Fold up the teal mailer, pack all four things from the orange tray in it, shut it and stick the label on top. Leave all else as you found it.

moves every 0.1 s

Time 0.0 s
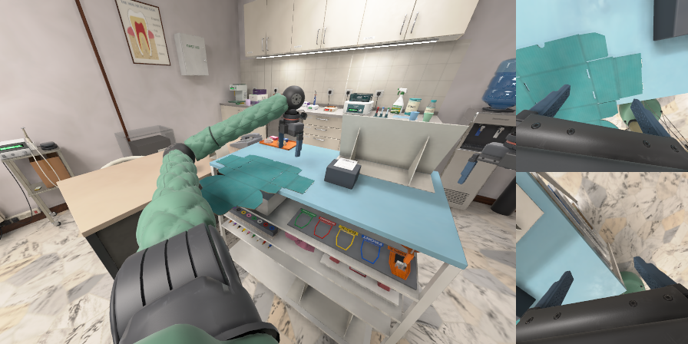C528 R663571350500600500546500411110e651532224 L532570429499600501546501411110e419565405 E562528

R499498498 L498498499
R500497498 L499497498
R500492499e497498508 L499492498e498483500
R499486499e497491509 L499486498e499479500
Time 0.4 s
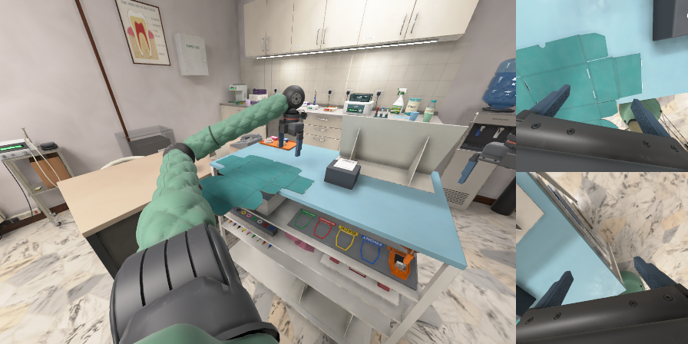C528 R663571350500600500546500411110e651532224 L532569429499600500546501411110e419566404 E562528

R499479499e497485508 L498480498e499473500
R499476498e497483508 L498476497e498467499
R500471498e497480509 L499471498e497459499
R500470498e496478509 L499470498e497457499
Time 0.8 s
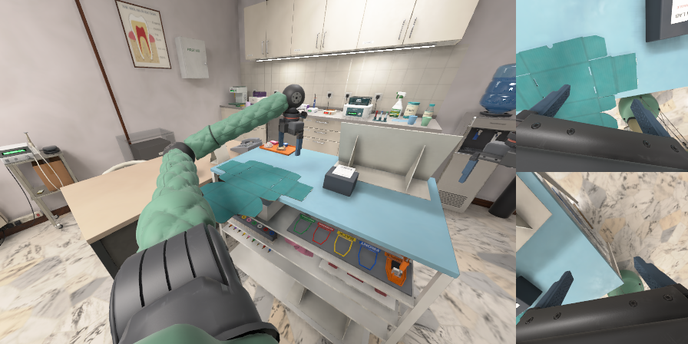C528 R663570350500600500546500411110e651532224 L532568429499600500546501411110e419566404 E562528

R499475499e497481509 L498475498e497465499
R499477499e497482509 L498477498e498467499
R499477499e497482509 L499477499e498467500
R500476498e497481509 L499476499e498465500
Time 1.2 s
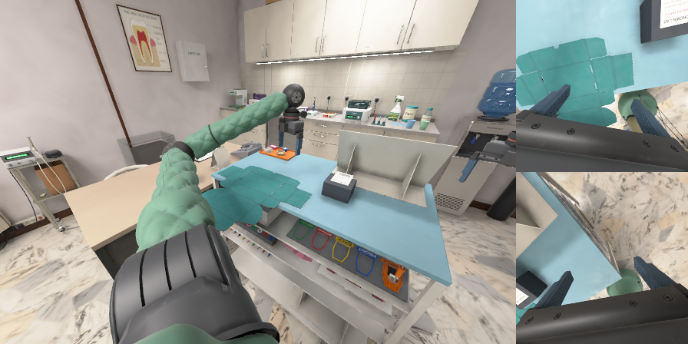C528 R663569350500600500546500411110e650532224 L532568429499600500546501411110e419565404 E562528

R500476498e497482509 L499476498e498466499
R499476498e497481509 L498476497e498466499
R499476499e497481509 L498476498e498467499
R499476499e497481509 L498476498e498466500
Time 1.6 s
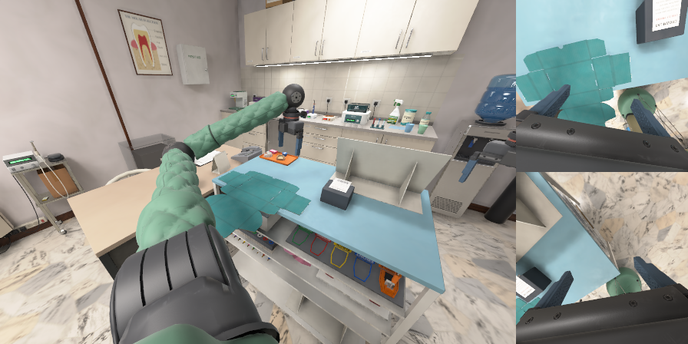C528 R663570350500600500546500411110e650532224 L532568429499600500546501411110e419565404 E562528

R500474499e497480509 L499474498e498463500
R499475498e497481509 L499475498e498464500
R500474498e497480509 L498475498e498463499
R499477498e497481509 L498477498e498466499
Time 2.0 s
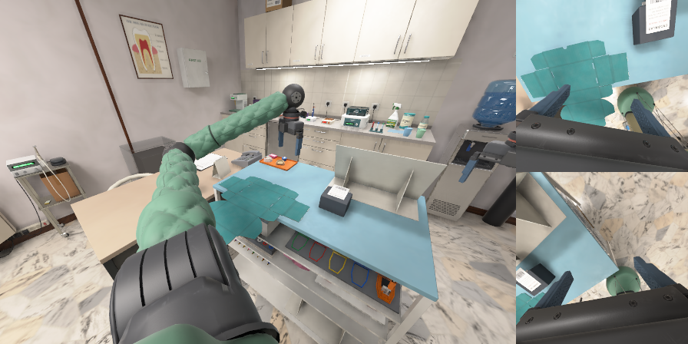C528 R663570350500600500546500411110e650532224 L532568428499600500546501411110e419566404 E562528

R499480498e497482509 L498481498e499471500
R499487498e497489509 L499486498e499477500
R500493499 Le499484500
R500498499
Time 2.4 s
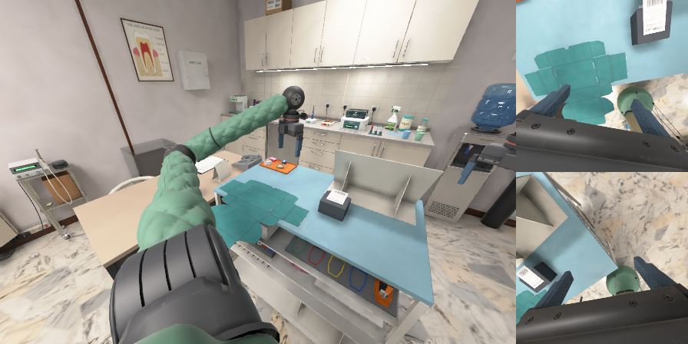C528 R663571350500600500546500411110e651532224 L532570429499600500546501411110e420567404 E562528

hold
hold
L498497497
E499500
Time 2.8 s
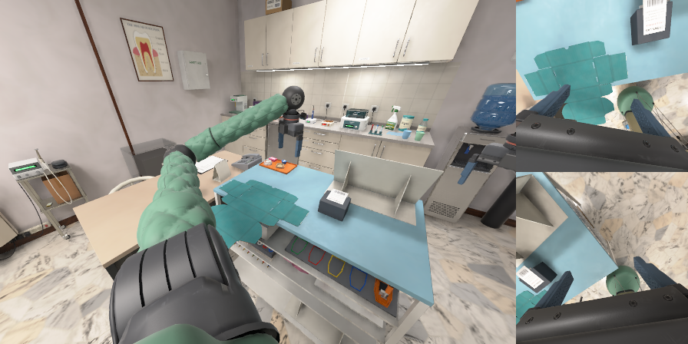C528 R663571350500600500546500411110e651531224 L532570428499600500546501411110e419567404 E562528

E485504
E459511
E424520
E392528
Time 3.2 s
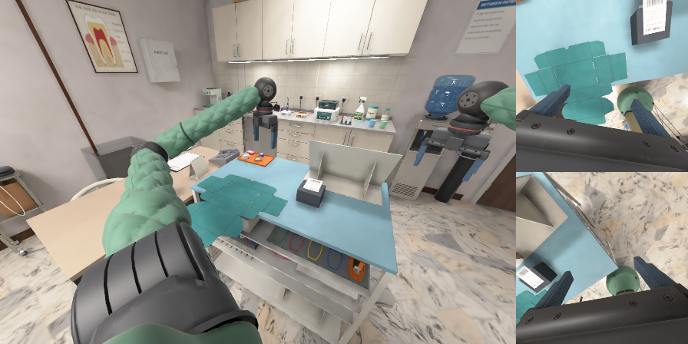C531 R638570379500600500562500421110e648530252 L494569432499600500562501422110e388566387 E552530

E368535
E359537
E364536
E384530
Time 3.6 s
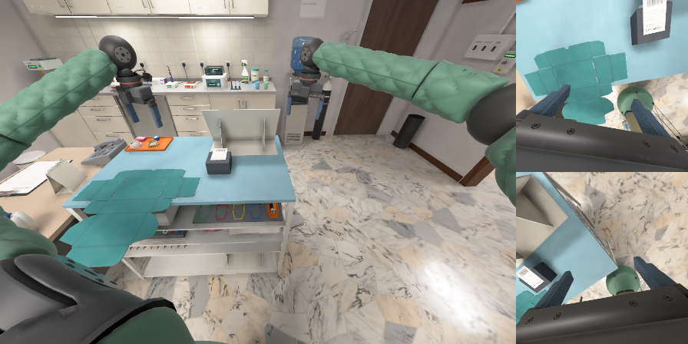C540 R533567431500600500594500467110e611527331 L384565398499600500595501468110e319562303 E519539

E416522
hold
hold
hold
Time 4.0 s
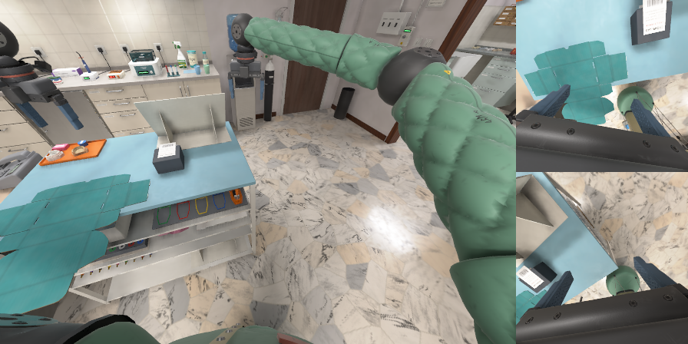C543 R487565435500600500599500489110e585526354 L349564369499600500599501489110e307561263 E506542

hold
hold
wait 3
B500503502
B501508504
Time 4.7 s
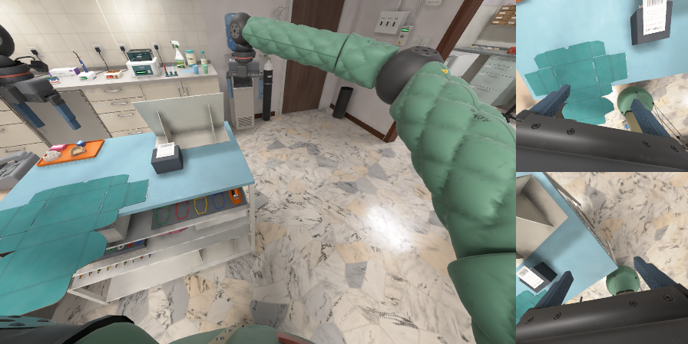C543 R486565435500600500599500489110e584526354 L348564369499600500599501490110e306561262 E506542

B502512507
B503516509
B503521512
B503525513
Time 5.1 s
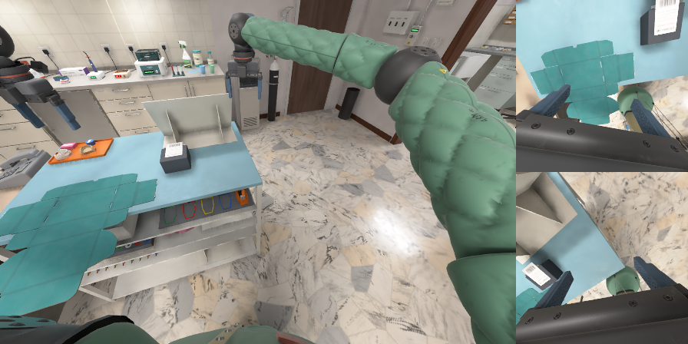C543 R486566435500600500599500489110e583526355 L348564369499600500599501490110e306562262 E506542

B504529516
B504533518
B505536520
B505539522
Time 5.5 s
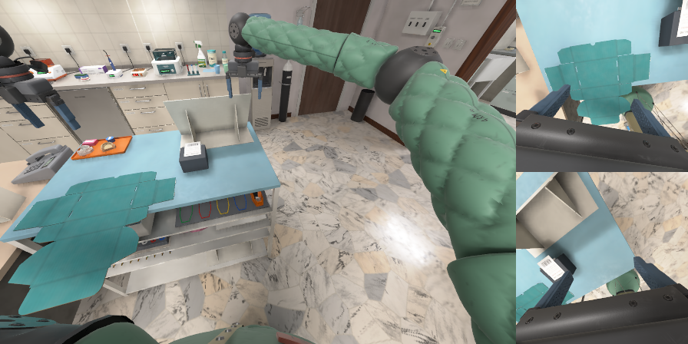C543 R486565435500600500599500489110e584526355 L348564369499600500599501490110e306562262 E506542

B505542524
B505545525
B506547526
B506547526
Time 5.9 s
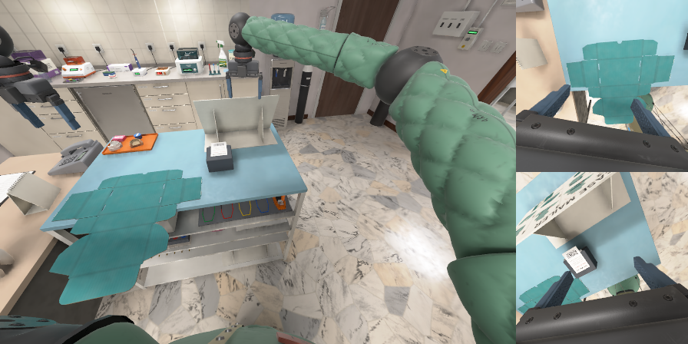C543 R486565435500600500599500489110e584525355 L348564369500600500599500490110e306562262 E506542

B506549527
B506550528
B506550528
B506549528
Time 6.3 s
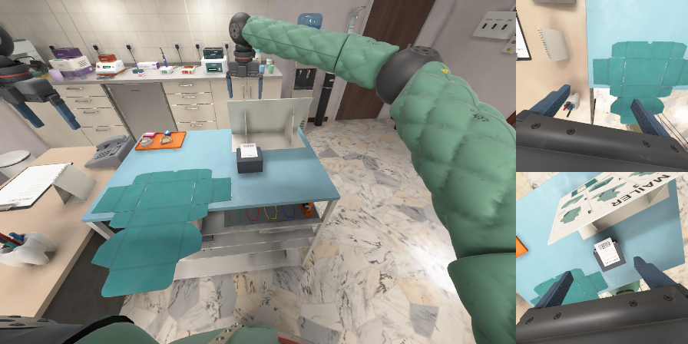C543 R486565435500600500599500489110e584525354 L348564369499600500599501490110e306562262 E506542

B506549527
B506549527
B506547526
B506545526
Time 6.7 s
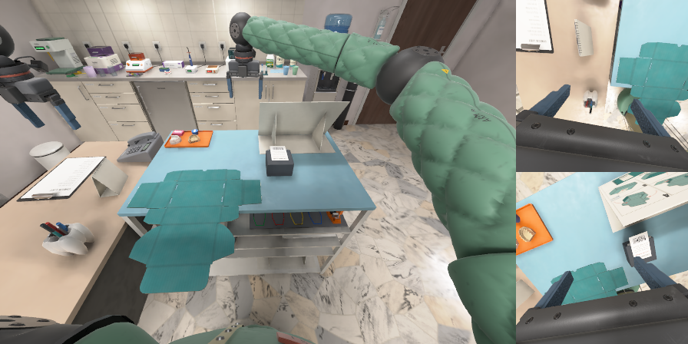C543 R486565435500600500599500489110e585525354 L348564369499600500599501490110e306561262 E506542

B506543524
B505540523
B505537521
B504534519
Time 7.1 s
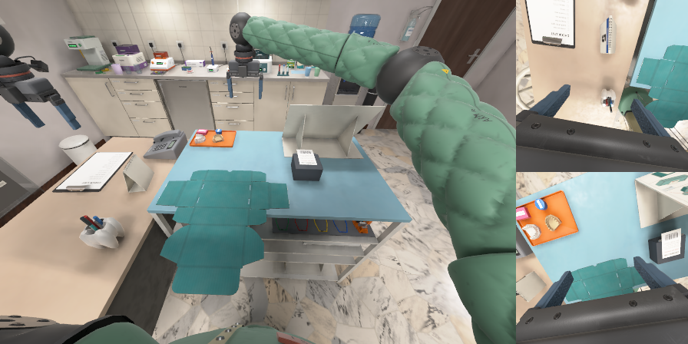C543 R487565435500600500599500489110e586525354 L349564369500600500599500490110e307561262 E506542

B504530516
B503526515
B503523513
B503518510
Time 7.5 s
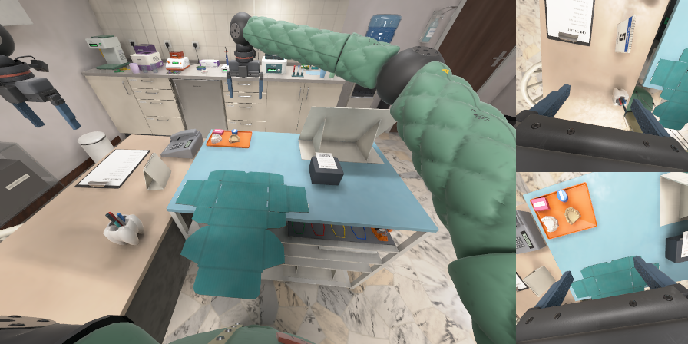C543 R487565435500600500599500489110e586526354 L349564369499600500599500490110e307561262 E506542

B502515508
B501510506
hold
hold
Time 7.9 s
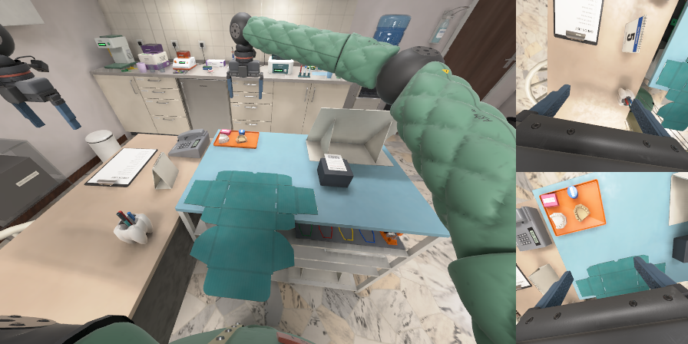C543 R487565435500600500599500489110e586525354 L349564369500600500599500490110e307561262 E506542

hold
hold
hold
R499499499 L498500498
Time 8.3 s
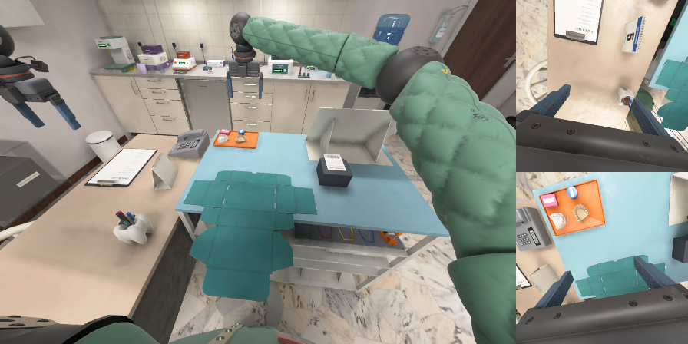C543 R486565435500600500599500489110e584526355 L348564369499600500599501490110e306561262 E506542

hold
R502498498
L503499497
L504500498
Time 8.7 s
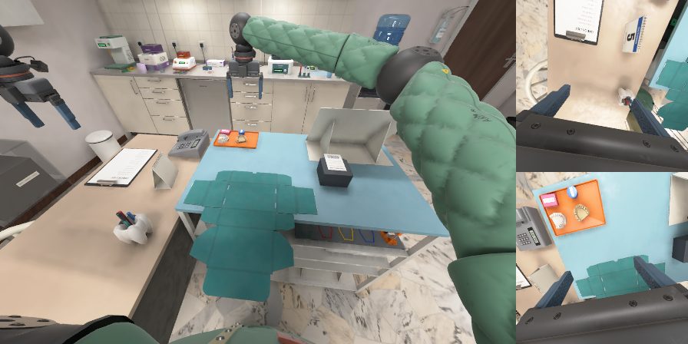C543 R487565435500600500599500489110e585526354 L348564369499600500599501490110e307561262 E506542

L504502499500500499500
L503502499e499493499
L503503499e500495502
L505504499500499499500e500494501
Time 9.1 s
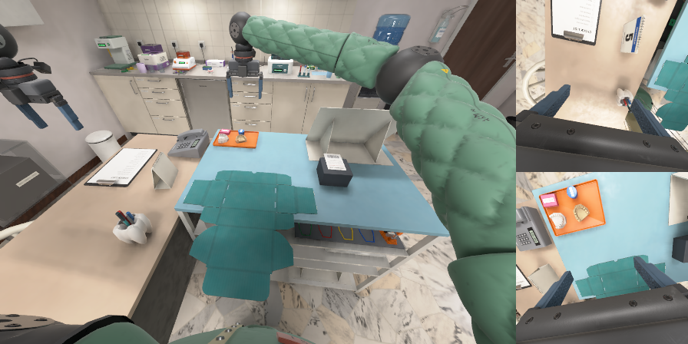C543 R486565435500600500599500489110e585525355 L349565370500600500599500490110e307562263 E506542

L506504499
L507506499500500499500e500496502
L507507499500500498500e500500502
L508507500e500500502
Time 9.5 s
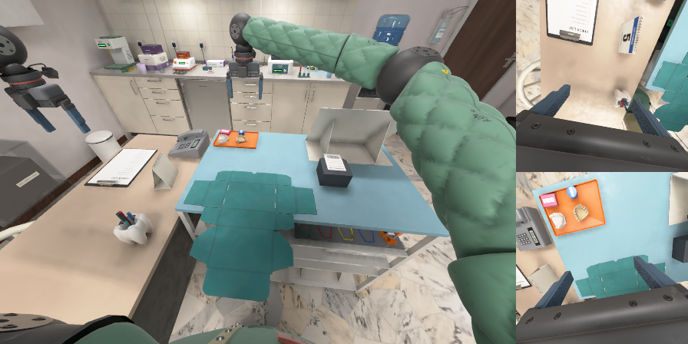C543 R487565435500600500599500489110e585526355 L352568370502600499600498491110e307564264 E506542

L508507501501500498500e501501504
L509507501501500498500e501501504
L511509501500499498500
L512508503500499498500e501498506
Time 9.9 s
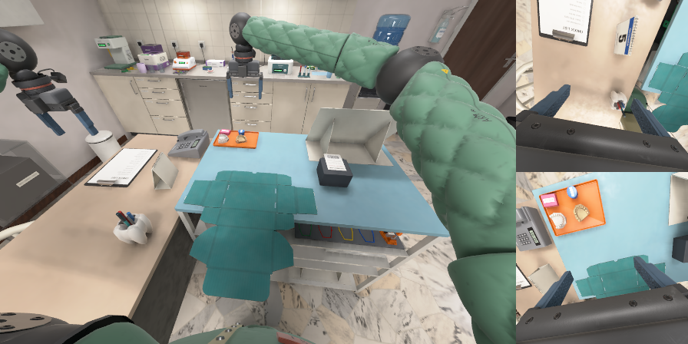C543 R486565435500600500599500489110e585526354 L356572372505600500599495491110e307564264 E506542

L513508504500500497500e502501509
L514508504501500497500e503508511
L516509504501500497500e504516513
L517509505e505521516
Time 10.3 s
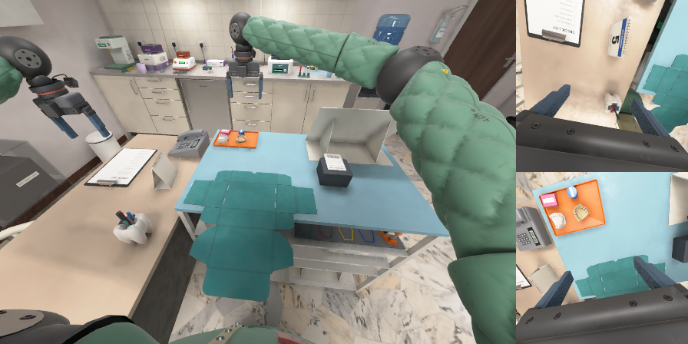C543 R486565435500600500599500489110e585525354 L361576375509600500599491492110e307562266 E506542

L518509505500500498500e506519519
L519509505500500497500e506518518
L521509506e507518520
L522508506500500497500e507516520
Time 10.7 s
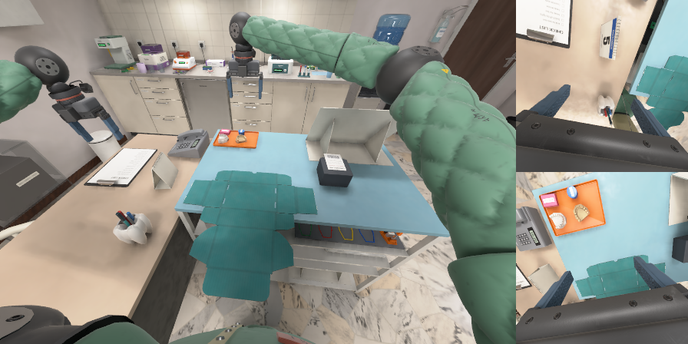C543 R486565435500600500599500489110e585525354 L369581378512599500599488492110e309566271 E506542

L522507506e507513520
L524507507500501498500e507511521
L525507507501501498500e507510520
L524506506501501497500e508510520
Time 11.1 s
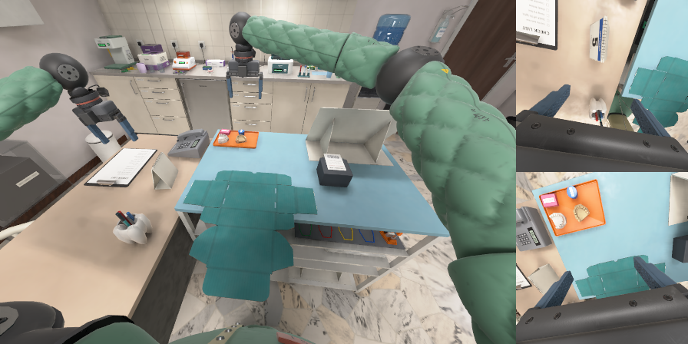C543 R486565435500600500599500489110e585525354 L378585381515599500598485491110e311568276 E506542

L525506506e507508519
L526505506500501498500e509506523
L527504506e508505522
L528504505500501499500e509503523
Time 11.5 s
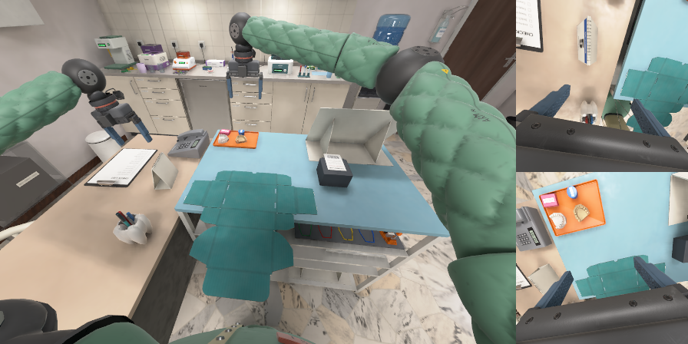C543 R486565434500600500599500489110e585525354 L389588384518598499598482490110e313569283 E506542

L528504505500501499500e508502521
L527502505e508499521
L527502504500501499500e509497522
L526502503e509498521
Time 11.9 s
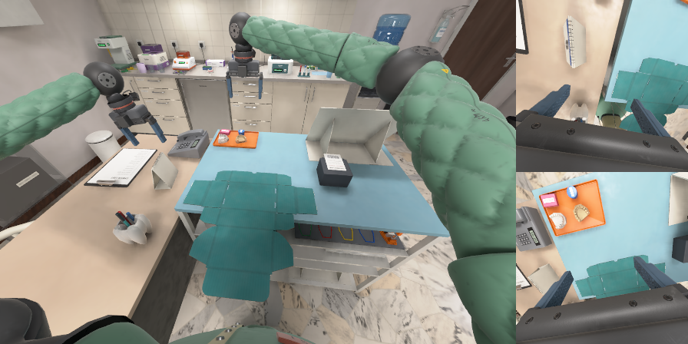C543 R486565434500600500599500489110e584525354 L400590386519598499598481488110e315567290 E506542

L526501503500501499500e508497519
L525501503e509497520
L524501502500501500500e509494520
L524501502e510493521
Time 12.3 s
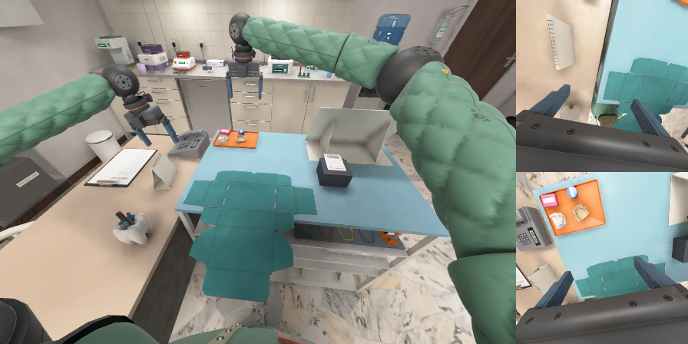C543 R486565434500600500599500489110e584525354 L410592388519598498597481487110e318564296 E506542

L522499502500500501500e508491518
L521500501500500501500e508490517
L520500500500501501500e509489518
L519499500500501501500e509491517
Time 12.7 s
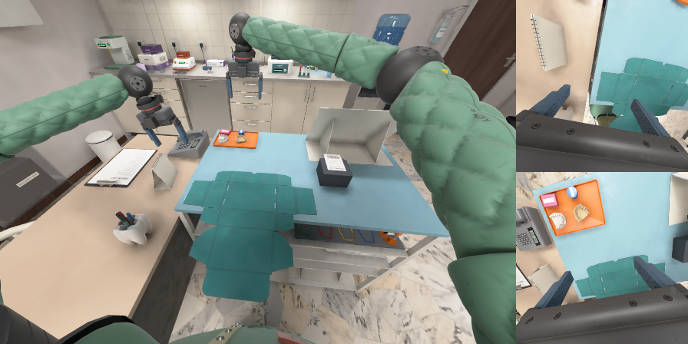C543 R486565434500600500599500489110e584525354 L418592389518598498597482487110e321559302 E506542

L518499499500500502500e509489517
L516499499e508487514
L515499499500500501500e507488514
L514498499500500501500e508489514
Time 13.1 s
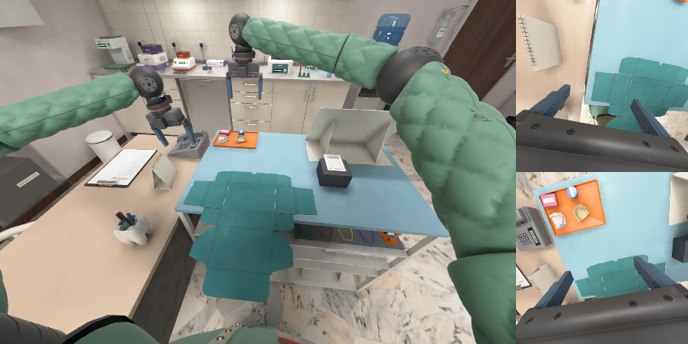C543 R486566434500600500599500489110e584525354 L425593389516599498598484487110e323554307 E506542

Re489506503 L512500498500500502500e508490513
L511498499501500502500e508487512
L510498499501499502500e508486511
L509498499500499502500e507487510
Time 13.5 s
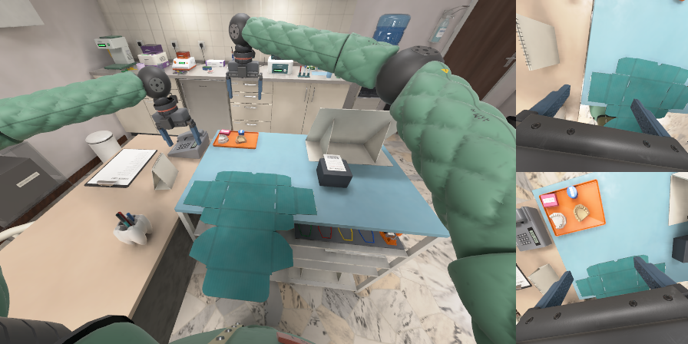C543 R486566434500600500599500489110e584525354 L429593389513599498598487487110e325548310 E506542

L508498498500499502500e507490510
L507497499e507489509
L506499498501500502500e506490508
L504499498e507491508
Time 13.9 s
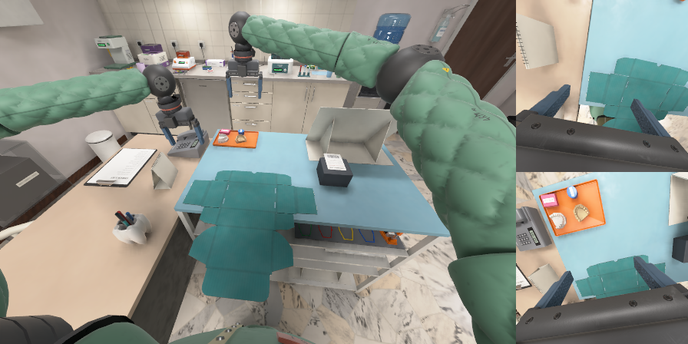C543 R486565434500600500599500489110e584525354 L432593389511599498599489488110e327542312 E506542

L504497499500499502500e506491508
L504499498e505493507
L504498498500499501500e506492507
Le505492505
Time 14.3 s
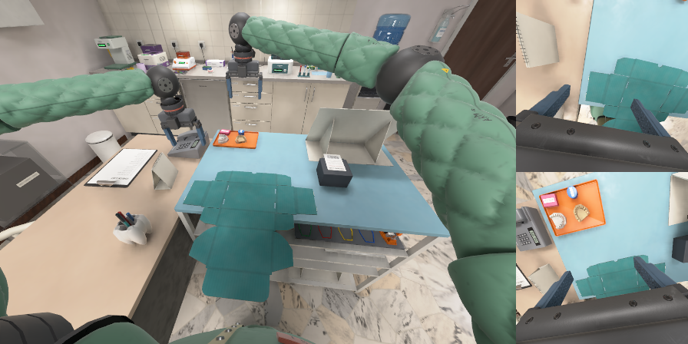C543 R486566434500600500599500489110e584525354 L433593388509600498599491489110e328538313 E506542

L502498499501500501500
L502498499501500501500
L502498498500499501500e504498506
L501498498500499501500e504495505
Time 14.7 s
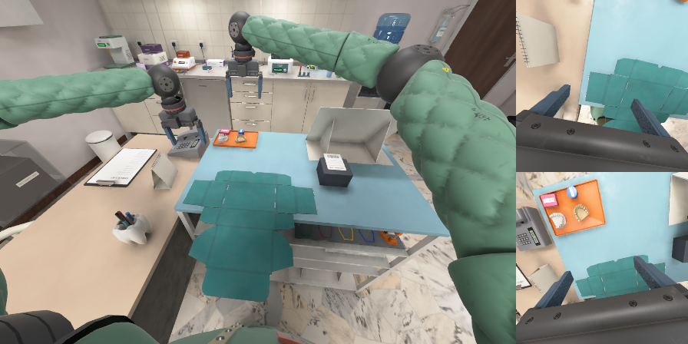C543 R486565434500600500599500489110e584525354 L433593388508600499599492490110e328536313 E506542

L501498499
hold
hold
hold
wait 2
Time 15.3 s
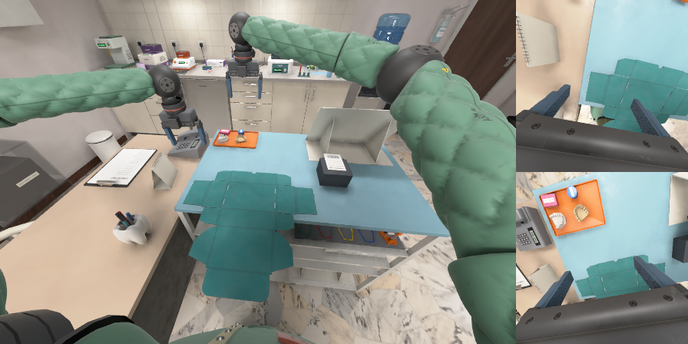C543 R486565434500600500599500489110e584525354 L433593388507600499599493490110e329535313 E506542

L502497497
L502496497
hold
hold
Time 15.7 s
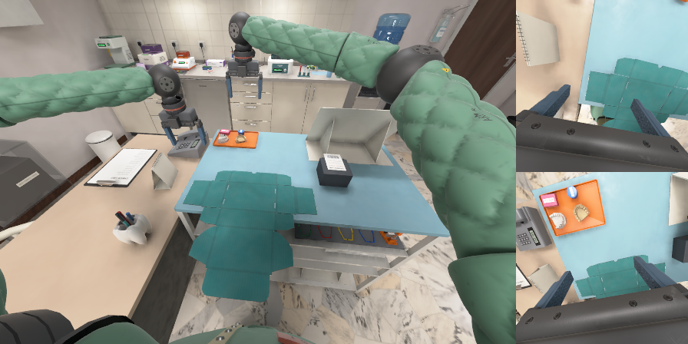C543 R486565434500600500599500489110e584525354 L434592388507600499599493490110e329535313 E506542

hold
R509507491500500500460 L506503501500500500460
R518516482500500501460 L512508503500500500460
R527523475500500502460 L517511504500500501460
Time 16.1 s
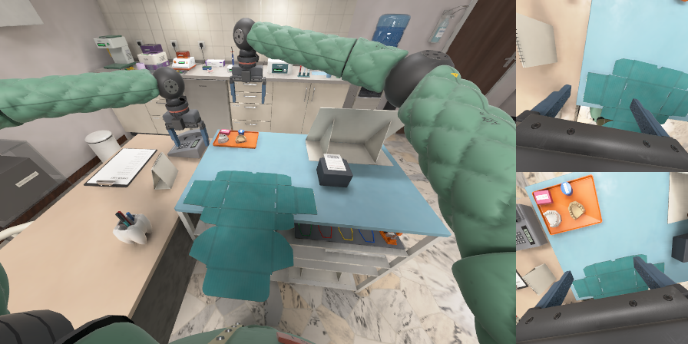C543 R491570430500600500599500489098e590527353 L437595389507600499599493490096e330535315 E506542

R529526472 L519512505500500500460
R530528470500500501478 L520514505500500500480
R529529469500500501500e537519490 L520515506
R530529468 L522516506
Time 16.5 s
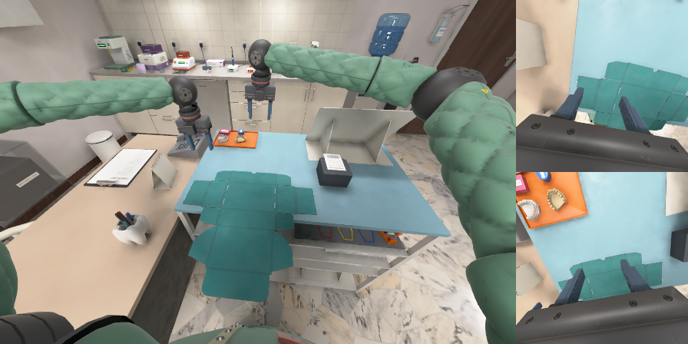C543 R502583418498600501599502489065e608534349 L444601392507600499599493490065e335536322 E506542

R530528469499500502500 L522517506
R531529468 L521519506e519504522
R532530469500500502500 L520520506
R530528470 L516521505
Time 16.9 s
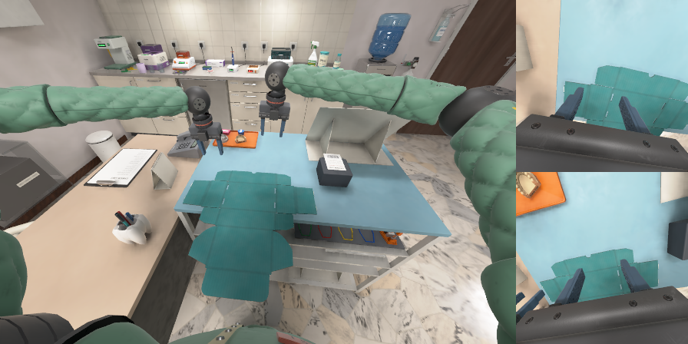C543 R515595405495600501599505489065e625541342 L452610395507600499599493490065e341537329 E506542

R530529469e531517483 L514524503
R529530470500500501500 L510526502
R528532472 L508526501
R524538476499500501500 L506524501
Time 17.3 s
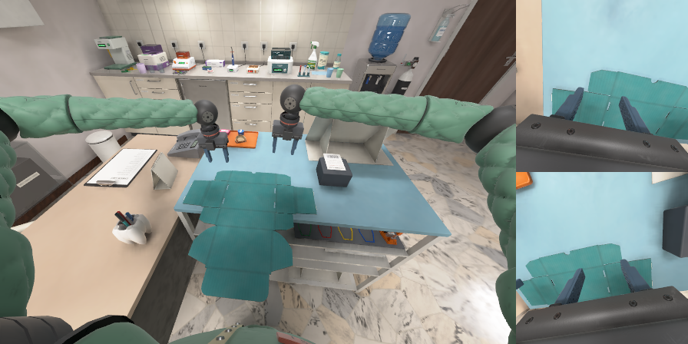C543 R526609393494600501599506489065e639548333 L456621396507600499599493490065e345542334 E506542

R519542481499500501500e515524488 L503522500e507510508
R512545487e509524493 L501520500e508508508
R507541493e503524497 L501518499
R503536496e499523500 L501515499
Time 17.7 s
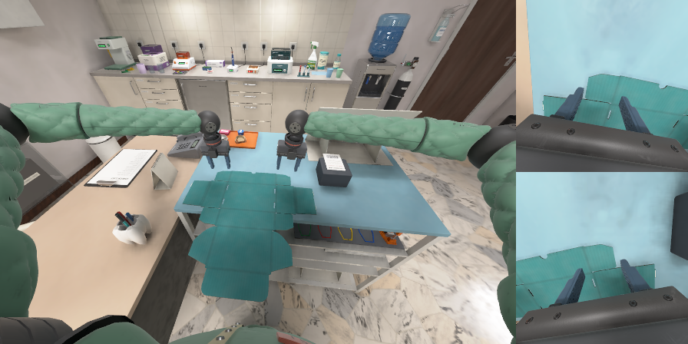C543 R530628389494600500599506489065e644558329 L456631397507600499599493490065e346545336 E506542

R501527498e498517501 L500511499
R501515499e497511502 L500506499
Re497506502 L501501499
hold
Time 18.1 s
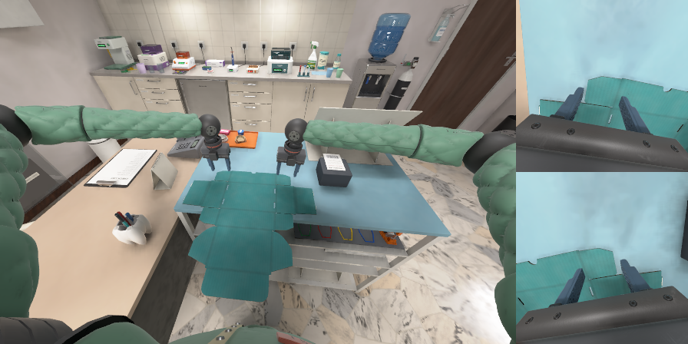C543 R530633389494600500599506489065e644561328 L456633397507600499599493490065e346546336 E506542

hold
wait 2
R500498499
R500497498
hold
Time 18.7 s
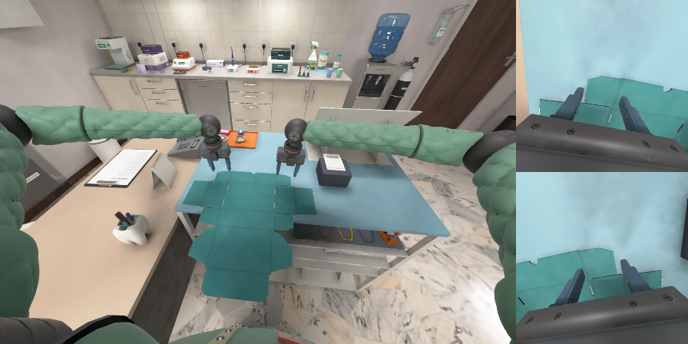C543 R530633389494600500599506489065e644561329 L456633397507600499599493490065e346546336 E506542

hold
hold
R500497495501499501500 L499496493
R499498492 L497496489
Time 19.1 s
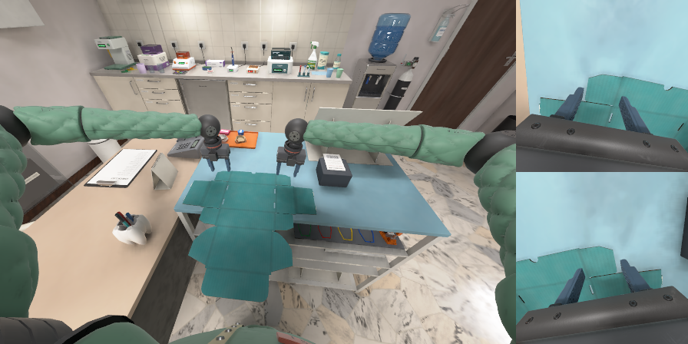C543 R530633388493600501599507490065e645561328 L456633395507600499599493490065e346546336 E506542

R499509493 L498507491
R499520496 L499520496
R500521499 L500521499
R501513500 L501512500
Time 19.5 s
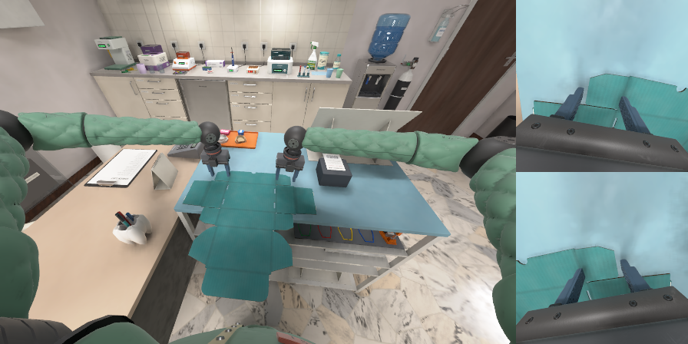C543 R530640387493600501599507490065e644565328 L455640394507600499599493490065e345550335 E506542

R501506499 L501505499
R501503498e496502503 L501503498
L500501498
L500500499
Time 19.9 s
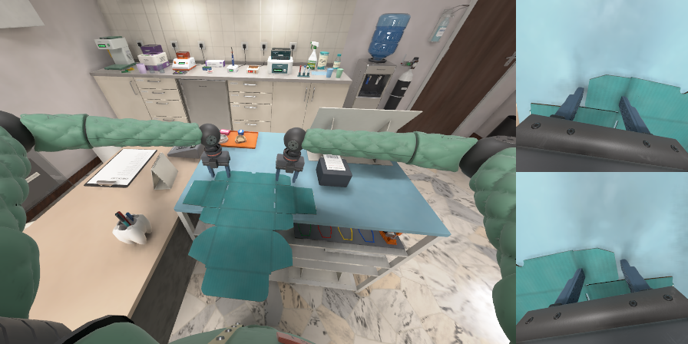C543 R530641387493600501599507491065e644565328 L455641394507600499599493490065e345550336 E506542

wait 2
R498501499 L504500499
R494501499 L507499499
R492500499 L509499499
R491500500 L508498499e509499508
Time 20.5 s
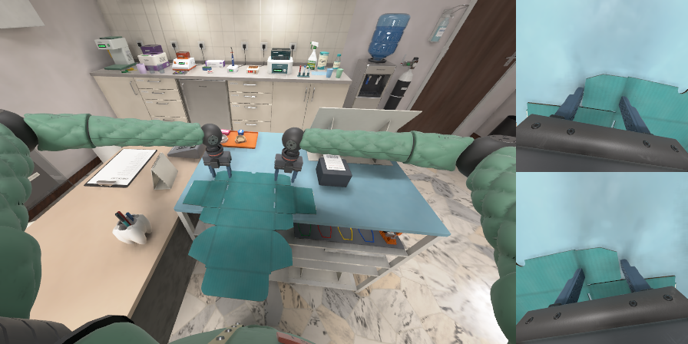C543 R528641387494600501599506490066e643565330 L457641394506600499599494490066e347551337 E506542

R494497500 L506496499
R495493499 L505492499
R495488499 L506487498
R494485498 L507484497
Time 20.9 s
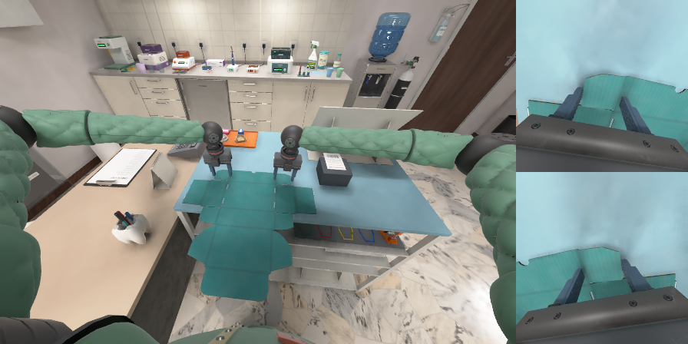C543 R528638387495600501599505490068e642564330 L457638394505600499599495490068e347548337 E506542

R491483499 L510482497
R489482499e491493507 L513481497500500498500
R485482500e490494508 L516482497
R482483500 L519485497
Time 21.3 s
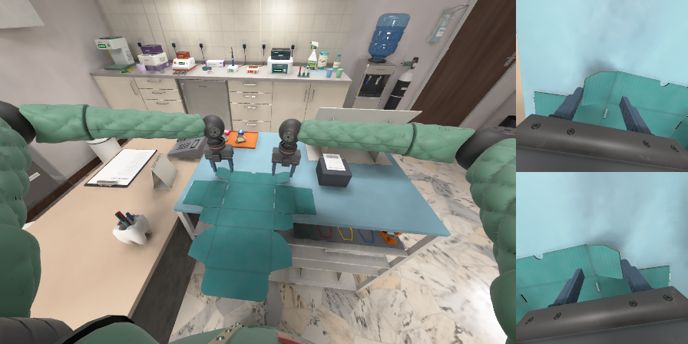C543 R525632388495600501599505490068e640560332 L460631394505600499599495490068e348545338 E506542

R480487500500499503500 L521487497500500497500
R478489500501499505491 L523489497500500495491
R480493500 L522493497
R482497500500500506478 L519496497499500494478
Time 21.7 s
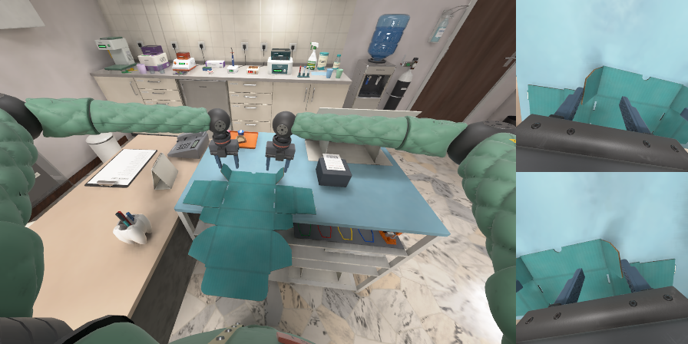C543 R518625389494600502599507490060e636558336 L467625394507600500599493491066e352544342 E506542

R484501500500500508500 L517500497499500493500
R484505500500500509486 L516504498499500491486
R486508499501500509500 L516507498499500491500
R487510499501500510491 L514509498500500491491e500512501
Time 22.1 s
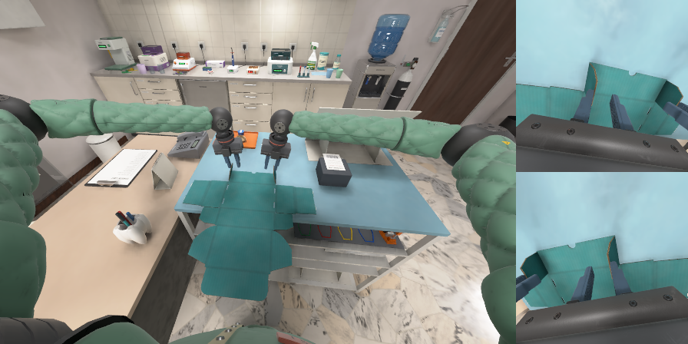C543 R512624390484599502598516491030e635561336 L473624393516599498598484491031e352546342 E506542

R488515499501500510500 L513514498500500490500
R489517499501500510500 L513515498499500490500
R489517499501499510500 L512516497499500490500
R491512500501500510500 L510512497500500490500
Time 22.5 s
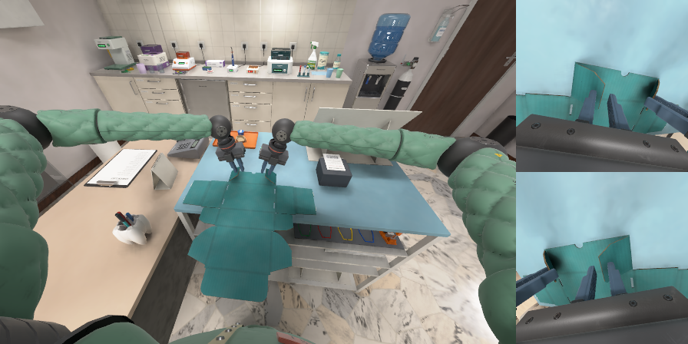C543 R507631389471596503595529491022e637570333 L478631392529596497595471491022e351552340 E506542

R494512499501500509500e503518495 L507512497500500491500
R497512498501500508500 L505511498500500492500
R499510499501500507500 L503510499500500494500e499512499
R499509499500500505500 L502508499500500495500
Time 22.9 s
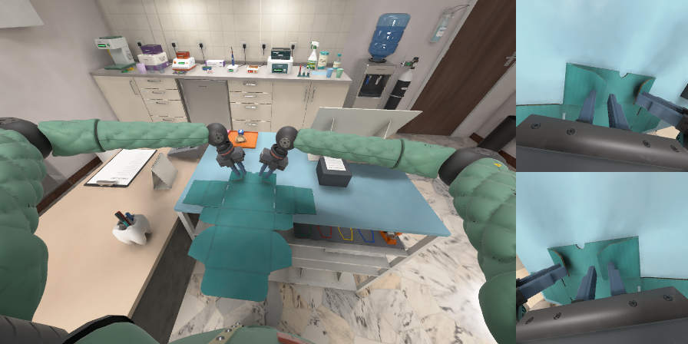C543 R505636389460592504591540492021e639575330 L480636391540592497591460491022e349557338 E506542

R500505499500500503500 L502505499
hold
hold
R508487497500500498500 L495488500500500505500
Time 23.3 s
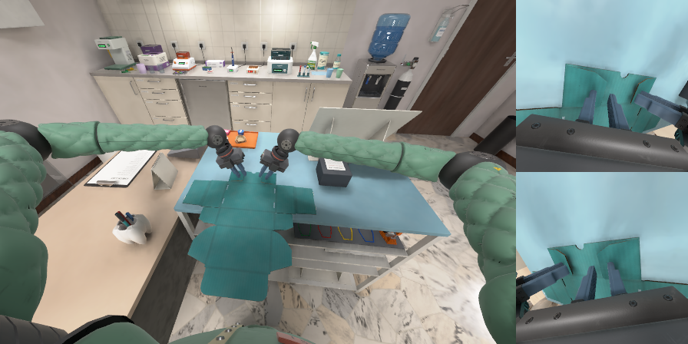C543 R504637389458590504590543492021e640577330 L481637392542591497590458491022e348558338 E506542

R516472495500500496500 L489476501501500511508
R524459490500500495500 L486465501501500515500
R528456483499500495540e516472491 L485463500501500516500e514470510
R534458480499500494540 L484464501502500517500
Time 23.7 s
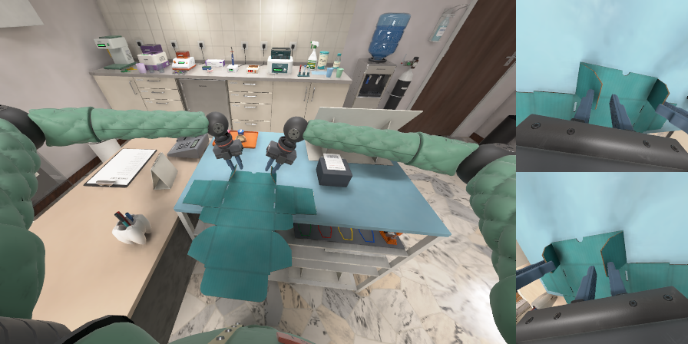C543 R513623385464593504593537491022e646568326 L475626392525597498596475491030e350548339 E506542

R539465478499500493540 L483471502502501517500
R548476478499500493534 L480486503501500516500
R553487481499500493500e529488472 L480500502501500514500
R556493483499500493500e531489468 L487504501
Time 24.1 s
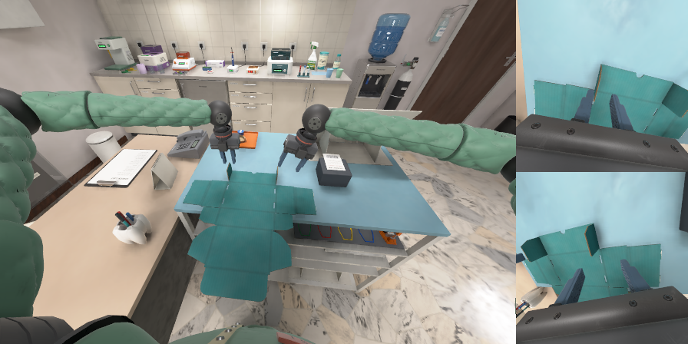C543 R531613377473596503596528491066e658559316 L466619394503600500600497491030e352540341 E506542

R557493483499500493500e530492466 L495500499500500503500
R557493482499500494500e529493464
R555494482499500494500e526493465 L501499498
R555495483499500493500
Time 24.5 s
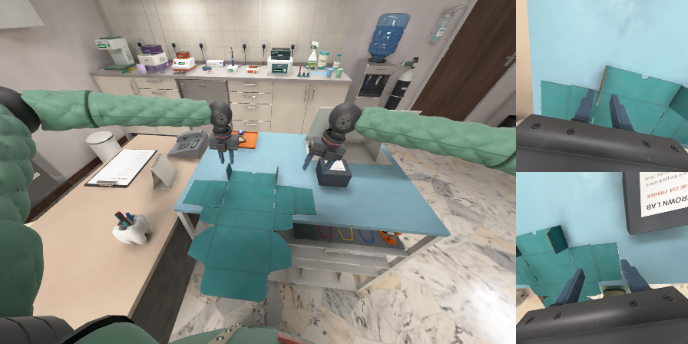C543 R555611370481598502598519491066e671555299 L465620394500600500600500491030e353540342 E506542

R549495485500500494500
R542495487500500495500
R531496490499500496500
R517498495499500497500
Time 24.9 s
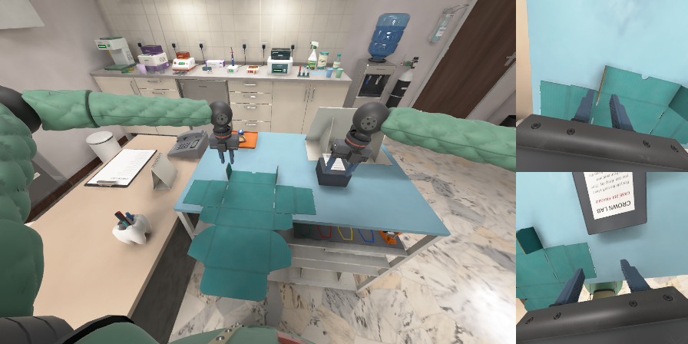C543 R572609365488599502599512491066e678554286 L465620394500600500600500491030e352540342 E506542

hold
R499499499
hold
R499498499
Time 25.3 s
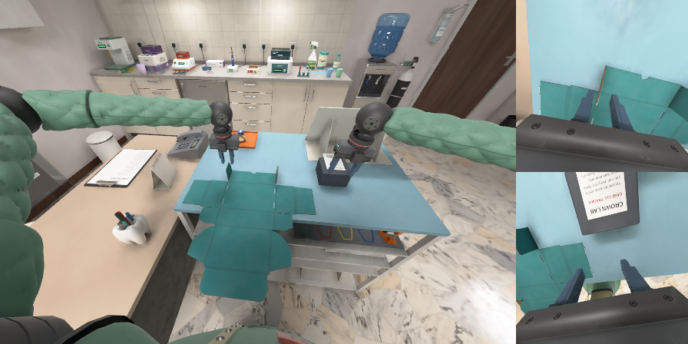C543 R574609365489599501599511490066e679553285 L465620394500600500600500491030e353540342 E506542

hold
R499498499 L499499499
R498498499 L498499499
hold
hold
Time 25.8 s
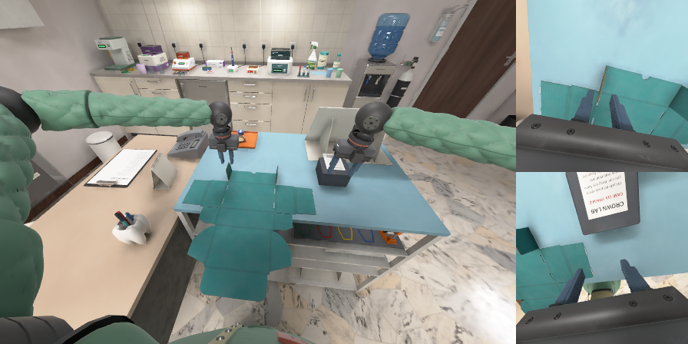C543 R574609365489599501599511490066e679553286 L465620394500600500600500491030e352540342 E506542

hold
L500509499
L500519499e508507507
L500527500500501500500e507511507
L500527501501501500500
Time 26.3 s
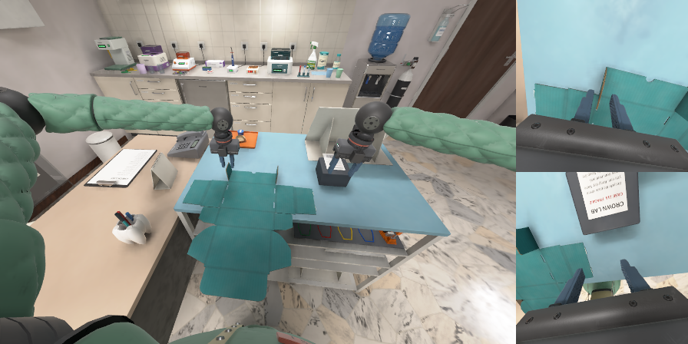C543 R574609365489599501599511490066e679553286 L465626394500600500600500490030e353541343 E506542

L499527499
L500520499
L500510499
hold
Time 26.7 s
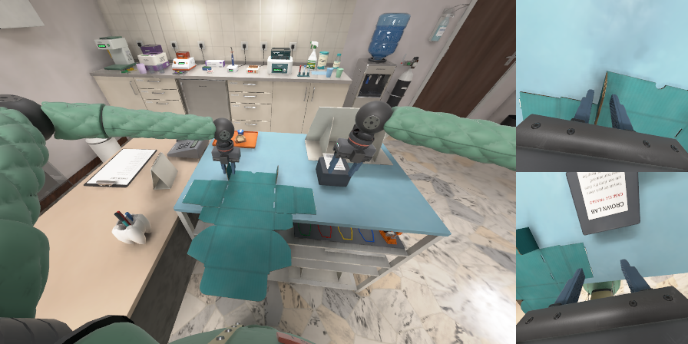C543 R574609365489599501599511490066e679553286 L465635394500600500599500490030e354546344 E506542

L499499500
L499499500500501500493
hold
L499499499500500500500
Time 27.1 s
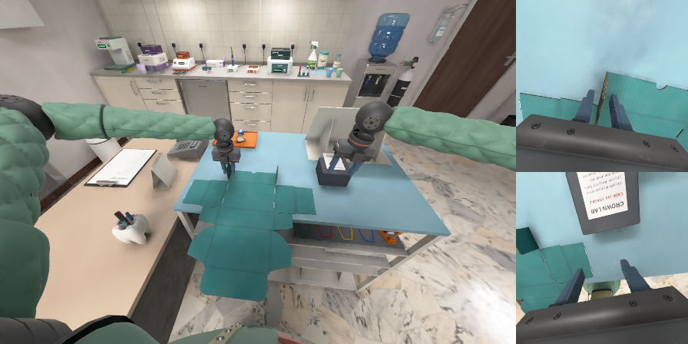C543 R574609365489599501599511490066e679553286 L465636394500600500599500489023e354546344 E506542

L499498499500499500493
hold
L500499499500500500494
hold
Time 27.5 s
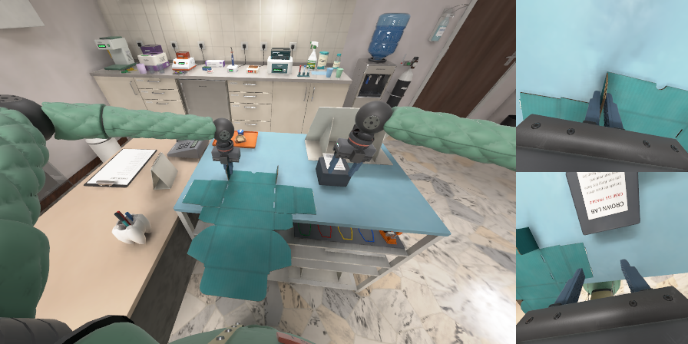C543 R574609365489599501599511490066e679553286 L465635394500600500599500490009e354546344 E506542

L499499499500500500497
L499498499
L499498499500500500497
hold
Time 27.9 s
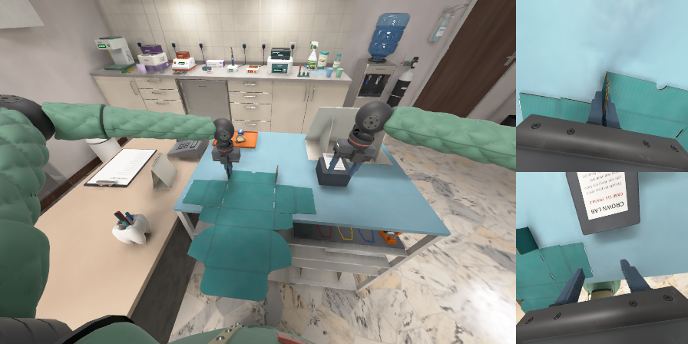C543 R574609365489599501599511490066e679553286 L465635394500600500599500489003e354546344 E506542

L500499499
L500499499500500500504
hold
hold
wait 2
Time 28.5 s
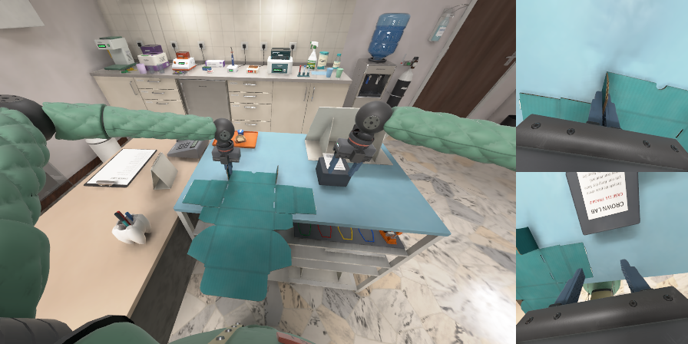C543 R574609365489599501599511490066e679553286 L465636394500600500599500489003e354546344 E506542

L503497502501504500500
L508496506501509500500
L515497509500514500500e520499515
L520499511500517500500
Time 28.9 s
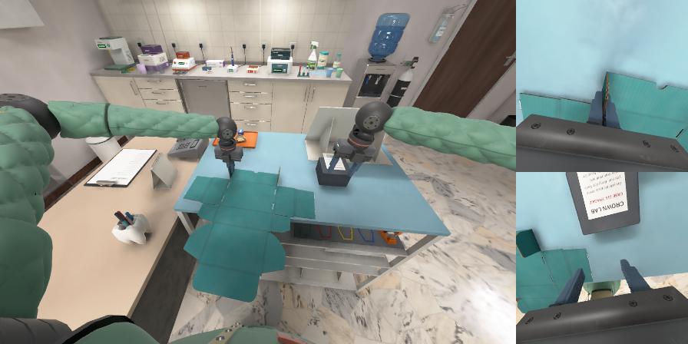C543 R574609365489599501599511490066e679553286 L469635397500600500598500478003e358546347 E506542

L522499511500519500500
L523499509500519500500
L523498508500519500500
L525498506501520500500
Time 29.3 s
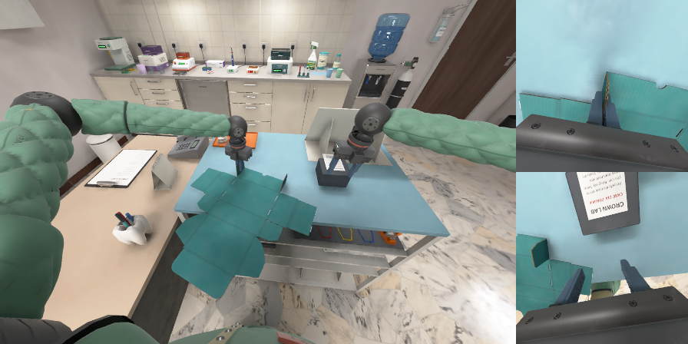C543 R574610364489599501599511490066e679554285 L478636401499600500588500452003e367547352 E506542

L525498505501520499500e526501515
L525498503500519499500
L524498501500519500500
L525499499500519500500
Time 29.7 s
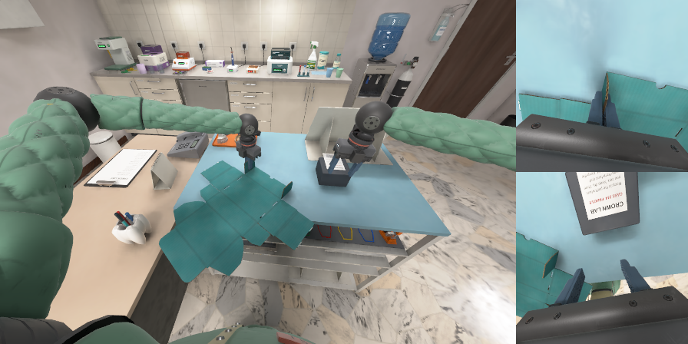C543 R574609364489599501599511490066e679553285 L489635403500600500570500429003e376546358 E506542

L524499497500519500500
L525499495500520500500
L524498492501519500500e525501511
L524499489500519499500
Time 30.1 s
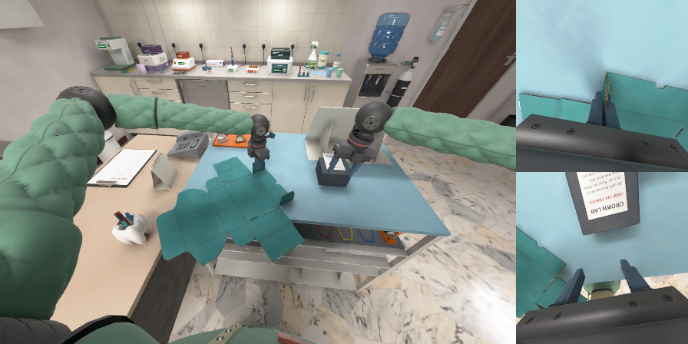C543 R573609364489599501599511490066e678553285 L499635401499600500548501412003e384546361 E506542

L523498486500519499500
L522498484500520500500
L520498482500519500500
L520499480500519500500e519502507
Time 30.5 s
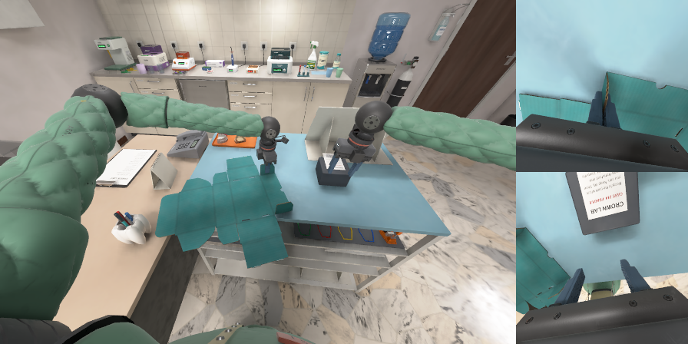C543 R573609364489599501599511490066e678553286 L509635395500600500521500402003e391546364 E506542

Re498499504 L519499479500519500500e520501507
L518499478500520500500
L516498477500519500500
L515499475500520500500
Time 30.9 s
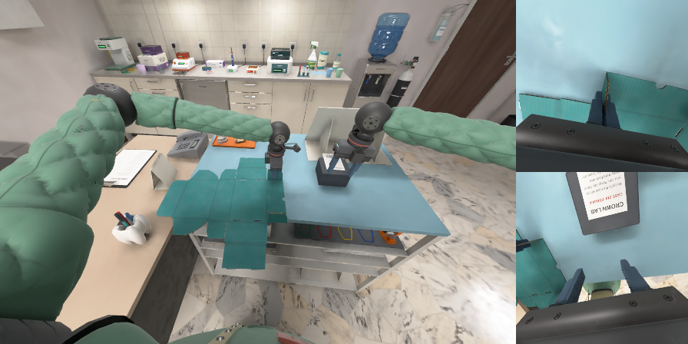C543 R573609364489599501599511490066e678553286 L517635386499600500492500400003e397546366 E506542

L514499474500519499500
L513499473500519499500e513502504
L511499472500519500500
L510498471500520500500
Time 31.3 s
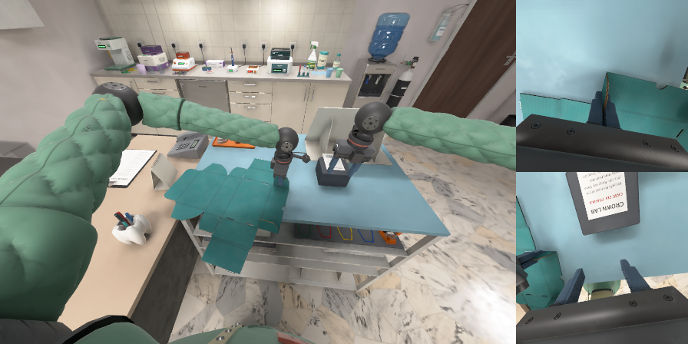C543 R573609364489599501599511490066e678553286 L522636376500600500465500406003e401546368 E506542

L508499470500520500500
L505498470500520500500
L503498470500519500500e508502502
L502499469500519500500e509501502
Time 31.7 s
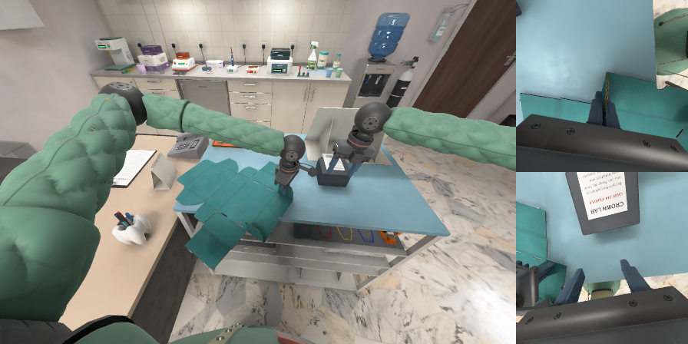C543 R573609364489599501599511490066e678553286 L525635363500600500440500420003e404546368 E506542

L501499469500519500500e508500502
L499498469500519500500e506501502
Re498502503 L497498471500519500500e505502501
L495499472500520500500e502500501
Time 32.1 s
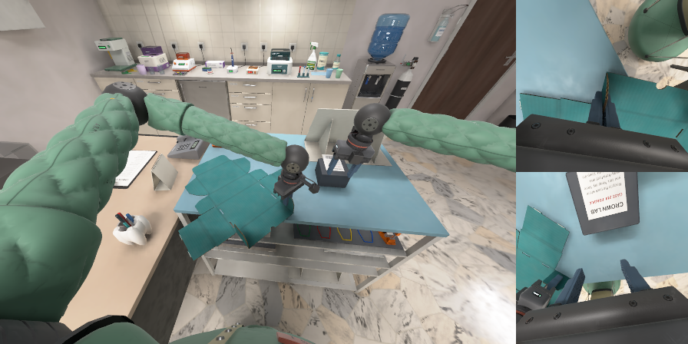C543 R573610365489599501599511490066e678553286 L525636351500600501420500440003e406546369 E506542

L493500474499519500500
L492497476500519500500
L490500475500519500500
L489498476500519500500
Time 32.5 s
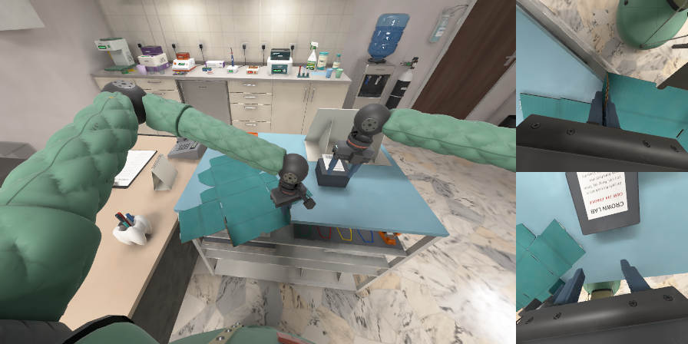C543 R573610365489599501599511490066e678553286 L522637341500600500406500465003e406545369 E506542

L487498477500519500500
L485499478500520500500
L484499482500520500500
L484498487500519500500
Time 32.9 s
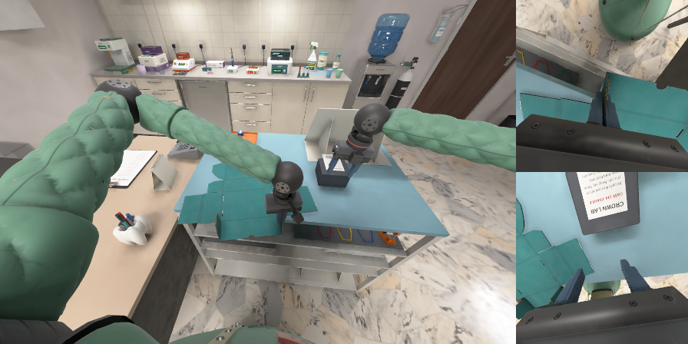C543 R573610365489599501599511490066e678553286 L517637332500600500400500494003e402544368 E506542

L486498492500514500500e490495497
L488499494500511501500e492497498
Le498501499
L498499499500502500500
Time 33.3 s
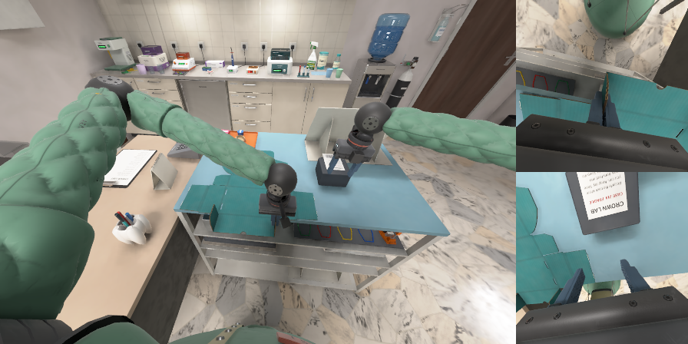C543 R573609365489599501599511490066e678553286 L512635330499600500401499510003e400542367 E506542

hold
L499498499
L499498499500500500523
L499499499
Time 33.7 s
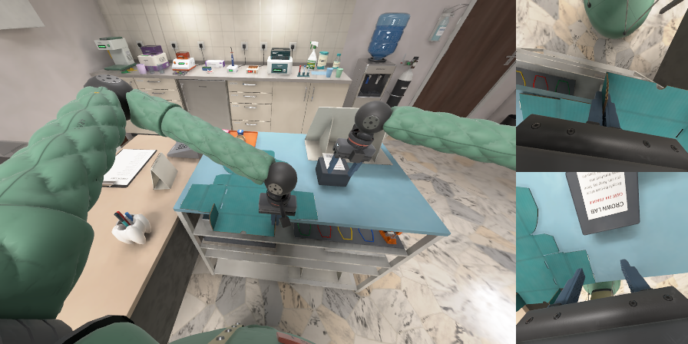C543 R573609365489599501599511490066e678553286 L512635330500600500401500511010e399541367 E506542

L499499499
hold
L499496499
L499483499
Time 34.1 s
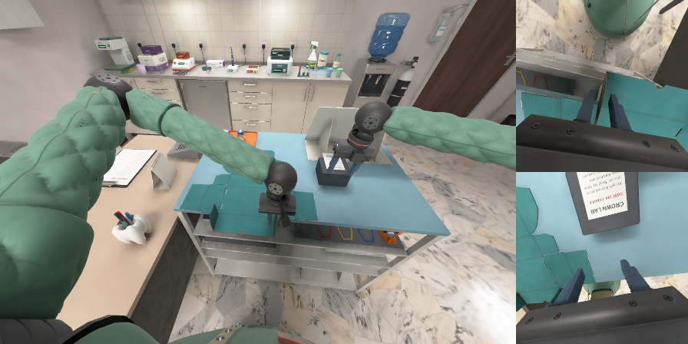C543 R573609365489599501599511490066e678553286 L512634330500600500401500511026e399541367 E506542

L499468500
L496456501500499500500e490473494
L493454503500497500500e484472492
L490466505500491500500e483481492
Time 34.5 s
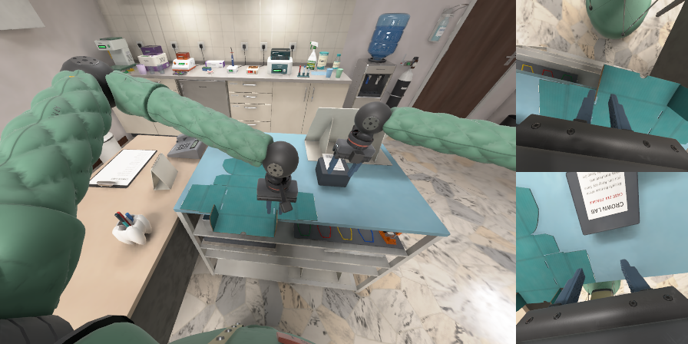C543 R573609365489599501599511490066e678553286 L511618331500600500400500507026e395531364 E506542

L489483506500484500500e486493493
L488492508500480500500
L486496509500480500500
L485497510500480500500
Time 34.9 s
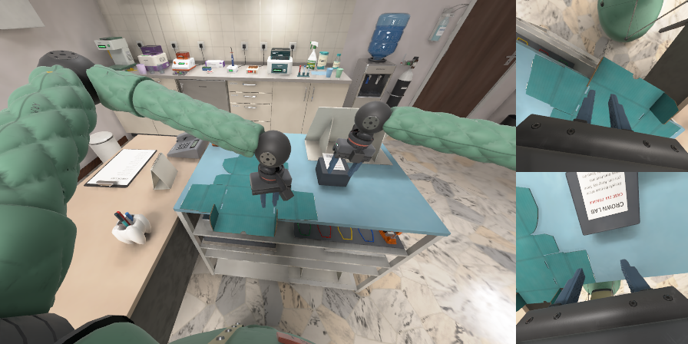C543 R573609365489599501599511490066e678553286 L506614335500600500402500480026e388528361 E506542

L484497509500480500500
L484497510500479500500
L484497510500480500500e483500492
L484498511500480500500
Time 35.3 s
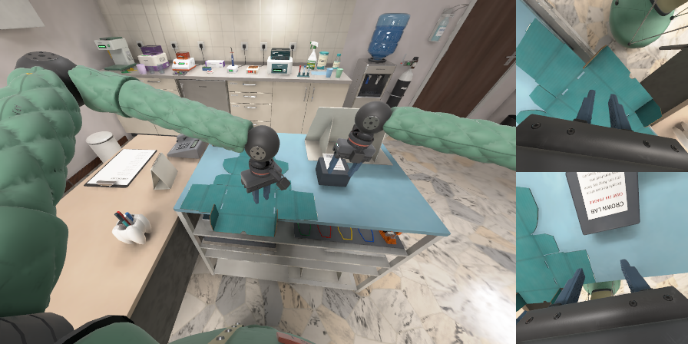C543 R573609365489599501599511490066e678553286 L500614339500600500412500452026e380528358 E506542

L484497510500480500500
L483497510500479500500
L484497510500480500500
L484498510500480500500
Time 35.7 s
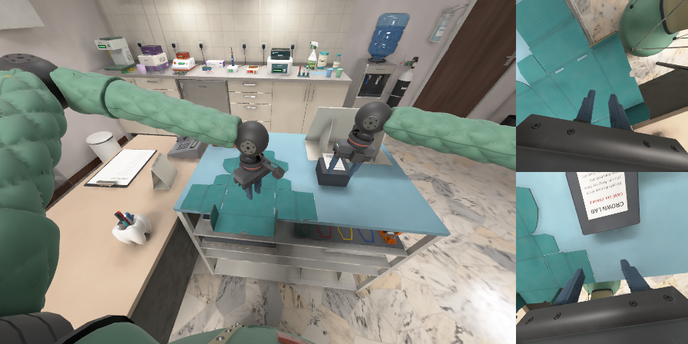C543 R573609365489599501599511490066e678553286 L493613344500600500430500429026e372528354 E506542

L484498511500480500540e487501492
L484498511501480500500
L485498511501479500500
L485500511500479500500
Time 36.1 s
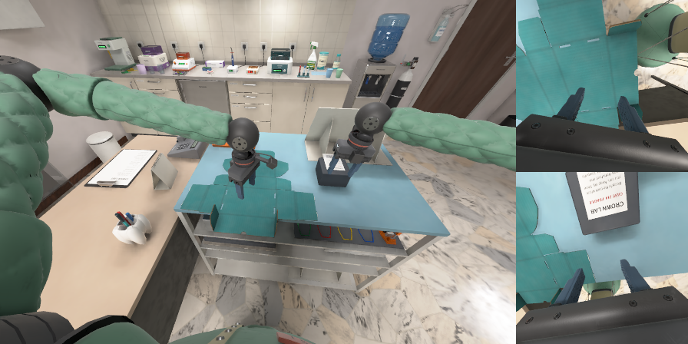C543 R574609365489599501599511490066e679553286 L487613349500600500455500411066e366529350 E506542

L485500513500480500500
L484500513500480500500e488502492
L484500513500480500500
L485500513500480500500
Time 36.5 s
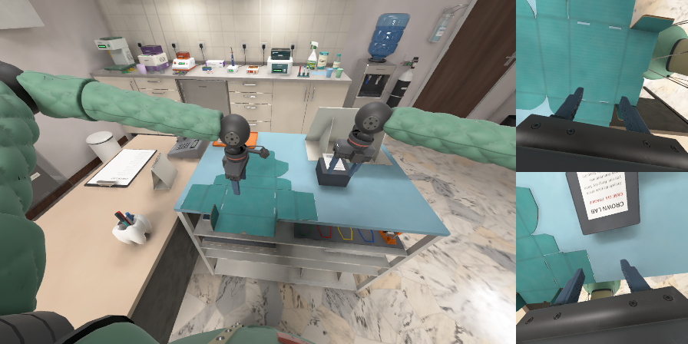C543 R574609365489599501599511490066e679553286 L481614355500600500482500402066e360529346 E506542

L486500513500480500500
L486500513500480500500
L485501513500479500500
L485501513500480500500e491502494
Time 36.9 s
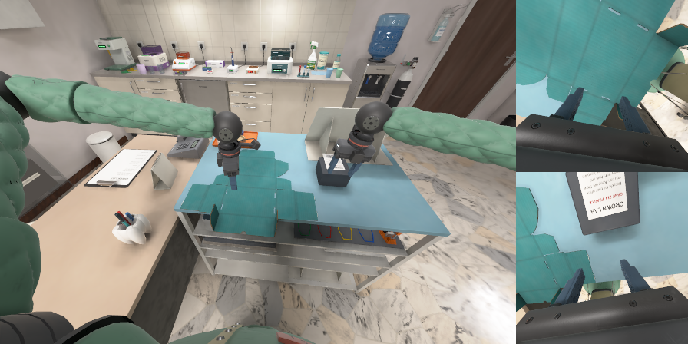C543 R574609365489599501599511490066e679553286 L475614361500600500512500401066e355531342 E506542

L485501513500480500500e494501495
L486500513500480500500
L486501513500480500500
L487502513500480500500
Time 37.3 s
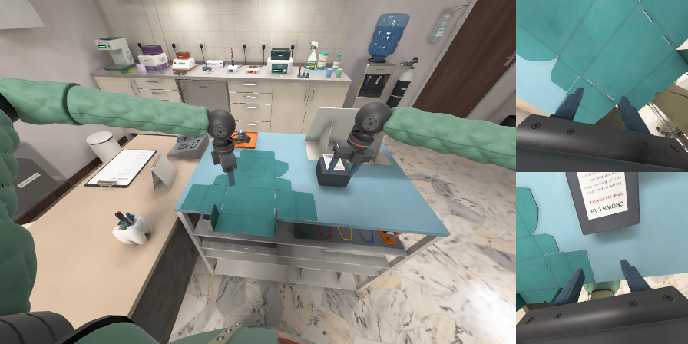C543 R574609365489599501599511490066e679553286 L470615367500600500540500408066e351531339 E506542

R497499500 L487504514500480500500
R488501503 L487505514500480500500
R477503507 L488505513500480499500e496503497
R467505511500500499500 L489506513500480498500
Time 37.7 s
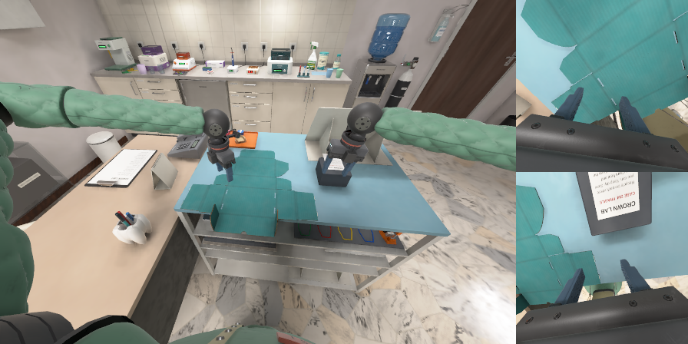C543 R568610367489599501599511490066e676553291 L465618373501600500565499424066e348533337 E506542

R461505513 L489506514499480498500
R457506514500500498500e470502545 L489508513499479499500
R457507514 L490507513499479499500
R457507514 L490507513500480499500
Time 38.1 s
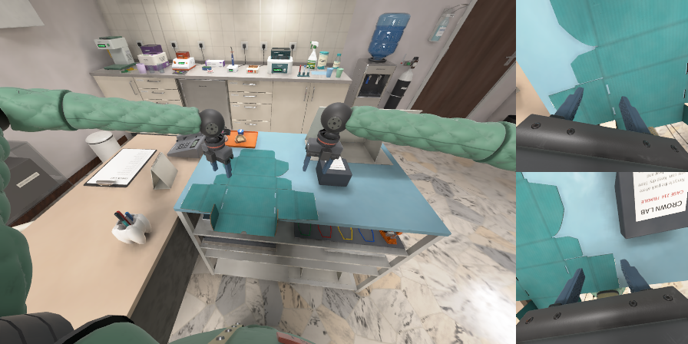C543 R551613373492600501599508490066e666553307 L461621379503600498585496447066e346535335 E506542

R457508514500500499500 L490506513500480499500e498506500
R461513513 L491507513500480499500e501504502
R463520512 L491507514499480498500e500505501
R473527509501500500500 L491509512499480498500
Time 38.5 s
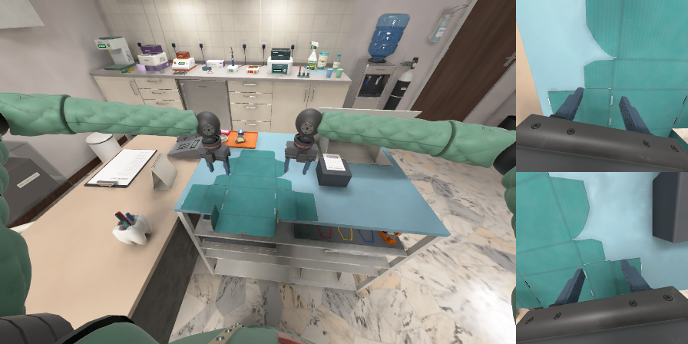C543 R535621379493600500599507490066e653557321 L457625385506600499596494473066e344537334 E506542

R481527505 L493507511500481499500
R491517502 L497503506500488499500
hold
hold
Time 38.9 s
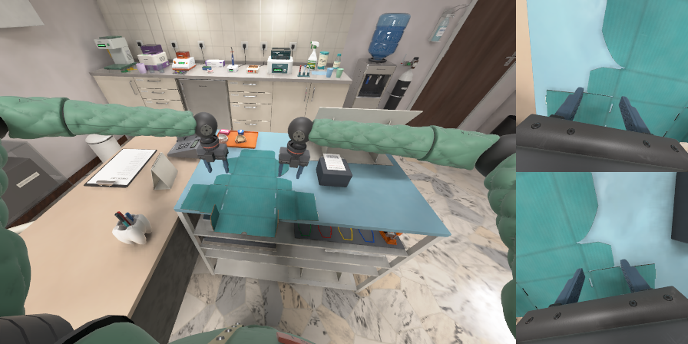C543 R531627380493600501599507490066e649561325 L456627387507600499599493487066e343539332 E506542

R501498499500500500500
L500499499
hold
R501499499 L501499500
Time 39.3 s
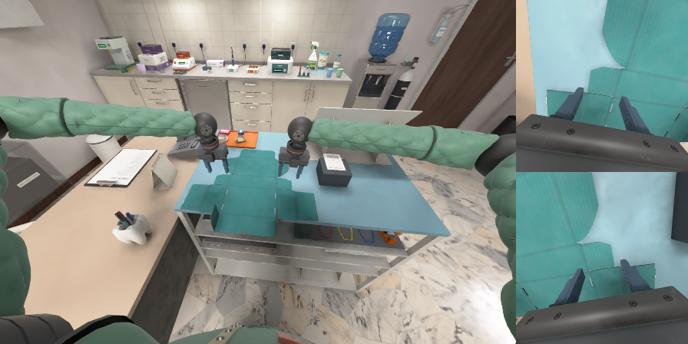C543 R531627380493600501599507490066e648561325 L456627387507600499599493487066e343539332 E506542

R502499499 L502499500
hold
hold
hold
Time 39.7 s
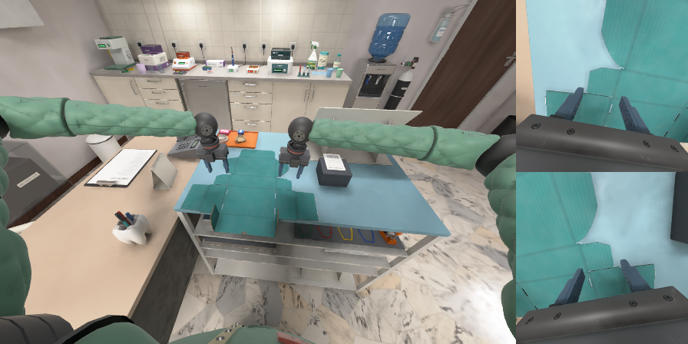C543 R531627380493600501599507490066e648561325 L456627387507600499599493487066e343539333 E506542

R498508500 L499508501500498500500
R495515501 L498517502500497500500
R496512500 L499514502
hold
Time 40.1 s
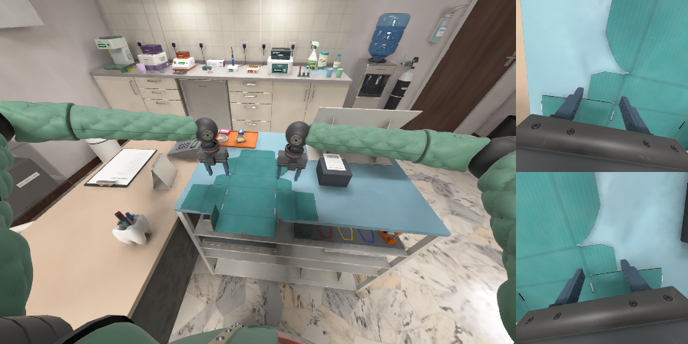C543 R530632381493600501599507490066e647564326 L455632388507600499599493490066e344542333 E506542

R501499498
hold
R501499499
L500499499
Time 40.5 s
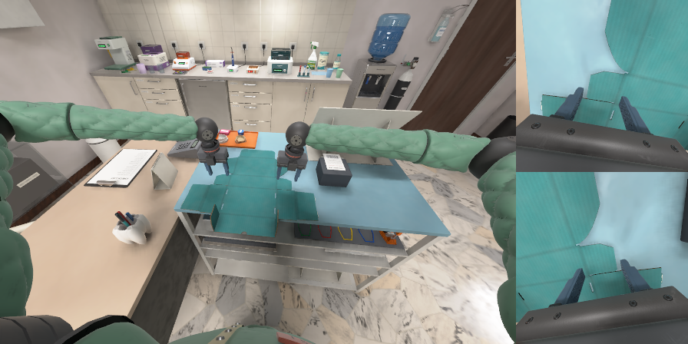C543 R530632381493600501599507490066e647564326 L455632388507600499599493490066e343542333 E506542

R501503499 L500506499
R501509499e497504502 L501519498e508507508
R501514498 L501523498
R501515498 L501515499
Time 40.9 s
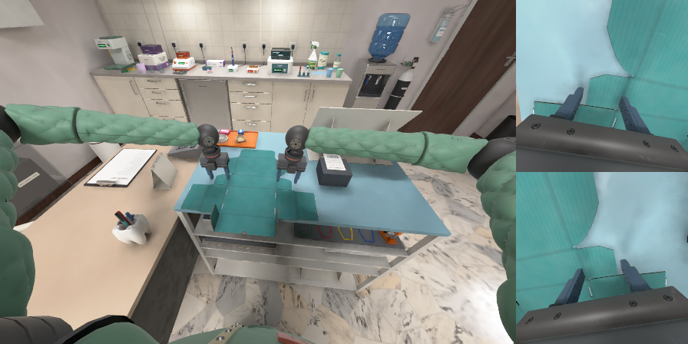C543 R530636381493600501599507490066e647565326 L455639388507600499599493490066e345543334 E506542

R501512498 L501506499
R501507499 L501502499
R500504499 L502501498
R500504498 L505500498
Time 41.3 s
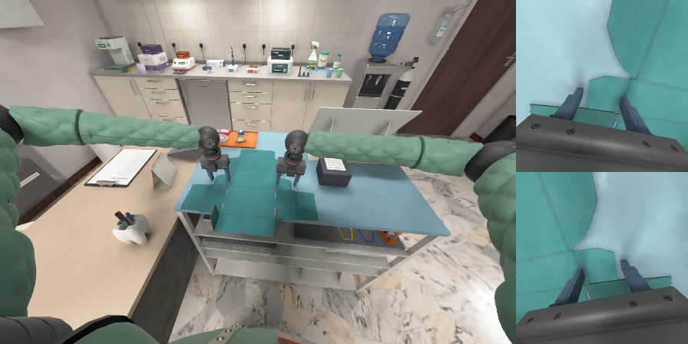C543 R530640381493600501599507490066e647567326 L456641388507600500599493489066e345544335 E506542

R499503499 L507500498
R497501500 L509500498
R494501500 L508498499
R492501500 L505495499
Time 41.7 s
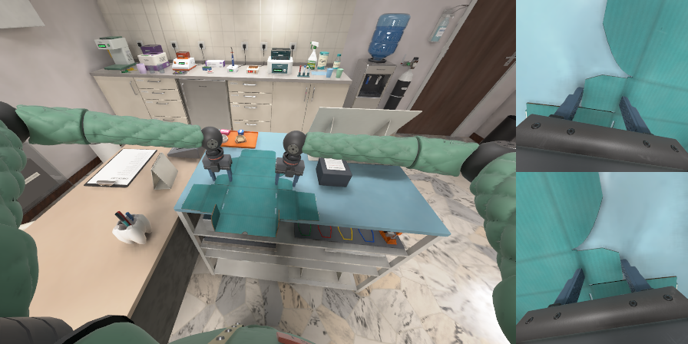C543 R529640381494600501599506490067e645568327 L458640388506600499599494490067e347544337 E506542

R493499500 L503491499
R494495499 L504487498
R495491499 L507484498500500499500
R495487499 L511482497
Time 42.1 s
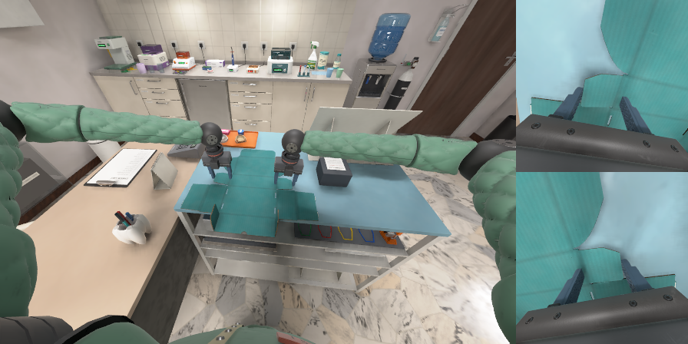C543 R528639381495600501599505490068e645567328 L458636388506600499599494490068e346543336 E506542

R493484499 L514481497e511493509
R490482499 L517483497
R487481500 L521484497
R484483500 L523488496500500496500
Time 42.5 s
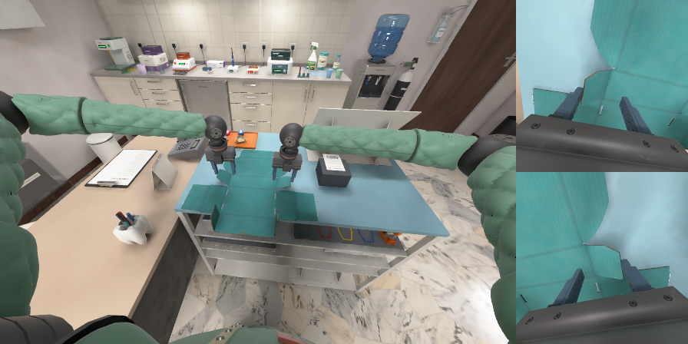C543 R525632382495600501599505490068e643564330 L463629388505600500599495490068e349539339 E506542

R480485501 L523491496500500495493
R478488501500500504500e487500510 L519496497499500495500
R478491501501500505491e489502508 L516500497499500494493
R480495500501500506500e493505505 L516502497499501491500
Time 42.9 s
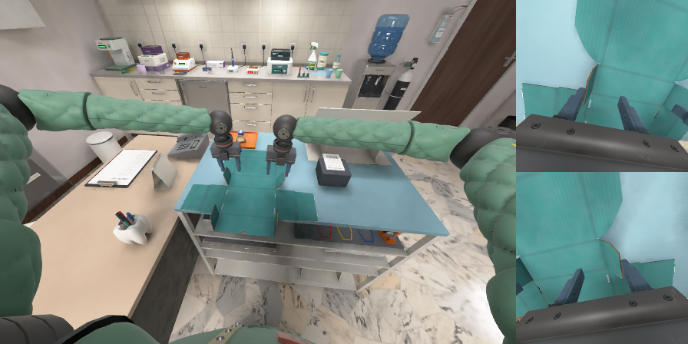C543 R518626383494600502599506490067e638561334 L470625387509600499599491490060e352538342 E506542

R482499500500499507478 L516506497499501490493
R484502500500499508500 L514510498499500490500
R484505500501500509465 L514515498499500490493e499515501
R486510499501500510500 L513521498499500489500
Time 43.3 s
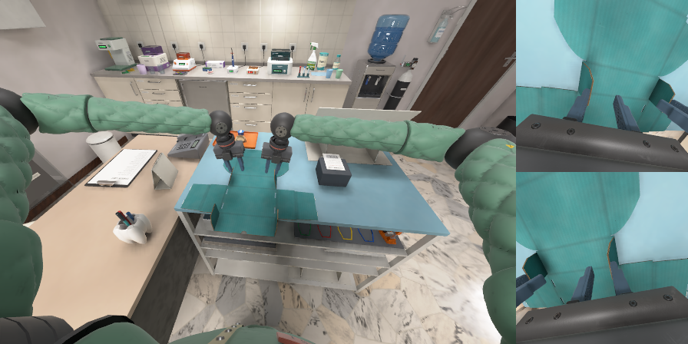C543 R512624384485599503598515490030e637562336 L476624387521598498597479490043e352540342 E506542

R487513499500500510492 L511525498499500489493
R487518499500500511500 L509528499499500489493
R487515500501500511500 L508514498500500489493
R491512498502500510500 L506510496501500491500
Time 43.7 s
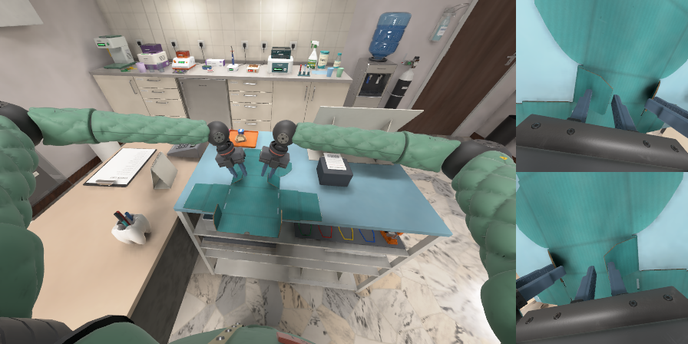C543 R507630383471596503595529490023e639570331 L480633385535594496593465491037e350548339 E506542

R493512497502500510500 L504509496501500493500
R495512498501500509500e504518493 L504509498500500494500
R497512500501500508497 L502507499499500496500
R499511500501500506500 L501504500
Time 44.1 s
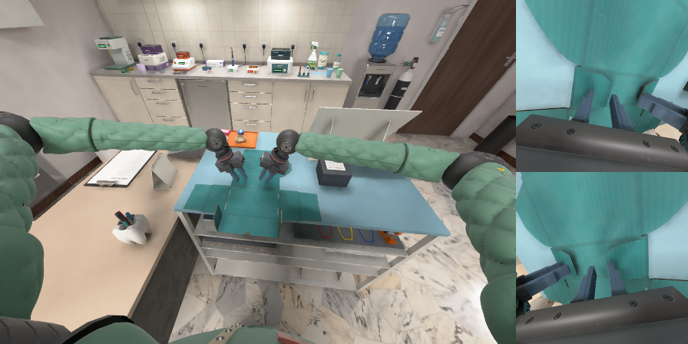C543 R505636383460592505591540491020e641577329 L481637385542591496590458491029e347553338 E506542

R500508500500500504500 L501501499500500499493
hold
L501500499
L501500499500500500497
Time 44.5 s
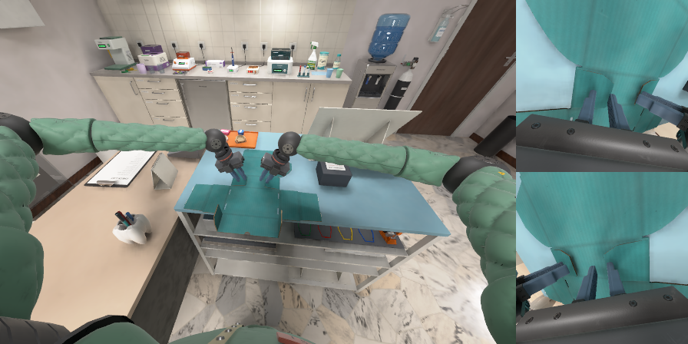C543 R505637383458591504590542491019e642579328 L480638386542591496590458491020e347553338 E506542

hold
L502499499
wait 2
R505490497503495498500 L495486499500500502500
R510477494505489495500 L487473498499500505500
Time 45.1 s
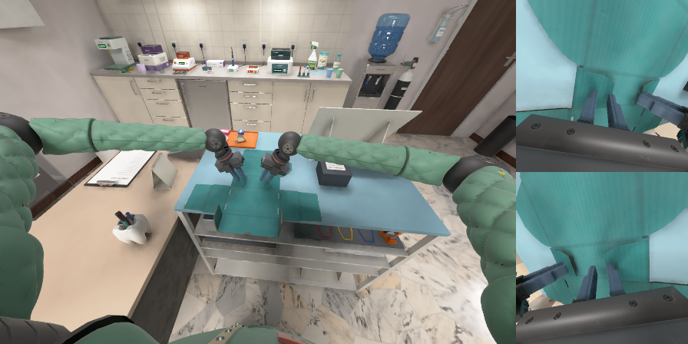C543 R505636383459591504591541494020e642578328 L480636385541591496591459491020e347553337 E506542

R511468488507486493500 L480462493499500507500e493478493
R509468481507485492540 L475460487499501508500e491476490
R504473474507484492540 L472460479499501509500e489478487
R498481469506484492540 L473466472499501510510e488483486
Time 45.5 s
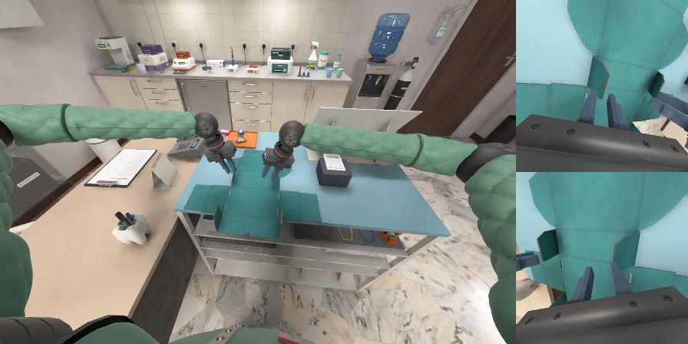C543 R509624376468595506594531517042e644569328 L470621381531595494594468491020e341543331 E506542

R492493467506485492533 L480477461498500510500e490487488
R489503467507485492500 L488489453498500509500e494491492
R487511468507485492500 L493496448498501509500e498492496
R487515471506485492500 L495499447499501509500
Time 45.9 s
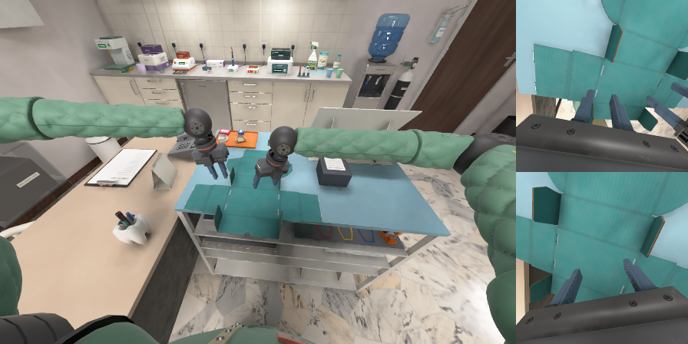C543 R504624363478597509590517540075e640565332 L463615363518598493598481491030e337538325 E506542

R488523478506485492500 L496501446499501509500
R489528484506485493500e480507513 L497502446498500509500
R492529490506486493500e483508511 L497506448498500509500
R496525495505489494500e484507509 L497509454498501508500
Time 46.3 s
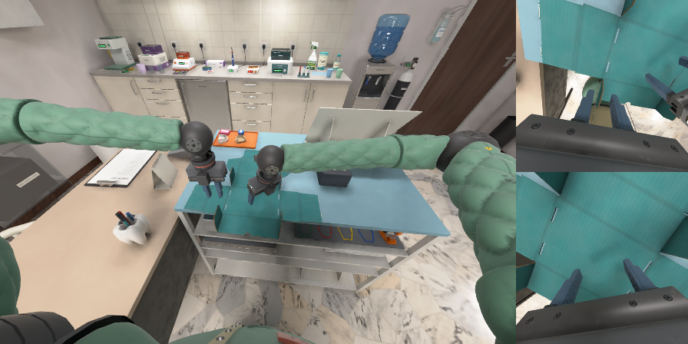C543 R500635356486598514581503559075e632567338 L461616342506599491599493491030e337536326 E506542

R498517498503494497500 L498511463499501506500
R500509499 L499510472499500505500
R501504499500500500500 L500506484
R501505499
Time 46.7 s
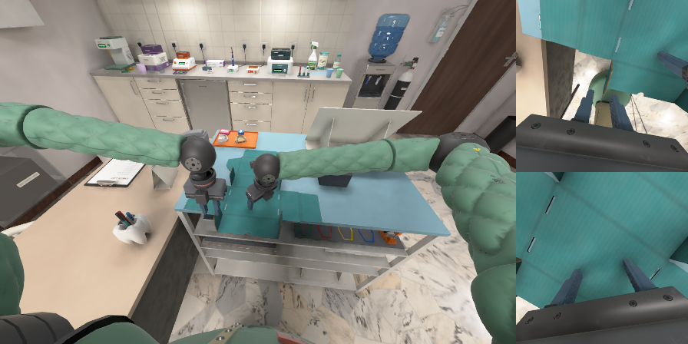C543 R499640356488598515577500563075e630568339 L460620330499599490600500490030e339537328 E506542

R501507499
R500509499
hold
hold
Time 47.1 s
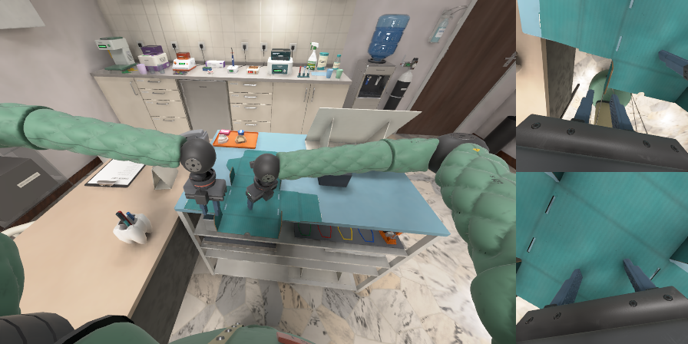C543 R499640357488598515577500563075e630569339 L460621331499599490600500490030e339538329 E506542

hold
hold
L501498499
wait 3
L506498498500501501500e509496509
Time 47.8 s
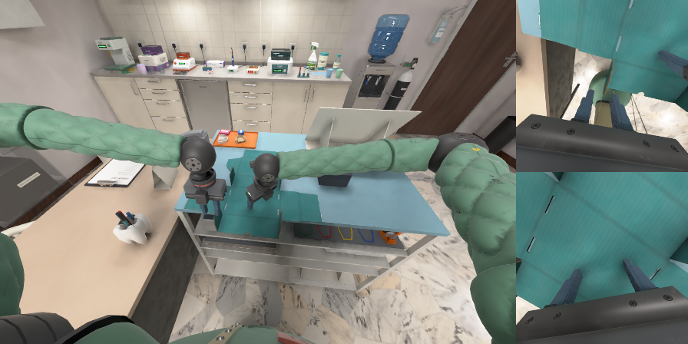C543 R499640357488598515577500563075e629568339 L460621331499599490600500490030e339537329 E506542

L511500497500502501500e512496514
R501509499 L509508497e510503512
L504517498e504511507
L501520499e504512506
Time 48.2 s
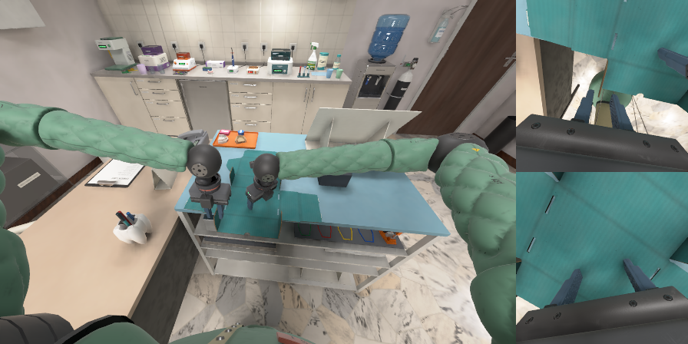C543 R499640357488598515577500563075e629568339 L463625330498599490599500488030e343538333 E506542

L500519499e503511505
L501511499
hold
hold
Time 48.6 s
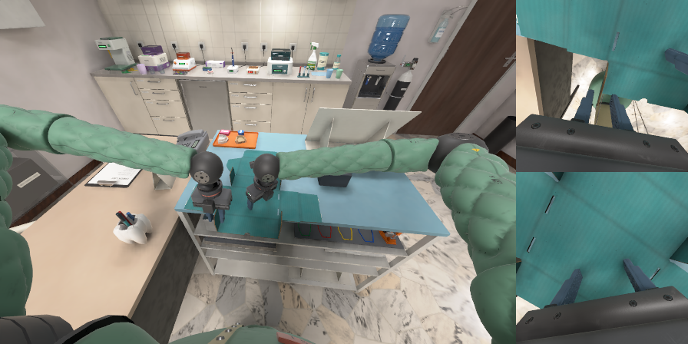C543 R499641357488598515577500563075e630569339 L463630330498599490599501488030e344541334 E506542

L501498499500500500493
hold
hold
L500499499500500500493
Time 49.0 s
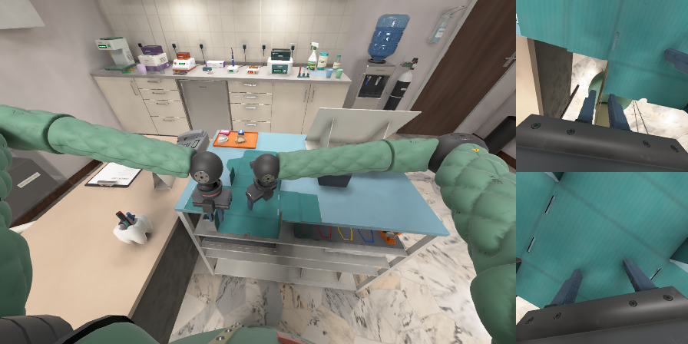C543 R499641357488598515577500563075e630569339 L463630330498599490599501488016e344541334 E506542

hold
L501499499500500500494
hold
L501499500500500500497
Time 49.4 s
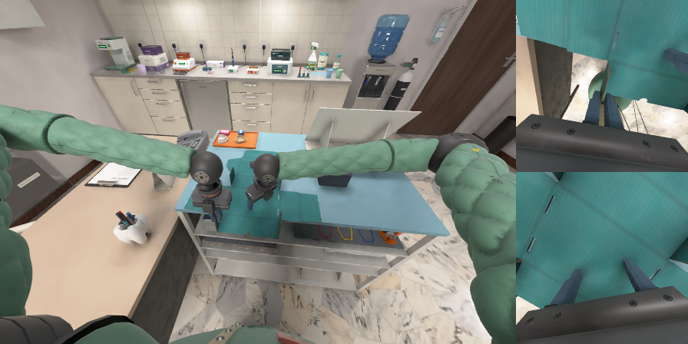C543 R499641357488598515577500563075e630569339 L463630330498599489599500488003e343541334 E506542

hold
L501499499500500500497
L501499499
hold
L502498500500500499504
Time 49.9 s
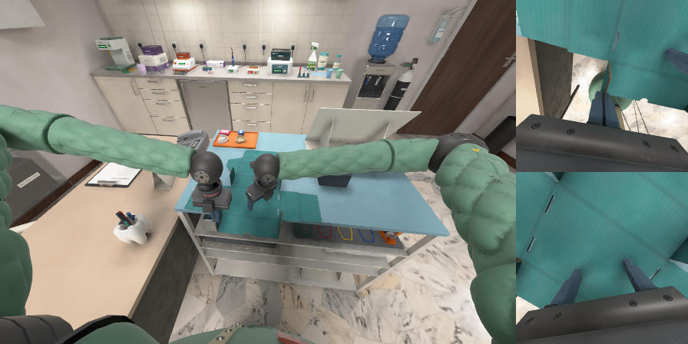C543 R499641357488598515577500563075e630569339 L463630330498599489599501488002e344541334 E506542

L502494505
L503489510
L503487516500500500500
L504487518500500500504
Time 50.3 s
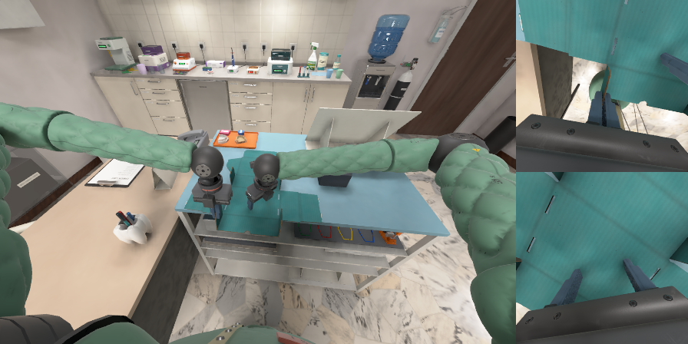C543 R499640357488598515578500563075e630569339 L463628333498599487599501488003e344540334 E506542

L504489520
L504491521501499499500
L504493523e505496503
L505496525501499499500e506496505
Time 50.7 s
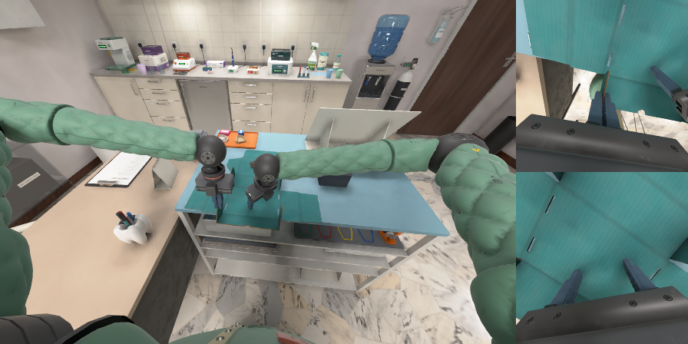C543 R499640357488598515578500563075e630569339 L464625341498599485599500487003e345538335 E506542

L505500526500499500500
L505504527
L504508526500498500500
L504510523
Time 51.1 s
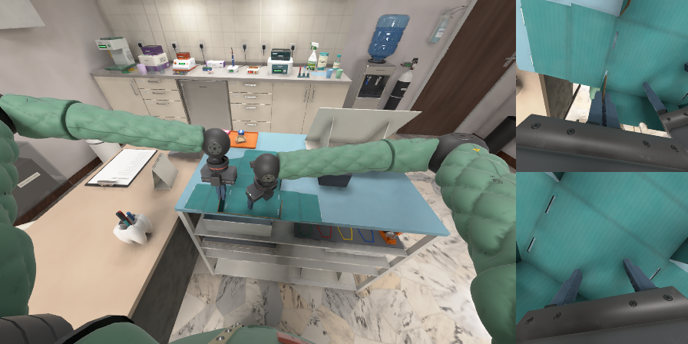C543 R499640357488598515578500563075e630569339 L465626351497598482599501487003e348538338 E506542

L503508515
L502504507502499500500
hold
hold
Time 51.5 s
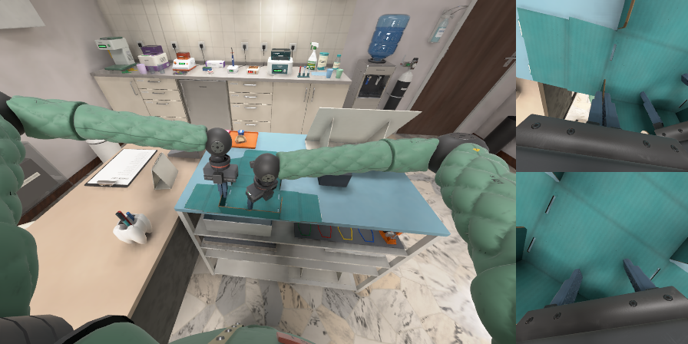C543 R499640357488598515578500563075e630569339 L466628355497598482599500488003e349539339 E506542

L499492484503500499500
L498486470504500499528e492494491
L498488472
hold
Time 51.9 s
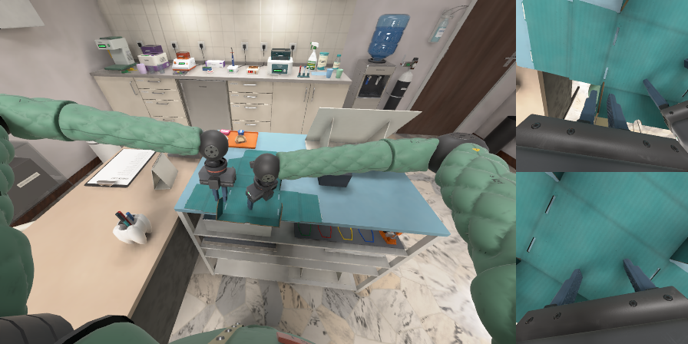C543 R499640357488598515578500563075e630569339 L465625347498599486599500488030e346537336 E506542

hold
L501497501
L502488506501500500500
L503477514503500500500
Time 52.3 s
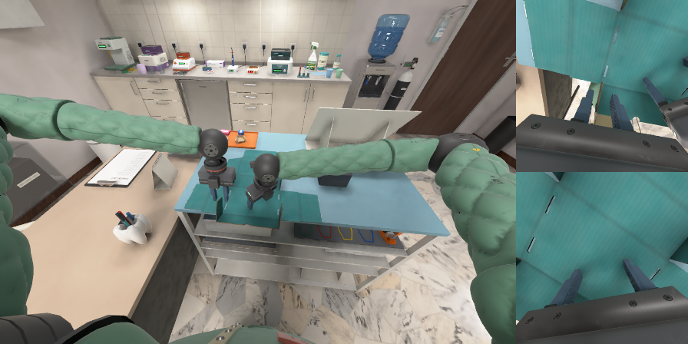C543 R499640357488598515578500563075e630569339 L465623347498599486599500488031e346537336 E506542

L504474526504500500500
L505478536505500500500e506490505
L506487544506500499500e510494508
L506497547506500499500e513498511
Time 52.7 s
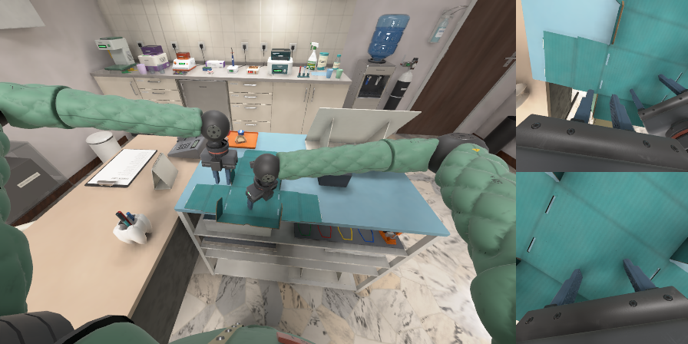C543 R499640357488598515578500563075e629569339 L467614362499600493599500488031e348532337 E506542

L506503550505500500500e515502514
L506505549505500500500e517502515
L506507544
L505509539503500500500
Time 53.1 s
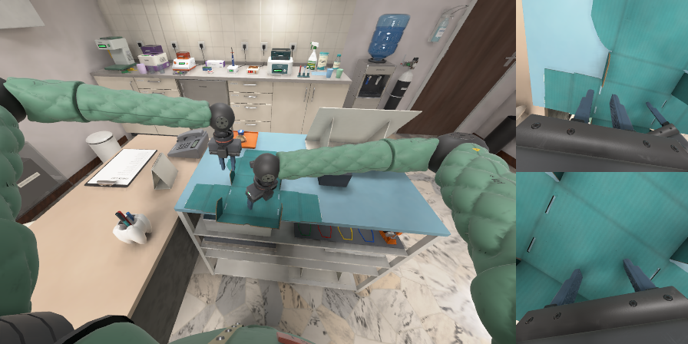C543 R499640356488598515578500563075e629568339 L469616382500600499599500488031e354532341 E506542

L504510531
L503509524
L502505513
hold
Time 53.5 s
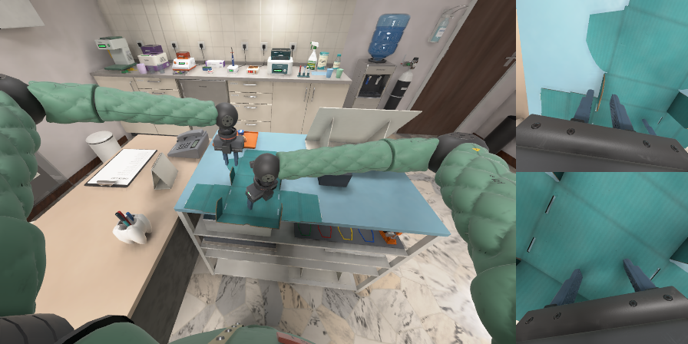C543 R499640356488598515578500563075e629568339 L470620392500600500599500488031e357535345 E506542

hold
hold
L501499499
hold
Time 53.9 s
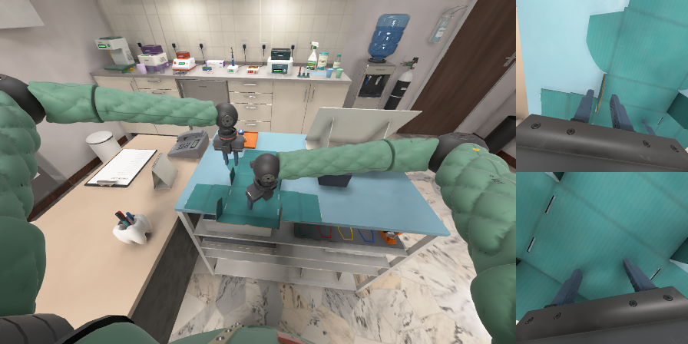C543 R499640356488598515578500563075e629568339 L470620392500600500599500488031e357535345 E506542

L501504499
L501513500e505506505
L501520500
L502520500
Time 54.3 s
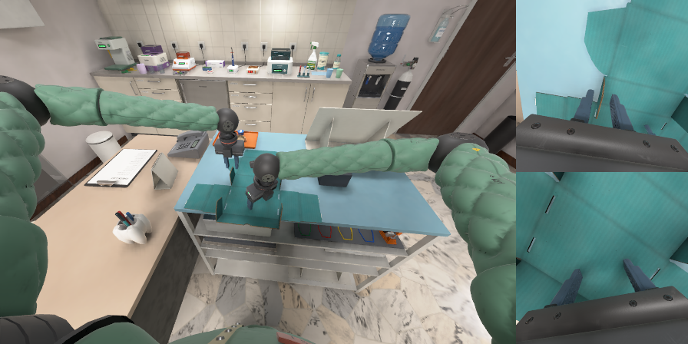C543 R499640356488598515578500563075e629568339 L470626393500600500599500488031e358537346 E506542

L501516499
L501507499
hold
hold
L501498499500500500493
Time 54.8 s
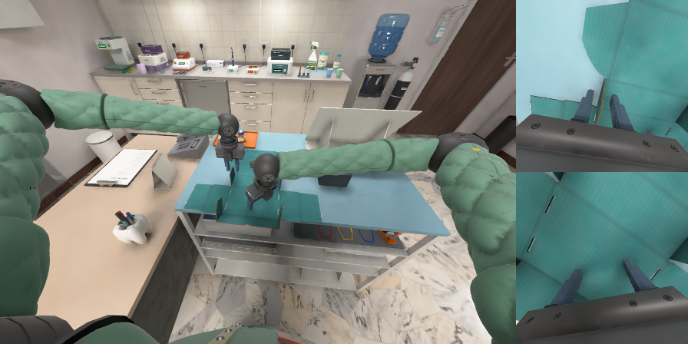C543 R499640356488598515578500563075e629568339 L470630393500600500599501488031e359539346 E506542

hold
L501499499500500500493
hold
L501499499500500500493
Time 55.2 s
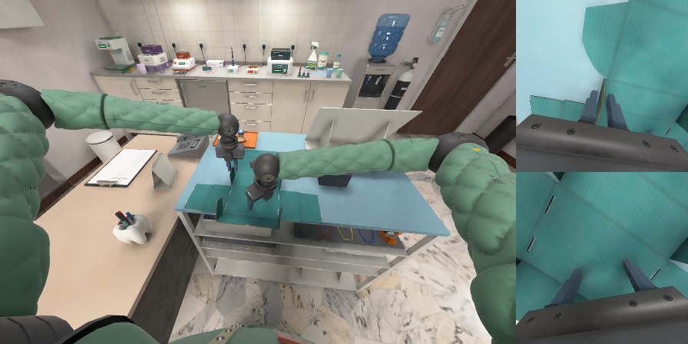C543 R499640356488598515578500563075e629568339 L470630393500600500599500488018e359539346 E506542

hold
L501499499500500500496
hold
L500498499500500500497
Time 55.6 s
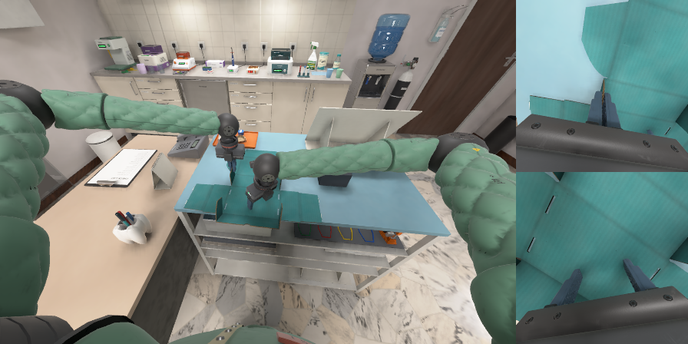C543 R499640356488598515578500563075e629568339 L470630393500600500599500488004e359539346 E506542

hold
L500496496501500500500
L500491491503500500500
L499487485504500500500
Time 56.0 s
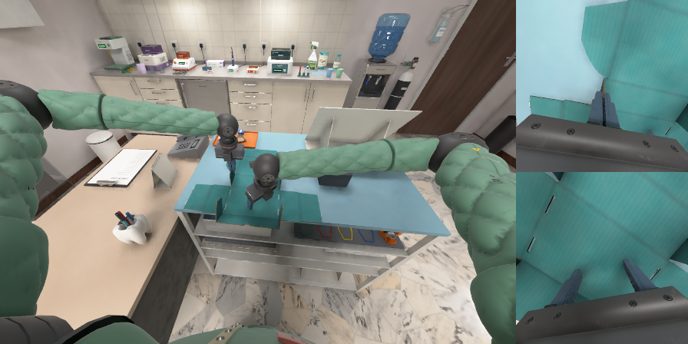C543 R499640356488598515577500563075e629568339 L470629391500600503599500488002e357539345 E506542

L499486482504500499504
R501509499 L500487480503500499500e493493494
L500488478503500499500e493495494
L500491476504501499500e494497494
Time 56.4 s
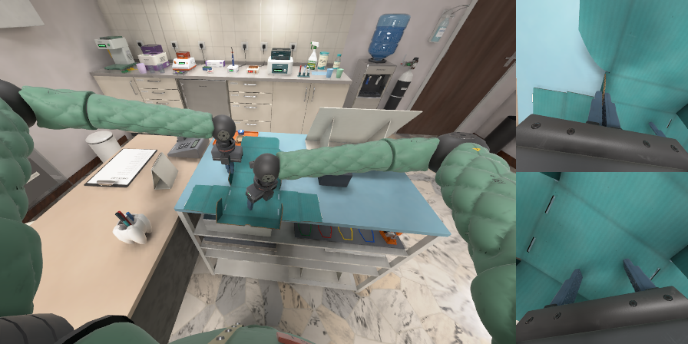C543 R499640356488598515577500564075e630568339 L469625385501599511599501489003e354536342 E506542

L500494475504501499504e490503493
L500497474504501499500e492504494
L500501473504501499500e491506494
L499506473505502499500e494507495
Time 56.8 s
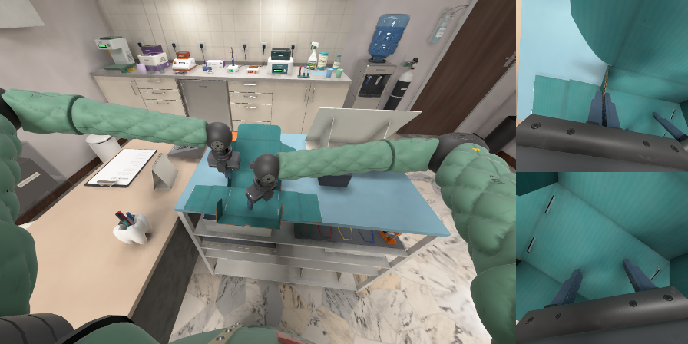C543 R499640356488598515577500564075e630568339 L468624376501598520599501489003e350536338 E506542

L499510474505502499500
L499515474504502499500
L500519476502501499500
L500518482501501500500
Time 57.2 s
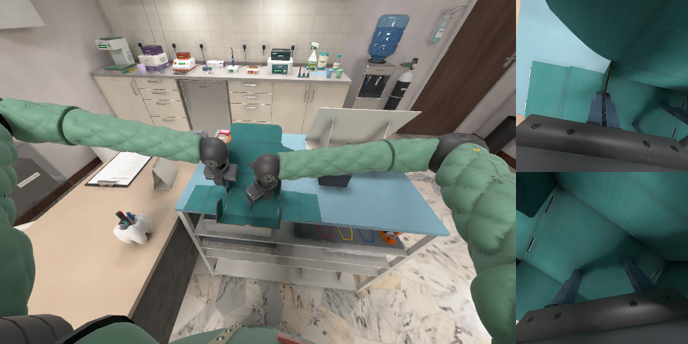C543 R499640356488598515577500564075e630569339 L467629367503596528599500489003e347540337 E506542

L501513491
L502508497
L502505499498501500500
hold
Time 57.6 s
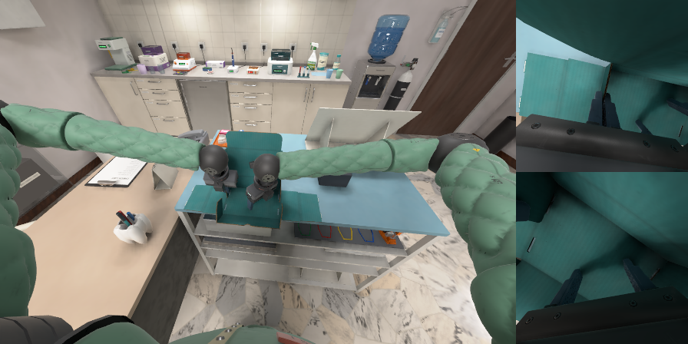C543 R499640357487598515577500564075e630569340 L467632365503596528599500489003e346542337 E506542

hold
R504494499501496498500
R507479498501489496500
R509462497502485494500e502467502
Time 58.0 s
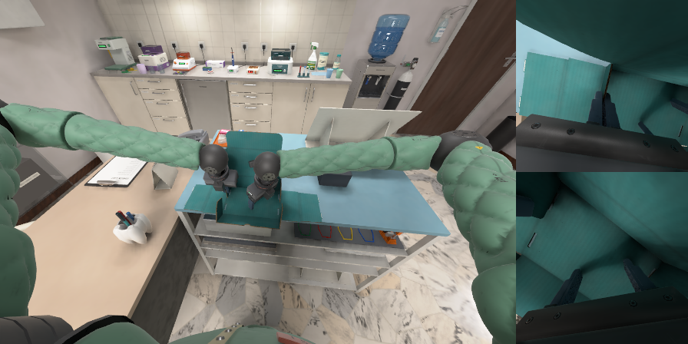C543 R500637356489598515572498570075e630565339 L467632365503596528599500488003e346542336 E506542

R509454495502483493533e502462502
R510457490502483493500e503465500 Le501503502
R513464485502483493500e505472497
R518471476502482494500e512476492
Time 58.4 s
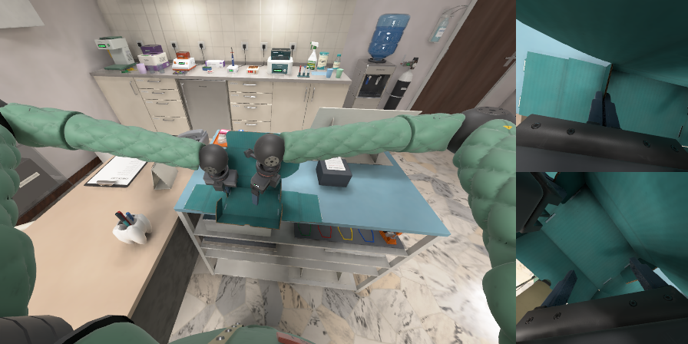C543 R504620352495599516552489585107e631550339 L467632365503596528599500488002e346541336 E506542

R522479469502482494500 L501503498500500500504
R524487464501482493500
R523492465502482493500
R519508470502483494500
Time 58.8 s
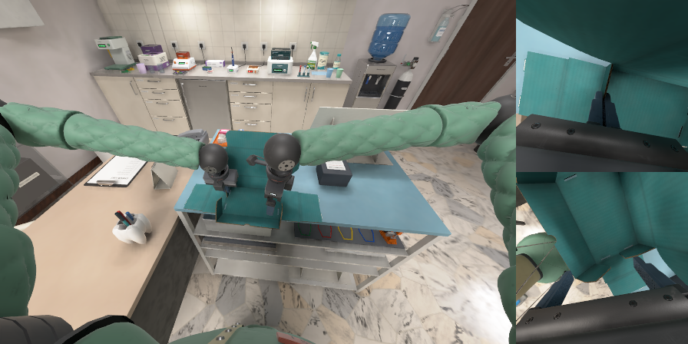C543 R513614339500598518526483595108e637542334 L467631365503596528599500488002e346541336 E506542

R516523478503486494500
R510529489504491496500
R505526498506496498500e497514502
R502511508
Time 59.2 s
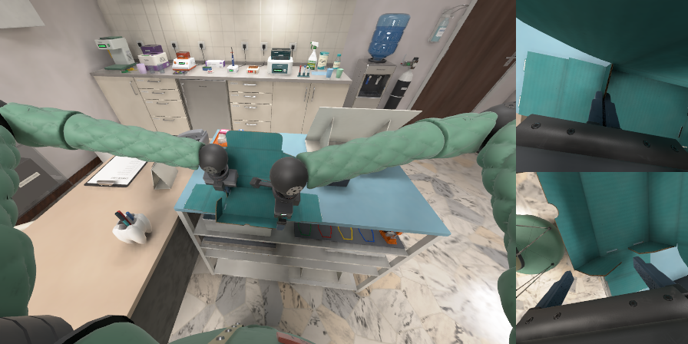C543 R517624334503597524511476596108e638547334 L467632365503596528599500488002e346541336 E506542

R502496514500500500500
R503489518495501500500
R504488520493501501500
R503491521492500501500
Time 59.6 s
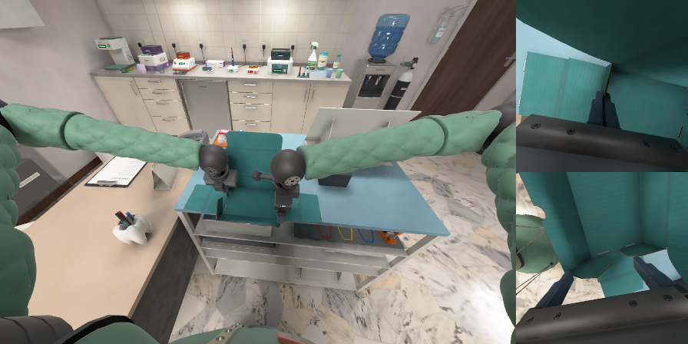C543 R518622341503598519512481597109e640545332 L467632365503596528599500489002e346542336 E506542

R503494521493500501492
R503498521494500501500
R503501520496500501472
R503505515496500501500e499505500
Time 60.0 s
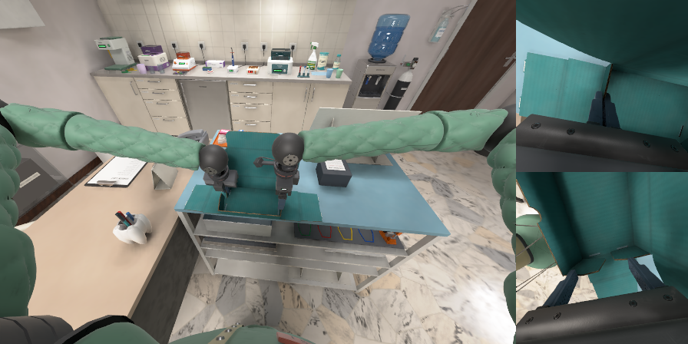C543 R519621350501600509512491599081e642546331 L467632365503596528599500489002e346542336 E506542

R502508511496500501489e498506501
R502510508495500501500
R502510506495500501500
R501509503497500500500
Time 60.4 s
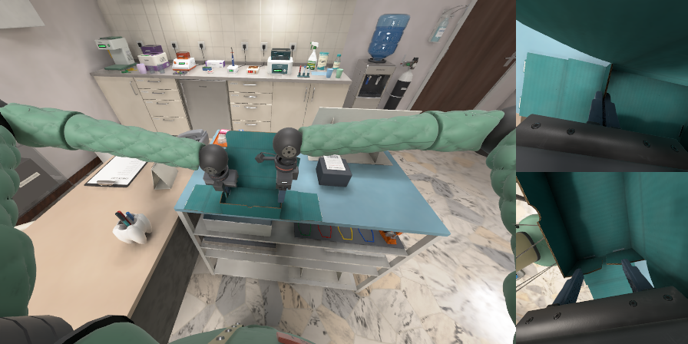C543 R520623354500600501512499599070e642547331 L467632365503596528599500489002e346541336 E506542

hold
R501505498501500500500
R501505497
L501502499499501500490
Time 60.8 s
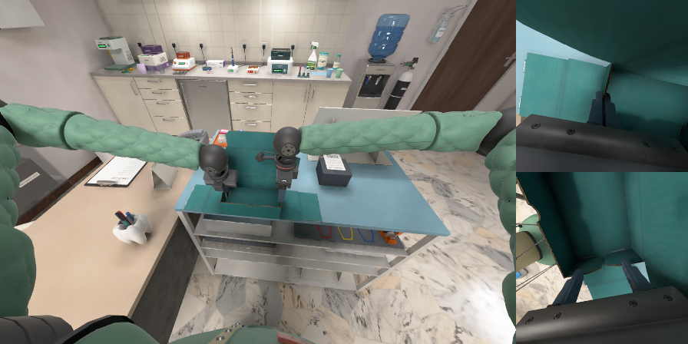C543 R520623355499600499512501599069e642547331 L467632365503596528599500489002e346541336 E506542

L501500499
L501498499499501500520
hold
hold
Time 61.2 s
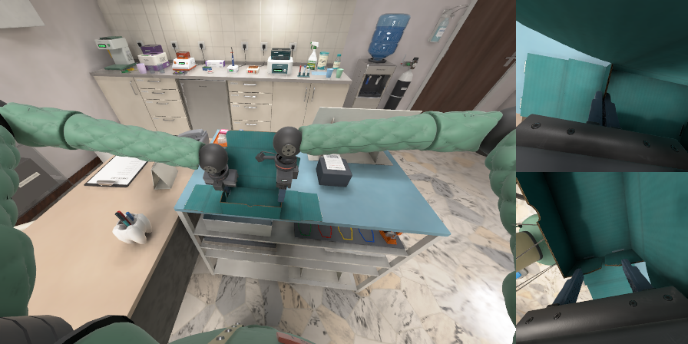C543 R520623354500600499512501599070e642547331 L467631365503596527599500488012e346541336 E506542

hold
L501499498
L500504497501499500500
L500510497e503505504
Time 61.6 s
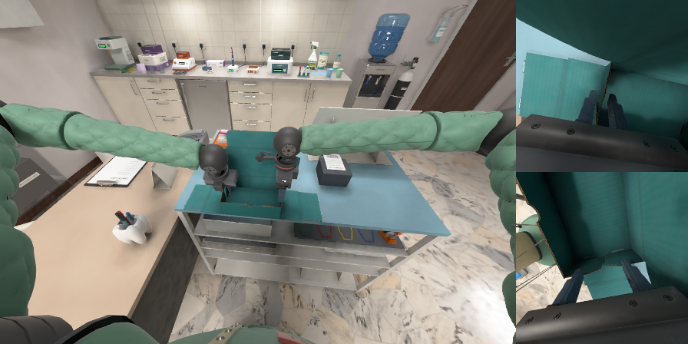C543 R520623354499600499512501599070e642547331 L467632364503596527599500488022e346542336 E506542

L501514496501499500500e503507505
L501514496502499500478e504509505
L501511497
L501508499
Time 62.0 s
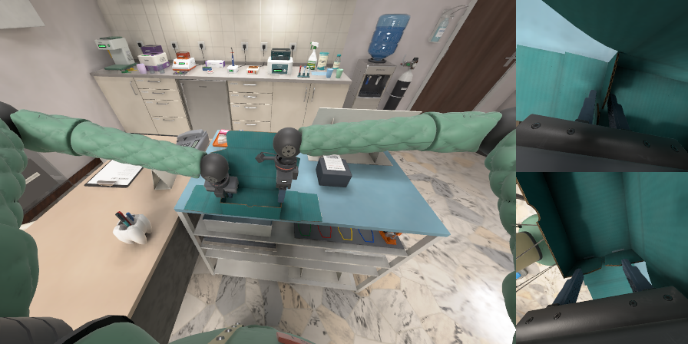C543 R520624354499600499512501599070e642548331 L467639363503596529599500489017e347545337 E506542

L501506500
L501506499
L501507499
hold
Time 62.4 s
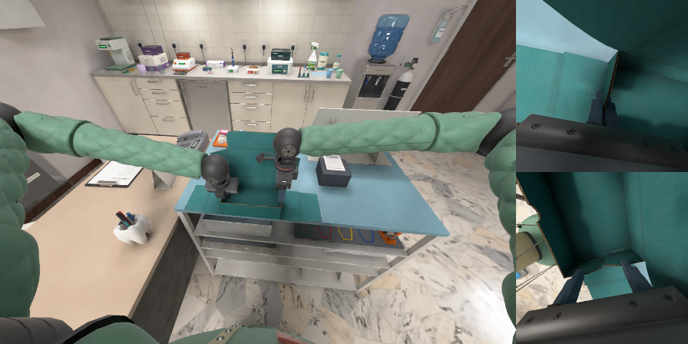C543 R520624355499600499512501599069e642548331 L467639364503596529599500489003e347546338 E506542

hold
R501496499501508500500
R503487500501516500460
R505481501501519500460
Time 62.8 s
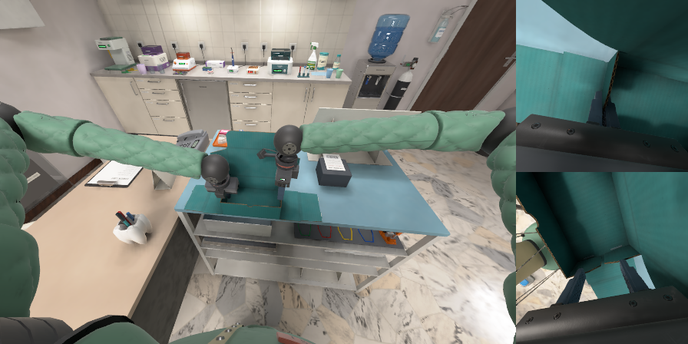C543 R521621355499600500526500597052e643547331 L467639364503596529599500489003e347546338 E506542

R509480500500519500460
R514483499499520501460
R518487498500520501500e516495486
R521489496500519501500e517495484
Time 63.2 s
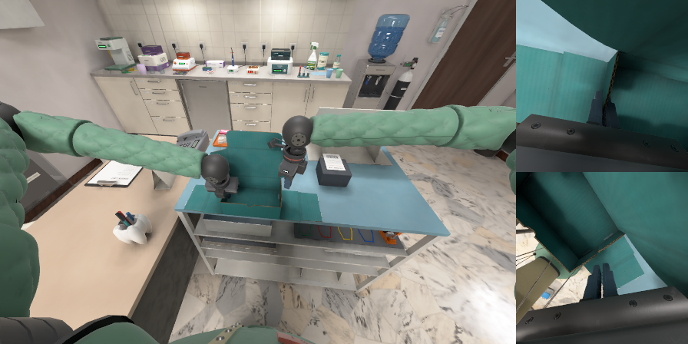C543 R526614355498600500552501585000e648544326 L467639364503596529599500489003e347545338 E506542

R522490495500519500500
R522492496499519500500
R523493496499520501500
R523495496500519501500
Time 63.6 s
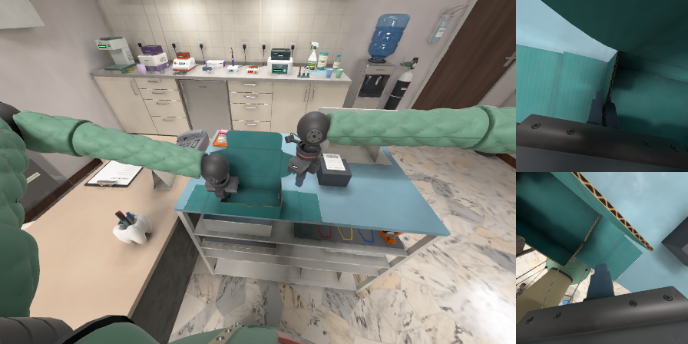C543 R536611353497600499574502567000e656543319 L467639364503596529599500489003e347546338 E506542

R523496497500519501500
R523498497499519500500
R523499497499519500500e516502482
R523502497499520500500e515501482
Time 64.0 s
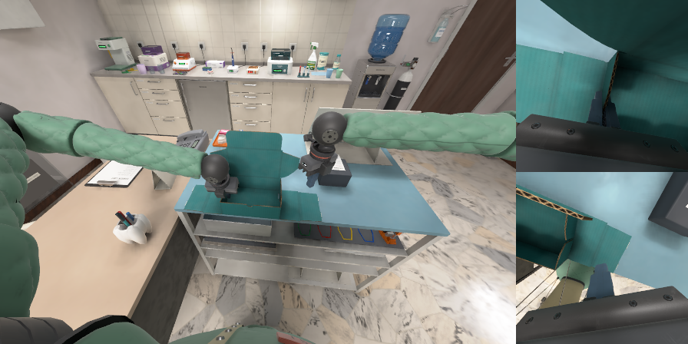C543 R545611352497600500589503544000e663544310 L467639364503596529599500489003e347546338 E506542

R522503498500519501500
R523505498500519501500
R522506498500519501500
R521508498499520500500
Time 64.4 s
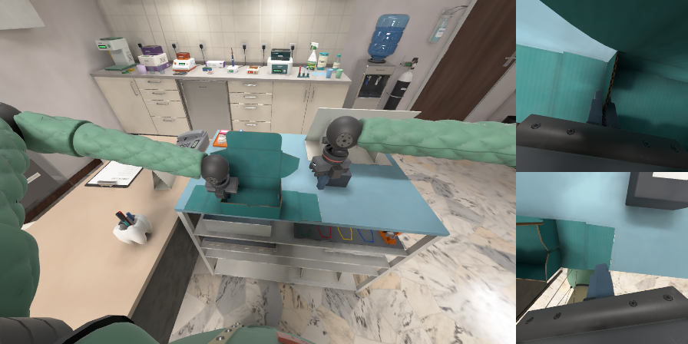C543 R555614352495600500598505517000e670545301 L467639364503596529599500489003e347546338 E506542

R519509498499519500500
R516511499500519500500
R514514499500518501500e508506488
R514525499500511500500
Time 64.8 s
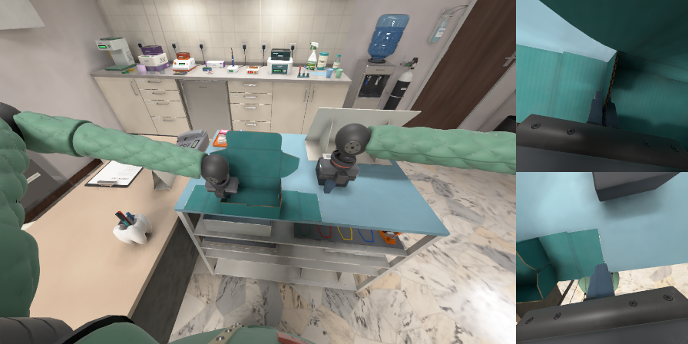C543 R561619352494600501599506491000e675547294 L467639364503596529599500489003e347545338 E506542

R514536499500504500500
R509537499
R504530499500500500500
R500517499
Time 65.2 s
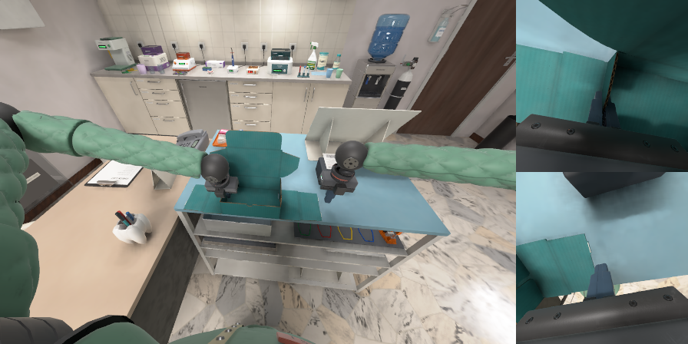C543 R565633352495600501599505490000e676554292 L467639364503596529599500490003e346546338 E506542

hold
hold
hold
R500499499
R500501499
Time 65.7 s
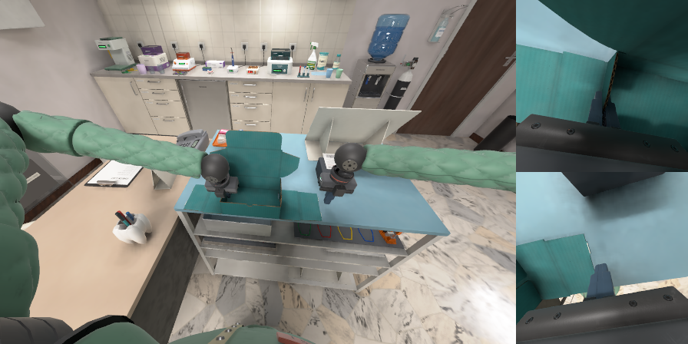C543 R565634352495600501599505490000e676555292 L467639364503596529599500490003e347546338 E506542

R498509499e495502507
R496517499
R496516499
R498510499
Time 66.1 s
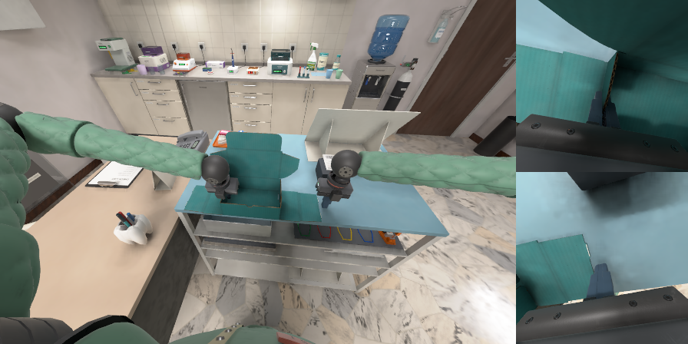C543 R564641351495600501599505490000e675558293 L467640364503596529599500490003e347546338 E506542

R499504499
R498503499
R494502500
R490501501500500501500
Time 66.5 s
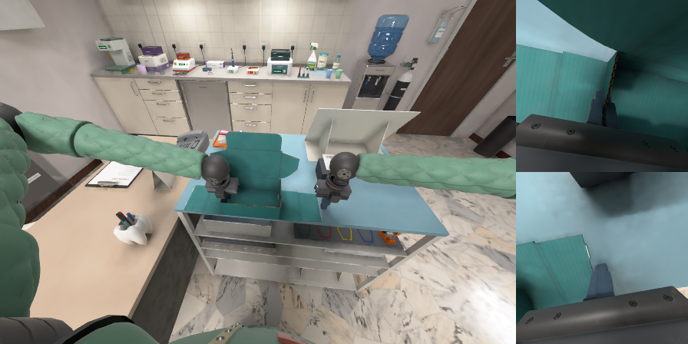C543 R563642352495600501599505490000e674558295 L467640364503596529599500490003e347546338 E506542

R490498501501500508500
R494494500502501516500
R496487499502501521500
R495482499502500522500
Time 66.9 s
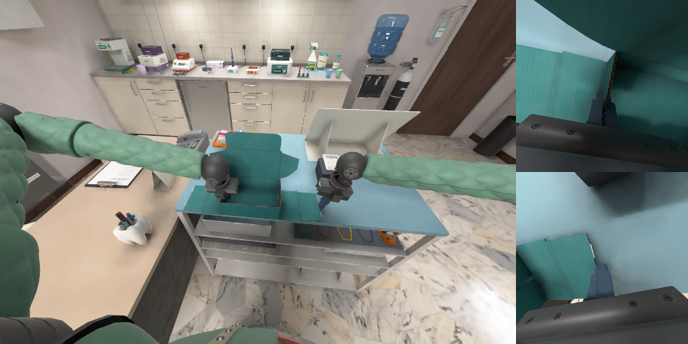C543 R561640352477597502597523489000e678561286 L466640364503596529599500490003e347546338 E506542

R492480500503500521500
R490480501503500520500e511503476
R486481501502500521500e508504481
R483483502502500521500
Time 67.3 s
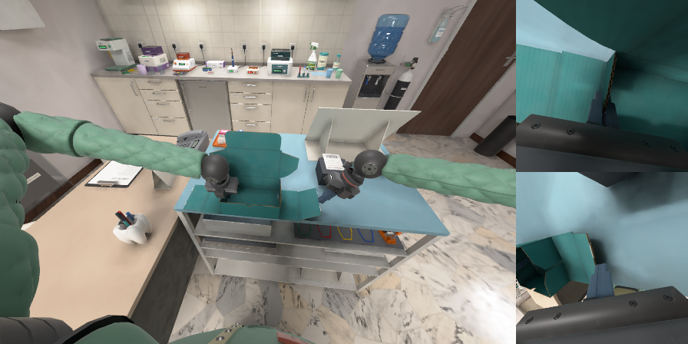C543 R557631352450587505586550491000e684561275 L466639364503596529599500490003e346546338 E506542

R481489502502500521500
R479495502502500520500
R478501501502500516500
R477504501502501510526
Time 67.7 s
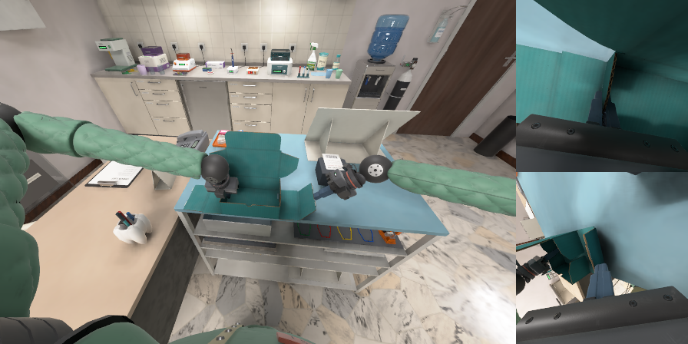C543 R550629353429570508570571493000e685566271 L466639364503596529599500490003e346546339 E506542

R478493502506506504500
R481482501510511500540
R480480500512513499540
R479485500512513499540e498497509
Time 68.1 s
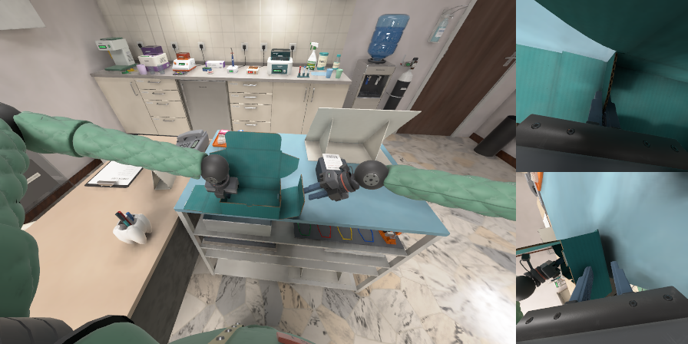C543 R543624354429566524567574493041e685566272 L467639364503596529599500489003e346546338 E506542

R479491500512512498537e494511512
R479496501511512498500e491527513
R479500501509510498500
R486501502505506498500
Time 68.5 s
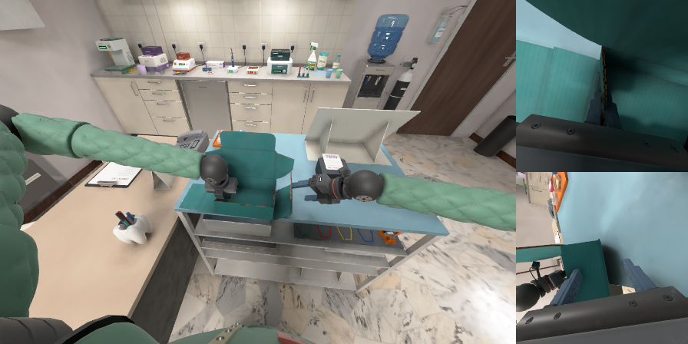C543 R536622354436562545567574493076e683573274 L466640364504595530599499489007e345547337 E506542

R491500501
hold
hold
hold
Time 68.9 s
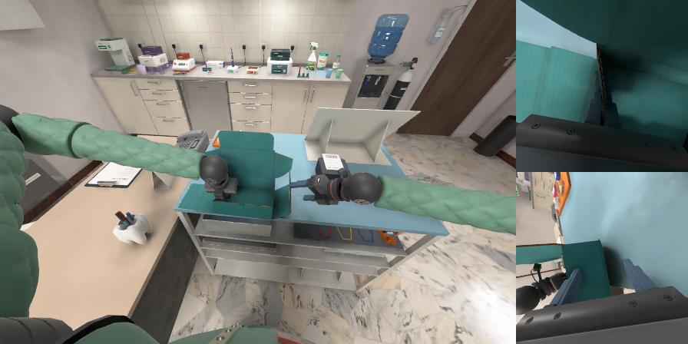C543 R535622355437561548567574493076e682574275 L466640364504595530599499489007e345547337 E506542

R479501503504504497497
R464500507507507495495
R461499509505506492500
R471499508502503488500
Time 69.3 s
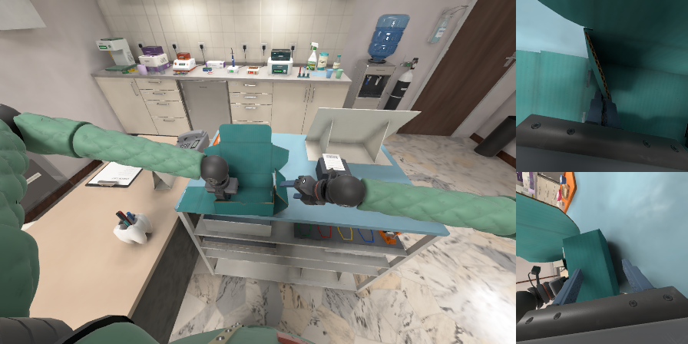C543 R525622357444561555570571493071e675582287 L467640364504596529599500489005e346546338 E506542

R478501507500501486496e471498549
R481505506498500485492e470493548
R487509506498500483500e470492544 L500501500
R493513505498500481494e470491540 L500500500
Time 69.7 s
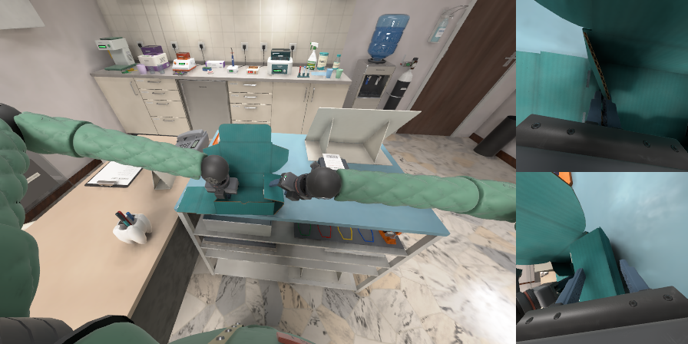C543 R517623360458573555583554492063e663581306 L467640364503596529599500489005e347546338 E506542

R497515505498500480500
R500519505497501479489
R503524507497501478500
R507532508496502476485
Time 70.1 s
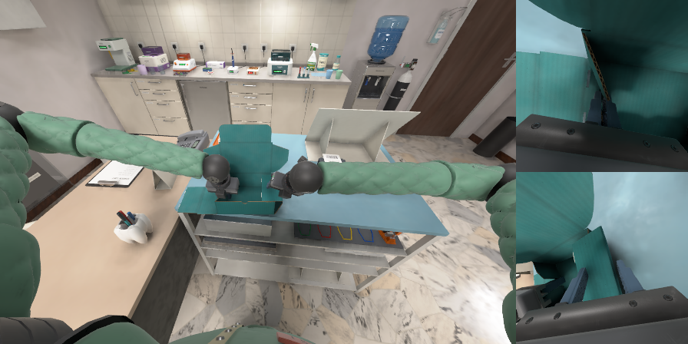C543 R515624361475580554594534492053e654576320 L467640365503596527599500489005e348546340 E506542

R510535508496502475500e466493533
R502501501500500501500 L501500501500500500500
R503501501
R505503501499501501505
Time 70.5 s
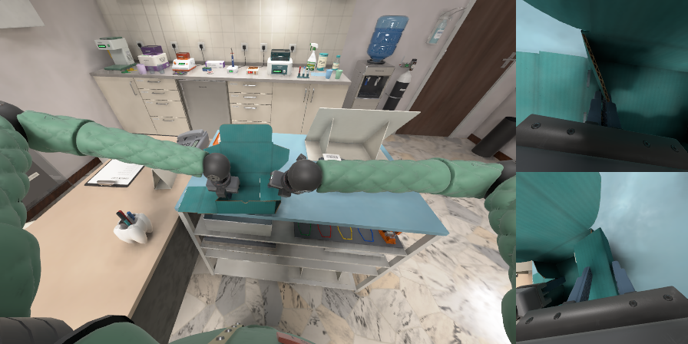C543 R515622361474580555594535494039e654575319 L468640364503597526599500489005e348546339 E506542

hold
R499502499
R499500498500500497500 L499500499
hold
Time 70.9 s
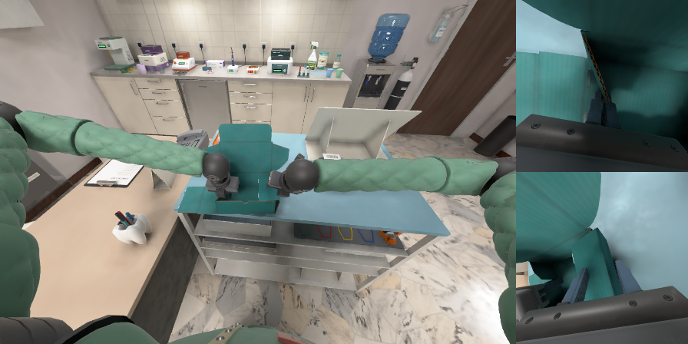C543 R515623361477581554595531493049e652574320 L467640364503597526599500489005e348546338 E506542

hold
R501502498500500499497
L500500499502500500515
R501503498499500500500
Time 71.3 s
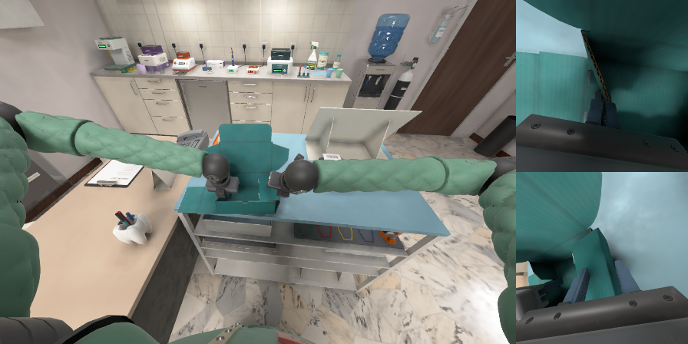C543 R515623361478581555595531493047e651575321 L467640363503597526599500489010e347546338 E506542

L500500500
hold
L500497500
L499485497501497500500
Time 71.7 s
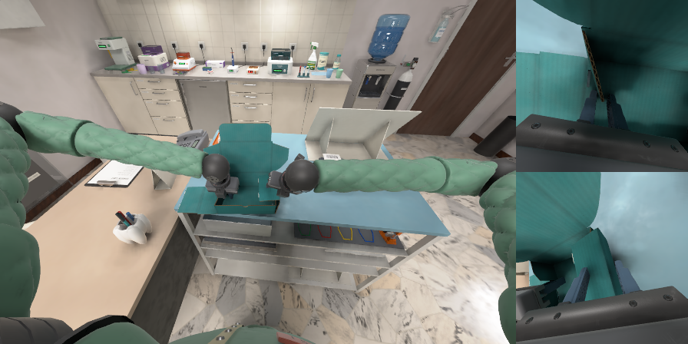C543 R515623361477580555595532493047e652575320 L467640364503596527599500489020e347546338 E506542

L497470495502495500510e497486496
L494459493502494500500
L491459492502494500500
L486473493502495500500
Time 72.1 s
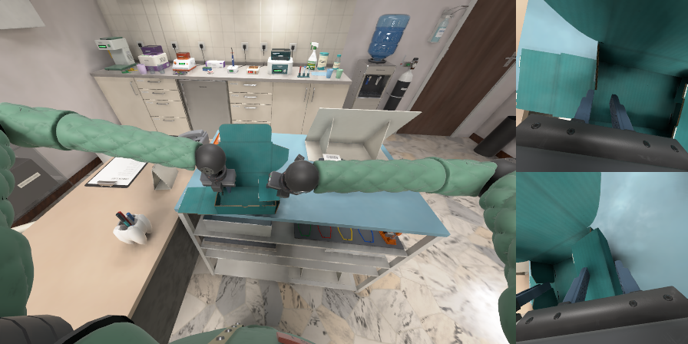C543 R515623361477580555595532493047e652575320 L465627361501596529600499497030e344540334 E506542

L483488496501496501500
L488497498
L496499499500499500500
hold
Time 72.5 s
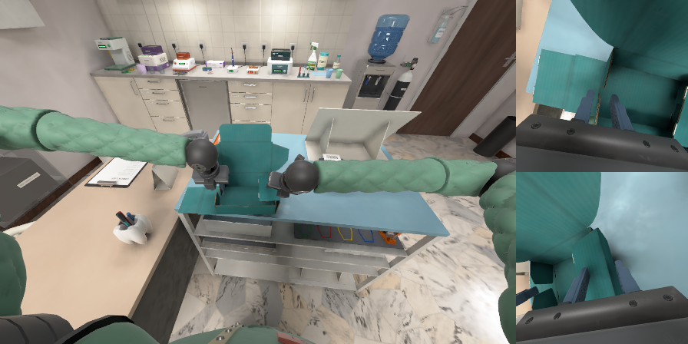C543 R515623361477580555595532493047e652575320 L460624361500595530600500500030e339540329 E506542

hold
L501506501502500500500
L500513502503500500500e506506505
L500519502504500501500
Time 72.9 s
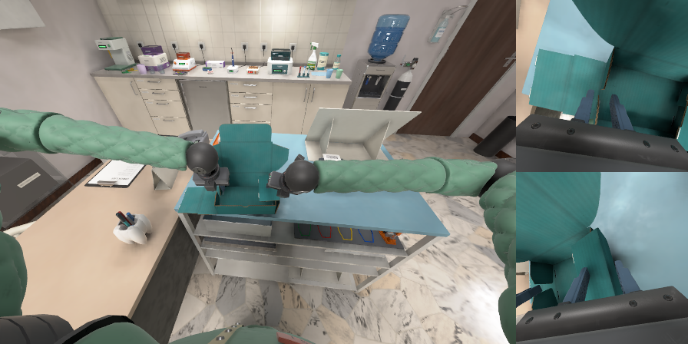C543 R515623361477580555595532493047e652575320 L460627361500595532600500501030e340541330 E506542

L501519502504500501500
L502519501504500500500
L502514501503500500500
L502507500
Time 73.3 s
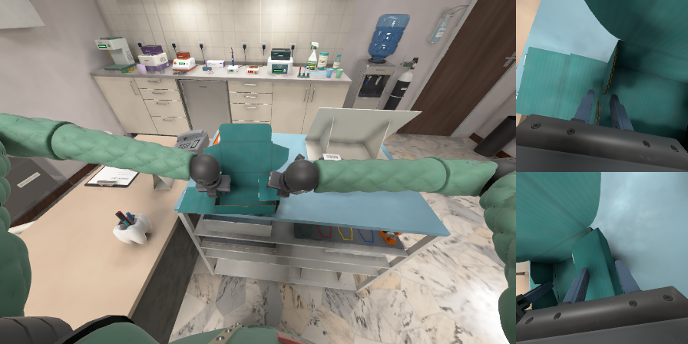C543 R515623361477581555595532493047e652575320 L460634362500593537600500501030e341545332 E506542

hold
L501499499
L500499499500500500497
hold
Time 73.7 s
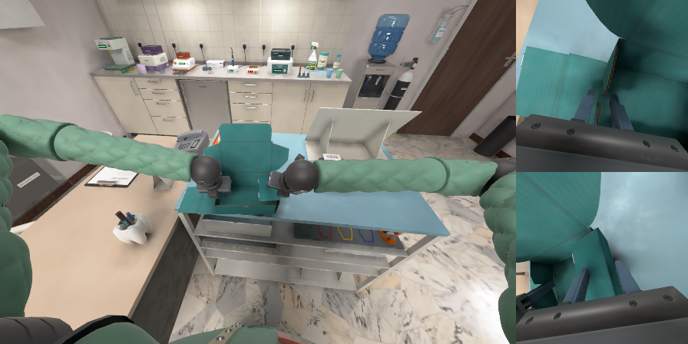C543 R515623361477580555595532493047e652575320 L460635362499593537600500501030e341546332 E506542

hold
L501499499501500500497
hold
L501498499500500500497
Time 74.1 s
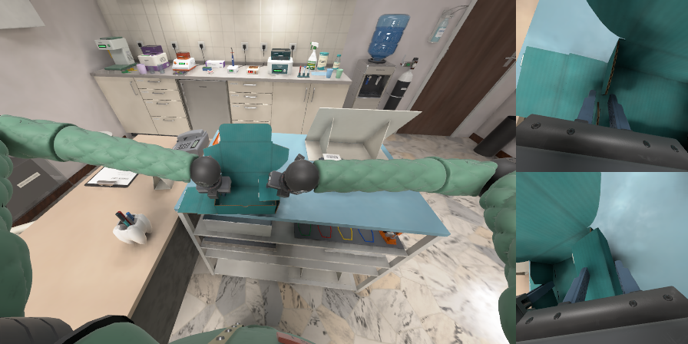C543 R515623361477580555595532493047e652575320 L460635362500592538600500501021e341546332 E506542

L501498499
L501499499500500500497
hold
L501499499500500500497
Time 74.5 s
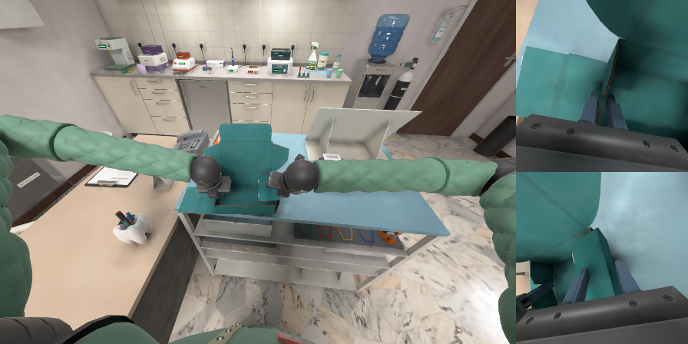C543 R515623361477580555595532493047e652575320 L460635362500593538600500501015e341546332 E506542

hold
L501498499500500500497
hold
L500499499500500500497
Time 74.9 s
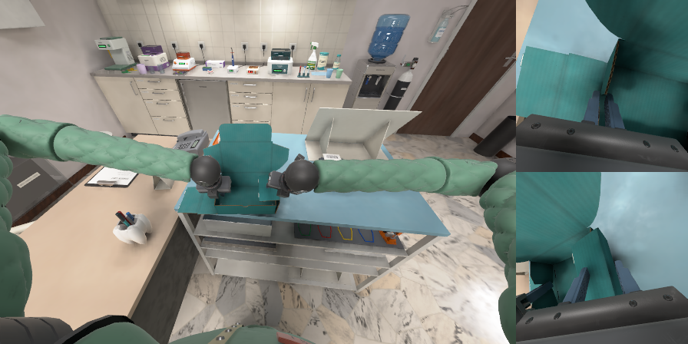C543 R515623361477580555595532493047e652575320 L460635362500593538600500501007e341546332 E506542

hold
L501499499500500500497
hold
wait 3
L501503500
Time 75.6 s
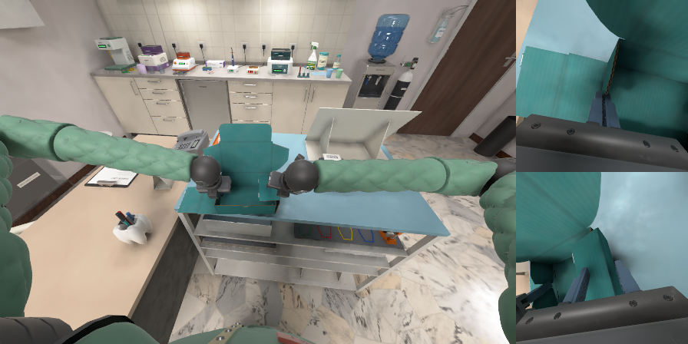C543 R515623361477581555595532493047e652575320 L460635362500593537600500501003e341546332 E506542

L501508501e505502505
L501512502500500501507
L501516503
L501516502
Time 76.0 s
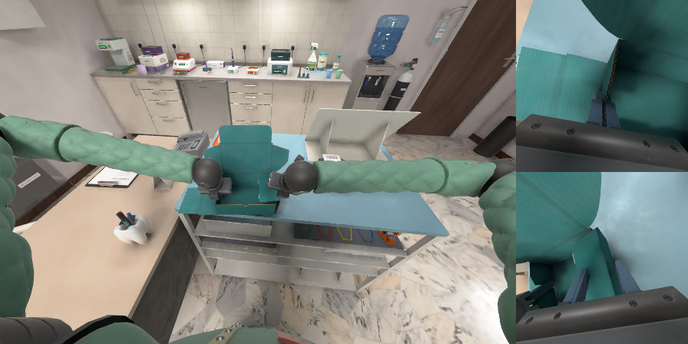C543 R515624361478581555595531493047e652575321 L460638364500593537600500500003e342547334 E506542

L501511501501499500500
L501508499
L501507499
L501507498
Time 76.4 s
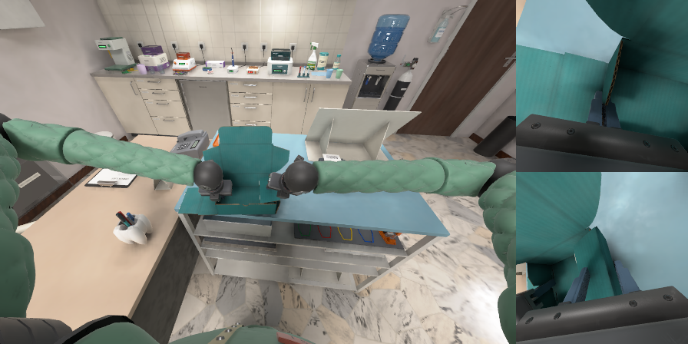C543 R515624361478581554595531493046e652575321 L460640364499593538600500501003e343548334 E506542

hold
hold
hold
L501504499500500500510
L502501499
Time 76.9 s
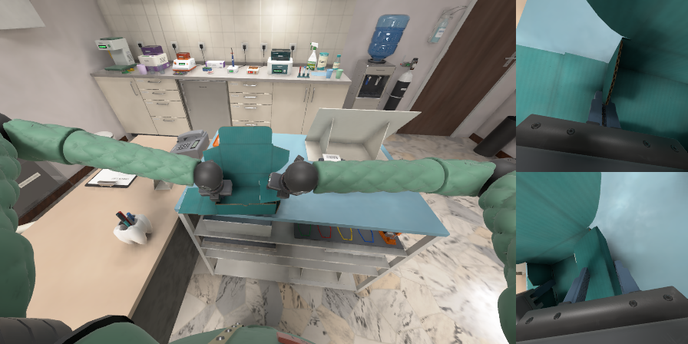C543 R515624361478581554595530493046e652575321 L460640364499592538600500501003e343549334 E506542

L502500498
L501500499
L501497498
L501494498502500500500
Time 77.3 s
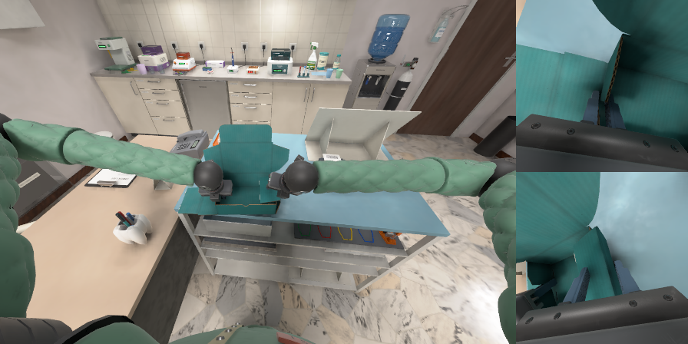C543 R515624360478581554595531493046e652575320 L461640363499593538600500501013e343548334 E506542

L501491498503500500500
L500491498
L500494498501500500500
L501497498
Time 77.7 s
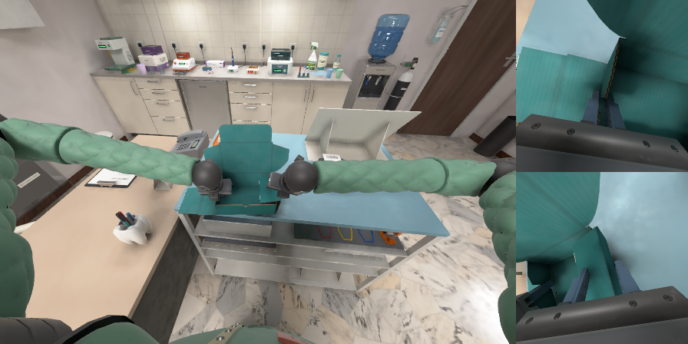C543 R515624360478581554595531493046e652575320 L460637363499591540600500501013e342548333 E506542

hold
L501499499500500500495
hold
hold
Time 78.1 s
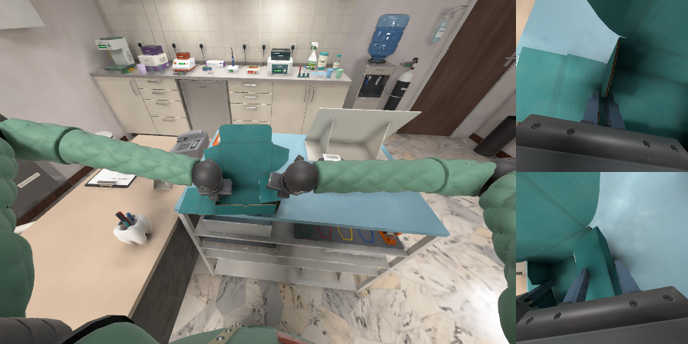C543 R515624360478581554595531493046e652575320 L461637363500591541600500501006e342548333 E506542

L501499499500500500497
hold
hold
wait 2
L501500499498500500504
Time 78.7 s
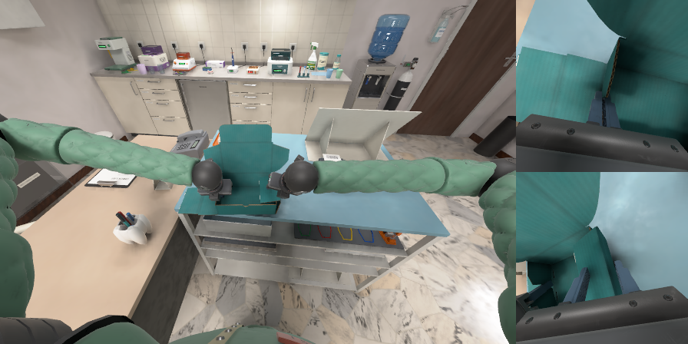C543 R515624360478581554595531493046e652575320 L461637363500591540600500501003e342548333 E506542

L501502499496500500500
L501504500494500500500e504497504
L501506500493499500500
L501507501494499500500
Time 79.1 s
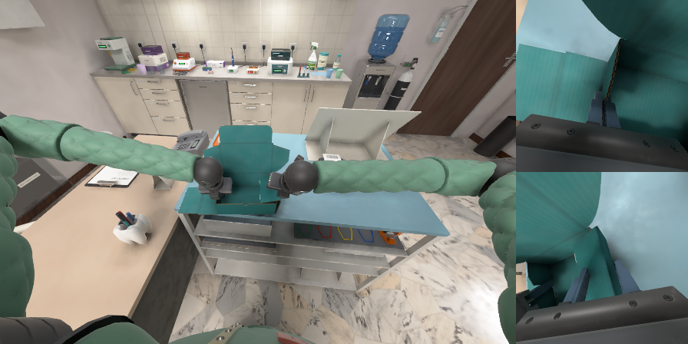C543 R515624361478581554595530493046e652575321 L461638363499594534600500501003e343546334 E506542

L501507501494500500500
L500508501496500500500
L500508501
L500508501
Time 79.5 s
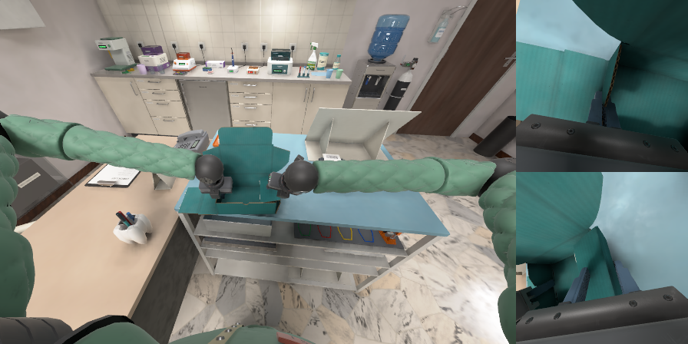C543 R515624361478581554595530493046e652575321 L461639363499596529600500501003e343546334 E506542

L501509501
L501507500
hold
hold
R499498502500497505504 L501504499501500500490
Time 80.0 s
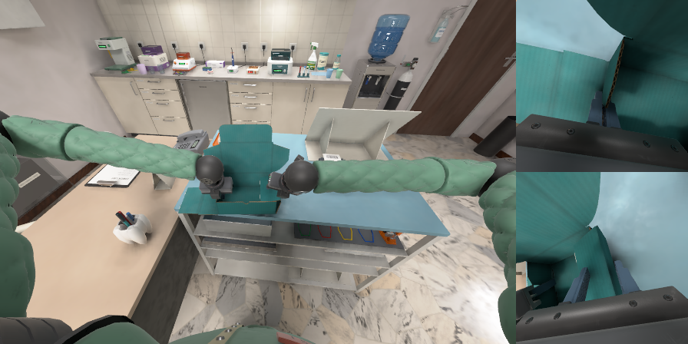C543 R515624361478581554595530493046e652575321 L461640364499596529600500501003e343547334 E506542

R498497504499494511500
R499498505499493513500 L501503499
R498499505499493513506 L501502499502499500500
R494503507500496508500
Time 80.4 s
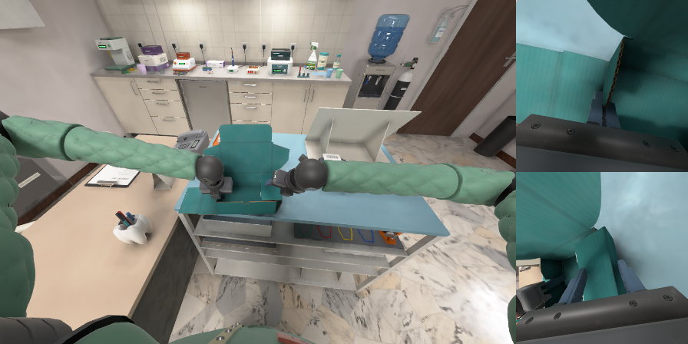C543 R514624363460577550589545501056e659578312 L460640363499596529600500502003e343547334 E506542

R491507509500498503496
R492511509500500493500e483498519
R495512508500500486500e476492527
R497508504501500488500e481493521
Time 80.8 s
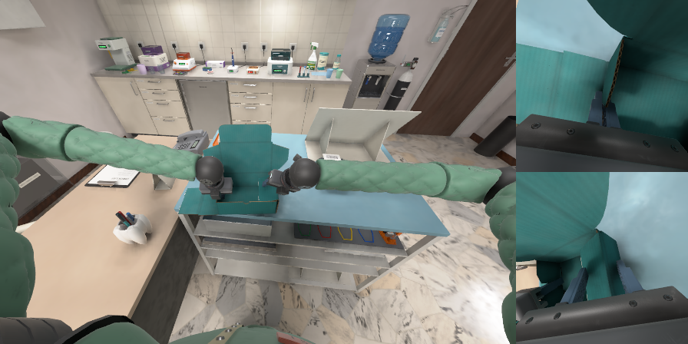C543 R511628367465580549592540502052e654578318 L460640363499595530600500502003e343547334 E506542

R499503501500500495497
hold
R501499499
hold
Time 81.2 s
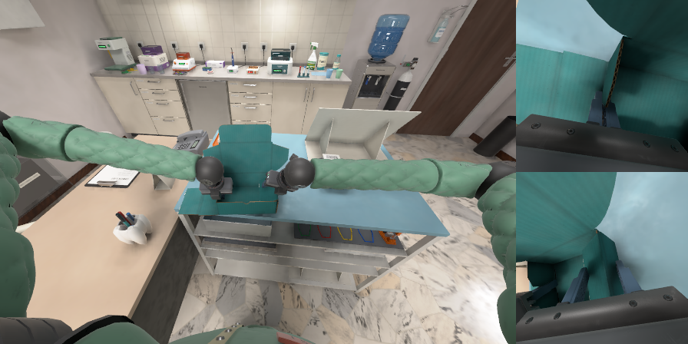C543 R511629367468581549593535502050e652577320 L461641363499595530600500502003e343547334 E506542

hold
R500502501501500495493
R501505503501499490500
R499507504501499487500
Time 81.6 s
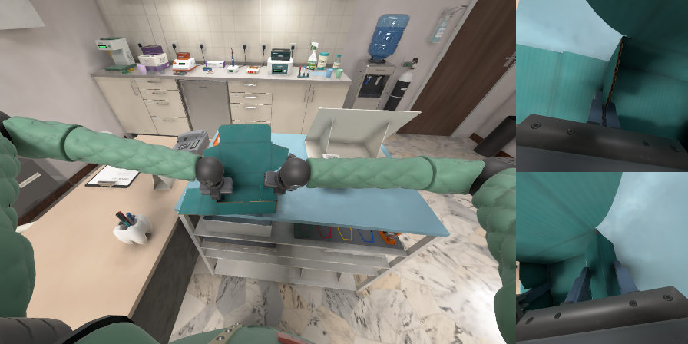C543 R511630368476583550596527503043e649576323 L460641363499595530600500502003e343547334 E506542

R500508504500499487490
R502506502500499486490
R503505500500500486490e479489519
R505504500501500487490e482489516
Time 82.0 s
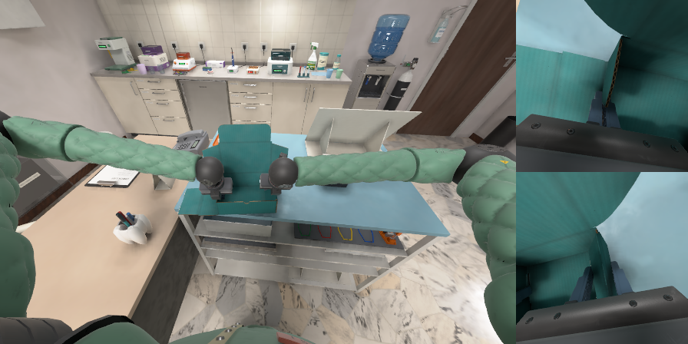C543 R512633369492586550600507503032e641572330 L461640363499595530600500502003e343547334 E506542

R507502500501500490467
R509500500500500494500
R505499499
hold
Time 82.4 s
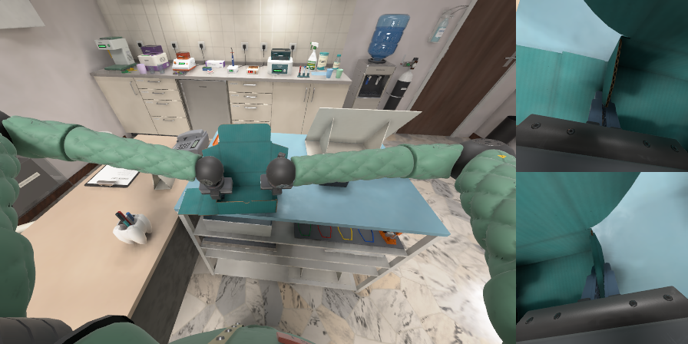C543 R514633369498587550600500504009e639569332 L461640363499595531600500502003e343547334 E506542

hold
hold
hold
hold
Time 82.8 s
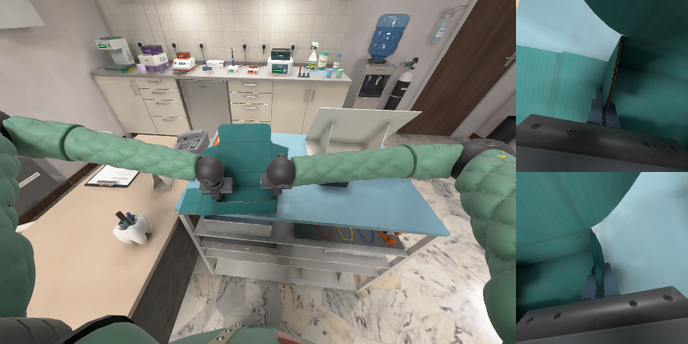C543 R515633369499587550600500504008e639569332 L461640363499595531600500502003e343547334 E506542

hold
hold
R501502501500499500507 L501502499500501500500
R500505502
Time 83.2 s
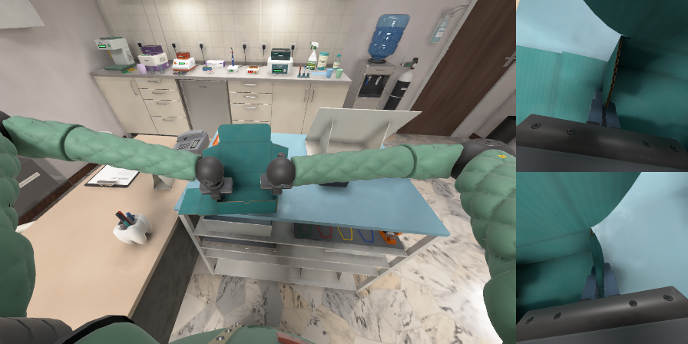C543 R514633369498587550600500504008e639569332 L461640363499595531600500502003e343547334 E506542

R500508502500499500500
R500512501
R500514501500499500507
R500514500
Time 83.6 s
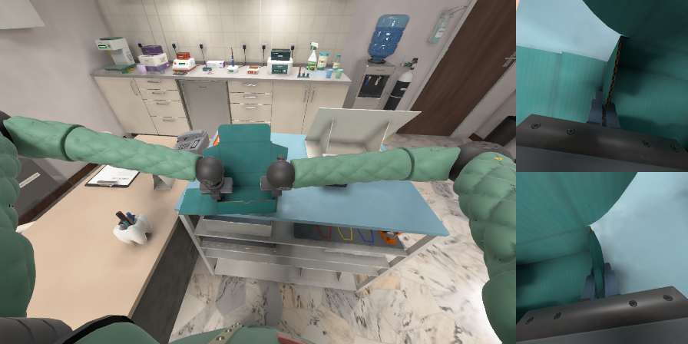C543 R514636370498586551600500504009e639571332 L461640364499595531600500502003e343547334 E506542

R500512500
R500512499
R500513499e499505500
R500515500
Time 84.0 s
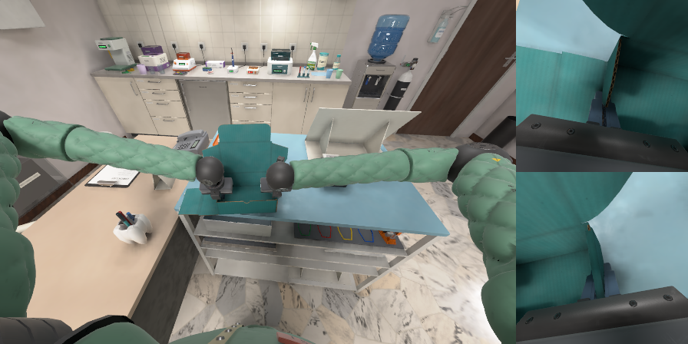C543 R514638370498587550600499504009e639572333 L461640364499595531600500502003e343547335 E506542

R500517500
R500518500
R500519501502499499500
R501520502503499496500
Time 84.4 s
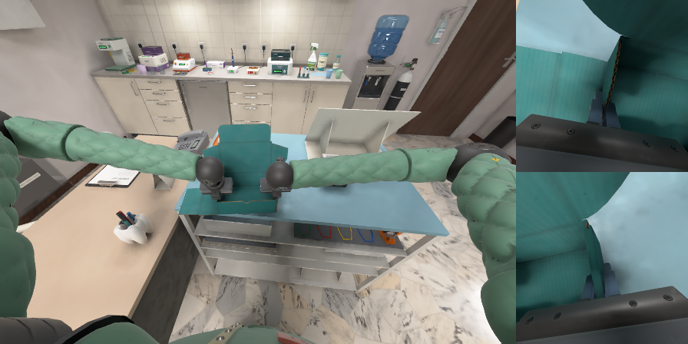C543 R514639370499588547600499504010e639572333 L461640364499595531600500502003e343548335 E506542

R502521502504499493500
R503521502504500490507
R503522503505501490507
R503522503505502491507
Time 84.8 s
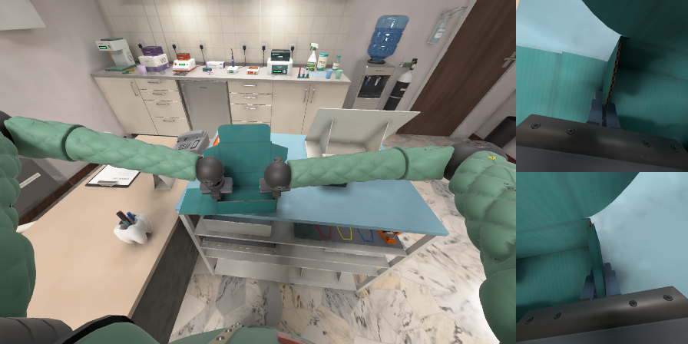C543 R515639370502588547600494508012e637571335 L460640365499595531600500502003e343548336 E506542

R503522503506502492507
R503520503506503494507
R501512503505503500507e497508501
R499504503505504507500e507508494
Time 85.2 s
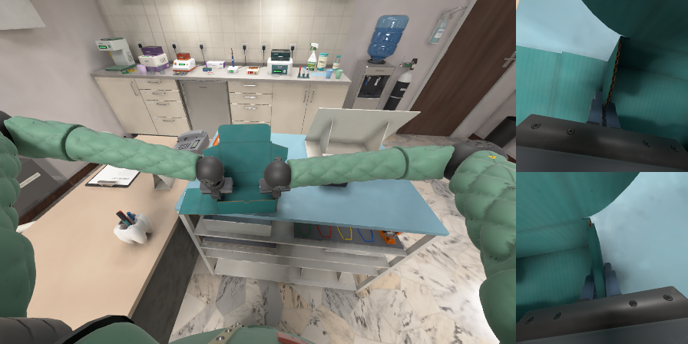C543 R515639370501589546600495507011e637571334 L461640364499595531600500502003e343547335 E506542

R499503503505503506500
R500503503505501503507
hold
hold
hold
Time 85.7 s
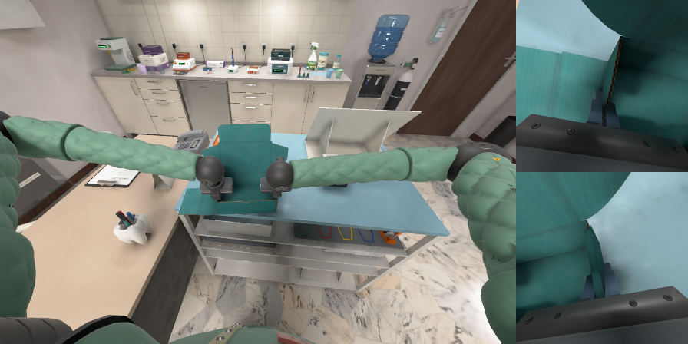C543 R514638370499588548600499504009e639571333 L461640364499595531600500502003e343547335 E506542

hold
R505505504504501501507 L505502506500503500500
R510505506503504501500 L510502513500506500500
R517505510503507500500 L517502523500508500500e516498515
R521506513503509500500 L521502529500510500500e520495518
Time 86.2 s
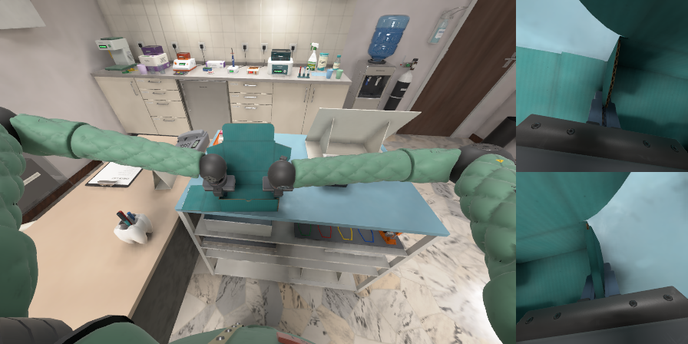C543 R518638372501588548600500498009e641572332 L464640369501595530600501496003e347547338 E506542

R520506512503508500500 L520502527500509500500
R515506508503506500500 L515502519500507500500
R509506505 L509502510
L504502504500502500500
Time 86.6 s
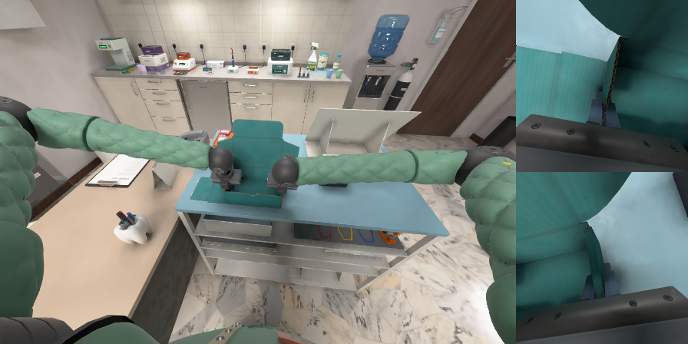C543 R523638374506588548599500488010e643572329 L469641377504595530599501486003e351545341 E506542

hold
hold
L502502500500500500517
hold
hold
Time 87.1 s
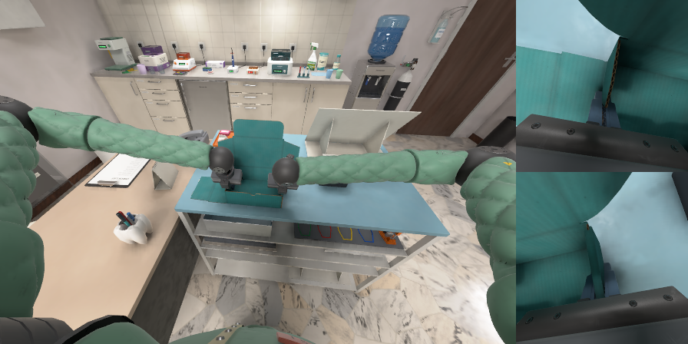C543 R524638374506587548599500488009e643572329 L470641377504595530599501486012e351545342 E506542

hold
L501501500
L500493501499499500500
L500483503497498500500
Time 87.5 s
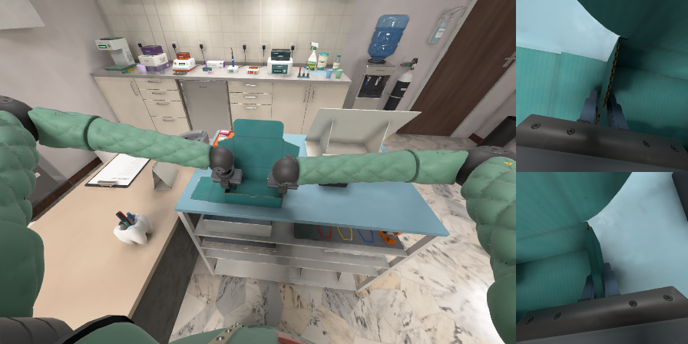C543 R524638374506588548599500488009e643572329 L470640377503595530599501486020e351545341 E506542

L500479507497497500500
L501482510497497500500e505489503
L501490507e504492503
Le505497503
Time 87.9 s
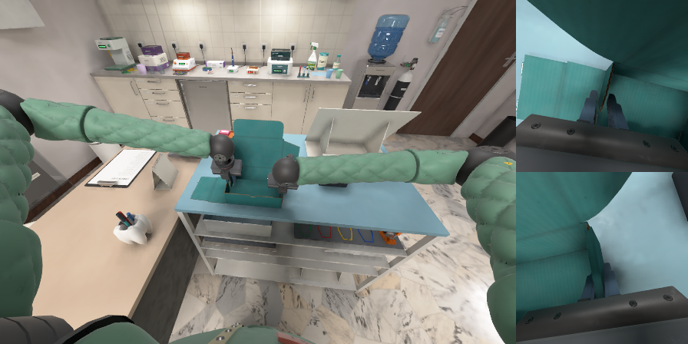C543 R523638374506588548599500489009e643572329 L470633380503597526599500490020e352541341 E506542

hold
L501499499500500500480
hold
hold
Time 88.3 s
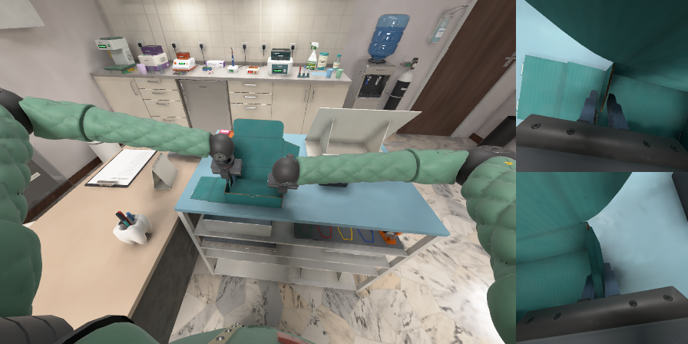C543 R523638374506587548599500489009e643572329 L470633380503597526599500490012e352540341 E506542

hold
hold
hold
L500500498504500500500
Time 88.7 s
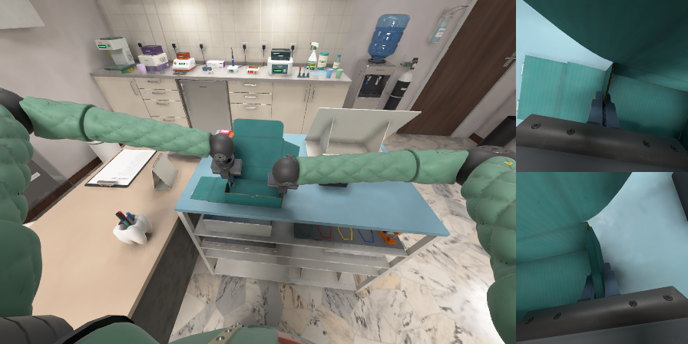C543 R523638374506587548599500489009e643572329 L470633380503596526599500489002e352540341 E506542

L500502498507500500500
L500503497509500499500
L500503497509500499500
L500502497508500499500
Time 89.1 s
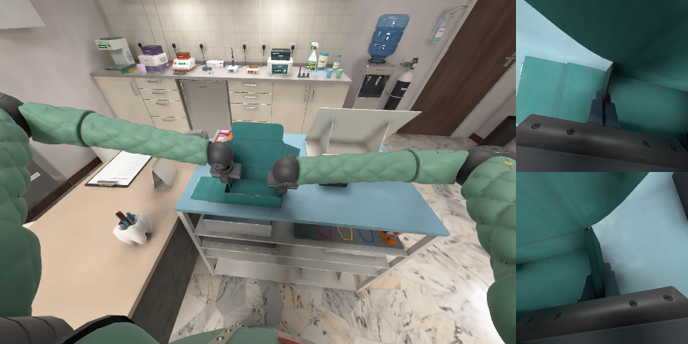C543 R523638374506587548599500489009e643572329 L469634379504593538599500489003e350542340 E506542

L501502498506500499500
hold
hold
L501501499502500500500
hold
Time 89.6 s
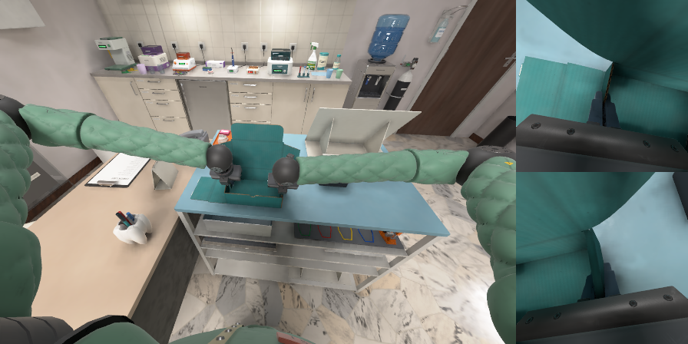C543 R523638374505587548599500489009e643572329 L469635379504591540599500489002e350543340 E506542

hold
R502506501502500500511
hold
hold
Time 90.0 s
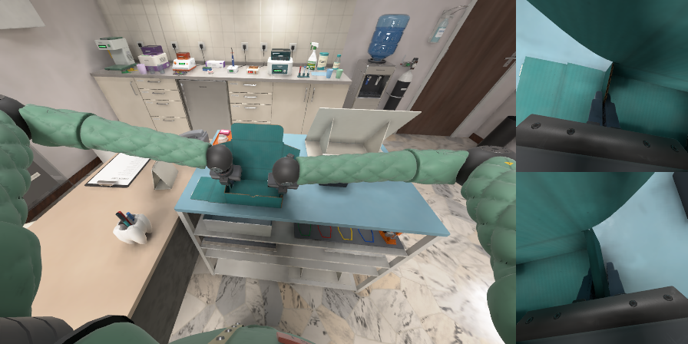C543 R523638374505588548599500489020e643572329 L469635379504591541599500489002e350543340 E506542

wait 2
R501503501
R501499502503499499500
R500495502
R500494502502499500500
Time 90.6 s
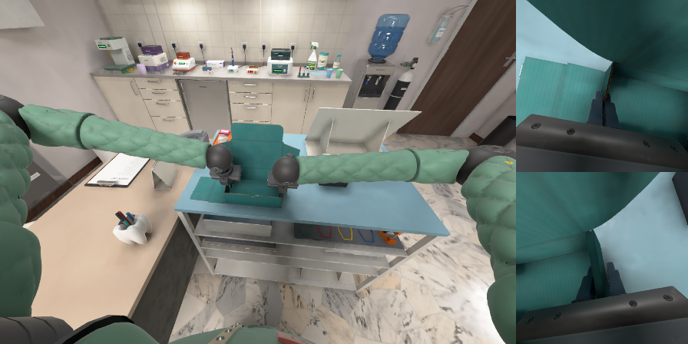C543 R523637374506587549599499490020e643571329 L469634379504591541599500490002e350543340 E506542

R500495500
R501496499
hold
hold
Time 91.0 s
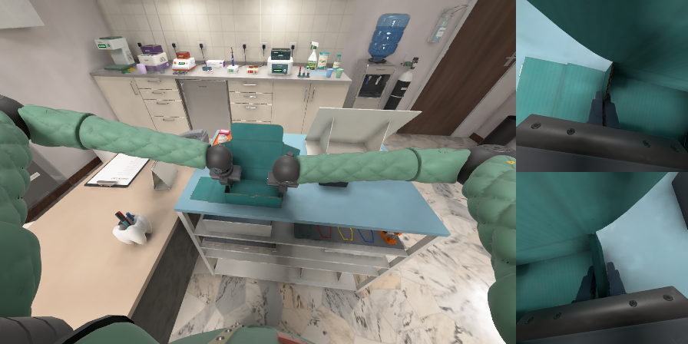C543 R523636375505587550600500490020e643571328 L469635379504591541599500489002e350543339 E506542

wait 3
R501499498
hold
hold
R501499499
hold
R501501499
R501505499e498501501
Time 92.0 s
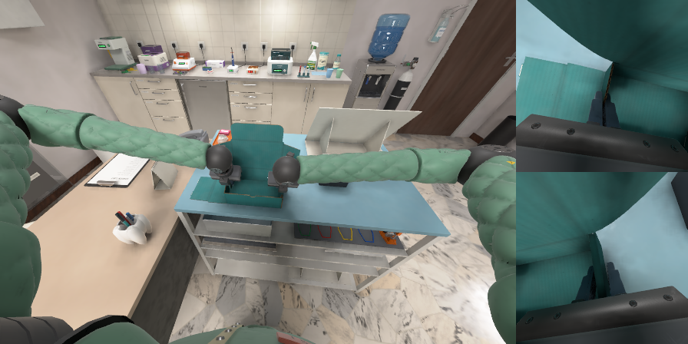C543 R523636374505587550600500490020e643571328 L469635379504591541599500489002e350543339 E506542

R501508499
R500509499
R501509499500500500492
hold
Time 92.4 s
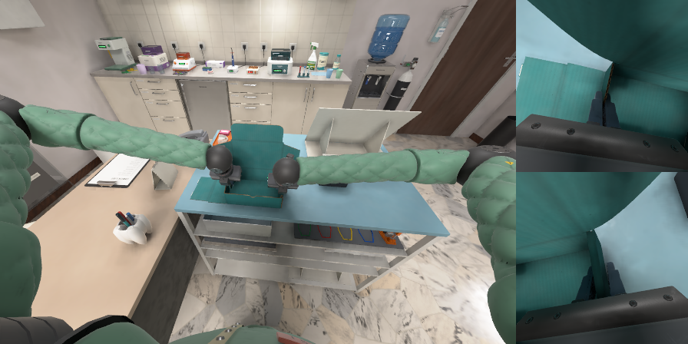C543 R523638375504587549600500490020e643572329 L469635379504591541599500489002e350543340 E506542

R501507500502500500492
R501507500502500499493
hold
hold
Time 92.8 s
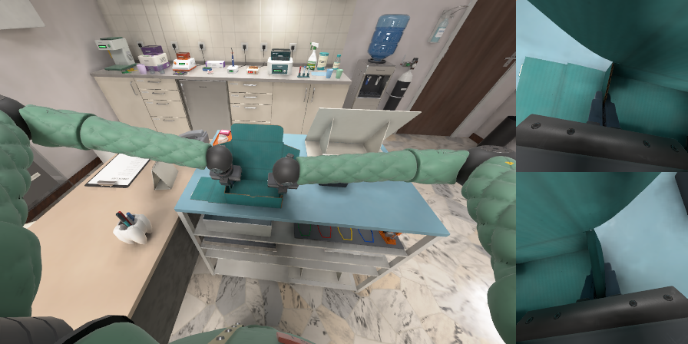C543 R523638375505588548600500490011e643572329 L469635379504591541599500489002e350543340 E506542

R501507500502500500496
R501507500502500500496
hold
R501507500502499500492
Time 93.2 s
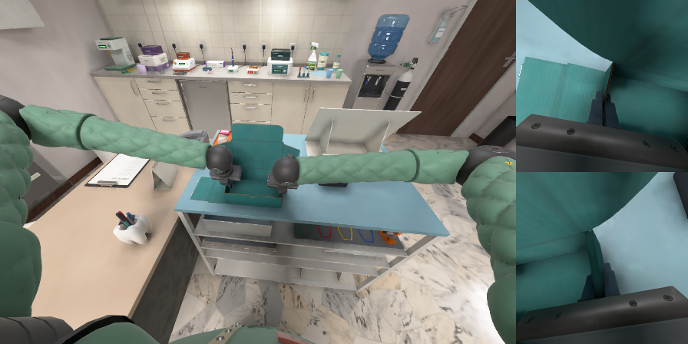C543 R523638375505588548599500489009e643572329 L469635379504591541599500489002e350543340 E506542

hold
L501501499500500500532
hold
hold
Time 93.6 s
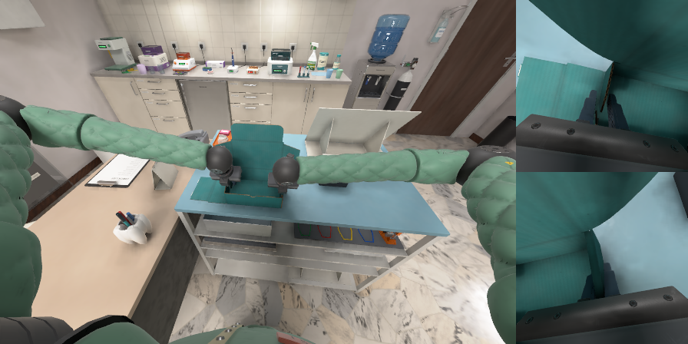C543 R523638374505588548599500489009e643572329 L469635379504591541599500489032e350544340 E506542

R500507501503499500500
L501497497
L499496488497499500500
L497495479493499501500
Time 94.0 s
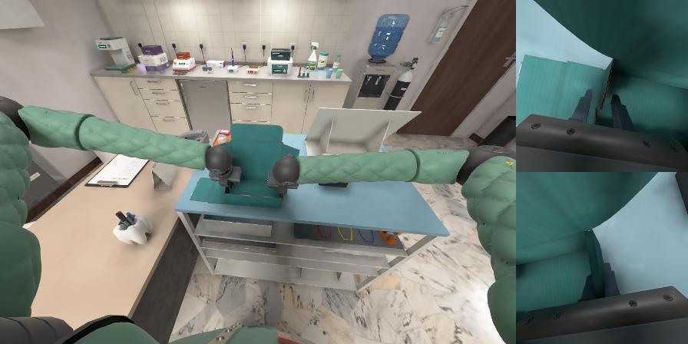C543 R523638374505588547600500490009e643572329 L469635376504592539600500490034e349544340 E506542

L497497474491500501500
L499499476491500501500e502497501
L500501484
hold
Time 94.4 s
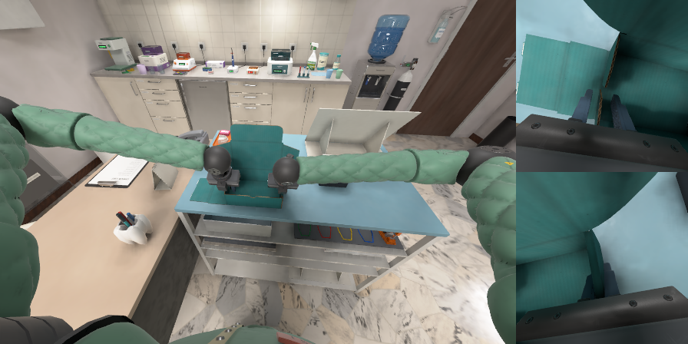C543 R523639374504588547600500490009e643572329 L468635369503595530600500490034e349543339 E506542

L500500498
L500498499500500500466
hold
hold
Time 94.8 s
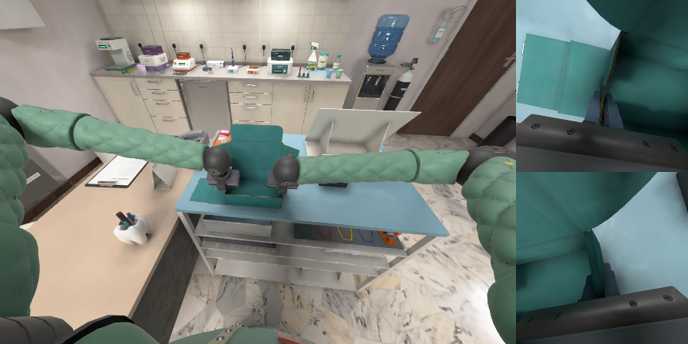C543 R523639374504588547600500490009e643572329 L468635368503595530600500490003e348543339 E506542

hold
hold
hold
L501501500496500501500
L502503501492500501500
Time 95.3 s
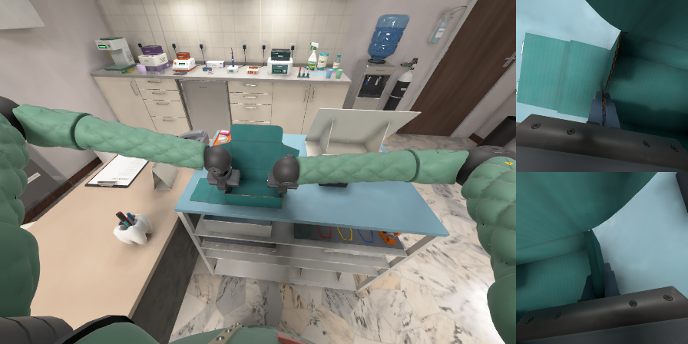C543 R523639374504588547600500490009e643572329 L468635369502596527600500490003e349543339 E506542

L502504501490500501500
L502503501490500501500
L502503501491500501500
L502502501493500501500
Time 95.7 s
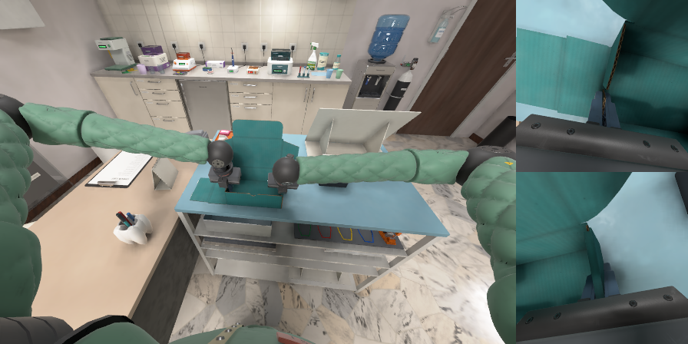C543 R523639375505588547599500490009e643572329 L468637369502599516599500490003e350543340 E506542

hold
L501501500
hold
L501501500497499500500
hold
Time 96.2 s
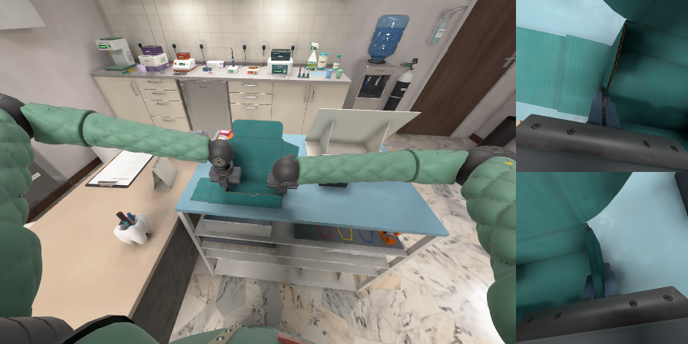C543 R523639375505588547599500490009e643572329 L468637370501599514599500490003e351543341 E506542

hold
L501501500497499501524
hold
hold
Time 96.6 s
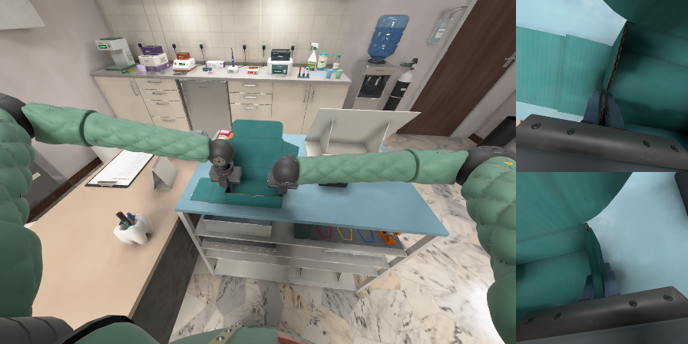C543 R523639375505588548599500490009e643572329 L468637370501599512600500490023e351543341 E506542

L501499498499500500500
L500495498e502497501
L500483497e500490499
L500469497499499500540e499485497
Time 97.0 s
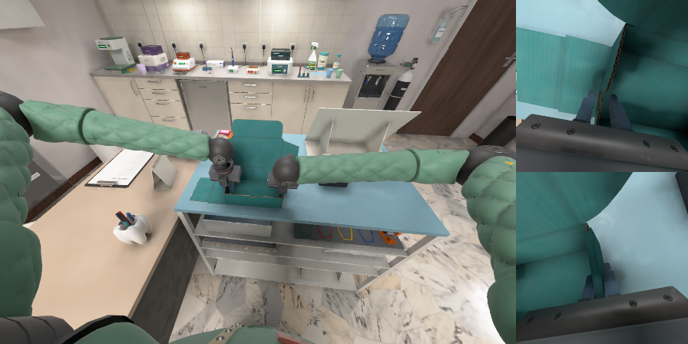C543 R523638374505588547600500490009e643572329 L468635369501599511600500490027e351541340 E506542

L500460497499500500540
L500459498499503501536
L500473499499509501500
L501487500498515501500
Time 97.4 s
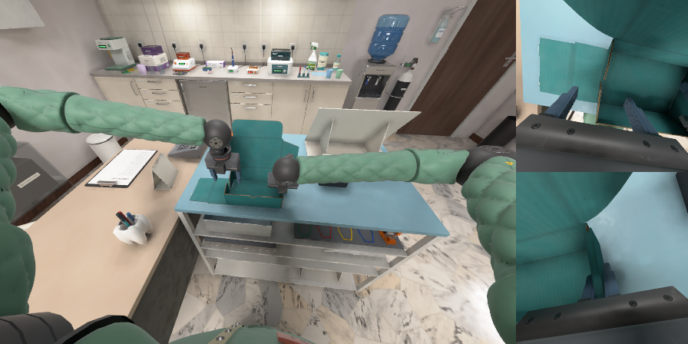C543 R523638375504588547600500490009e643572329 L468620369501599510599500485083e349534338 E506542

L500495500498519502500e503497502
L501496500498519502500e503498503
L501496500498519501500e505498503
L501496500497520501500
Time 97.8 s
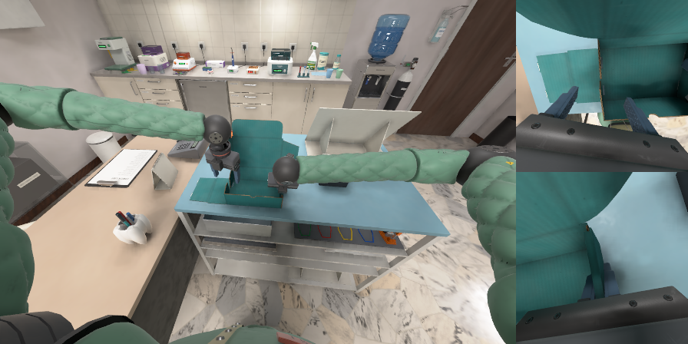C543 R523638374504588547600500490009e643572329 L468619369501600506591501459083e349533337 E506542

L501496500497520502500
L501497500498519502500
L501497501498519501500
L501498501498519501500
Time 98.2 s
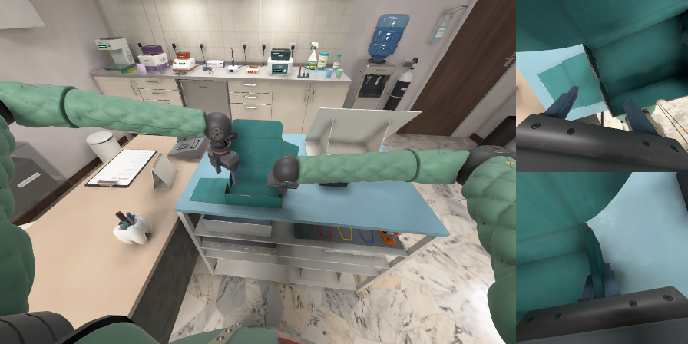C543 R523638374504588547600500490009e643572329 L468618370501600502576501434083e349532338 E506542

L501498501498519501500e506500505
L501499500499519501500
L501499501500519501500
L501500501500519500500
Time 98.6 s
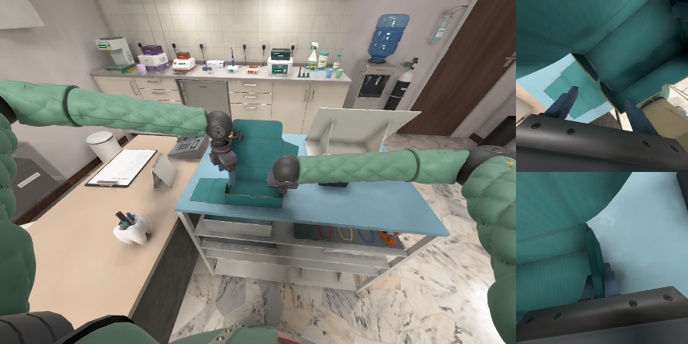C543 R523638374504588547600500490009e643572329 L468618370500600500555501416083e350532339 E506542

L501501501500519500500
L500502501500519500500e503501503
L501502502500519500500
L501501502500519500500
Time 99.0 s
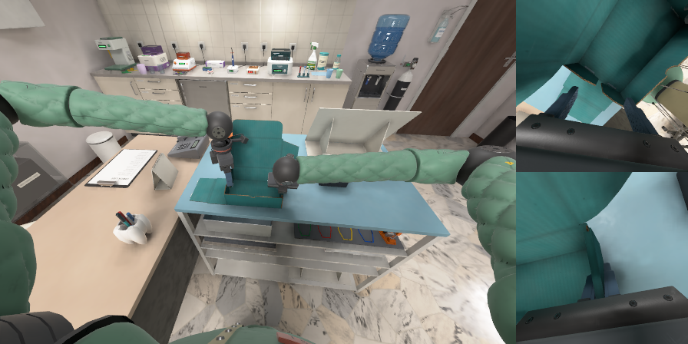C543 R523639374504588547600500490009e643572329 L468619371500600500529500404083e351533339 E506542

L501502501500520500500
L501502502501520500500
L501502502501519500500
L501502501500518501500e506501505
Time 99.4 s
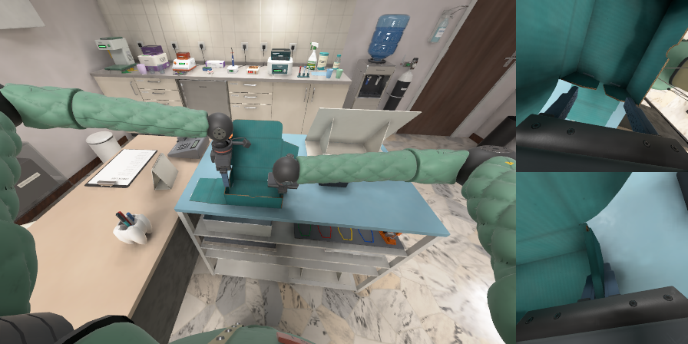C543 R523638374504588547600500490009e643572329 L468620372500600500501500400083e351534339 E506542

L501501500500511501500
hold
hold
L500501498500499500500
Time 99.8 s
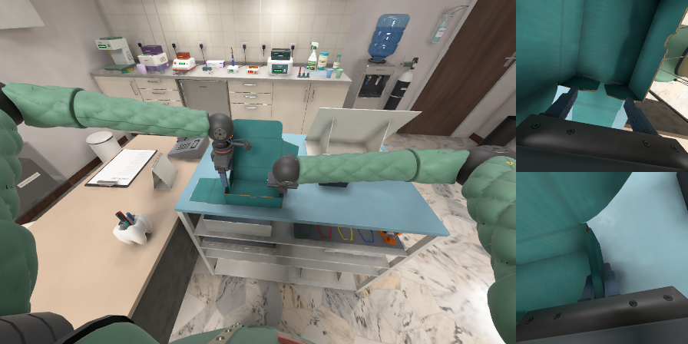C543 R523638374504588547600500490009e643572329 L468621373499600500491500400083e351533340 E506542

L500503497
L501505497500499499500
L501505498
L501504499
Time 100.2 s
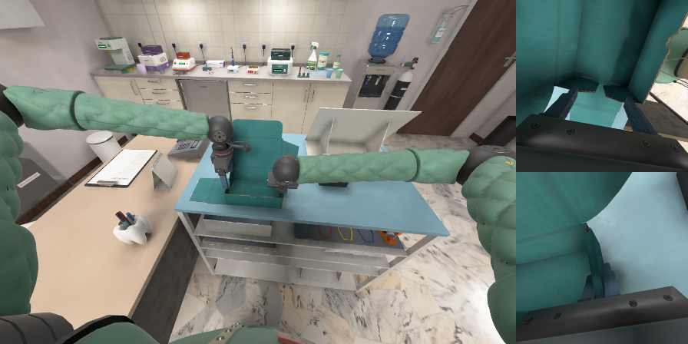C543 R523638374504588547600500490009e643572329 L468623372500600500492500400083e351535340 E506542

L501504499500500501492
L501505499
L500506499500500500484
L500506499
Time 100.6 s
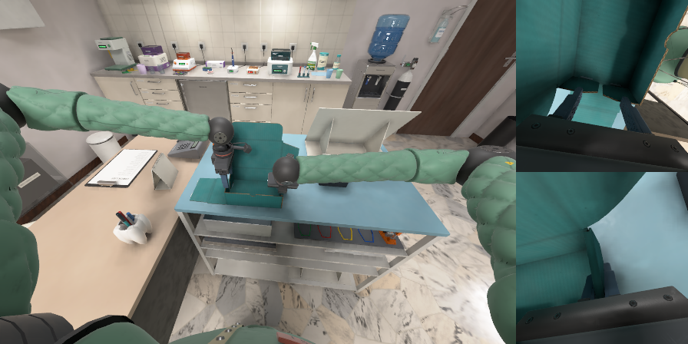C543 R523638375504588547600500490009e643572329 L468624372500600500492500400067e351535340 E506542

L500505500
hold
hold
hold
R501508500504499499507
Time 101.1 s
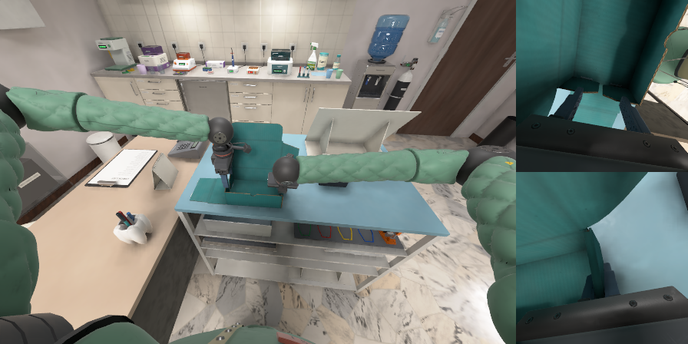C543 R523638375504588547600500490009e643572329 L468624372500600500492500400067e351536340 E506542

R500511500504498499500
R500513500
R500516500504498500507
R501518500504499498500
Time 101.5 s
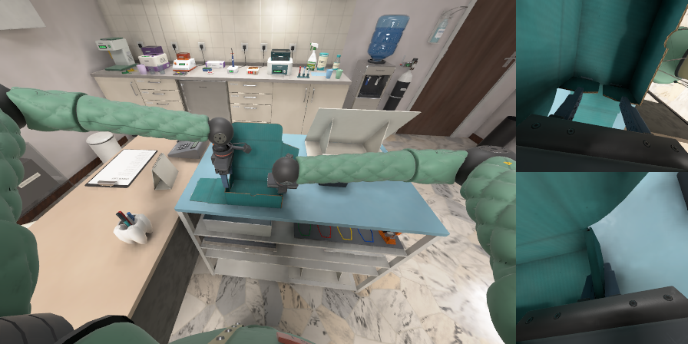C543 R523639375505588547600500491010e643572330 L468624373500600501492501400067e351536341 E506542

R502519500504499496500
R503520501504499493500
R503520501504499490500
R504521501505500490507
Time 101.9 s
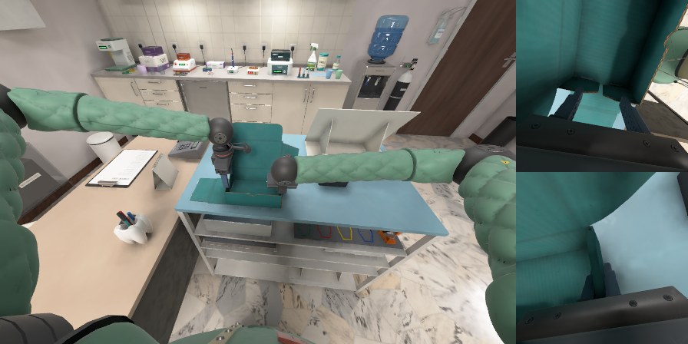C543 R523639375507589546600495493011e642572331 L468624373500600501492501400067e351536341 E506542

R504521501505501490507e485505511
R504521501505502491507
R503520501505502494507
R501512501505503500507
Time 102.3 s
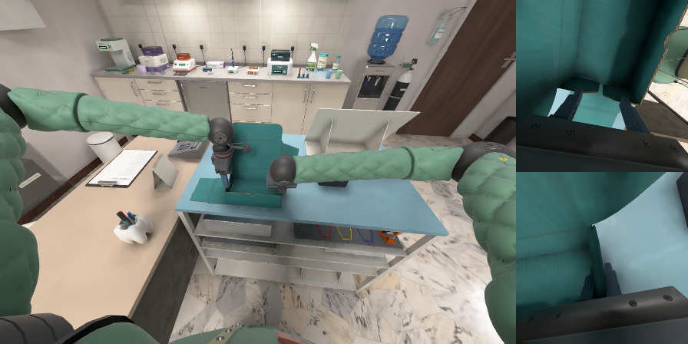C543 R523639375509589545600493495012e641570332 L468624373500600501492501400067e351536341 E506542

R500504501506503506500
R500502501507502506500
R500503501506500503507
R500504500
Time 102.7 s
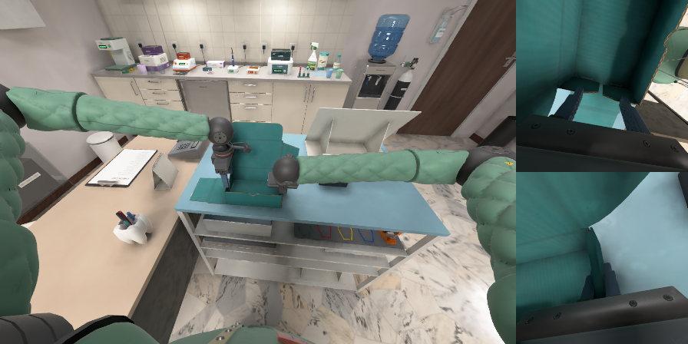C543 R523638375504588547600500492010e643572329 L468624373500600501492501400066e351536340 E506542

hold
hold
L500505499
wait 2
L497490497499500501460
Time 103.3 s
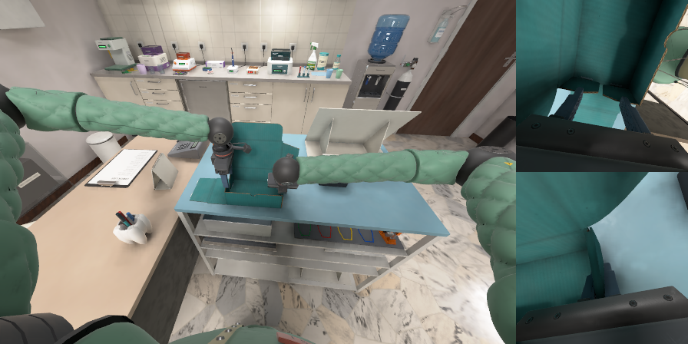C543 R523639375504588547600500491010e643572329 L468624372500600500492501400067e351536340 E506542

L494477495499498501460e496491495
L491475495500492500460e492490491
L489481495500485499460e491494490
L486490496499482499469
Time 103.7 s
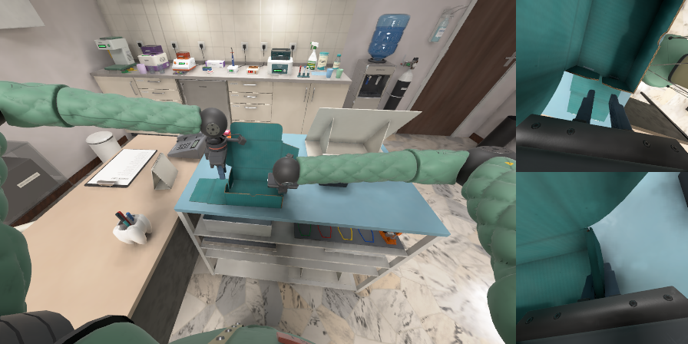C543 R523639374504588548600500492010e643572328 L464615370501600500506500400026e347532335 E506542

L483492498499481500500
L482493499500480500500
L482493499500480500500
L482494498499480500500
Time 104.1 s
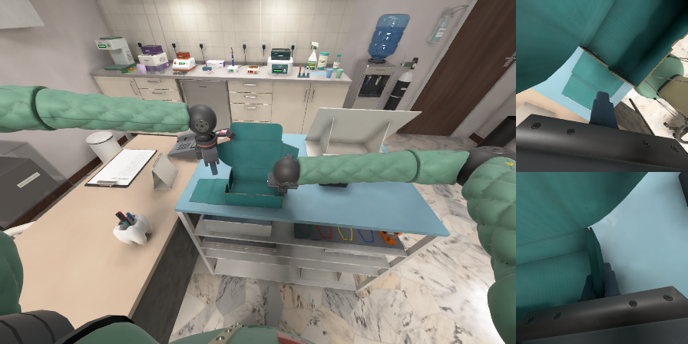C543 R523639374504588548600500492010e644572328 L456613370501600499534499406000e340533329 E506542

L482495499499480500500e487501487
L482496500500481500500e489502488
L483497500500481500500e489502488
L482499501499481499500
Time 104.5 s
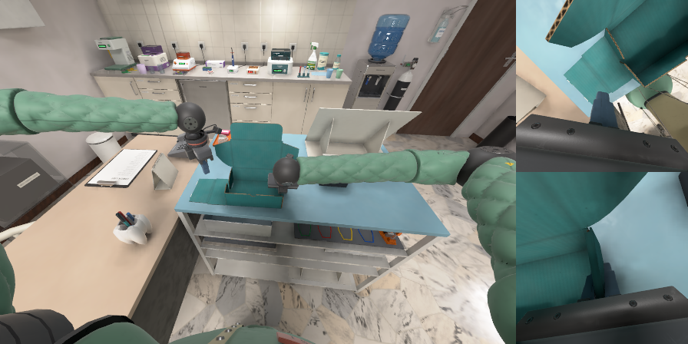C543 R523639374504588548600500492010e644572328 L448612370502600499559498419000e335533322 E506542

L482500501499481499500
L482501502499481500500
L483502503500481500500
L483503504500480500500
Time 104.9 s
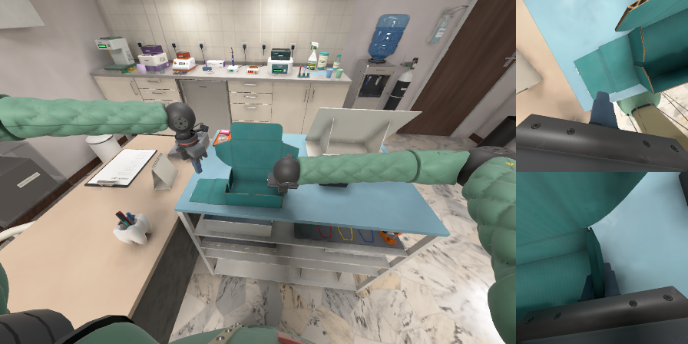C543 R523638374504588548600500492010e644572328 L440613372503600499579497439000e329535316 E506542

L482504503500480500500e492505490
L483504503499481500500e494503492
L483505504499481499500e493504491
L485506504500481500500
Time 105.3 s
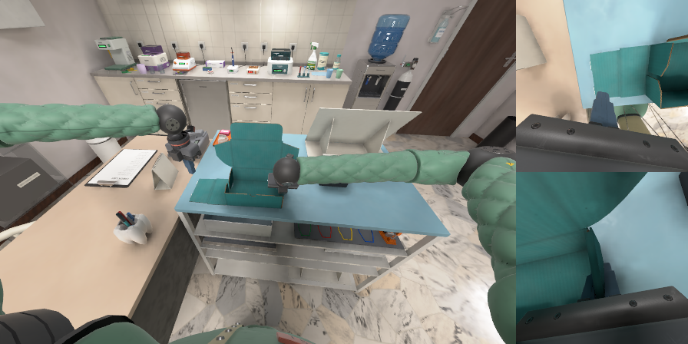C543 R523639374504588548600500492010e644572328 L433616374505600499593495464000e325537311 E506542

L485508503500481500500
L488509502500481500500
L488511502499481499500
L488522503500487500500
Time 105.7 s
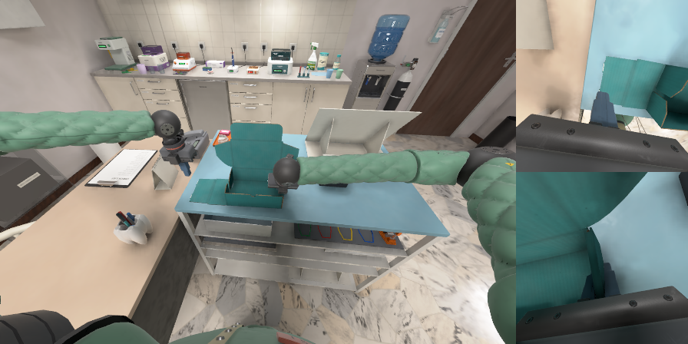C543 R523639374504588548600500492010e644572328 L427621376505600499599495490000e323540307 E506542

L488533503500494500500e499510501
L493534501e503508506
L496529500
L500515499
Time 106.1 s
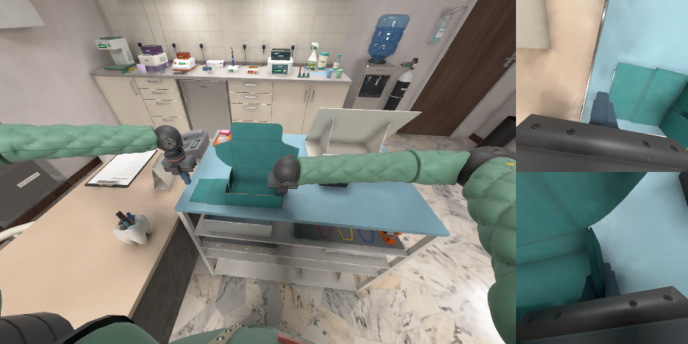C543 R523639374504588548600500492010e644572328 L424634376505600499600495492000e322544307 E506542

hold
hold
R501505500503500500507
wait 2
L500499497
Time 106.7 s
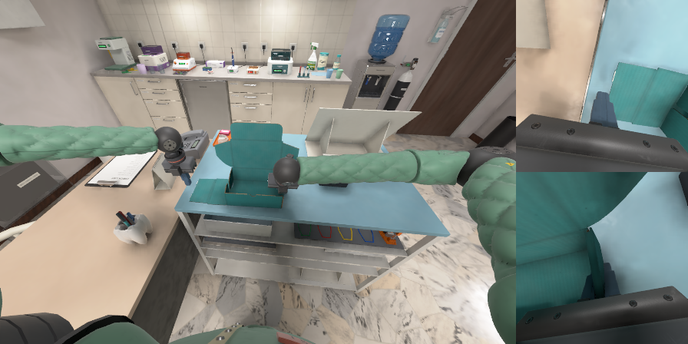C543 R523639375504588548600500492010e644572328 L424634376505600500600495492000e322544307 E506542

L500501495500499500500
L502510495
L504518498
L503515499
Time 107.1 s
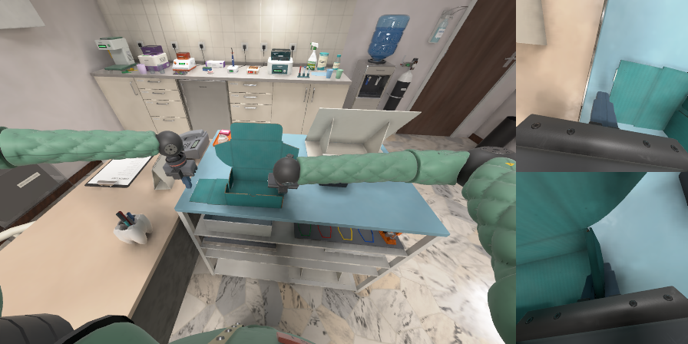C543 R523639375504588548600500492009e644572328 L425639375505600500600495493000e323546308 E506542

L502508500
L502504499
L502503499
L506501498
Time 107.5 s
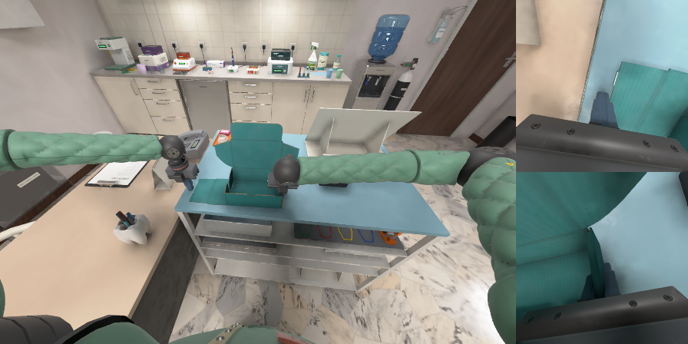C543 R523639375504588548600500492009e644572328 L425642375505600500600495493000e323547309 E506542

L510499498500500499500
L510496499500500492500
L506492499499500484500e491506484
Re497503502 L505487499499500480500e485506477
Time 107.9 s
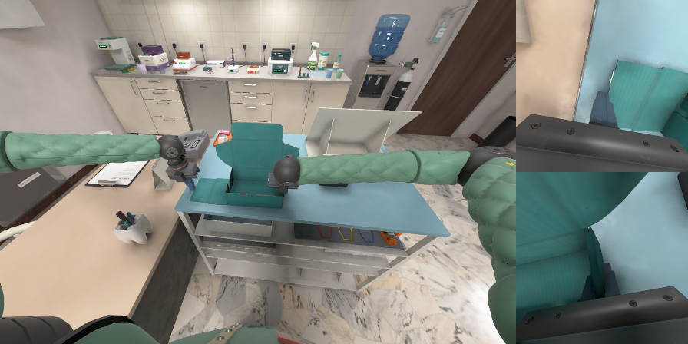C543 R524638374504588548600500492010e644572328 L428640375515599499599485493000e321547306 E506542

L506482499499500479500e487505477
R500505500 L509479499499500479500
L511480498499500478500
L514481498499500478500
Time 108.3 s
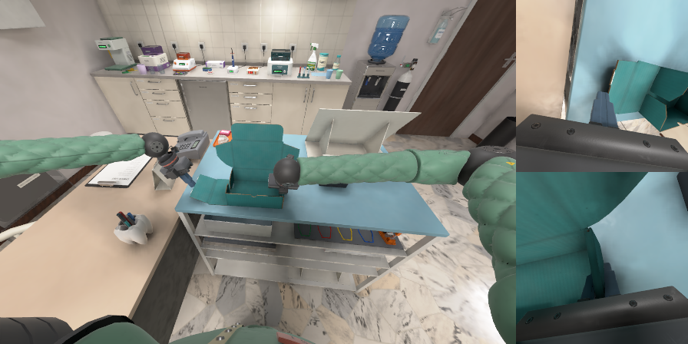C543 R524639375504588548600500492010e645572329 L430634375543590497590457494000e316551296 E506542

L516483498499500479500
L520489498499500479500
L522494498499500479500
L522500498499500484500
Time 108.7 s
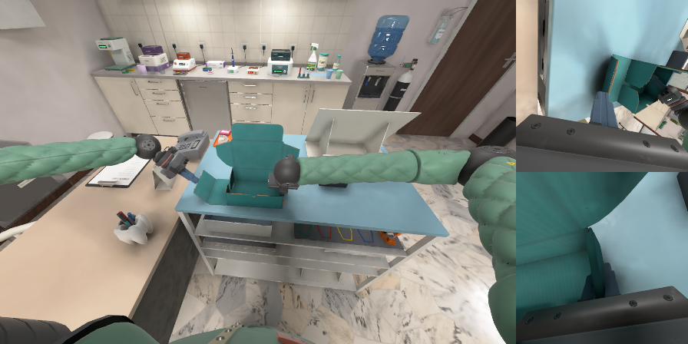C543 R524639375504588548600500492010e645572329 L436629375567574495574433495000e314554291 E506542

L523503498500499490526
L521492498505494495500
L519482497510489497540
L520480497513486499538
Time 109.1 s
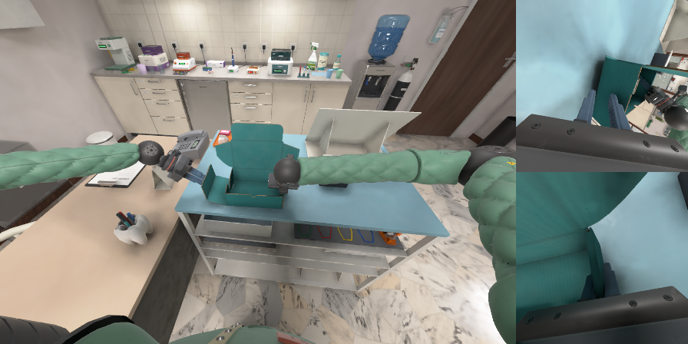C543 R524639374504588548600500492010e645571328 L445627374574567505567426496036e314556290 E506542

L522484497513485499540e499493499
Re497506502 L521490498512487500526e502490505
L517496498510490500500e504493509
L515499498508492501500
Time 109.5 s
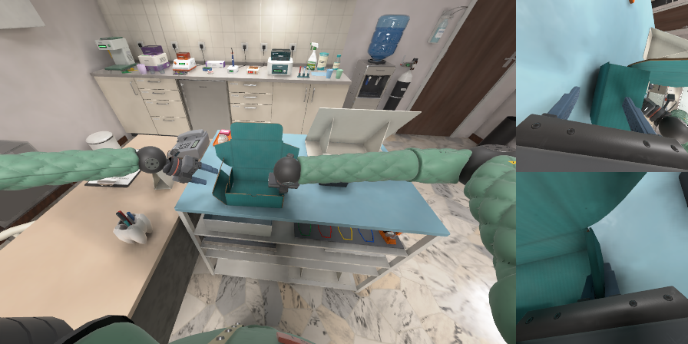C543 R523638375503588548600500493009e644571329 L452622374571564530568426496078e313552290 E506542

L510499498505495501500
L505499498
L502499499501500500500
hold
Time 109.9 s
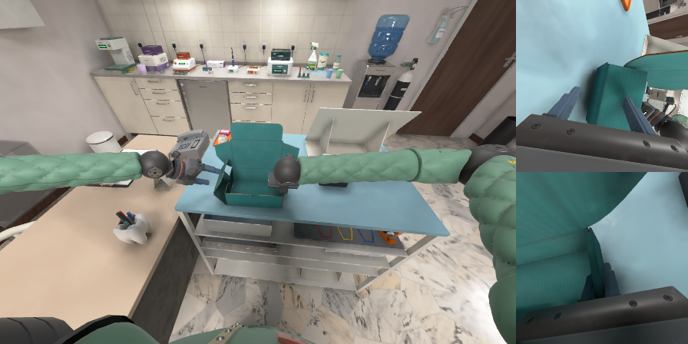C543 R523638375503588548600500493009e644571329 L455622373570562536568427495078e314552291 E506542

hold
L512499498503497502496
Re497506501 L523499498505494502500e509513521
L529498499506493502494
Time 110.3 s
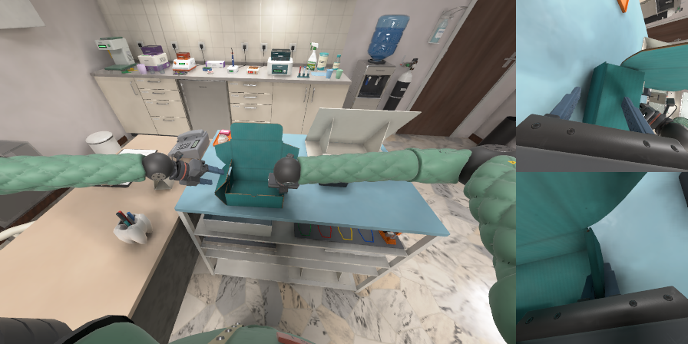C543 R523638375503588548600500493009e645571329 L459622373567561541569428496074e315554294 E506542

L528498501505496506500
L527498502503499511495
L524502503501500514500
L520505504501500515497
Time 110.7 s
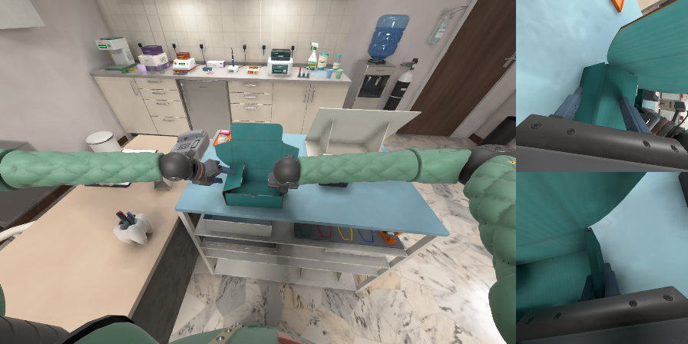C543 R523638375503588548600500493009e644571329 L469622374558567546577437495067e322556308 E506542

L514509504501500517500
L509512504501500519493e529491541
L505515504501500520500e531490540
L503516505502499521491e531491539
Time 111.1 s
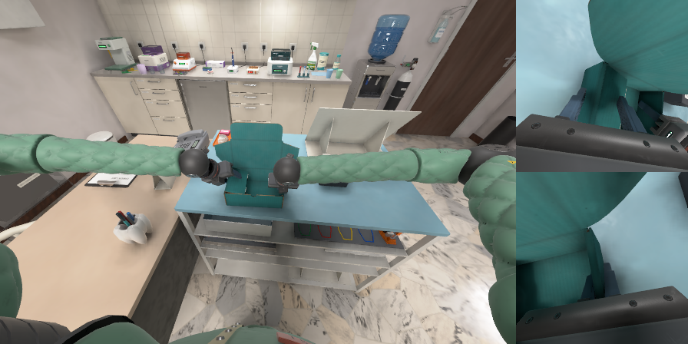C543 R523638375503588548600500493009e644571329 L473627376539579547591459494057e333553323 E506542

L501515504502499520500e532493536
L500513503501500520489
L498508502501500519500
L498506501501500516490
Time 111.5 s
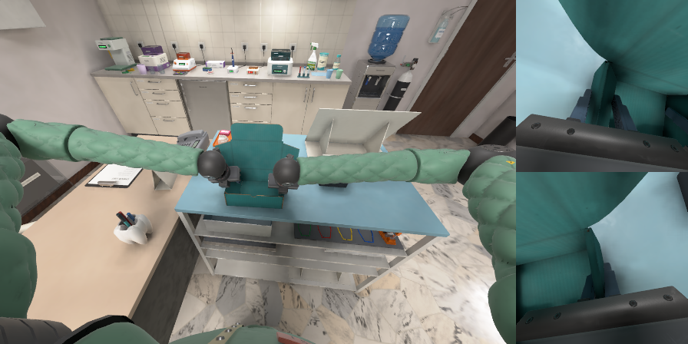C543 R523639375504588548600500492010e644571329 L472633378515586550599486494038e345550336 E506542

L496503500500500513490
L496502499500500509490
L494500499500500505490e507495505
L495499499500500501490
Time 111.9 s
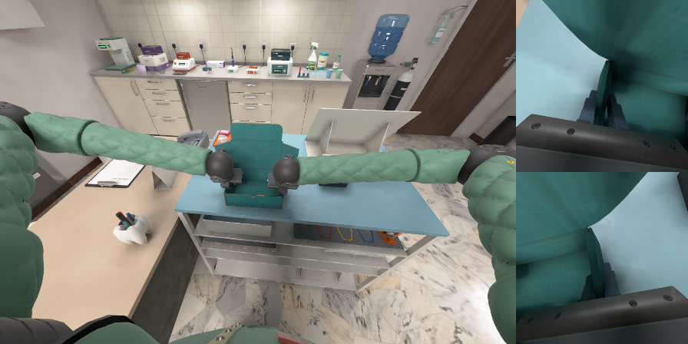C543 R523639374504588548600500492010e643571329 L470633378503587550600500493020e349547340 E506542

L496499500500500500490
L498498500500500500492
L499498500500499500493
L500499500500499500494
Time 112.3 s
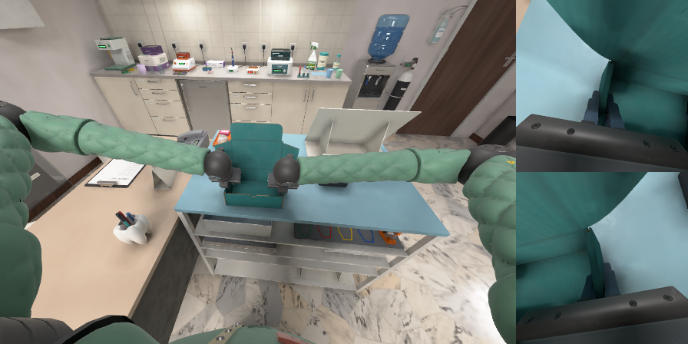C543 R523639374504588548600500492009e644571329 L469633378504587550600500493012e349547339 E506542

L500499499500500501494
L501499499500500501495
hold
hold
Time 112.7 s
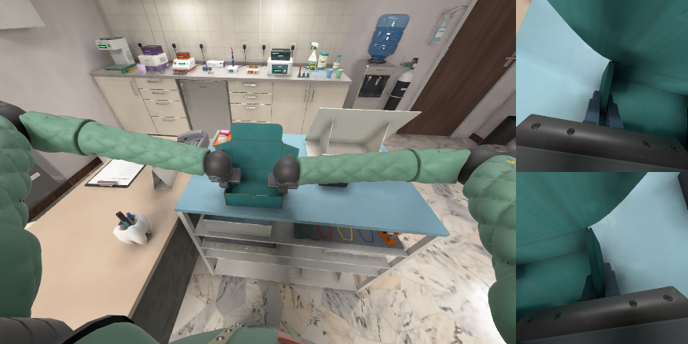C543 R523639374504588548600500492010e644571329 L469633378504587550600500493009e349547339 E506542

hold
hold
hold
hold
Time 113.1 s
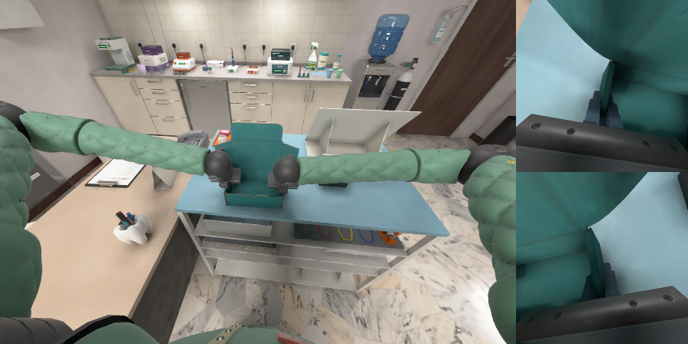C543 R523639374504588548600500492010e644571329 L469633378503587550600500493009e349547339 E506542

hold
hold
hold
hold
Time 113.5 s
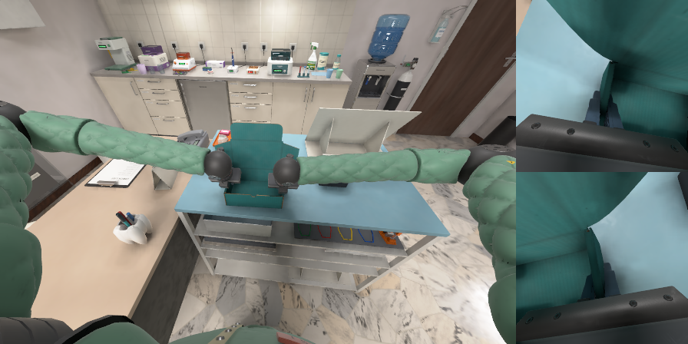C543 R523639374504588548600500492010e644571329 L469633378503587550600500493009e349547339 E506542

L502499500501499500507
L502501500
L502505501501500500500
L501508501501500500507
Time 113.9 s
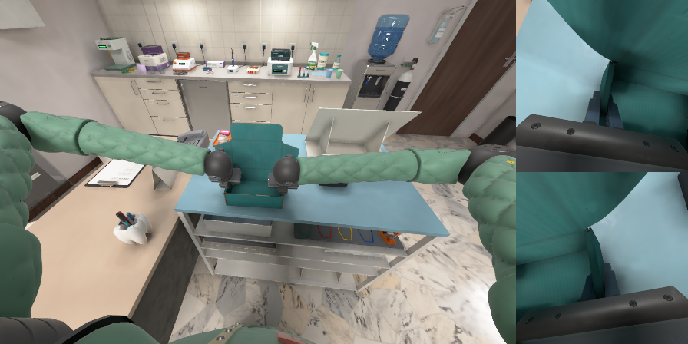C543 R523639375504588548600500492010e644571329 L469634378503587550600500493009e349547339 E506542

R500505500 L501511500
L501513500499500500507
L502513500
L502512500
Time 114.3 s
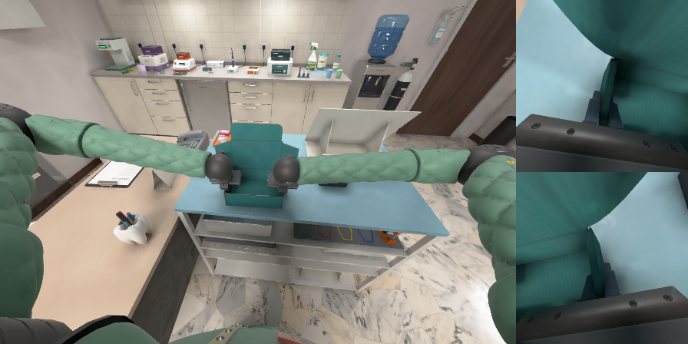C543 R523639375504588548600500492010e644571329 L469637378503586550600501493010e349549340 E506542

L502511499
L502512499
L502514499e506507505
Re498507500 L502516500
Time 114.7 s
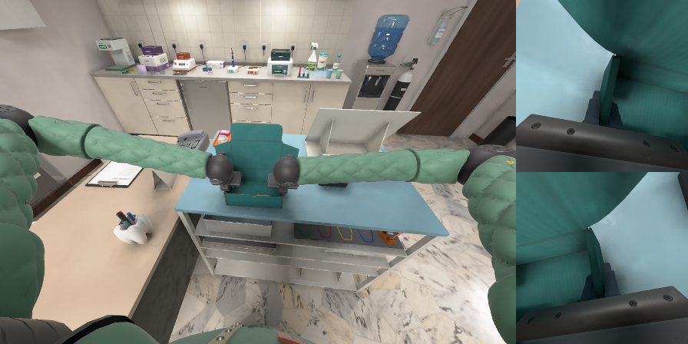C543 R523639375504588548600500492009e644571329 L469639378503588548600501493010e350550341 E506542

L502517501
L501518501503500501507
L500519502505500503500
L500520502505500507500
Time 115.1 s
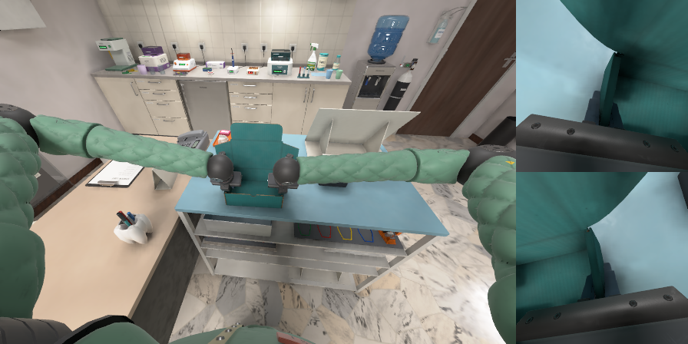C543 R523639375504588548600500492009e644571330 L469639379502589546600502493010e350550342 E506542

L499520502506500509500e521507517
R501500500500500500500e499506499 L501499500500500500507e501501501
Re500501500 L501499500500499498507
hold
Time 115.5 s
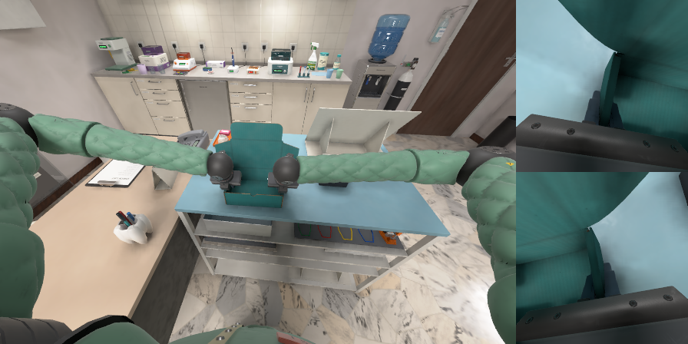C543 R523639375504588547600500492010e643572329 L469639378502590544600502492010e350549340 E506542

hold
hold
L502502498505499500500
L502504499508499499500
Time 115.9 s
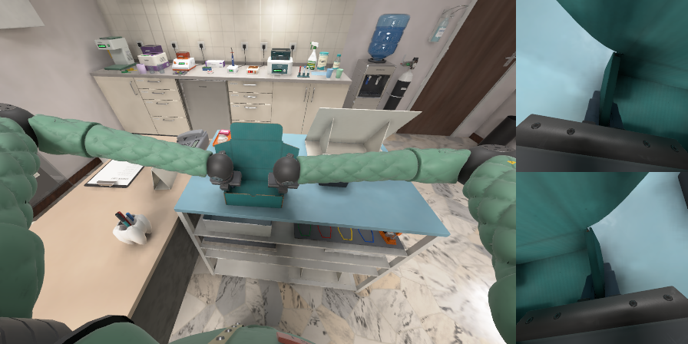C543 R523638374504588547600500492009e644571328 L469639378502589545600502492010e350549340 E506542

L502507499508499499500
L501511499
L500515499505499502500
L500517499505499504500
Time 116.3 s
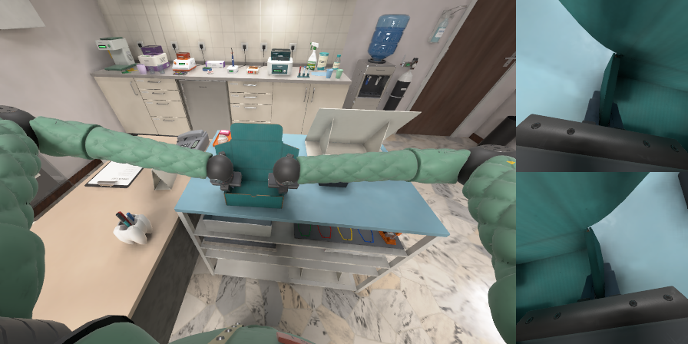C543 R523639374504588547600500492009e644571329 L469639378502588547600501492010e350550340 E506542

L499518499506499507500e516508514
L498519499507499510500
L498520499507498510500
L498520499507497510500
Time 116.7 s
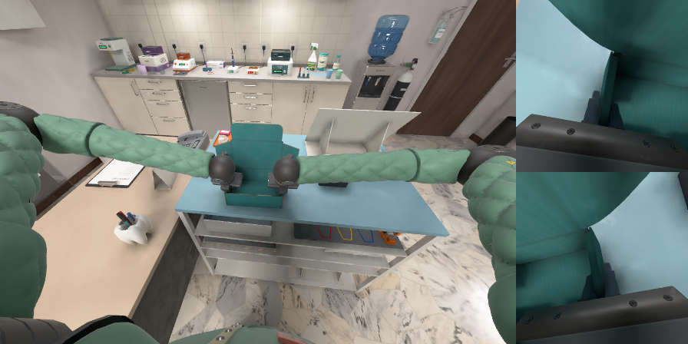C543 R523639375504588547600500492009e644571329 L469640378500588547599506490012e352549342 E506542

L498520499507496509507
L498519499507496506507
L500512499506496500500
L501505499506496494500
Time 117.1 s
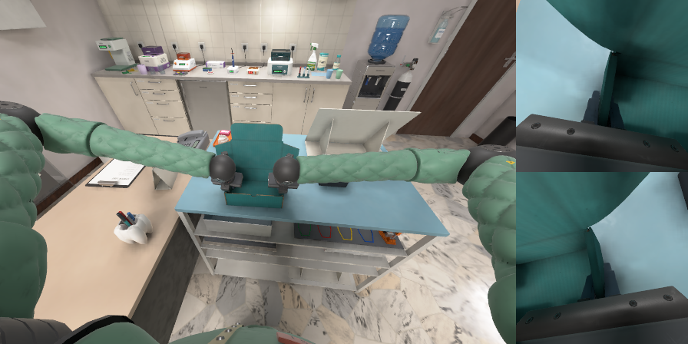C543 R523639375504588547600500492009e643571329 L469639378499589546599506490012e351549342 E506542

L502504499507497494500
L501504499
L501505498505500500507
hold
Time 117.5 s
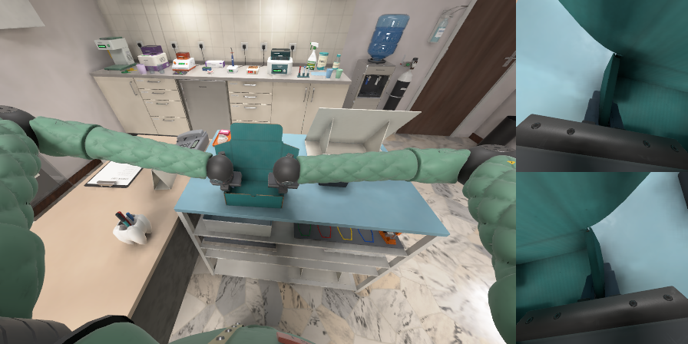C543 R523639374504588547600500492009e644571329 L469639378502588548600501493010e349550340 E506542

hold
hold
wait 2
R500500500501500500515 L501505499504500499514
hold
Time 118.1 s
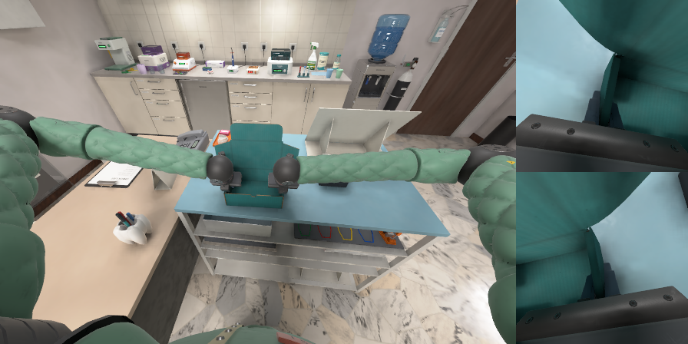C543 R523639374504588547600500492009e643571328 L469639378502588548600501494010e349550340 E506542

hold
hold
hold
hold
R501492498500500500504 L500498497503500500504
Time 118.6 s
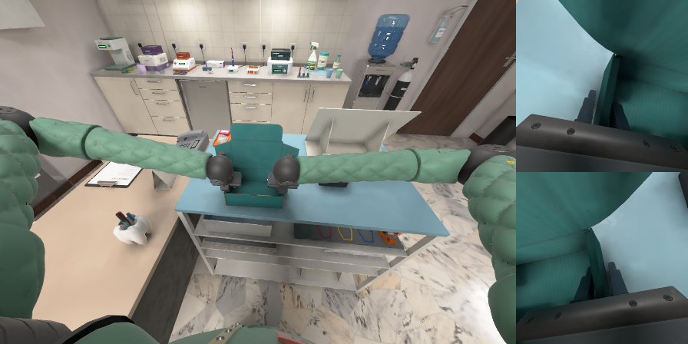C543 R523638374504588547600500492029e643571329 L469639378503588548600500493028e349551340 E506542

R501478496499500500500 L500484495502500500500e501491500
R500463492497500500500 L501466493499500500500
R499451488494500500500e503474502 L501451488495500501500
R503451485492498501472e505473498 L494449485491500501500
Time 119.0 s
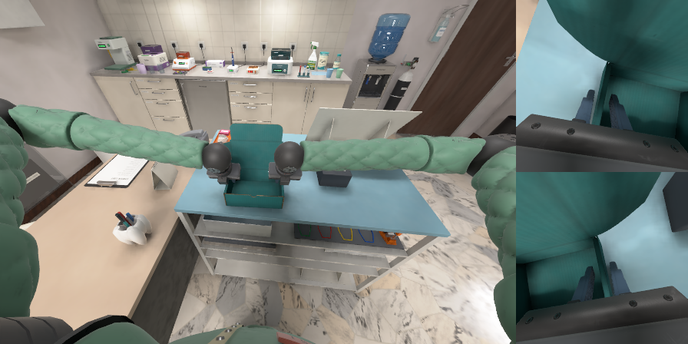C543 R523623371503591541600500493028e644563328 L469624374502590544600501493028e348543338 E506542

R510456487491496502500e514475490 L483451486489500501500
R515467490491492504500e523485481 L469461488489500500500
R517480494493487506500 L457476491491500500500
R520490496493484506500 L448489494493500501500e461504455
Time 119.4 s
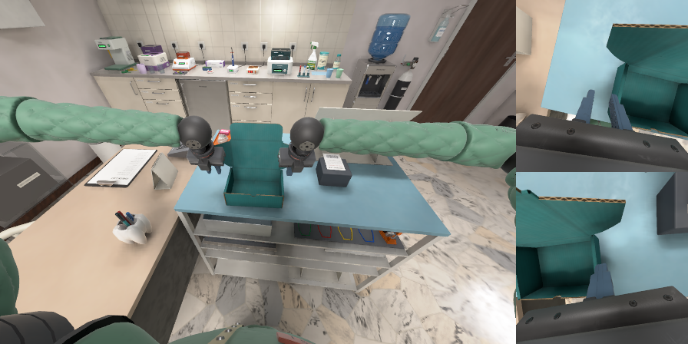C543 R529611367492595530600506507000e653555321 L454611370502595531600500493028e336536324 E506542

R523493497493484507500 L445494497494500501500e463505453
R524495497493484507500 L448495507494499501540e472505461
R525496497494484507500 L455496520495498501540e482507474
R526495499493483508500 L468496536496497501540e496503495
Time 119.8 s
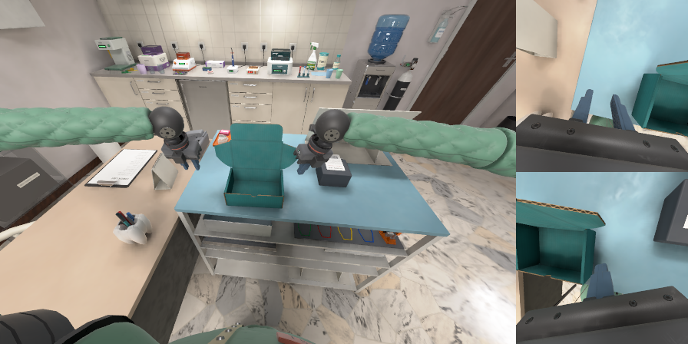C543 R539609367477596517594517529000e666556308 L434610376501597523600500495044e323539307 E506542

R525497499493483507500 L486498547498495500540e511498517
R524496501493483507500 L498498554500494500535e520494530
R521496503494483507500 L503498555501495501500e525494535
R517496504497485508500 L505498553501495501500e525496535
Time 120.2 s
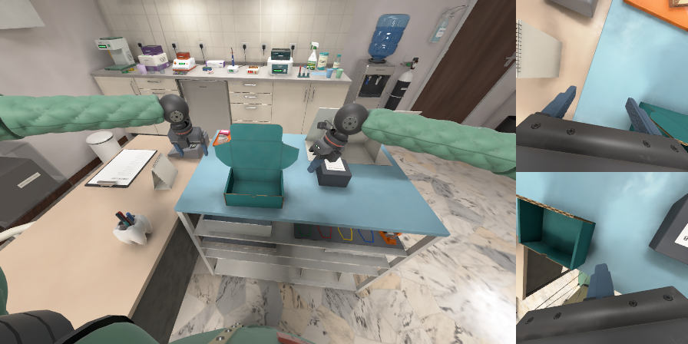C543 R548608368465594501582530548000e672558298 L432609398499598522600501502090e328537314 E506542

R513496506502486509500 L506498554501495500500e529496537
R510495508507487509500 L509497554501495500500e530495537
R507497509510489510500 L515498552501495500500e535498540
R506496512512490511500 L523498550501494500500e539499542
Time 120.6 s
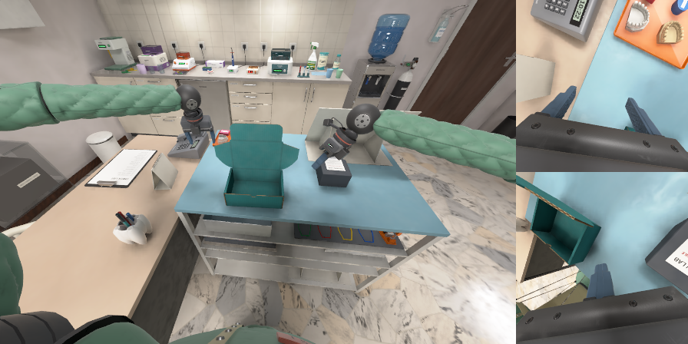C543 R551606371452588503568535565000e676562291 L436609420497598522600501509090e339535328 E506542

R504497513513490511500 L530500546501494500500e544498543
R503497515513489511500 L535500544501495500500e548498543
R502497516512489510500 L538500541501495500500
R501496517512489510500 L540499539501495500500
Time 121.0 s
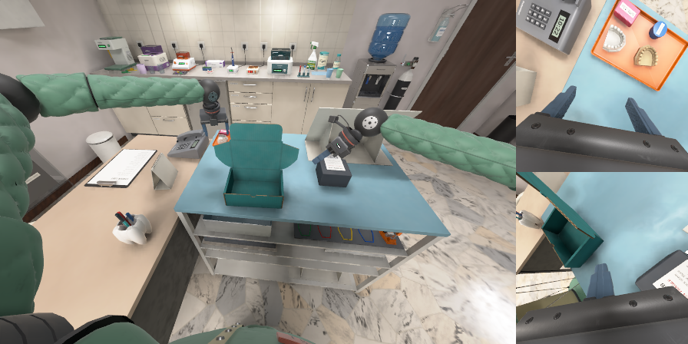C543 R552605378439578509551531580000e678566286 L450609438496598522598500517090e355533343 E506542

R500496516513490511500 L539500538501495500500
R500497516513490511500 L539501538501495500500e555504535
R500497515512490511500 L538500538501495500500e557505533
R498496514512490511500 L536505536500495500500e557509530
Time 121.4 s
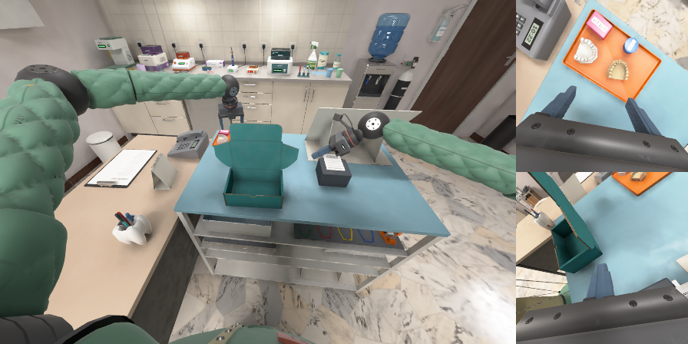C543 R553605385425566512534522592000e678572284 L467610455494597521597501525090e376534356 E506542

R496497512512490510500 L529514533500495500500
R492497510512489510500 L518521525501495499500
R488497507512489511500 L507525514501496499500
R485498504512490511500 L499520506
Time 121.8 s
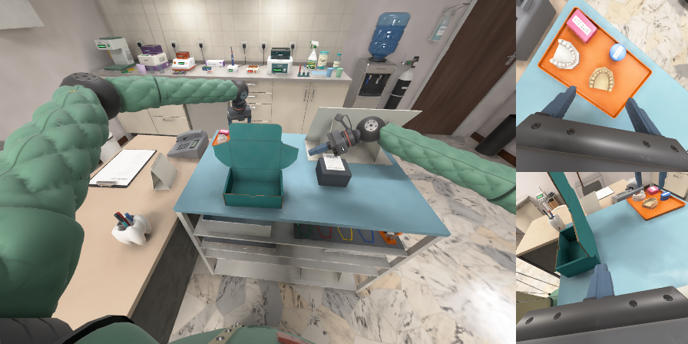C543 R549604389415551509516509598000e675581285 L473619464493598521595500531090e389539362 E506542

R484498501513490511500 L498509501
R487498500510492508500
R492498499505496504500
hold
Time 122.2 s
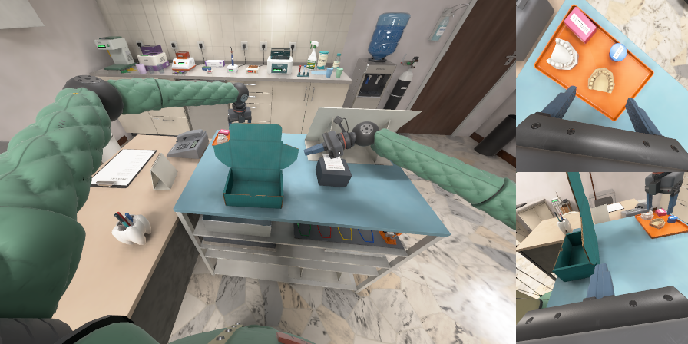C543 R545604390410542507507499600000e673588286 L473621464493597521595500531090e390541363 E506542

L499499499
hold
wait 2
R497499499 L498499499
L497498499
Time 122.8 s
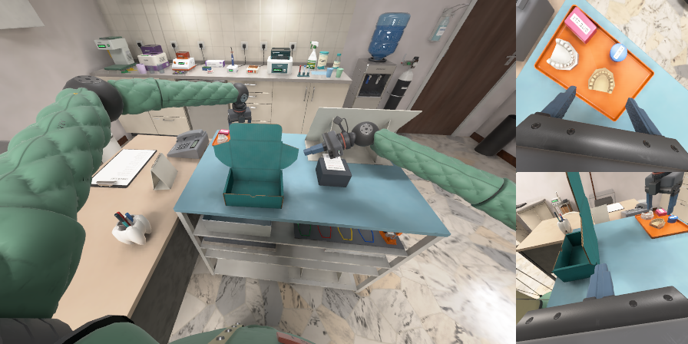C543 R545604390410542507507499600000e673589286 L473621464493597521595500531090e390541363 E506542

hold
hold
hold
L498513502500498500500e514510506
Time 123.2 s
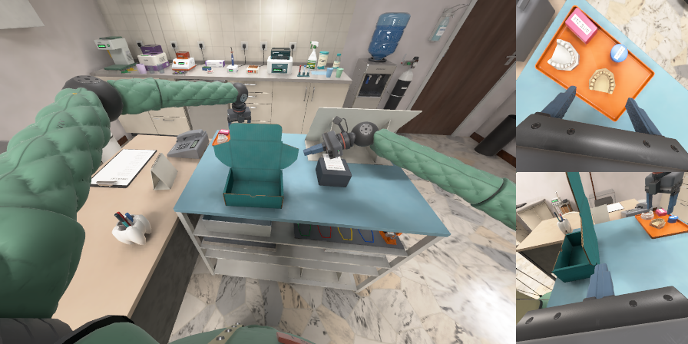C543 R545604390410542507507499600000e673589286 L473621465493597521595500531090e390541363 E506542

Re496500506 L496528506499497500500
L495537508499497500500
R499498500 L495534508
L496529504500499499500
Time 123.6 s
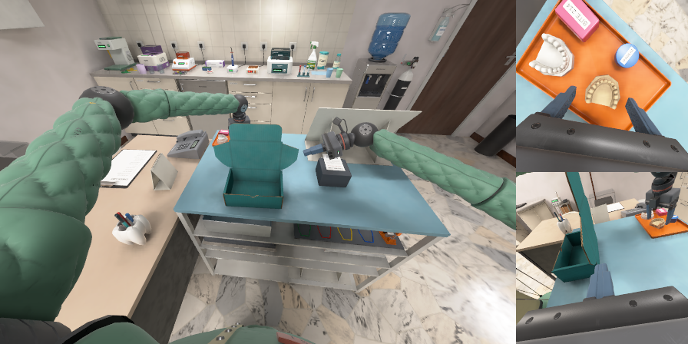C543 R545604390410542507507499600000e673588286 L471636468492598520594501534090e393548365 E506542

L498519503
L499509501
L499502499
hold
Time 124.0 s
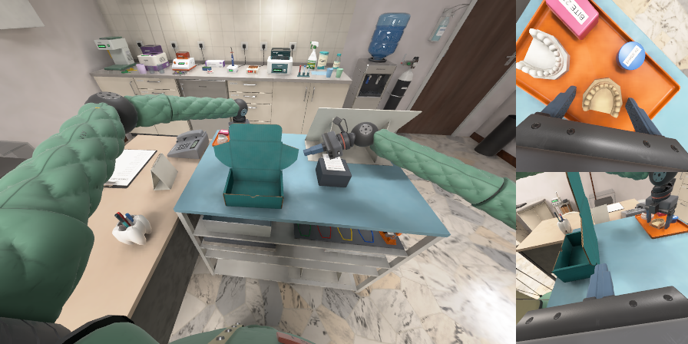C543 R545604389410542507507499600000e673588286 L471640469493598520594500535090e394551365 E506542

L498499499500500500472
hold
hold
L499498499
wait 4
L500498499
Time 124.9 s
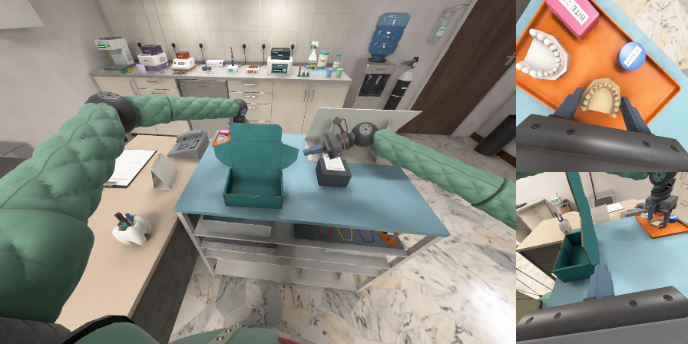C543 R545604390410542507507499600000e673588286 L471640469493598520594500534068e394551365 E506542

hold
hold
hold
L499482498
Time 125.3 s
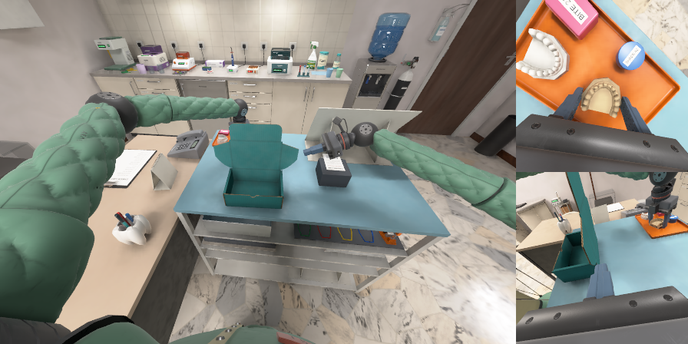C543 R545604390410542507507499600000e673588286 L471640469493598520594500535068e394551365 E506542

L498466497e504488501
L493453491500501500500e495479497
L487454481500502500500
L477463470500503500500
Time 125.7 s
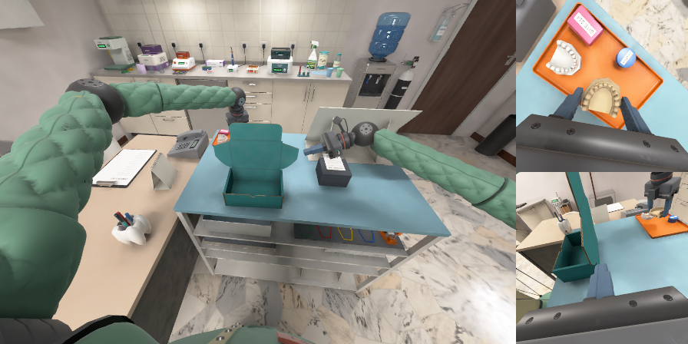C543 R545604389410542507507499600000e673588286 L469624465493598520594500533068e388542362 E506542

L471475462500505500500
L465485457500506500500e458493479
L466489456499506500500e459496477
L466490454499506500500e459498475
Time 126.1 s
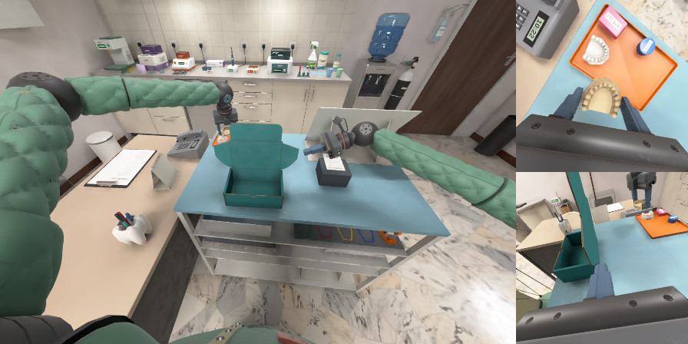C543 R545604390410542507507499600000e673588286 L456617449495598521597500526068e368537352 E506542

L466491453499506500500e459498472
L466490455499506500500e461500471
L466490454499506500500e463501470
L468490452500506500500e464500468
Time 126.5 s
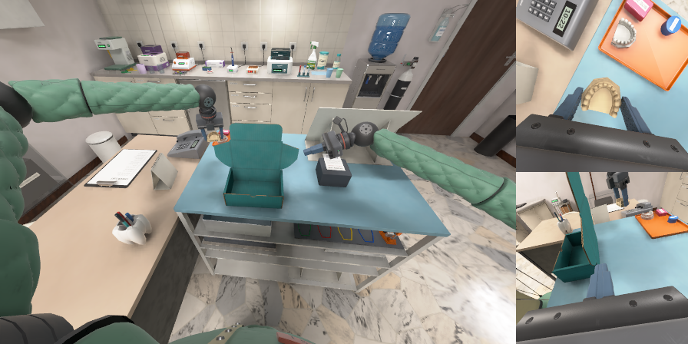C543 R545604390410542507507499600000e673588287 L443613430496598521598500517068e349535338 E506542

L472491450500506500500
L479494448499506500500
L484496446499506500500e472505470
L490498443499506500500e476504472
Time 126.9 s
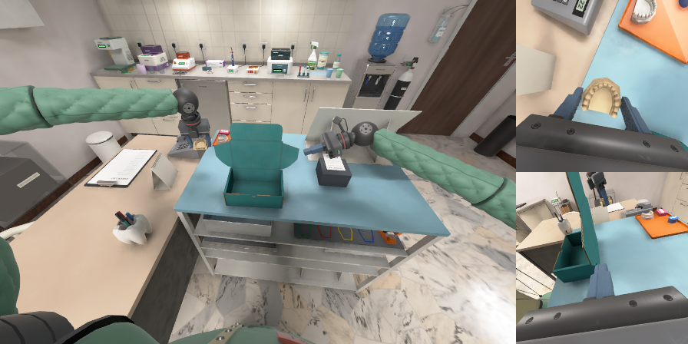C543 R545604390410542507507499600000e673588287 L434611410498598521600500509068e334536323 E506542

L494498442500506500500e479504473
L496500442500506501500e480507474
L498499443499506500500e483507476
L504499444499506500500e487505481
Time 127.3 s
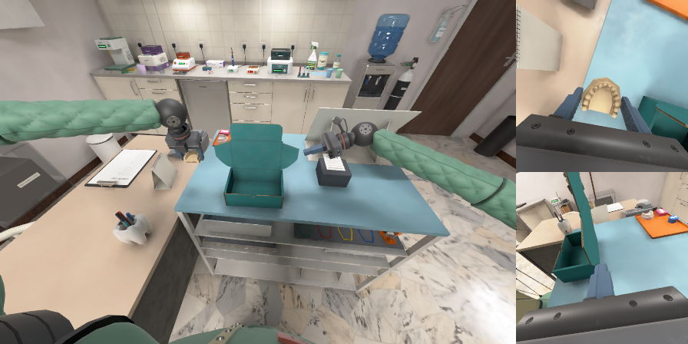C543 R545604390410542507507499600000e673588287 L431611386500598522600500500068e324538310 E506542

L513499447499506500500e494504491
L530499460500504500500e510498514
L545499476500502500500e523492535
L555500489e537490551
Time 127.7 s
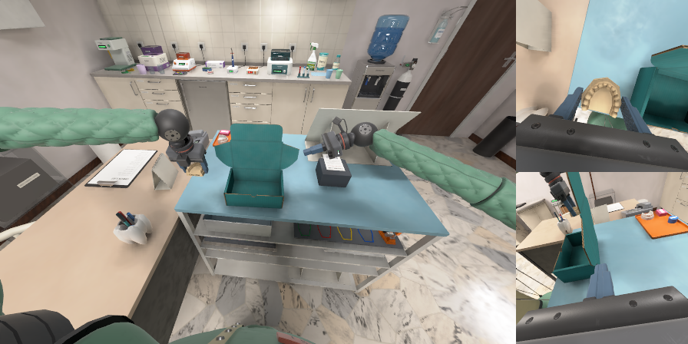C543 R545604391410543507507499600000e674588288 L443611370501598522600500495068e327537313 E506542

L556499497e542490553
L557499500e546490553
L557498500e550490551
L556498500e552493548
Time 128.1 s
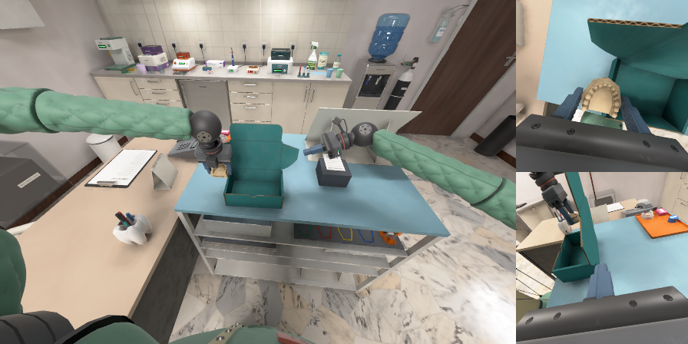C543 R545604390410542507507499600000e673588287 L465611369501598521600501494068e344533333 E506542

L557499501e554495546
L556502503e554497542
L555505504e556501539
L552506505e553504534
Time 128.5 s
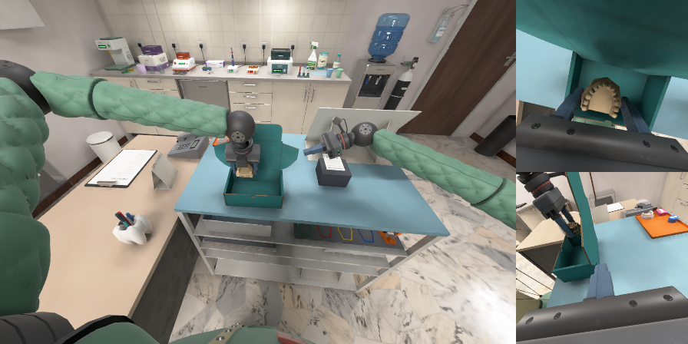C543 R545604390410542507507499600000e673588287 L489612371501598521600501494068e366530350 E506542

L547506506e549506529
L538507505e540506522
L528505504
L515503501
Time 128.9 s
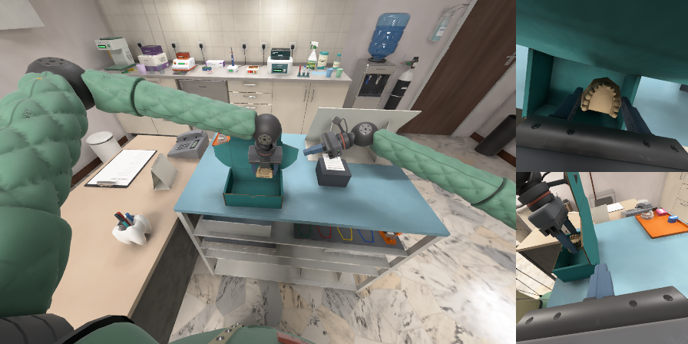C543 R545604390410542507507499600000e672588287 L505616373501598521600501494068e383531359 E506542

hold
L499498499
hold
L499500499
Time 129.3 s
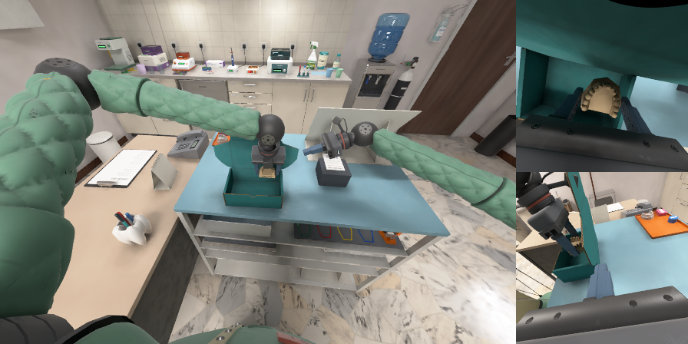C543 R545604390410542507507499600000e673588287 L507616373501598521600500494068e384531360 E506542

L498511500499501500500
L497524501
L497535501
L498537501e507523506
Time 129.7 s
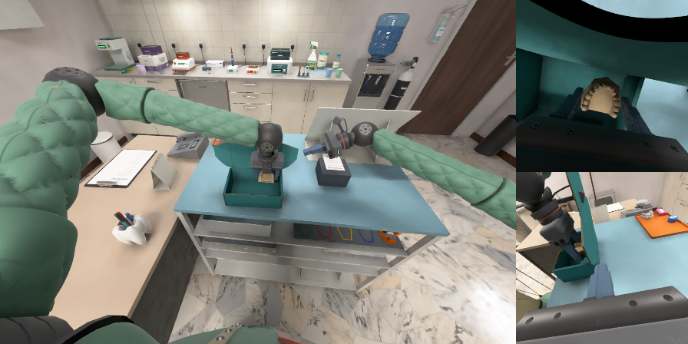C543 R545604390410542507507499600000e672588287 L506625374501598520600500493068e384537361 E506542

L498534500e507520505
L499528499e505518504
L499522498
L499514499500500500512
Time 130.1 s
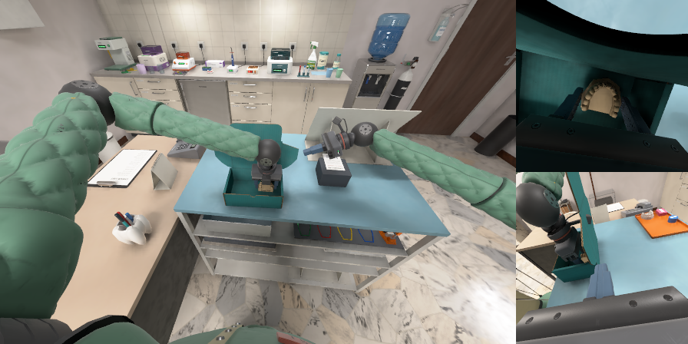C543 R545604390410542507507499600000e672588287 L506638374501598520600500493068e386544362 E506542

L499507499
hold
L499498499
hold
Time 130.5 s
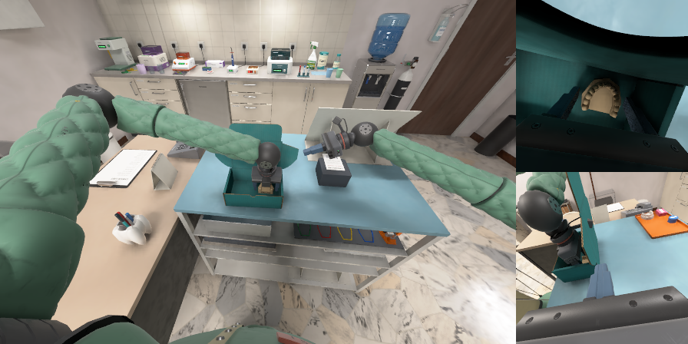C543 R545604390410542507507499600000e672588287 L506640374501598520600500493080e387546363 E506542

hold
L499483498
L499467497e497484498
L497454496e496476496
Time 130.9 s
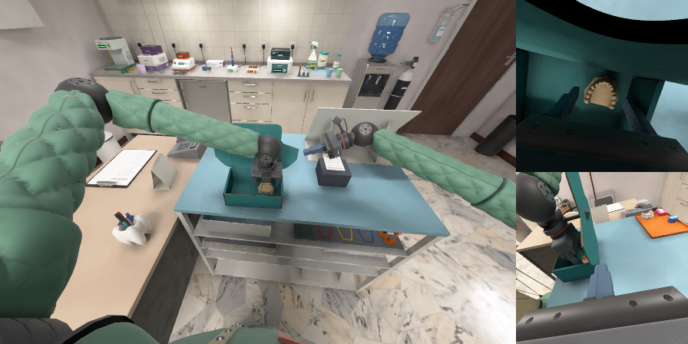C543 R545604390410542507507499600000e672588287 L506632373501598520600500493080e385542362 E506542

L494451495e492475494
L483451495e480477488
L470459495e469482482
L457472496e457490476
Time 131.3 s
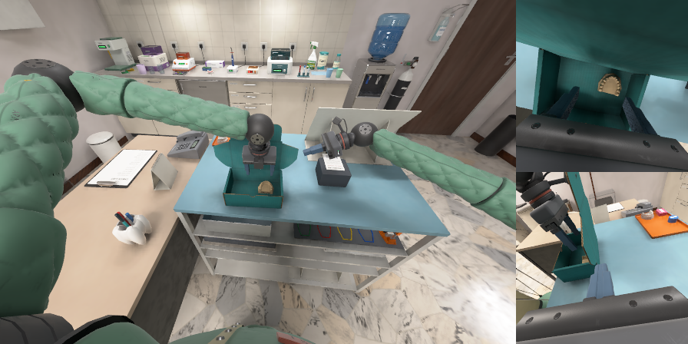C543 R545604390410542507507499600000e672588287 L498613372501598520600500493080e376531356 E506542

L449485496e454499473
L444494497500500500500e451504469
L444496497e451506466
L446497497e452507464
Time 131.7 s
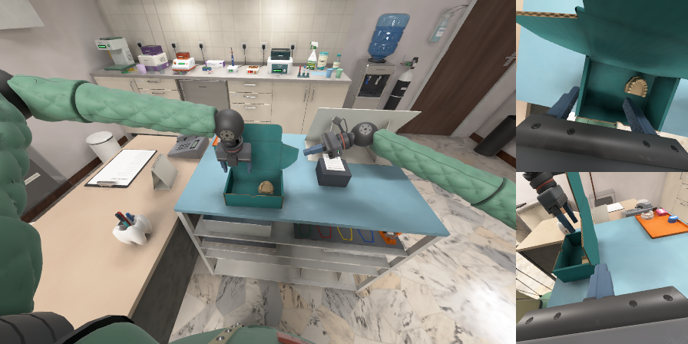C543 R545604390410542507507499600000e673588287 L476611371502598521600500493080e356531343 E506542

L444497497e454509461
L444497497e454508458
L445497496
L444496497
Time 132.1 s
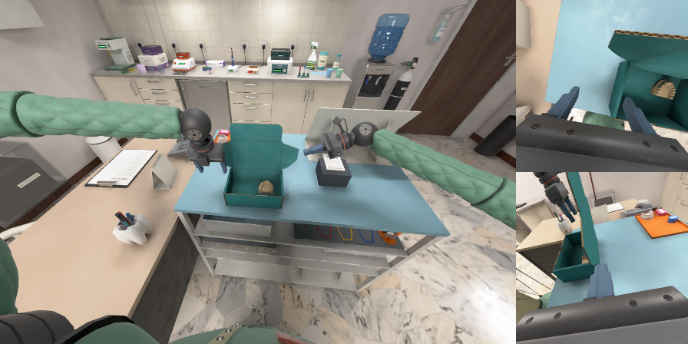C543 R545604390410542507507499600000e673588287 L453610370502598520600500493080e336534325 E506542

L445497499500500501503
L448497508e470509460
L454497519e479506470
L469497534500500500500e495503492
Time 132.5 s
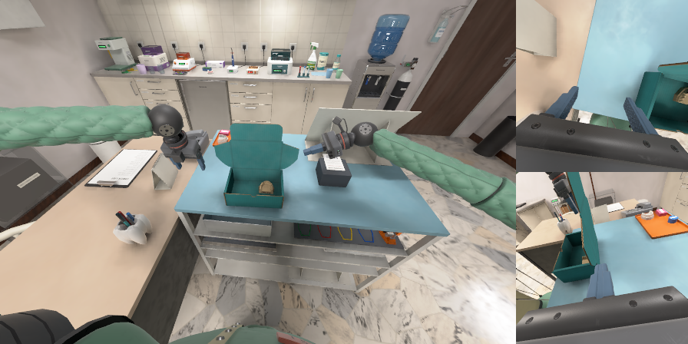C543 R545604391410542507507499600000e673588288 L433609376502598520600500493083e322539307 E506542

L485498546500501500500e508499513
L498498553e519495529
L503498555501502501500e522494533
L505498554e525495535
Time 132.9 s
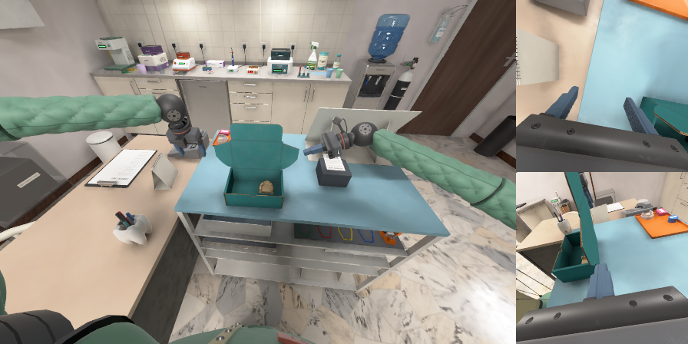C543 R545604390410542507507499600000e673588287 L431609398502598520600500491083e327537313 E506542

L504498553501502500500e525498534
L505498552e527497534
L506498553501501500500e529498535
L508498553501501500500e532499536
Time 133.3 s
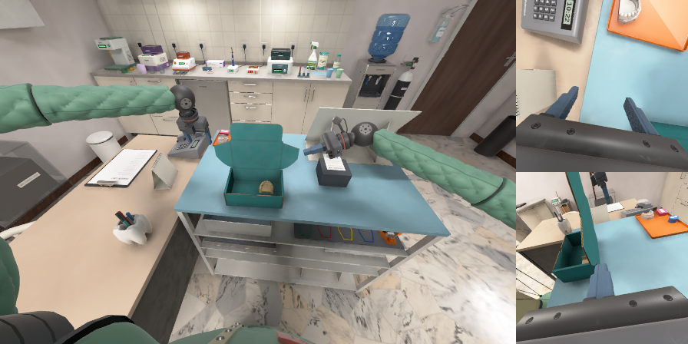C543 R545604390410542507507499600000e673588287 L433609420502598520599500489083e336536325 E506542

L509498554501502500500e533501536
L510499552e535503536
L511498553501501500500e538502536
L511498552501501500500e540503535
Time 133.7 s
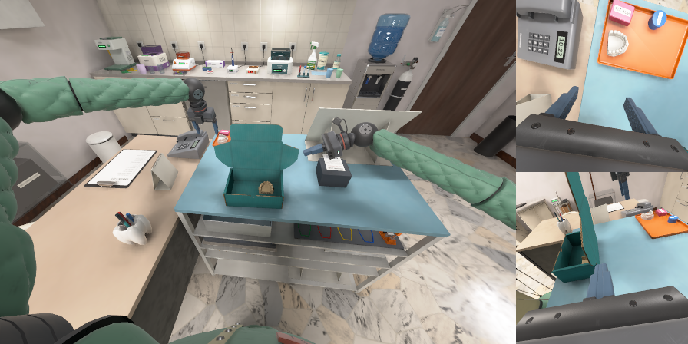C543 R545604390410542507507499600000e673588287 L437609442503598520599500487083e348535337 E506542

L511498552501502500500e542506535
L511498553e545507535
L511499553501501500500
L511499551501501500500
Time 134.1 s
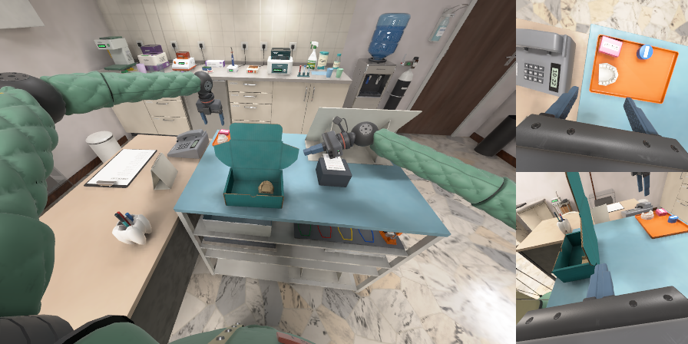C543 R545604390410542507507499600000e673588287 L441609465504598520599500485083e364536349 E506542

L511500551e553514533
L509508545501501500500e553515531
L508517537501502501500
L504523524
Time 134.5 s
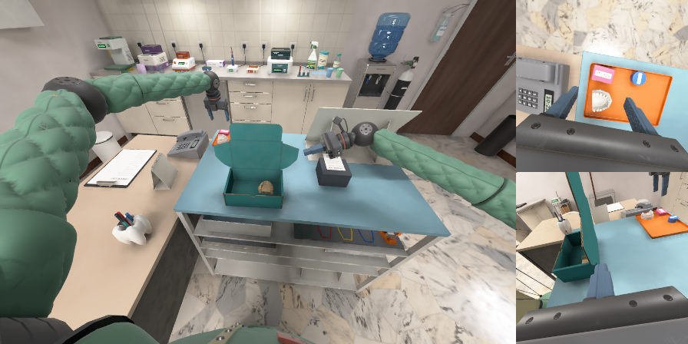C543 R545604390410542507507499600000e673588286 L445614483503598520598500482083e381541359 E506542

L502523512501501500500
L500515503
hold
hold
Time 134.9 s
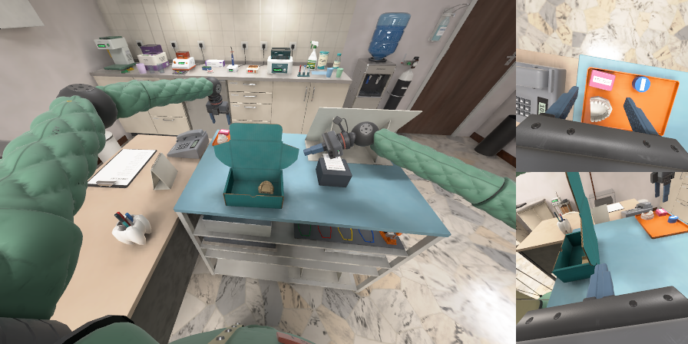C543 R545604389410542507507499600000e673588286 L445620484504598521598500482083e385545361 E506542

L499498499500500500500
hold
hold
hold
hold
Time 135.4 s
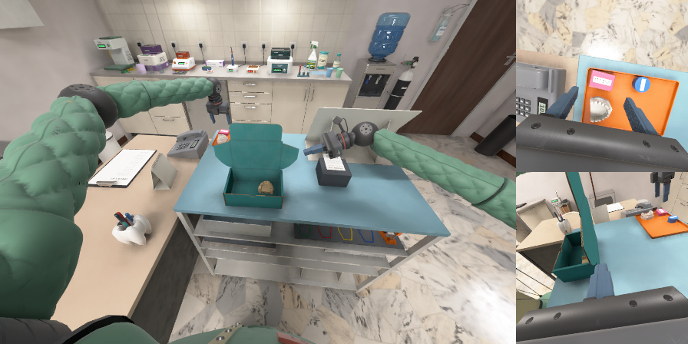C543 R545604390410542507507499600000e673588286 L445620485504598520598500482083e385545361 E506542

L500511503500500500490
L500525507500501500500
L501534508e526526511
L500532507e525523509
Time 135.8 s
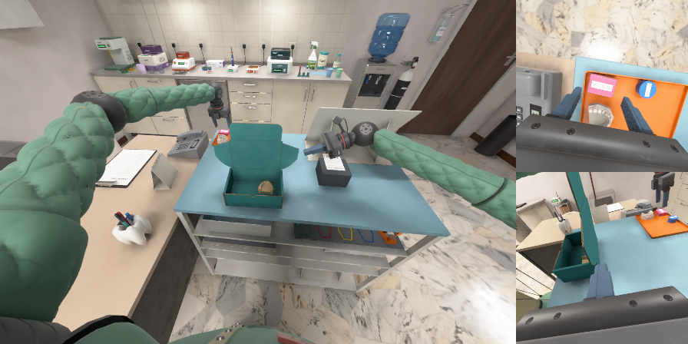C543 R545604390410542507507499600000e673588286 L446629487504598520598500481073e389551363 E506542

L500525504
L500517502
L499507500
L499502499
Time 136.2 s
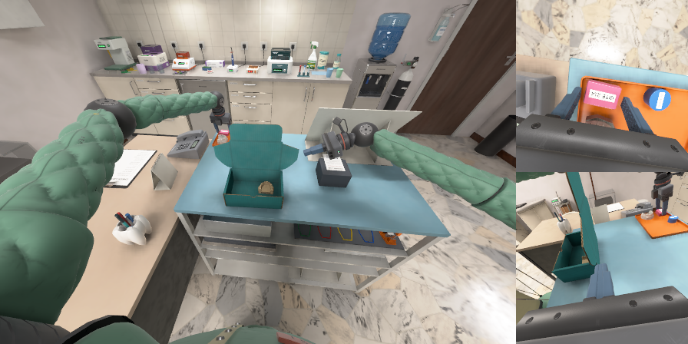C543 R545604389410542507507499600000e673588286 L446638489504598520598500481073e392556364 E506542

hold
L499499499500500500482
hold
L499498499
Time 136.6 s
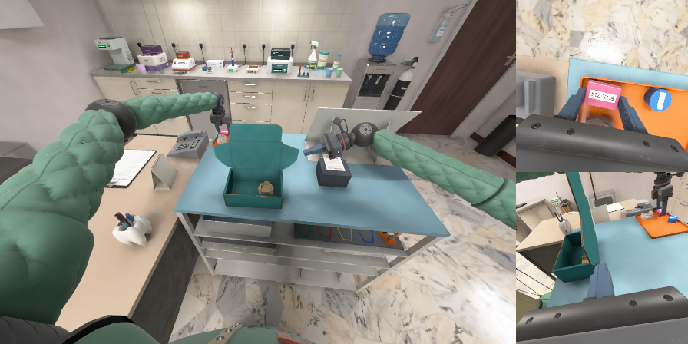C543 R545604390410542507507499600000e673588286 L446638489504598520598500481060e392556364 E506542

hold
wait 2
L499483498
L499467497
Re496503506 L497455489e497482499
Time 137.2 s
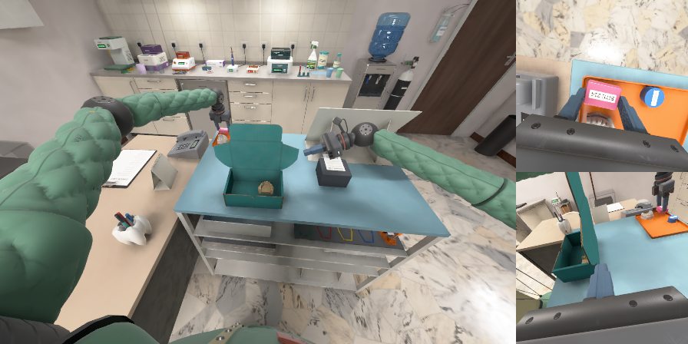C543 R545604389410542507507499600000e673588286 L446632489504598520598500481060e390553363 E506542

L495456478e486479494
L493463465500499500500e473482487
L491476454e466487483
L489485448500498500500e463489480
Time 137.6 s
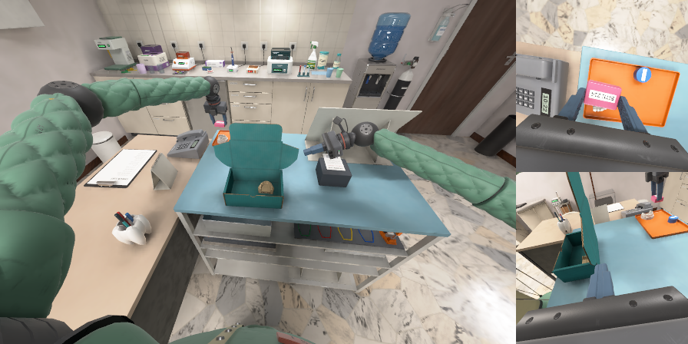C543 R545604389410542507507499600000e673588286 L443617476503598521598501482060e375542357 E506542

L489490446e464493479
L489492444499498499500e465496478
L490492445e468497478
L490491445499499500500e470496477
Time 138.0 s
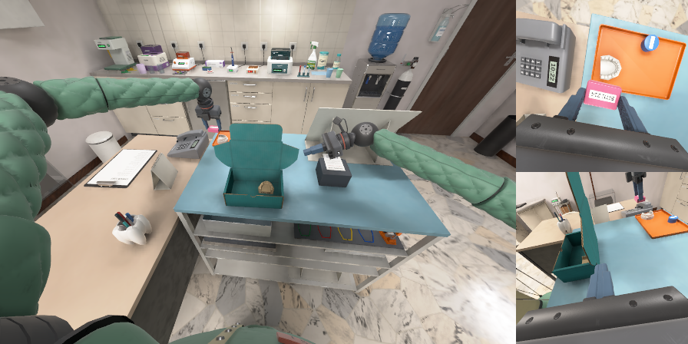C543 R545604390410542507507499600000e673588286 L439613454503598521599500485060e358538345 E506542

L490491445499498500500e472497477
L489492443e471500475
L490491444499498500500e473499475
L491492444e475499475
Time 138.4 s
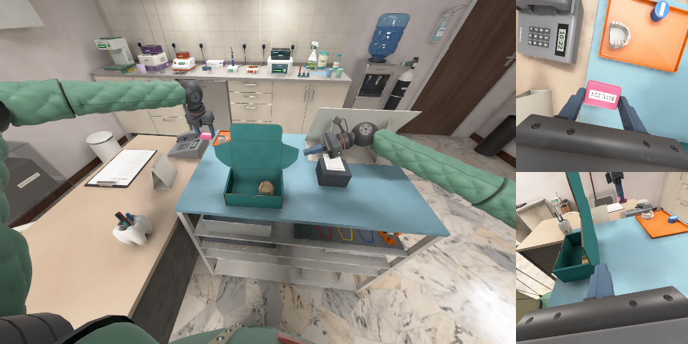C543 R545604390410542507507499600000e673588287 L435610431503598521599500487060e343535333 E506542

L492494445499499500500e477502476
L493496444499498500500e477503475
L494497444e479504476
L495498444499499500500e482504477
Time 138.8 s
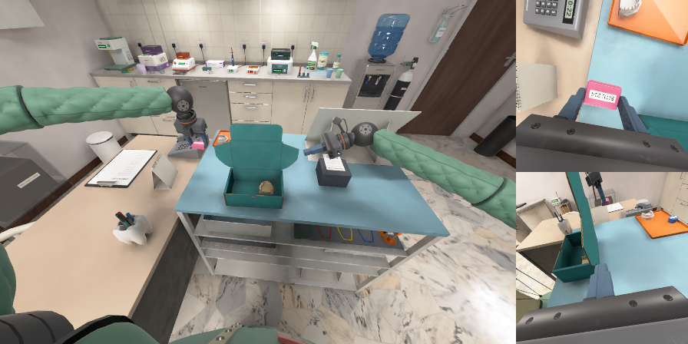C543 R545604390410542507507499600000e673588287 L432608409502598521599500489060e332536320 E506542

L496499444499498500500e481506476
L497500443e482506476
L498499443500498500500e483505476
L504499445e488504482
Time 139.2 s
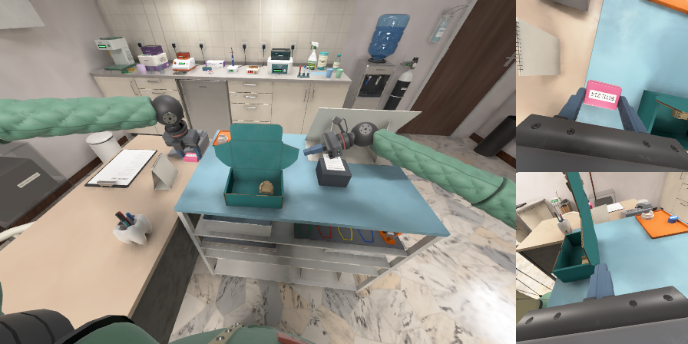C543 R545604390410542507507499600000e673588287 L431608386502598521600500492060e323538308 E506542

L513499449499498500500e496503494
L528500457e507498512
L542499470e521493532
L552499481e532488546
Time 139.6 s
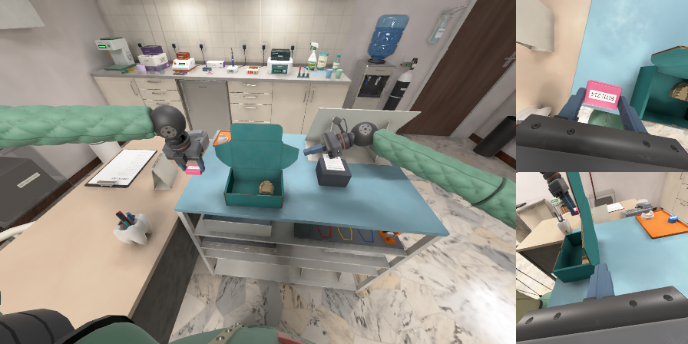C543 R545604391410543507507499600000e673588288 L441608369501598521600500494060e325537310 E506542

L556499488e540487552
L555499492e543488551
L555498492e546491550
L555498491e548491548
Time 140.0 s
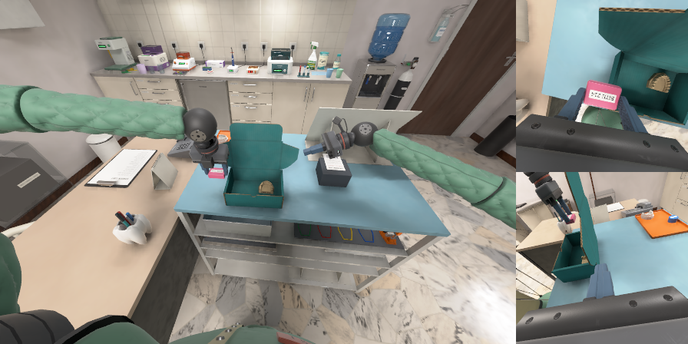C543 R545604390410542507507499600000e673588287 L463608365501598521600501494060e341531330 E506542

L555500492e551493546
L555503492e554496544
L554504493e553498540
L551506493e552502536
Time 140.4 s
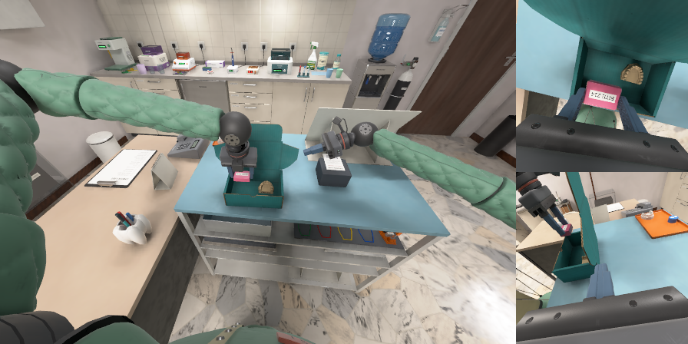C543 R545604390410542507507499600000e673588287 L486609362501598521600501494060e363528348 E506542

L546507494e549505531
L538507495e542506525
L528506496e532504517
L515503497
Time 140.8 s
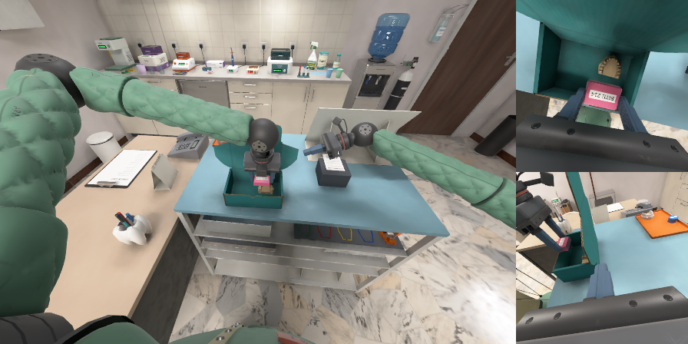C543 R545604390410542507507499600000e672588287 L503613360501598521600500494060e380529358 E506542

L504500498
hold
hold
hold
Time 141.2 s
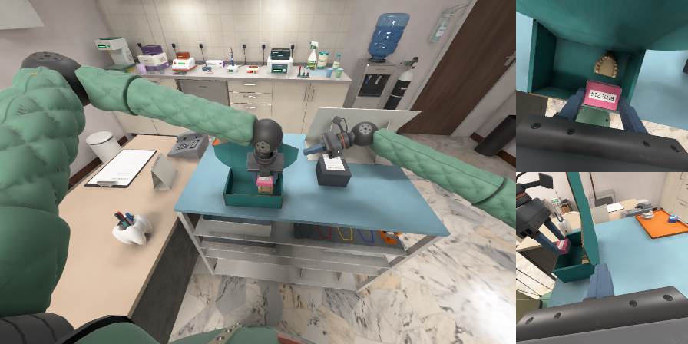C543 R545604390410542507507499600000e673588287 L504613360501598521600500494060e382528358 E506542

hold
hold
L499500499
hold
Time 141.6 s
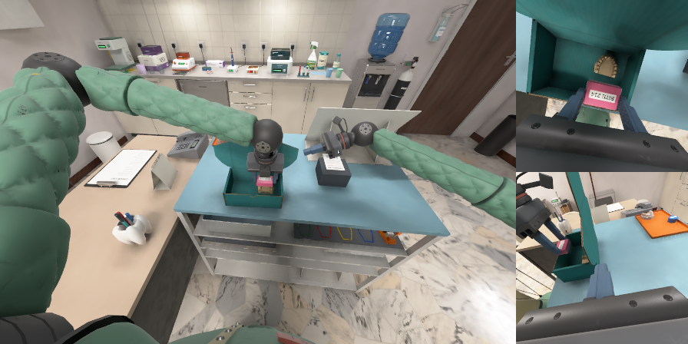C543 R545604390410542507507499600000e672588287 L504613360501598521600500494060e382528358 E506542

L499499499
hold
hold
L499511500
L499525501
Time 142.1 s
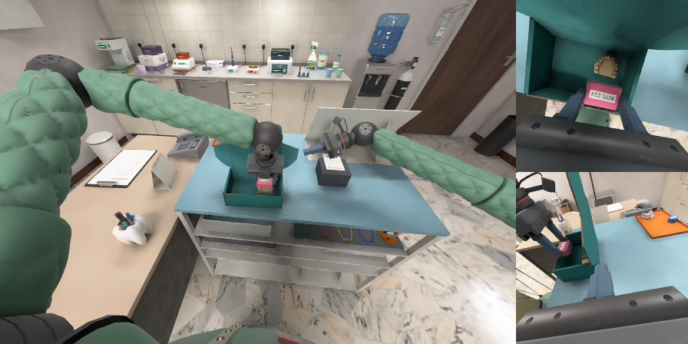C543 R545604390410542507507499600000e672588287 L504616360501598521600500494060e382530359 E506542

L499536501
L500538501e506526507
L499535500e507522506
L499529499e505519505
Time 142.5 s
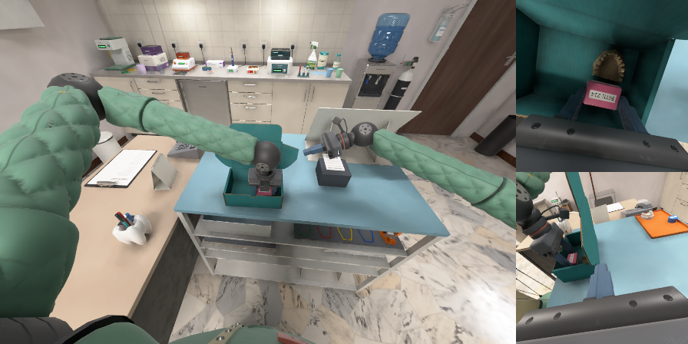C543 R545604390410542507507499600000e672588287 L504632361501598521600500494060e384539361 E506542

L499522498
L499515498500500500512
L499508499
hold
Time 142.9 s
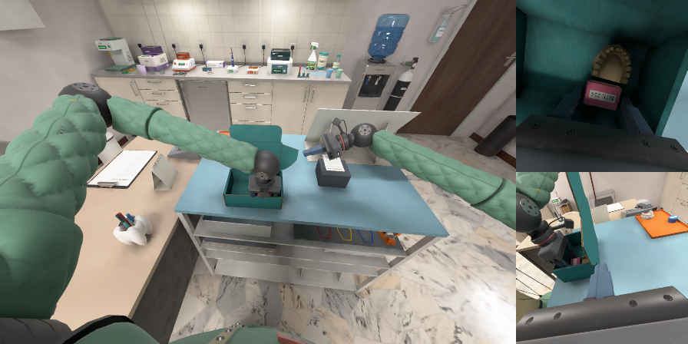C543 R545605390410542507507499600000e672588287 L504639360501598521600500494072e385545362 E506542

hold
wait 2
L499483498
L499466497
L495452496
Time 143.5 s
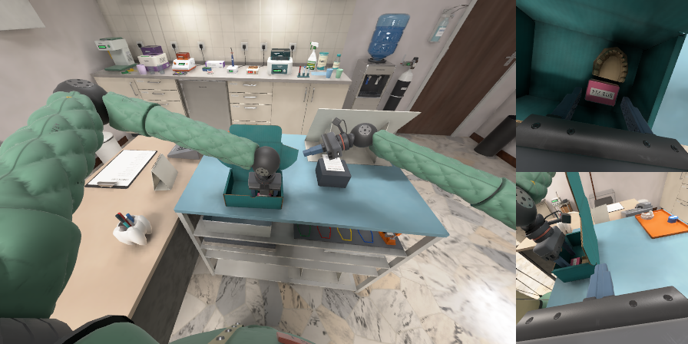C543 R545605390410542507507499600000e672588287 L504633360501598521600500494072e384541361 E506542

L489449496e484474489
L475455499e470478482
L460466501e456484474
L448478505e446493468
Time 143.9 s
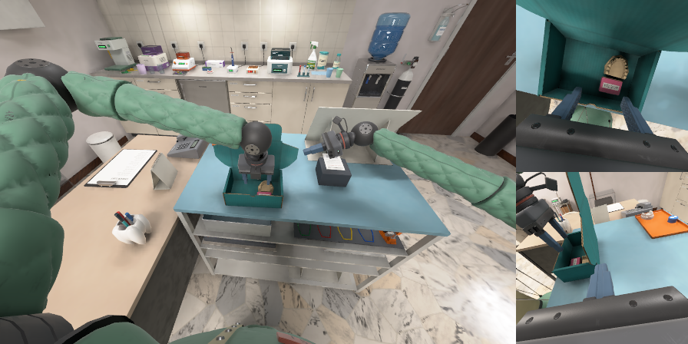C543 R545603390410542507507499600000e672588287 L494613360501598521600500494072e371530353 E506542

L444491506e447503466
L444496507500500500500e449508464
L444497507e451509461
L444497507e451510458
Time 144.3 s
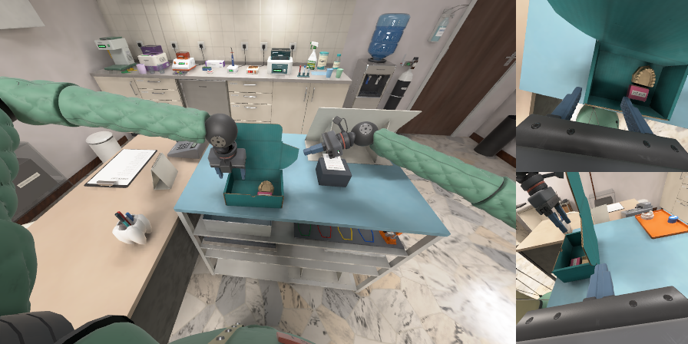C543 R545604390410542507507499600000e673588287 L472611363502598521600500493072e348531337 E506542

L443497506e453511455
L443496506e457512454
L442497508e461511453
L445497512
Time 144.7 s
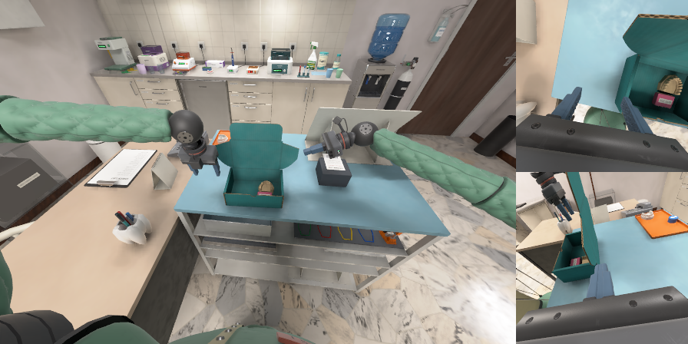C543 R545603390410542507507499600000e673588287 L448610367502598520600499493072e329536317 E506542

L448497518500501500515
L461497526501507500500
L474498533501513501500
L488498541500517501500e507497511
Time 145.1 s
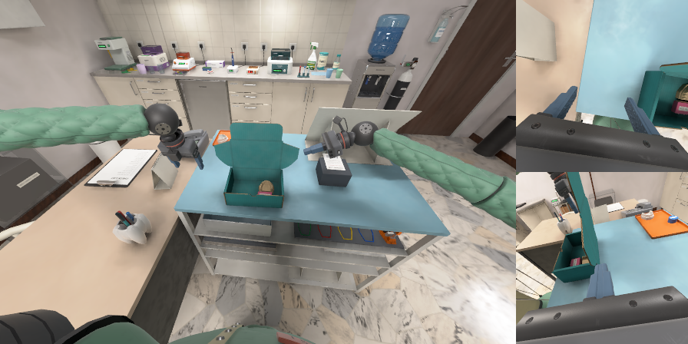C543 R545603391410543507507499600000e674588288 L432609377504598521599499484087e321540304 E506542

L498498547500519501500e513495522
L503498550501520500500e517494527
L504498550501520500500e520496530
L504498550501520500500e522498532
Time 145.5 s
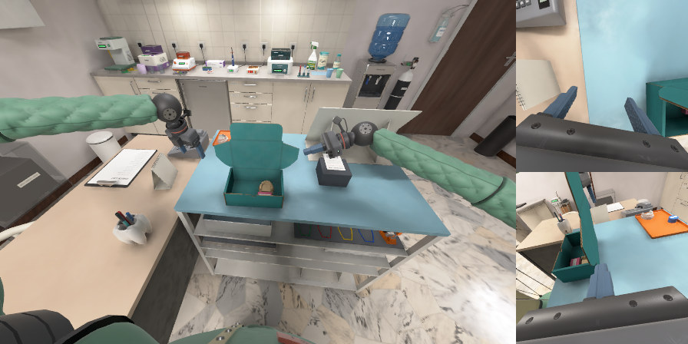C543 R545604390410542507507499600000e673588287 L431609398509598518590499457087e326538312 E506542

L504498550501520500500e524499533
L504499550501520500500e526500534
L505499551501520500500e528501535
L506499550501519500500e529503535
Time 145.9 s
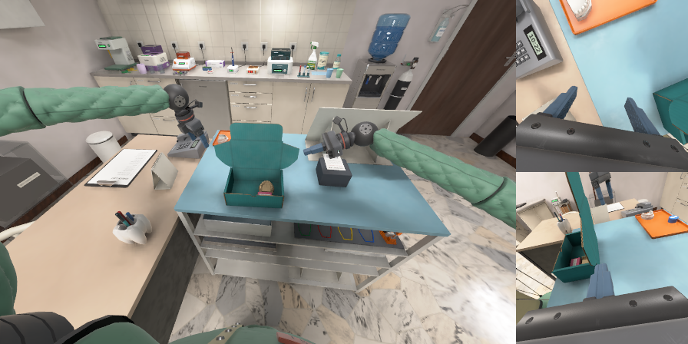C543 R545604390410542507507499600000e673588287 L433609419514598515574499433087e335537324 E506542

L506499550501519500500e532504536
L506500551501520500500e535506537
L506501551501520500500e538508538
L506500550501519501500e540509537
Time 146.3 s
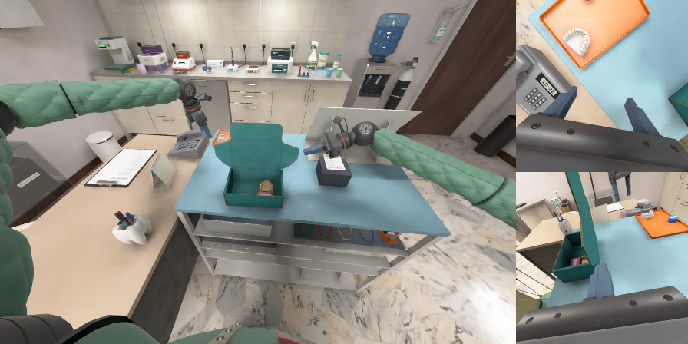C543 R545604390410542507507499600000e673588287 L435610441518598510552499415087e347538336 E506542

L506501549501519501500e543510537
L507501550501520500500e548514539
L506502547501520500500e550516538
L507509542501520500500e550519534
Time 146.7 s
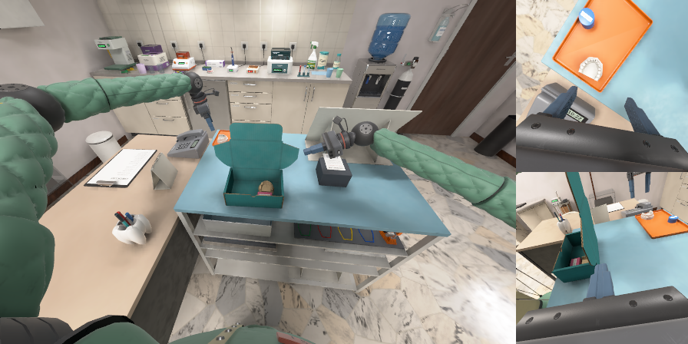C543 R545604390410542507507499600000e673588287 L438611462520598504525499403087e363542349 E506542

L507517531501519500500e546519529
L507524517501516500500
L506524505501512500500
L503515499501507500500
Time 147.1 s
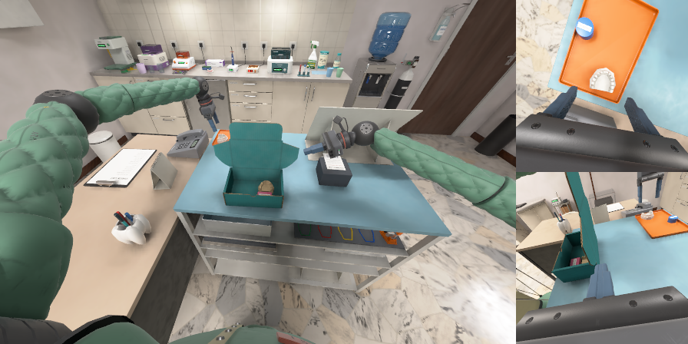C543 R545603390410542507507499600000e673587286 L440620470521598500502499400087e374548356 E506542

hold
L499498499
hold
L500501499
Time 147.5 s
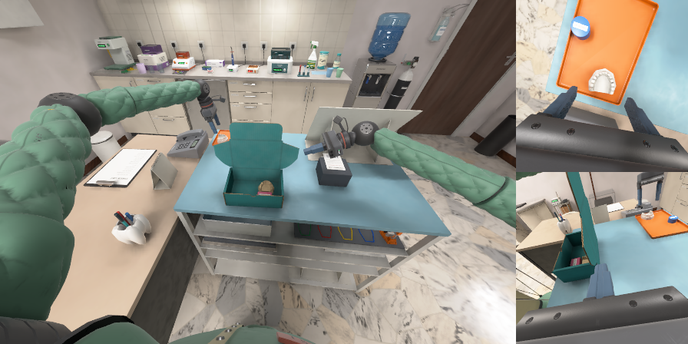C543 R545603390410542507507499600000e673587286 L441622471521598500500500400087e374549357 E506542

L503512500500499500500
L506525500500497500500
L507532499e517519508
L507532499500498501500
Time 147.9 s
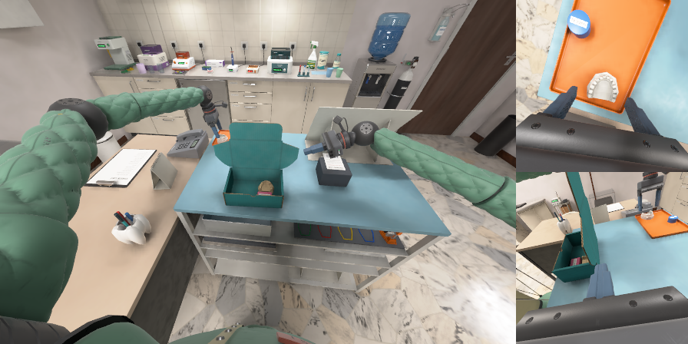C543 R545603390410542507507499600000e673587286 L443631471521598500503500400087e376553358 E506542

L505524499
L504518498
L501508498
hold
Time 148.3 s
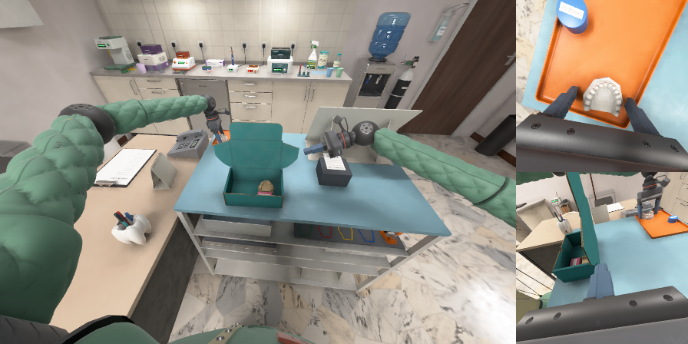C543 R545603390410542507507499600000e673587286 L445639471520598500503500400087e378557358 E506542

hold
L500498499500500499476
hold
L500499499500500500500
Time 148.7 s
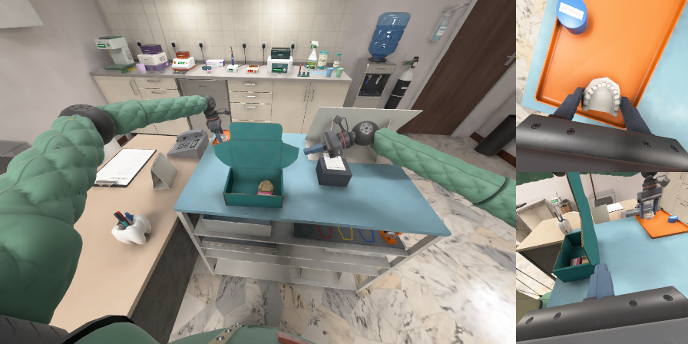C543 R545603390410542507507499600000e673587286 L445639471521598500503500400068e378557358 E506542

hold
hold
L499499499
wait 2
L499483499
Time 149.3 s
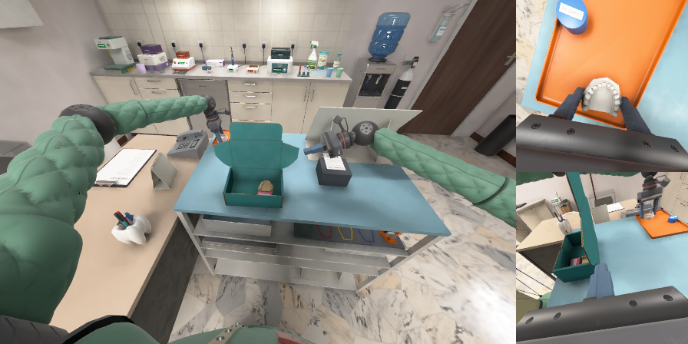C543 R545603390410542507507499600000e673587286 L445639471521598500503500400068e378557358 E506542

L499467497e505489502
L497455490500498500500e496481499
L496455481500495500500e488479493
L493464472500489500500
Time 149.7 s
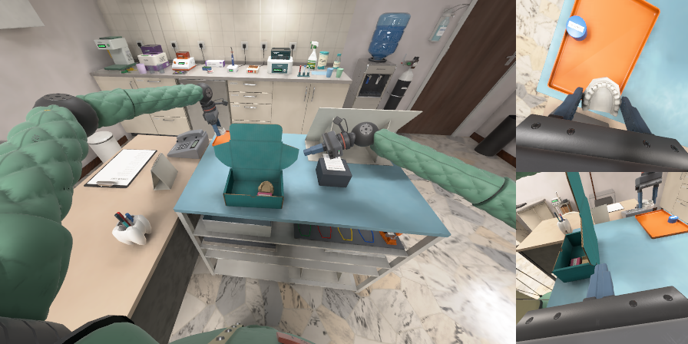C543 R545604389410542507507499600000e673587286 L444622466520598502509500400068e372549355 E506542

L492475465500484500500
L490483459500481499500
L489487455499481499500e468492477
L488490452499480500500e469489475
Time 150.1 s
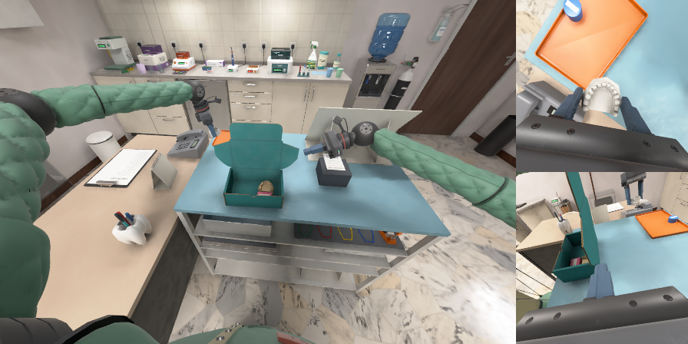C543 R545604390410542507507499600000e673588286 L440616449520598507535500406068e356543345 E506542

L489489452499480500500e471491475
L489489452499480500500e472494474
L489489451499480500500e474496475
L490491452500481500500e477496476
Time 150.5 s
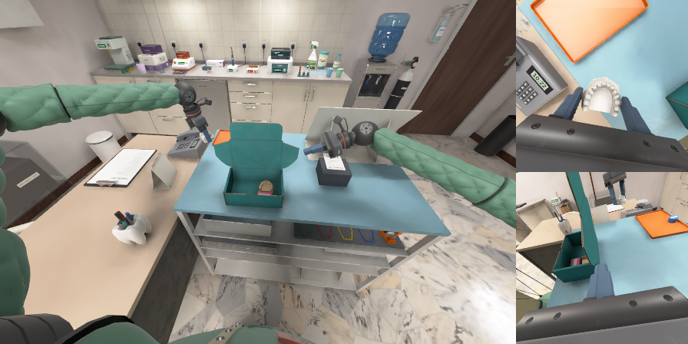C543 R545603390410542507507499600000e673588287 L435612429516598513561500420068e342538332 E506542

L491492452500481500500e478497476
L493493452499481500500e480499477
L494494450499480499500e481501477
L495496451499480500500e483502479
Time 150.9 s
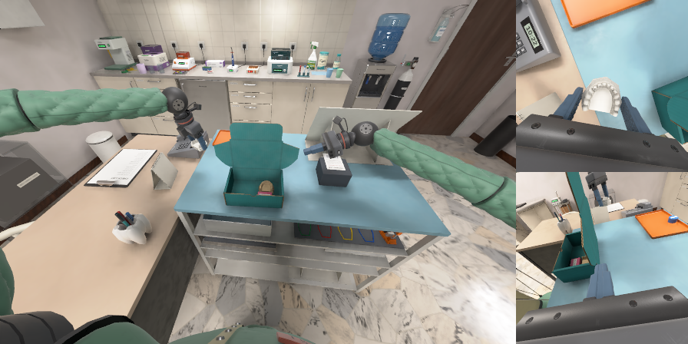C543 R545603390410542507507499600000e673588287 L432610409513598517580500440068e332537320 E506542

L495498450499480500500e485503480
L497499450500481500500e487502481
L497499451500481500500e487503481
L498498450499480500500e490503484
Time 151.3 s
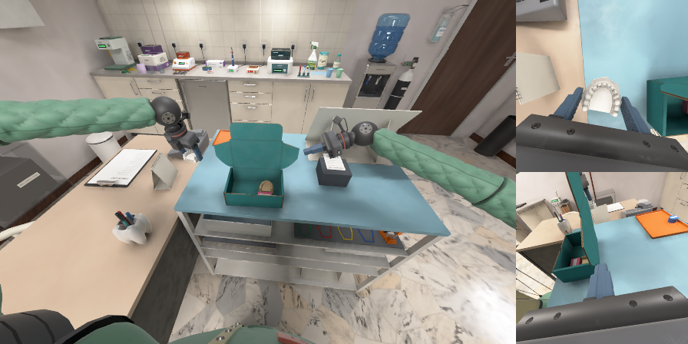C543 R545603390410542507507499600000e673588287 L431610389507598520594500466068e324538309 E506542

L500498454499481500500e491503487
L506499458500480500500e498502496
L514499465500481500500e503499506
L530499476499488500500e515493525
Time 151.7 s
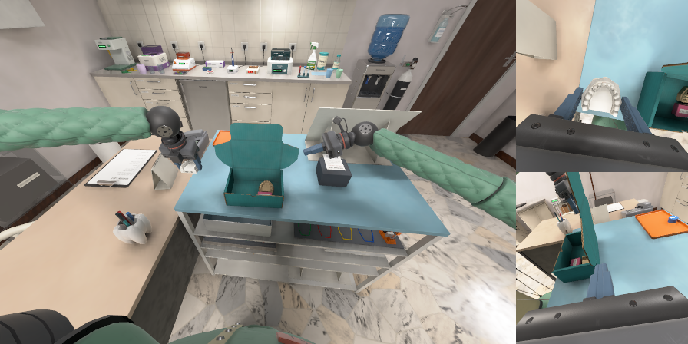C543 R545604391410542507507499600000e673588288 L434610374502598521600500492068e321539305 E506542

L546499484e528489542
L557499493e539487554
L558499500e544489555
L557501504e548491554
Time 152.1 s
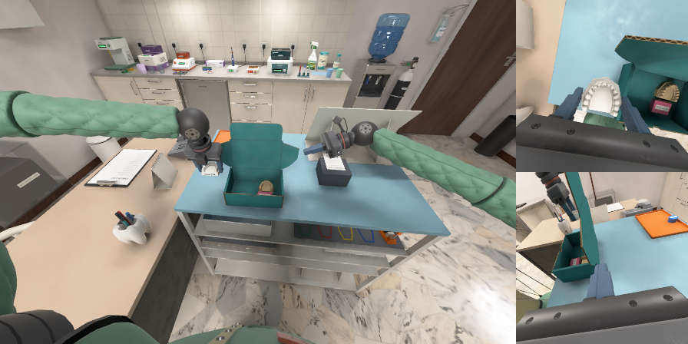C543 R545604390410542507507499600000e673588287 L457610371501598520600500494068e335534323 E506542

L555503505e550494551
L553505505e550497547
L549507505e547501541
L540507505e539502532
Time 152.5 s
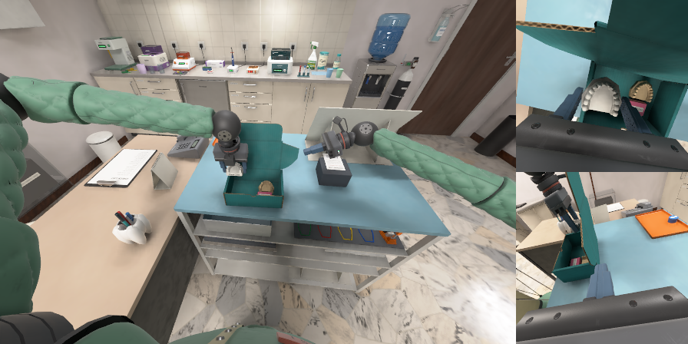C543 R545603390410542507507499600000e673588287 L478614374501598520600500494068e354531342 E506542

L530506504
L516502502
L505500500
L499498499
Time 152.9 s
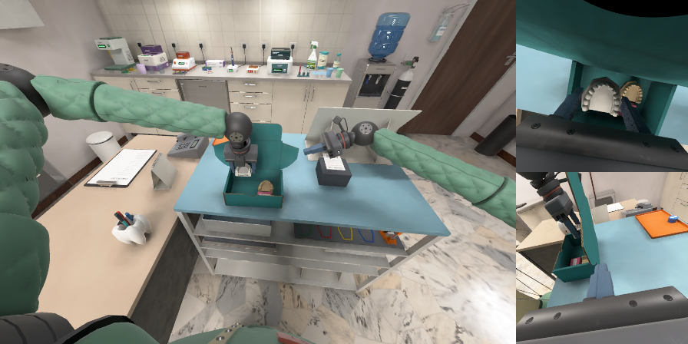C543 R545603390410542507507499600000e673588287 L484615375501598521600500493068e362531347 E506542

hold
hold
hold
L500512500
L500525501
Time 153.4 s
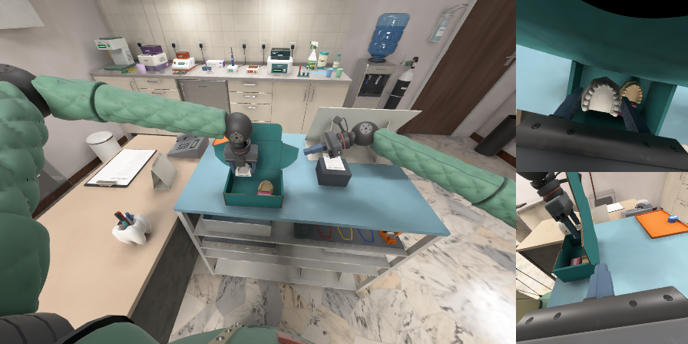C543 R545603390410542507507499600000e673588287 L484617375501598521600500493068e362533348 E506542

L499535501e507521508
L499537501e508521508
L499535499e507522507
L499529499e507520506
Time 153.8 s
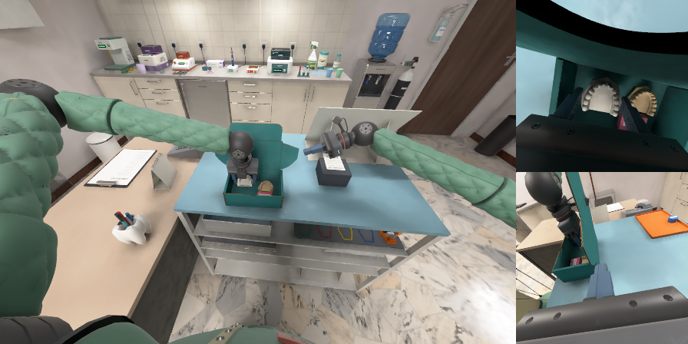C543 R545604390410542507507499600000e673588287 L484632376501598520600500493068e364541350 E506542

R499498499 L499522499e506514505
L499515499500500500512
L499507499
hold
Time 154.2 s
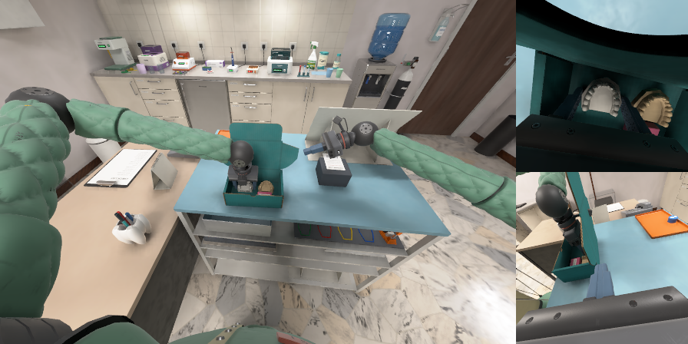C543 R545603390410542507507499600000e673588287 L484640376501598520600500493069e365544352 E506542

hold
hold
hold
L499482498
L499465497
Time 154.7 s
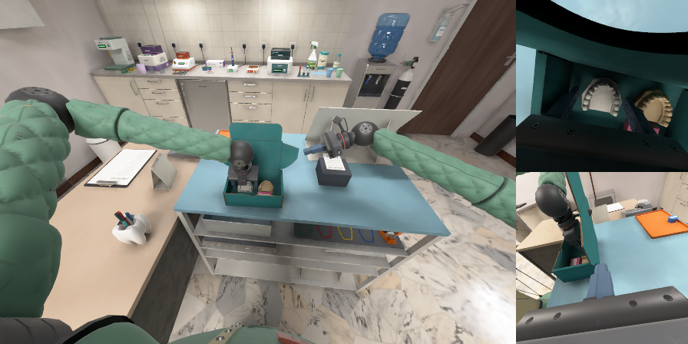C543 R545604390410542507507499600000e673588287 L484637375501598520600500493080e365543351 E506542

L497452496e495477494
L492449494e490474490
L480452493e479478482
L466459493e467486473
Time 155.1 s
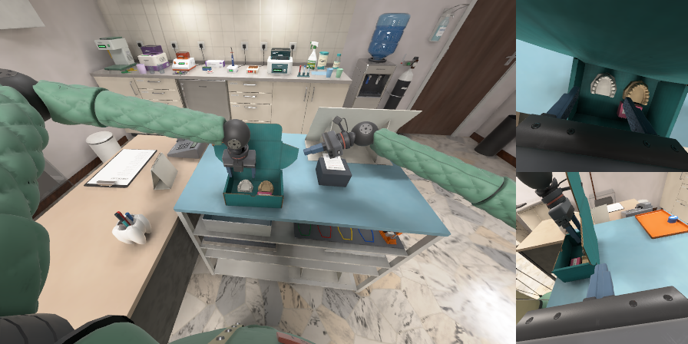C543 R545604390410542507507499600000e673588287 L481618374501598521600500493080e359533346 E506542

L453474494e459496466
L446486494e454502460
L443494494e454509457
L443495494e457511455
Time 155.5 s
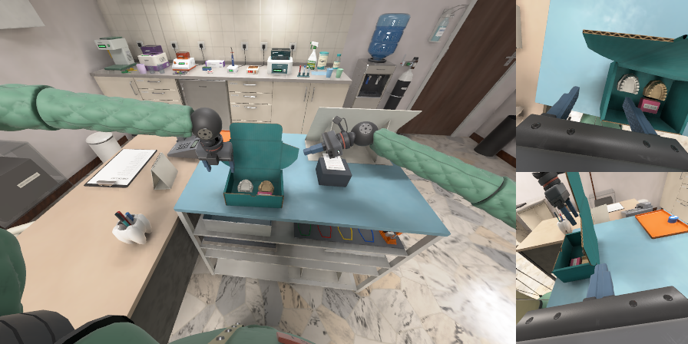C543 R545603390410542507507499600000e673588287 L460610372502598521600500493080e340532329 E506542

L442496495e460512453
L443496498500499500483e463512452
L449496511e473510462
L459497526
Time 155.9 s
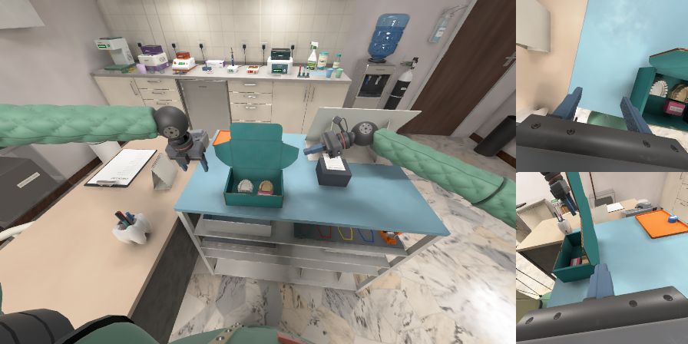C543 R545603391410542507507499600000e673588288 L438609372502598521600499494063e323537308 E506542

L475498543
L492499552
L502498556e524493535
L505498556501499501500e524491535
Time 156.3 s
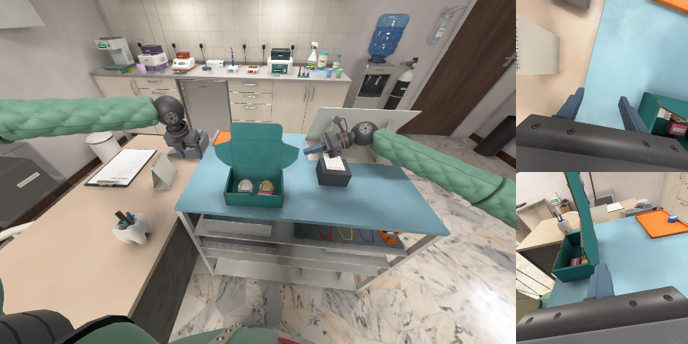C543 R545604391410543507507499600000e673588288 L431609393502598520600499494063e326537312 E506542

L506497555e528493537
L507497556e530496538
L510498555e532497538
L515499554501499500500e536497540
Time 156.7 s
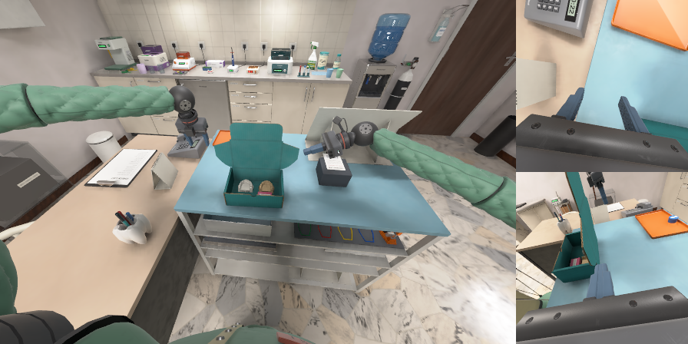C543 R545603390410542507507499600000e673588287 L433609416501598520600500495063e336534325 E506542

L521500553e540500542
L526499551e543501542
L529500548e546502541
L532499547e548505540
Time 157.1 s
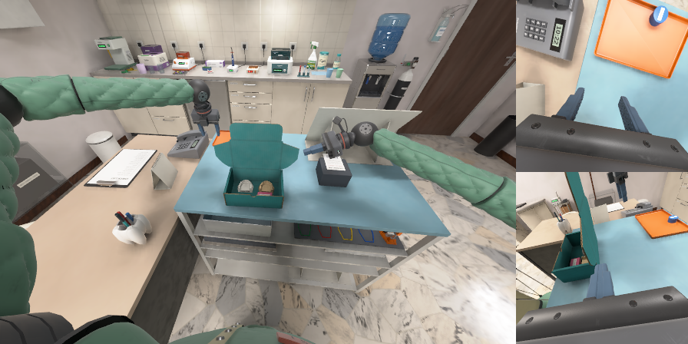C543 R545604390410542507507499600000e673588287 L443610438501598520600500496063e352533340 E506542

L532500546501499500500e550506538
L532500548e554507538
L531500547e556508536
L532500547e558511534
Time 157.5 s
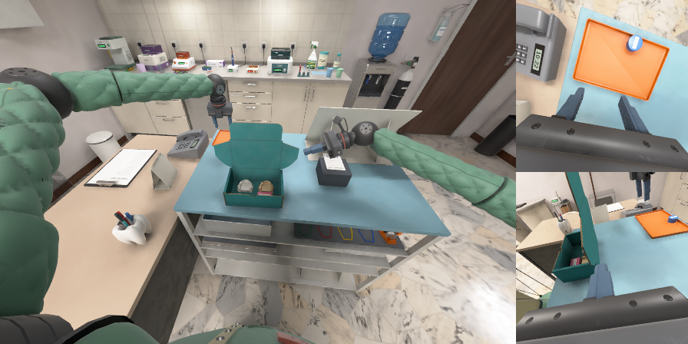C543 R545603390410542507507499600000e673587287 L455610457500598520600500497063e371535353 E506542

L532501547501499500500e561514532
L530502546e563517530
L527508542e562519526
L522517536
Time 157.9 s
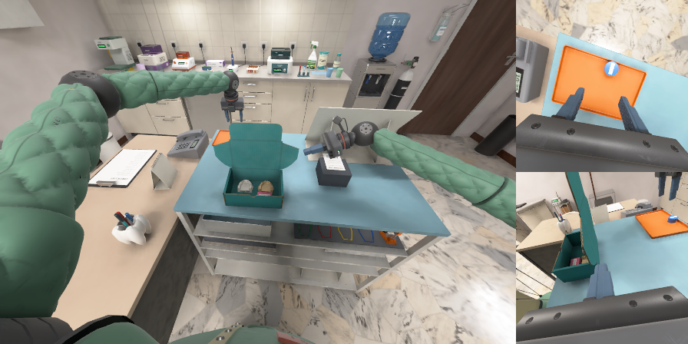C543 R545604390410542507507499600000e673588286 L467612477500598520600500497063e393539364 E506542

L513524524
L504525512
L499515503
L499504499
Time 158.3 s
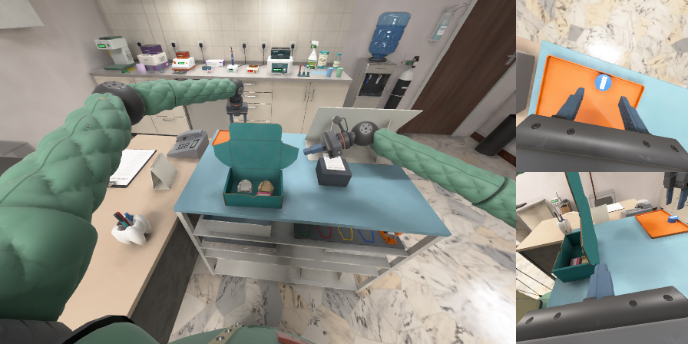C543 R545604389410542507507499600000e673587286 L470622484500598520600500498063e401546367 E506542

hold
hold
hold
hold
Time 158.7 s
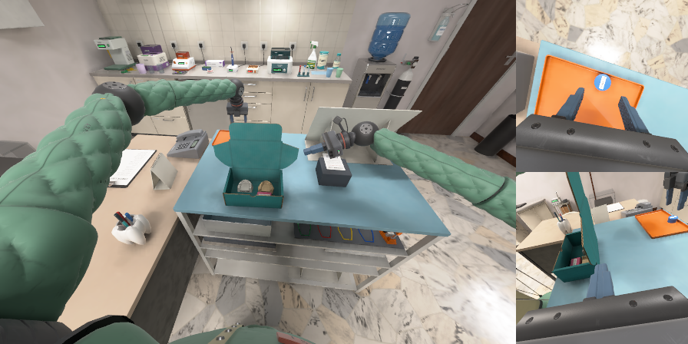C543 R545604390410542507507499600000e673587286 L471622484500598521600500497063e401546367 E506542

L500512502
L500525505e523523507
L501534506e527526508
L500531507500499500500
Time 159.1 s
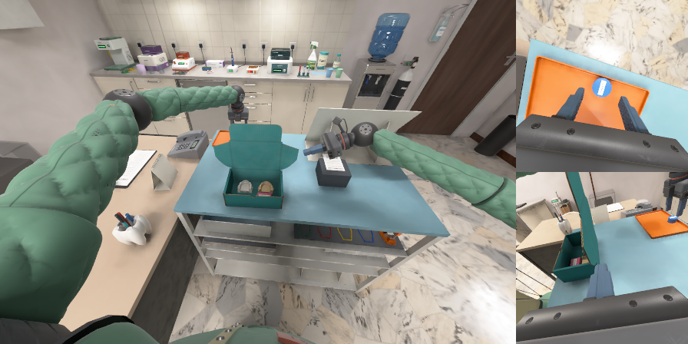C543 R545604390410542507507499600000e673588286 L471631486500598521600500497063e405551368 E506542

L500526504
L499517503
L498508501
hold
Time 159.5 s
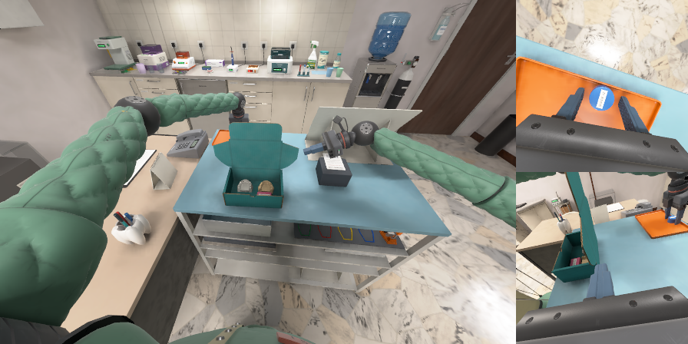C543 R545603389410542507507499600000e673587286 L471639488500598520600500498063e408556369 E506542

hold
L499498498500500499471
hold
hold
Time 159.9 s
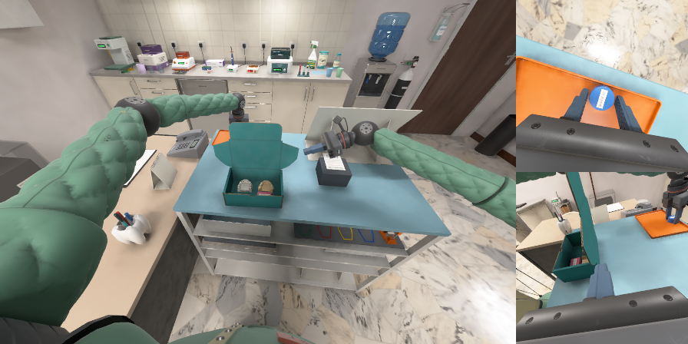C543 R545603390410542507507499600000e673587286 L471639488501598520600500498040e408556369 E506542

L499498499
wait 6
L499497498
hold
hold
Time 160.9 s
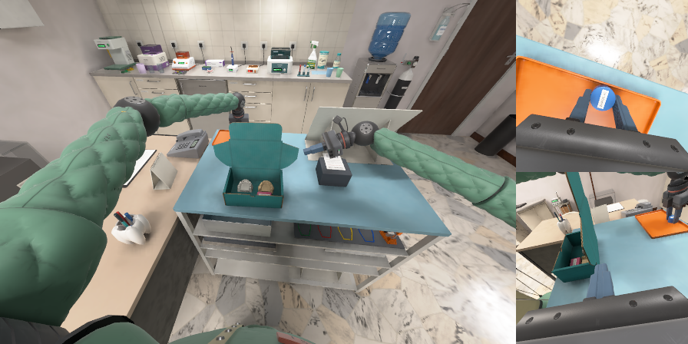C543 R545603390410542507507499600000e673587286 L471639488501598520600500498039e408556369 E506542

hold
L499483499
L498468497e507489502
L494455490
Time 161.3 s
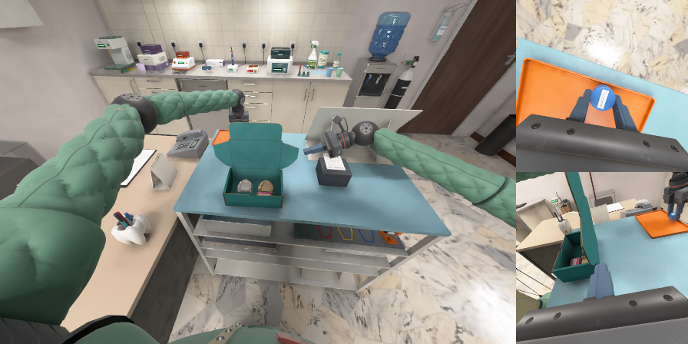C543 R545603389410542507507499600000e673587286 L471633487501598520600500498039e406552368 E506542

L488454481
L482464469500501500500
L476477459e460486486
L473487453e457488483
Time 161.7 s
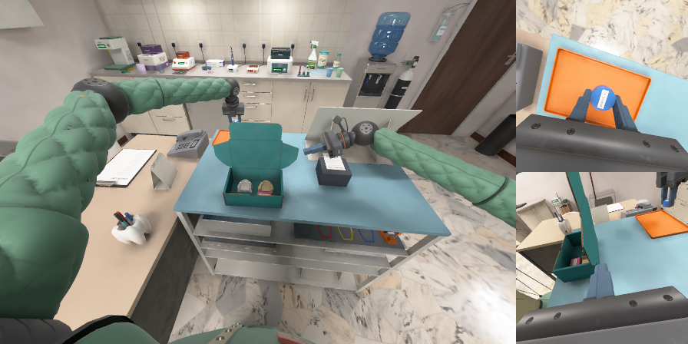C543 R545603390410542507507499600000e673587286 L465619476500598521600500497039e389542363 E506542

L473490452e459493482
L473492452e460496480
L472492451499501500500e460496478
L473493451e462498477
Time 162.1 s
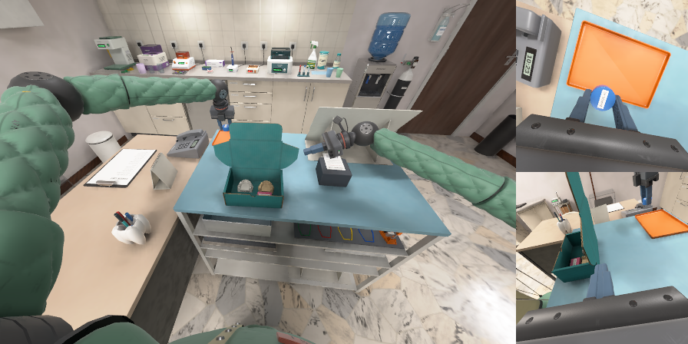C543 R545603390410542507507499600000e673587286 L454615456501598521600500497039e369537352 E506542

L473493451e464498476
L473492451e464500474
L473492451e466499473
L473492451499501500500e466499471
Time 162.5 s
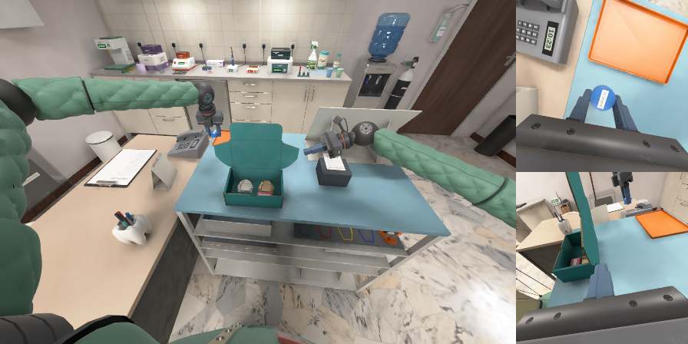C543 R545603390410542507507499600000e673588287 L443612436501598521600500497039e351534340 E506542

L475493450e468502471
L477494448e469503470
L482495448e473504472
L487497446e475503472
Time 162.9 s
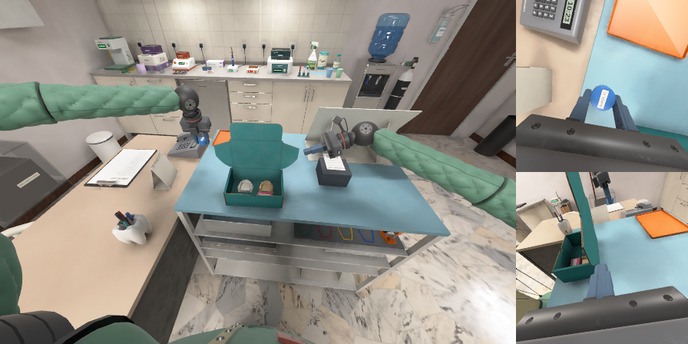C543 R545603390410542507507499600000e673588287 L434610416501598521600500495039e337535326 E506542

L491497444500501500500
L494499443
L496499444
L498499444e486504479
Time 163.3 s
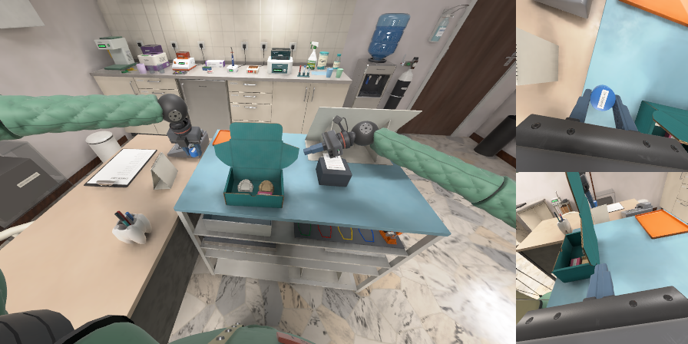C543 R545603390410542507507499600000e673588287 L431609393501598521600500495039e326537312 E506542

L500499445e487503480
L510499448499501500500e494502490
L522500452e503500504
L537499464e515495524
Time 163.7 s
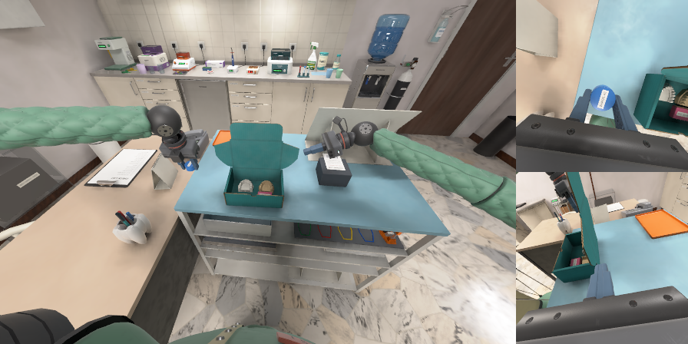C543 R545603391410543507507499600000e673588288 L435610372502598521600500494039e322538306 E506542

L548499476e526491540
L554500485e537487550
L556500489e544488553
L555501491e545491551
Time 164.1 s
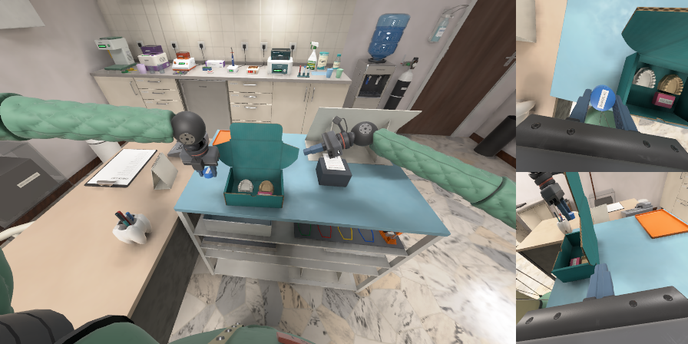C543 R545604391410542507507499600000e673588288 L455610365501598520600500494039e335533323 E506542

L554503491e549495550
L551506492e549497546
L546508493e546499540
L539507495
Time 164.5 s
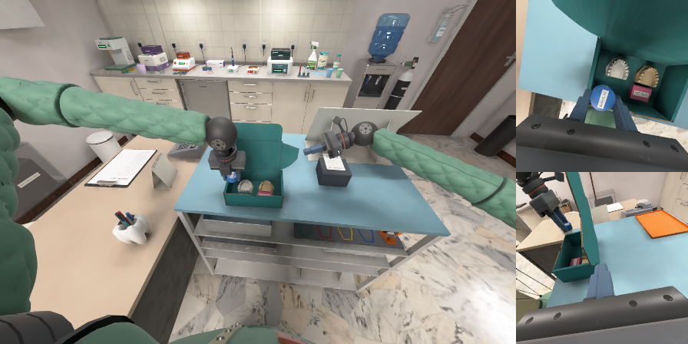C543 R545604390410542507507499600000e673588287 L476613362501598521600500494039e354530342 E506542

L529506496
L516503497
L505500498
hold
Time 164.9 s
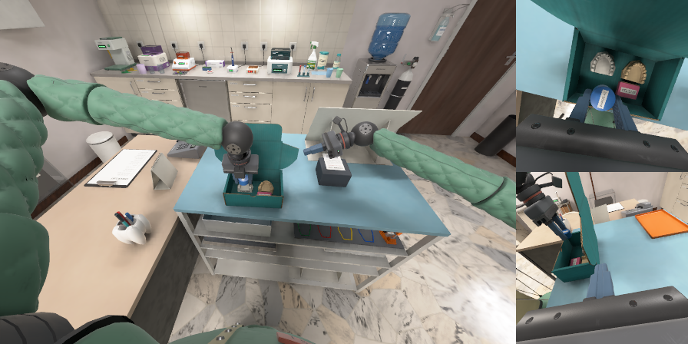C543 R545604390410542507507499600000e672588287 L485615361501598521600500494039e362531347 E506542

hold
hold
hold
L499499500
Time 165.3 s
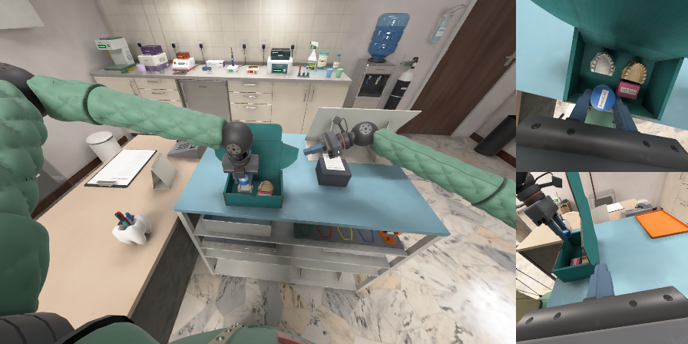C543 R545604390410542507507499600000e673588287 L485615361501598521600500494039e362531348 E506542

L499500500
hold
hold
hold
L499511500
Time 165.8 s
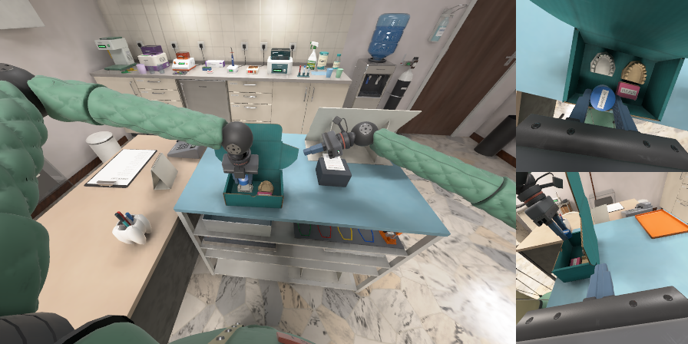C543 R545604390410542507507499600000e673588287 L485615361501598521600500494039e362531348 E506542

L500525502e507515507
L499536501e508520508
L499538501
L499535500
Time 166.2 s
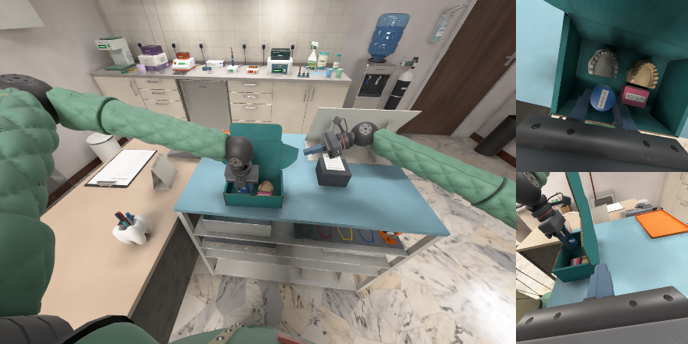C543 R545604390410542507507499600000e673588287 L485629362501598520600500494039e364538350 E506542

L499529499
L499523498
L499515499500500500512e506508504
L499507499e505503503
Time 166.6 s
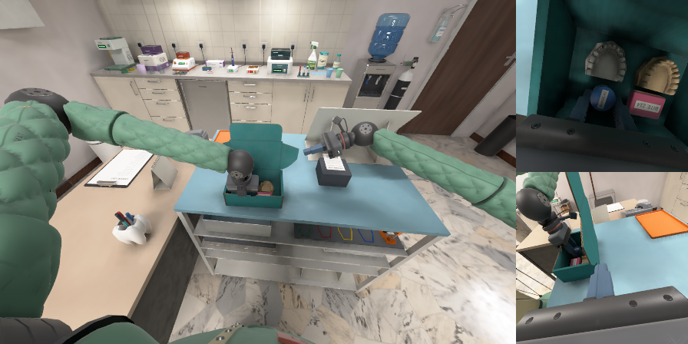C543 R545604390410542507507499600000e673588287 L485639362501598520600500494042e365544351 E506542

Le503502502
hold
hold
hold
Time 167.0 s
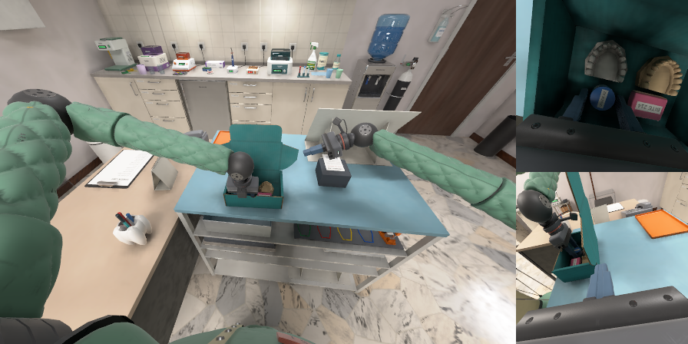C543 R545605390410542507507499600000e673588287 L485641362501598520600500494051e365545352 E506542

hold
L499501499
L499503499
L499504499
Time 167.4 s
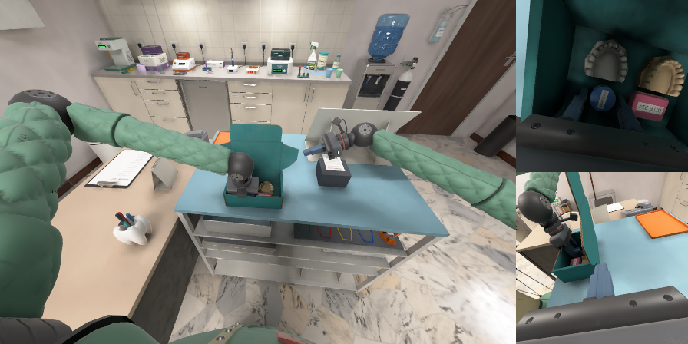C543 R545605390410542507507499600000e673588287 L485641362501598520600500494051e365546352 E506542

L499504499
hold
hold
R479499503498499500500
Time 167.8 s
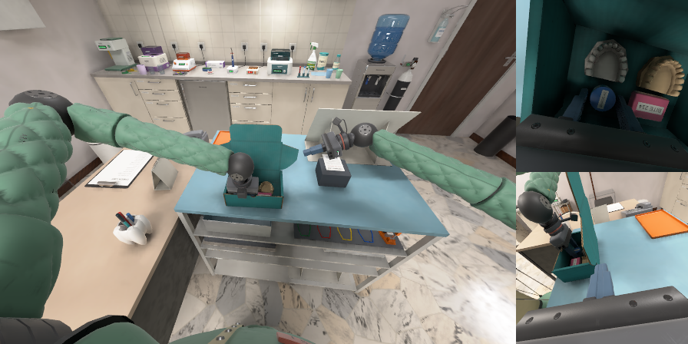C543 R545605390410542507507499600000e673588288 L485641362501598521600500494051e365546352 E506542

R463499503495498500500
R466498491e487503520 L499504499
R485498477
R495497469
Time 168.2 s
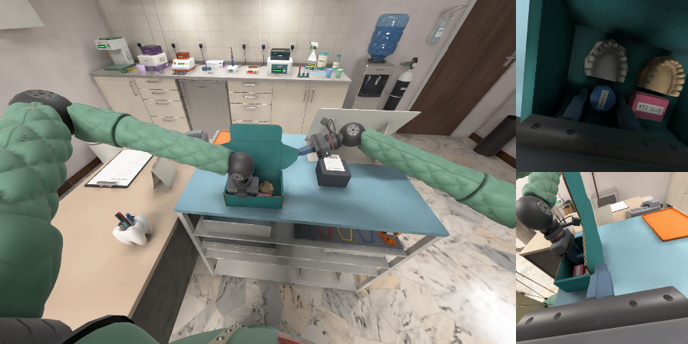C543 R534605387410543503505504600000e670589292 L485641362501598520600500494051e366546352 E506542

R496497470500500500520
R492497478
R488498487500499500540
R484498497500499500538
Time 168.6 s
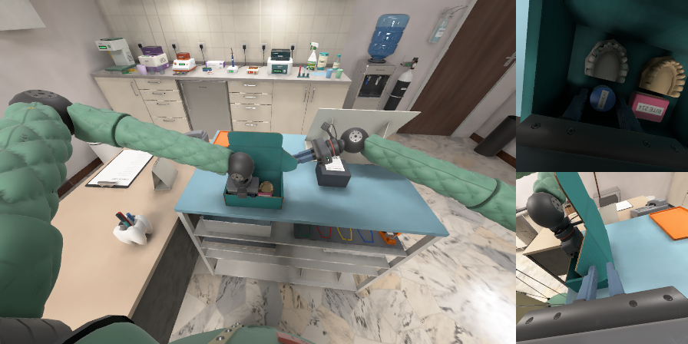C543 R531604379410543504505503600029e671589289 L485641362501598520600500493051e365546352 E506542

R481499504501500500537e489503517
R479499508e487502520
R477499507501500500497
R475499504502500500500
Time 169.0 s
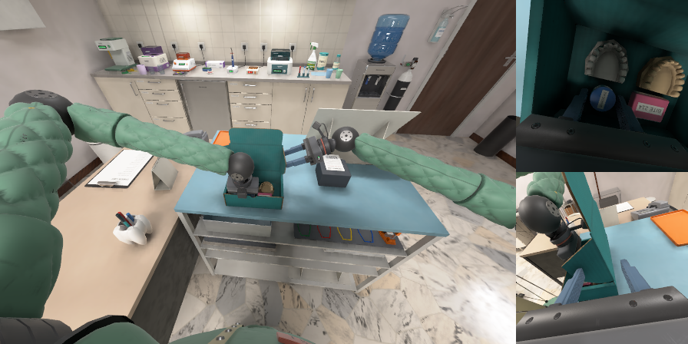C543 R524604381410542504505502600066e668589296 L485641362501598520600500493051e366546352 E506542

R473500500502500500476
R474499501
R476498504501500500478e485503519
R482498507e486500518 L499504500
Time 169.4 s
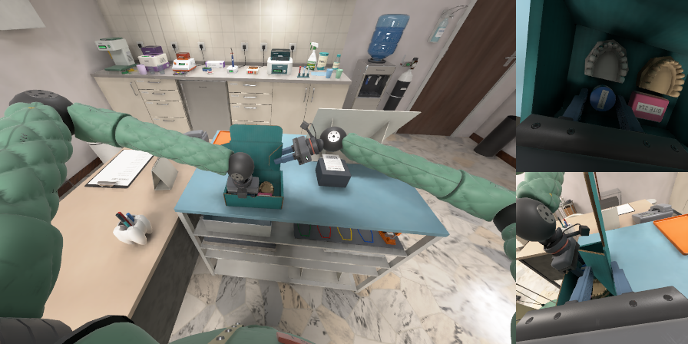C543 R514605383409542504505500600023e662590303 L485641362501598520600500494051e366546352 E506542

R487499507501500500490e488503514
R492499507500500500486
R497499506
hold
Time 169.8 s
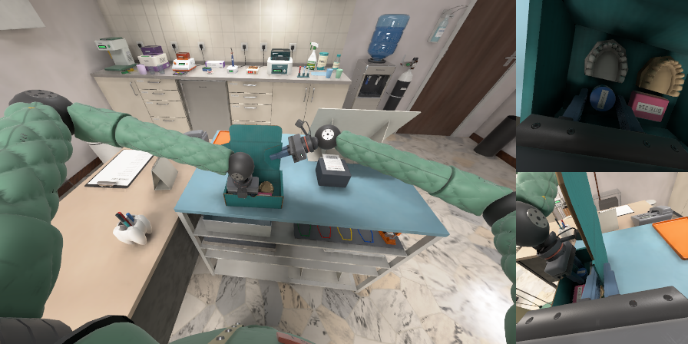C543 R511604386409542504505500600008e660590306 L485641362501598520600500494051e366546352 E506542

hold
hold
L499489498
L499472498
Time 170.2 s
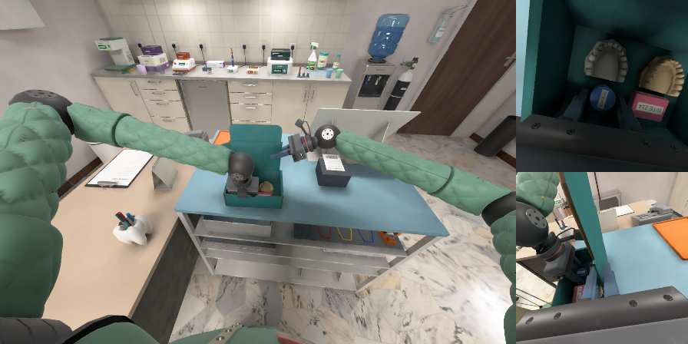C543 R511604386409542504504500600008e659590306 L485640362501598520600500494051e365545352 E506542

L499455497e496475495
L498448496501501499460
L491453498502503498460
L484462501503506496460
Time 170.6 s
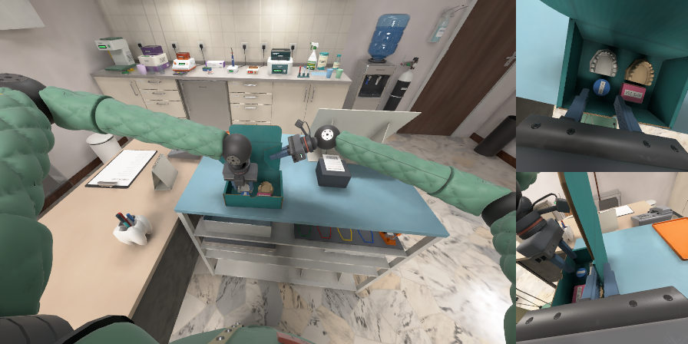C543 R510605385409542504505500600008e659591306 L483622361503598522600499492037e360536347 E506542

L478475503505511494464
L475483505507514492500e456504463
L473490506507516492500e453509459
L472492507507516492500e454513456
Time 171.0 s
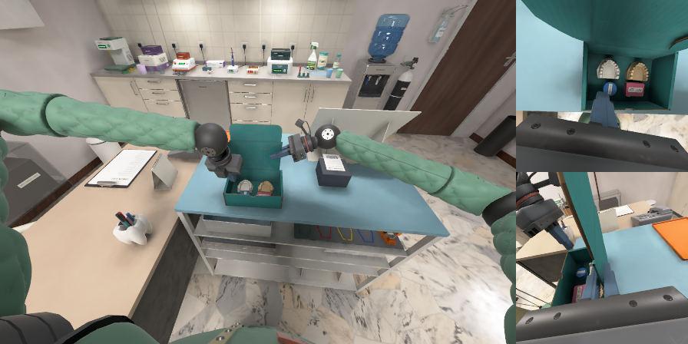C543 R511604386409542504505500600008e660590306 L474613363517595528596490473000e343535332 E506542

L471492507507516491500e456515452
L471493507508515491500e459515451
L471492507508516491500
L472492507508516492500
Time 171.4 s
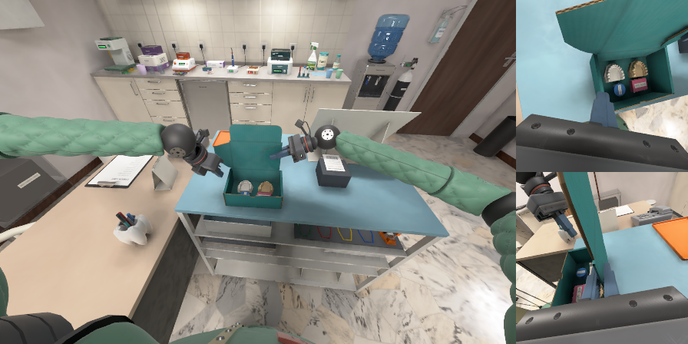C543 R511605386410542504505500600008e660591306 L462611367536588531585483451000e325542311 E506542

L472493508507516491500
L473493508507515491500
L476493510508516491500
L481493514508516492500
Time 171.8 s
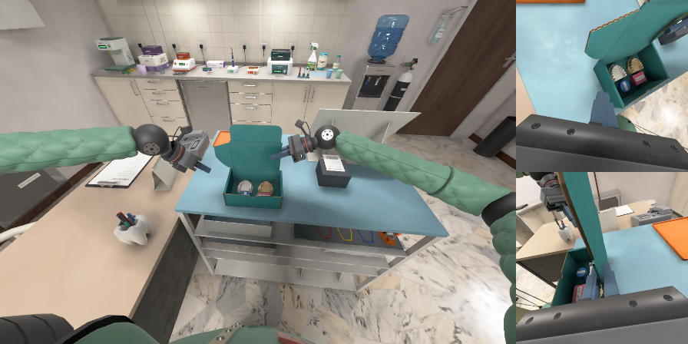C543 R511605386409542504505500600008e660591306 L451609371553579530570479431000e314548291 E506542

L486494518508516492500
L490495521507516491500
L495495524507516491500
L498495527508516491500
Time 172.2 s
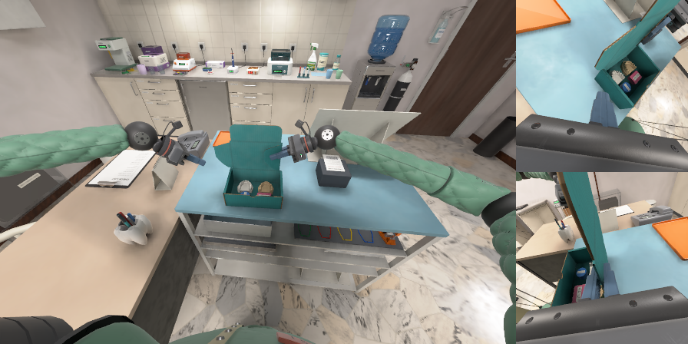C543 R511605386410542504505500600008e660591306 L446607380569569523549479416000e312550287 E506542

L500495529508516492500
L501496528508515492500e511506525
L503496528508516491500e512508528
L504496526508516491500e514511529
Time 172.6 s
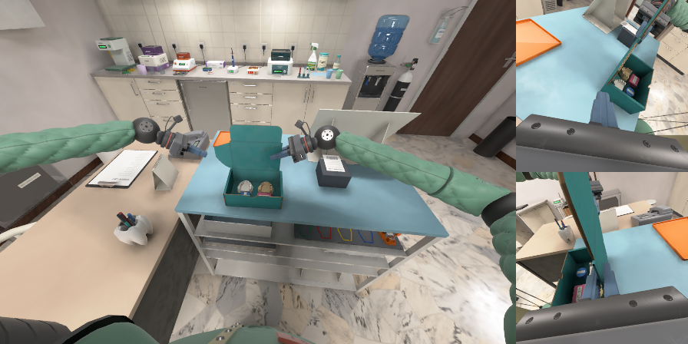C543 R511605386409542504505500600008e660591306 L446606392581557512526484405000e316553295 E506542

L508496520508516491500e516514531
L514496513508515492500
L520498505507515492500
L523498499507514492500
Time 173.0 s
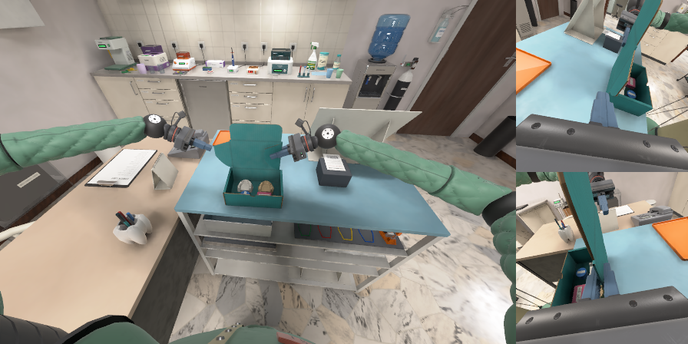C543 R511604386409542504505500600008e660590306 L451604398589546499502492400000e321557304 E506542

L516498497504509495500
L507498498502503498500
hold
hold
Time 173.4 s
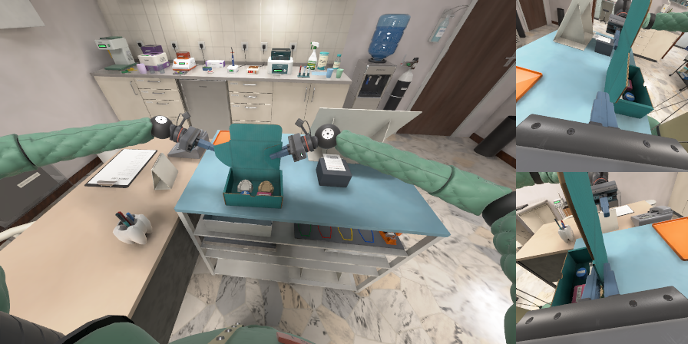C543 R511604386409542504505500600008e660590306 L455604398591542493494496400000e323560308 E506542

hold
hold
L502498498
hold
L502498498
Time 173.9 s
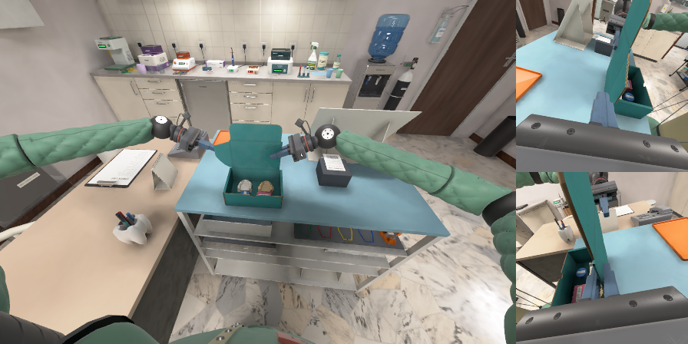C543 R511604386409542504505500600008e660590306 L455604398591542493495496400000e323560308 E506542

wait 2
L501498499
L504498498
L511498497501502500500
L512498490502502500500
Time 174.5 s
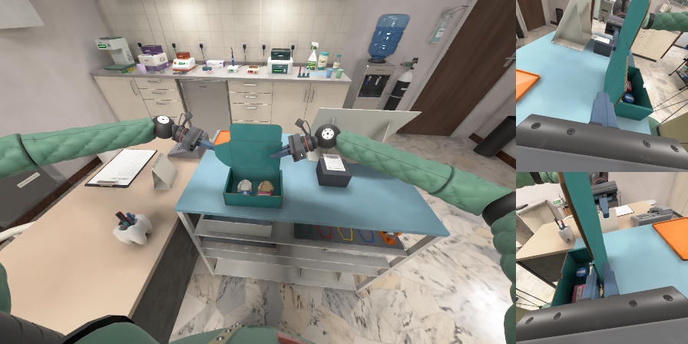C543 R511604386409542504505500600008e660590306 L458604397590542492493497400000e323560309 E506542

L507498479e499498498
L502497471
L502496468
L504498473500500500520
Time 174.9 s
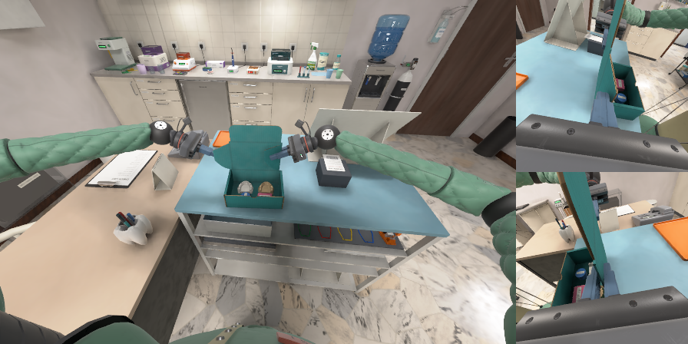C543 R511605385409542503504500600009e660591306 L459604386590542493493498400000e320559304 E506542

L508498481
L512499492500501500540
L516499500500501500525
L520499504500501500526e512499522
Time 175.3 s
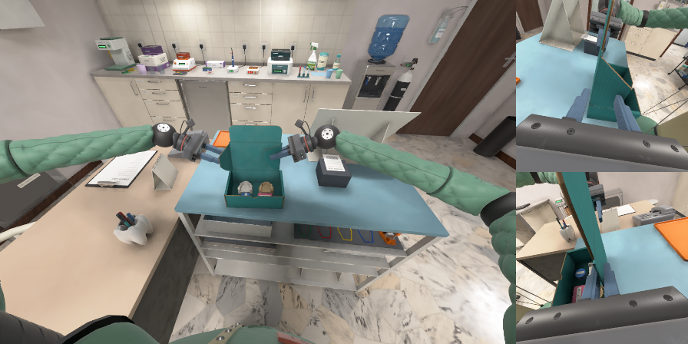C543 R511605386409542503503500600008e660591306 L464604384590542493493498400055e321560304 E506542

L523499506e515501525
L525499503501500500497e514501523
L526498498e514503521
L525499496501499500476e514503520
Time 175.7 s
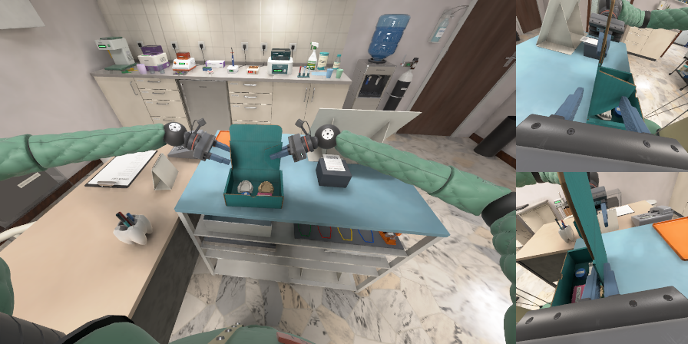C543 R511605386409542504504500600008e660591306 L474605384590542493492499400055e325560311 E506542

L524498500
L521499504501500500476
L517498506
L512499505500500500483
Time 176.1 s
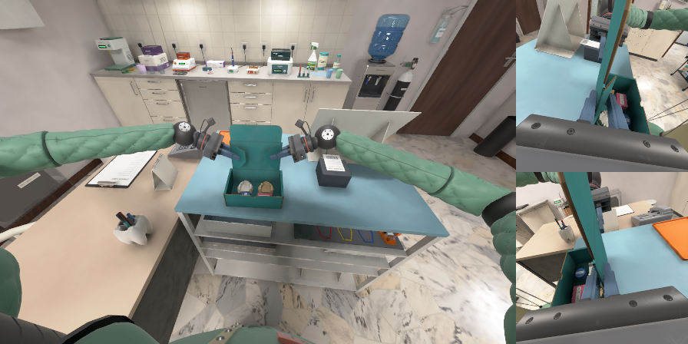C543 R511605385409542504504500600008e660591306 L481605387591542493492500400012e329560318 E506542

L506499505
L503499502
L503499501
hold
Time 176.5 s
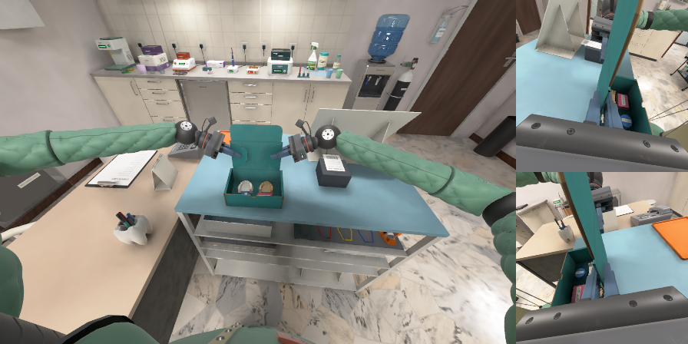C543 R511605386410542504505500600008e660590306 L481605388590542492492500400008e330560319 E506542

hold
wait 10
L502499500500499500540
L502499500500499500540
L502499499500499500540
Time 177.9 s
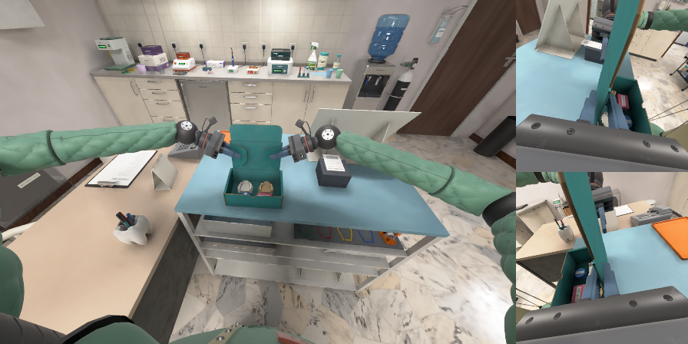C543 R511605386410542504505500600008e660590306 L482605388591542492492500400031e331560319 E506542

L502499499500499501532
hold
hold
L493496496501500500508
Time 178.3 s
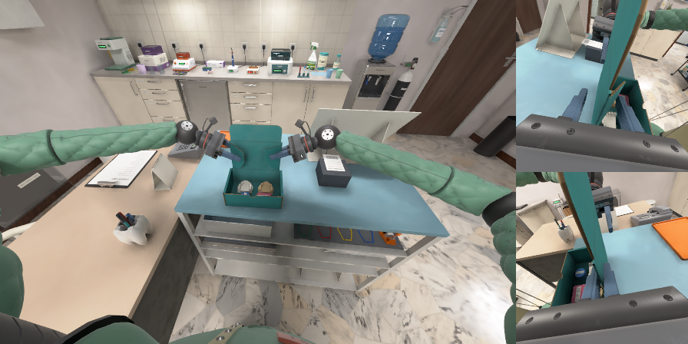C543 R511605386410542504505500600008e660590306 L482605388590543493492500400060e331560320 E506542

L479493492e489498486
L465489489e482497475
L455486488e478498467
L458483493499500503460e484491475
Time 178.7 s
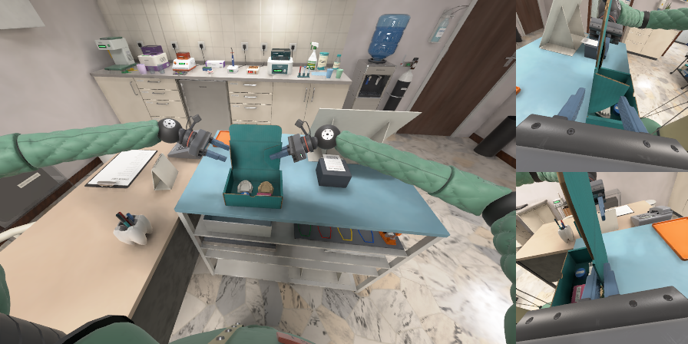C543 R511605386410542504505500600008e660590306 L467601384590543493493500400060e323558308 E506542

L469479500497501509460
L484473508496503514460
L493471514496504517467
L498469516496504519500
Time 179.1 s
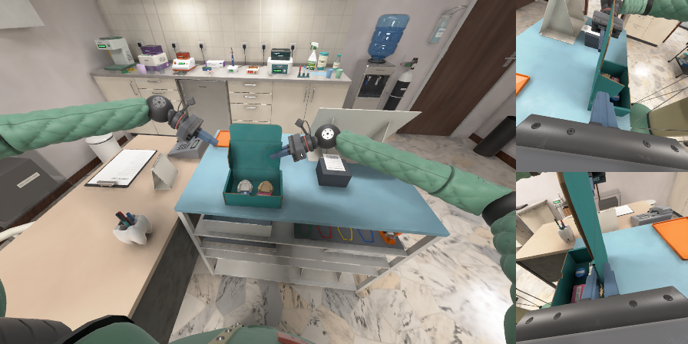C543 R511604386410542504505500600008e660590306 L460590388580559488490493401000e323549308 E506542

L500469515496504519500
L505471514496504519500e529468537
L511476513496503519500
L519480512496503519500
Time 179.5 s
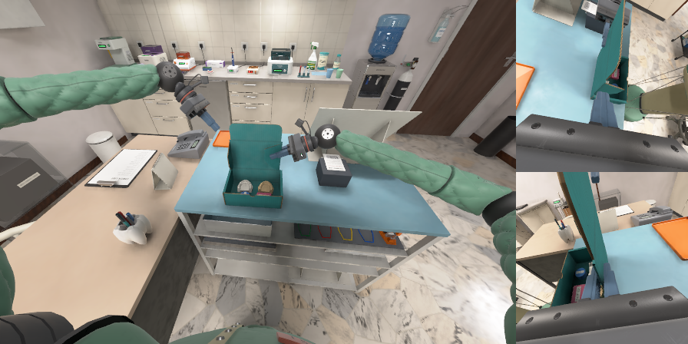C543 R511604386410542504505500600008e660590306 L462579395560578480488484402000e332537320 E506542

L525483510496504519500
L529487508496504518500
L532489505496504519500e553469543
L533493502496503519500e554471539
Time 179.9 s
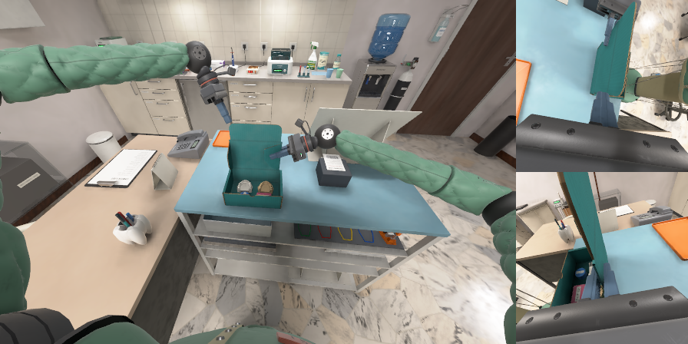C543 R511604385409542504505500600008e660590306 L473575398536589472488475404000e349525335 E506542

L535495498496504519500e557474538
L534500495496504518500e558479535
L533502493496503518500e558480531
L532503492496503518500e559484529
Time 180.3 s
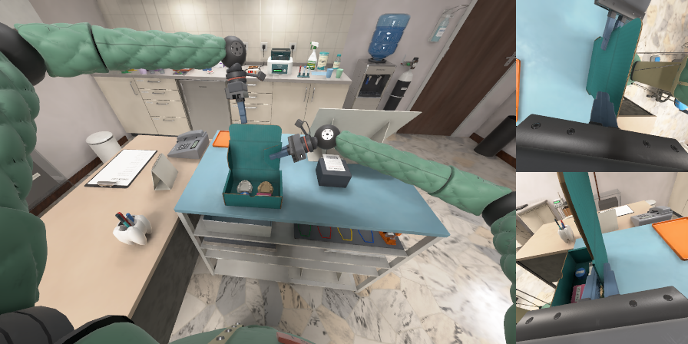C543 R511604385409542504505500600008e660590306 L487575396510593465491466406000e371513348 E506542

L529503492497503516500e554489525
L520501494498502510500e539494517
L509500496499501505500
hold
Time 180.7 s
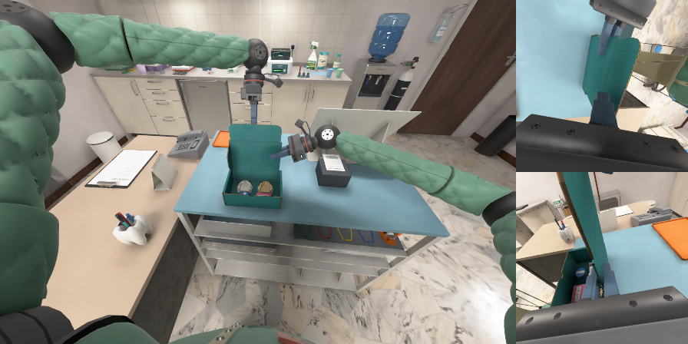C543 R510605385409542504505500600008e659590305 L494576394497593463494462408000e385509354 E506542

hold
hold
hold
hold
L498499499
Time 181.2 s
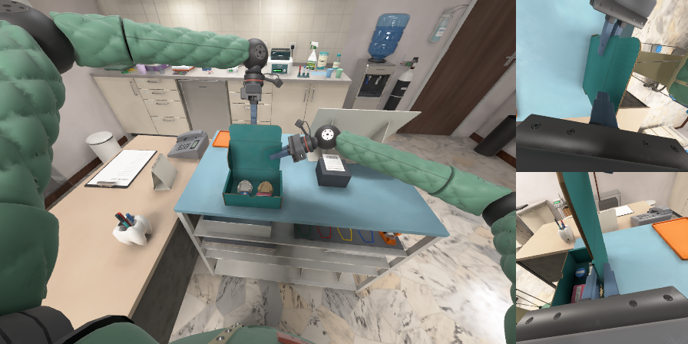C543 R511605385409542504505500600008e660590305 L494576394497593463493462408000e386509354 E506542

hold
hold
hold
L498500484500501500510
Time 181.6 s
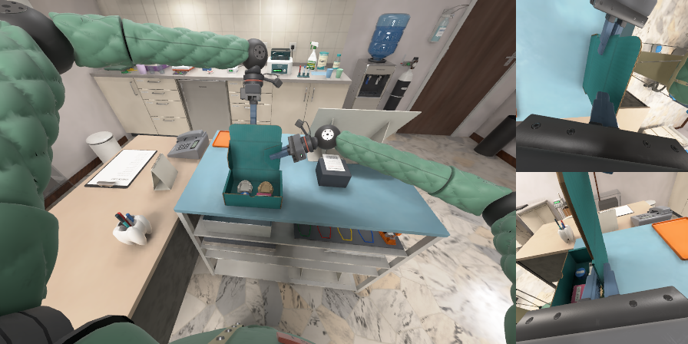C543 R511605385409542504505500600008e660590305 L494576394497593463493462408000e385509354 E506542

L498503471500501500536
L498510473499501500500e497507501
L498516484498501500540e501510504
R499498501500501500500 L499523493496500500526e505516508
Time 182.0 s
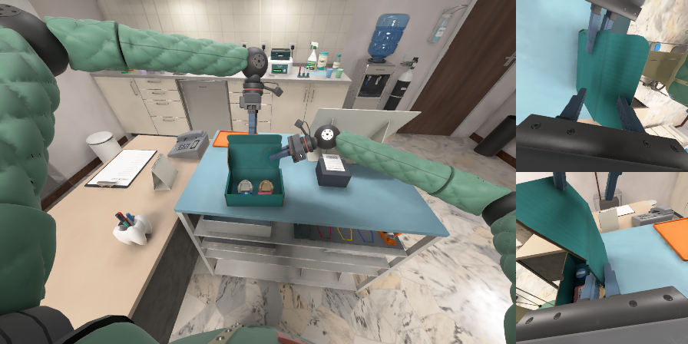C543 R510605385410543504504499600010e660590306 L493581386497592461492461408062e382510353 E506542

L499528497495500500514e508521511
R500497501 L499529496495500500500
L498525494496500501488
L498519494496500501500
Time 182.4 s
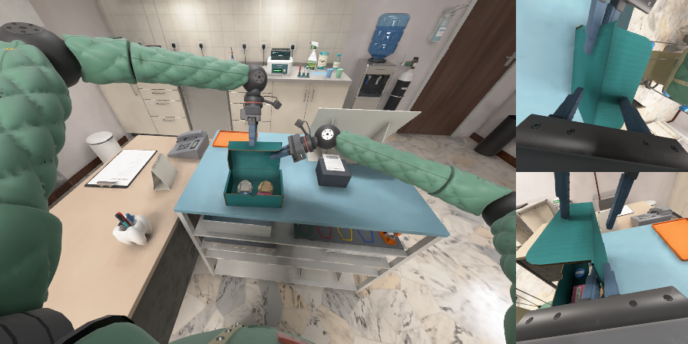C543 R511604385410542505505499600008e659590305 L493591384496589454493454411059e383516355 E506542

L498515495496500500478
L499511497496500500500
R498498498499500500540 L499509498496500500500
R499498499499500500540
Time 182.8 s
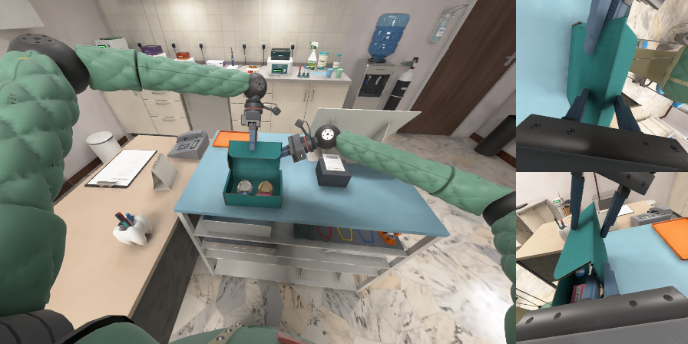C543 R511604385410542504505500600016e660590305 L493595383496586448493448415046e384520357 E506542

R499498499500500500540 L499502498499500500500
R499499499500501500525
hold
R498499499500500500500
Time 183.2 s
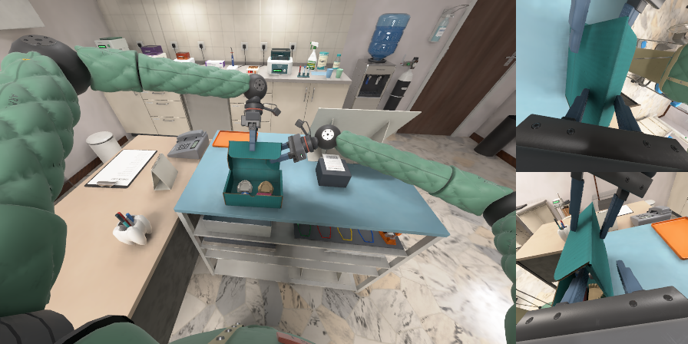C543 R511604385410542505505500600052e660590305 L493595383496585448493448415046e384521357 E506542

R501498498500500500508
R512495493
R526492486
R539490480e523495470
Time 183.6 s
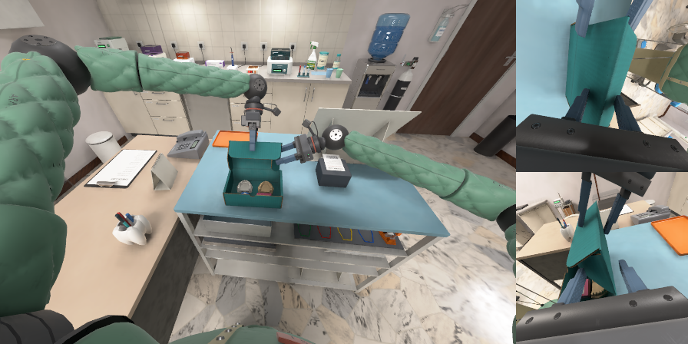C543 R518603381410542505505500600060e664589300 L493596383496585448493448415046e384521357 E506542

R543492478500500499460e525491467
R532501478500500493460 Le506501503
R515512480499500486460
R501520482499501481460
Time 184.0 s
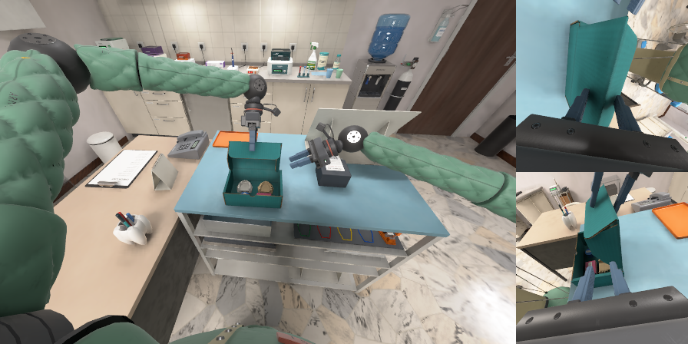C543 R529605373416554505506500600018e672583290 L493596383496585448493448415046e384520358 E506542

R494524484499501480472 L498501501
R490525487499501480500
R488526489498501480500
R487523493499501482500
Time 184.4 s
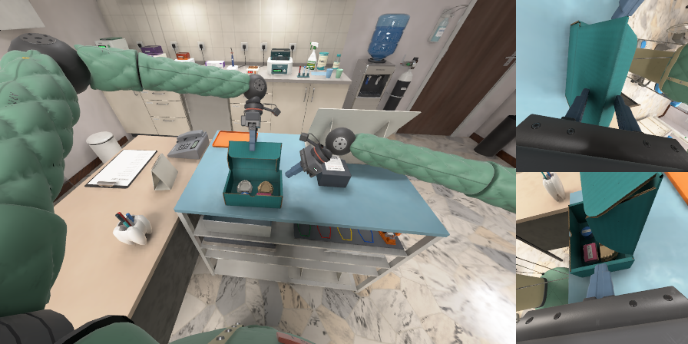C543 R525616368434575505508500600000e669576297 L493596383496585448493447415046e384520357 E506542

R488519495499501484500
R493511497
R497503498500500496500
hold
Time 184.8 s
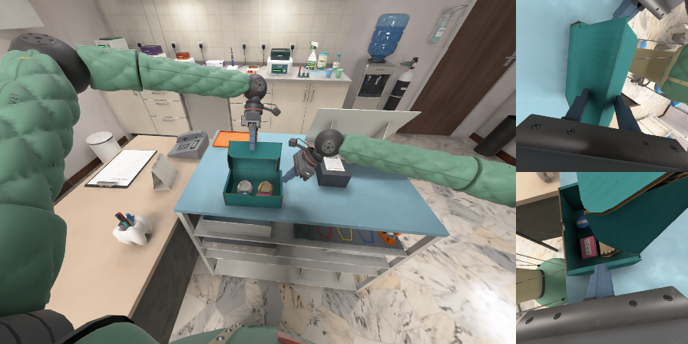C543 R523621367443582505508500600000e665575304 L493596383496585448493447415046e385520357 E506542

hold
R499503501e498501503
R499507501500499501500
R498508501
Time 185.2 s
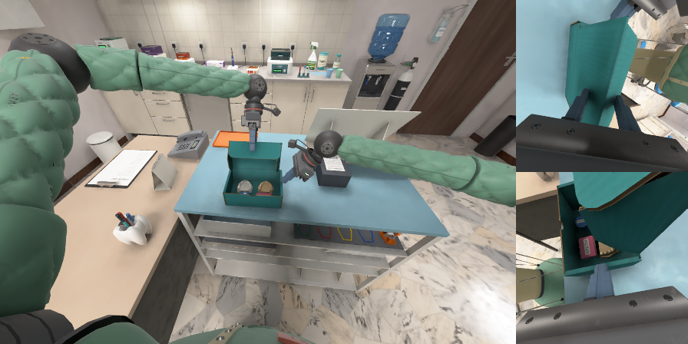C543 R523623368442582505507500600000e665575305 L493596383496585448493447415046e384520357 E506542

R499506499 L499501499502500500500
R499504499 L498502496506500500500
R499505499 L498503492511499499500
R499505499 L498505487515499498500
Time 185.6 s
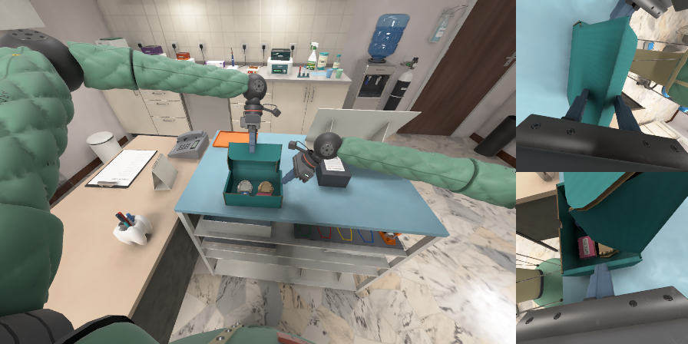C543 R523624369442581505507499600000e665576305 L493596381497590456493456410047e382519356 E506542

L498506484518500498500e488490491
L498508484520500499500e489486490
L498509484520500499500
L498511485520500499500
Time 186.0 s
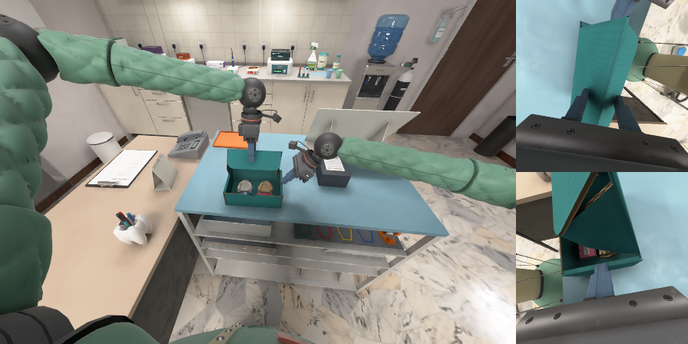C543 R523623369441581505507499600000e665576305 L493599374499598482493481402047e377513352 E506542

L498512485520500499500
L498513486521500499500e496489494
R499505499 L498514487520500499500
L498514488520500499500
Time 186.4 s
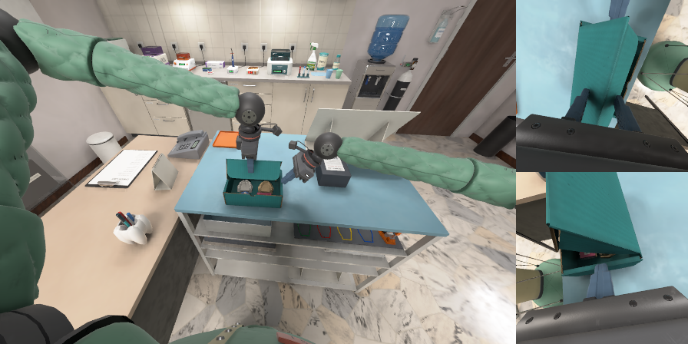C543 R523623369441581505507499600000e665576305 L492604369500600509493509401046e374508349 E506542

L498515489520500499500
L498516490520500499500
L498516491520500498500
L498517491520500498500e511507509
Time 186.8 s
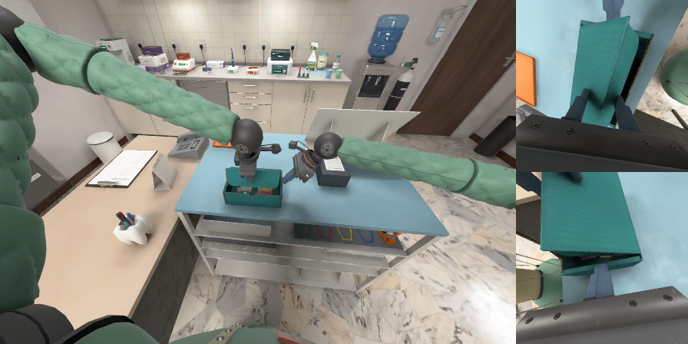C543 R523624369441581505507499600000e665576305 L492610364503593537493537408046e375507349 E506542

L498518492519500499500e515509512
L499517494518500499500e517514514
L499516495517500499500e516518514
R499505498499500498500 L500509498511500499500e510513510
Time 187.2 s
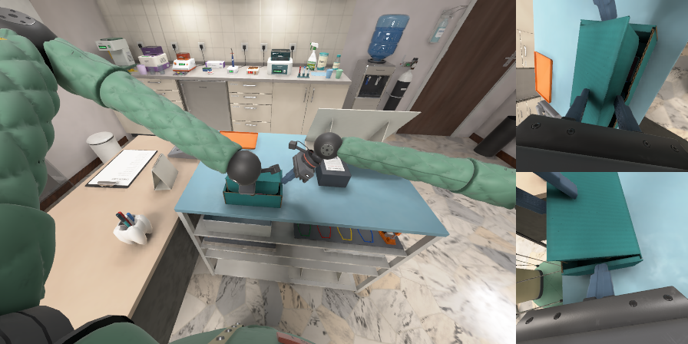C543 R523623369441581505507499600000e665576305 L491617362504581559494559419046e381511354 E506542

hold
hold
hold
L499501497492500501510
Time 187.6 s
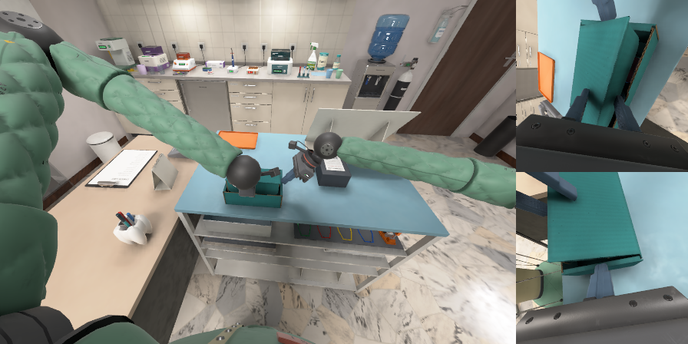C543 R523624369442581505507500600000e665576305 L491617362504581559494559420047e383512355 E506542

L499502493485500501520
L499502491481500501500
L499503491481500501516e492499496
L499503491480500501500e494499497
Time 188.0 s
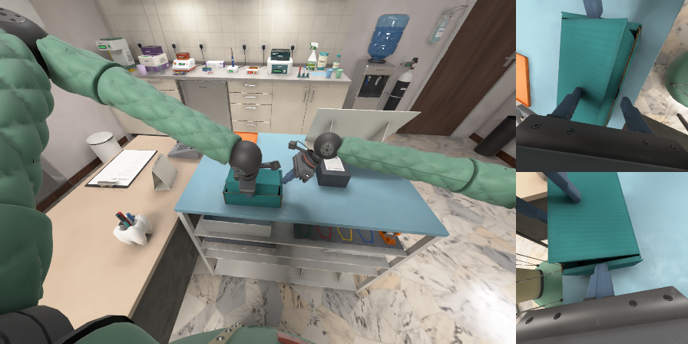C543 R523624369442581505507500600000e665576305 L491619358502593536493536407071e379511352 E506542

L499503493481500501500e495502498
L499503494480500501500
L499503495481500501500
L499504497484500501500
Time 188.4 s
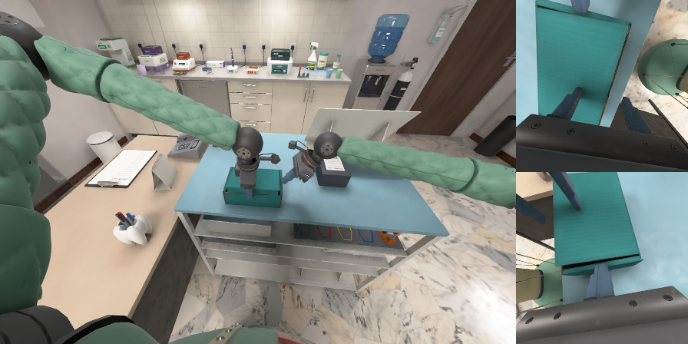C543 R523623369442581505507500600000e665576305 L491620356501600509493509401071e377512351 E506542

L499505498487500501500
L499506499490500501500
L499506499492500500500
L499504499495500500500
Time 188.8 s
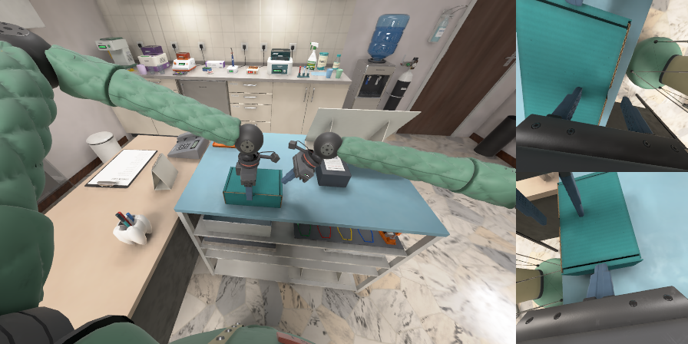C543 R523623369442581505507500600000e665576305 L491623356500600495492495400071e376516353 E506542

Le504504503
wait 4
L499500499
hold
hold
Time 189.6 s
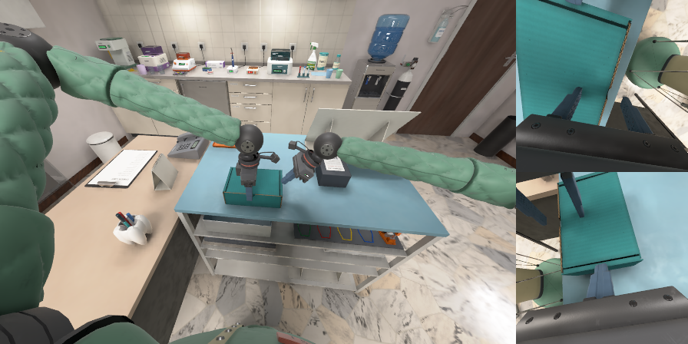C543 R523624369442581505507500600000e665576305 L491623356500600495492495400071e377516353 E506542

R502491498494505501500 L498488501500500496500
R506478498489510503500 L496477504501500491460
R511469500487513505500 L490472512502500487460e462504478
R514470501487513505535 L484476521503501486460
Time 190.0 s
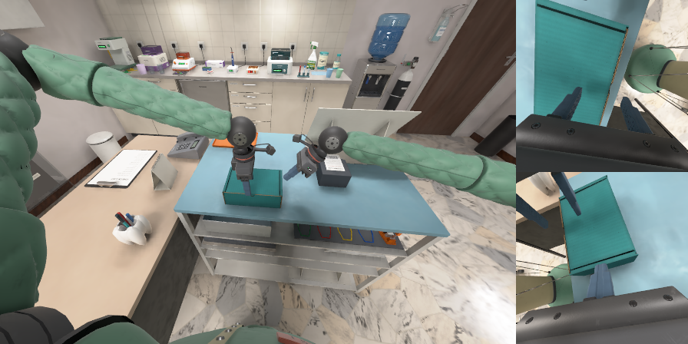C543 R526617368439579502518512598000e667574301 L489616358510599496492497400068e367516346 E506542

R520475505487513506500 L481482528503501486460
R523481509486513506500e510495487 L481489529502500488460
R528489513486513506500 L484494525501500490473
R531492514487513506500 L488495520501500492500
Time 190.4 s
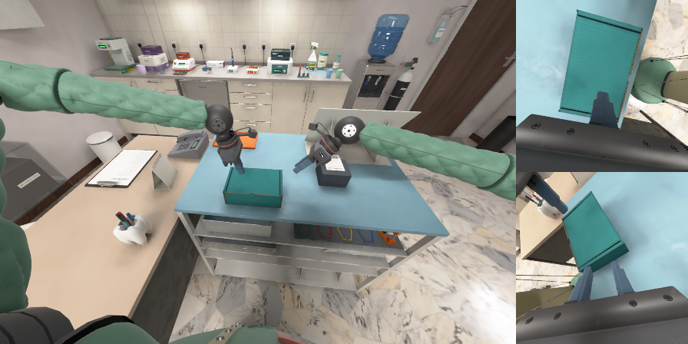C543 R536609372432574499535533588035e673571295 L482611370527596499491501400000e351523337 E506542

R533494514487513506500 L493496510501500496500
R534494513487513506500
R534495513487512506500
R534495515487513506500e506501488
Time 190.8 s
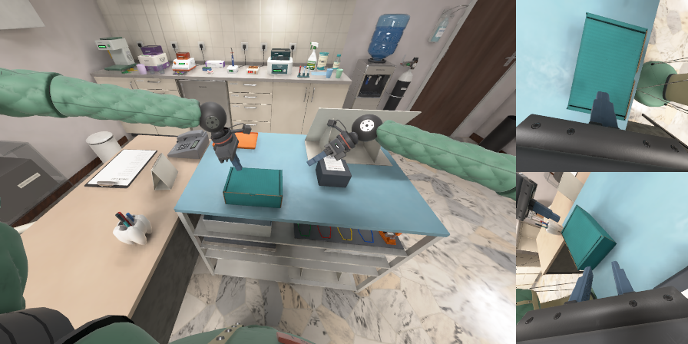C543 R550607378426567499546552572035e677572286 L481610372531595499491502400000e348525335 E506542

R532495515487513506500e505499490
R533495514487513505500
R532495514487513505500
R532495514487513506500
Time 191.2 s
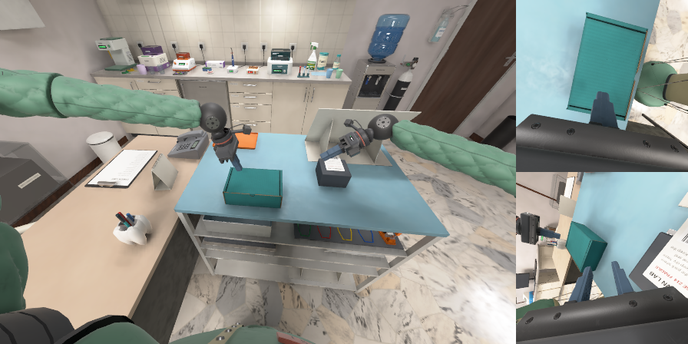C543 R564605385421561501553568551035e680571280 L481610372531595500491502400000e348525335 E506542

R533494514487513506500
R533494514487513506500
R533494515486513506500e502499496
R532495515487513506500e501499498
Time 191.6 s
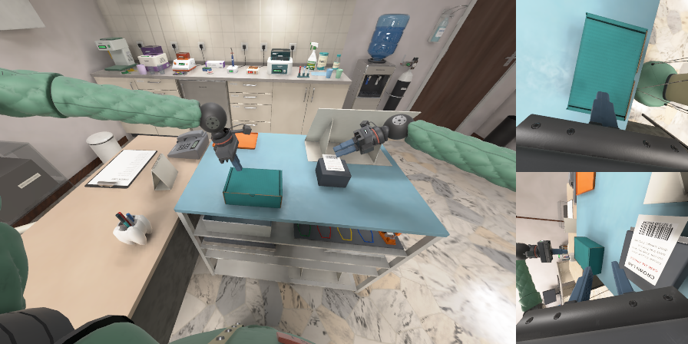C543 R578604391416554505553581526035e682571275 L480610372531595500491502400000e347525335 E506542

R530496515487513505500e501499498
R529498515487513505500
R527503517487512505500
R525509519489511505500
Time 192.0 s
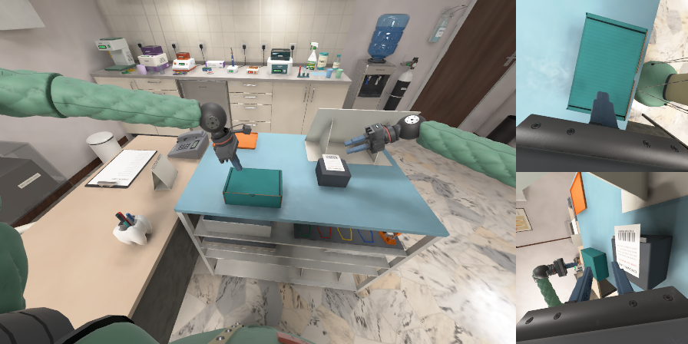C543 R591604398413548511549587501035e683570273 L480610372531595500491502400000e347525335 E506542

R522519522494507503500
R519527525
R512528523e487514525
R506524518e488510523
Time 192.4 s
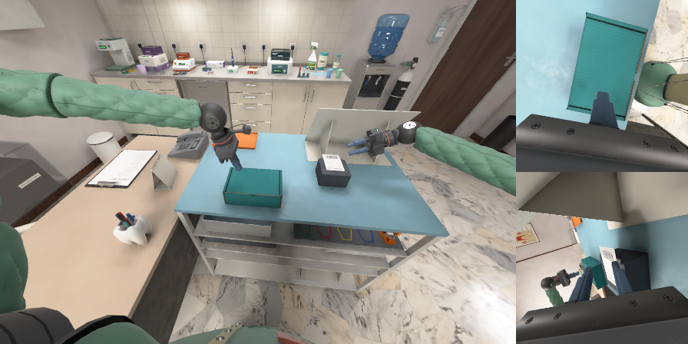C543 R599614408413546514546589493035e680575278 L480610372531595499491502400000e347525335 E506542

R502512508e492507515
R500503501
hold
hold
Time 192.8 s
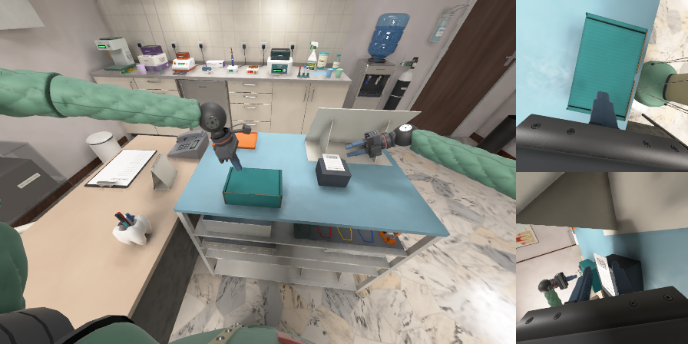C543 R600617410413547514546589493035e679575280 L480610372531595500491502400000e347525334 E506542

hold
hold
hold
R499498500
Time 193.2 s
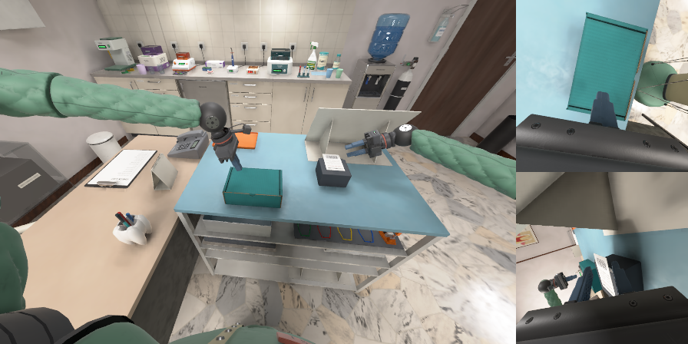C543 R600617410413547514546588493035e679575280 L480610372531595499491502400000e347525335 E506542

hold
R499498499
hold
hold
R491503500
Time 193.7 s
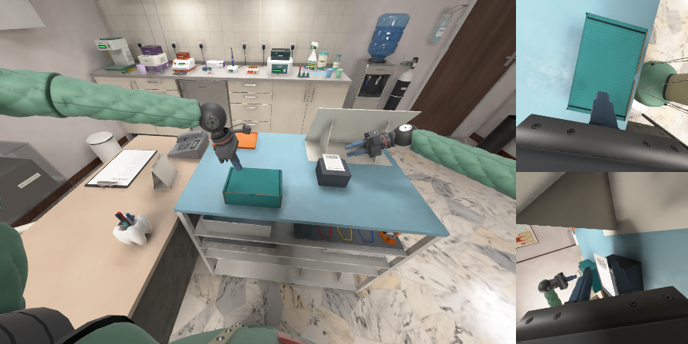C543 R600617410413547514546588493035e679575280 L480610372531595500491502400000e347525335 E506542

R482507501
R477510502
R478509502
R482507501
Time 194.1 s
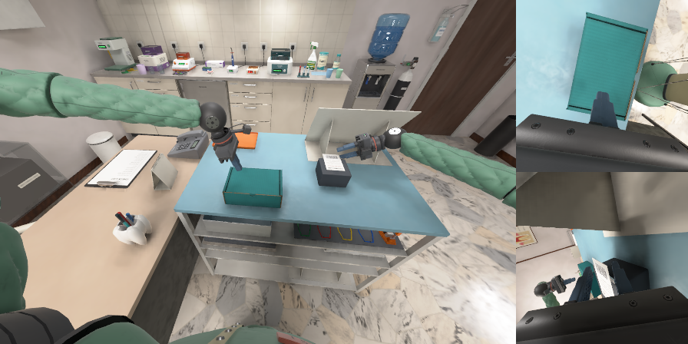C543 R592622411413547514546588493035e677578283 L480610372531595499491502400000e347525334 E506542

R487504501
R493501500
hold
hold
R499499499500500500465
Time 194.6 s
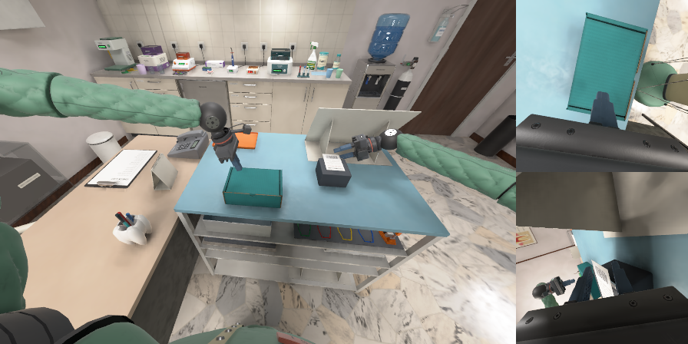C543 R589623412413547514546588493035e677579284 L480610372531595500491502400000e347525335 E506542

hold
hold
hold
hold
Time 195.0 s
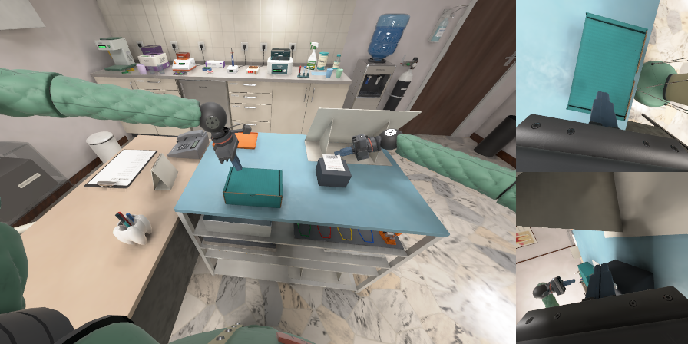C543 R589623412413546514546589493000e677579284 L481610372531595500491502400000e348525335 E506542

hold
hold
hold
R499485502e496494510
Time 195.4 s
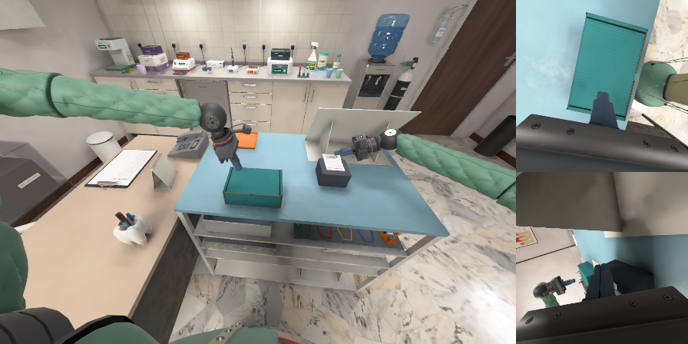C543 R589623412412546514546589493000e677579284 L481610372531595499491502400000e348525335 E506542

R499469504
R497453504500500498500
R492452498
R481452492500500497500e499482508
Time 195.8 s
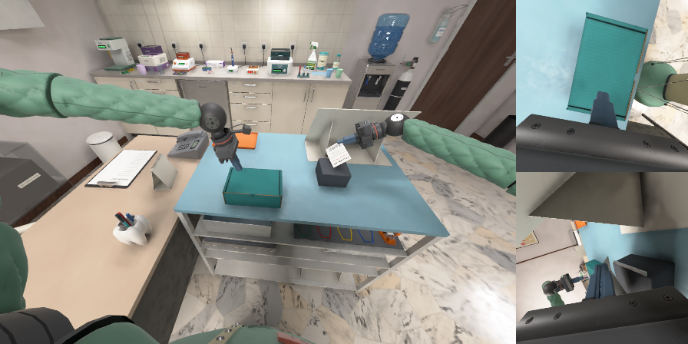C543 R587606412413548514547588492000e677573285 L480610372531595499491502400000e347525334 E506542

R469463486500499497500e498485508
R458478482500499497500e496490510
R452491480499500498500e494496512
R449497480499500498500e493497514
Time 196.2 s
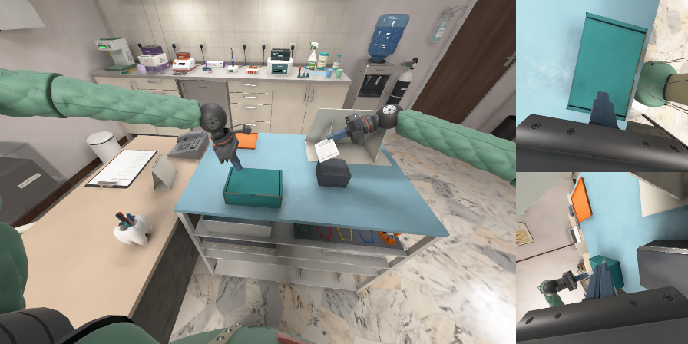C543 R570598406415552513551586492000e677568287 L481610372531595499491502400000e348525335 E506542

R449498480500500497500
R448498480500500497500
R449498480500500498500
R449498480500499498500e487497522
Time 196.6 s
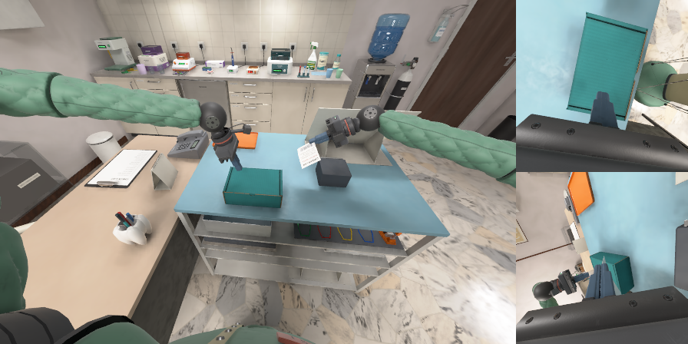C543 R549598398417555513554584492000e675566292 L481610372531595499491502400000e348525335 E506542

R448498479500499497500e485494525
R450497480499500497500e484492526
R449499480499500498500e482492528
R448498480500500498500
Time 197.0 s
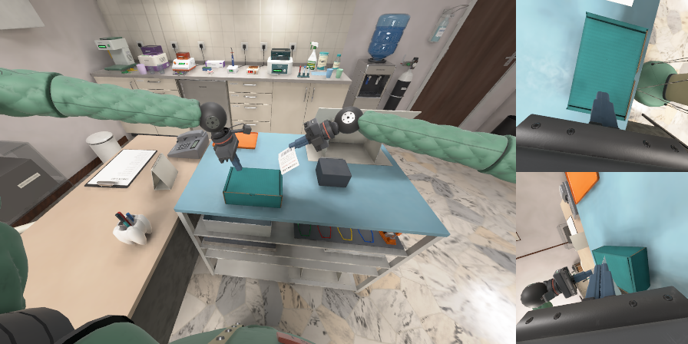C543 R527598390419558512557582491000e670561301 L481610372531595499491502400000e348525335 E506542

R449500480500500497500
R453502481
R456504481500499498500e476493529
R465504485500500498500e478493525
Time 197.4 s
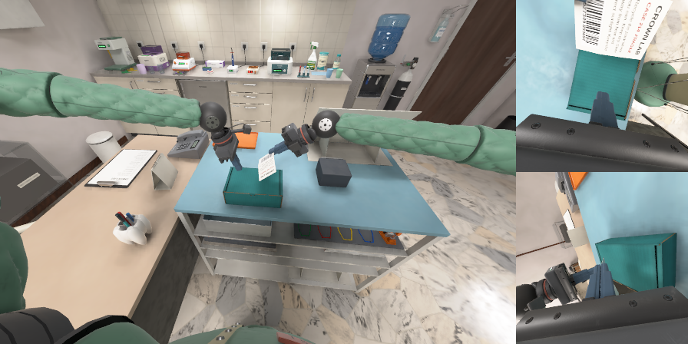C543 R508599383421561511560579492000e662557312 L481610372531595499491502400000e348525334 E506542

R473503488e482496520 Le504499504
R486502493e488502512
Re495503505
R501499498
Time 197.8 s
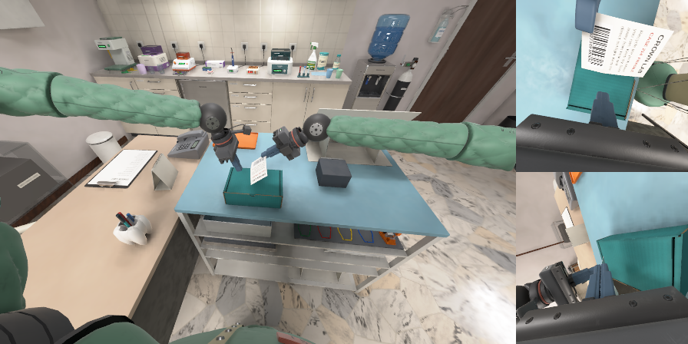C543 R503601381422561512561579491000e658555316 L481611372531595499491502400000e348525334 E506542

hold
hold
hold
hold
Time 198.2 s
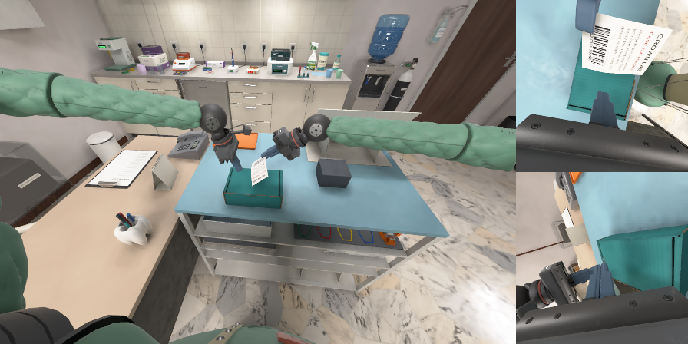C543 R503601381422561512561579491000e658555316 L481611372531595499491502400000e348524335 E506542

R501498498
hold
hold
hold
R501513502 Le502507502
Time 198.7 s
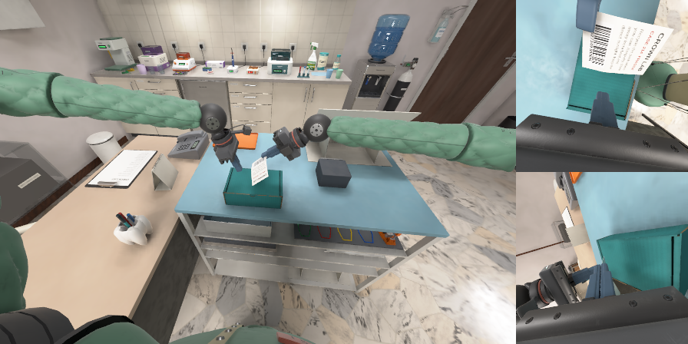C543 R503601380422561512561579491000e658555316 L481611372531595499491502400000e348524335 E506542

R501527504 L502499498
R503534504 L513503494
R504532503e495519503 L525506490
R505527501 L531515487500501500500
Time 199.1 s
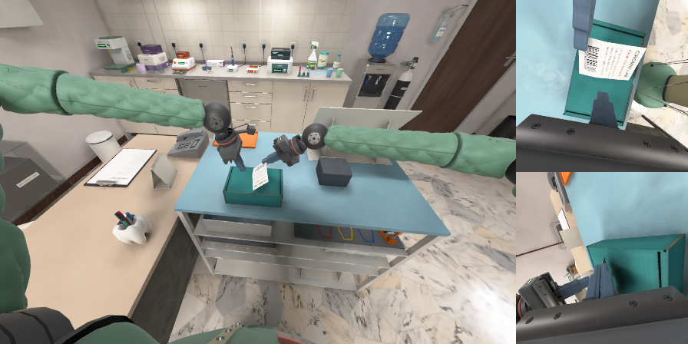C543 R504612382422561512561579491000e658561316 L486611370531595500491502400000e352523338 E506542

R504519500500500499500 L529519488
R502509500 L521519492e524508520
L511516496e515506513
L504511497
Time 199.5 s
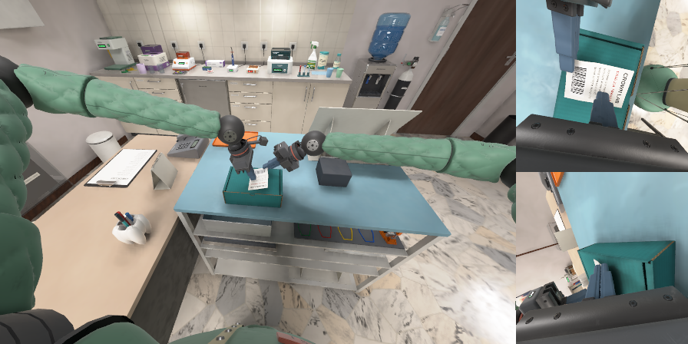C543 R505618383422562511561579491000e657563316 L494619367531595499490502400000e360525345 E506542

L501507498
R500499499 L500505499
L500504500
L500503500
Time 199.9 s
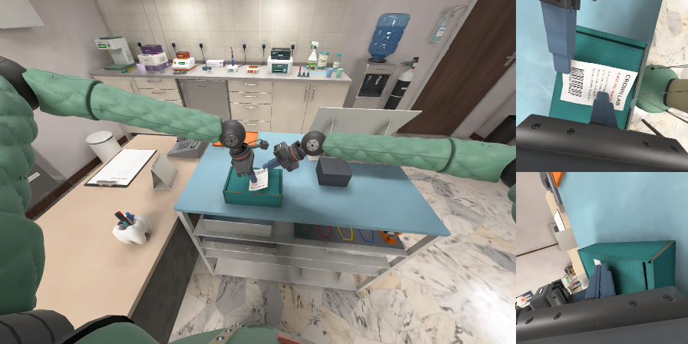C543 R505618383422562512561579491000e657563316 L495621367531595499490502401000e361527346 E506542

hold
hold
R500498499499500500514
L500501499
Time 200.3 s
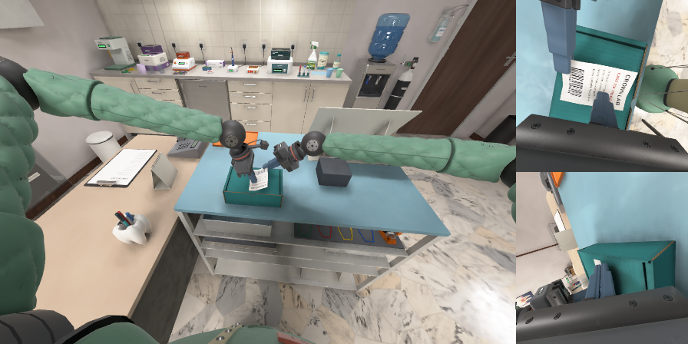C543 R505618383422562512561579491000e657563317 L495622367531595499490502400000e361527346 E506542

hold
hold
hold
hold
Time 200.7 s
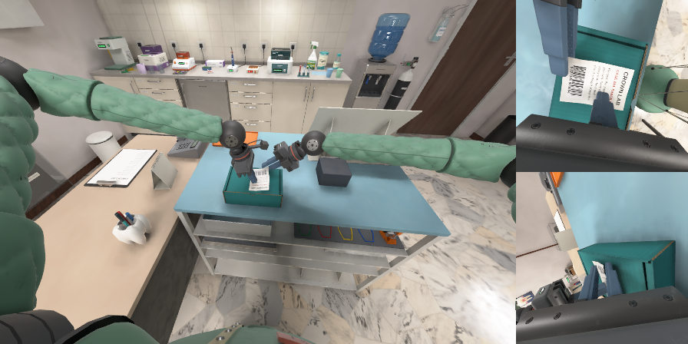C543 R505617383422562512561579490014e657563317 L495622367531595499490502400000e361527346 E506542

R505498498
R514496497
R522496492
R526497483500499500500
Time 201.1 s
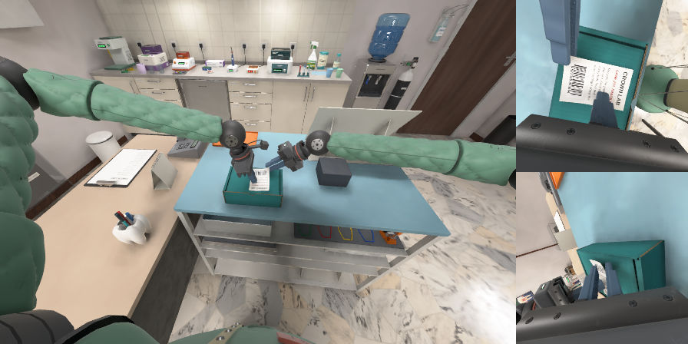C543 R510617382422562512561578490014e661564312 L495622367531595499490502400000e361527346 E506542

R523499474e520504476
R515501469501499500500e516500480
R507503472
R503505478500499500500
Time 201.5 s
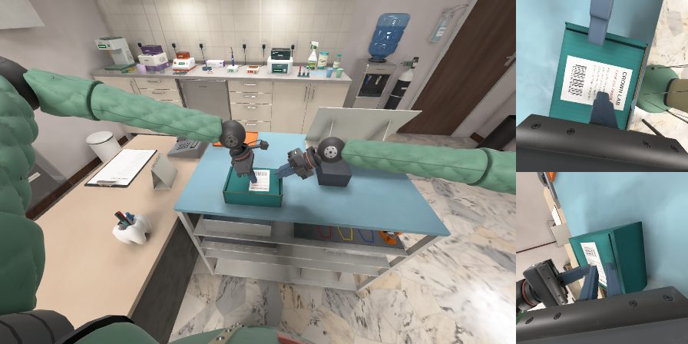C543 R517617371422562511561579492014e668563303 L495622367531595499490503401000e361527346 E506542

R502507487499499500486
R500506495
R500506498500500500500
R499506499
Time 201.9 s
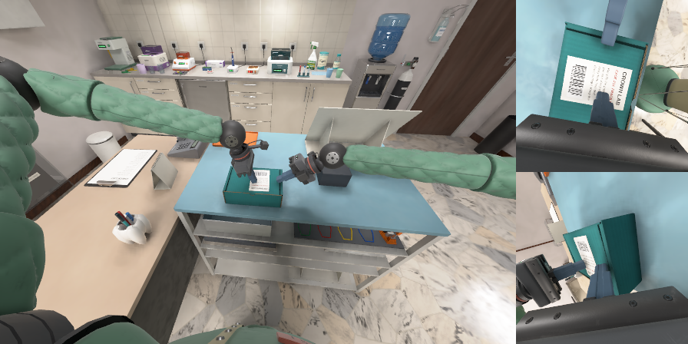C543 R518621368422562510561579492000e669565301 L495622367531595499490502400000e361527346 E506542

R499504499 L507500499
L521500498
L532500498e532500521
L536501497e536500522
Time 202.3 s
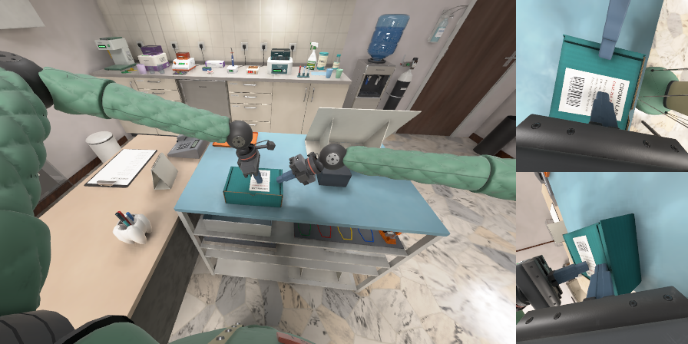C543 R518621368422561511561579492000e669566302 L502622367531595499490502401000e368526351 E506542

L526498493e526501515
L511495485e511500506
L500495481e500499500
L495500482
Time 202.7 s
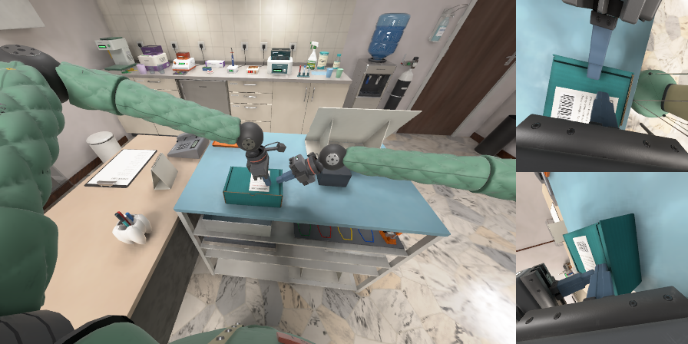C543 R517621368421561511560579492000e669566301 L508621362531595499490502400000e373524353 E506542

L490504489
L480503496
L470500502
L463500503e468506481
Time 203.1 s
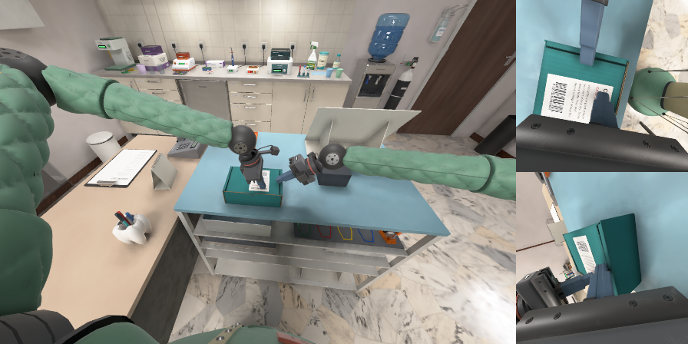C543 R517621368421561511560579492000e668566302 L501622360531595499490503401000e366526350 E506542

R499503499 L470498511e476503485
L486494526e494502496
L499494535e507503505
L505499532e511505509
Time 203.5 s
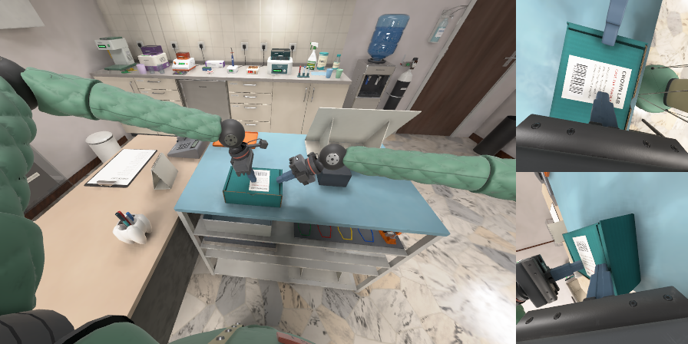C543 R518621368422561511561579492000e669566302 L494621370531595499490502401000e361526346 E506542

L512503518e515505512
L523502506e525503517
L532501498e531500520
L535500495
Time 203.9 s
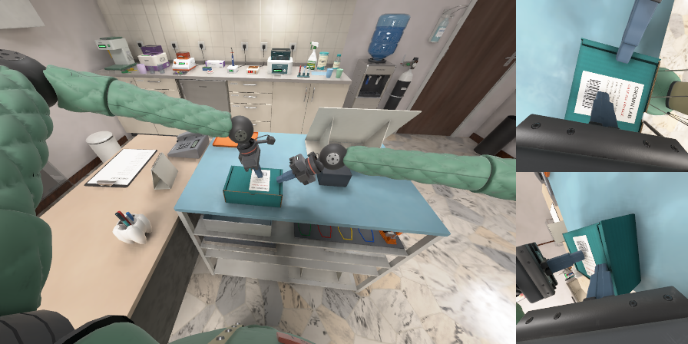C543 R518621368422561511561579492000e669566301 L502621374531595499490502401000e370526351 E506542

L528498501
L515495510
L504494516
L498499514
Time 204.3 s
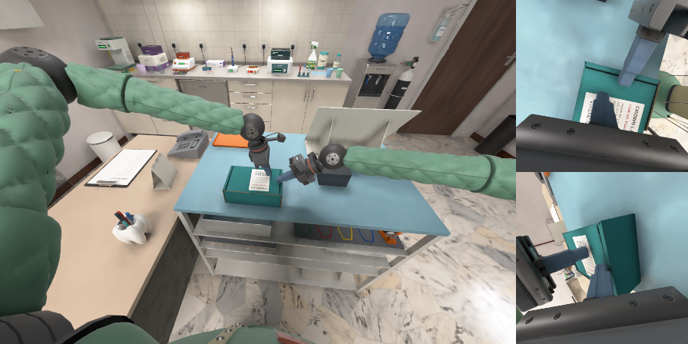C543 R517621368421561511560579492000e669566301 L510620377531595499490502400000e376526355 E506542

L492503511
L480502506e489506495
L469500503e477503488
L463500503e473506485
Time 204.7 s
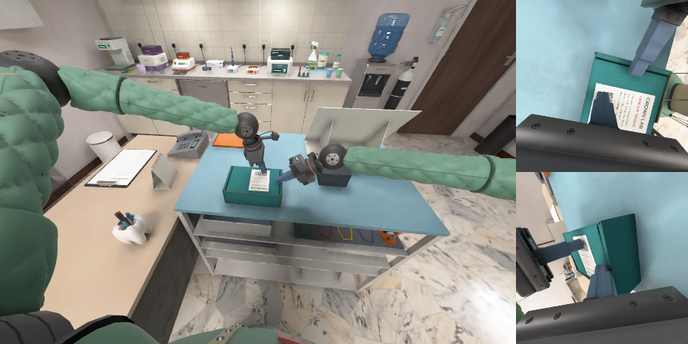C543 R517621368421561511560579492000e669566301 L503621381531595499490502401000e370527352 E506542

L469500502e479507488
L483500501
hold
hold
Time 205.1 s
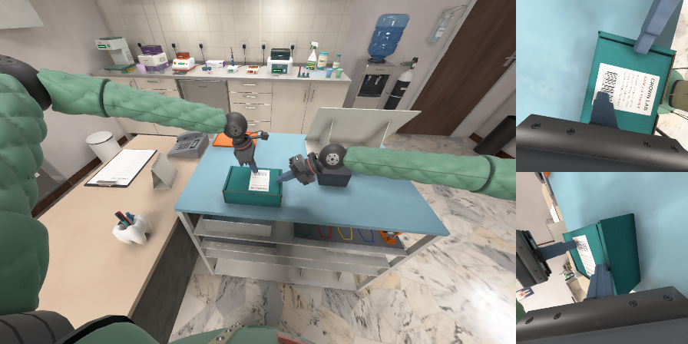C543 R518621368421561511560579492000e669566301 L496621382531595499490502401000e364528349 E506542

hold
L498486500
R500501499 L495473500500500500540
R503490498 L484464501501500500540e487489488
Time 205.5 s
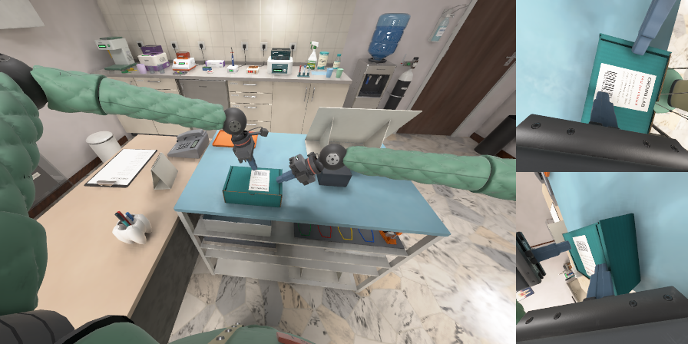C543 R518621368421561511560579492000e669566301 L495616382531595499490502400000e362526347 E506542

R508478497500500499540 L471466501500500500540e477491481
R519469494500500499540 L461469502500500500540e471496476
R529468490500500499540 L456473502500500500540e467502473
R537470489500500500540 L454475503e468503472
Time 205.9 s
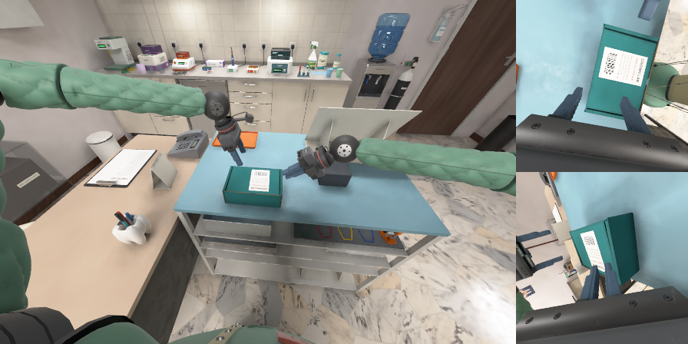C543 R525610366422562511561579492023e674561293 L480604383531595499490503400079e350523335 E506542

R539473489500500500540 L454476504e470503472
R538475489500499500539 L454477504e472504472
R535478490 L454477504e475505473
R528482492 L457478504e478504475
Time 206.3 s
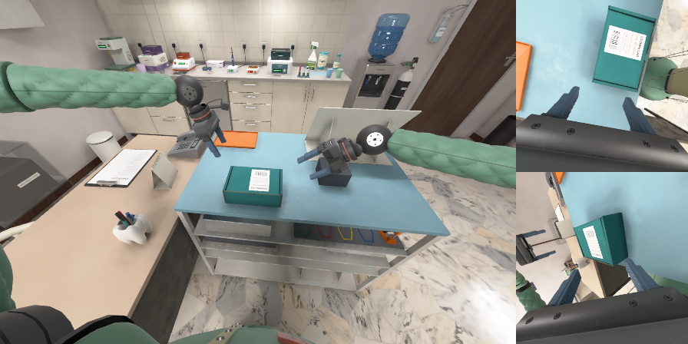C543 R541600362422562510561579492080e683558278 L461594385531595500490503400080e336524322 E506542

R521486494 L461480503e482503478
R512491496 L467483502
L474487501
L486492501
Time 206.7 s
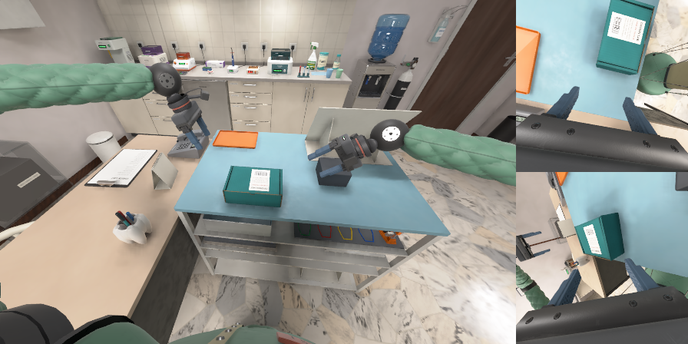C543 R547596360422562510561579492080e685557272 L447587387531595499490502400080e328526313 E506542

hold
hold
hold
hold
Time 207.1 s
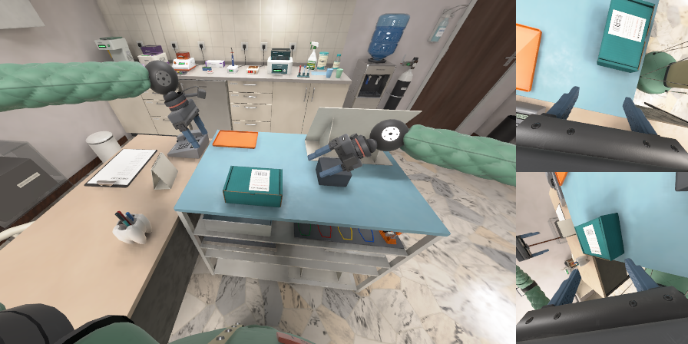C543 R547597360422562510561579492080e685557272 L446587387531595499490502400080e328526312 E506542

hold
hold
L501498498
hold
hold
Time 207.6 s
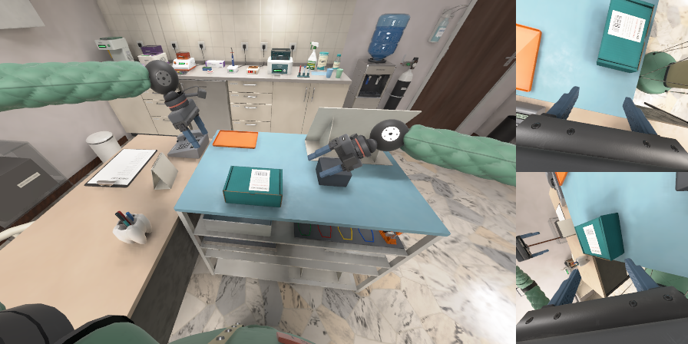C543 R547597360422562510561579492080e685557272 L446586387531595499490502400080e328526312 E506542

hold
hold
hold
hold
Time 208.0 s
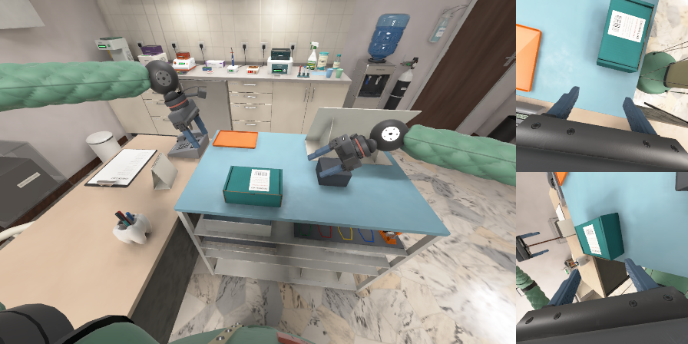C543 R547597360422562510561579492080e685557272 L446586387531595499490502400080e328526312 E506542

hold
hold
hold
hold
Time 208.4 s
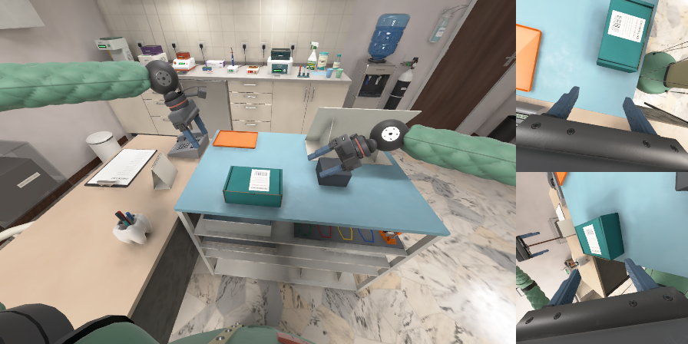C543 R547597360422562510561579492080e685557272 L446586387531595499490502400080e328526312 E506542

done
